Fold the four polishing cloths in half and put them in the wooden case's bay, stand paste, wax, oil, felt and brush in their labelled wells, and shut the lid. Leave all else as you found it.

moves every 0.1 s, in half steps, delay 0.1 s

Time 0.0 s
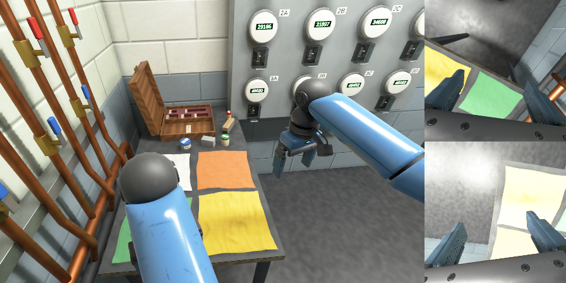C538 R553612358500600500408500460094e593563289 L476612297500600500408500460094e508578228

hold
B501498501
B502493504
B504486508
B507479511
B509472515
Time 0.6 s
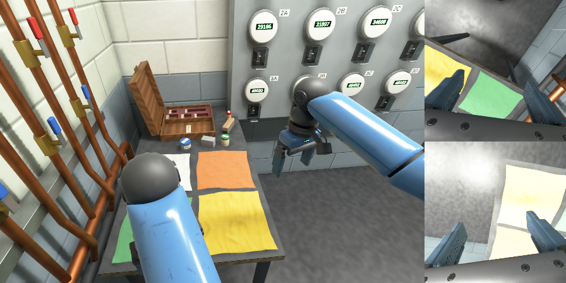C538 R554612361500600500409500458094e595563293 L477613297500600500409500458094e512578230

B511466518
B513460522
B515455525
B517450527
B519446529
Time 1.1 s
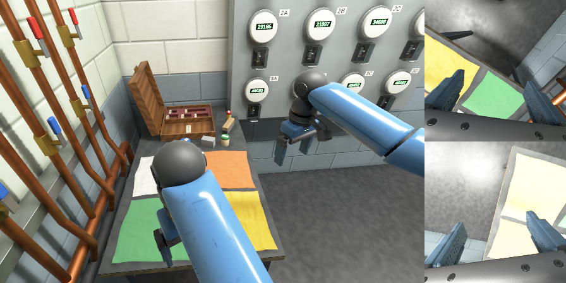C538 R558612375500600500413500451094e605563311 L487612305500600500413500451094e527578240

B520442532
B521439534
B522437535
B522435536
B523434537
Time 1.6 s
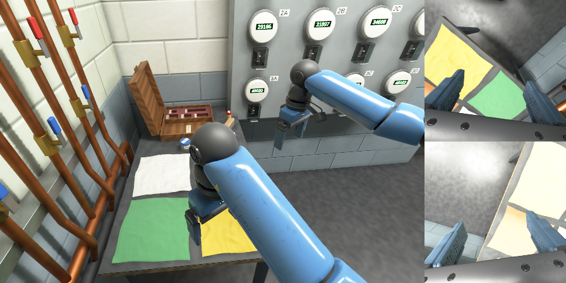C538 R561612396500600500420500440094e615563338 L500612317500600500420500440094e548578258

B523433537
B523434537
B523434536
B522436535
B521438534
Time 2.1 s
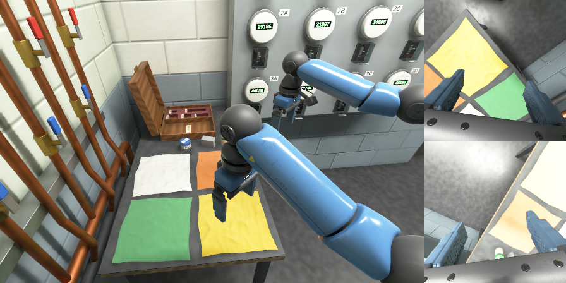C538 R561612418500600500429500429094e623563369 L512612332500600500429500429094e567578280

B520442532
R499498497 L499500497 B519446530
B517450528
B515455525
B513460522
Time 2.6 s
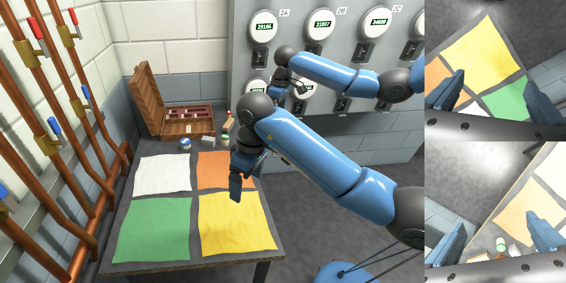C538 R559613436500600500438500422094e626563394 L519613345500600500438500422094e580578299

B511465519
B509471516
B507478512
B505485508
B502492504
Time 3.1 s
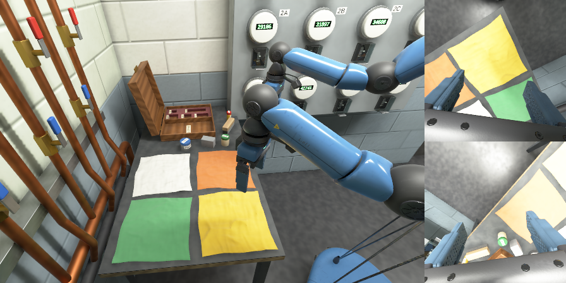C538 R557613445500600500442500418094e626563406 L523612352500600500442500418094e586578309

hold
hold
hold
hold
hold
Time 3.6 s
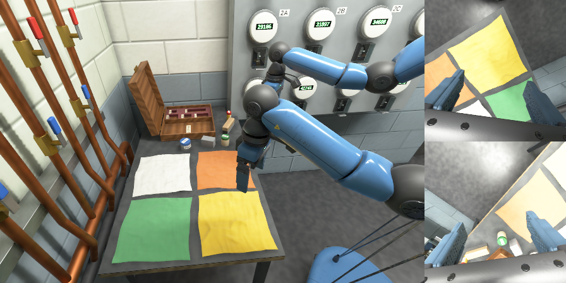C538 R557612444500600500442500418094e626563406 L523612351500600500442500418094e586578310

hold
B501499502
B504497507
B508492515
B512487524
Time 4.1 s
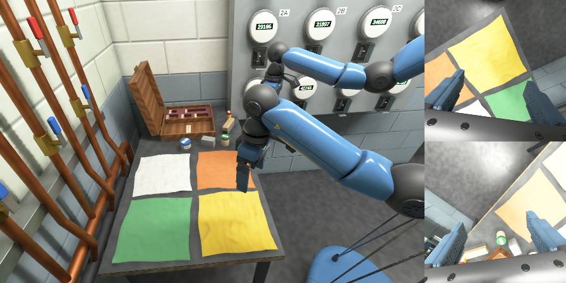C538 R554612444500600500444500417094e624563408 L522612350500600500444500417094e586578310

B517483532
B521479539
B525476545
B528473551
B530471555
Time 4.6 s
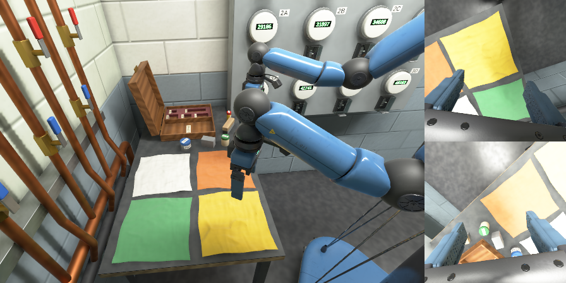C538 R532612442500600500458500409094e607563417 L516612345500600500458500409094e585578315

B532470559
B533469561
B534468562
B534468562
B533469561
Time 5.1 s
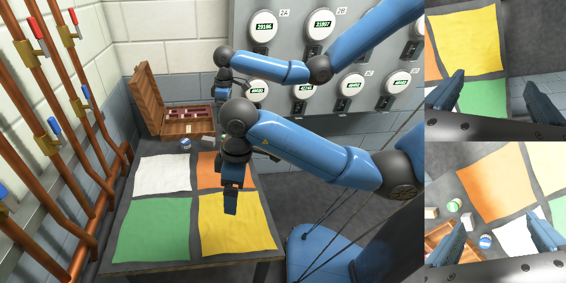C538 R501612433500600500480500402094e580563426 L508612334500600500480500402094e583578321

B532470558
B530472555
B527474550
B523477545
B520480538
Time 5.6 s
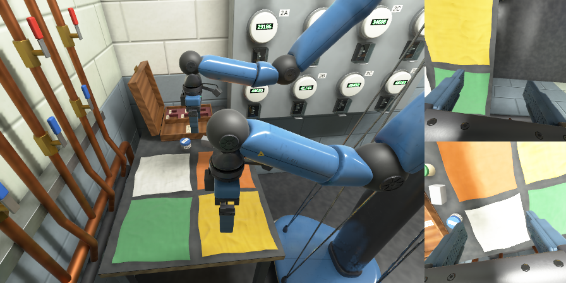C538 R477613419500600500501500400094e556563428 L503613323500600500501500400094e579578326

B516484530
B512488522
B507492515
hold
hold
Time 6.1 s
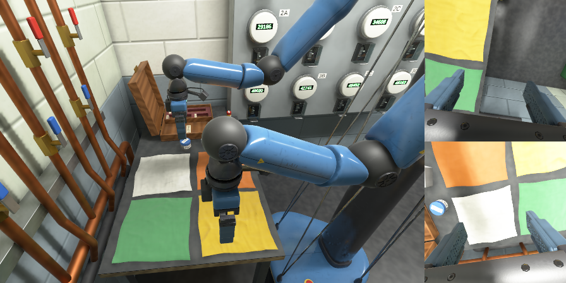C538 R468613412500600500508500400094e547563427 L502613319500600500508500400094e578578327

hold
hold
hold
hold
hold
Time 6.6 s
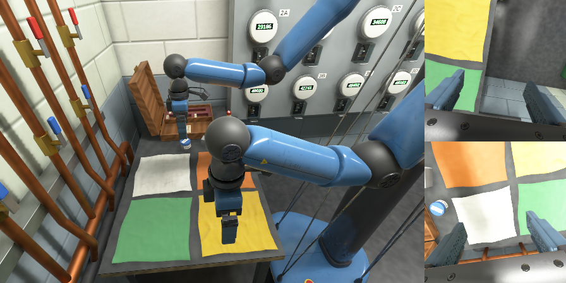C538 R469612412500600500508500400094e547563427 L503612319500600500508500400094e578578327

R500508500e500508500 L500508500e500508500
R503522499e500522500 L503522499e500524500
R503536499e500536500 L503536499e500536500
R500546500e500542500 L500548500e502542501
R500552500e500542500 L500552500e502542501
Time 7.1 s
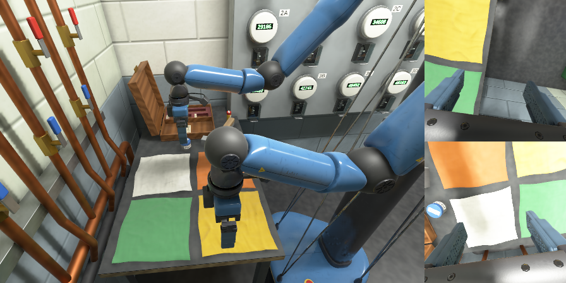C538 R469620412500600500508500400094e547570428 L503620319500600500508500400094e578585327

R499546502e500540500 L499544502e502540501
R500536500e500538500 L499536502e500538500
R500534500e500538500 L500534500e498538499
R500530500e498538499 L501530498e498538499
R500516500e498530499 L501516498e496530498
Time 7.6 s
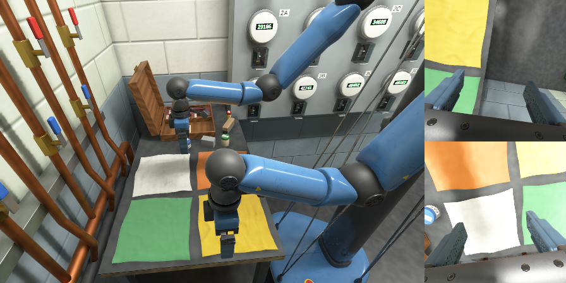C538 R469631412500600500508500400094e547581428 L503631319500600500508500400094e578596327

hold
hold
hold
hold
R504502500500498500500 L502502501500498500500
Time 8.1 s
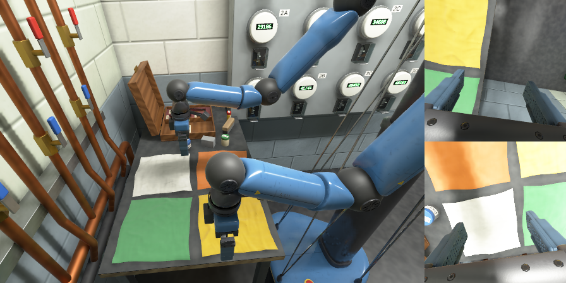C538 R469632412500600500508500400094e547583427 L502632319500600500508500400094e578597327

R505504498500496500500 L501504503500496500500
R509506495500490500500 L502506505500492500500
R514510493500486500495 L506508507500486500495
R519514491500482500500 L508512508500480500500
R524516489500478500491 L509516510500476500491
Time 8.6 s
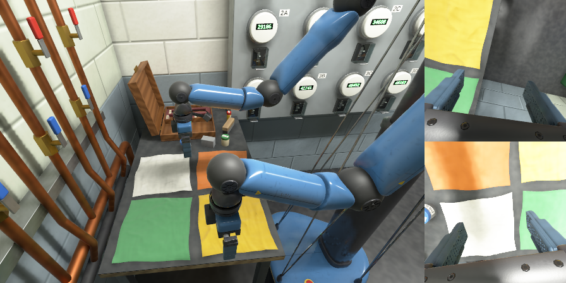C538 R472634411500600500519500402094e550585427 L503634320500600500519500402089e580598328

R528518486500472500500 L511520511500472500500
R532524485500468500495 L510524513500468500496
R533524484500466500500 L511524515500466500500
R534526482500464500496 L511524515500466500496
R533526484500464500500 L512526514500464500500
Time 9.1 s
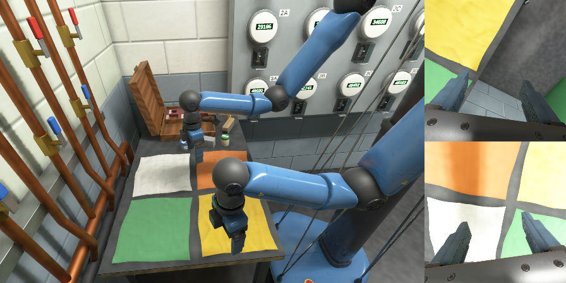C538 R480640406500600500547500412077e557590426 L506640324500600500547500412077e584600329

R535526484500464500496 L512526514500464500496
R536524482500464500500 L513524516500464500500
R536526482500464500496 L513524516500464500496
R534526482500464500500 L511524515500464500500
R534526482500464500496 L511526515500464500496
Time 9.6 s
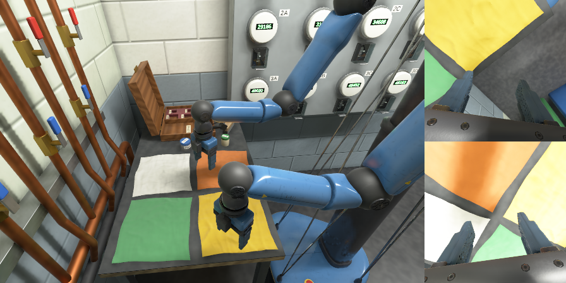C538 R490648402500600500575500434069e566595426 L509647328501600500575499434069e588601331

R535524484500464500500 L511526515501464503500
R536524482500464500496 L512526514502464501496
R536526482500464500500 L512524514500464500500
R534526482500464500496 L513524516500464500496
R533526484498464499500 L513526516500466500500
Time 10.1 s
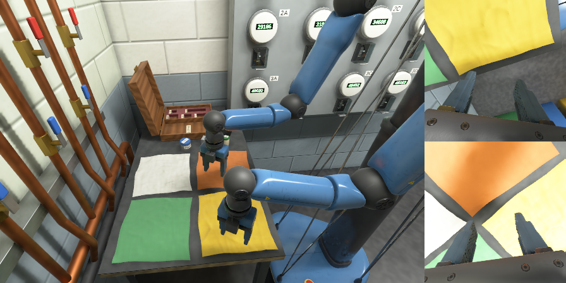C538 R499655397499600500593501463057e574598426 L512655332500600500593500463057e592602332

R535524484499466497496 L511526515500466500496
R534524482500466500500 L511524515500464500500
R531524483500466500500 L512522514500466500497
R530520486500470500500 L511520511500472500500
R524518489500476500496 L509518510500476500500
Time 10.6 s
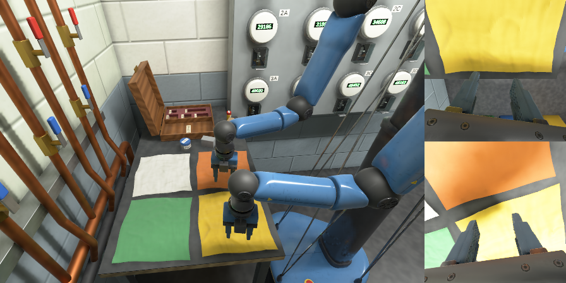C538 R508661392500600500600500495053e580601427 L515661336501600500600499494050e595603332

R519514491500480500500 L505514509500480500500
R514510493500484500500 L504510506500484500500
R510506496500490500500 L503506503500490500500
R506504496500494500500 L503504503500494500497
R503502499 L501502503500498500497
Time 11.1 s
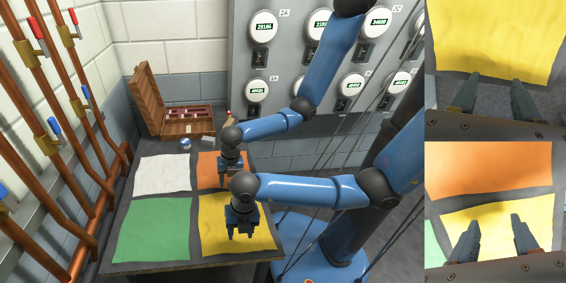C538 R512664390500600500600500508049e583601427 L516664338501600500600499508050e596603333

L500500500500500500497
hold
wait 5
L503498499
hold
hold
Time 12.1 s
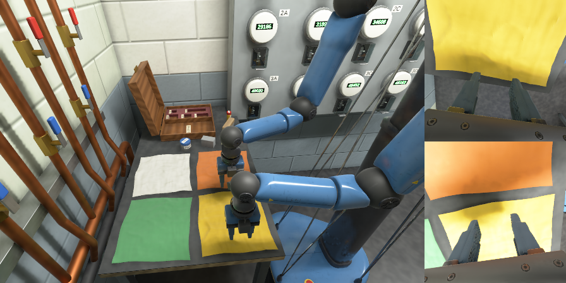C538 R512664391500600500600500508049e583601427 L517664338501600500600499508047e596603333

hold
R501508498 L500508500
R499518497 L498518499
R500528496 L499530497
R500536496 L497538497501500503500
R500538496 L497538497
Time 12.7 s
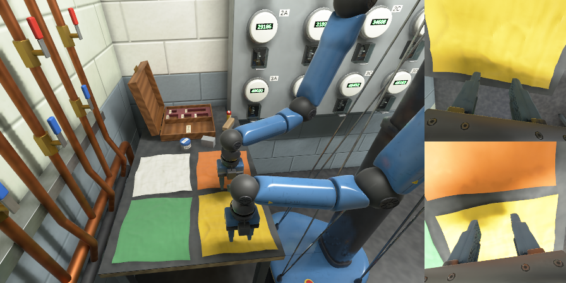C538 R512669390500600500600500508049e582601427 L516669337500600500600500508047e596603333

R498536495 L499536497
R500534496 L499534497
R499530497 L498530499
R500522500 L500522500
R500514500 L500514500
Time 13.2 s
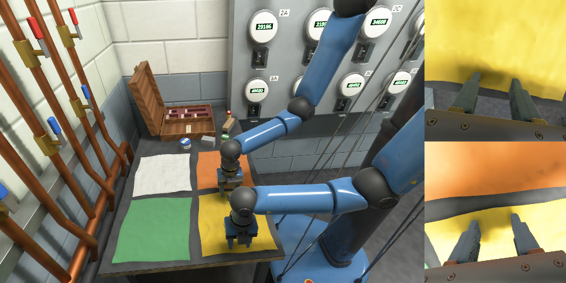C538 R511678389500600500600500508049e580600425 L516679337500600500600500508047e594603332

hold
hold
hold
L502500501
hold
R500502500 L500502500
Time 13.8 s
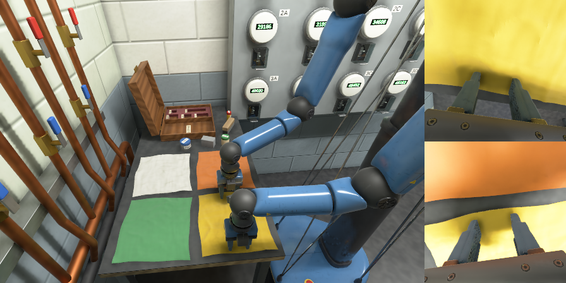C538 R511680389500600500600500508049e580600425 L516680337499600500600500508047e594603333

L500504500
R500502500 L500506500
L500506500
R500502500 L500506500
hold
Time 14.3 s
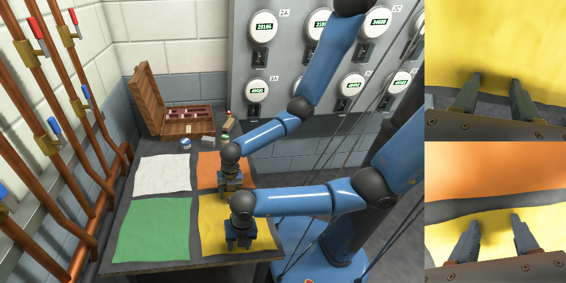C538 R511680389500600500600500508049e579600425 L516681337500600500600500508047e594603333

R500502500 L500506500
R500502500
hold
hold
R500502500
L500504500
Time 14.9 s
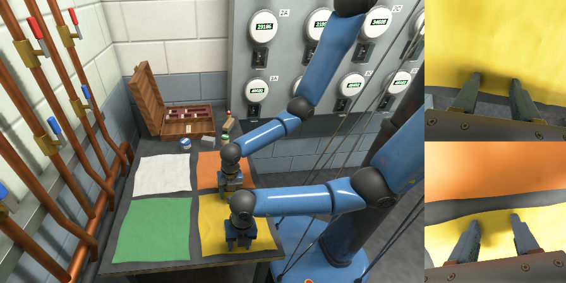C538 R512681389500600500600500508049e579600425 L516681337500600500600500508047e593603333

R500504500498500499497
L500506500
R500504500
R498506499500500500496
hold
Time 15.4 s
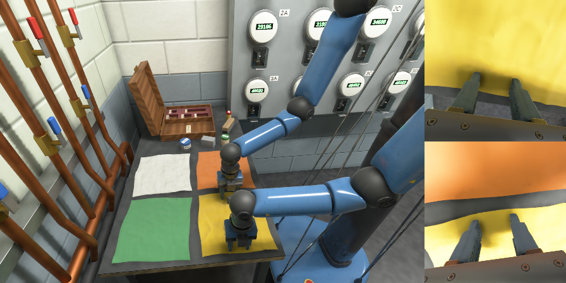C538 R512681389500600499600500508045e579600425 L516681337500600500600500508047e593603333

R500504500500500500503
R500504500500500500497 L500506500500500500495
hold
R500506500
hold
hold
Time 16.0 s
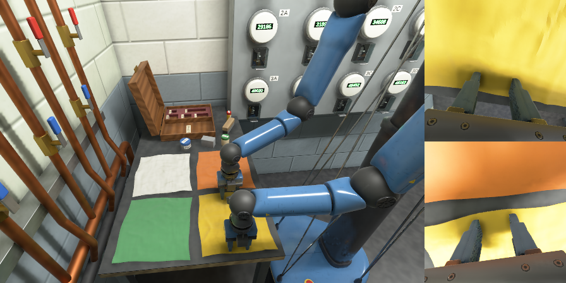C538 R512681389500600500600500508043e579600425 L516681337500600500600500508043e593603333

hold
R498504499500500500493 L500506500500500500493
hold
R499506502
hold
R500506500500500500494 L500506500502500501494
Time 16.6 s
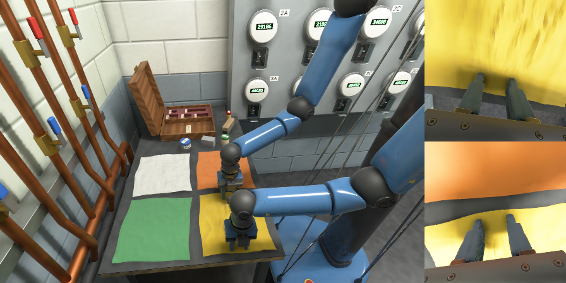C538 R512681389500600500600500508036e579600425 L516681337500600500600500508036e593603333

hold
hold
hold
R498504499500500500493 L498506499500500500493
hold
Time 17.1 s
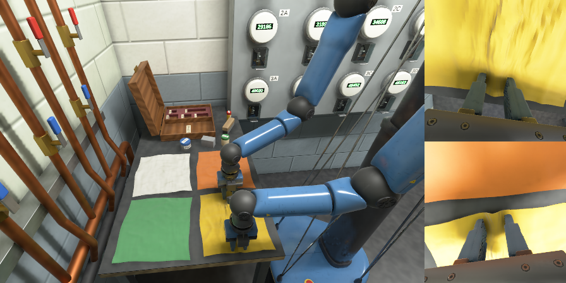C538 R512681389500600500600500508025e579600425 L516681337500600500600500508025e593603333

R499506502
hold
R497506501500500500494 L500506500500500500494
hold
R500506500500500500497 L500508500
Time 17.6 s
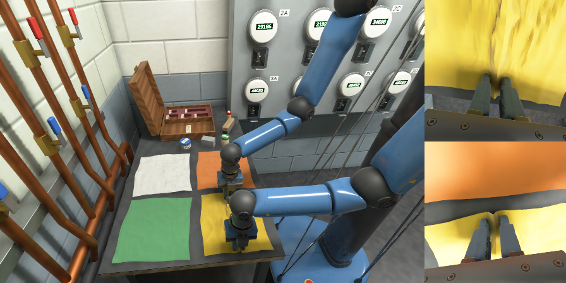C538 R512681389500600500600500508019e579600425 L516681337500600500600500508019e593603333

hold
R500504500500500500496 L500506500500500500493
hold
R498506499501500498497
hold
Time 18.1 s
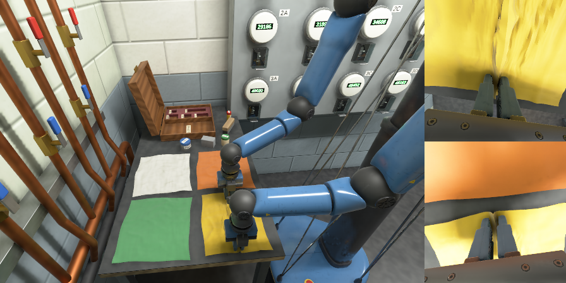C538 R512681389500600500600500508010e579600425 L516681337500600500600500508012e593603333

R499506502500500500497 L500508500500500500496
R499504502
R500504500498500499504
R500506500
R500506500500500500495 L500506500500500500495
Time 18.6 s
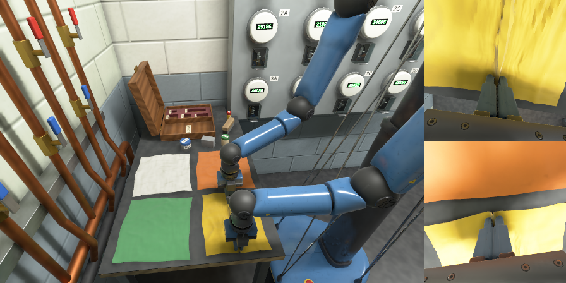C538 R511681389500600499600500508006e579600425 L516681337500600500600501508007e593603333

hold
hold
hold
hold
L501508498
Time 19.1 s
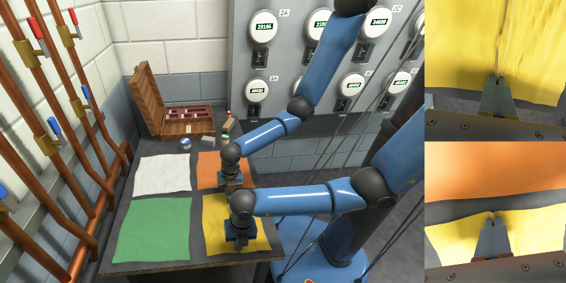C538 R511681389500600500600500508002e579600425 L516681337499600500600501508002e593603333

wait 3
L500506500
hold
hold
R499502502 L501504498
R500498500 L501500498
R500492500 L503492499
R500482500 L502484501
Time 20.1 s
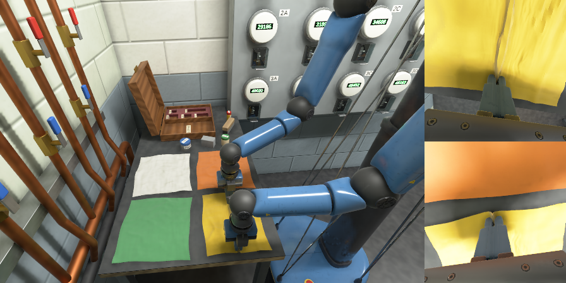C538 R511680389500600500600500508002e580600425 L516680337500600500600500508002e594603333

R502474501 L500474500
R502468501 L503468499
R502464501 L502462501
R500458500 L500458500
R500458500 L500458500
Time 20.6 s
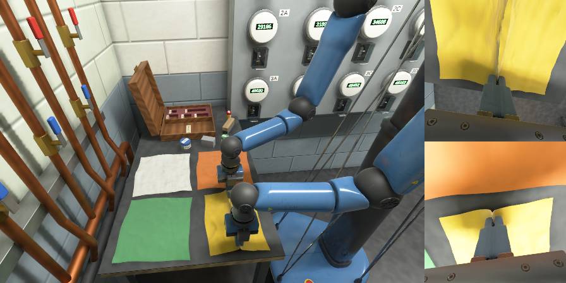C538 R512671389500600500600500508002e582601426 L516671337499600500600501508002e596603332

R500458500 L503460499
R502460501 L503460499
R502460501 L502460501
R502460501500500506500 L500460500500500506500
R500460500499500513500 L498460499499500513500
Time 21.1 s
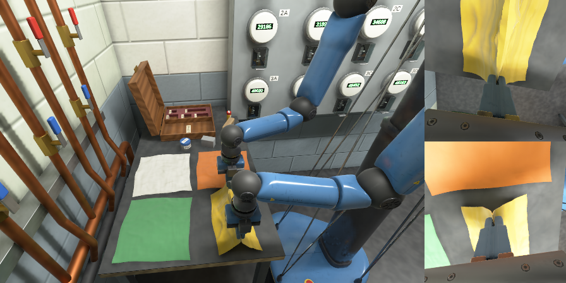C538 R512660389498600499600502508002e583602427 L516660337498600500600502508002e598603332

R500462500500500515500 L500460500498500514500
R499462502501500513500 L500462500498500514500
R500464500499500513500 L498464499498500514500
R498464499498500514500 L498464499499502513500
R497464501498500514500 L498464499499502513500
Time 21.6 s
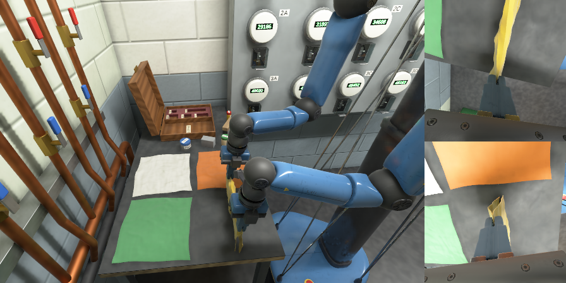C538 R512649389485599499598516508002e589603429 L516649337484599499598516508002e604604332

R497464501498500514500 L500464500498500514500
R500466500500500515500 L500466500498500514500
R502466501501500513500 L500466500498500514500
R500470500499500513500 L501470498499500513500
R500476500500500511500 L500476500500500511500
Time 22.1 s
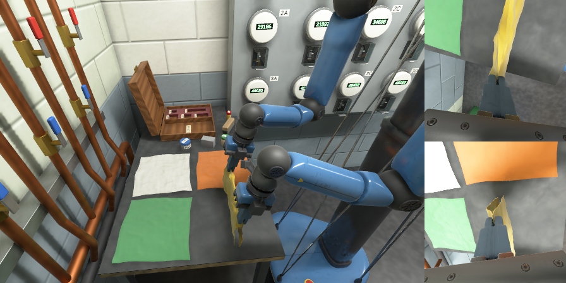C538 R511640389472596498596528508002e593604431 L516640337472596498596528507002e609605332

R500482500499500508500 L500482500501500509500
R500486500500500506500 L500486500500500506500
R500490500500500504500 L500490500498500504500
R500494500 L500492500498500504500
R500496500499500502500
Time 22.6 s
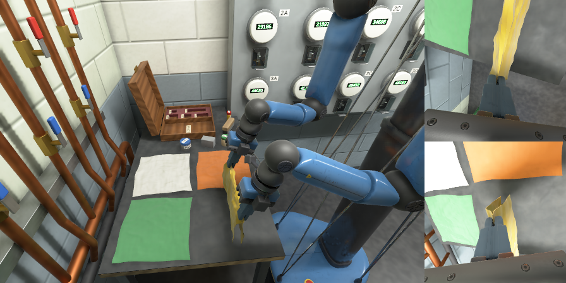C538 R511636389467594497594533508002e595604432 L516636337466594497594534507002e612605332

hold
hold
hold
hold
hold
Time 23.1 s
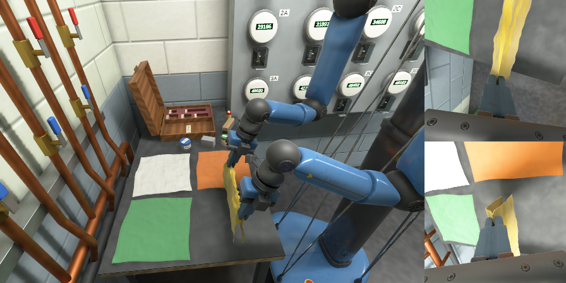C538 R511636389466594497594534508002e595604432 L516636337466594497594534507002e612605332

hold
hold
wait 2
B500500499
B504497493
B510491483
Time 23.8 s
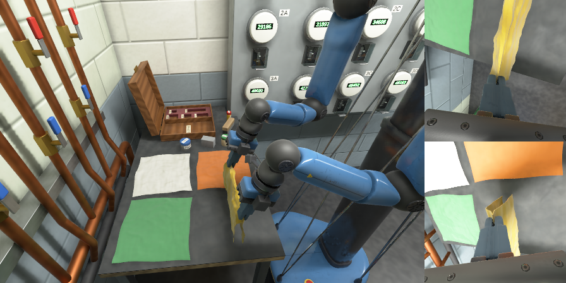C538 R511636389466594497594534507002e595604433 L516636337466594498594534507002e611605332

B516485473
B520481465
R494504508 B525476457
B528472450
B531469444
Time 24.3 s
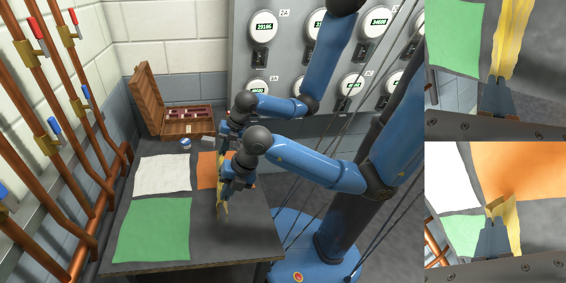C538 R501636414466594502594534495002e590604448 L499636361466594502594534495002e591605346

B533467439
B535465437
B536464435
B536464435
B535465437
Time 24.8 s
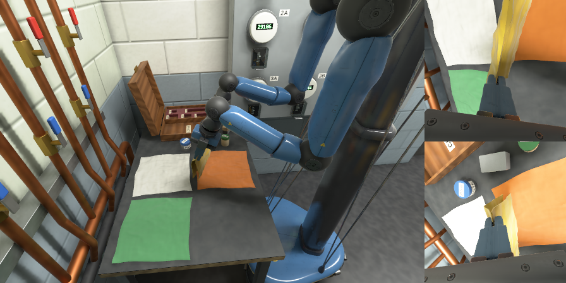C538 R492636462468594509590534473002e586604475 L477636412467594510590534473002e563605376

B533467440
L503498497 B530470444
B527473450
R503498497502502501500 B524477457
R502498496 B520481465
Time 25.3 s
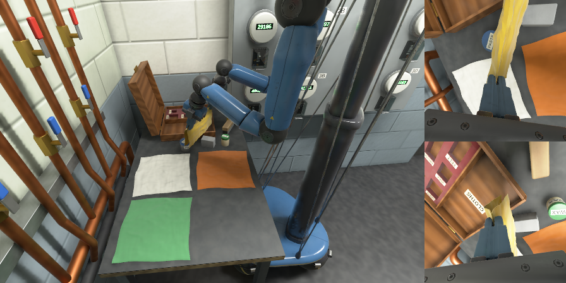C538 R494636507470594516582534454002e589604498 L469636461470594516582534454002e545605405

B515487474
B509492483
B504497493
hold
hold
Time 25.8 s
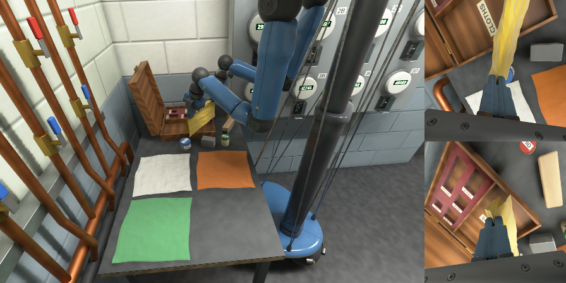C538 R497636521472594518579534448002e590604504 L468636477472594518579534448002e541605414

hold
hold
hold
hold
hold
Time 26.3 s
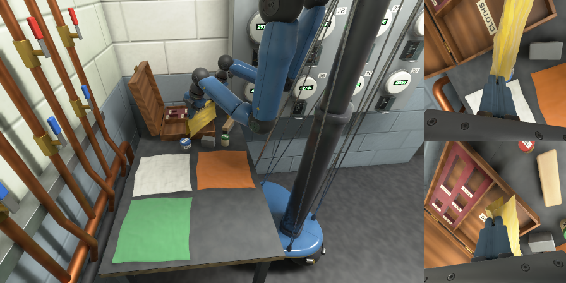C538 R497636520472594519579534448002e590604503 L468636476472594519579534448002e541605414

hold
hold
hold
hold
R500500504 L498498506
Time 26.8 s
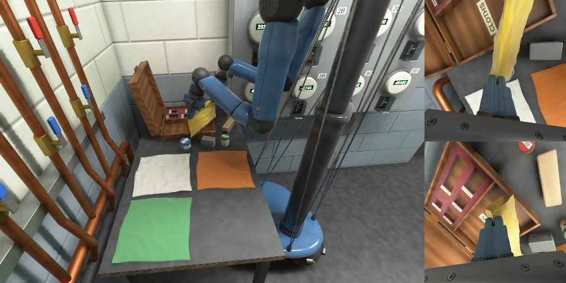C538 R497636520471594519579534449002e590604503 L468636476471594519579534448002e541605414

R500498506500502500500 L493498510500502500500
R498498510500508500500 L485498520500506500500
R497498516500514500500 L479498528500512500500
R497498523500518500500 L472496540500518500500
R495496526500520500500 L464496550500522500500
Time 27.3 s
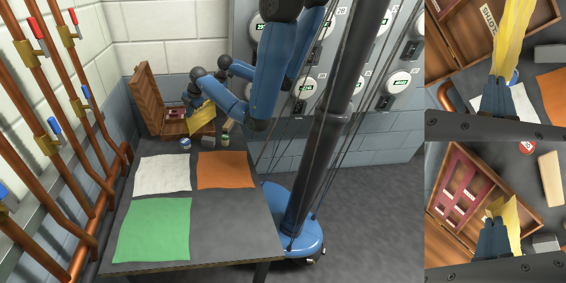C538 R496636523473594521575534443002e588604504 L465636481473594521575534443002e536604419

R494496530500524500500 L461496557500524500500
R492496529500526500500 L459496561499526502500
R491496527500526500500 L458496563500526500500
R491496527500528500500 L459496561502526501500
R490498524500528500500 L461496562502528501500
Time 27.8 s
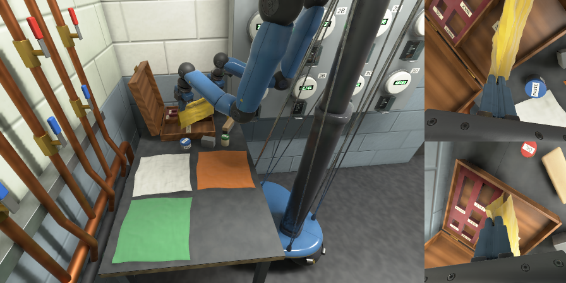C538 R494635531478594526559534427002e582603505 L454635498479594526560534427002e522600432

R489498521502526501500 L461496562500528500500
R490498519502526501500 L462496560500526500500
R488498519500526500500 L464498559502526501500
R487500516500526500500 L466498560501526503500
R485498515500528500500 L466498560499526502500
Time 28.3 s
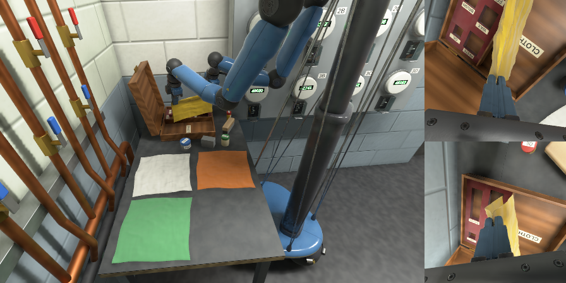C538 R491635537485594531539534415002e575601507 L443635515486594531539534415002e508592444

R483498515500528500500 L467498558500526500500
R482500512500526500500 L468498556500526500500
R483500510500524500500 L469500552502526501500
R484500508500522500500 L473500547502522501500
R487500505500518500500 L480500537500518500500
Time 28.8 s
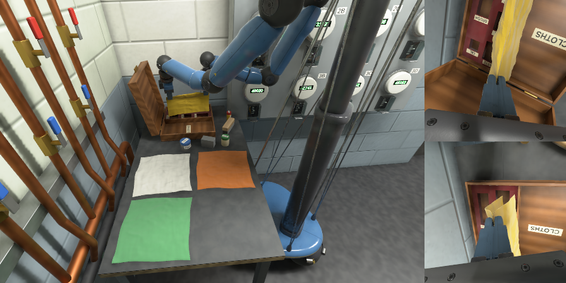C538 R486635540494594534517534408002e566597508 L434635530494594534517534408002e495577457

R490500502500514500500 L486498529499514502500
R495500502500510500500 L491498520501510503500
R497498501500506500500 L495498511502506501500
R498500499
L497498501
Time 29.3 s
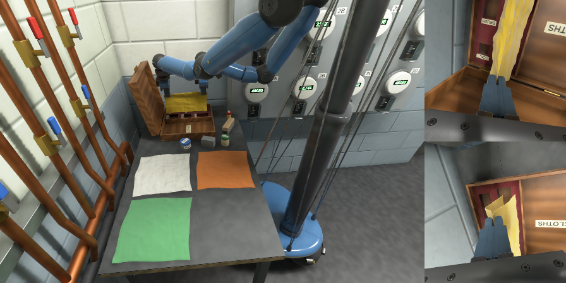C538 R483635541497594534508534406002e562596509 L431635537497594534508534406002e491570462

hold
hold
hold
hold
hold
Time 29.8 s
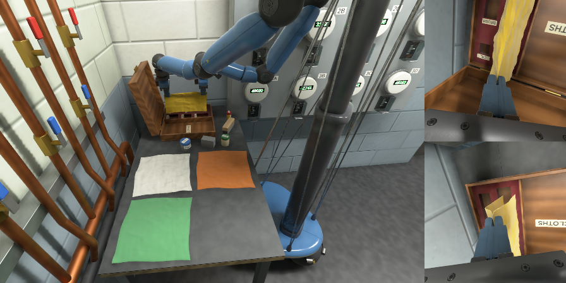C538 R483635541497594534508534406002e562596509 L431635537497594534508535406002e490569462

hold
R502500501 L501502498
R502504501 L501506498
R502510501 L500510500
R501514498 L500514500
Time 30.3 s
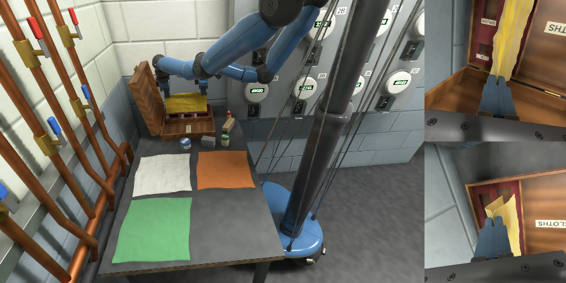C538 R483636541497594534508534406002e563596509 L431637537497594534508535406002e490569462

R501520498 L501518498
R502524496500502500500 L500524496
R503526493 L500528494
R503528488 L500528489
R503528484 L501526483
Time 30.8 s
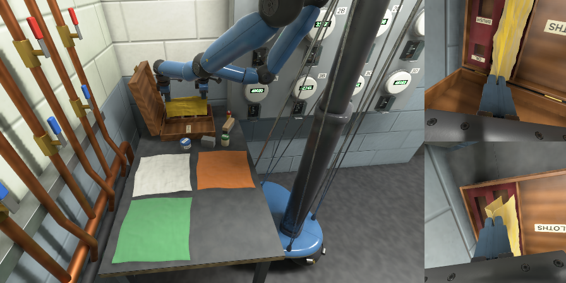C538 R484643539497594534507534406002e564597508 L432643535497594534508534406002e490569462

R503524477 L503524477
R504520471 L504520471
R502518468 L502518468
R503518467 L501518466
R503518467 L501518466
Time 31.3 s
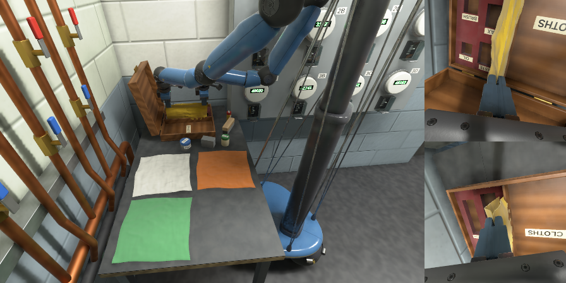C538 R484649532497594534507535406002e565597505 L432649527497594535508535407002e493576456

R503520467 L502520468
R504520469 L502520468
R504522471 L504522471
R503522473 L503522473
R503524473 L500524474
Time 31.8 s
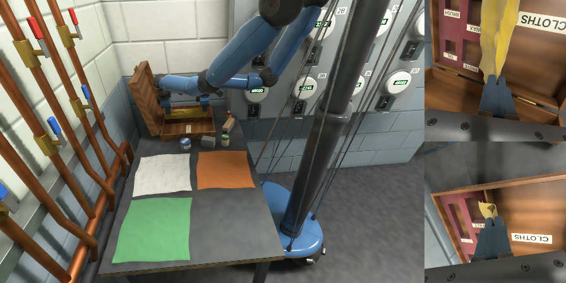C538 R485655523497594534507535406002e566598503 L433655519497594534508535406002e495582450

R502526475 L502526475
R503526477 L501526477
R503526477 L501526477
R503528477 L503528477
R503526477 L503528477
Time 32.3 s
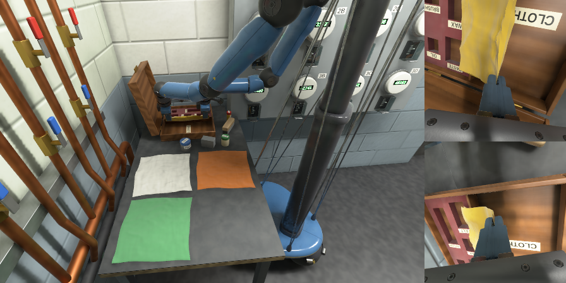C538 R485663517497594534507535406002e566598501 L433663512497594534508535406002e496584447

R504526476 L501528477
R501528477 L501526477
R501526477 L501526477
R504526476 L502526475497500501500
R504524476498500499500 L502526475
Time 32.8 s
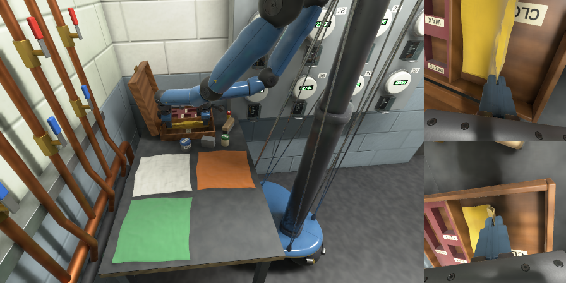C538 R486670510497594535507535406002e565597499 L434671506497594534508534406002e497586444

R504522476 L502524475
R504520476 L501518477
R502516479 L502514479
R501512483 L501512483
R501510487 L501510487
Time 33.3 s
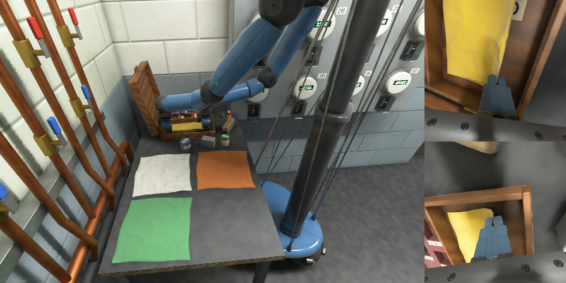C538 R486676504498594534507534406002e563596496 L434676500497594534508534406002e498587441

R501506492 L500506494
R502504494 L500502496
L499500497
hold
hold
R501500503500500500510 L499498502500502500510
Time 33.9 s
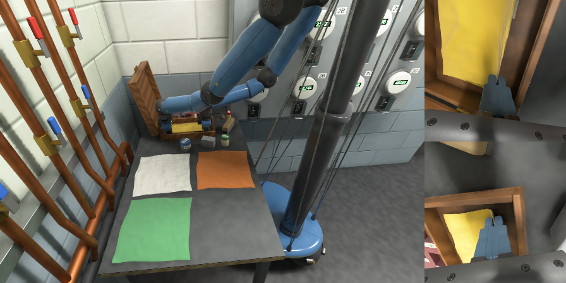C538 R486677503498594534507534406002e563596496 L434677499497594533508534406002e498588441

R500500504500498500516 L500498504502502501516
R500498504 L500498504
R500496504 L501500503
L501498503
hold
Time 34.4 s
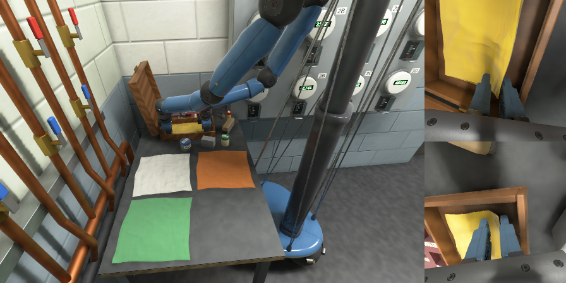C538 R486676504497594534508534406018e563596496 L434676500497594534507534406018e497587441

hold
R500498500 L500498500
R500494500 L500494500
R500490500 L500490500
R501482498 L500484500
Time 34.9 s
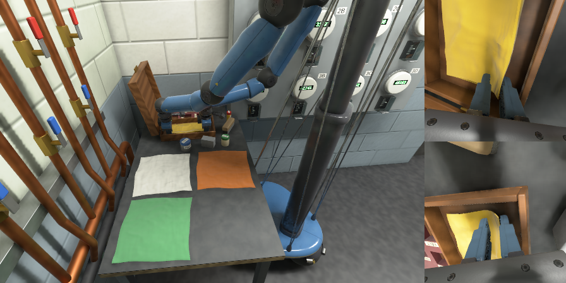C538 R486675504497594534508534406018e563596496 L434675500497594534507534406018e498588441

R501474498500500500503 L501476498500500500503
R500468500 L501468498
R500464500500500500511 L503464499498500499511
R502462501 L499460502
R501458503500500500513 L499458502501500498511
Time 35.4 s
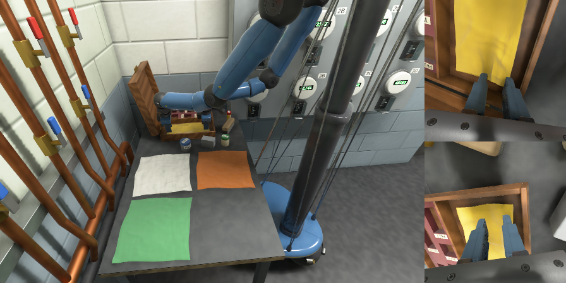C538 R487666504497594534508534406029e566598497 L434667500497594534507534406029e501590439

R498456504 L501456503
R498454504500500500507 L501454503500500500508
R501454503 L500452504
R501456503500502500503 L500454504
R499466502 L499468502
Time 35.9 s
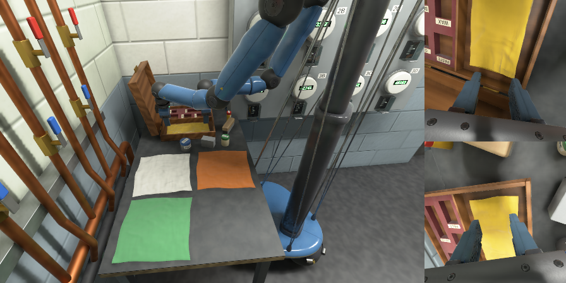C538 R486654505497594533508533406048e567598497 L434654500497594534507534406046e503592438

R499478502 L499480502
hold
L499498502500500500503
hold
hold
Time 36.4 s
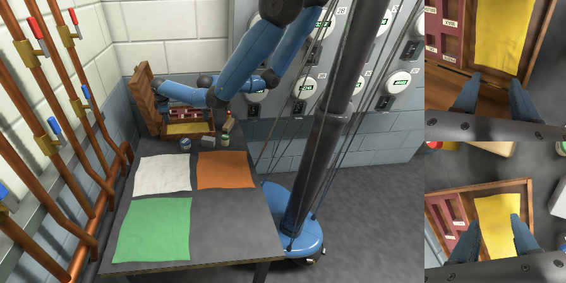C538 R486651505497594533508533406048e567598497 L434652501498594534507534406046e503592438

hold
hold
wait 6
R501500503500496500500 L505500498500496500500
R505502504498492499500 L512502492498492499500
R510504507495484496500 L524504484494486498500
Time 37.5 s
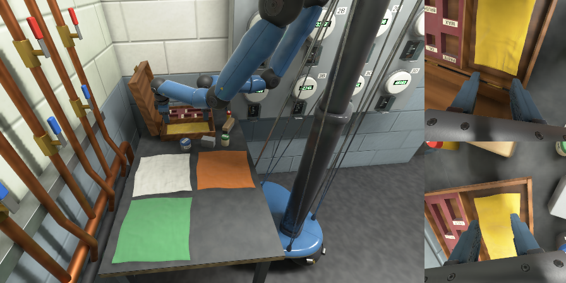C538 R486652505497594533509533406048e568598498 L435652500497594534509534406049e504593437

R513506510493478495500 L533506477493478495500
R516508513492472494500 L543508470492470494500
R520510515490466493500 L550510465488466493500
R521512517488464493500 L555512462488464493500
R519512517488464493500 L555512462488464493500
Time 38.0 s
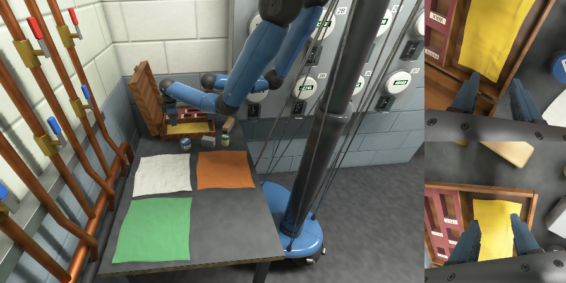C538 R491654509494597524535525410048e574601501 L446654493495597524534525409049e516599432

R520512515488464493500 L555512462488464493500
R522512516488464493500 L554512464488464493500
R521510517490464493500 L555512462488464493500
R521510517490464493500 L555512462488464493500
R522512516488464493500 L555512462489464491500
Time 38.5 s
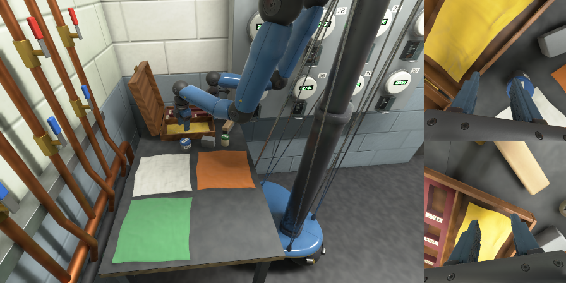C538 R496657513495599511565512425048e579602504 L461657482495599511565512425049e527603425

R522510516488466493500 L554510464489466491500
R518508514492470494500 L548510468490470493500
R515508511493474495500 L537508474491474496500
R512506507495482496500 L527504481493482495500
R507502505497490497500 L517502490497490497500
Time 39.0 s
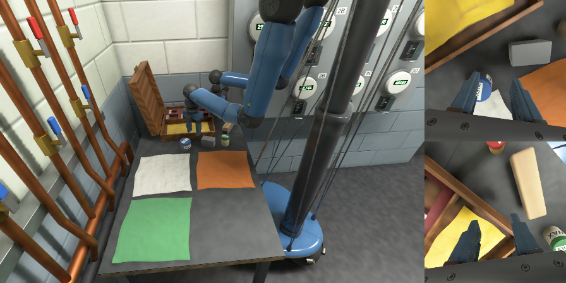C538 R501660517499600501584502446048e581603505 L473660474499600501584502446049e534604420

L509502495
R500500500
hold
hold
B499500503
B495499513
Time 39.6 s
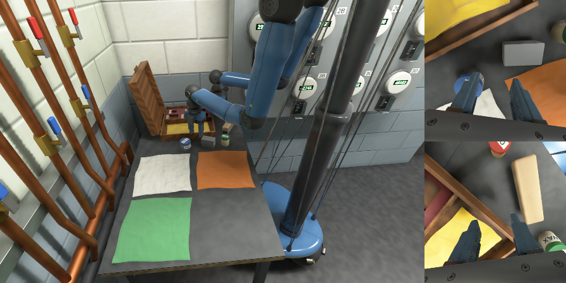C538 R502660517500600500586500449048e581603506 L475660473500600500586500449049e535604419

B490497526
L501498498 B485495540
B481494551
B478493560
B475492567
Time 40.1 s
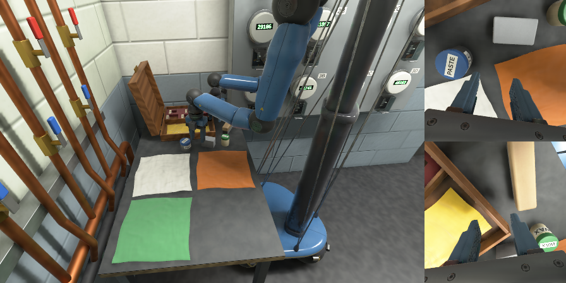C538 R500660503500600500592500461048e580603501 L480660455500600500592500461049e549604409

B474491571
B474491573
B475491571
B476492567
B478493560
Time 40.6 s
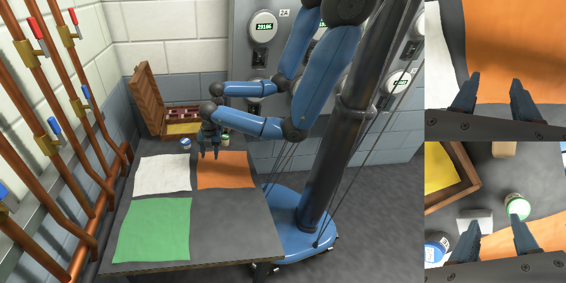C538 R503660474500600500599500487048e580603494 L496660422500600500599500487049e575604397

R499500502 B482494551
B486495539
B491497526
B495499513
hold
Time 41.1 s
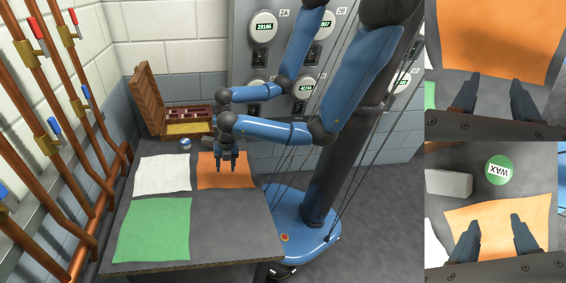C538 R508660458500600500600500503048e581603491 L510660406499600500600501503049e589604394

hold
hold
hold
hold
R502510501 L500510500
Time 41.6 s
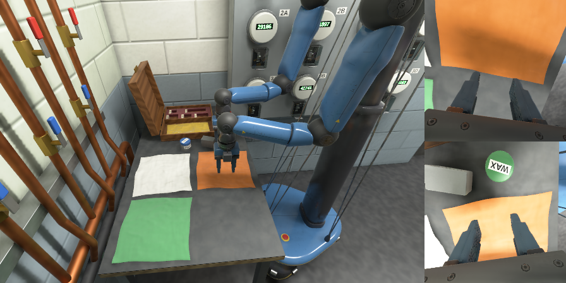C538 R508660458500600500600500503048e581603491 L509660406500600500600500503049e589604393

R500524500 L501524498
R501540498 L500540496
R499550497500502500500 L498550495
R499552497 L497552497500502500500
R499548497 L499548497
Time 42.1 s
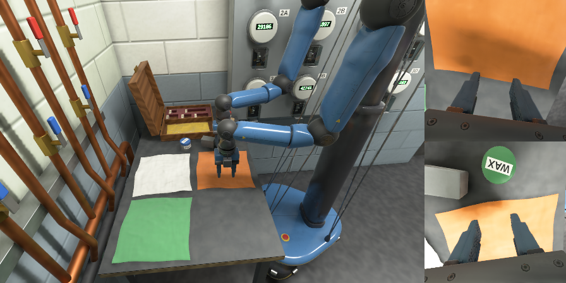C538 R508670458500600500600500502048e580602490 L509670405500600500600500503049e588604393

R501542498 L501544498
R502538501 L501538498
R502528501 L500526500
R500516500 L500516500
hold
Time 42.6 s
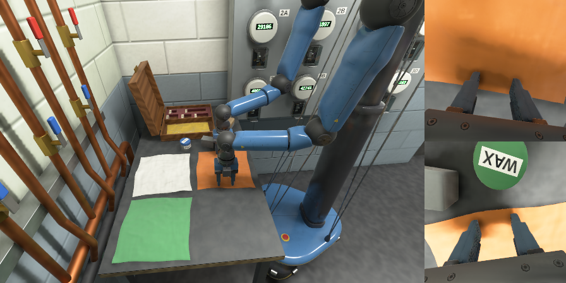C538 R508680458500600500600500502048e579602490 L509680405500600500600500502049e586604394

hold
hold
hold
R500502500 L502502501
L500504500
R500502500 L500506500
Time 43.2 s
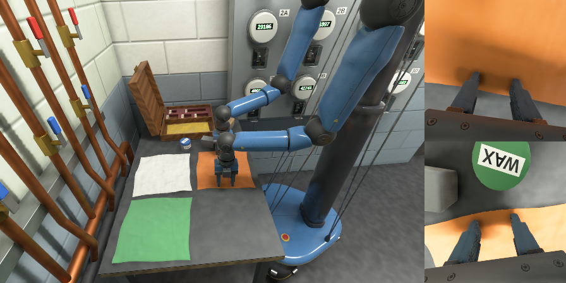C538 R508681458500600500600500502048e579602490 L509681405500600500600500502049e586604394

R500502500 L500506500
R500504500 L500508500500500500497
L500508500500500500496
L500506500500500500509
R500504500
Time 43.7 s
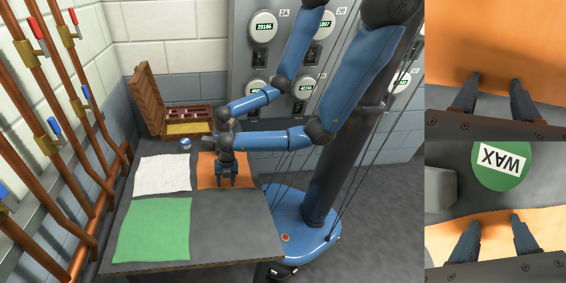C538 R508681458500600500600500502048e578602489 L509681405500600500600500502045e586604394

R500504500498500499494 L500506500500500500497
hold
R500506500
L500508500
R500504500
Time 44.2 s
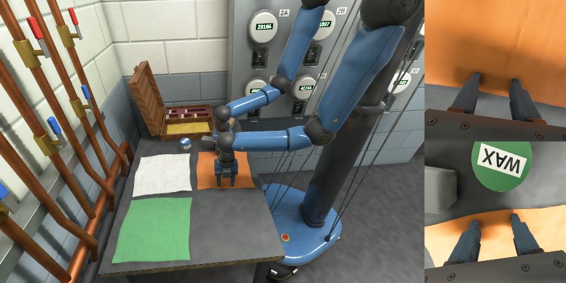C538 R508681458500600500600500502043e578602490 L509681405500600499600500502043e586604394

hold
R500506500500500500494 L500506500502500501493
hold
R500506500500500500497
R500504500 L500508500
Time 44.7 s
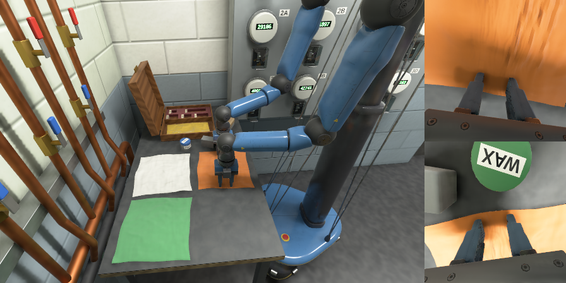C538 R508681458500600500600500502035e578602490 L509681405500600500600500502037e586604394

R500504500500500500495 L500508500500500500493
hold
R500506500
hold
R500506500500500500494 L498506499500500500494
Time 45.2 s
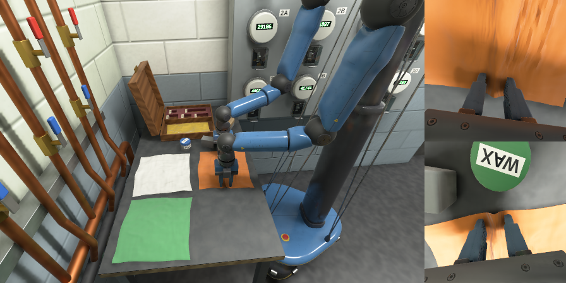C538 R508681458500600500600500502030e579602490 L509681405500600500600500502030e586604394

hold
L498508499
hold
R497506501500500500493 L498508499500500500493
hold
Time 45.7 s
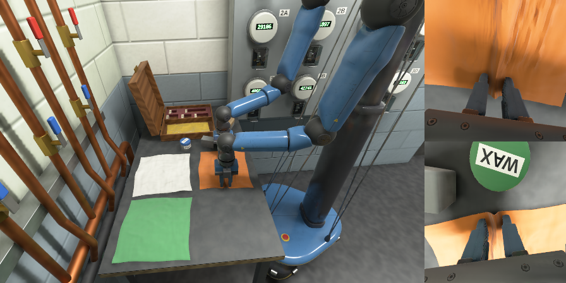C538 R508681458500600500600500502018e578602490 L509681405500600500600500502019e586604394

L500506500
hold
R498504499500500500494 L500508500500500500494
hold
R500506500
hold
R500506500500500500495 L500508500500500500495
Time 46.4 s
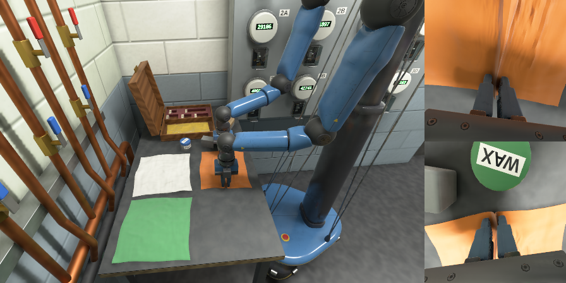C538 R508681458500600500600500502012e578602489 L509681405500600499600500502013e586604394

hold
hold
hold
R500506500498500499495 L499506497503500499495
hold
R497506501 L500508500500500500500
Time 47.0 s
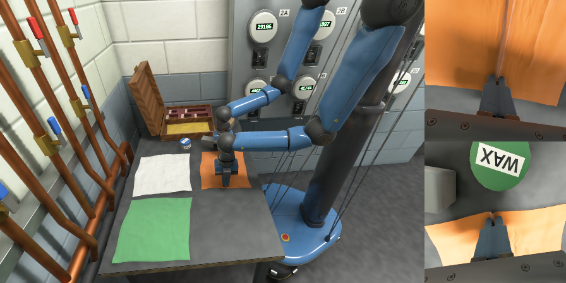C538 R508681458500600500600500502002e579602490 L509681405500600500600500502002e586604394

hold
hold
hold
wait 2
R497504501500502500500 L501504498
R497500501 L501500498501502498500
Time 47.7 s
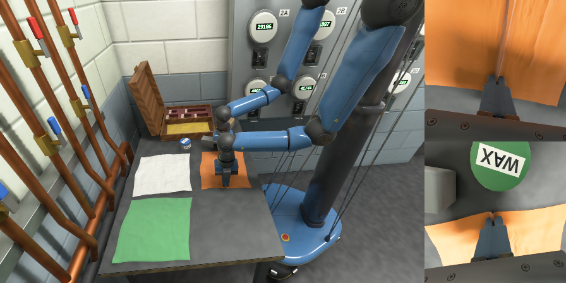C538 R508681458500600500600500502002e578602490 L509681405500600500600500502002e586604394

R499492502 L500492500
R500484500502500501500 L500482500
R502474501 L500474500
R502466501 L501468498
R502462501 L501462498
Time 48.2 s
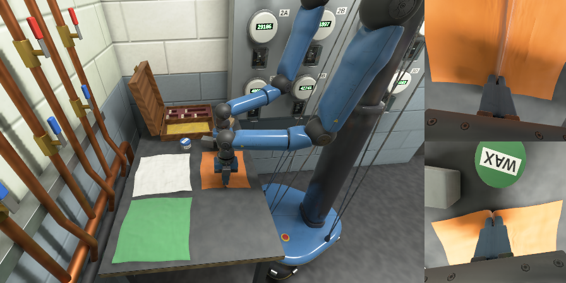C538 R508676458500600500600500501002e580602490 L509676405500600500600500501002e587604394

R500458500 L502458501
R500458500 L500456500
R500458500 L500456500
R500456500499500502500 L500456500498500504500
R500456500500500506500 L500456500500500506500
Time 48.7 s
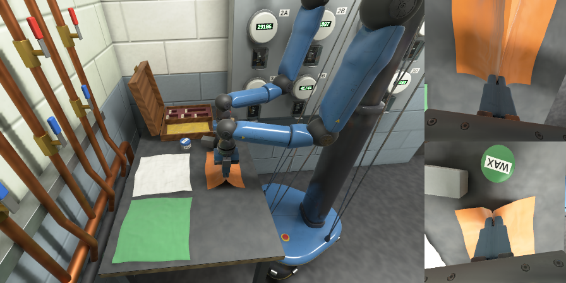C538 R508664458499600500600501501002e582603491 L509664405499600500600501501002e589604393

R500456500500500511500 L500456500500500511500
R500456500501500513500 L501458498499500513500
R500456500500500515500 L503458499500500515500
R502458501500500515500 L500456500499500517500
R499456502500500515500 L500456500499500517500
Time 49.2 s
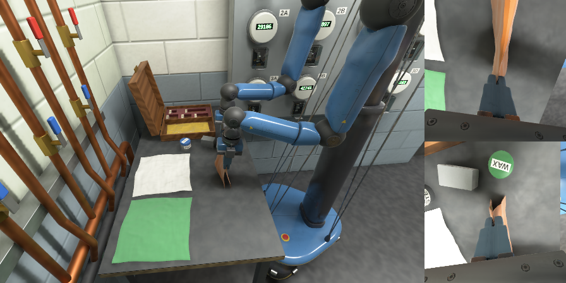C538 R508651458486599500599514501002e587604493 L509651405486599500599514501002e595605392

R500456500500500515500 L500456500500500515500
R500456500499500517500 L500458500500500515500
R500458500500500515500 L498458499500500515500
R500462500501500513500 L500460500498500514500
R500466500501500513500 L500464500499500513500
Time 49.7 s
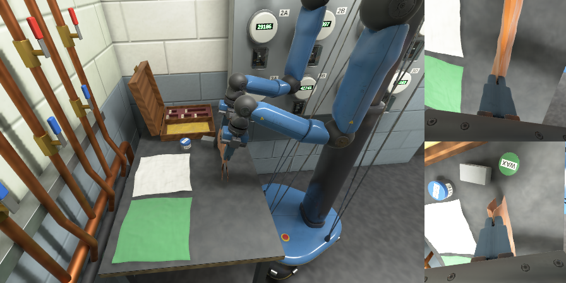C538 R508640458472596500596528502002e592604495 L509640405472596500596528501002e601605391

R500472500500500511500 L500472500501500509500
R499478502499502508500 L500480500500500506500
R500486500 L500486500500500506500
R500492500501500503500 L500492500
hold
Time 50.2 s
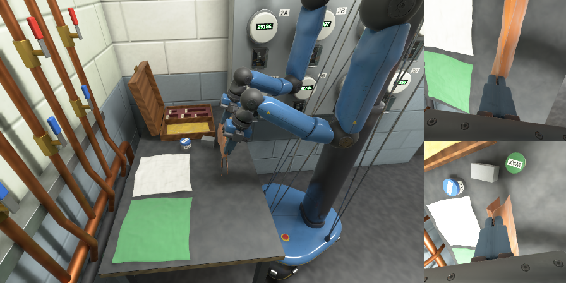C538 R508634458466594500594534501002e594605496 L509634405466594500594534501002e603605391

hold
hold
hold
B501500499
R500500500499500502500 B503501493
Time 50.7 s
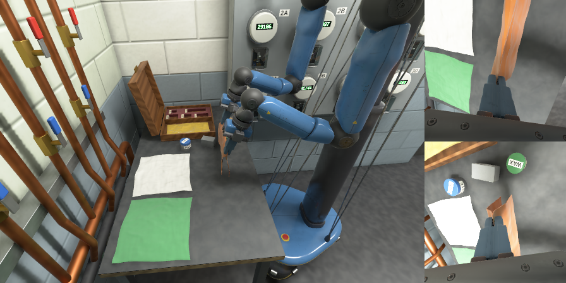C538 R508634458466594500594534501002e594605496 L509634405466594500594534501002e603605391

B507502481
L498500499 B512503467
B517503454
B521504444
B524505436
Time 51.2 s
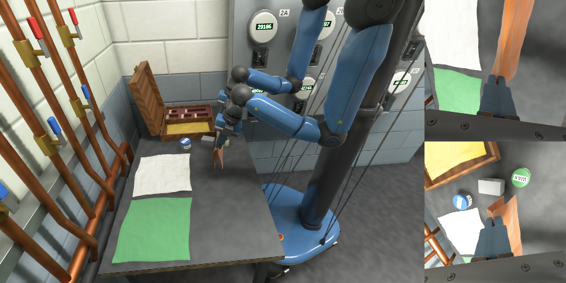C538 R504634472466594504593535488002e594605498 L497634419466594505593534488002e588605393

B526505431
B527505428
B527505427
B525504429
B523504435
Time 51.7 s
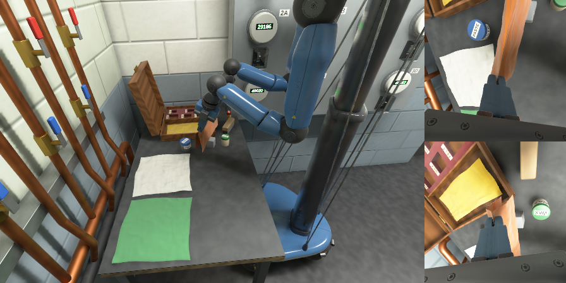C538 R500634501468594513586534463002e594605501 L480634452469594513587534463002e560605402

L502498501 B521504443
B518504453
B513503465
B508502478
B503501491
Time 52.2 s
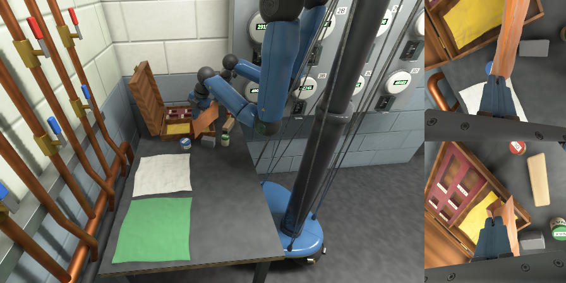C538 R502635518471594518579534450002e595605503 L474635474472594518580533450002e545605410

hold
R503496499
hold
hold
hold
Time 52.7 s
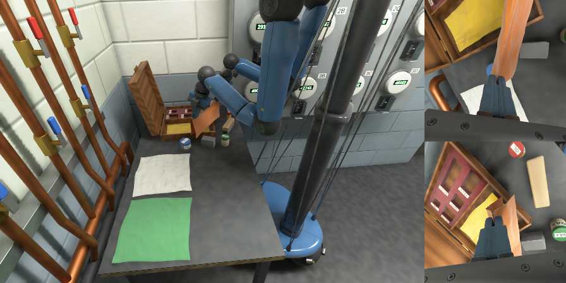C538 R502634518471594518579535450002e595605503 L474634473471594518579534450002e545605410

hold
hold
hold
hold
R499500502500502500500 L496498505
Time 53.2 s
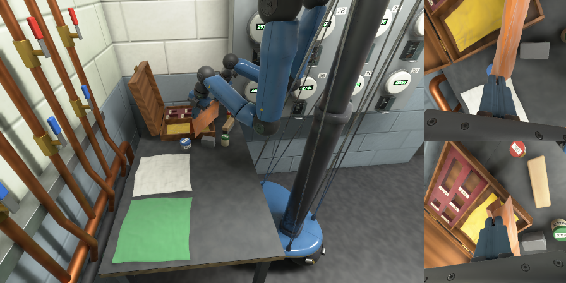C538 R502634518471594518579535450002e595605503 L474634474472594518579534450002e545605410

R497500507501504498500 L491498511499504502500
R494498515501508498500 L482500523499508502500
R491498520500512500500 L473500532500512500500
R492498525500516500500 L464498544500518500500
R489498530500522500500 L458496554500522500500
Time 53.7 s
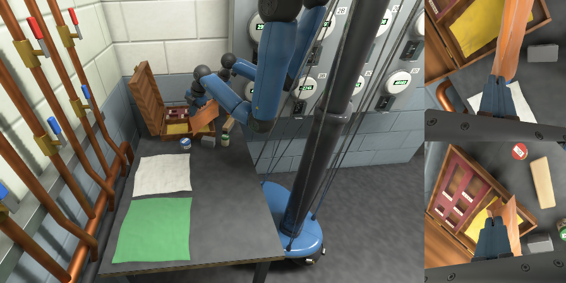C538 R500634522473594521575534443002e592604504 L468634481473594521574534442002e539605417

R486498533500526500500 L450496561500524500500
R483498534500526500500 L449498565500526500500
R482500532500526500500 L449498565502528501500
R483500530500528500500 L450498566502528501500
R482498527500528500500 L453498565500526500500
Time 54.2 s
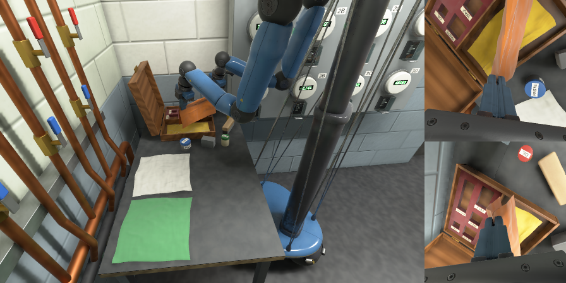C538 R496634531479594527558534426002e584603505 L455634499479594527558534426002e523601431

R483498525500526500500 L453498565500526500500
R484500523500526500500 L456500564502528501500
R483502521500528500500 L458500563501528503500
R481502518500528500500 L461500562499526502500
R480500516502526501500 L461500562500526500500
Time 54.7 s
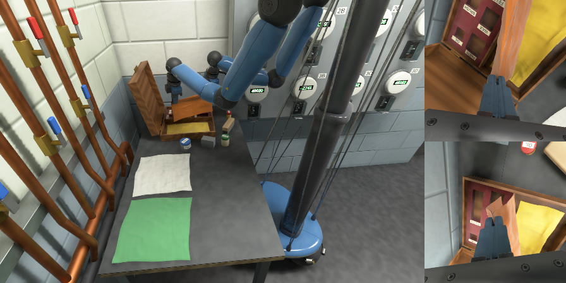C538 R491634537487594531537534413002e574601507 L443634517486594531537534413002e508592445

R481500514502526501500 L462502560502526501500
R480502511500526500500 L465502557502526501500
R480504511500526500500 L469502554500526500500
R483502510500524500500 L473502549500524500500
R487502505500518500500 L479500539499518502500
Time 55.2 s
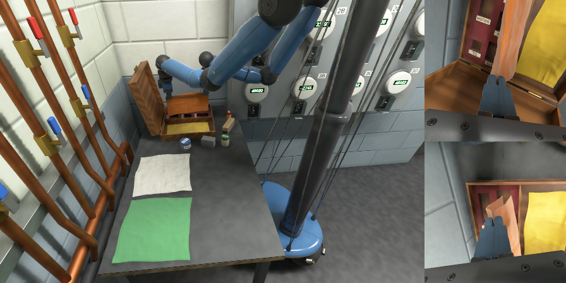C538 R485635541495594534515534407002e565597509 L433635532495594533515534407002e495577458

R490502502500514500500 L484500528501514503500
R493500501500510500500 L490500518502510501500
R496500500500506500500 L493500510500506500500
hold
hold
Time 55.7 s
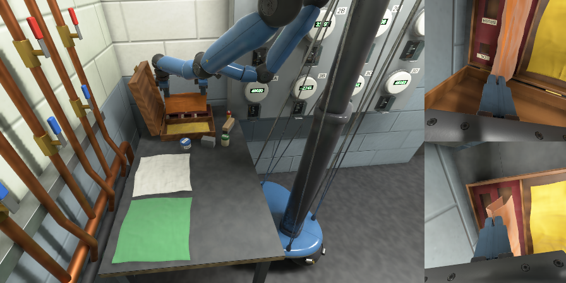C538 R483635541498594534508534406002e562595509 L431635537497594534507534406002e490569463

hold
hold
hold
hold
L500498500
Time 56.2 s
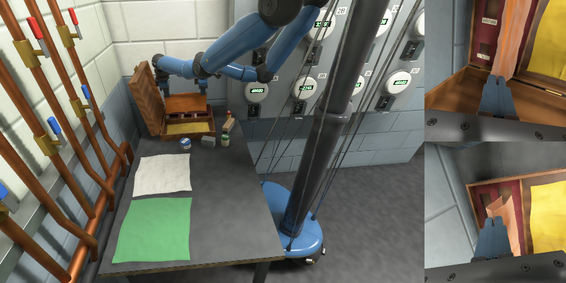C538 R483635541497594534508534406002e562595509 L431635537497594534508534406002e490569463

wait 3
R503500499 L500502500
R503504499 L501506498
R501508498499500502500 L501510498
R501514498 L501514498
R503518497 L502518496
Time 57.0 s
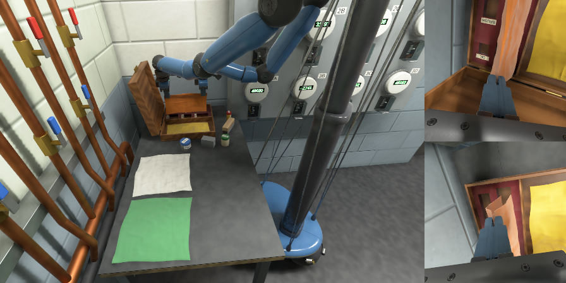C538 R483637541497594534507534406002e563596509 L431638537497594534508534406002e490569463

R504522495 L502522494
R504526491 L501526492
R504530486 L501528487
R503528482 L501526481
R503524477 L504524476
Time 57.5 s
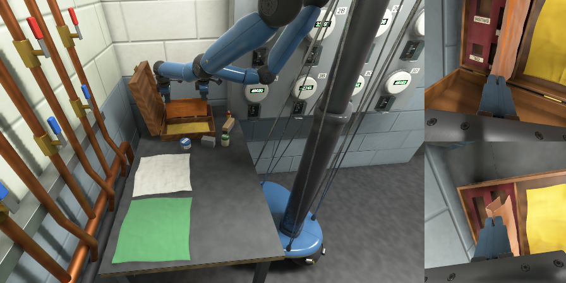C538 R484645538497594534508534406002e565597508 L432645534497594534508534406002e490571461

R503520473 L503520473
R504518469 L502518470
R505518467 L502518468
R503518467 L503518467
R502518468 L502518468
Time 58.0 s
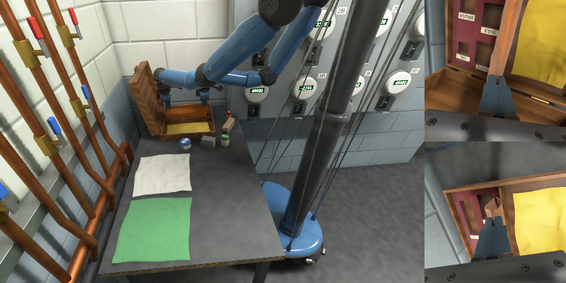C538 R484650530497594534507534406002e566598505 L432650526497594534508534406002e493578455

R504518469 L502518470
R504520471 L502520470
R503522473 L502524470
R503524473 L500524474
R504526476 L502524475
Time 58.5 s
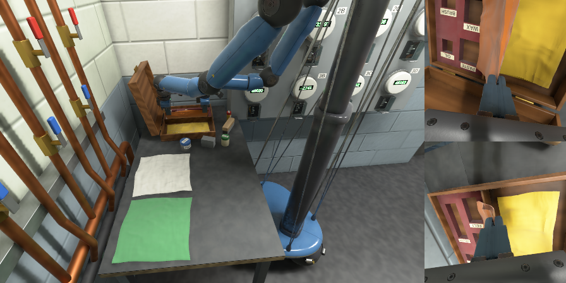C538 R485656522497594534507534406002e567598503 L433656518497594534507534406002e496583450

R503524477 L501524477
R503524477 L501526477
R504526476 L502528475
R502528475 L501526477
R503526477 L501526477
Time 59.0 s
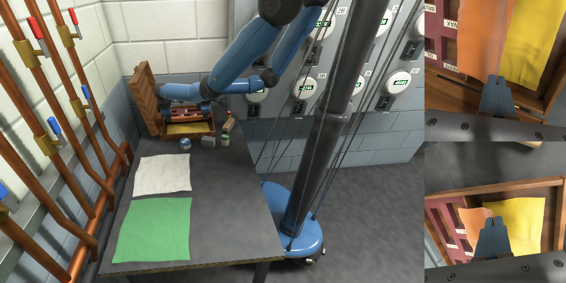C538 R486664515497594534508534406002e567598501 L433664511497594534507534406002e497585446

R503524477 L501526477
R504526476 L501526477
R502526475 L502524475
R502524475 L502522475
R502522475 L502522475
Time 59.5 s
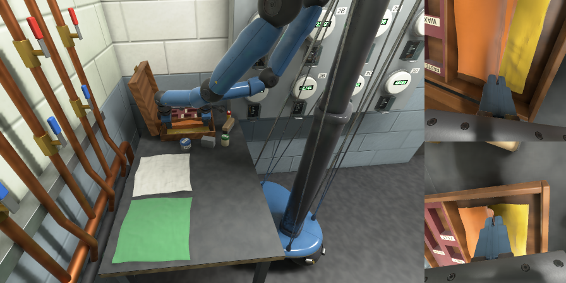C538 R486671509497594534508534406002e565597498 L434671505497594534508534406002e498587443

R503518477 L501520477
R504514480 L502516479
R503512484 L502510486
R501510487 L501508487
R501506492 L499506491
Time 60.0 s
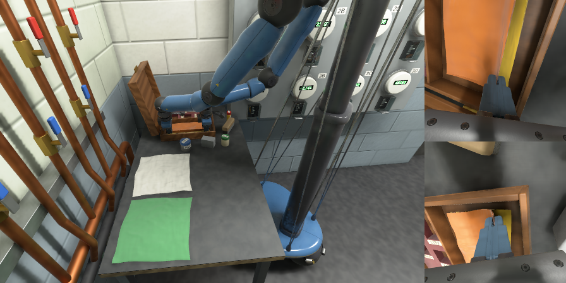C538 R486675504497594534508534406002e564596496 L434675500497594534507534406002e498589441

R502504494 L500504496
hold
L501500498
hold
hold
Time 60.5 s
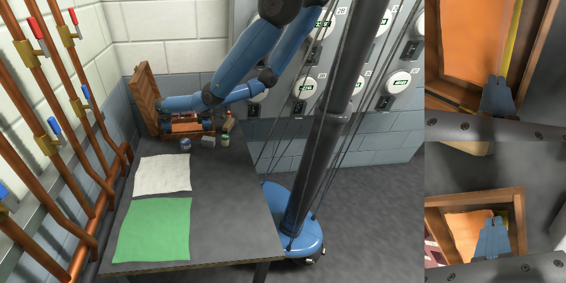C538 R487676503497594534508534406002e564596496 L434676499497594534508534406002e499589440

R501500503499502497510 L499498502500500500510
R500500504499502497516 L498498504502500501516
R500498504 L500498506
R501498503 L500498504
R499498502
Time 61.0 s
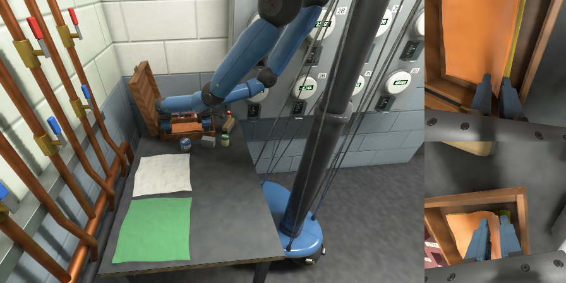C538 R487676504498594534507534406018e563596496 L434675500497594535507535407018e498589441

hold
R500498500
R500496500 L500498500
R500494500 L500494500
R500490500 L500490500
R501482498 L500484500
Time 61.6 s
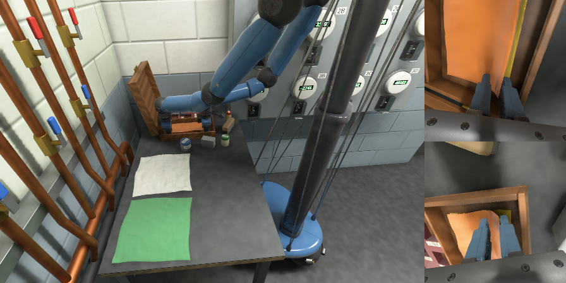C538 R486675504498594534507534406018e563596497 L434675500497594535507535407018e499589440

R501476498500500500503 L500476500500500500503
R501470498 L503468499
R500464500500500500511 L500464500500500500511
R499462502 L500462500
R501460503500500500520 L499460502500500500520
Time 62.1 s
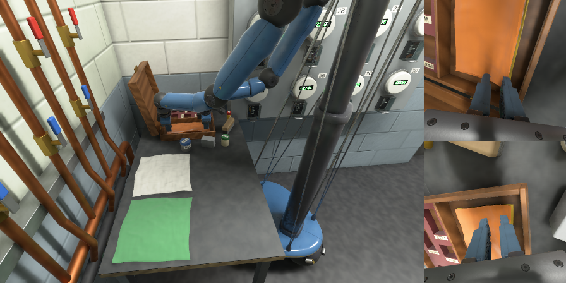C538 R486667504498594533507533406018e566597497 L434667500497594535507535407024e502591438

R501458503 L501458503
R499456502500500500527 L501456503500500500507
R498456504 L501456503
R500458504503500499524 L498458504500500500503
R501470503 L498468504
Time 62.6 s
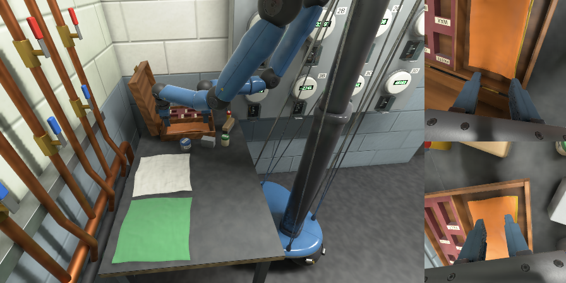C538 R486655505498594533507533406045e567598497 L434655500497594535507535407048e503592438

R499482502500500500500 L499480502
R499490502 L500492500
hold
hold
hold
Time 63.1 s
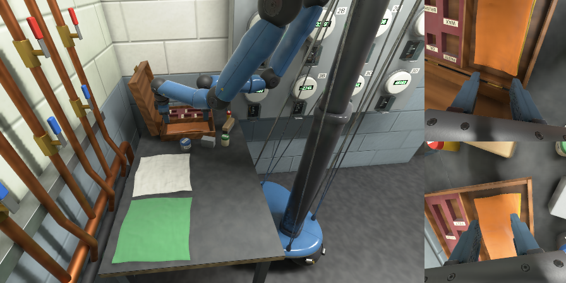C538 R486651505498594534507534406048e567598497 L434651501497594535507535407048e503592438

R498498499500498500500 L502498496498498499500
R498496499498494499500 L504496491498494499500
R500492500496488498500 L509492484498488499500
R501488503496484498500 L513488475496484498500
R500484504496478498500 L516484468494478498500
R500482504494474498500 L518482462493474497500
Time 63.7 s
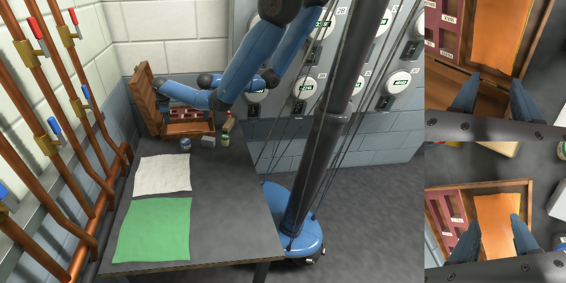C538 R486649505495595531517531407048e568598498 L436649496495595532517532407048e508595435

R499482502494474498500 L519482460493474497500
R499482502494474498500 L519482460495474496500
R498482504494474498500 L519482460495474496500
R498482504493474497500 L519482460493474497500
R501482503493474497500 L519482460493474497500
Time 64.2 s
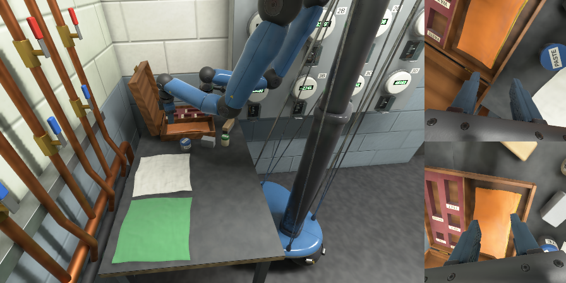C538 R486644506490597524541526413048e570599500 L441644485490597524542526413048e515599430

R501482503494474498500 L519482460493474497500
R501482503494472498500 L522482459493474497500
R499482502494474498500 L519482460493474497500
R499484502494478498500 L517484466495478496500
R499486502496482498500 L514488471495482496500
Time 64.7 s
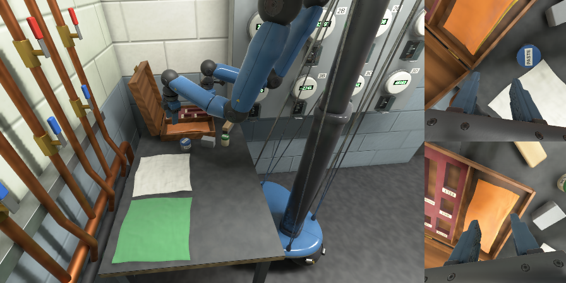C538 R486639507488598515562520424048e571599502 L446639474488598515563520424048e521601426

R499492502496488498500 L509492480496488498500
R502496501498492499500 L505494489498492499500
R502498501
R500498500
hold
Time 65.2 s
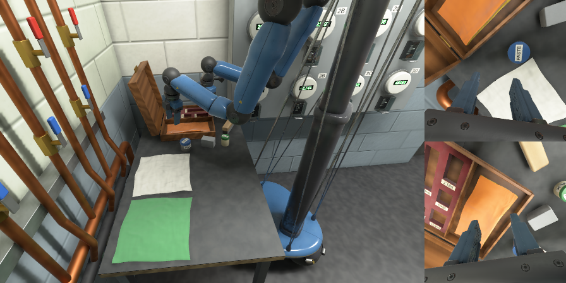C538 R486638507487598512569518430048e571599502 L448638471488599513569517430048e522602425

hold
hold
B500501506
B500502515
L501500498 B500504527
B499506537
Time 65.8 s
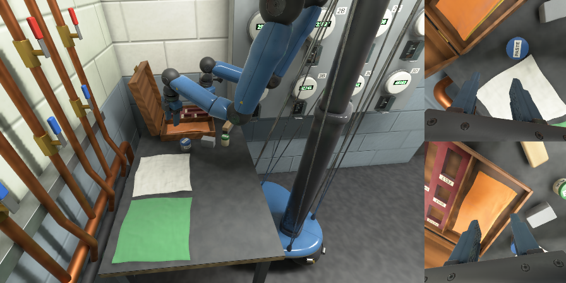C538 R483638502487598512572517433048e568599500 L447638464488599512572517433048e522602421

B499508546
B500509554
B500510562
B500511568
B500512573
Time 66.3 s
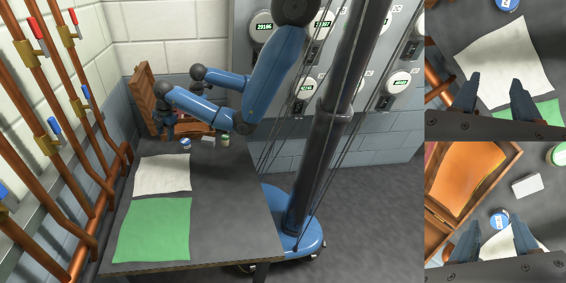C538 R471638473485598509585517450048e554599490 L444638428486599509585517450048e527602403

B499512576
B499512578
B499512578
B500512576
B499512573
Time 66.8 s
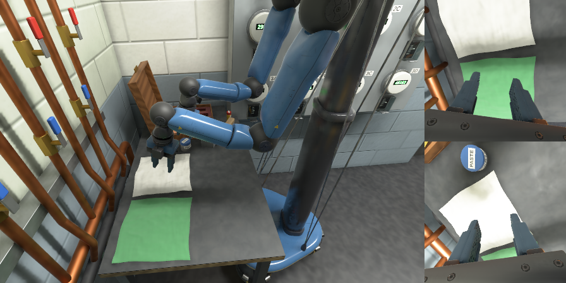C538 R465638431483598504596518477048e540599472 L453638380483599505596517477048e540602381

B499511569
B500510563
B500508555
B500507546
B500506537
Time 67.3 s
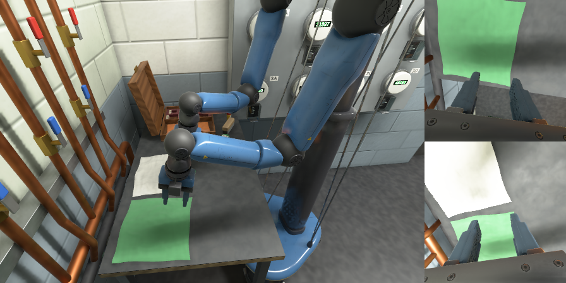C538 R470638399482598500598518499048e533599455 L469638346483599501599517500048e554602366

B500504527
B500503517
hold
hold
hold
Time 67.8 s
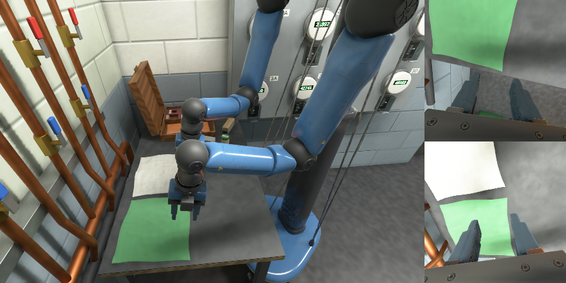C538 R472638391482598499598518505048e532599451 L475638339483599500598517505048e557602363

hold
hold
hold
hold
R500510500e500510500 L500510500e500510500
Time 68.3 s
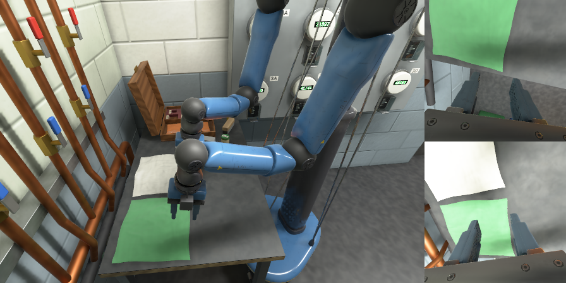C538 R472638391482598499598518505048e532599451 L474638339483599500598517505048e557602363

R500524500e500526500 L500524500e500526500
R500538500e500538500 L500538500e500538500
R500548500e502542501 L500548500e502542501
R500552500e501542503 L500552500e504542502
R500544500e500540500 L500544500e502540501
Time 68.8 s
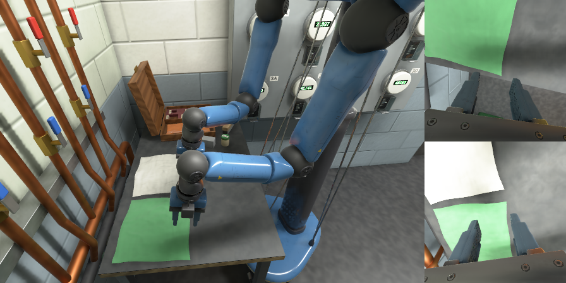C538 R472649391483598499598518505048e532609451 L474649339483599500598517505048e558611364

R500538500e500540500 L502538501e500540500
R500536500e500540500 L502536501e500540500
R500538500e500540500 L500540500e500540500
R500536500e500540500 L500538500e500540500
R500528500e498540499 L500528500e496540498
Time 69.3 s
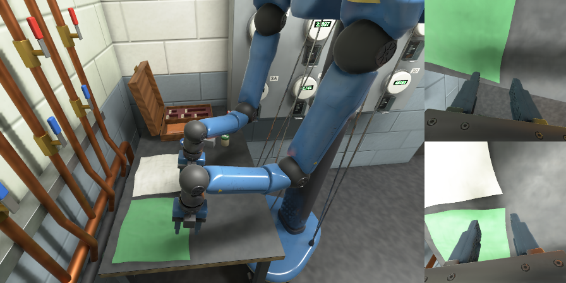C538 R472660391482598499598518505048e532620451 L474660339483599500598517505048e558622364

R500512500e499524497 Le496524498
hold
hold
hold
R502502501
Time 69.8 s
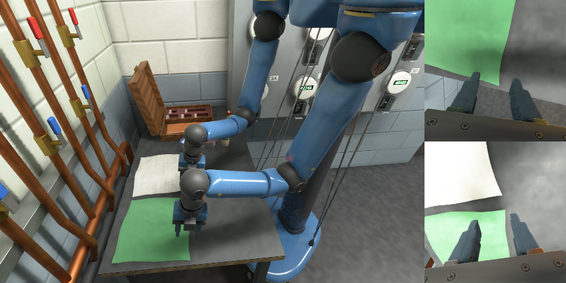C538 R472661391482598499598518505048e532623451 L474661339483599500598517505048e557625363

R500502500
R492502499 L492502499
R482500497501500498500 L482502497499500497500
R466502492500500494500 L465502492500500494500
R451504488499500491500 L449504487501500492500
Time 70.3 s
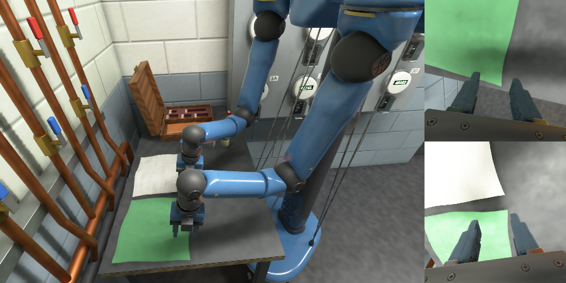C538 R468662390485599499599515505048e529621449 L470662338485599500599515505048e552624362

R441506486500500489500 L441506486499500491500
R440506488500500489500 L441506486500500489500
R442504489501500492500 L443504487502500490500
R443504487501500492500 L443504487501500492500
R443502487499500491500 L443504487499500491500
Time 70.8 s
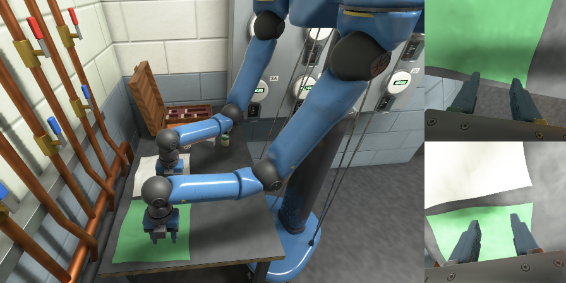C538 R452664387494600500600506505048e514612440 L454663334495600501600505505048e533614357

R445502487499500491500 L443502487499502491500
R458502491500500494500 L456502490
R474502495500502496500 L474502495499500497500
R490500498 L490500498
hold
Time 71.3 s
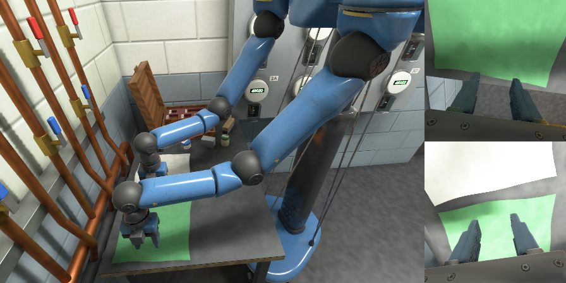C538 R442664384500600500600500504048e503603435 L444664332500600500600500505048e521605354

hold
L500500500
hold
R500502500
R500508500 L500506500
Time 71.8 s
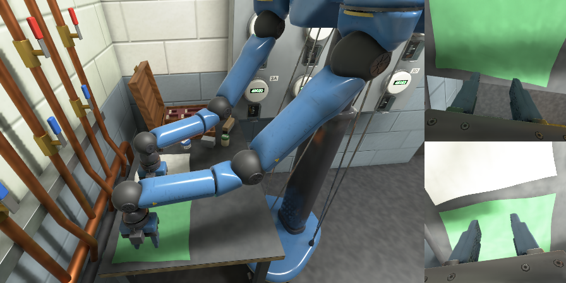C538 R442664384500600500600500504048e504603435 L444664332500600500600500505048e521605354

R501516498 L500514500
R499526497 L498528499
R499536497 L498538499500502500500
R499540497 L498540499
R500540496 L496538498
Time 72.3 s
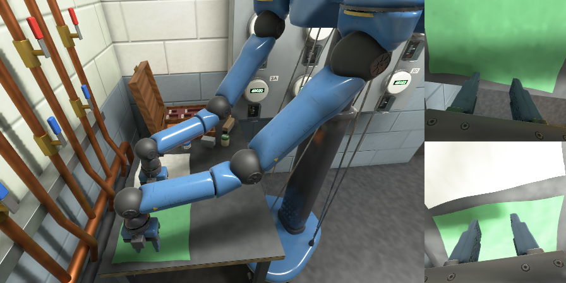C538 R442672384500600500600500504048e503602434 L444672331500600500600500504048e520603354

R499538497 L498536499
R500534500 L500534500
R500524500 L500524500
R500516500 L500516500
hold
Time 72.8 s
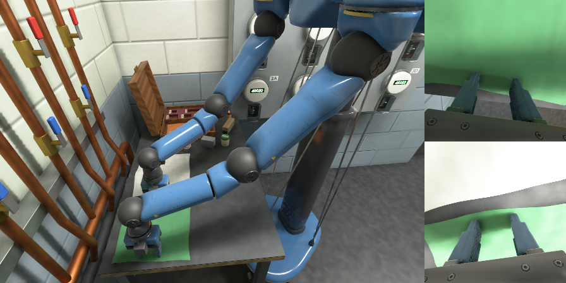C538 R441681384500600500600500504048e500599432 L443680331500600500600500504048e517601353

hold
hold
hold
R500502500 L500502500
L500504500
R500504500 L500506500
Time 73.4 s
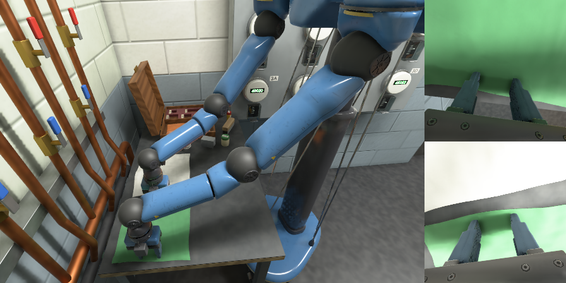C538 R441681384500600500600500504048e500598432 L443681331500600500600500504048e517601353

L500508500
hold
R500506500
hold
hold
R500508500500502500494 L500508500503500499494
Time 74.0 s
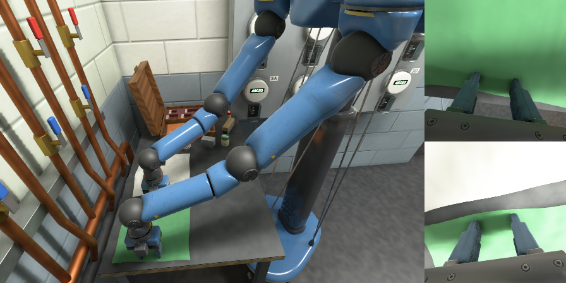C538 R441681384500600500600500504048e500598432 L443681331500600500600500504048e517600353

hold
L500508500500500500494
R501506498
hold
R500508500
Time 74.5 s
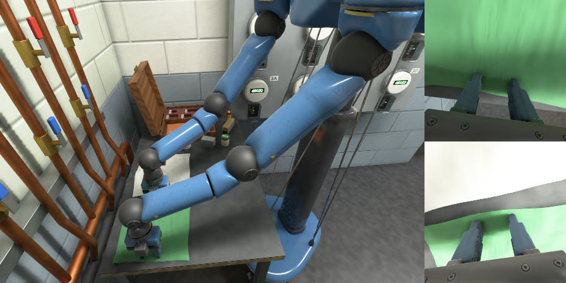C538 R441681383500600500600500503042e500598432 L443681331500600500600500504043e517600353

R500508500500500500494 L500508500502502501493
hold
L500508500501500498500
hold
R500508500501500498493 L500508500500500500494
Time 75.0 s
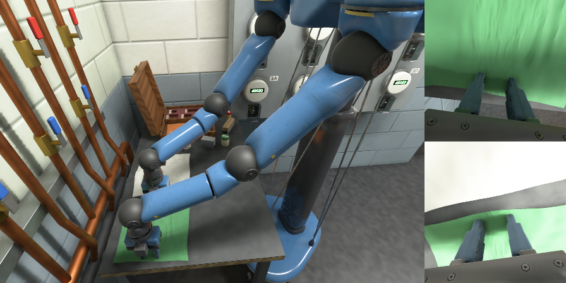C538 R441681383500600500600500503037e500598432 L443681331500600500600500503036e516600352

hold
L503508499501500498497
hold
R502508501500500500494 L502510501500500500496
hold
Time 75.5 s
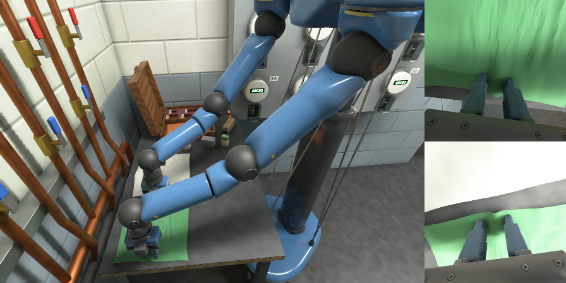C538 R441681383500600500600500503024e500597431 L443681331500600500600500503025e517600353

R502508501 L502510501501500498497
hold
R502508501500500500493 L500508500503500499495
hold
L503508499500500500500
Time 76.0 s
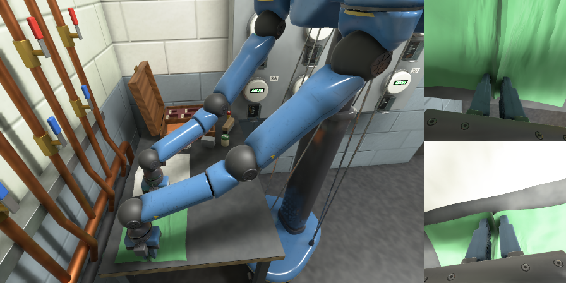C538 R441681383499600500600501503018e500598432 L443681331500600500600500503018e516600352

hold
R502508501501498498494 L503510499501500498494
hold
R499508502 L502508501
hold
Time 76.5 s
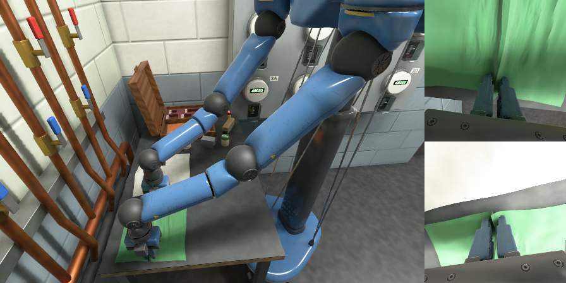C538 R442681383500600500600500504012e500597431 L443681331500600500600500503013e516600352

R499508502500500500496 L502508501500500500495
hold
R502508501500500500497 L500510500
hold
L500508500501500498495
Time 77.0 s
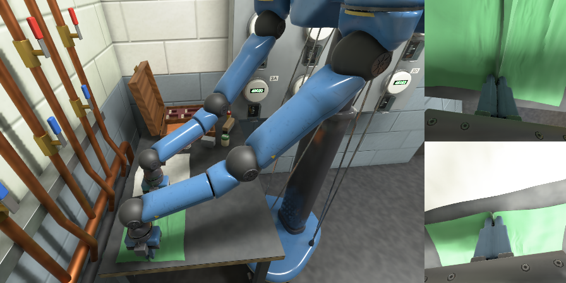C538 R442681383499600500600501504002e500598432 L443681331500600500600500503006e517600353

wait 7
L502510501
hold
L502508501
hold
hold
L502510501
hold
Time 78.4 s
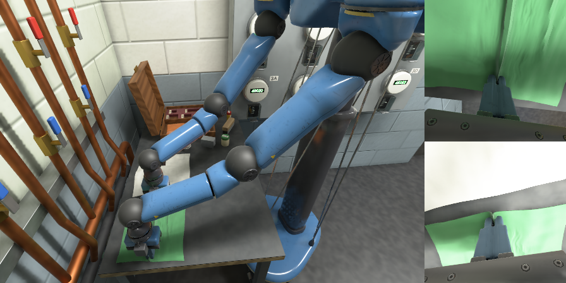C538 R442681383500600500600500504002e500598432 L443681331500600500600500503002e516600353

R499506502
L502508501
R499508502
hold
hold
hold
L502510501
hold
hold
L502508501
hold
hold
L502510501
R499506502
hold
R499508502 L502508501
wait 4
L502510501
hold
hold
L502508501
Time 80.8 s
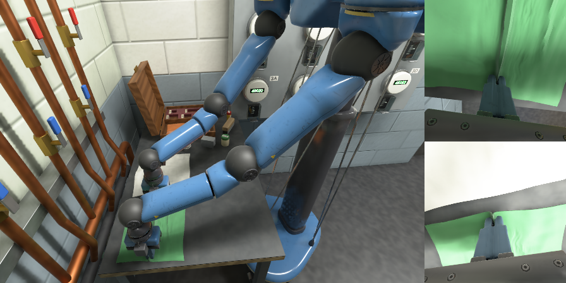C538 R442681383500600500600500504002e500598432 L443681331500600500600500503002e516600353

hold
hold
L502510501
hold
R499506502
L502508501
R499508502
hold
hold
L502510501
hold
hold
L502508501
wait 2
R499504502 L502506501
R499494502e500486500 L502494501e501488498
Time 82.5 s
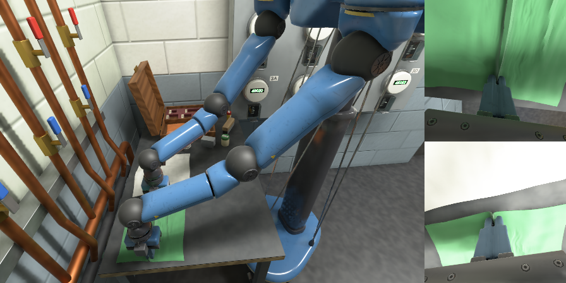C538 R442681383500600500600500504002e500598432 L443681331500600500600500503002e517600353

R499476502e498468499 L502478501e501470498
R500456500e500460500 L500458500e501460498
R502446501e503464503 L500446500e504462500
R504452502e504464502 L502450501e503464499
R502458501e500460500 L503458499e502462501
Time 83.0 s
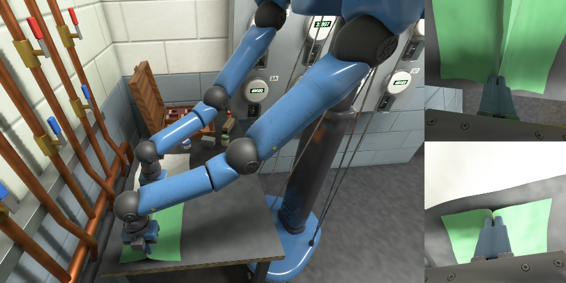C538 R441670383500600500600500504002e501589432 L443670331500600500600500503002e517591353

R500460500e500458500 L501462498e500460500
R500462500e498458499 L500462500e500460500
R502462501e498458499 L500462500e500460500
R502464501e496456498 L500464500e498458499
R502474501e493454495 L500474500e494456498
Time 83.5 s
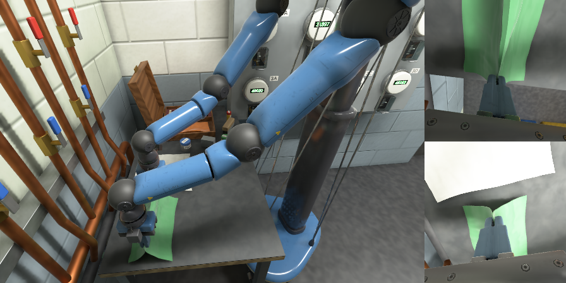C538 R441660383500600500600500504002e501578432 L443660331500600500600500503002e517580353

Re495472496 Le496476498
L500498500
hold
hold
hold
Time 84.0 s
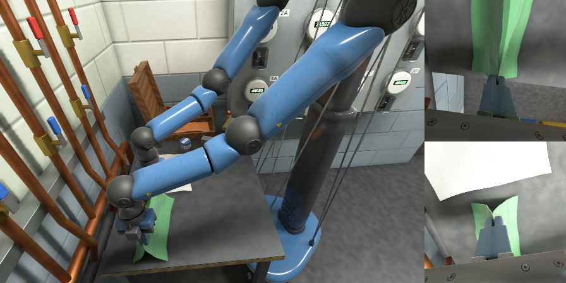C538 R441659383500600500600500504002e500575432 L443659331501600500600499503002e516577353

hold
R500494500500502500500 L502494501499498502500
R500492500 L500490500
R500486500499502502500 L500484500500500504500
R501480503500500504500 L502478501500500506500
R505472504500500506500 L506472502500500506500
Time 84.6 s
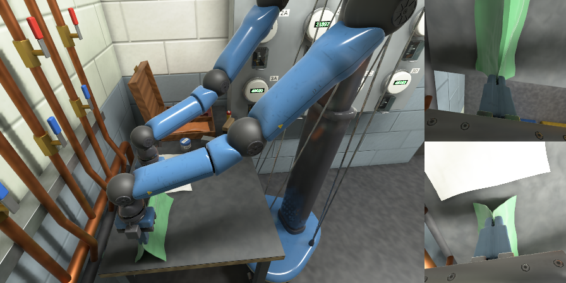C538 R441656383499600500600501503002e502577433 L443656331498600500600502504002e520580353

R508466506499500508500 L508466506500500506500
R511464509501500509500 L511464509501500509500
R514464513501500509500 L512464512500500511500
R517464516500500511500 L516466513498500510500
R521466517500500511500 L521466517500500511500
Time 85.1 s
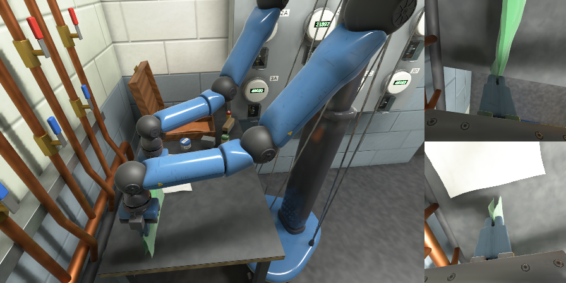C538 R444647386491600500600510503002e511587439 L446647333490599500599510504002e530589357

R526470520501500509500 L526468520500500511500
R527472522501500509500 L527472522501500509500
R530474526500500511500 L530474526501500509500
R533476529500500511500 L534476527500500511500
R539480532501500509500 L539480532500500511500
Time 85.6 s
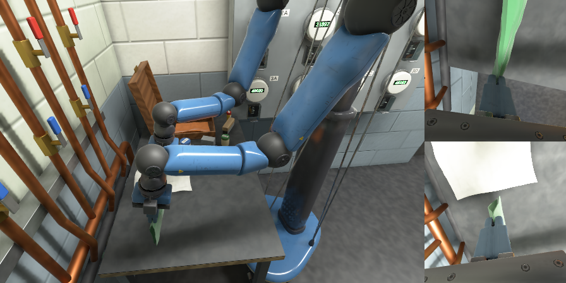C538 R452639392480598499598520503002e522595447 L453639340480598500598520504002e543596361

R542482535501500509500 L542482535499500508500
R545484538500500511500 L545484537499500508500
R548488540500500511500 L548486540500500511500
R548490540501500509500 L548490540500500511500
R547492537501500507500 L545492537501500509500
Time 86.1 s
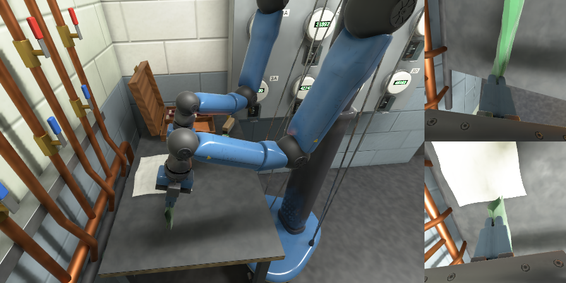C538 R464634402471596499596529503002e536602458 L466634350471596499596529503002e559603367

R539494532501500507500 L539494532500500506500
R530498526500500504500 L530498526500500504500
R521500517501500503500 L521500517500500504500
R512500512501500503500 L512500512
hold
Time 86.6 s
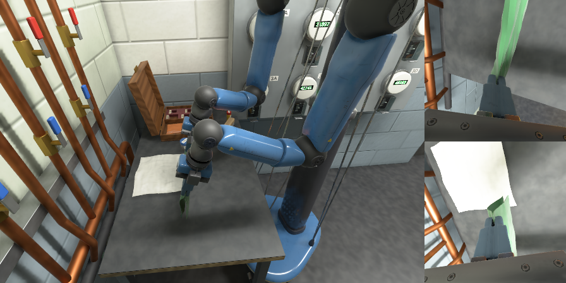C538 R473633409466594499594534503002e544604466 L475633357466594499594534503002e570605369

hold
hold
hold
hold
hold
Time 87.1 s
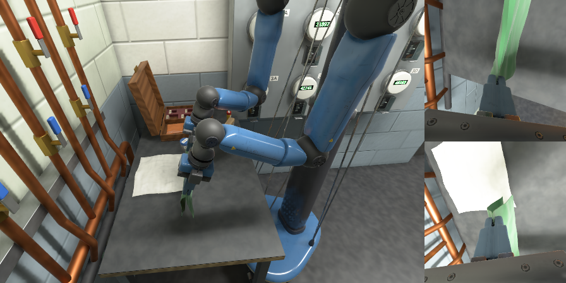C538 R473633409466594499594534503002e544604466 L475633357466594499594534503002e570605369

hold
hold
hold
hold
B500499497
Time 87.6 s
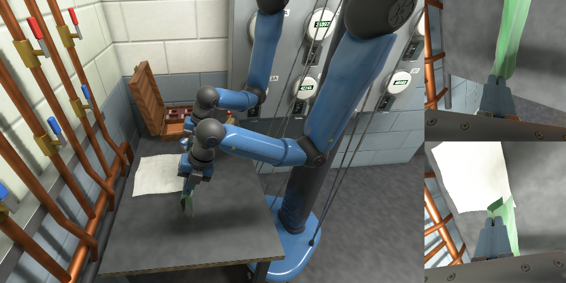C538 R473633409466594499594534503002e544604466 L475633357466594499594534503002e570605369

B500498490
B500497480
B500495469
B500494459
B499492450
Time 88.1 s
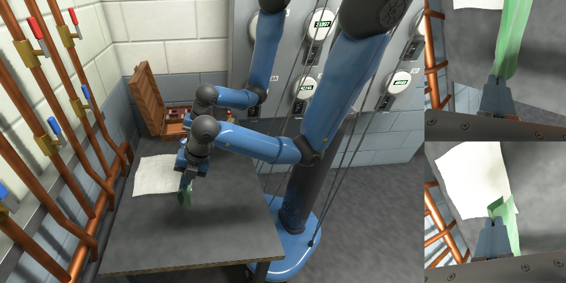C538 R471633419466594502594534496002e547604471 L469633367466594502594534497002e564605373

B499491442
B499490435
B499489430
B499488425
B499488423
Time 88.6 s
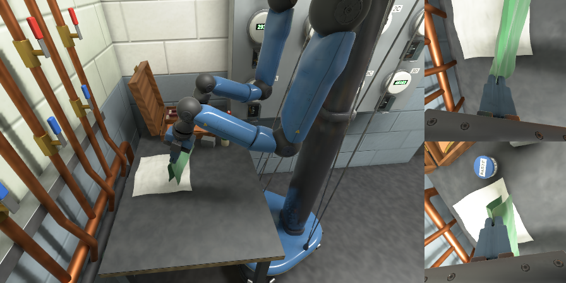C538 R472633453468594510590534474002e558604486 L458633402467594510590534474002e550605386

B499488422
B498488422
B498488424
R503498499 L503498499 B499489428
B500490433
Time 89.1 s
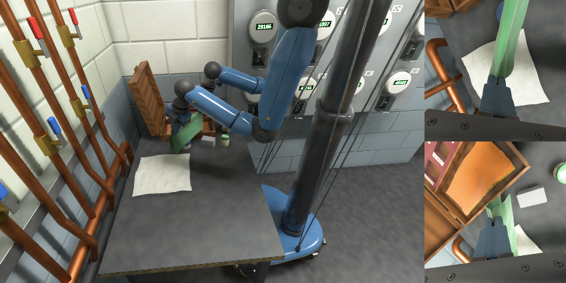C538 R484633492472594519579534448002e576604497 L455633448471594519579534449002e539605405

B499491439
B499491447
B500493456
B500495466
B500496475
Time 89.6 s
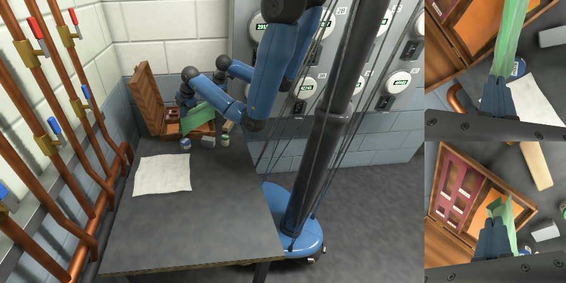C538 R498633516476594524566534433002e589604502 L461633479476594524566534434002e535605418

B500497486
hold
R500500500500502500500
hold
hold
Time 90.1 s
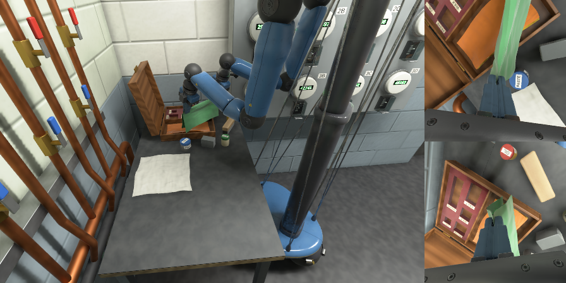C538 R501633520477594525563534431002e590604503 L463633484477594525564534431002e534605420

hold
hold
hold
hold
hold
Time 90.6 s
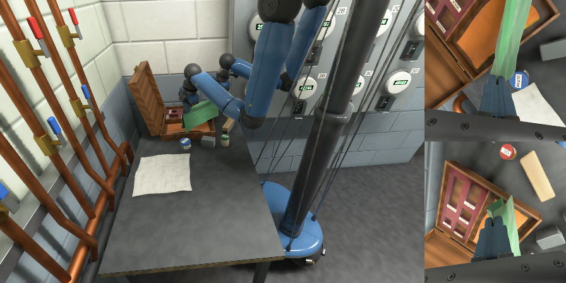C538 R501633520477594525563534430002e590604503 L463633484477594525564535431002e534605420

R499500502 L496500505500502500500
R497498507500502500500 L493500512500504500500
R494498515500506500500 L486498522498508499500
R490500519500510500500 L477498534497512501500
R485500524500516500500 L470500546500514500500
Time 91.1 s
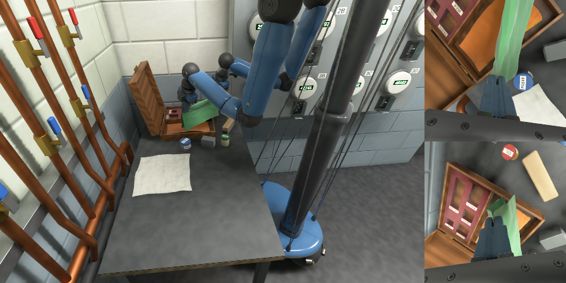C538 R500633522478594526560534428002e588604503 L460633489478594526560534428002e530604424

R483500530500518500500 L464500554500518500500
R482500532502520501500 L460498559500520500500
R482500532502522501500 L461498562502522501500
R481500529500522500500 L461500562502522501500
R482500527500520500500 L464500561500520500500
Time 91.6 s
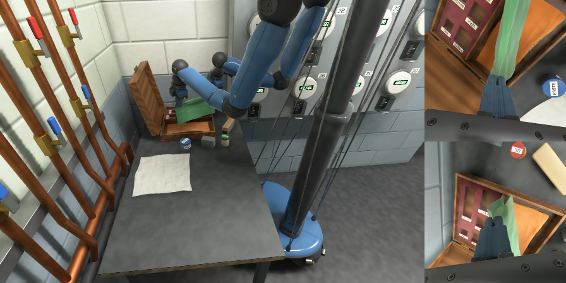C538 R495633531483594530545534418002e581602505 L449633505484594530546534418002e517598436

R481500525500520500500 L464500559499520502500
R482502523500522500500 L465502557501522503500
R483502521500522500500 L466502555502522501500
R481502520500520500500 L468500556500520500500
R481502518500520500500 L470502555500520500500
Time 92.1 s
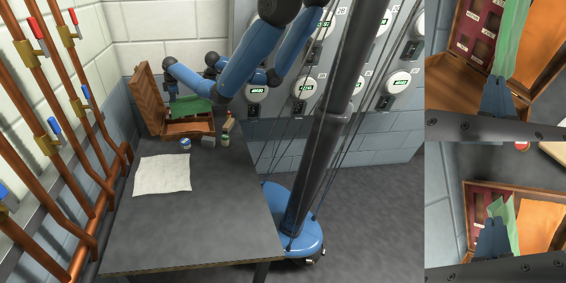C538 R490634537490594532528534410002e572600507 L440634521490594532529534410002e504589449

R482504516500522500500 L471502553500522500500
R481504514500520500500 L473504549502520501500
R482504512500518500500 L474502546502518501500
R485502509502516501500 L481502535499516502500
R491502507502512501500 L486500527499512502500
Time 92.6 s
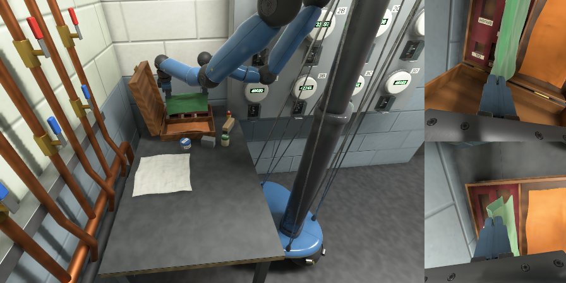C538 R484635541496594534511534407002e564596509 L433635534496594534512534407002e493575460

R495502502500508500500 L492500518500508500500
R497500501500506500500 L495500511500506500500
R498500499 L497502503
R500504500 L498504499
R501510498 L499508497
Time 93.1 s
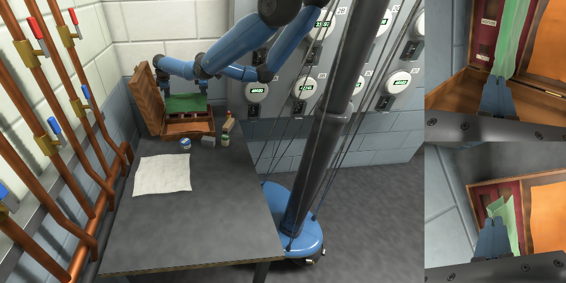C538 R483636541497594535507535406002e563595509 L431636537497594534507534406002e491571463

R501514498 L501512498
R502518496 L502518496
R502522494 L500522496
R501526492 L499526491
R501528487 L501526487
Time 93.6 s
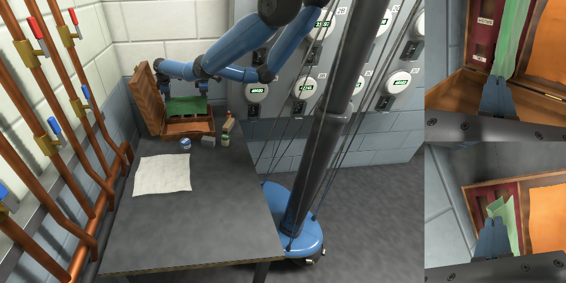C538 R483642540497594535507535406002e564596508 L431642536497594534508534406002e490570463

R503526482 L501526481
R503524477 L501524477
R503520473 L503522473
R504518469 L504518471
R505518467 L503516467
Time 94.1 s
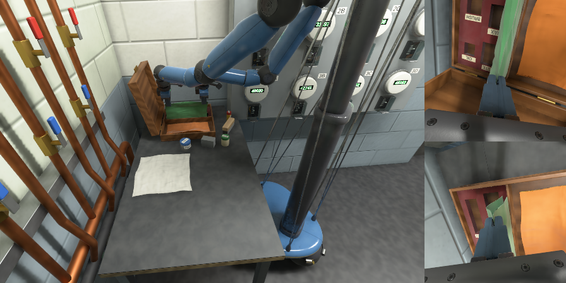C538 R484648534497594535507535407002e565597506 L432648530497594534508534406002e492576458

R503516467 L503516467
R502516468 L502518468
R504520471 L502520470
R504522471 L502522470
R503522473 L503522473
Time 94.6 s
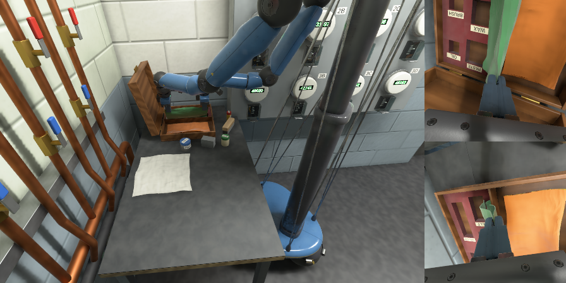C538 R485654525497594535507535407002e566597503 L433654521497594534508534406002e495582452

R504522476 L502522475
R504524476 L502522475
R502524475 L502524475
R502524475 L501526477
R504524476 L501526477
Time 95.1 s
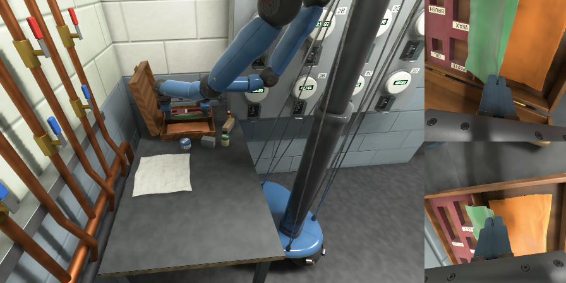C538 R485660518497594535507535407002e566597501 L433660514497594534508534406002e497585448

R503526477 L501526477
R503526477 L501524477
R502524475 L502524475
R504524476 L504524476
R502524475 L502524475
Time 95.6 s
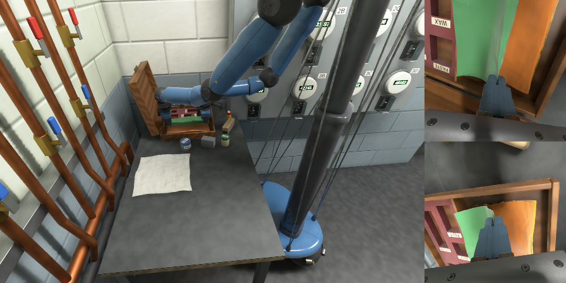C538 R486668512497594535507535407002e565597499 L434668507497594534508534406002e498587444

R502522475 L502524475
R504520476 L502522475
R503518477 L501518477
R501516481 L501514481
R503512484 L502512486
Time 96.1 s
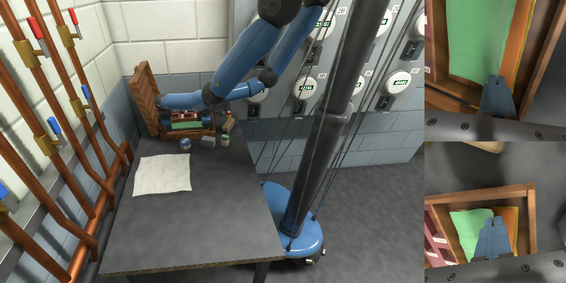C538 R486673505497594535507535407002e564596497 L434673501497594534508534406002e499589441

R503508488 L501510487
R501506492 L501506492
R500504494 L500502496
hold
hold
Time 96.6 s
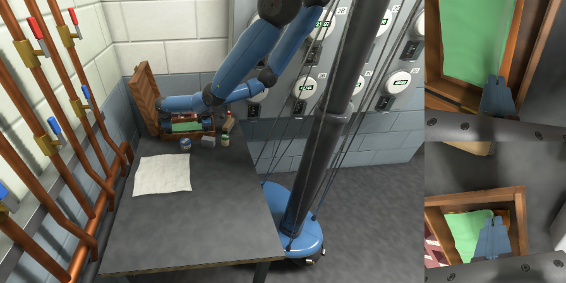C538 R486675503497594535507535407002e563596496 L434675499497594534508534406002e499590440

hold
R501498503498500499507 L499500502502500501510
R500498504498500499515 L501500503502500501516
R500500504 L500498504
R500498504
L501498503
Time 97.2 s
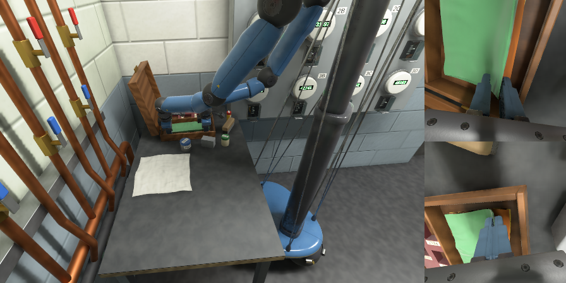C538 R486675504498594534508534406002e563596496 L434675500497594534507535406018e499590440

hold
L500498500
R500498500 L500496500
R500494500 L500494500
R500490500 L500492500
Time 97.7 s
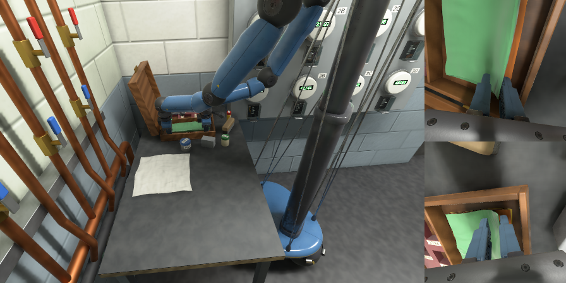C538 R486674504498594534507534406017e563596496 L434674500497594534507535406018e499590440

R501484498 L500484500
R501476498500500500503 L501476498500500500503
R502470501 L501468498
R502466501500500500512 L502466501500500500511
R500462500 L501462503
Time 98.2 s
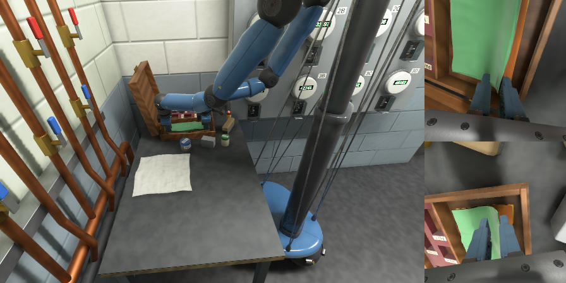C538 R487668504498594534507534406020e566597497 L434668500497594534507535406018e502592439

R499460502500500500511 L499460502500500500520
R499460502 L499460502
R501458503500500500507 L501458503501500498507
R500458504 L501458503
R500460504500500500503 L499460502500502500503
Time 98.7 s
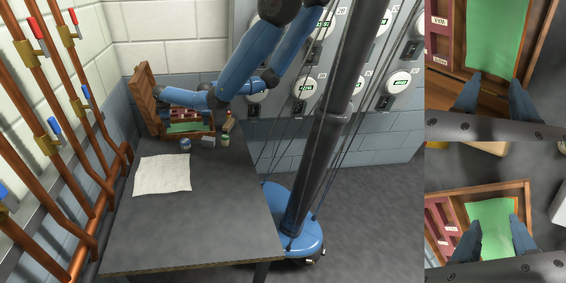C538 R486657505497594533508534406045e567598497 L434657500497594535508535407045e503593438

R499470502 L501470503
R499482502 L501482503500500500500
R500492500 L499492502
hold
R500500500
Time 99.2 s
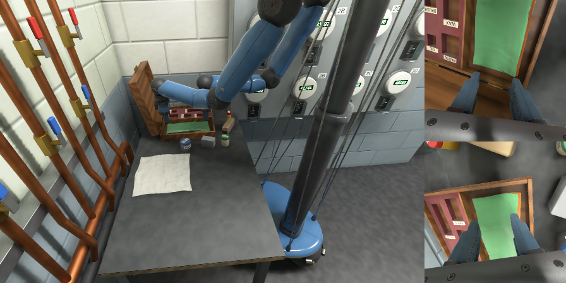C538 R486651505497594533508533406048e567598497 L434651501497594535507535407048e503593438

hold
hold
R503498503500498500500 L505498498500496500500
R506498507500492500500 L512498497498492499500
R509500515498484499500 L524500490496486498500
R511498520496478498500 L532500485496478498500
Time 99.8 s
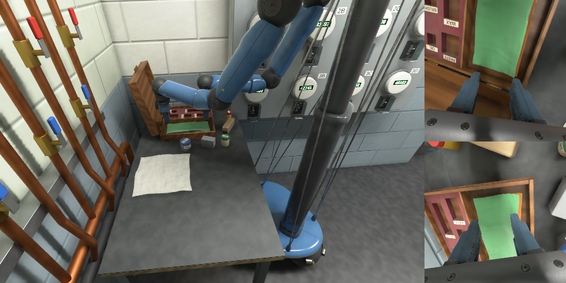C538 R487651506496594533512533406048e569598498 L436651500496594534511534407048e506594437

R515498526495472496500 L542498483496470498500
R517498531495466496500 L550498480495466496500
R520498535494464498500 L554498479493464495500
R520498535494464498500 L552498479493462495500
R519498532495464496500 L552498479493464495500
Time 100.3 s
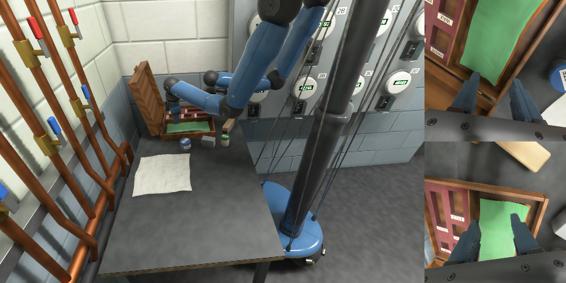C538 R492651514490596526540528413048e578602502 L449651495490596527540529413048e520601431

R519498532495464496500 L552500479493464497500
R518498534495464496500 L552500479493464497500
R520498535495464496500 L552498479495464496500
R521498533495464496500 L553498477495464496500
R522500531495464496500 L552498479493464495500
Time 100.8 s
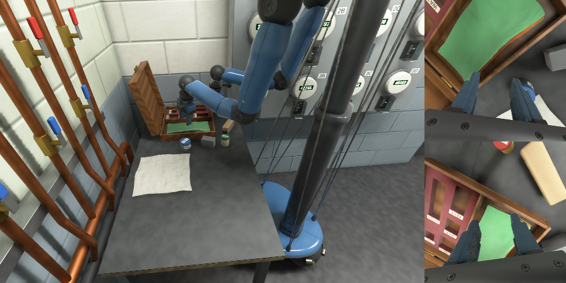C538 R497650524486598517569522431048e584603505 L463650489485597517569522431048e531604424

R517498527494468498500 L546498483495468496500
R514498523496474498500 L539500484495474496500
R510498517498482499500 L526500489496482498500
R505500509499490497500 L516500494498490499500
R503500503
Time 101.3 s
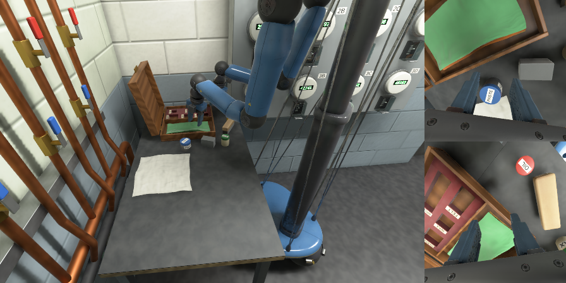C538 R501650530484598510584518449048e587604506 L474650485485598509584518449048e536605421

hold
hold
B500500501
B500501507
B500502518
B500502531
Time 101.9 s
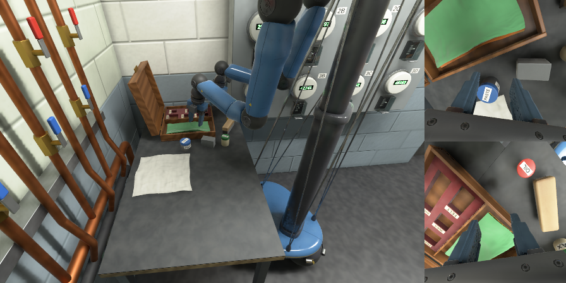C538 R500650529485598509585517451048e585604506 L473650483485598509585518451048e536605419

B501503543
B501504553
B501505562
B501506568
B501506572
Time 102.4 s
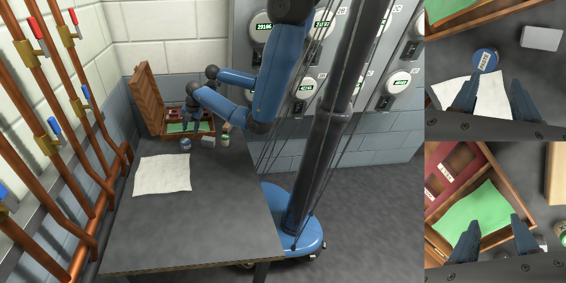C538 R484650508484598506593517468048e571604502 L467650458483598505593517468048e542605407

B500506574
B500506574
B501506571
B501505566
B501504558
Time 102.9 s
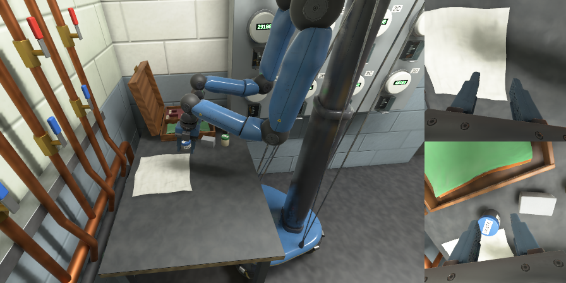C538 R469650474483598502598517495048e555604492 L467650421483598501598518495048e552605393

B500504549
B500503538
B500502526
B501501513
hold
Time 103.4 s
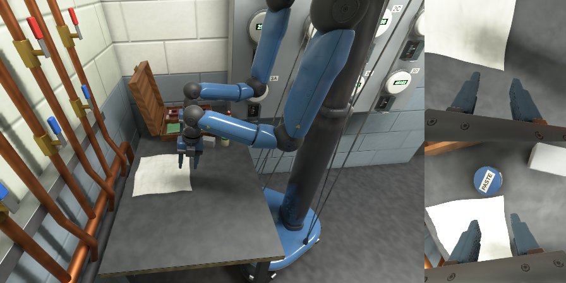C538 R465650454483598499598517510048e548604486 L471650402483598498598518510048e559605387

hold
hold
hold
hold
hold
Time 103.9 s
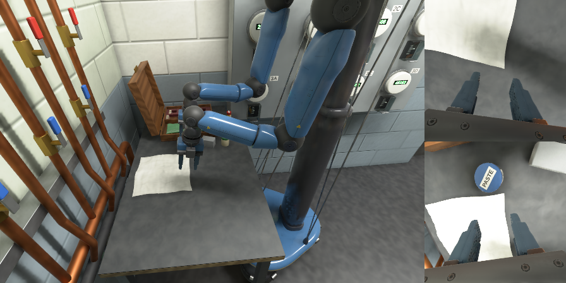C538 R465650454483598499598517510048e548604487 L471650402483598498598518510048e559605387

R500506500 L500506500
R500520500e500518500 L500520500e500518500
R500534500e500536500 L500534500e500536500
R500542500e500544500 L500542500e500544500
R500540500e500542500 L500540500e500542500
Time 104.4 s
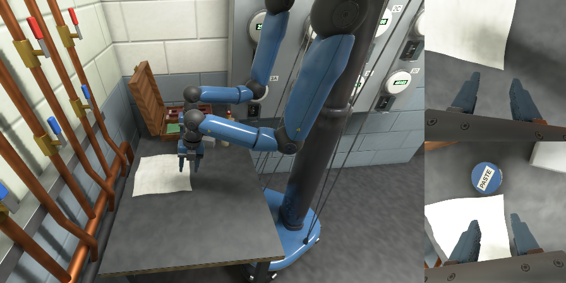C538 R465656454483598499598517510048e548610487 L471656402483598498598517510048e559611387

R500530500e500536500 L500530500e500538500
R500514500e500520500 L500514500e500520500
hold
hold
hold
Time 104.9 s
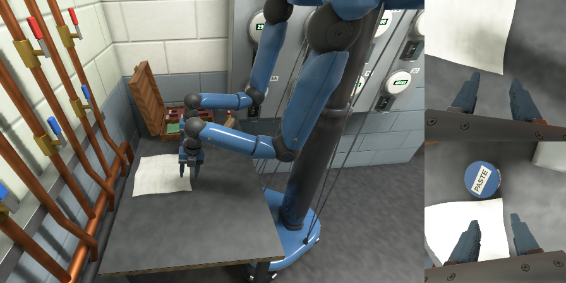C538 R465661454482598499598518510048e548615486 L471661402482598498598518510048e558616387

hold
R492500499501500498500 L492500499501500498500
R481500499 L481502499
R461502499500500494500 L461502499500500494500
R447506497499500491500 L447504497499500491500
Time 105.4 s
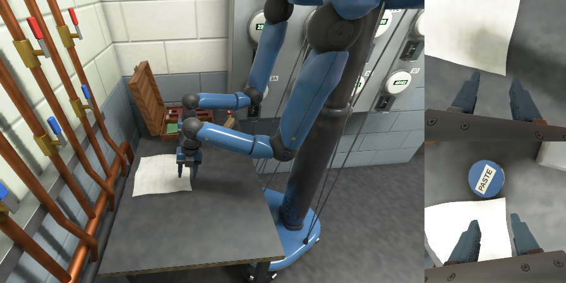C538 R461662454485599499598515510048e543613485 L466662401485599499598515510048e553615388

R439506496500500489500 L439506496500500489500
R439506496502498490500 L441506497502500490500
R440504498501498492500 L441504497501498492500
R442502497499500491500 L442502497501498492500
R442502497499500491500 L442502497502500490500
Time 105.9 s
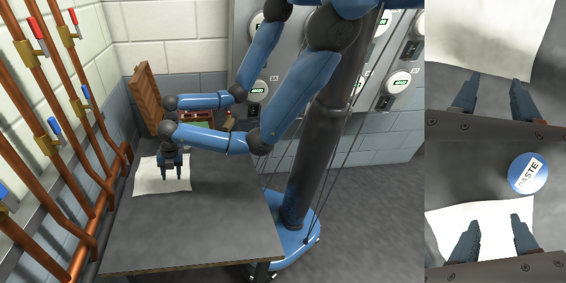C538 R444663453495600499599505511048e523605479 L450663401494600499599506511048e532609390

R442502497501500492500 L443504496501500492500
R456502497500500494500 L458502497500500494500
R475502498500500496500 L474500500
R491500501 L489498500
L500498500500500500500
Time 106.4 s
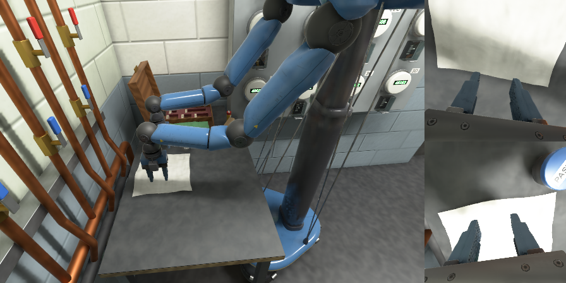C538 R434664452501600500599499511048e510597476 L440664400500600500599500511048e520602391

R503498499
hold
R500502500
R500508500 L500508500
R501518498 L500518500
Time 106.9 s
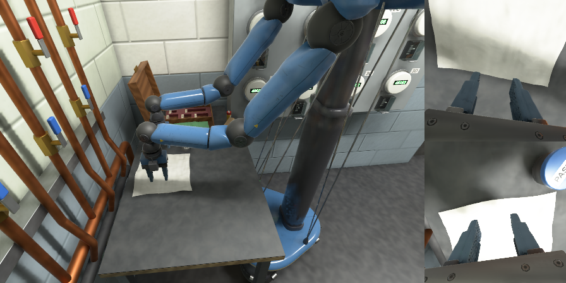C538 R434665452500600500599500511048e510597476 L440665400500600500599500511048e519602391

R501528498 L502528501
R503538497502498501500 L503536499
R502540496 L503542499
R501538498 L503540499
R500536500 L502536501500498500500
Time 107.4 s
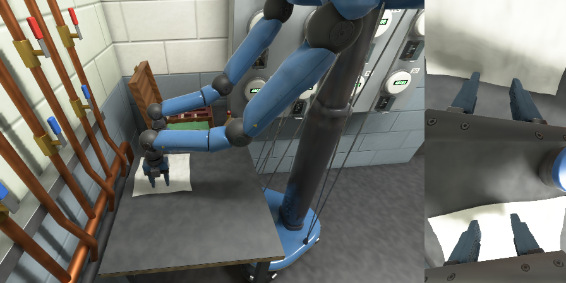C538 R434675452500600501599500512048e508595475 L441675400500600500599500511048e519601391

R501534498 L500532500
R501524498 L500524500
R500514500 L500514500
R502508501 L502506501
hold
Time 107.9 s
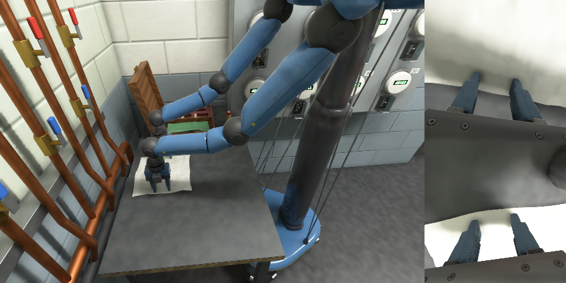C538 R435681452500600501599500512048e505593474 L441681400500600500599500512048e517600391

L500500500
hold
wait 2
R500500500 L500502500
R500502500 L502504501
R500504500 L502506501
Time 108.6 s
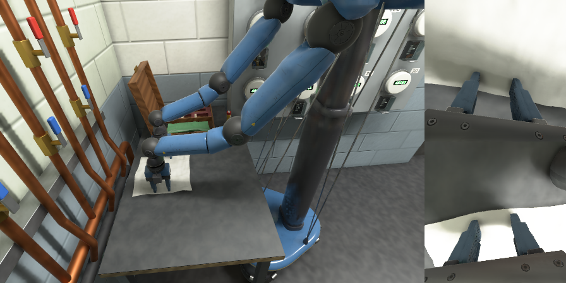C538 R435681452500600501599500512048e505592474 L440681400500600500599500512048e517600391

L502506501
hold
L502508501
R500504500
R500506500500500500494 L502508501500500500494
L502506501
L502506501500500500494
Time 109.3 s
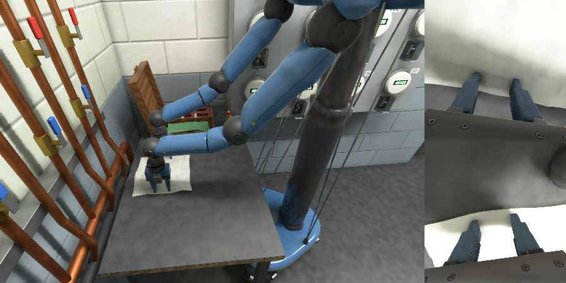C538 R435681452500600501599500512048e505592474 L440681400500600500599500512048e517600391

hold
L500508500500500500497
hold
R500506500498500499493 L500508500500500500496
L500506500
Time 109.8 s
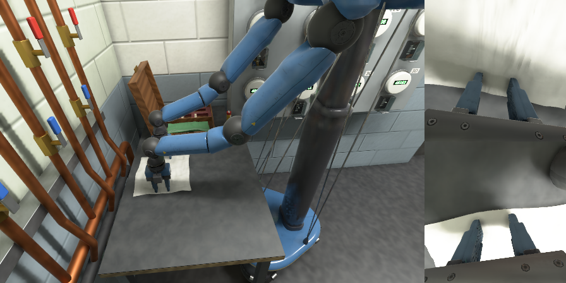C538 R435681452500600500599500512036e505592474 L441681400500600499599500512037e517600391

R500506500500500500494 L500506500502500501493
hold
R500506500500500500493 L498508499500500500493
hold
R500506500500500500494 L500506500500500500494
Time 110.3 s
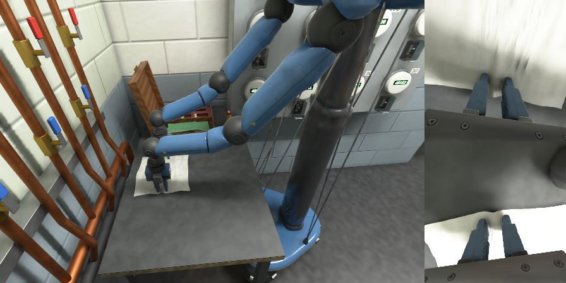C538 R435681452500600500599500512024e505592474 L441681400500600500599500512024e517600391

hold
R500506500500500500493 L501508498501500498493
hold
R500506500498500499496 L504508500501500498496
hold
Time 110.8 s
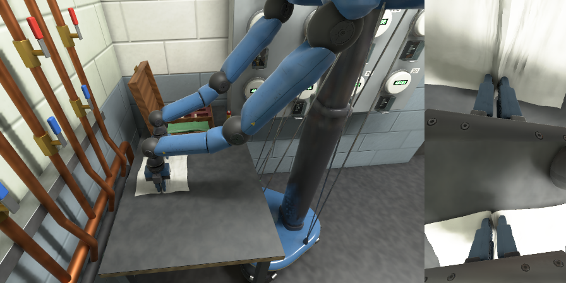C538 R435681451500600500599500512007e505592474 L440681400499600500599500512007e516600391

R499506502500500500495 L504510500498502499495
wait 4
L503508499
hold
L503508499501500498500
hold
hold
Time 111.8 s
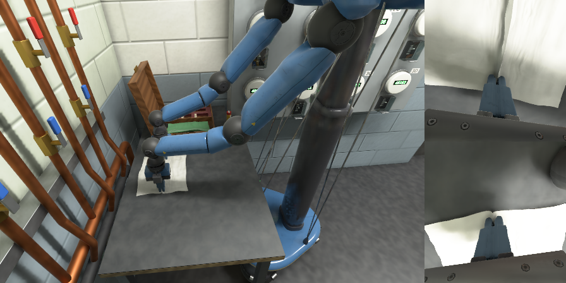C538 R435681451500600500599500511002e505592474 L440681400499600500599501511002e517600391

R500500500 L503504499
R500488500e498482499 L503490499e500482500
R500468500e496462498 L503472499e500464500
R500454500e498454499 L503456499e500456500
R502456501e500456500 L504456500e500458500
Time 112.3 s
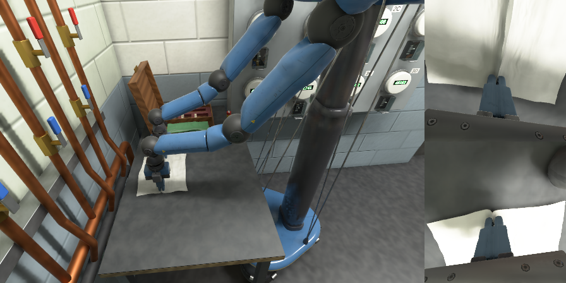C538 R434676451500600500599500512002e505586474 L440677400500600500599500511002e517594391

R502466501e496460498 L503466499e497460501
R502482501e496476498 L500482500e497476501
Re498494499 Le500494500
hold
hold
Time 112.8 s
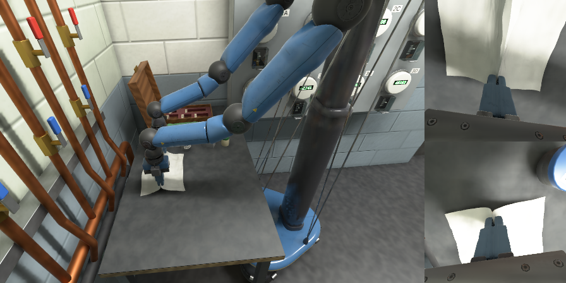C538 R435671452500600500599500512002e505581474 L441671400500600500599500511002e517589391

hold
R502494501 L502492501
R500488500 L502486501499500502500
R500480500499500502500 L503478499498500504500
R502470501500500504500 L501468498498500504500
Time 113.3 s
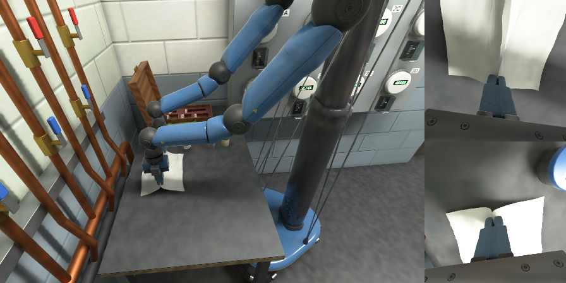C538 R434669451499600500599501512002e507582475 L441669400499600500599501511002e519590391

R504458500500500506500 L503458499500500506500
R507450499499500508500 L507450499499500508500
R512446498499500508500 L512446498499500508500
R513444499500500511500 L512444497498500510500
R516446498500500511500 L517446496498500510500
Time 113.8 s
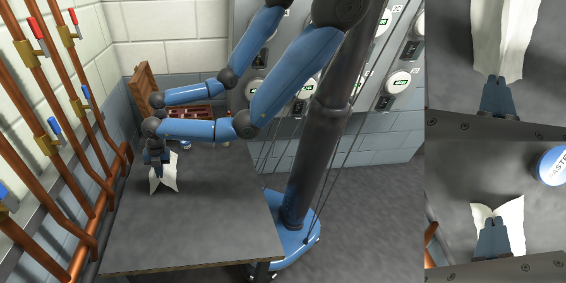C538 R436656451492600499599508512002e518591478 L442656400492600499599508511002e527595390

R520452498499500508500 L519450497498500510500
R523456497499500508500 L521456496499500508500
R526458496500500511500 L526460496499500508500
R528462495500500511500 L531462494498500510500
R533466494498500510500 L534466492498500510500
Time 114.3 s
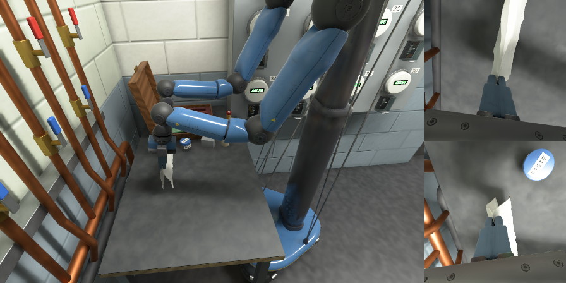C538 R442643450482598498598518511002e528597480 L448643399483598498598517511002e538600389

R537470494499500508500 L535470493500500511500
R540474493501500509500 L538474492500500511500
R542478492500500511500 L542478492498498510500
R542480492498500510500 L544480493499498508500
R544484493499500508500 L544484493499500508500
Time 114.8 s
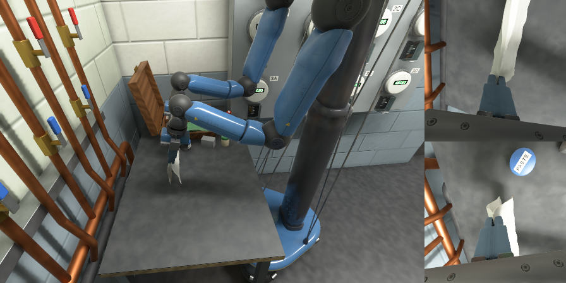C538 R453636448473596497596527511002e540601482 L459636396473596497596527512002e552603388

R542490492499500508500 L542490492499500508500
R535494493499500508500 L538494492499500508500
R528496495500500506500 L531496494498500506500
R521498496 L519498495
R512500498 L512500498499500502500
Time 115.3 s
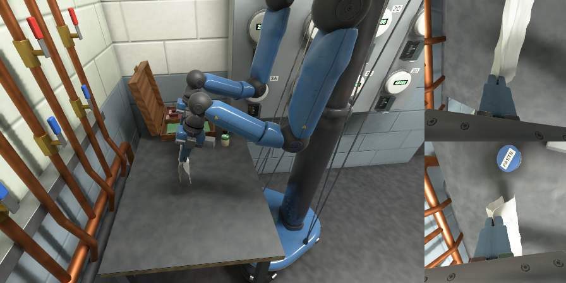C538 R463633446466594496594534511002e549603485 L469633395467594496594534511002e564605386

R504500500
hold
hold
hold
R500498500499500502500
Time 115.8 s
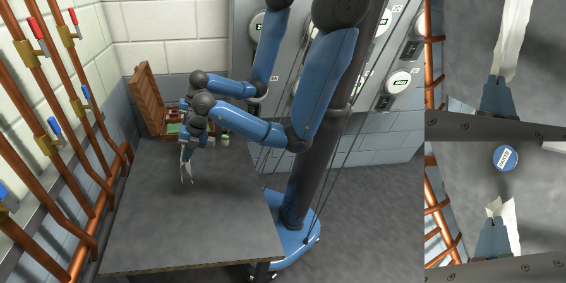C538 R464633446467594496594533511002e550603486 L470633394466594496593534511002e565605386

hold
R500500500
hold
hold
hold
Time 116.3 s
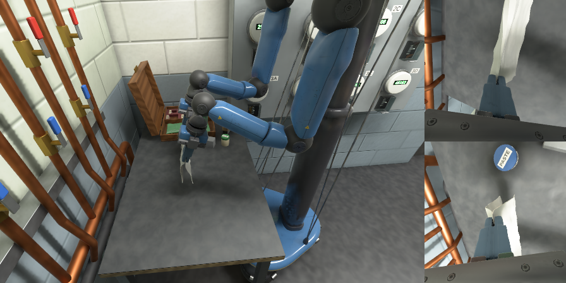C538 R464633446466594496593534511002e550604486 L470633394466594496593534511002e565605386

B500500496
B500499487
B500497473
B499496460
B499496450
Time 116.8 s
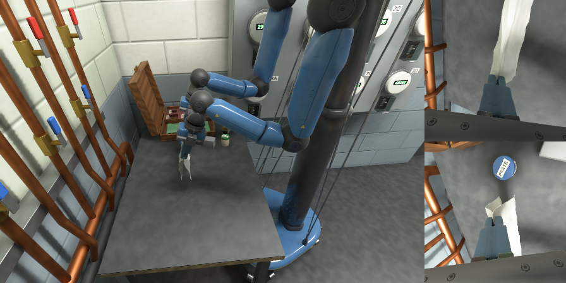C538 R465633456466594499594534504002e554604489 L467633404466594498594534504002e561605389

B498495441
B498494433
B498494429
B499495427
B499494427
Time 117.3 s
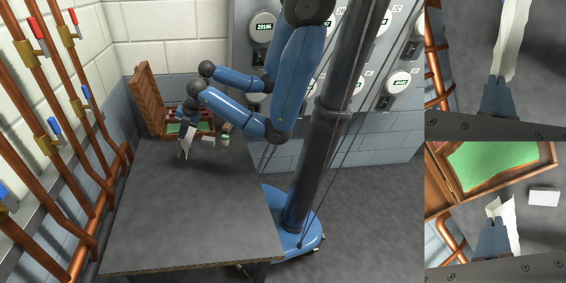C538 R474633489467594507592534480002e568604499 L463633439467594507592534480002e549605400

B498494429
B498494434
B499496442
B499496452
B499497464
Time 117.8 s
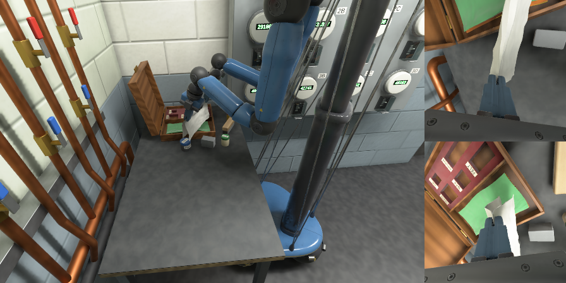C538 R490633517469594515584534459002e583604504 L467633471469594514585534459002e542605412

B499498476
B500500489
hold
hold
hold
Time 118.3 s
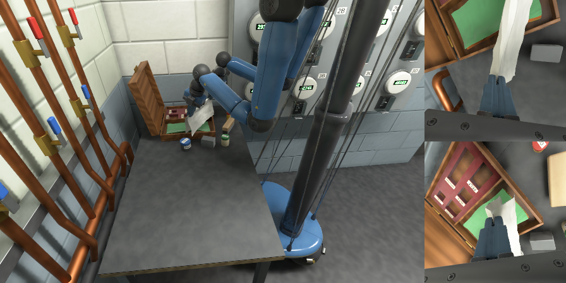C538 R493633522470594516583534455002e586604504 L468633476470594516583534455002e541605415

hold
hold
hold
hold
hold
R499500502500502500500 L496500505500504500500
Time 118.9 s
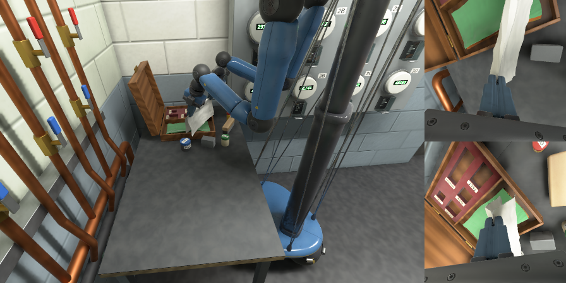C538 R493633522470594516583534455002e586604505 L468633476470594516583534455002e541605415

R499500508500506500500 L490498513500506500500
R499498517500512500500 L483498525500510500500
R499498523500516500500 L474498537500516500500
R496500529500522500500 L464500550500522500500
R495500533500526500500 L456500562500528500500
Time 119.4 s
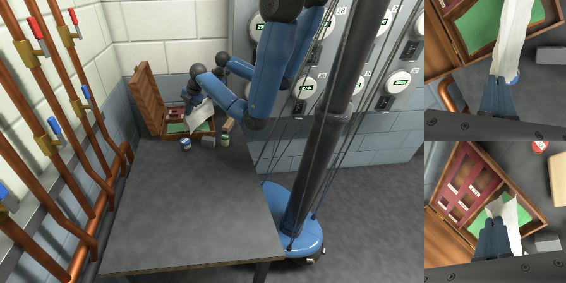C538 R493633526472594519578534447002e584603505 L463633483472594519578534447002e534604421

R494500534500530500500 L454498567500530500500
R495500533503532499500 L453498569502530501500
R494498530502532501500 L453500569502532501500
R493500527500530500500 L456500568500532500500
R493500523500530500500 L459500567500532500500
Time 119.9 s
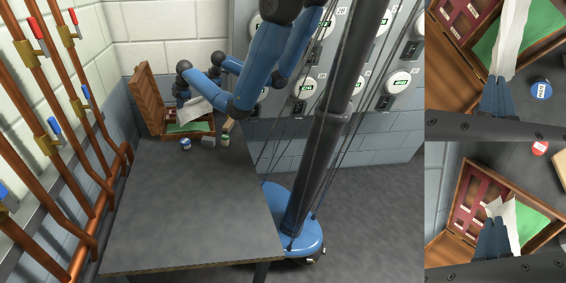C538 R491633534478594527559535427002e578602507 L451634502479594526559534427002e518598435

R491502520500532500500 L459500567501532503500
R489502517500532500500 L461502566501530503500
R489502515500532500500 L464502565500530500500
R488504512500530500500 L465502563500532500500
R487504510500530500500 L467502562502532501500
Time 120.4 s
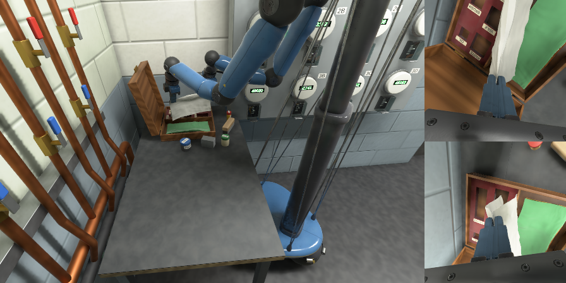C538 R488634540487594532535534413002e571599508 L440634520487594531535534413002e504587449

R486504507500530500500 L471504559502530501500
R485504505500528500500 L472504556500528500500
R488502503500524500500 L479502545500522500500
R490502502500518500500 L484500532501518503500
R496502500500512500500 L491500520501512503500
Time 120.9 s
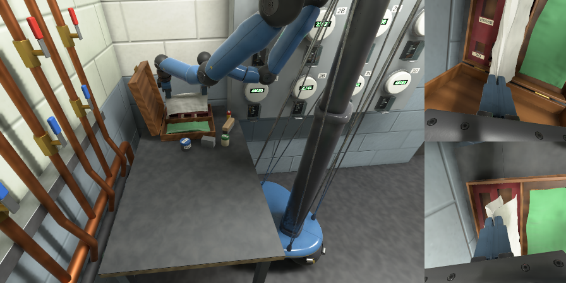C538 R484635541496594534512534407002e564596509 L433636535496594534512534407002e492572461

R498500499500508500500 L495500511500508500500
R501502498 L498502504
R501504498 L497502501
R501510498 L500510500
R501514498 L499514497
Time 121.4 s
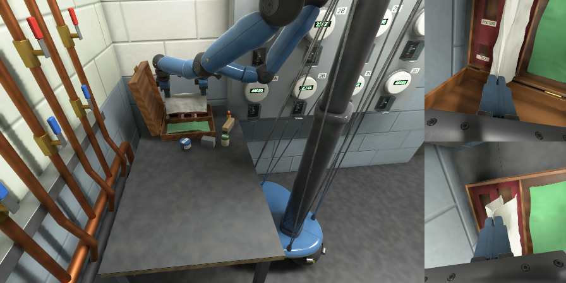C538 R483636541497594534507534406002e563596509 L432636537498594534507534406002e490568463

R501518498 L500518496
R502522496 L500522496
R504526491 L501524492
R503528488 L501526487
R501524483 L501526483
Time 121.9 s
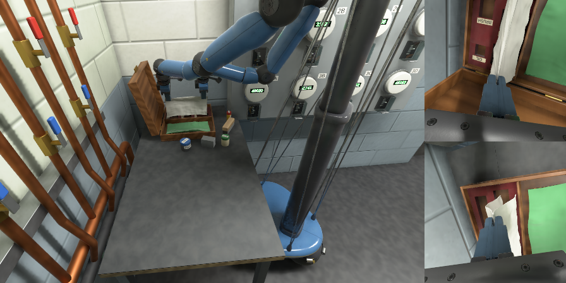C538 R484643540497594534508534406002e564597508 L432643536498594534508534406002e490568462

R501522477 L500524478
R504520471 L503520473
R504518469 L502518468
R505518467 L503518467
R505518467 L502516468
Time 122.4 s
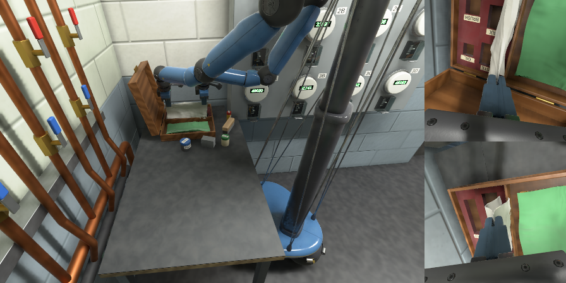C538 R484649533497594534508534406002e565597506 L432649529497594534508534406002e492575457

R502518468 L502516468
R502518470 L502518468
R504520471 L502522470
R503520473 L502522475
R502522475 L502522475
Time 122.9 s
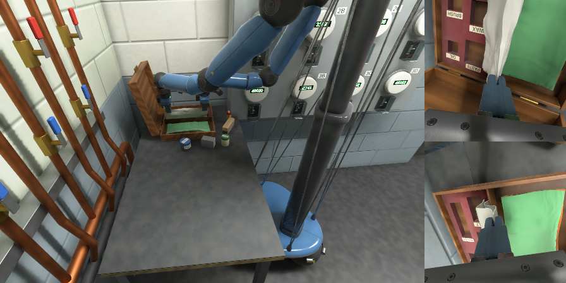C538 R485654524497594534508534406002e566598503 L433654520498594534508534406002e495581451

R504524476 L502522475
R504524476 L502524475
R502524475 L502524475
R502522475 L502524475
R504524476 L501526477
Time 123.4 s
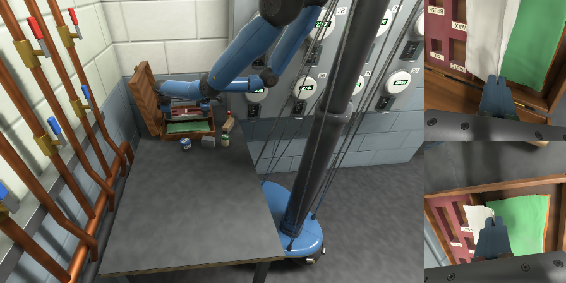C538 R485661518497594534508534406002e566598501 L434661513498594534507534406002e497584447

R504524476 L501524477
R504524476 L502524475
R502524475 L502524475
R502522475 L502524475
R502522475 L502522475
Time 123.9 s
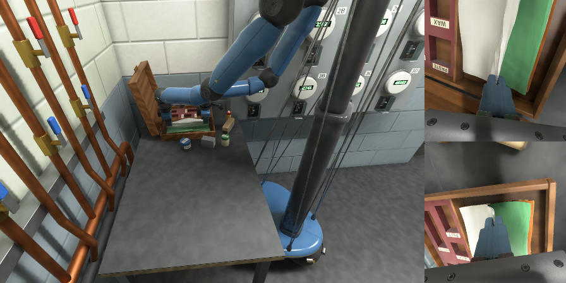C538 R486668511497594534508534406002e565597499 L434668507498594534507534406002e498586443

R505522474 L502520475
R503518477 L501518477
R501514481 L502514479
R503512484 L501510483
R503508488 L501508487
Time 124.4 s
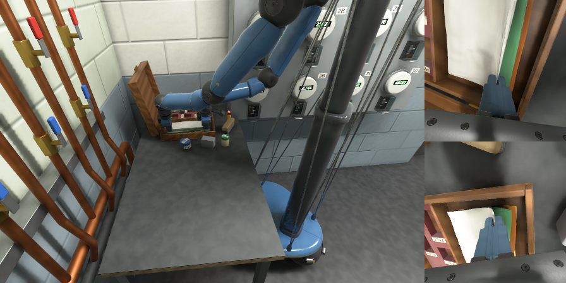C538 R486673505497594534508534406002e564596497 L435673500497594534508534406002e499588440

R501504492 L501506492
R500502494 L500504496
hold
hold
R502500501
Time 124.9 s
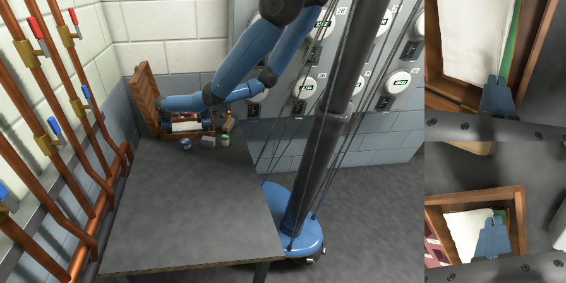C538 R486674503497594534508534406002e564596496 L435674499498594534508534406002e499589440

hold
R502500501500500500510 L500498500500500500510
R501500503500500500508 L499498502500500500508
R501500503500500500516 L498498504499500502516
R500500504 L500498504
R498498504
R499496502 L501500503
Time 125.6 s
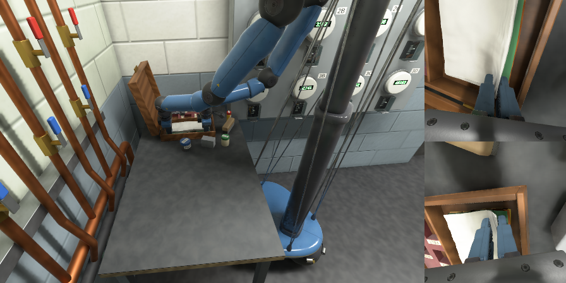C538 R486674504497594534508534406010e564596497 L435674500497594534507534406010e499589440

hold
L500498500
R500498500 L500496500
R500494500 L500494500
R500490500 L501490498
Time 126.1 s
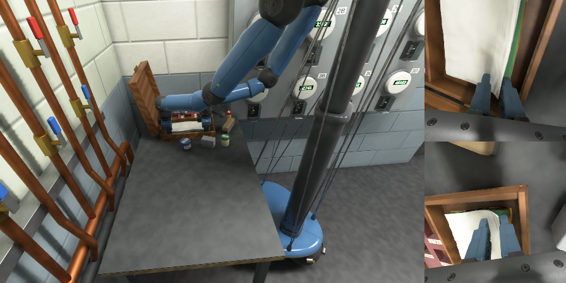C538 R486673504497594534508534406018e564597497 L434673500497594534507534406018e499589440

R500484500 L503484499
R501476498500500500503 L501476498500500500503
R501470498 L500470500
R502468501500500500511 L500466500500500500511
R501464503 L502464501
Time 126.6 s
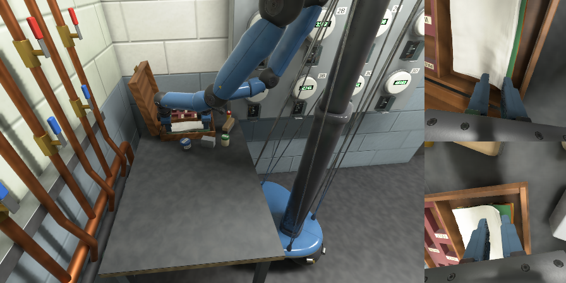C538 R486667504497594534508534406029e566597497 L434666500497594534507534406029e502591438

R499462502500502500509 L501462503500500500509
R499460502 L498460504
R499460502501500498507 L498460504501500498507
R500460504 L501460503
R498462504500500500503 L501462503500500500503
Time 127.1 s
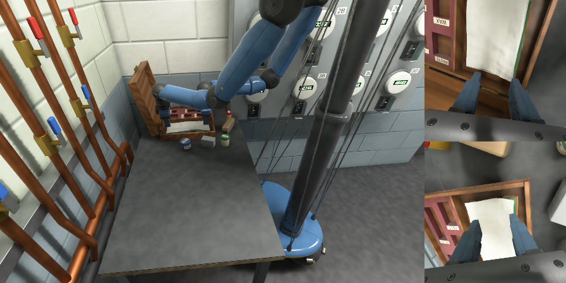C538 R486656504498594534508534406045e567598497 L434655500497594534508534406045e503592438

R501472503 L501474503
R501482503 L499484502
L499492502
hold
hold
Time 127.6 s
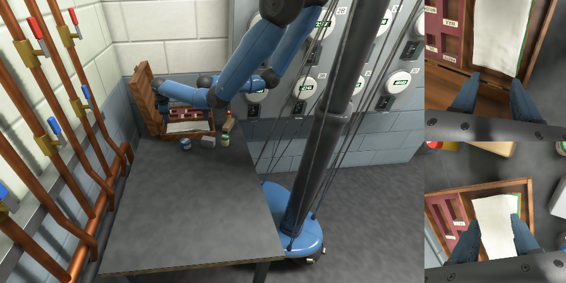C538 R486652505497594534507534406048e567598497 L434651501497594534508534406048e503592438

hold
R508500497 L504500495499502502500
R518500494498498499500 L508500490498502504503
R533500488494496500500 L516502483496504505500
R548502483492494499500 L523504475491506505507
R563504479490492498500 L531506468488506508500
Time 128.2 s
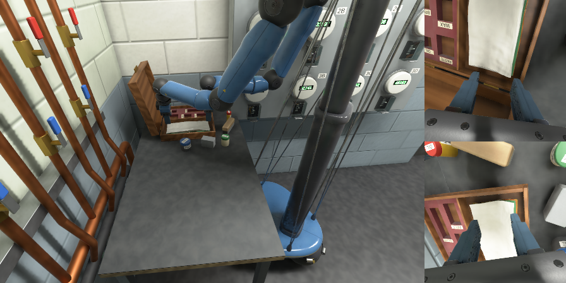C538 R493652503497595530510531405048e573600498 L438652497495595531503531405055e507594436

R574504475488492497500 L535506463489506511505
R578506474486492496500 L539506460487508510500
R576506474486492496500 L537506459487508510504
R576504474486492498500 L536508461487508510500
R576504474486492496500 L536508461487508510504
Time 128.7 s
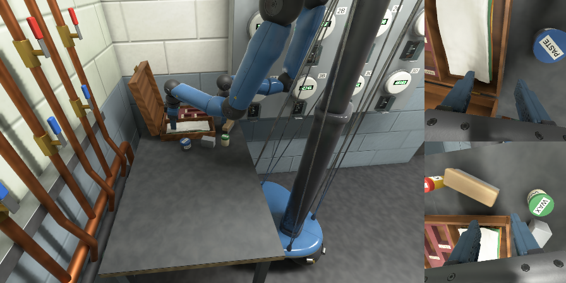C538 R514653496497598518518518403048e593604501 L447654486487597520494519402064e520600429

R578506474488492497500 L536508461486508512500
R578506474488492497500 L536508461486508512504
R578504474486492496500 L537508459487508510500
R574504473486492496500 L536506461487508510503
R564504477488492497500 L531506468490508509500
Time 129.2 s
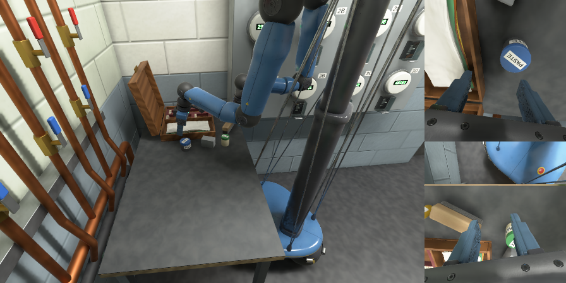C538 R535654488499600506526506404048e612604506 L457656475478597509485506401075e533604421

R553504481490494498500 L524506473491506507500
R538502488492496499500 L517504481494504504500
R522502494 L509502489497502503500
R508500497 L504502495
hold
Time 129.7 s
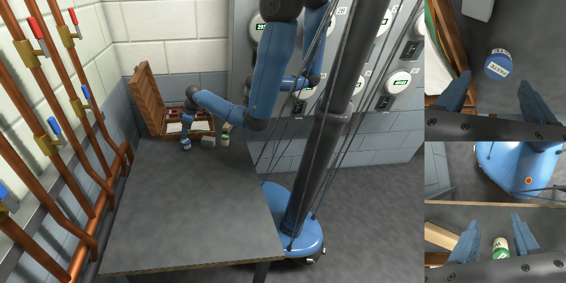C538 R544655485499600500529500404048e621603509 L462657471474597505482500402075e538605417

L500500500
R500500500
hold
L500504500
L498510499
L496520498
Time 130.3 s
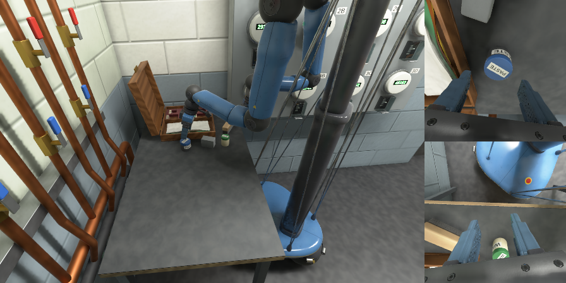C538 R544655485499600500529500404048e620603509 L462658471474597505482500402075e538605417

L494530498498500499500
L494534500
L494534500
L494532500
L494532500
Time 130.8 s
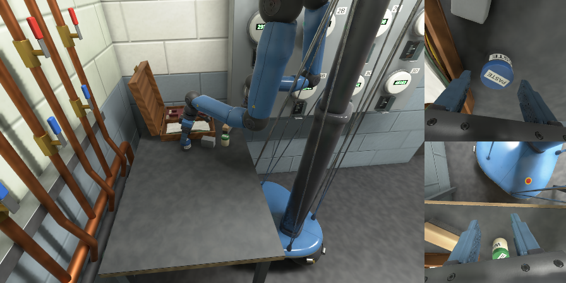C538 R544655485499600500529500404048e620603509 L460666470475597504482500402075e536604418

L493532501
L493530501
L494522500
L496514498
hold
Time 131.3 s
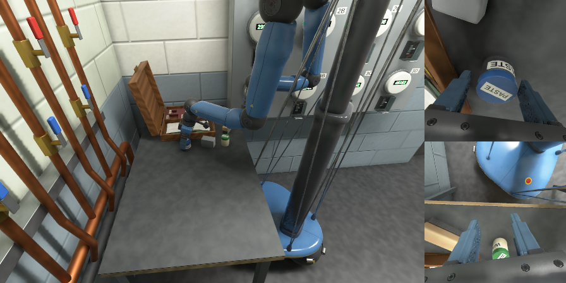C538 R544655485499600500529500404048e620603509 L458674471475597504482500402075e535604419

hold
L500500500500500500496
L500500500
L499498502500500500496
hold
L500500500500500500496
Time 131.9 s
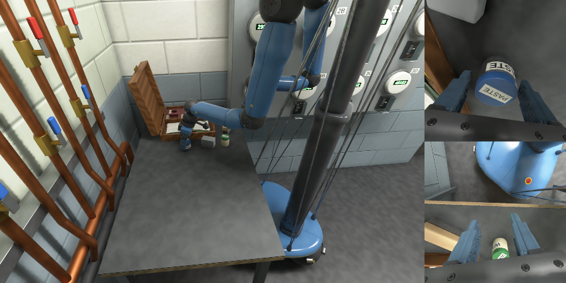C538 R544655485499600500529500404048e620603509 L458674471475597504482500402071e535604419

L500500500500500500496
hold
L500500500500500500496
hold
L500500500500500500496
hold
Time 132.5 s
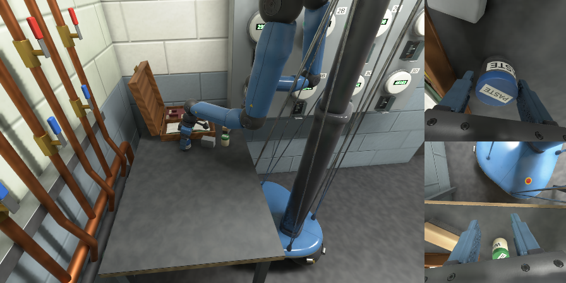C538 R544655485499600500529500404048e620603509 L458675471475597504482500402067e534604419

L500498500500500500496
L500498500500500500496
L501500498500500500496
hold
L500500500500500500496
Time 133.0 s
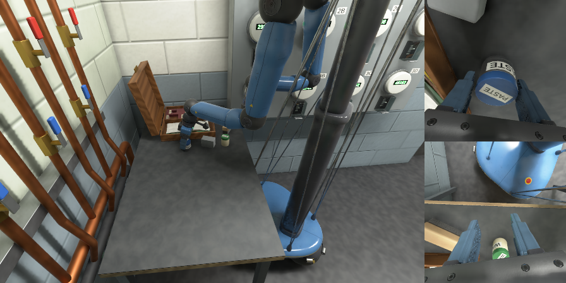C538 R544655485499600500529500404048e620603509 L458675471475597504482500402059e535604419

L500498500500500500496
hold
L502500501
hold
L500500500
L500500500500500500496
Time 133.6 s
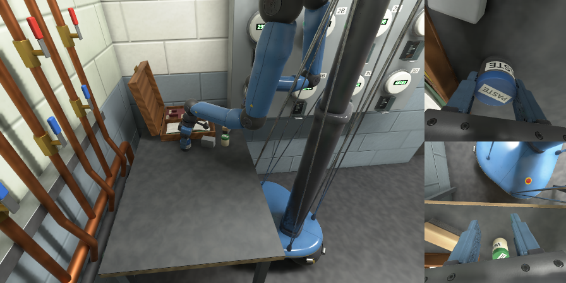C538 R544655485499600500529500404048e620603509 L458674471475597504482500402056e535604419

hold
L500500500500500500496
L500500500500500500505
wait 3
L500492500
L500484500
L500470500
L500456500
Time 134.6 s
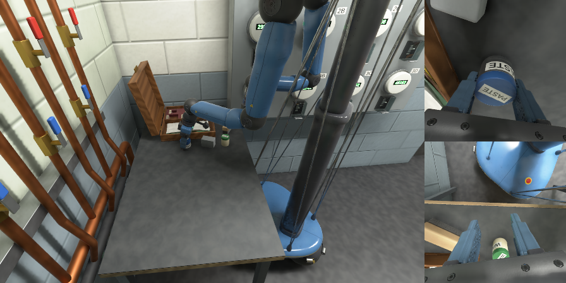C538 R544655485499600500529500404048e620603509 L458672471475597504482500402055e535604419

L500448500
L500444500
L500444500
L500446500
L500446500
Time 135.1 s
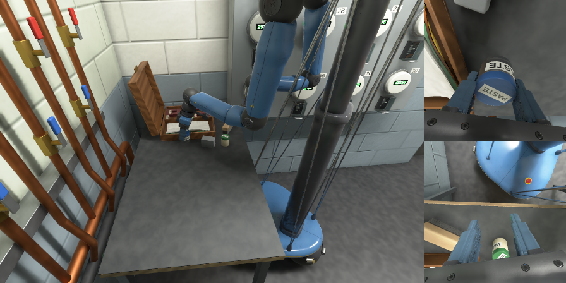C538 R544655485499600500529500404048e620603509 L458658471475597504482500402055e535604418

L500444500
L500446500502500501500
L500454500
L500466500
L500478500
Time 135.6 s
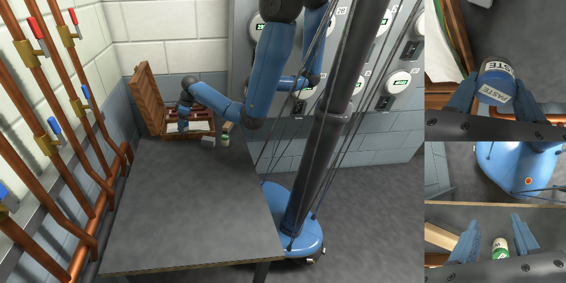C538 R544655485499600500529500404048e620603509 L458644471475597505482501402055e534604419

hold
hold
L500498500
hold
B500500499
B500499492
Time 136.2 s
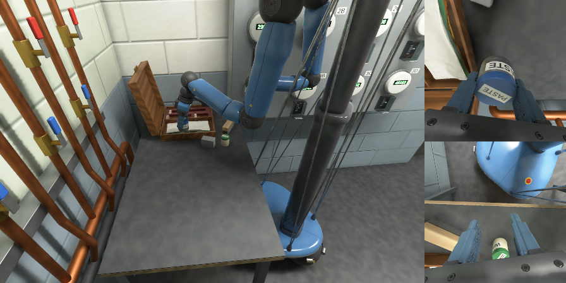C538 R544655485499600500529500404048e621603509 L458642471475597505482500402055e534604419

B499496479
B498494464
L503498503 B497492450
B496490440
B496488433
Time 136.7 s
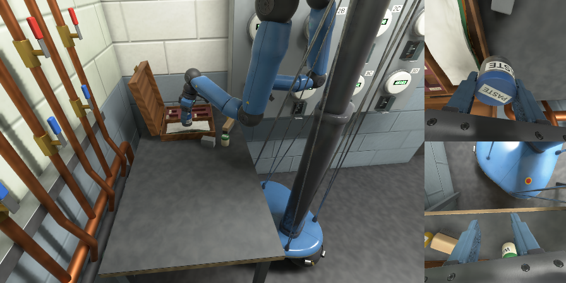C538 R551655492500600500517500401048e632603506 L464643489476597509469501405055e534604430

B496488430
B496488430
B496489434
B496490441
B497492451
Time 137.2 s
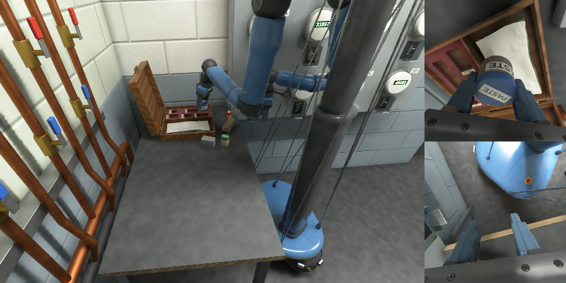C538 R570655505500600500491500400048e652603496 L485642524478597514446500416055e537604449

B498494463
B499497478
hold
hold
hold
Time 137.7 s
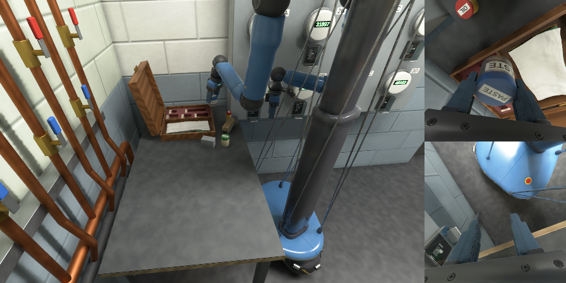C538 R578655507499600500482500402048e656603493 L495642535480597516438500421055e538604454

hold
hold
hold
R500506500e500506500 L502504501e500506500
R500520500e500522500 L500520500e500522500
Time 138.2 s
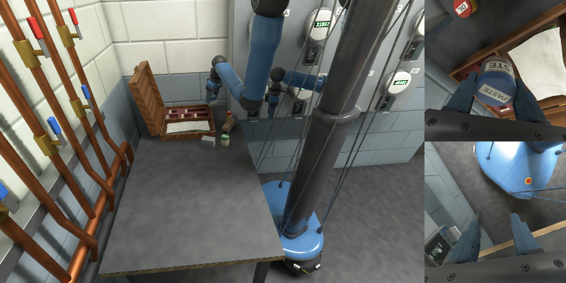C538 R578655507500600500482500402048e656603493 L495642534480597516438500421055e538605454

R500536500e500536500 L498536499e500536500
R500546500e500542500 L498546499e501542498
R500550500e500542500 L500548500e501542498
R500546500e500542500 L502544501e501542498
R501534498e500540500 L502534501e500540500
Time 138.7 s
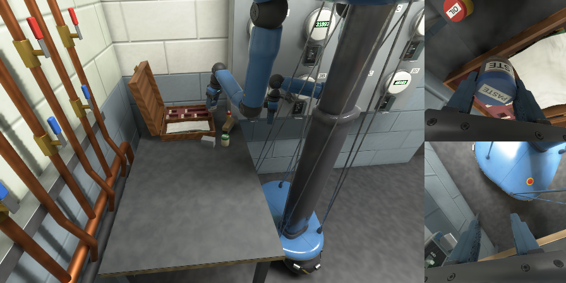C538 R578667507500600500482500402048e656614493 L495654534480597516438500421055e539615453

R501516498e500530500 L501516498e499530502
hold
R500500500
L500500500
hold
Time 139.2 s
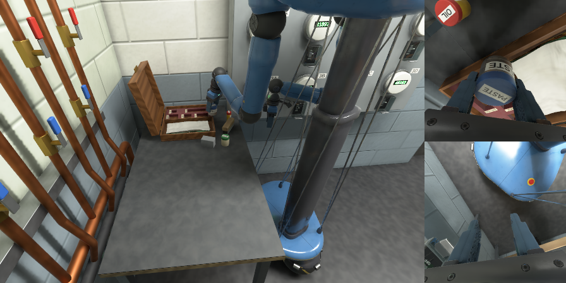C538 R578670507500600500482500402048e656618493 L495657534480597516438501421055e538619454

hold
L493498501
L481498503
L460498507
L439498511
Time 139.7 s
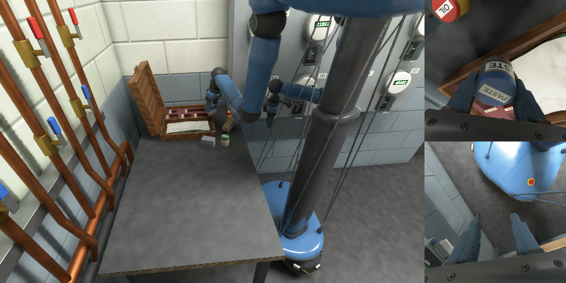C538 R578670507500600500482500402048e656618493 L492657535480597516438501422055e537619456

L416498514
L399498518
L395498518
L400498516
L409500516
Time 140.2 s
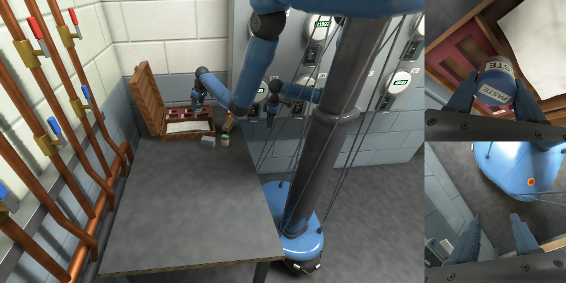C538 R578670507500600500482500402048e656618493 L467658539480597516438501421055e524614468

L416500514499498502500
L423502513
L430502512
L439504511
L446504510
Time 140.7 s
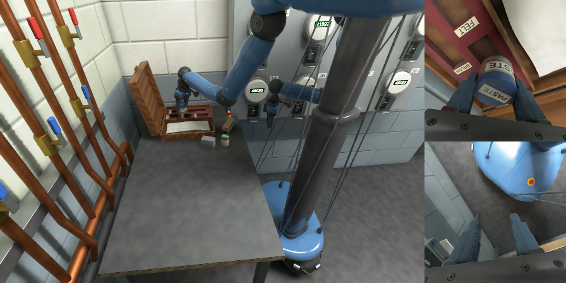C538 R578670507500600500482500402048e656618493 L445659543480597516439500421055e511607477

L453506508
L460506507
L470506505
L481506505
L488504502
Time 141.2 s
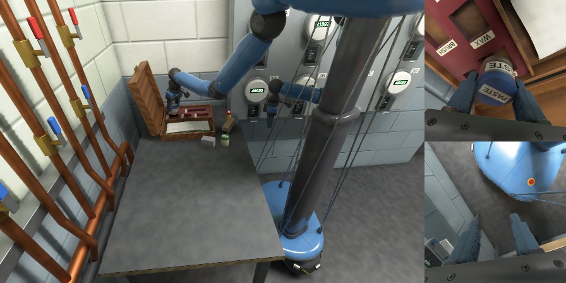C538 R578670507500600500482500402048e656618493 L433661545480597516439500421055e503601481

L494500500
L497498501
hold
hold
hold
hold
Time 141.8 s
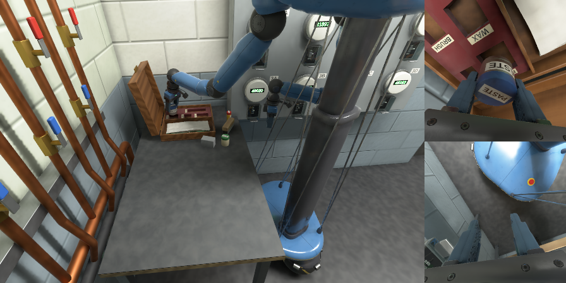C538 R578670507500600500482500402048e656618493 L432661545480597516439500421055e502601481

L501500498
L501502498500498500500
L500504500
L502506501
L502508501
L501510498
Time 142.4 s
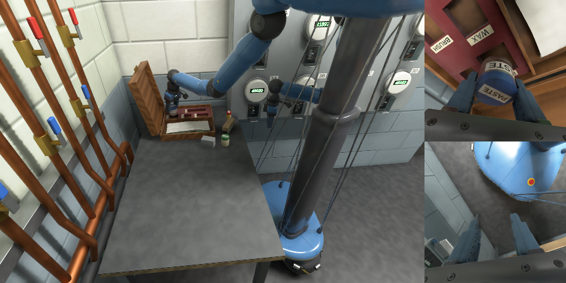C538 R578670507500600500482500402048e656618493 L432663545479597515440500420055e502601482

L500510500
L500510500
L503510499
L501510498
L500508500
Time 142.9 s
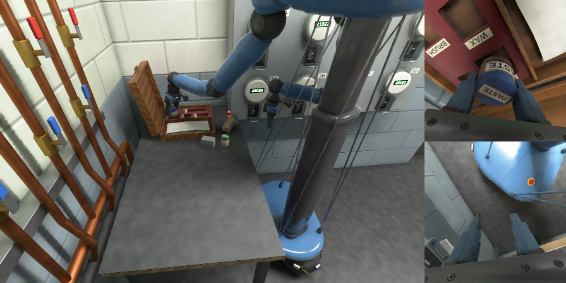C538 R578670507500600500482500402048e656618493 L432667545479597515440500420055e502601482

L500508500
L503510499
L500510500
L500510500
L501508498
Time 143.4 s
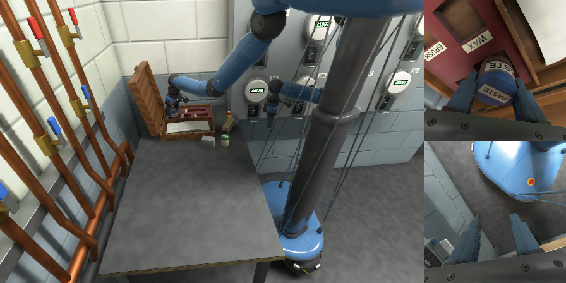C538 R578670507500600500482500402048e656618493 L432670545479597515439500420055e502600482

L501508498
L500510500
L500510500
L502508501
L500506500
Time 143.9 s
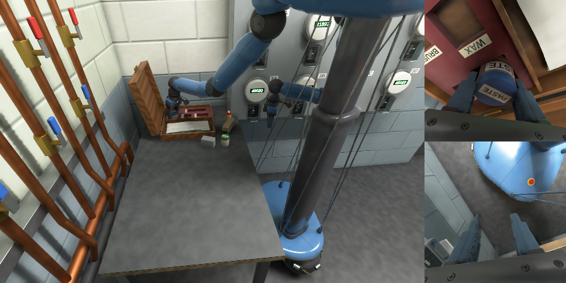C538 R578670507500600500482500402048e656618493 L432672545479597515440500420055e501600482

L500506500
hold
L500500500
hold
hold
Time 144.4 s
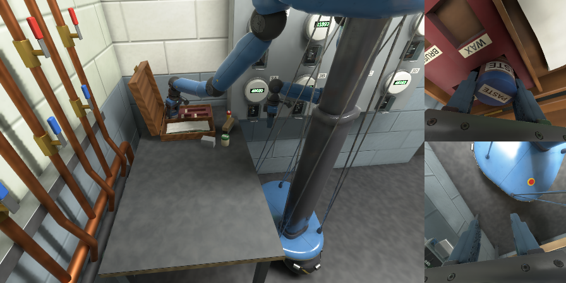C538 R578670507500600500482500402048e656618493 L432672545479597516440500420055e501600482

hold
hold
hold
L500502500500500500511
hold
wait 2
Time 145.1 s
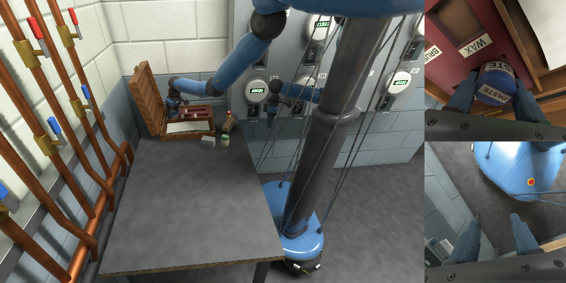C538 R578670507500600500482500402048e656618493 L432672545479597516440500420056e501600483

L500500500
hold
hold
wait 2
L500494500
L500486500
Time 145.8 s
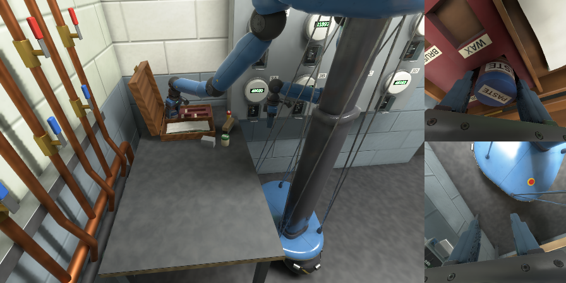C538 R578670507500600500482500402048e656618493 L432673545479597516440500420066e502600482

L500474500
L501462498
L501450498
L500444500
L500458500
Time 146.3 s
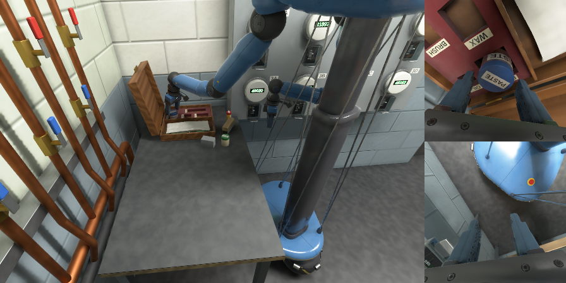C538 R578670507500600500482500402048e656618493 L432663545479597516440500420066e503601481

L500482500
hold
hold
L504500495
L514500488
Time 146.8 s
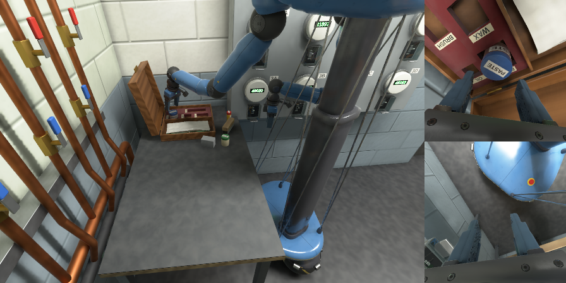C538 R578670507500600500482500402048e656618493 L433659545479597516440500420066e503601481

L526500479
L539500469499500497500
L553498457
L564498447499500497500
L574500438497500497500
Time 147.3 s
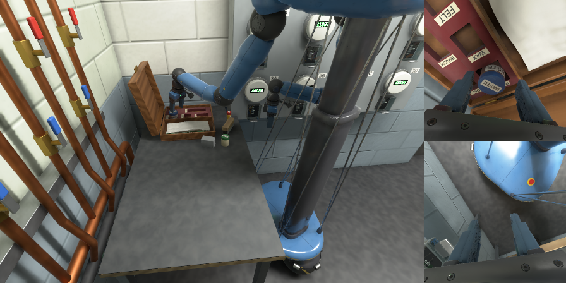C538 R578670507500600500482500402048e656618493 L445659535481597515440500420066e514610471

L580500434497500497500
L583500433497500497500
L583500431497500497497
L583500431497500497500
L583500433497500497500
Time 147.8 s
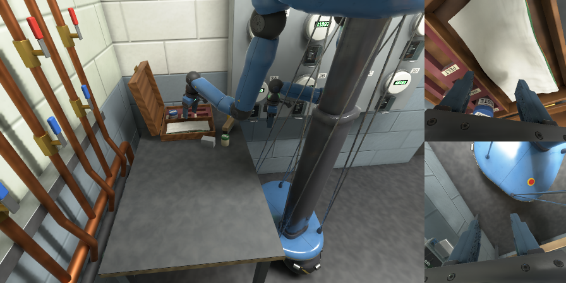C538 R578670507500600500482500402048e656618493 L467658516483598513439500420066e532619454

L581500432497500497500
L582500430497500497500
L583498431497500497500
L583498433498500495500
L581500432498500495500
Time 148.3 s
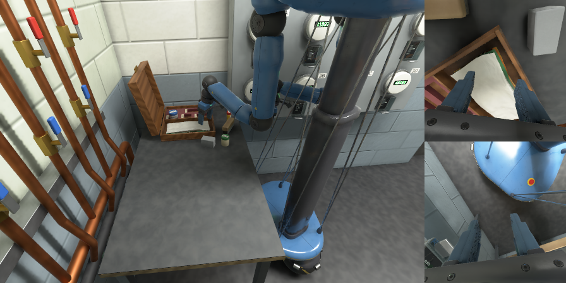C538 R578670507500600500482500402048e656618493 L490658498486598511439500420063e551619435

L580500434497500497500
L577500437497500497500
L570500443
L556500454499500497500
L543500464
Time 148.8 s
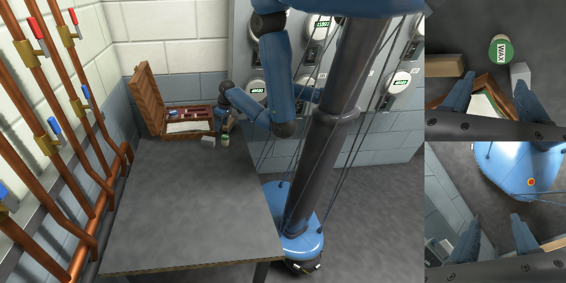C538 R578670507500600500482500402048e656618493 L509658481488599509439500420063e566612415

L527500477
L517500485498500499500
hold
hold
hold
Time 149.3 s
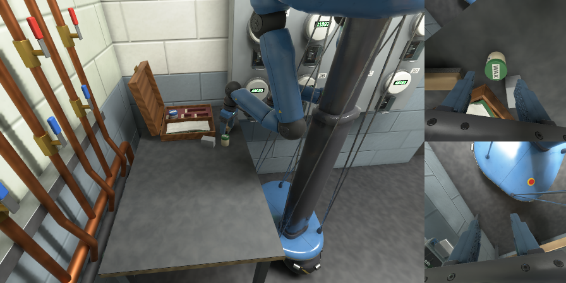C538 R578670507500600500482500402048e656618493 L514658478489599509440500420063e569610410

hold
L500504500
L500510500
L499520502
L497530501
L497532501
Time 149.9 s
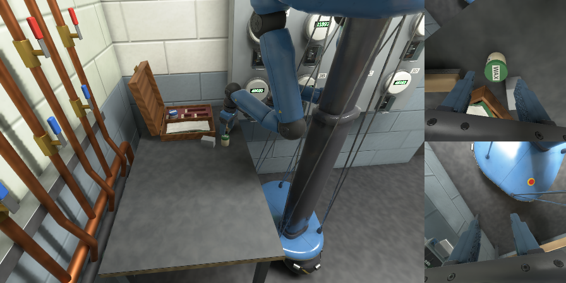C538 R578670507500600500482500402048e656618493 L513661478489599509440500420063e569610410

L497532503
L497532503501502498500
L497532503
L497532503500500500500
L497532503
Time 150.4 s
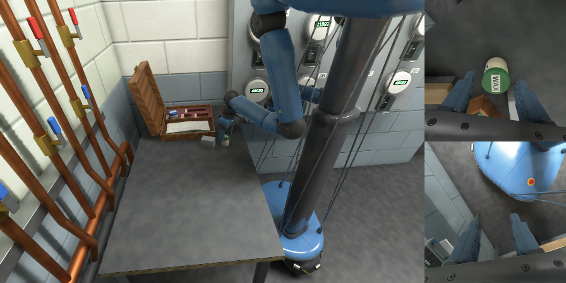C538 R578670507500600500482500402048e656618493 L513670479490599509439501421063e569610412

L497524501
L499514502
L500506500
hold
hold
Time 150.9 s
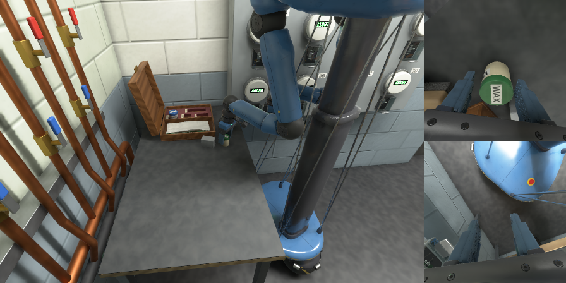C538 R578670507500600500482500402048e656618493 L512675479489599509439500421063e569611412

L500498500500500500496
hold
L500500500500500500496
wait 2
L500500500500500500496
hold
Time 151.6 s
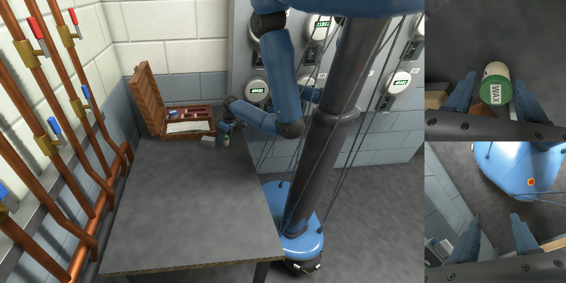C538 R578670507500600500482500402048e656618493 L512675479489599509439500421059e569611412

L500498500500500500496
L500498500500500500496
hold
L500500500500500500496
hold
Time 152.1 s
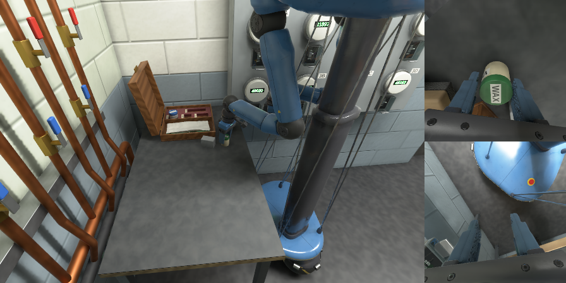C538 R578670507500600500482500402048e656618493 L512675479490599509439500421047e569611412

L500500500500500500496
hold
L500500500500500500496
hold
L500500500500500500496
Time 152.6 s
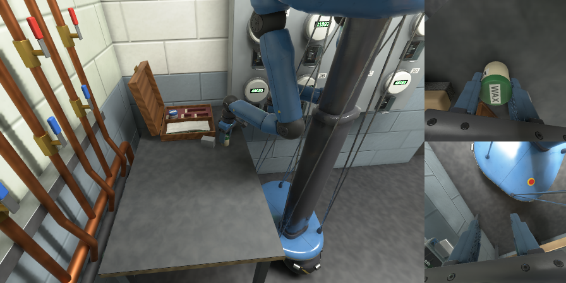C538 R578670507500600500482500402048e656618493 L512675479489599509439500421042e568611412

L500500500500500500505
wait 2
L500494500
L503484499
L503470499
L500460500
L492446510
L483438519
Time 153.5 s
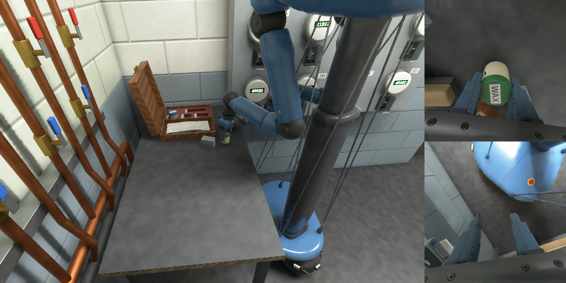C538 R578670507500600500482500402048e656618493 L512668479489599509439500421042e568611412

L471440533
L462450545
L456466553
L452480558
L448492561
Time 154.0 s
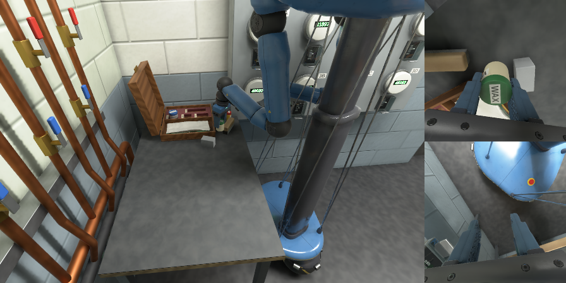C538 R578670507500600500482500402048e656618493 L502655490490599509439500421042e556618427

L445500564
L444506565
L443508567
L443508569
L443504567
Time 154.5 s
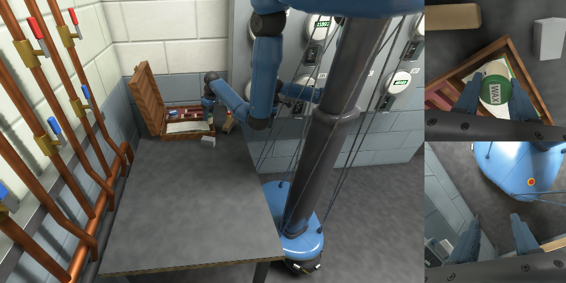C538 R578670507500600500482500402048e656618493 L487656508490599508439500421042e541620446

L444500565
L444498565
L445496564
L446496562
L448500561
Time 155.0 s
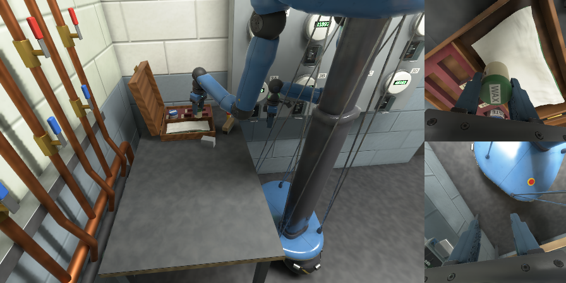C538 R578670507500600500482500402048e656618493 L472656526490599508439500421042e526616464

L449504559501500503500
L453510556
L459516552
L465518542
L474518530
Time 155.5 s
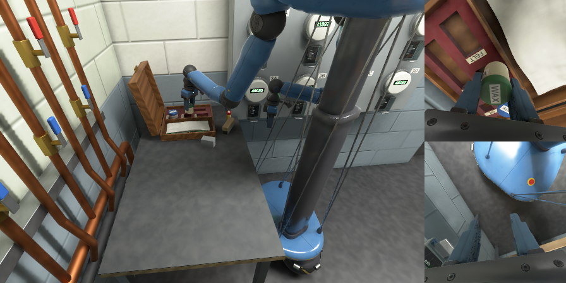C538 R578670507500600500482500402048e656618493 L459659542489599508439500421042e515609477

L483514519
L491508511
hold
hold
L500500500
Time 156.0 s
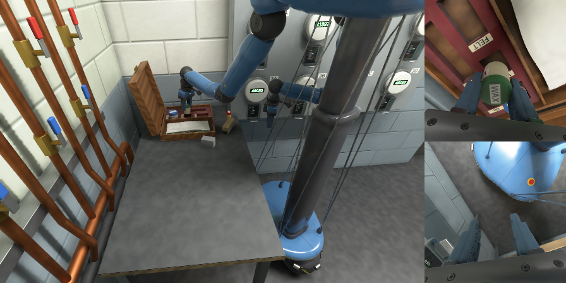C538 R578670507500600500482500402048e656618493 L455662546489599509439500421042e513607479

hold
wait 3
L501500498
L503502499
L502506501
L502508501
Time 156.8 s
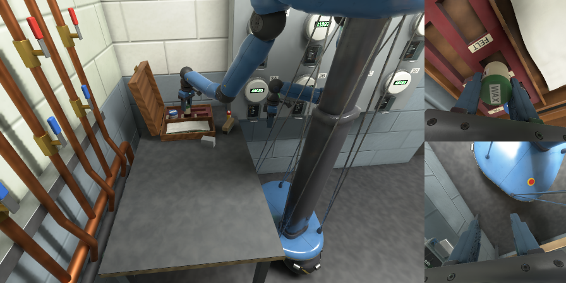C538 R578670507500600500482500402048e656618493 L455663546489599509439500421042e513607479

L502508501500498500500
L502510501
L500510500
L500510500
L500510500
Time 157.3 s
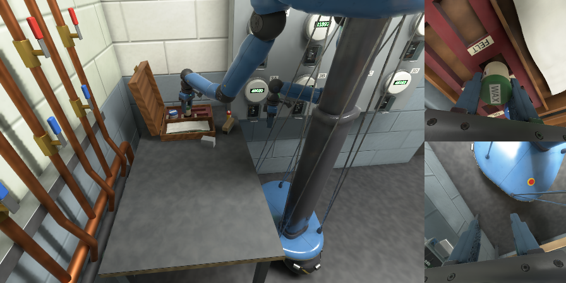C538 R578670507500600500482500402048e656618493 L455666546489599508440500420042e513607480

L500510500
L500510500
L500510500
L500510500
L500510500
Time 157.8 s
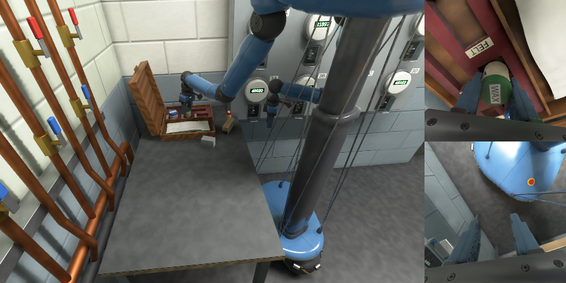C538 R578670507500600500482500402048e656618493 L455669546489599508440500420042e513607480

L503510499
L503510499
L500510500
L500510500
L500510500
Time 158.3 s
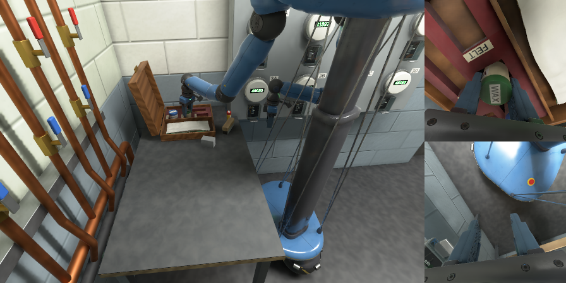C538 R578670507500600500482500402048e656618493 L456672546489599508440500420042e513606480

L500508500
L500506500
hold
L500500500
hold
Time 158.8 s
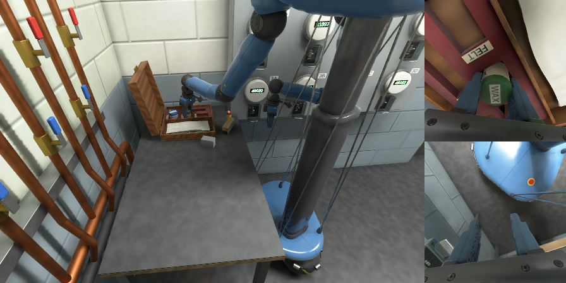C538 R578670507500600500482500402048e656618493 L456673546489599509440500420042e513606480

hold
hold
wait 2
L500500500498500499512
hold
hold
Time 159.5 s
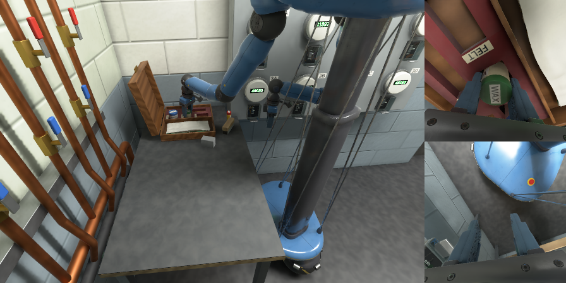C538 R578670507500600500482500402048e656618493 L455673546489599508440500420042e513606480

hold
hold
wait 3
L500498500
L500490500
L501480498
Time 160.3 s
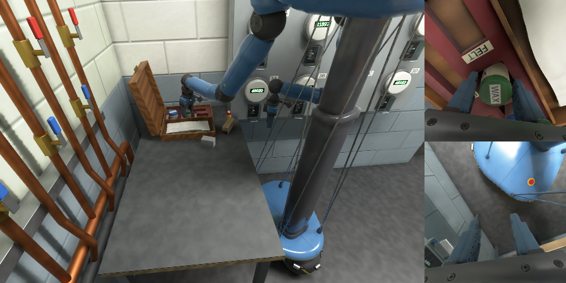C538 R578670507500600500482500402048e656618493 L455673546489599508440500420054e513606480

L501470498
L500458500
L500448500
L500448500
L500468500
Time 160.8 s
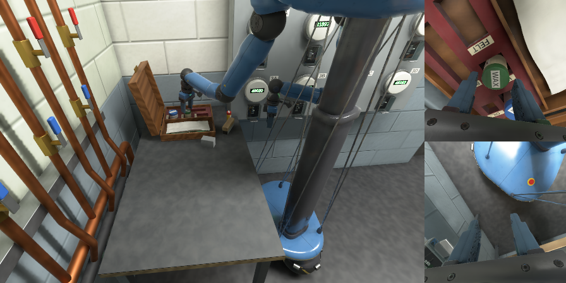C538 R578670507500600500482500402048e656618493 L455662546489599508440500420054e513606480

hold
hold
L503500499
L508498497502502501500
L515496495502504501500
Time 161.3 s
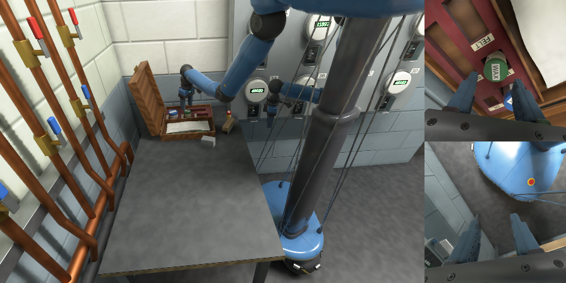C538 R578670507500600500482500402048e656618493 L456659546489599508439500421054e513607479

L530496491504508502500
L542494487506512502500
L560494482507516505500
L574492479508518506500
L581494478508518506500
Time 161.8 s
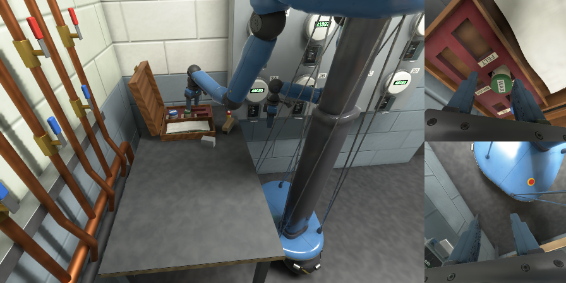C538 R578670507500600500482500402048e656618493 L470658542487598515430502429054e524614469

L580494480508520506497
L581494482508520506500
L581494482507520505500
L581496484507520505500
L582498485508520506500
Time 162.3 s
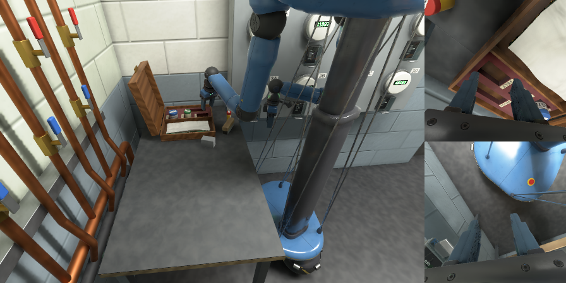C538 R578670507500600500482500402048e656618493 L492656537485596525418502443051e538619454

L584498486508520506500
L586498486509520504500
L585498488509520504500
L583498489508518506500
L571500491507516505500
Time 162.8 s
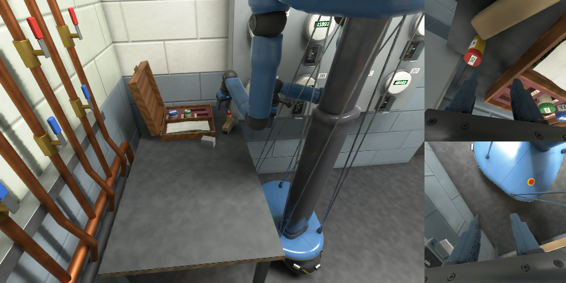C538 R578670507500600500482500402048e656618493 L516655533485592536409501460051e545620437

L555500493506514502500
L536500496504510502500
L522500499
hold
L502500501
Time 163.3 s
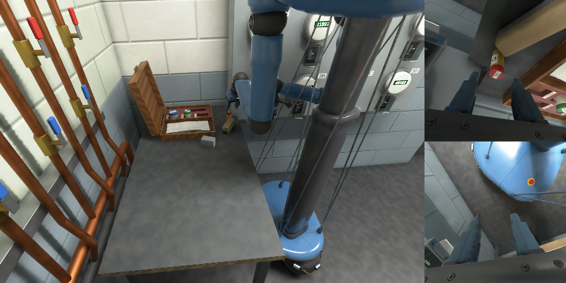C538 R578670507500600500482500402048e656618493 L525655532486591539406500466051e545619432

hold
hold
L499504502
L498512506502502501497
L493522510
L490530513500500500500
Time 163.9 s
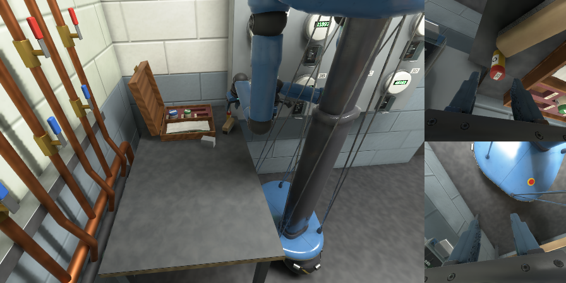C538 R578670507500600500482500402048e656618493 L524658534486590540406500467051e545619432

L491532516
L491532516
L491532516
L494532515
L495530513
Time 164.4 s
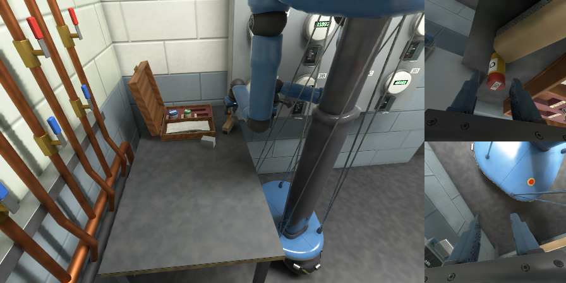C538 R578670507500600500482500402048e656618493 L522667538486591540406500467048e544620436

L495528513
L495522511
L498512506
L499504502
hold
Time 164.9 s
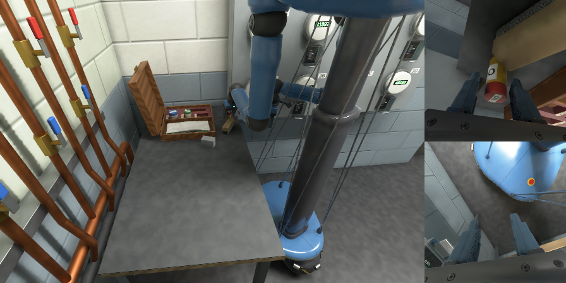C538 R578670507500600500482500402048e656618493 L521672540486591540406500467048e544620438

hold
L501500498500500500497
hold
hold
hold
L500500500500500500497
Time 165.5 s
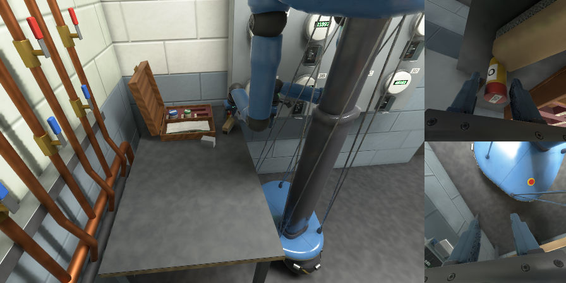C538 R578670507500600500482500402048e656618493 L521672540486591540406500467045e544620438

hold
L500500500500500500497
hold
L500500500500500500497
hold
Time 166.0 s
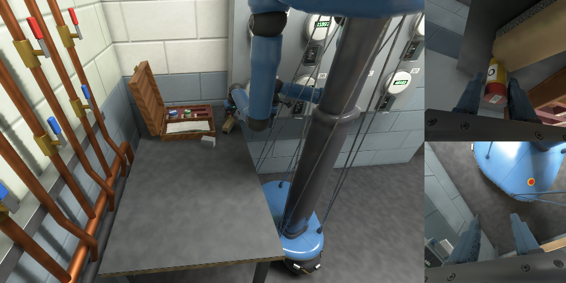C538 R578670507500600500482500402048e656618493 L521672540486591540406500467037e544620438

L500498500500500500497
hold
L500500500500500500497
hold
L500500500500500500497
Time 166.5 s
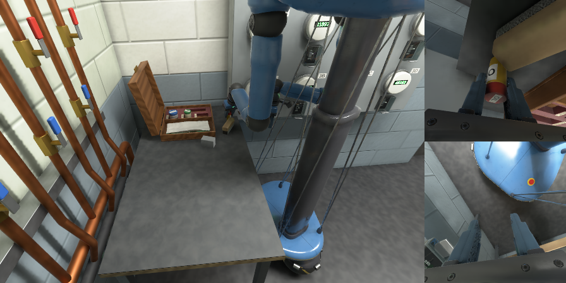C538 R578670507500600500482500402048e656618493 L521672540486591540406500467031e544620438

hold
L500498500500500500497
hold
hold
L500500500
L500500500500500500497
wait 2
L502494501
L503486499
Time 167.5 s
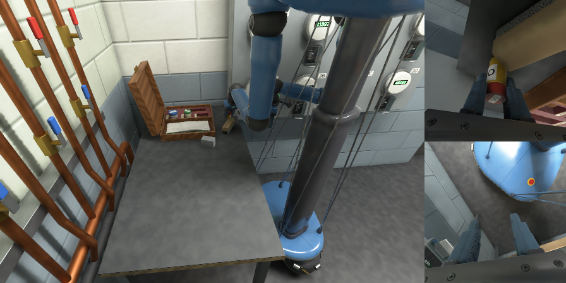C538 R578670507500600500482500402048e656618493 L521672540486591540406500467029e544620438

L503472499
L501460498
L495448502
L485438505
L470434509
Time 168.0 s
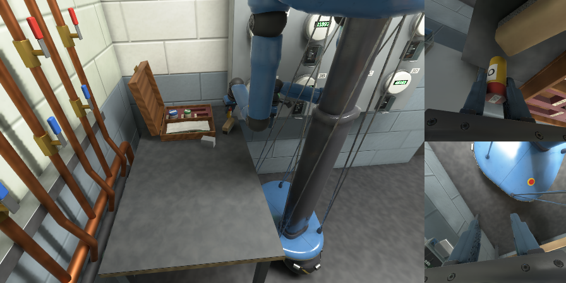C538 R578670507500600500482500402048e656618493 L520662540486591540406500467029e544620440

L456438512
L442452515500496500500
L434466518500492500500
L427478519500490500500
L421490519500486500500
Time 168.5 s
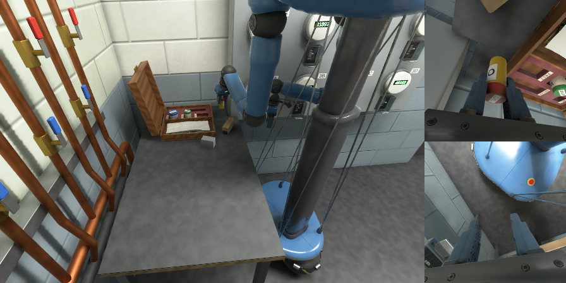C538 R578670507500600500482500402048e656618493 L506648544485591540407501464029e540620451

L416500519500484500500
L415506521500486500500
L413508522499486502500
L411510521501484503500
L411508521502484501500
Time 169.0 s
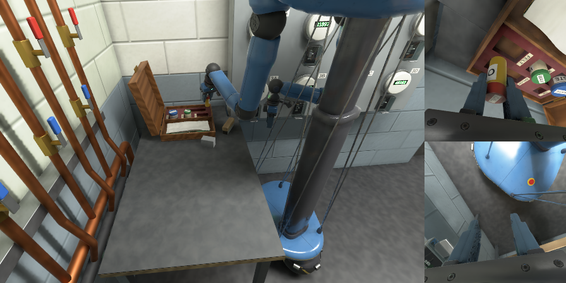C538 R578670507500600500482500402048e656618493 L482649550480591537413500451029e532617462

L413504522500486500500
L415500523500486500500
L415498523499484502500
L417498521499484502500
L420498520502486501500
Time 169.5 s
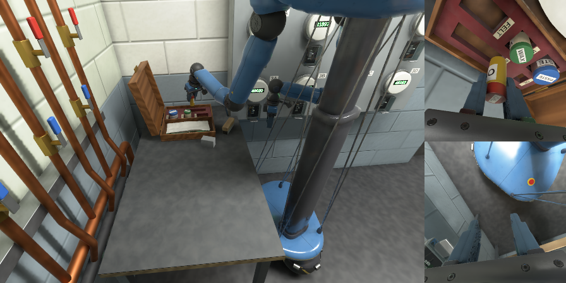C538 R578670507500600500482500402048e656618493 L458651556474591534421500439029e519611475

L422504519502486501500
L425510518500486500500
L434518518500490500500
L442524515499494502500
L454526511
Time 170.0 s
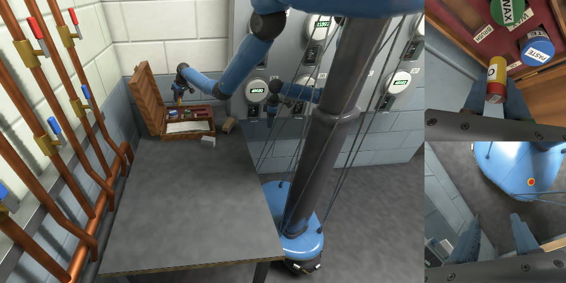C538 R578670507500600500482500402048e656618493 L438654561471591531428501430029e507601484

L466522509
L478514506
L488508503
hold
L500500500
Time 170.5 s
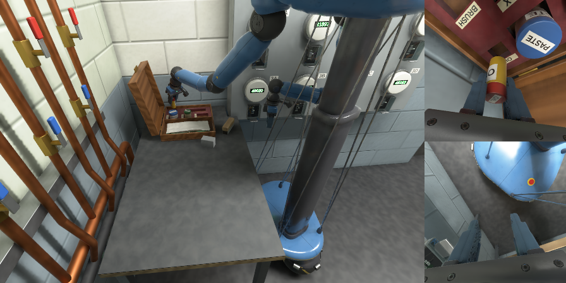C538 R578670507500600500482500402048e656618493 L430659563470591530429500430029e502597487

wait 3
L500500500
L500502500
L500504500500498500500
L500506500
L500508500
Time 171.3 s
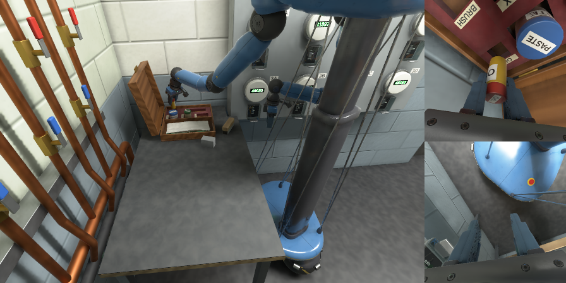C538 R578670507500600500482500402048e656618493 L430660563470591530429500429029e502597488

L500510500
L501512498
L501510498
L501510498
L500510500
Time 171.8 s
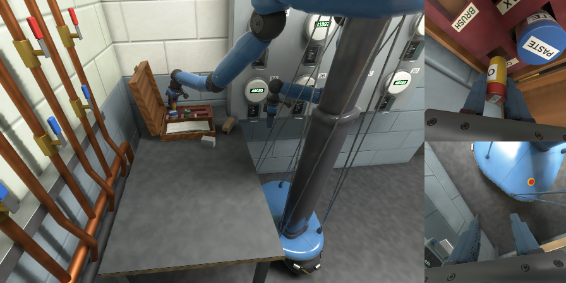C538 R578670507500600500482500402048e656618493 L430663563470590530429500429029e502596488

L500510500
L500510500
L500510500
L500510500
L500510500
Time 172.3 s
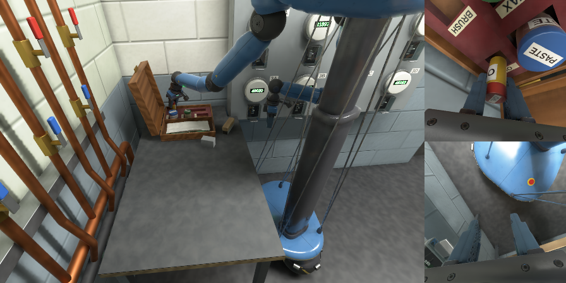C538 R578670507500600500482500402048e656618493 L430666563470591530429500429029e501596488

L500510500
L500510500
L500510500
L500508500
L501510498
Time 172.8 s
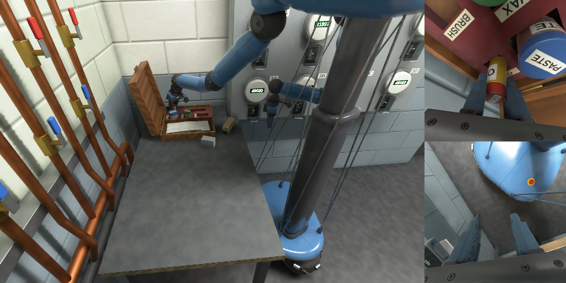C538 R578670507500600500482500402048e656618493 L430669563470590530429500429029e500595489

L501510498
L500510500
L500508500
L500500500
hold
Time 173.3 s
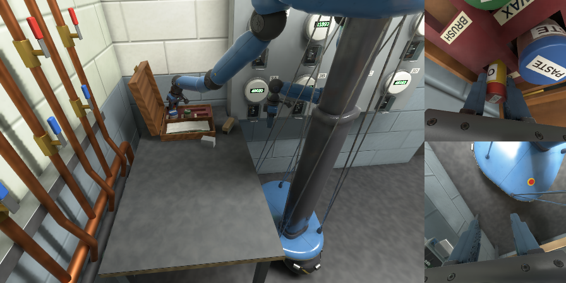C538 R578670507499600501482500402048e656618493 L430670563470590530429500429029e500594490

L500500500
hold
hold
hold
L500500500500500500509
hold
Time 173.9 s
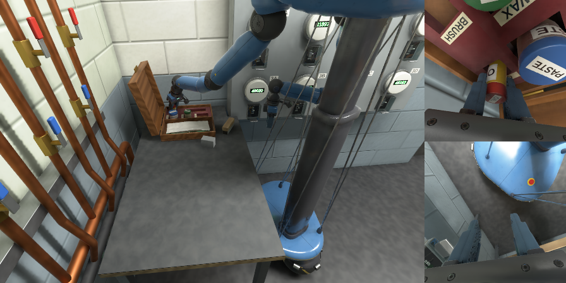C538 R578670507500600500482500402048e656618493 L430670563470590530429500429029e500594490

hold
hold
hold
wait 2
L500492500
L500484500
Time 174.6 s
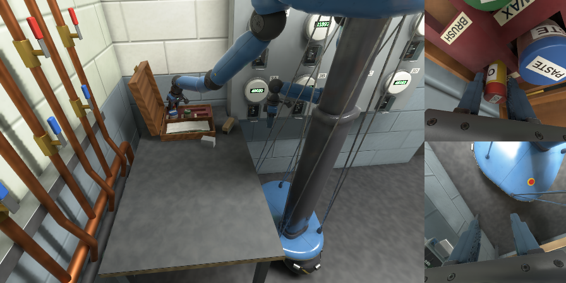C538 R578670507500600500482500402048e656618493 L430670563470590530429500429038e500594489

L503472499
L503462499
L500450500
L500444500
L500460500
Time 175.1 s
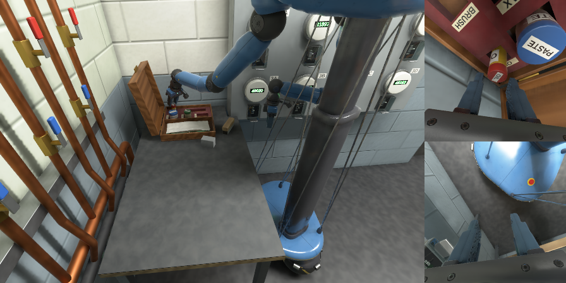C538 R578670507500600500482500402048e656618493 L430659563470590530429500429038e502597487

hold
hold
hold
L502500494
L507500488499498497500
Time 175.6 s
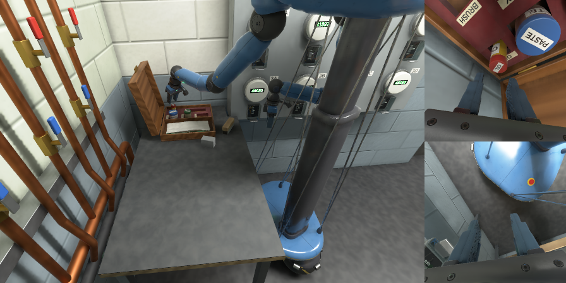C538 R578670507500600500482500402048e656618493 L430657563470590530429500429038e502598487

L516500477497496497500
L524500464497494497503
L534502451496492494500
L540502441497490492506
L547504431495490491500
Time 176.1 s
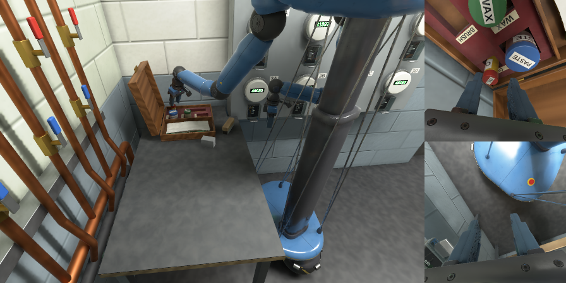C538 R578670507500600500482500402048e656618493 L438657552473593526434501425044e509605479

L552504422495488491500
L556504419493488491500
L556504419493488491504
L555504421493488491500
L555504421494486489500
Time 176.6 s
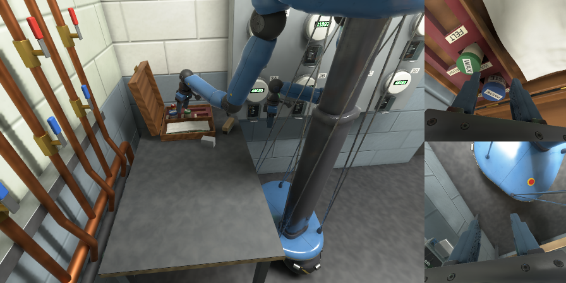C538 R578670507500600500482500402048e656618493 L453658530478596518443502418048e522615464

L554504419494486489500
L554504419493488491505
L555504421493488491500
L555504421493486491500
L555504421493486491500
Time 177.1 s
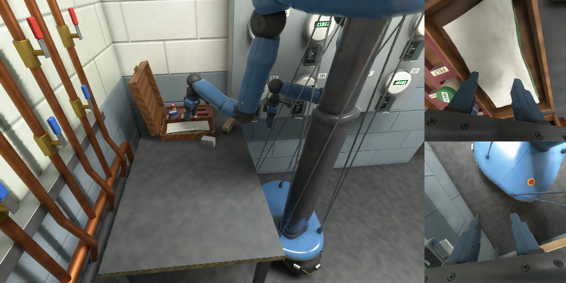C538 R578670507500600500482500402048e656618493 L468659508485598510454502411053e535619450

L555504421494488489504
L556504419496488490500
L555502421495488491500
L550502428493488491500
L542502437494490493503
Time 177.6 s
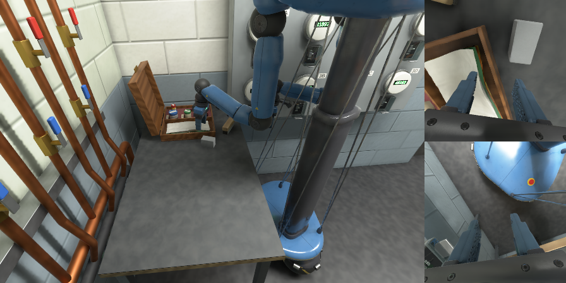C538 R578670507500600500482500402048e656618493 L483659487493600504465502406057e550620438

L534502449496492494500
L527502462496494494500
L517502475497496497500
L511500485
L505500493498500499500
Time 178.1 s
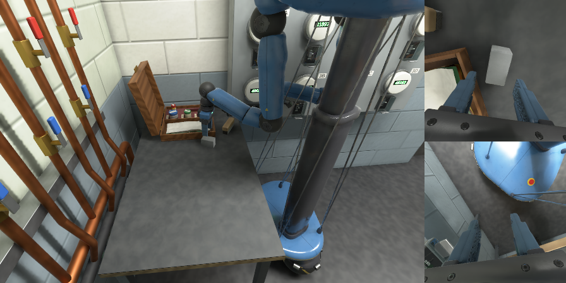C538 R578670507500600500482500402048e656618493 L489660477496600502470501405060e557618434

hold
L500500500
hold
hold
L500504500
L500508500
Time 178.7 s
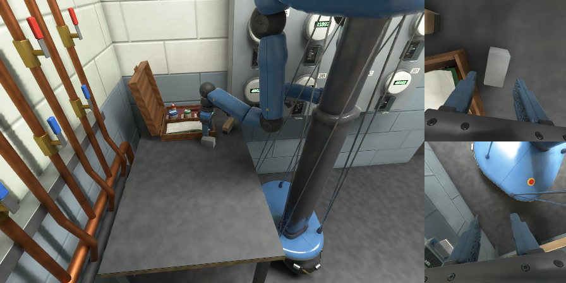C538 R578670507500600500482500402048e656618493 L489660477497600501470500405060e557618434

L503518499
L502524501
L500528500
L500530500
L500530500
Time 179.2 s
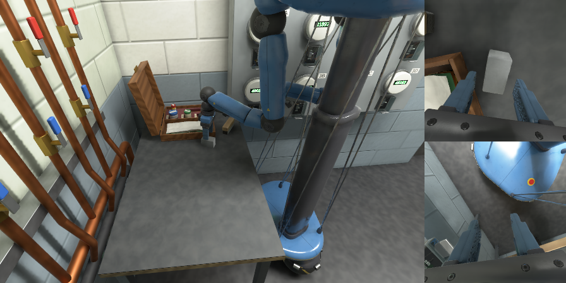C538 R578670507500600500482500402048e656618493 L490667477497600501470500405060e558618433

L500530500
L500530500
L500530500
L500522500
L500514500
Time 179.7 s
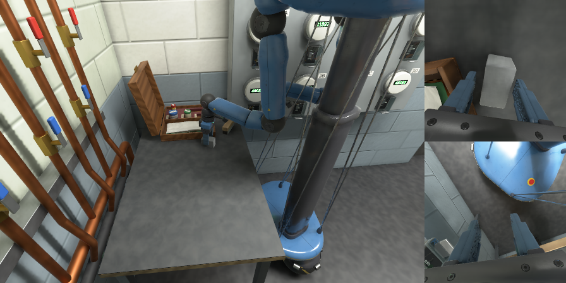C538 R578670507500600500482500402048e656618493 L490675477497600501470500405060e559618433

hold
hold
L500500500500500500497
hold
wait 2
L500498500500500500497
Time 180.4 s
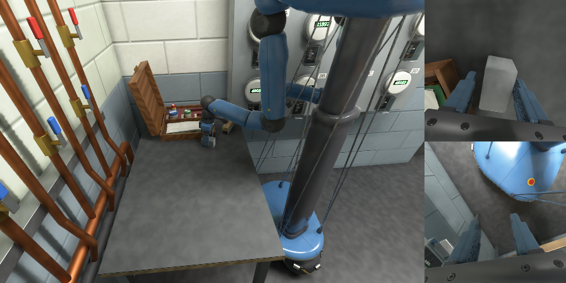C538 R578670507500600500482500402048e656618493 L490676477497600501470500405057e559618433

hold
L500500500500500500497
hold
L500500500500500500497
hold
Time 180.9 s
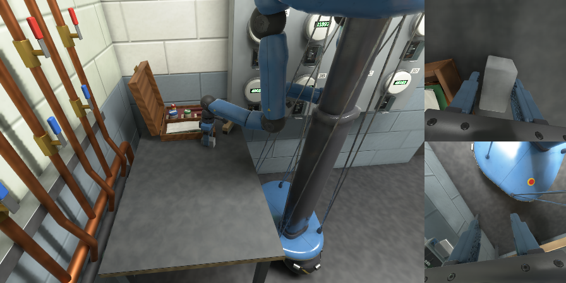C538 R578670507500600500482500402048e656618493 L490676477497600501470500405047e559618433

L500500500500500500497
hold
L500500500500500500497
hold
L500500500500500500497
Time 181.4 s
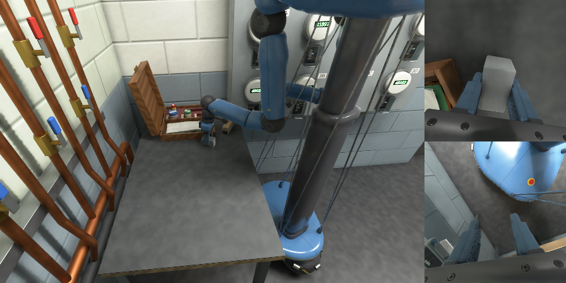C538 R578670507500600500482500402048e656618493 L490676477497600501470500405041e559618433

hold
L500500500500500500497
hold
L500500500500500500497
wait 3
L500494500500500500497
L501488498
L501478498
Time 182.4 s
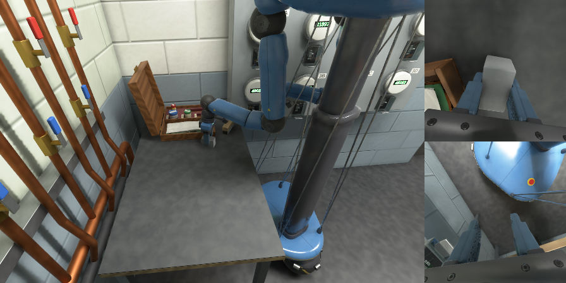C538 R578670507500600500482500402048e656618493 L490675477497600501470500405040e559618433

L500466500
L499454508
L496448520
L494452534
L493460547
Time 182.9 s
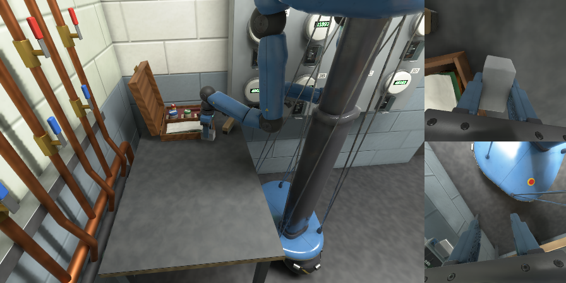C538 R578670507500600500482500402048e656618493 L489663481497600501470500405040e555619435

L492472555500496500500
L492482560500490500500
L492492564501488498500
L491500568501486498500
L490504570500486500500
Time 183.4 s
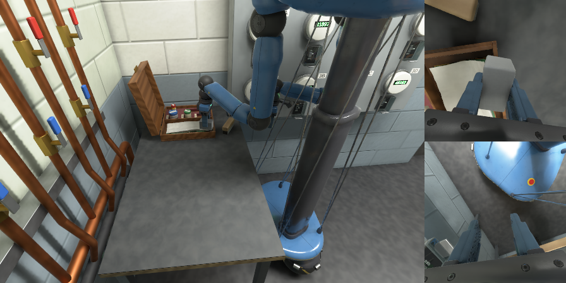C538 R578670507500600500482500402048e656618493 L487659498497600500478500402040e543620443

L490506570500486500500
L490506570502486501500
L489506571502486501500
L492502570500486500500
L493498569500488500500
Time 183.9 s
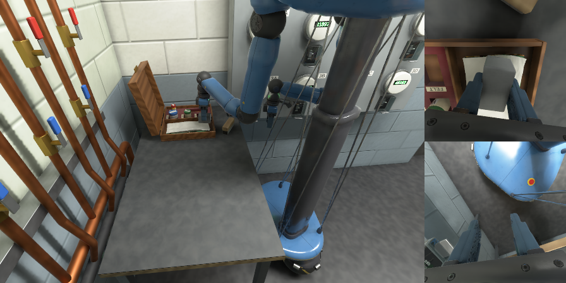C538 R578670507500600500482500402048e656618493 L484660517497600499492499400040e534619456

L491496568502486501500
L490494565502486501500
L491496563501486498500
L491500563501488498500
L491506561502490501500
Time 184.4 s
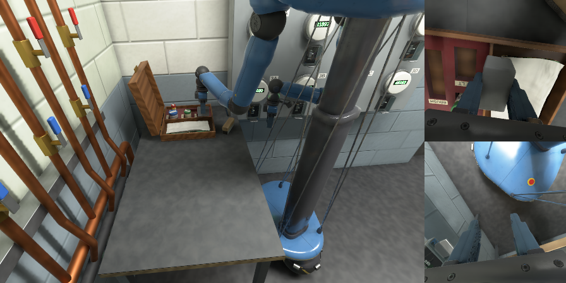C538 R578670507500600500482500402048e656618493 L482660536497600499504499400040e526614470

L494510556502492501500
L494510545
L496510535
L497508523
L499504513
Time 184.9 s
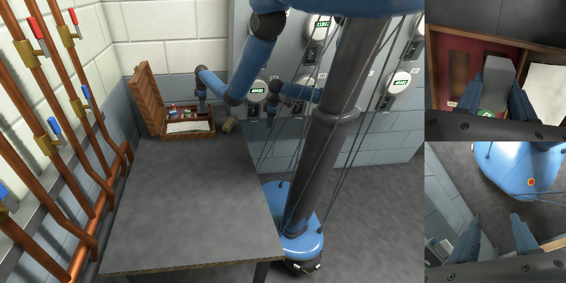C538 R578670507500600500482500402048e656618493 L480663547497600500508500400040e522610479

L500500506
hold
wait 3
L501502498
L501504498
L499506497499502502500
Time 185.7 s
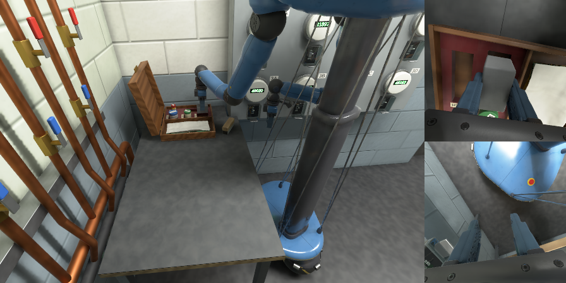C538 R578670507500600500482500402048e656618493 L480664548497600500508500400040e522610479

L498508499
L500510500
L500510500
L501510498
L501510498
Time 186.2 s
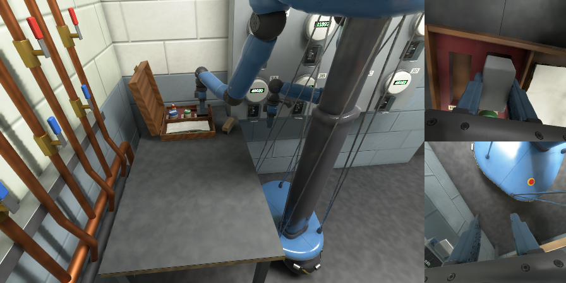C538 R578670507500600500482500402048e656618493 L480666548496600500507500400040e522610479

L500510500
L500510500
L500510500
L500510500
L500510500
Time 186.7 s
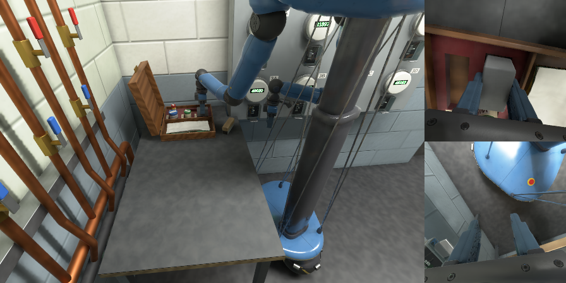C538 R578670507500600500482500402048e656618493 L480669548496600500507500400040e522610479

L500510500
L500510500
L500510500
L500510500
L500510500
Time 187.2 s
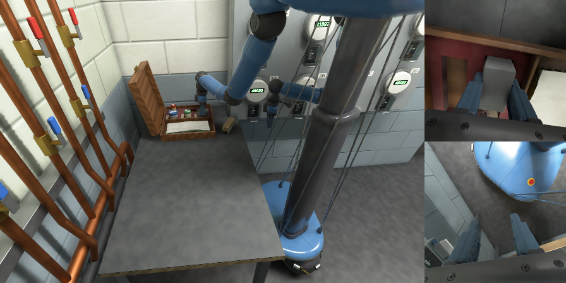C538 R578670507500600500482500402048e656618493 L480673548496600500507500400040e522610479

L500508500
L500508500
L501508498
L500500500
hold
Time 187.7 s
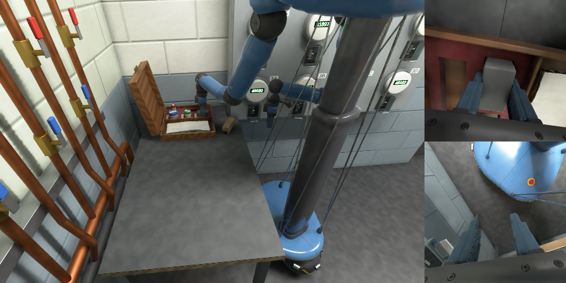C538 R578670507500600501482500402048e656618493 L480674548496600500507500400040e522610479

hold
hold
hold
hold
L501500498500500500510
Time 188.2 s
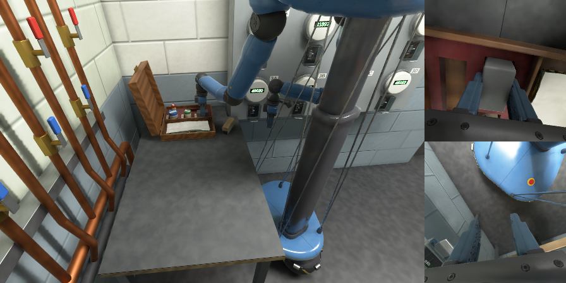C538 R578670507500600500482500402048e656618493 L480674548496600500507500400040e522610479

hold
hold
hold
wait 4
L500494500
L500488500
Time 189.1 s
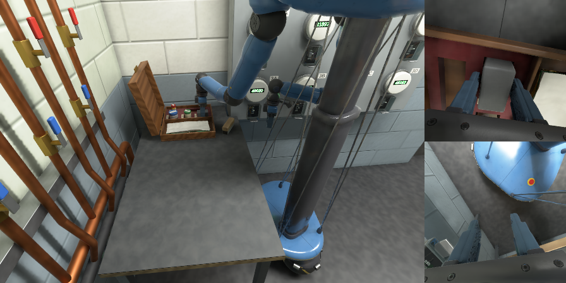C538 R578670507500600500482500402048e656618493 L480674547496600500507500400050e522610479

L500478500
L500466500
L500456500
L500448500
L500456500
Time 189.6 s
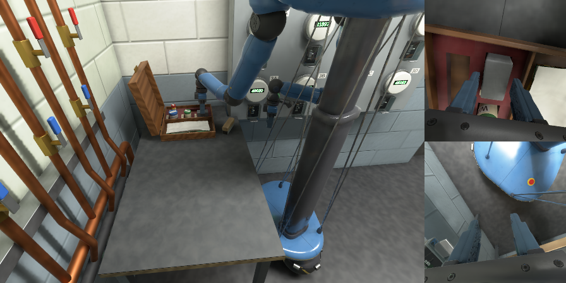C538 R578670507500600500482500402048e656618493 L480665547496600500507500400050e522610479

L500478500
hold
hold
L501500498
L502500494
L505500487
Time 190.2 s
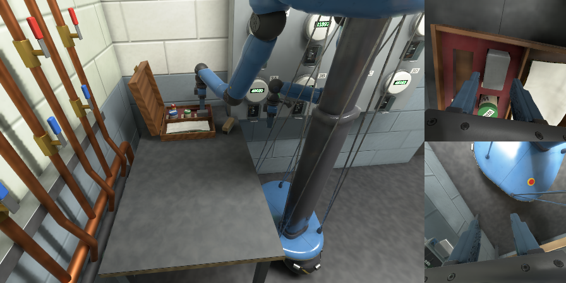C538 R578670507500600500482500402048e656618493 L480661547496600500507500400050e522610479

L508498482
L510498476
L512500471
L516500468
L520500463500498500503
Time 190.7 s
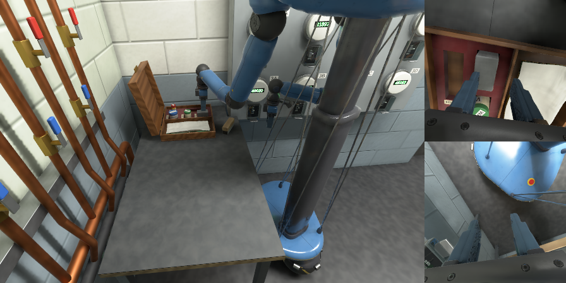C538 R578670507500600500482500402048e656618493 L483660541496600500507500400050e526613472

L524498463500490500500
L526498465500482500500
L527500468499474497500
L528500469499468497500
L532500470501466498500
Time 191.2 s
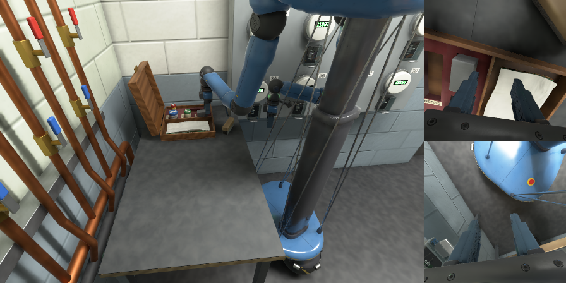C538 R578670507500600500482500402048e656618493 L489660531497600499523500403053e531617463

L533500473501466498500
L535500474500466500500
L536498476500466500500
L538498477501466498500
L539500480501466498503
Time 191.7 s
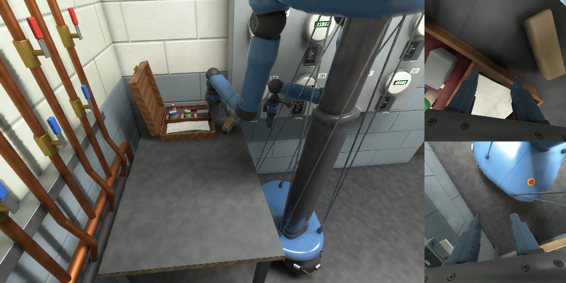C538 R578670507500600500482500402048e656618493 L499660524498600499553501415053e537619455

L541500480501466498500
L543500481501466498500
L546500485501466498500
L547500487501468498500
L541500489501472498500
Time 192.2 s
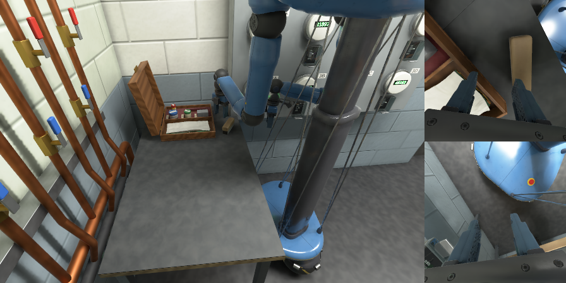C538 R578670507500600500482500402048e656618493 L511660519499600500578500437056e542620447

L536500491501474498500
L530500495500478500500
L523500497500484500500
L516500498501490498500
L510500498
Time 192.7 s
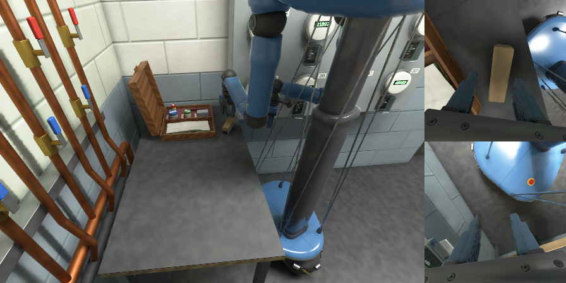C538 R578670507500600500482500402048e656618493 L519660517500600500589500454056e543620443

L504498500500498500500
hold
hold
L500500500
hold
L499504497
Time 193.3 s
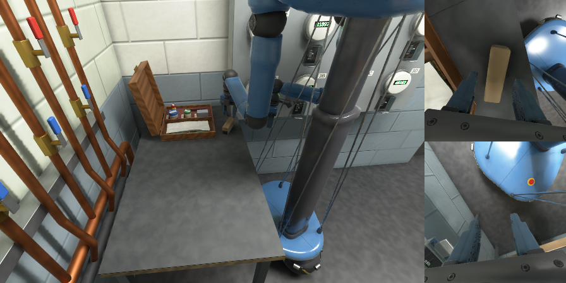C538 R578670507500600500482500402048e656618493 L520660517500600500590500456056e543620443

L500508496
L498516495500498500500
L497524492
L497528492498498499500
L499530493498496499500
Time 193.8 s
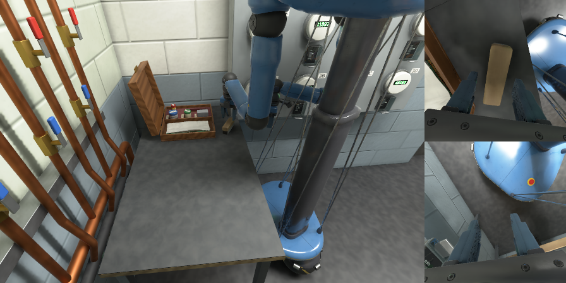C538 R578670507500600500482500402048e656618493 L520665516500600500590500457056e544620441

L498528495
L498530495
L499530497
L501530498
L501522498
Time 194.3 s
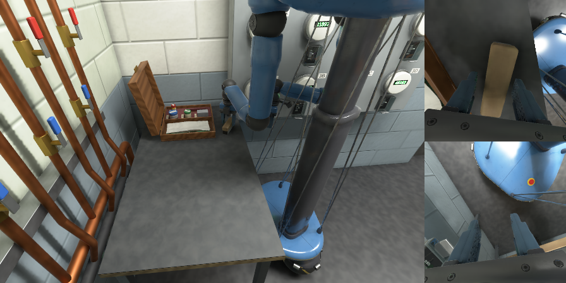C538 R578670507500600500482500402048e656618493 L519674515500600499591499458056e544620440

L500514500
hold
hold
L500498500502500501496
hold
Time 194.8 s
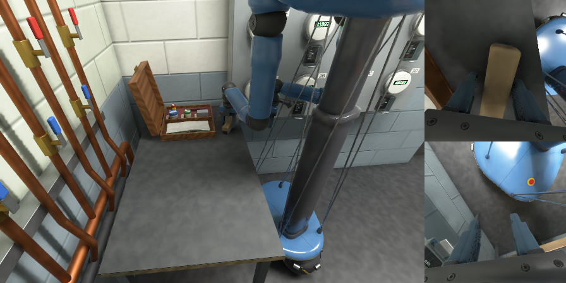C538 R578670507500600500482500402048e656618493 L519675515500600500591500458056e544620439

L501500498500500500496
hold
L500500500
L500500500500500500496
hold
L500500500500500500496
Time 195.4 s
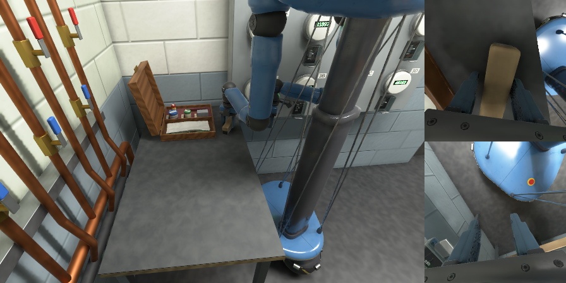C538 R578670507500600500482500402048e656618493 L519676515500600500591500458052e545620439

hold
L500500500500500500496
L500500500500500500496
hold
L500498500500500500496
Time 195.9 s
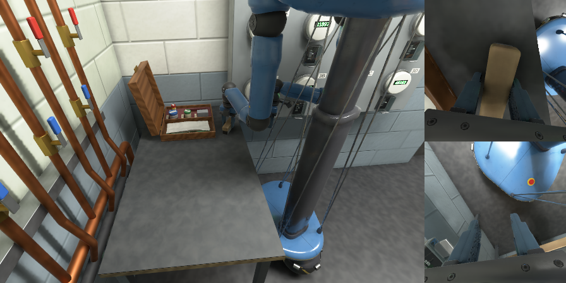C538 R578670507500600500482500402048e656618493 L519676515500600500591500458044e545620439

hold
L500500500500500500496
hold
L500502500500500500496
hold
L500502500498500499496
L500502500498500499505
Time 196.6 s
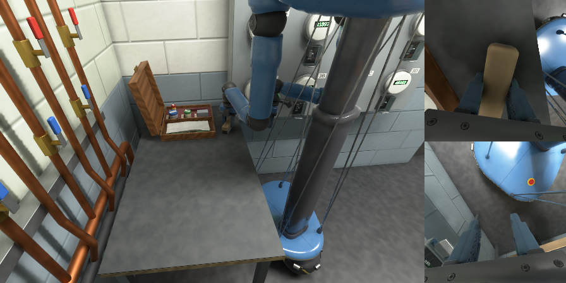C538 R578670507500600500482500402048e656618493 L519675515500600500591500458037e544620439

hold
L501502498500500500500
hold
hold
L500498500
L501496498
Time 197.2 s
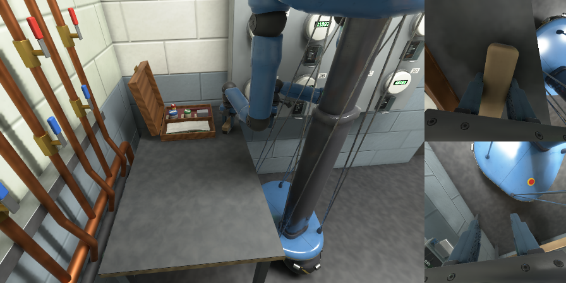C538 R578670507500600500482500402048e656618493 L519675515500600500591500458037e545620439

L502488501
L503480499
L502474501
L500470500
L493464501500506500500
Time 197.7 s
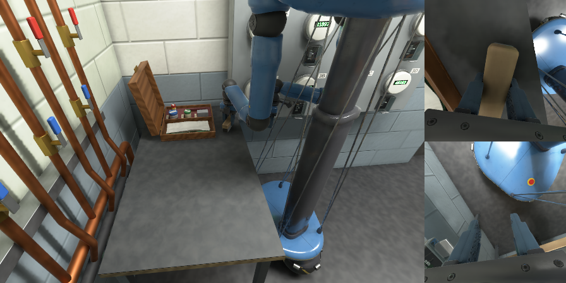C538 R578670507500600500482500402048e656618493 L520670515500600500591500458037e544620439

L486462503500514500500
L478460506500524500500
L470462509500532500500
L461470510500534500500
L457476510500536500500
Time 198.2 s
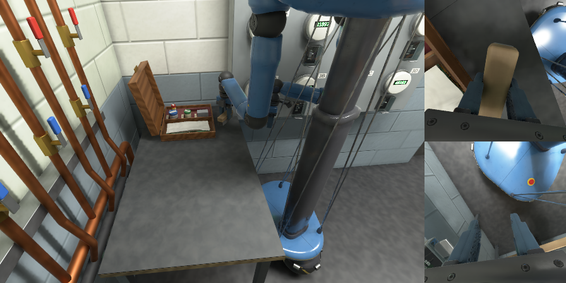C538 R578670507500600500482500402048e656618493 L513660516500600500578500438037e542620445

L453484513500536500500
L453490515499536502500
L452494517499536502500
L451498518500536500500
L452502521500536500500
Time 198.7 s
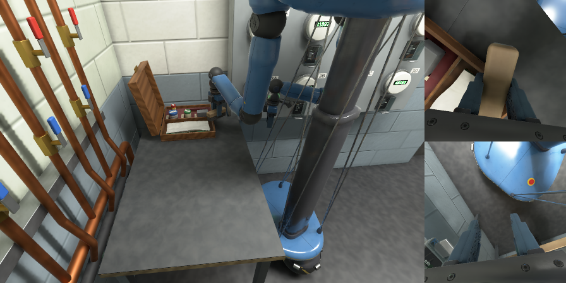C538 R578670507500600500482500402048e656618493 L499658521501600500552499415037e537619454

L455504524500536500500
L458504528500536500500
L462504529500536500500
L466504534501536503500
L469502537501534503500
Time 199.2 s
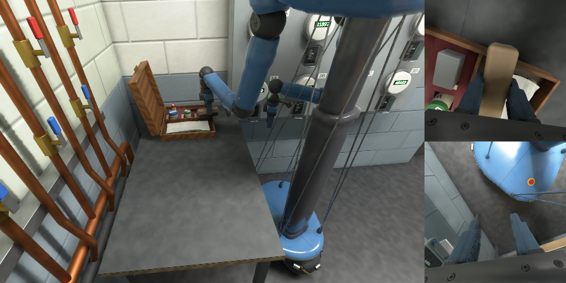C538 R578670507500600500482500402048e656618493 L488659529500600499520499402037e530617463

L475500539500524500500
L479500543500514500500
L483500545
L484498548
L487496551
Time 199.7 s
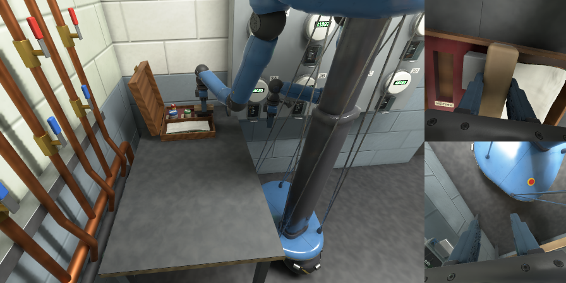C538 R578670507500600500482500402048e656618493 L482659541500600499507499400037e524612474

L489496552
L490496550
L489496552
L485498550
L482500547
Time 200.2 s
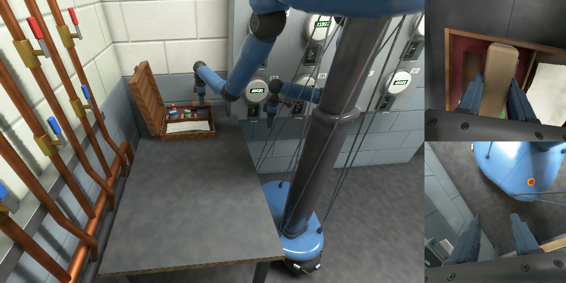C538 R578670507500600500482500402048e656618493 L479659555500600499508499400037e519605486

L479502539
L476506531
L474508521
L474508515
L478508510
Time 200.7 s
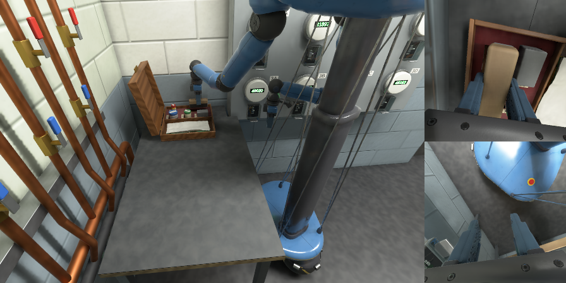C538 R578670507500600500482500402048e656618493 L472661563500600499508499400037e513598494

L484508506
L490504504
L493502501
hold
hold
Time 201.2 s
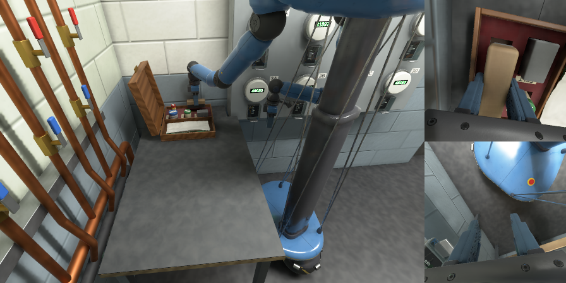C538 R578670507500600500482500402048e656618493 L469663564500600499508499400037e511595496

hold
L500500500503500499500
L500502500504500500500
L500506500506500500500
L500508500508500501500
L501510498506500500500
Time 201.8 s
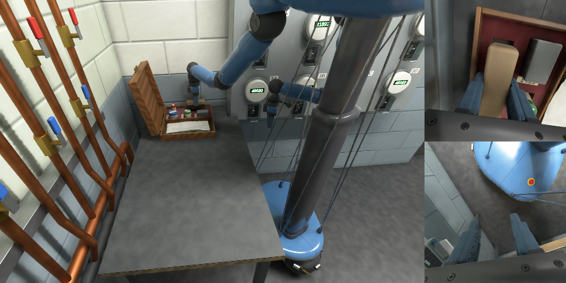C538 R578670507500600500482500402048e656618493 L469664564500600504508504400037e512598494

L501510498504500500500
L500510500
L500510500502500501500
L500510500
L502510501
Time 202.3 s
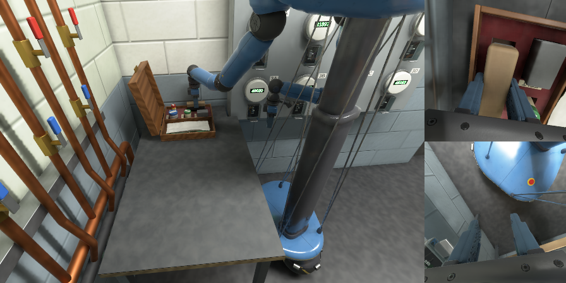C538 R578670507500600500482500402048e656618493 L469667564500600506508506400037e512598493

L502510501
L500510500
L500510500
L500510500
L500510500
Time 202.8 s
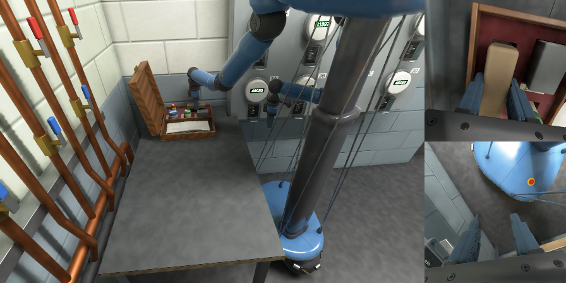C538 R578670507500600500482500402048e656618493 L469670564500600506508506400037e512598493

L500510500
L500510500
L500508500
L501508498
L500510500
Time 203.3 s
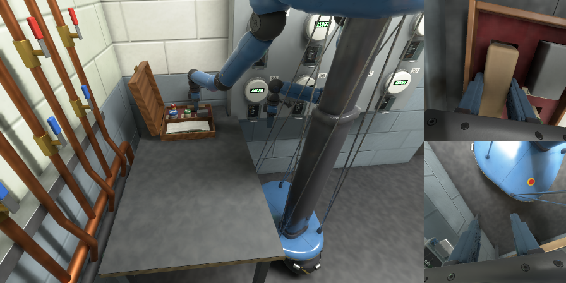C538 R578670507500600500482500402048e656618493 L470673564500600506508506400037e511597494

L500506500
hold
hold
L501504498498500499510
L501502498498500499507
hold
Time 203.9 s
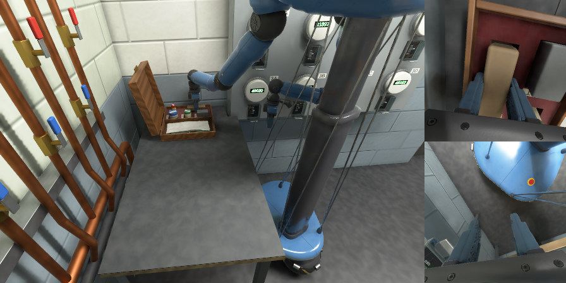C538 R578670507500600500482500402048e656618493 L469674564500600506508506400038e511597494

hold
L500492500
L501482498
L502468496
L502454496
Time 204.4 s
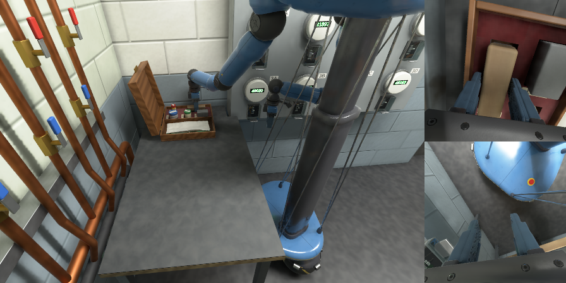C538 R578670507500600500482500402048e656618493 L470671564500600506508506400044e512598493

L500442496
L500438496
L499460497
L500486500500500500500
hold
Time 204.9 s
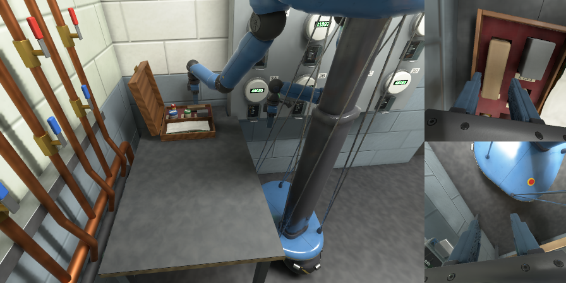C538 R578670507500600500482500402048e656618493 L470659563500600506508506400044e512600492

L500500500
hold
L501498498499502502500
L499496497501504503500
L497490497500508504500
L495486496499510508500
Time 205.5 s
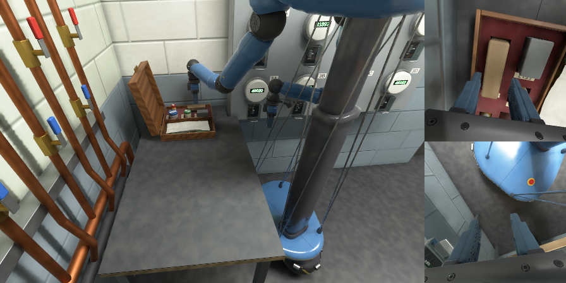C538 R578670507500600500482500402048e656618493 L469658563498600507505507400044e513600491

L496482494500514511500
L495478491499518513500
L494470489499522517500
L492466488499526519500
L490464487499528519500
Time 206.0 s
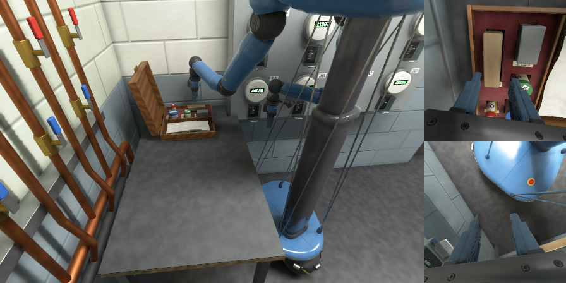C538 R578670507500600500482500402048e656618493 L468652560487599507487506401044e517604488

L490462487501528518500
L488460486501528518500
L488462486499528519500
L488460486499528519500
L487460484501528518497
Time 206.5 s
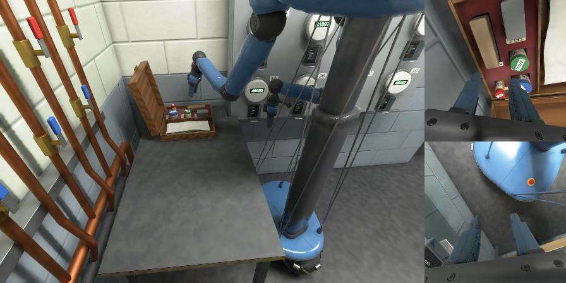C538 R578670507500600500482500402048e656618493 L465641557472595513460501408044e520608482

L485458483501528518497
L484458482501528518500
L482456481501528518500
L480456481502528516500
L478454480502528516500
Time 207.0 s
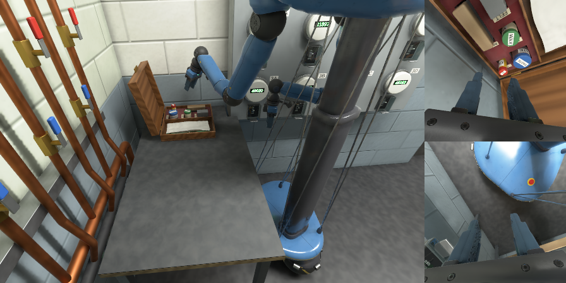C538 R578670507500600500482500402048e656618493 L460629552461589523437493422041e522611477

L477454477502528516500
L475450477503530514500
L471448475503530514500
L468448473503530514500
L464444472503532512500
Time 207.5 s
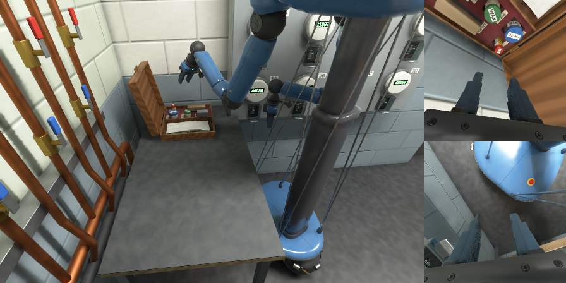C538 R578670507500600500482500402048e656618493 L453616545458583537420485443041e519612472

L459440470504532510500
L454438465503530508497
L451436466503528503497
L447438467504528502500
L444442468505526498500
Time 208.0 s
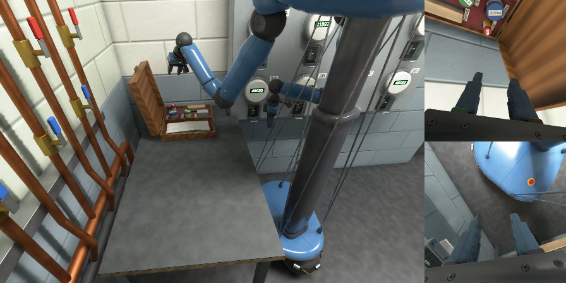C538 R578670507500600500482500402048e656618493 L441598537465578552408480467039e505607471

L442446467504522495500
L437450469502520490500
L432458471501518487500
L427466472503514484500
L424474474502512479500
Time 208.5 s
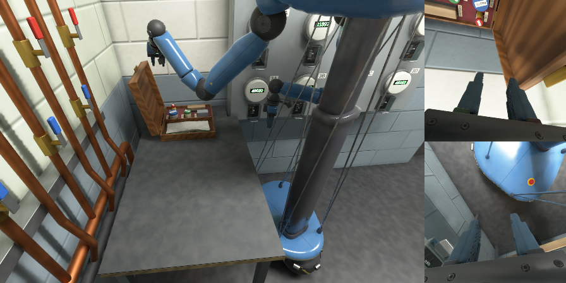C538 R578670507500600500482500402048e656618493 L423585528483579559402489486038e484593469

L422482478501508477500
L422488480499506476500
L431494484499502476500
L440498488499500478497
L453500489497500486500
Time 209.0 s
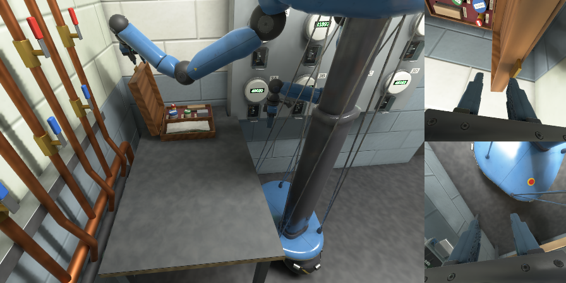C538 R578670507500600500482500402048e656618493 L403582523505580560401512493038e466571466

L465500492499498493500
L476502496
L486500498
L492500499
L498500499500500500500
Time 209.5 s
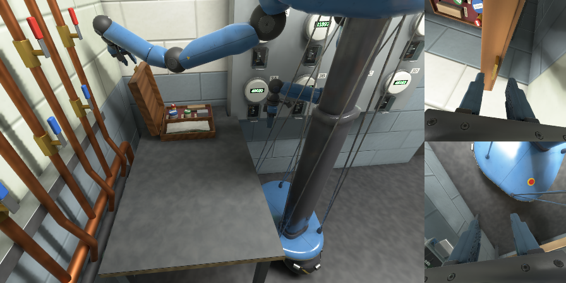C538 R578670507500600500482500402048e656618493 L395582521509580560402517492035e462563466

L500500500
hold
hold
L501500503
L502504505
L503508508
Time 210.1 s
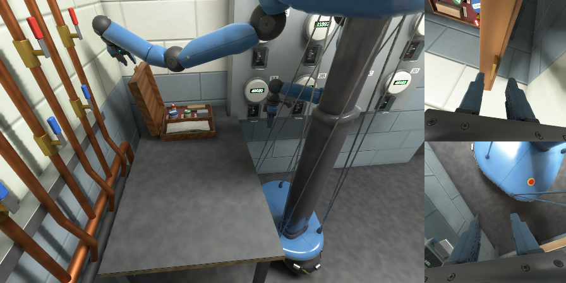C538 R578670507500600500482500402048e656618493 L395582521509579560402517492035e462563466

L504510510500500500497
L505514513
L505516513
L505516515
L505516515
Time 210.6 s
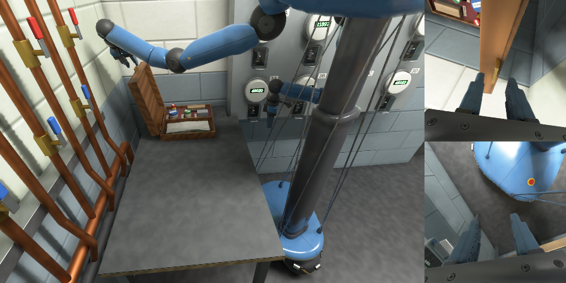C538 R578670507500600500482500402048e656618493 L396586525509579560402517492032e463565468

L505516515498500499497
L505516515
L503514514500498500497
L503516512
L503512508500500500497
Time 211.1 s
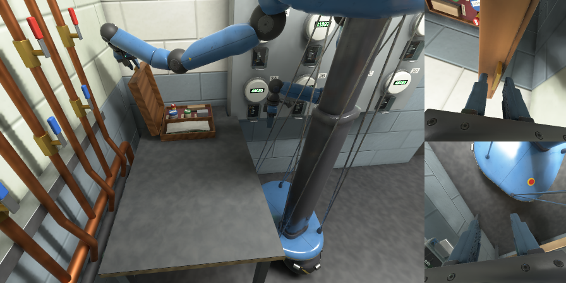C538 R578670507500600500482500402048e656618493 L397591529509580559402518492026e465567469

L502508505
hold
hold
L500498500500500500497
hold
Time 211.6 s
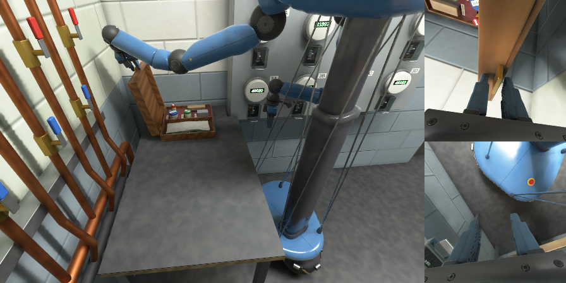C538 R578670507500600500482500402048e656618493 L398592530509580559402518492020e465567470

L500500500500500500497
hold
L500500500500500500497
hold
L500498500500500500497
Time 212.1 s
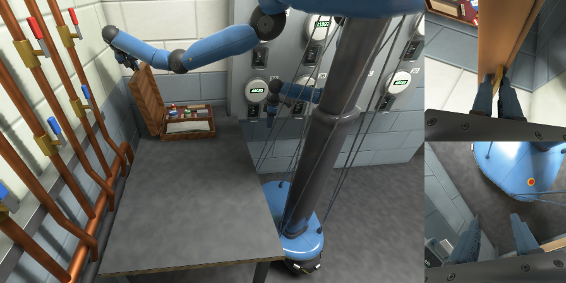C538 R578670507500600500482500402048e656618493 L398592530509580559402518492014e465567470

hold
L501498498500500500497
hold
L500500500500500500497
L502500501
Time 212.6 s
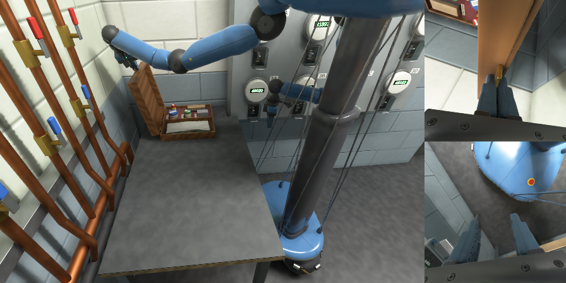C538 R578670507500600500482500402048e656618493 L397592530510580559402518492006e465567470

hold
L502500501500498500507
hold
hold
hold
hold
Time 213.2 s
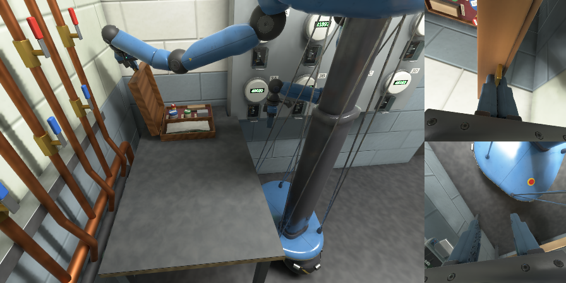C538 R578670507500600500482500402048e656618493 L397592530509580559402517492006e465567470

hold
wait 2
L506498500499500502500
L511498500500500504500
L514496502500500504500
L519496501500498506500
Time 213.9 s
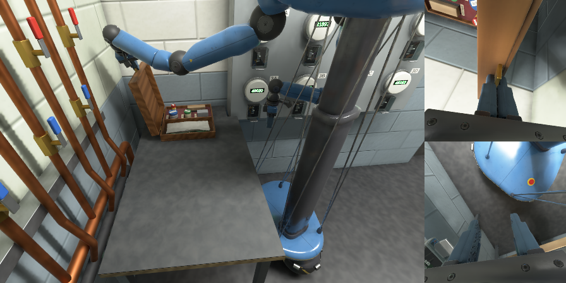C538 R578670507500600500482500402048e656618493 L399591530508580559402515492006e466570470

L523494503499498508500
L527494503499500508500
L532494502500500511500
L538494503499500513500
L544494503498498514500
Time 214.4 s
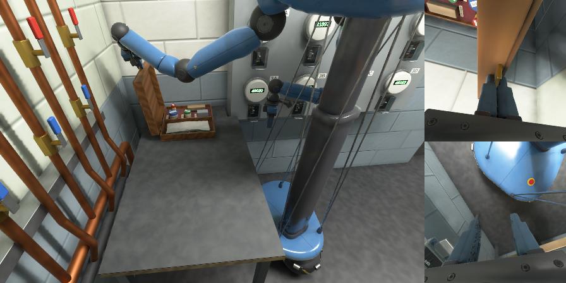C538 R578670507500600500482500402048e656618493 L406590530501581559401507492006e473580470

L548496505500498515500
L550496506499500517500
L554498505499500517500
L557500504499500519500
L559502505499500519500
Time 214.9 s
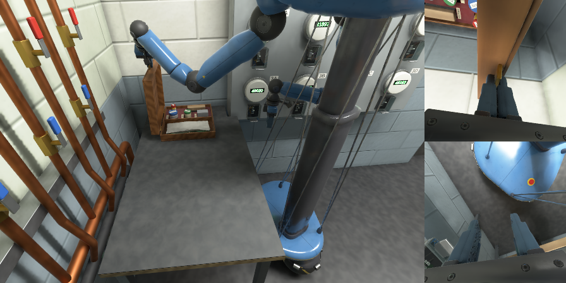C538 R578670507500600500482500402048e656618493 L419589531487581558401490492006e485593471

L559504505499500519500
L556508506499498519500
L556510506499500519500
L556512506499500519500
L556514506499500519500
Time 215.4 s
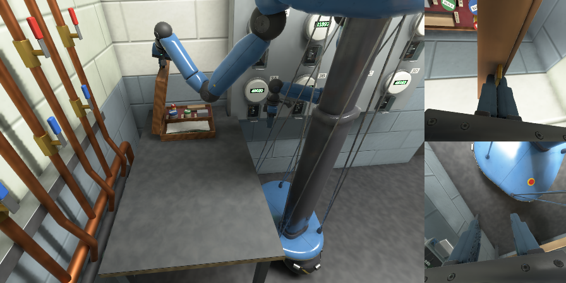C538 R578670507500600500482500402048e656618493 L435590532472578557405471493006e499604470

L554516505499500519500
L554518505499500519500
L553520507499500519500
L552522507499500519500
L552524507499500519500
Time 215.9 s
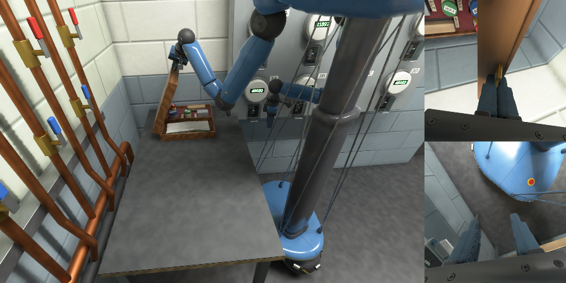C538 R578670507500600500482500402048e656618493 L450595533458572555412453493006e517613466

L552526507500500520500
L550528506500500520500
L547530507499500517500
L547532507499500517500
L545534506500500520500
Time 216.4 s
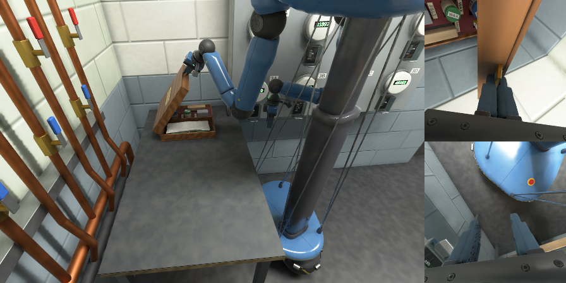C538 R578670507500600500482500402048e656618493 L463602535445563554422438494006e534619455

L545536506500500520500
L543538507499500519500
L541538506499500517500
L539540506499500517500
L539542506500500520500
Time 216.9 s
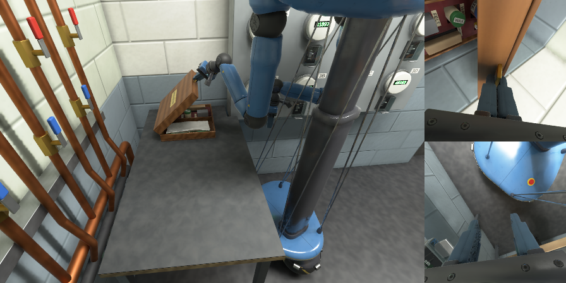C538 R578670507500600500482500402048e656618493 L475612535434553553436424495006e545620440

L538544507499500519500
L534544506499500517500
L533544505501500518500
L533548505499500519500
L530548506499500519500
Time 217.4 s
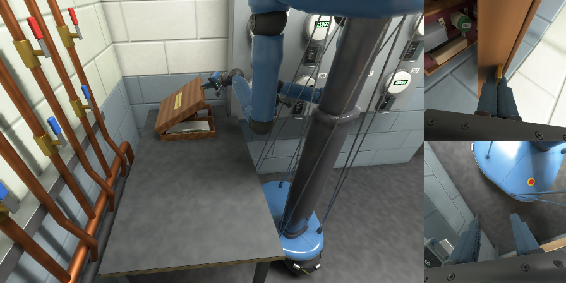C538 R578670507500600500482500402048e656618493 L486624536425540552451413496006e546619429

L528548505499500517500
L526550506499502517500
L524552506499502519500
L522552505499500517500
L517550505499500517500
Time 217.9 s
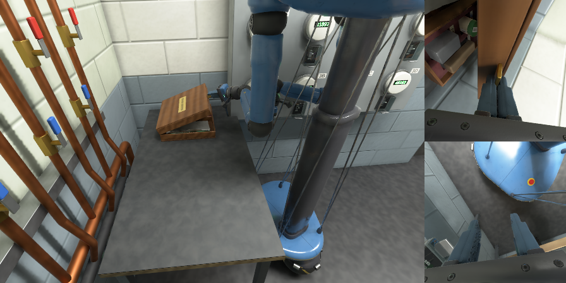C538 R578670507500600501482500402048e656618493 L493638537419525552469405498006e543618427

L516548504500500515500
L514544504498500514500
L511540505499500513500
L509536504500500511500
L507532503501500509500
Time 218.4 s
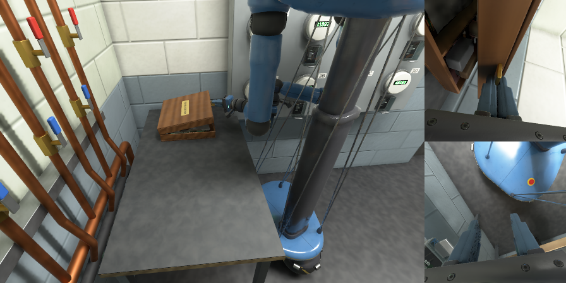C538 R578670507500600500482500402048e656618493 L498650537416513552484401499006e542619431

L505526504499500508500
L503522503500500506500
L501518503500500504500
L501514503501500503500
L501508503499500502500
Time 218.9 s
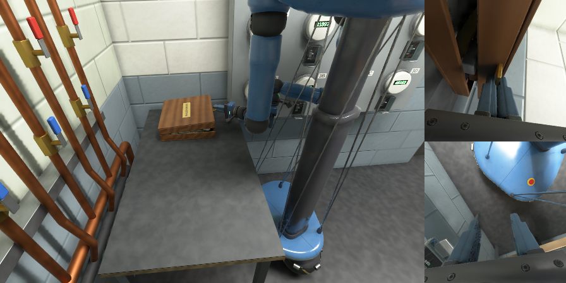C538 R578670507500600500482500402048e656618493 L499657537415506552493400499006e542620435

L498504504500500500500
L498500504
hold
hold
L498500504
L499504502500500500500
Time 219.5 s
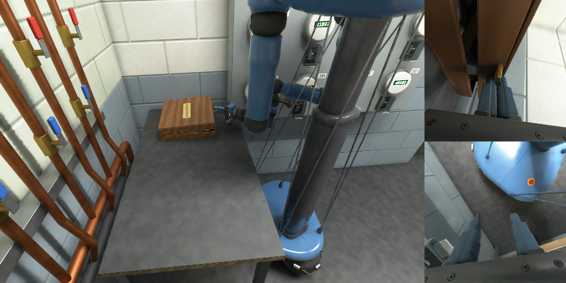C538 R578670507500600500482500402048e656618493 L499658537415505552494400500006e542620435

L501508503501500503500
L501510503501500503500
L500508504501500503500
L500506504
L498506504500500500500
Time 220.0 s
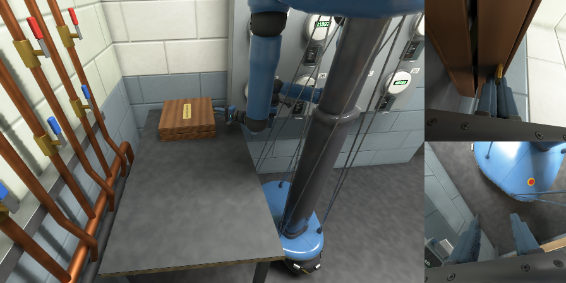C538 R578670507500600501482500402048e656618493 L500661537415502552497400500006e543620438

L498506504499500502500
L498506504
L500506504500500500500
L498506504500500500500
L498506504499500502500
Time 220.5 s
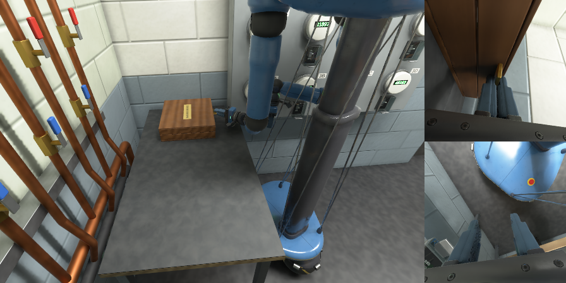C538 R578670507500600501482500402048e656618493 L500662537415500552500400500006e543620439

L499500502500500500500
hold
hold
hold
hold
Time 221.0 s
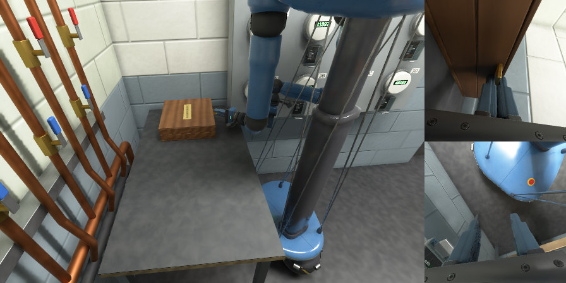C538 R578670507500600500482500402048e656618493 L500662537415500552500400500006e543620439

hold
L500500500500500500500
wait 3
L500500500500500500516
hold
hold
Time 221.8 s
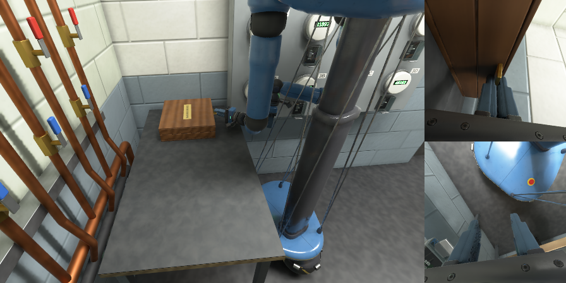C538 R578670507500600500482500402048e656618493 L500662537415500553500400500006e543620439

hold
hold
hold
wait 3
L504500500
L510500498500498500500
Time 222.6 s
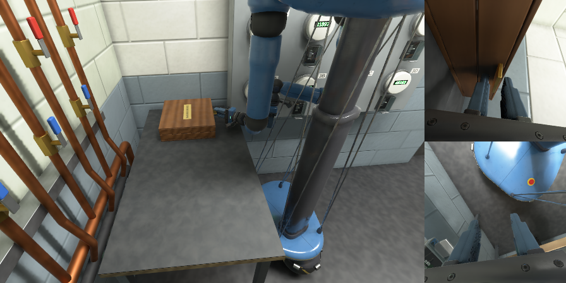C538 R578670507500600500482500402048e656618493 L500663537415500553500400500022e543620439

L519500491
L527500483
L532496476
L533488468501502498510
L529478462502504496500
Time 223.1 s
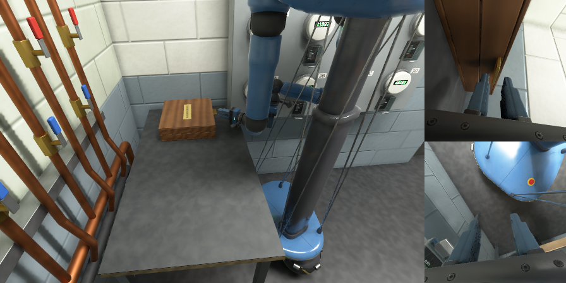C538 R578670507500600500482500402048e656618493 L508661532415500552499400500022e541620435

L521468461501506492523
L515462459502506490500
L513458458502508490517
L513458460503510488500
L512460462503508488512
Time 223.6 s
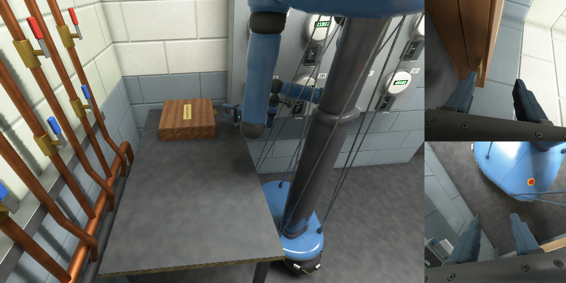C538 R578670507500600500482500402048e656618493 L512651521419508558490401499059e533616418

L512462466502508490500
L513464469502508490507
L511470474501506492500
L509478480500506494500
L505486487502504496500
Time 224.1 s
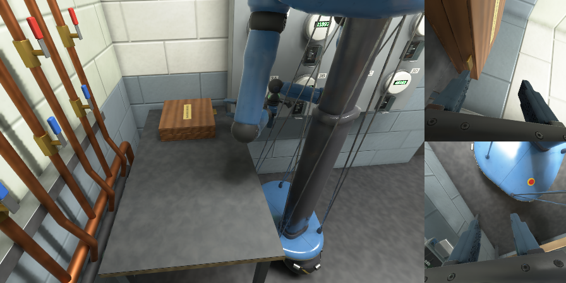C538 R578670507500600500482500402048e656618493 L515642513424514564480402499078e525611408

L503490493
L501494498501500498500
L500500500500500500503
hold
hold
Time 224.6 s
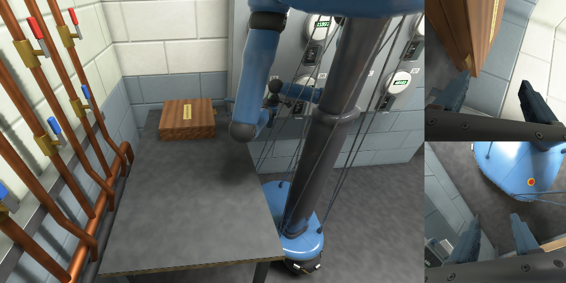C538 R578670507500600500482500402048e656618493 L516641512425514564480402498081e523610407

hold
hold
hold
hold
hold
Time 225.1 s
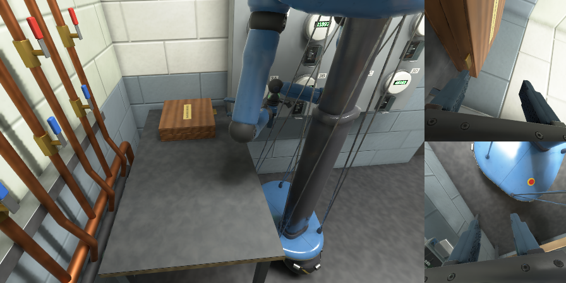C538 R578670507500600500482500402048e656618493 L516641512425514564480402498081e523610407

hold
hold
hold
hold
hold
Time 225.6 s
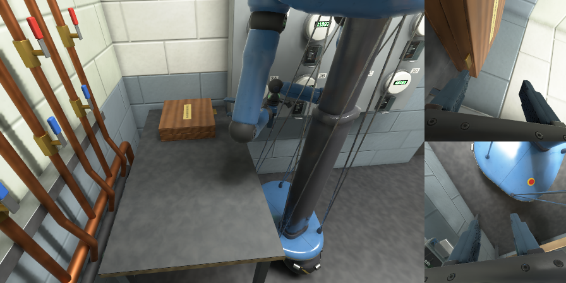C538 R578670507500600500482500402048e656618493 L516641512425514564480402498081e523610407

done
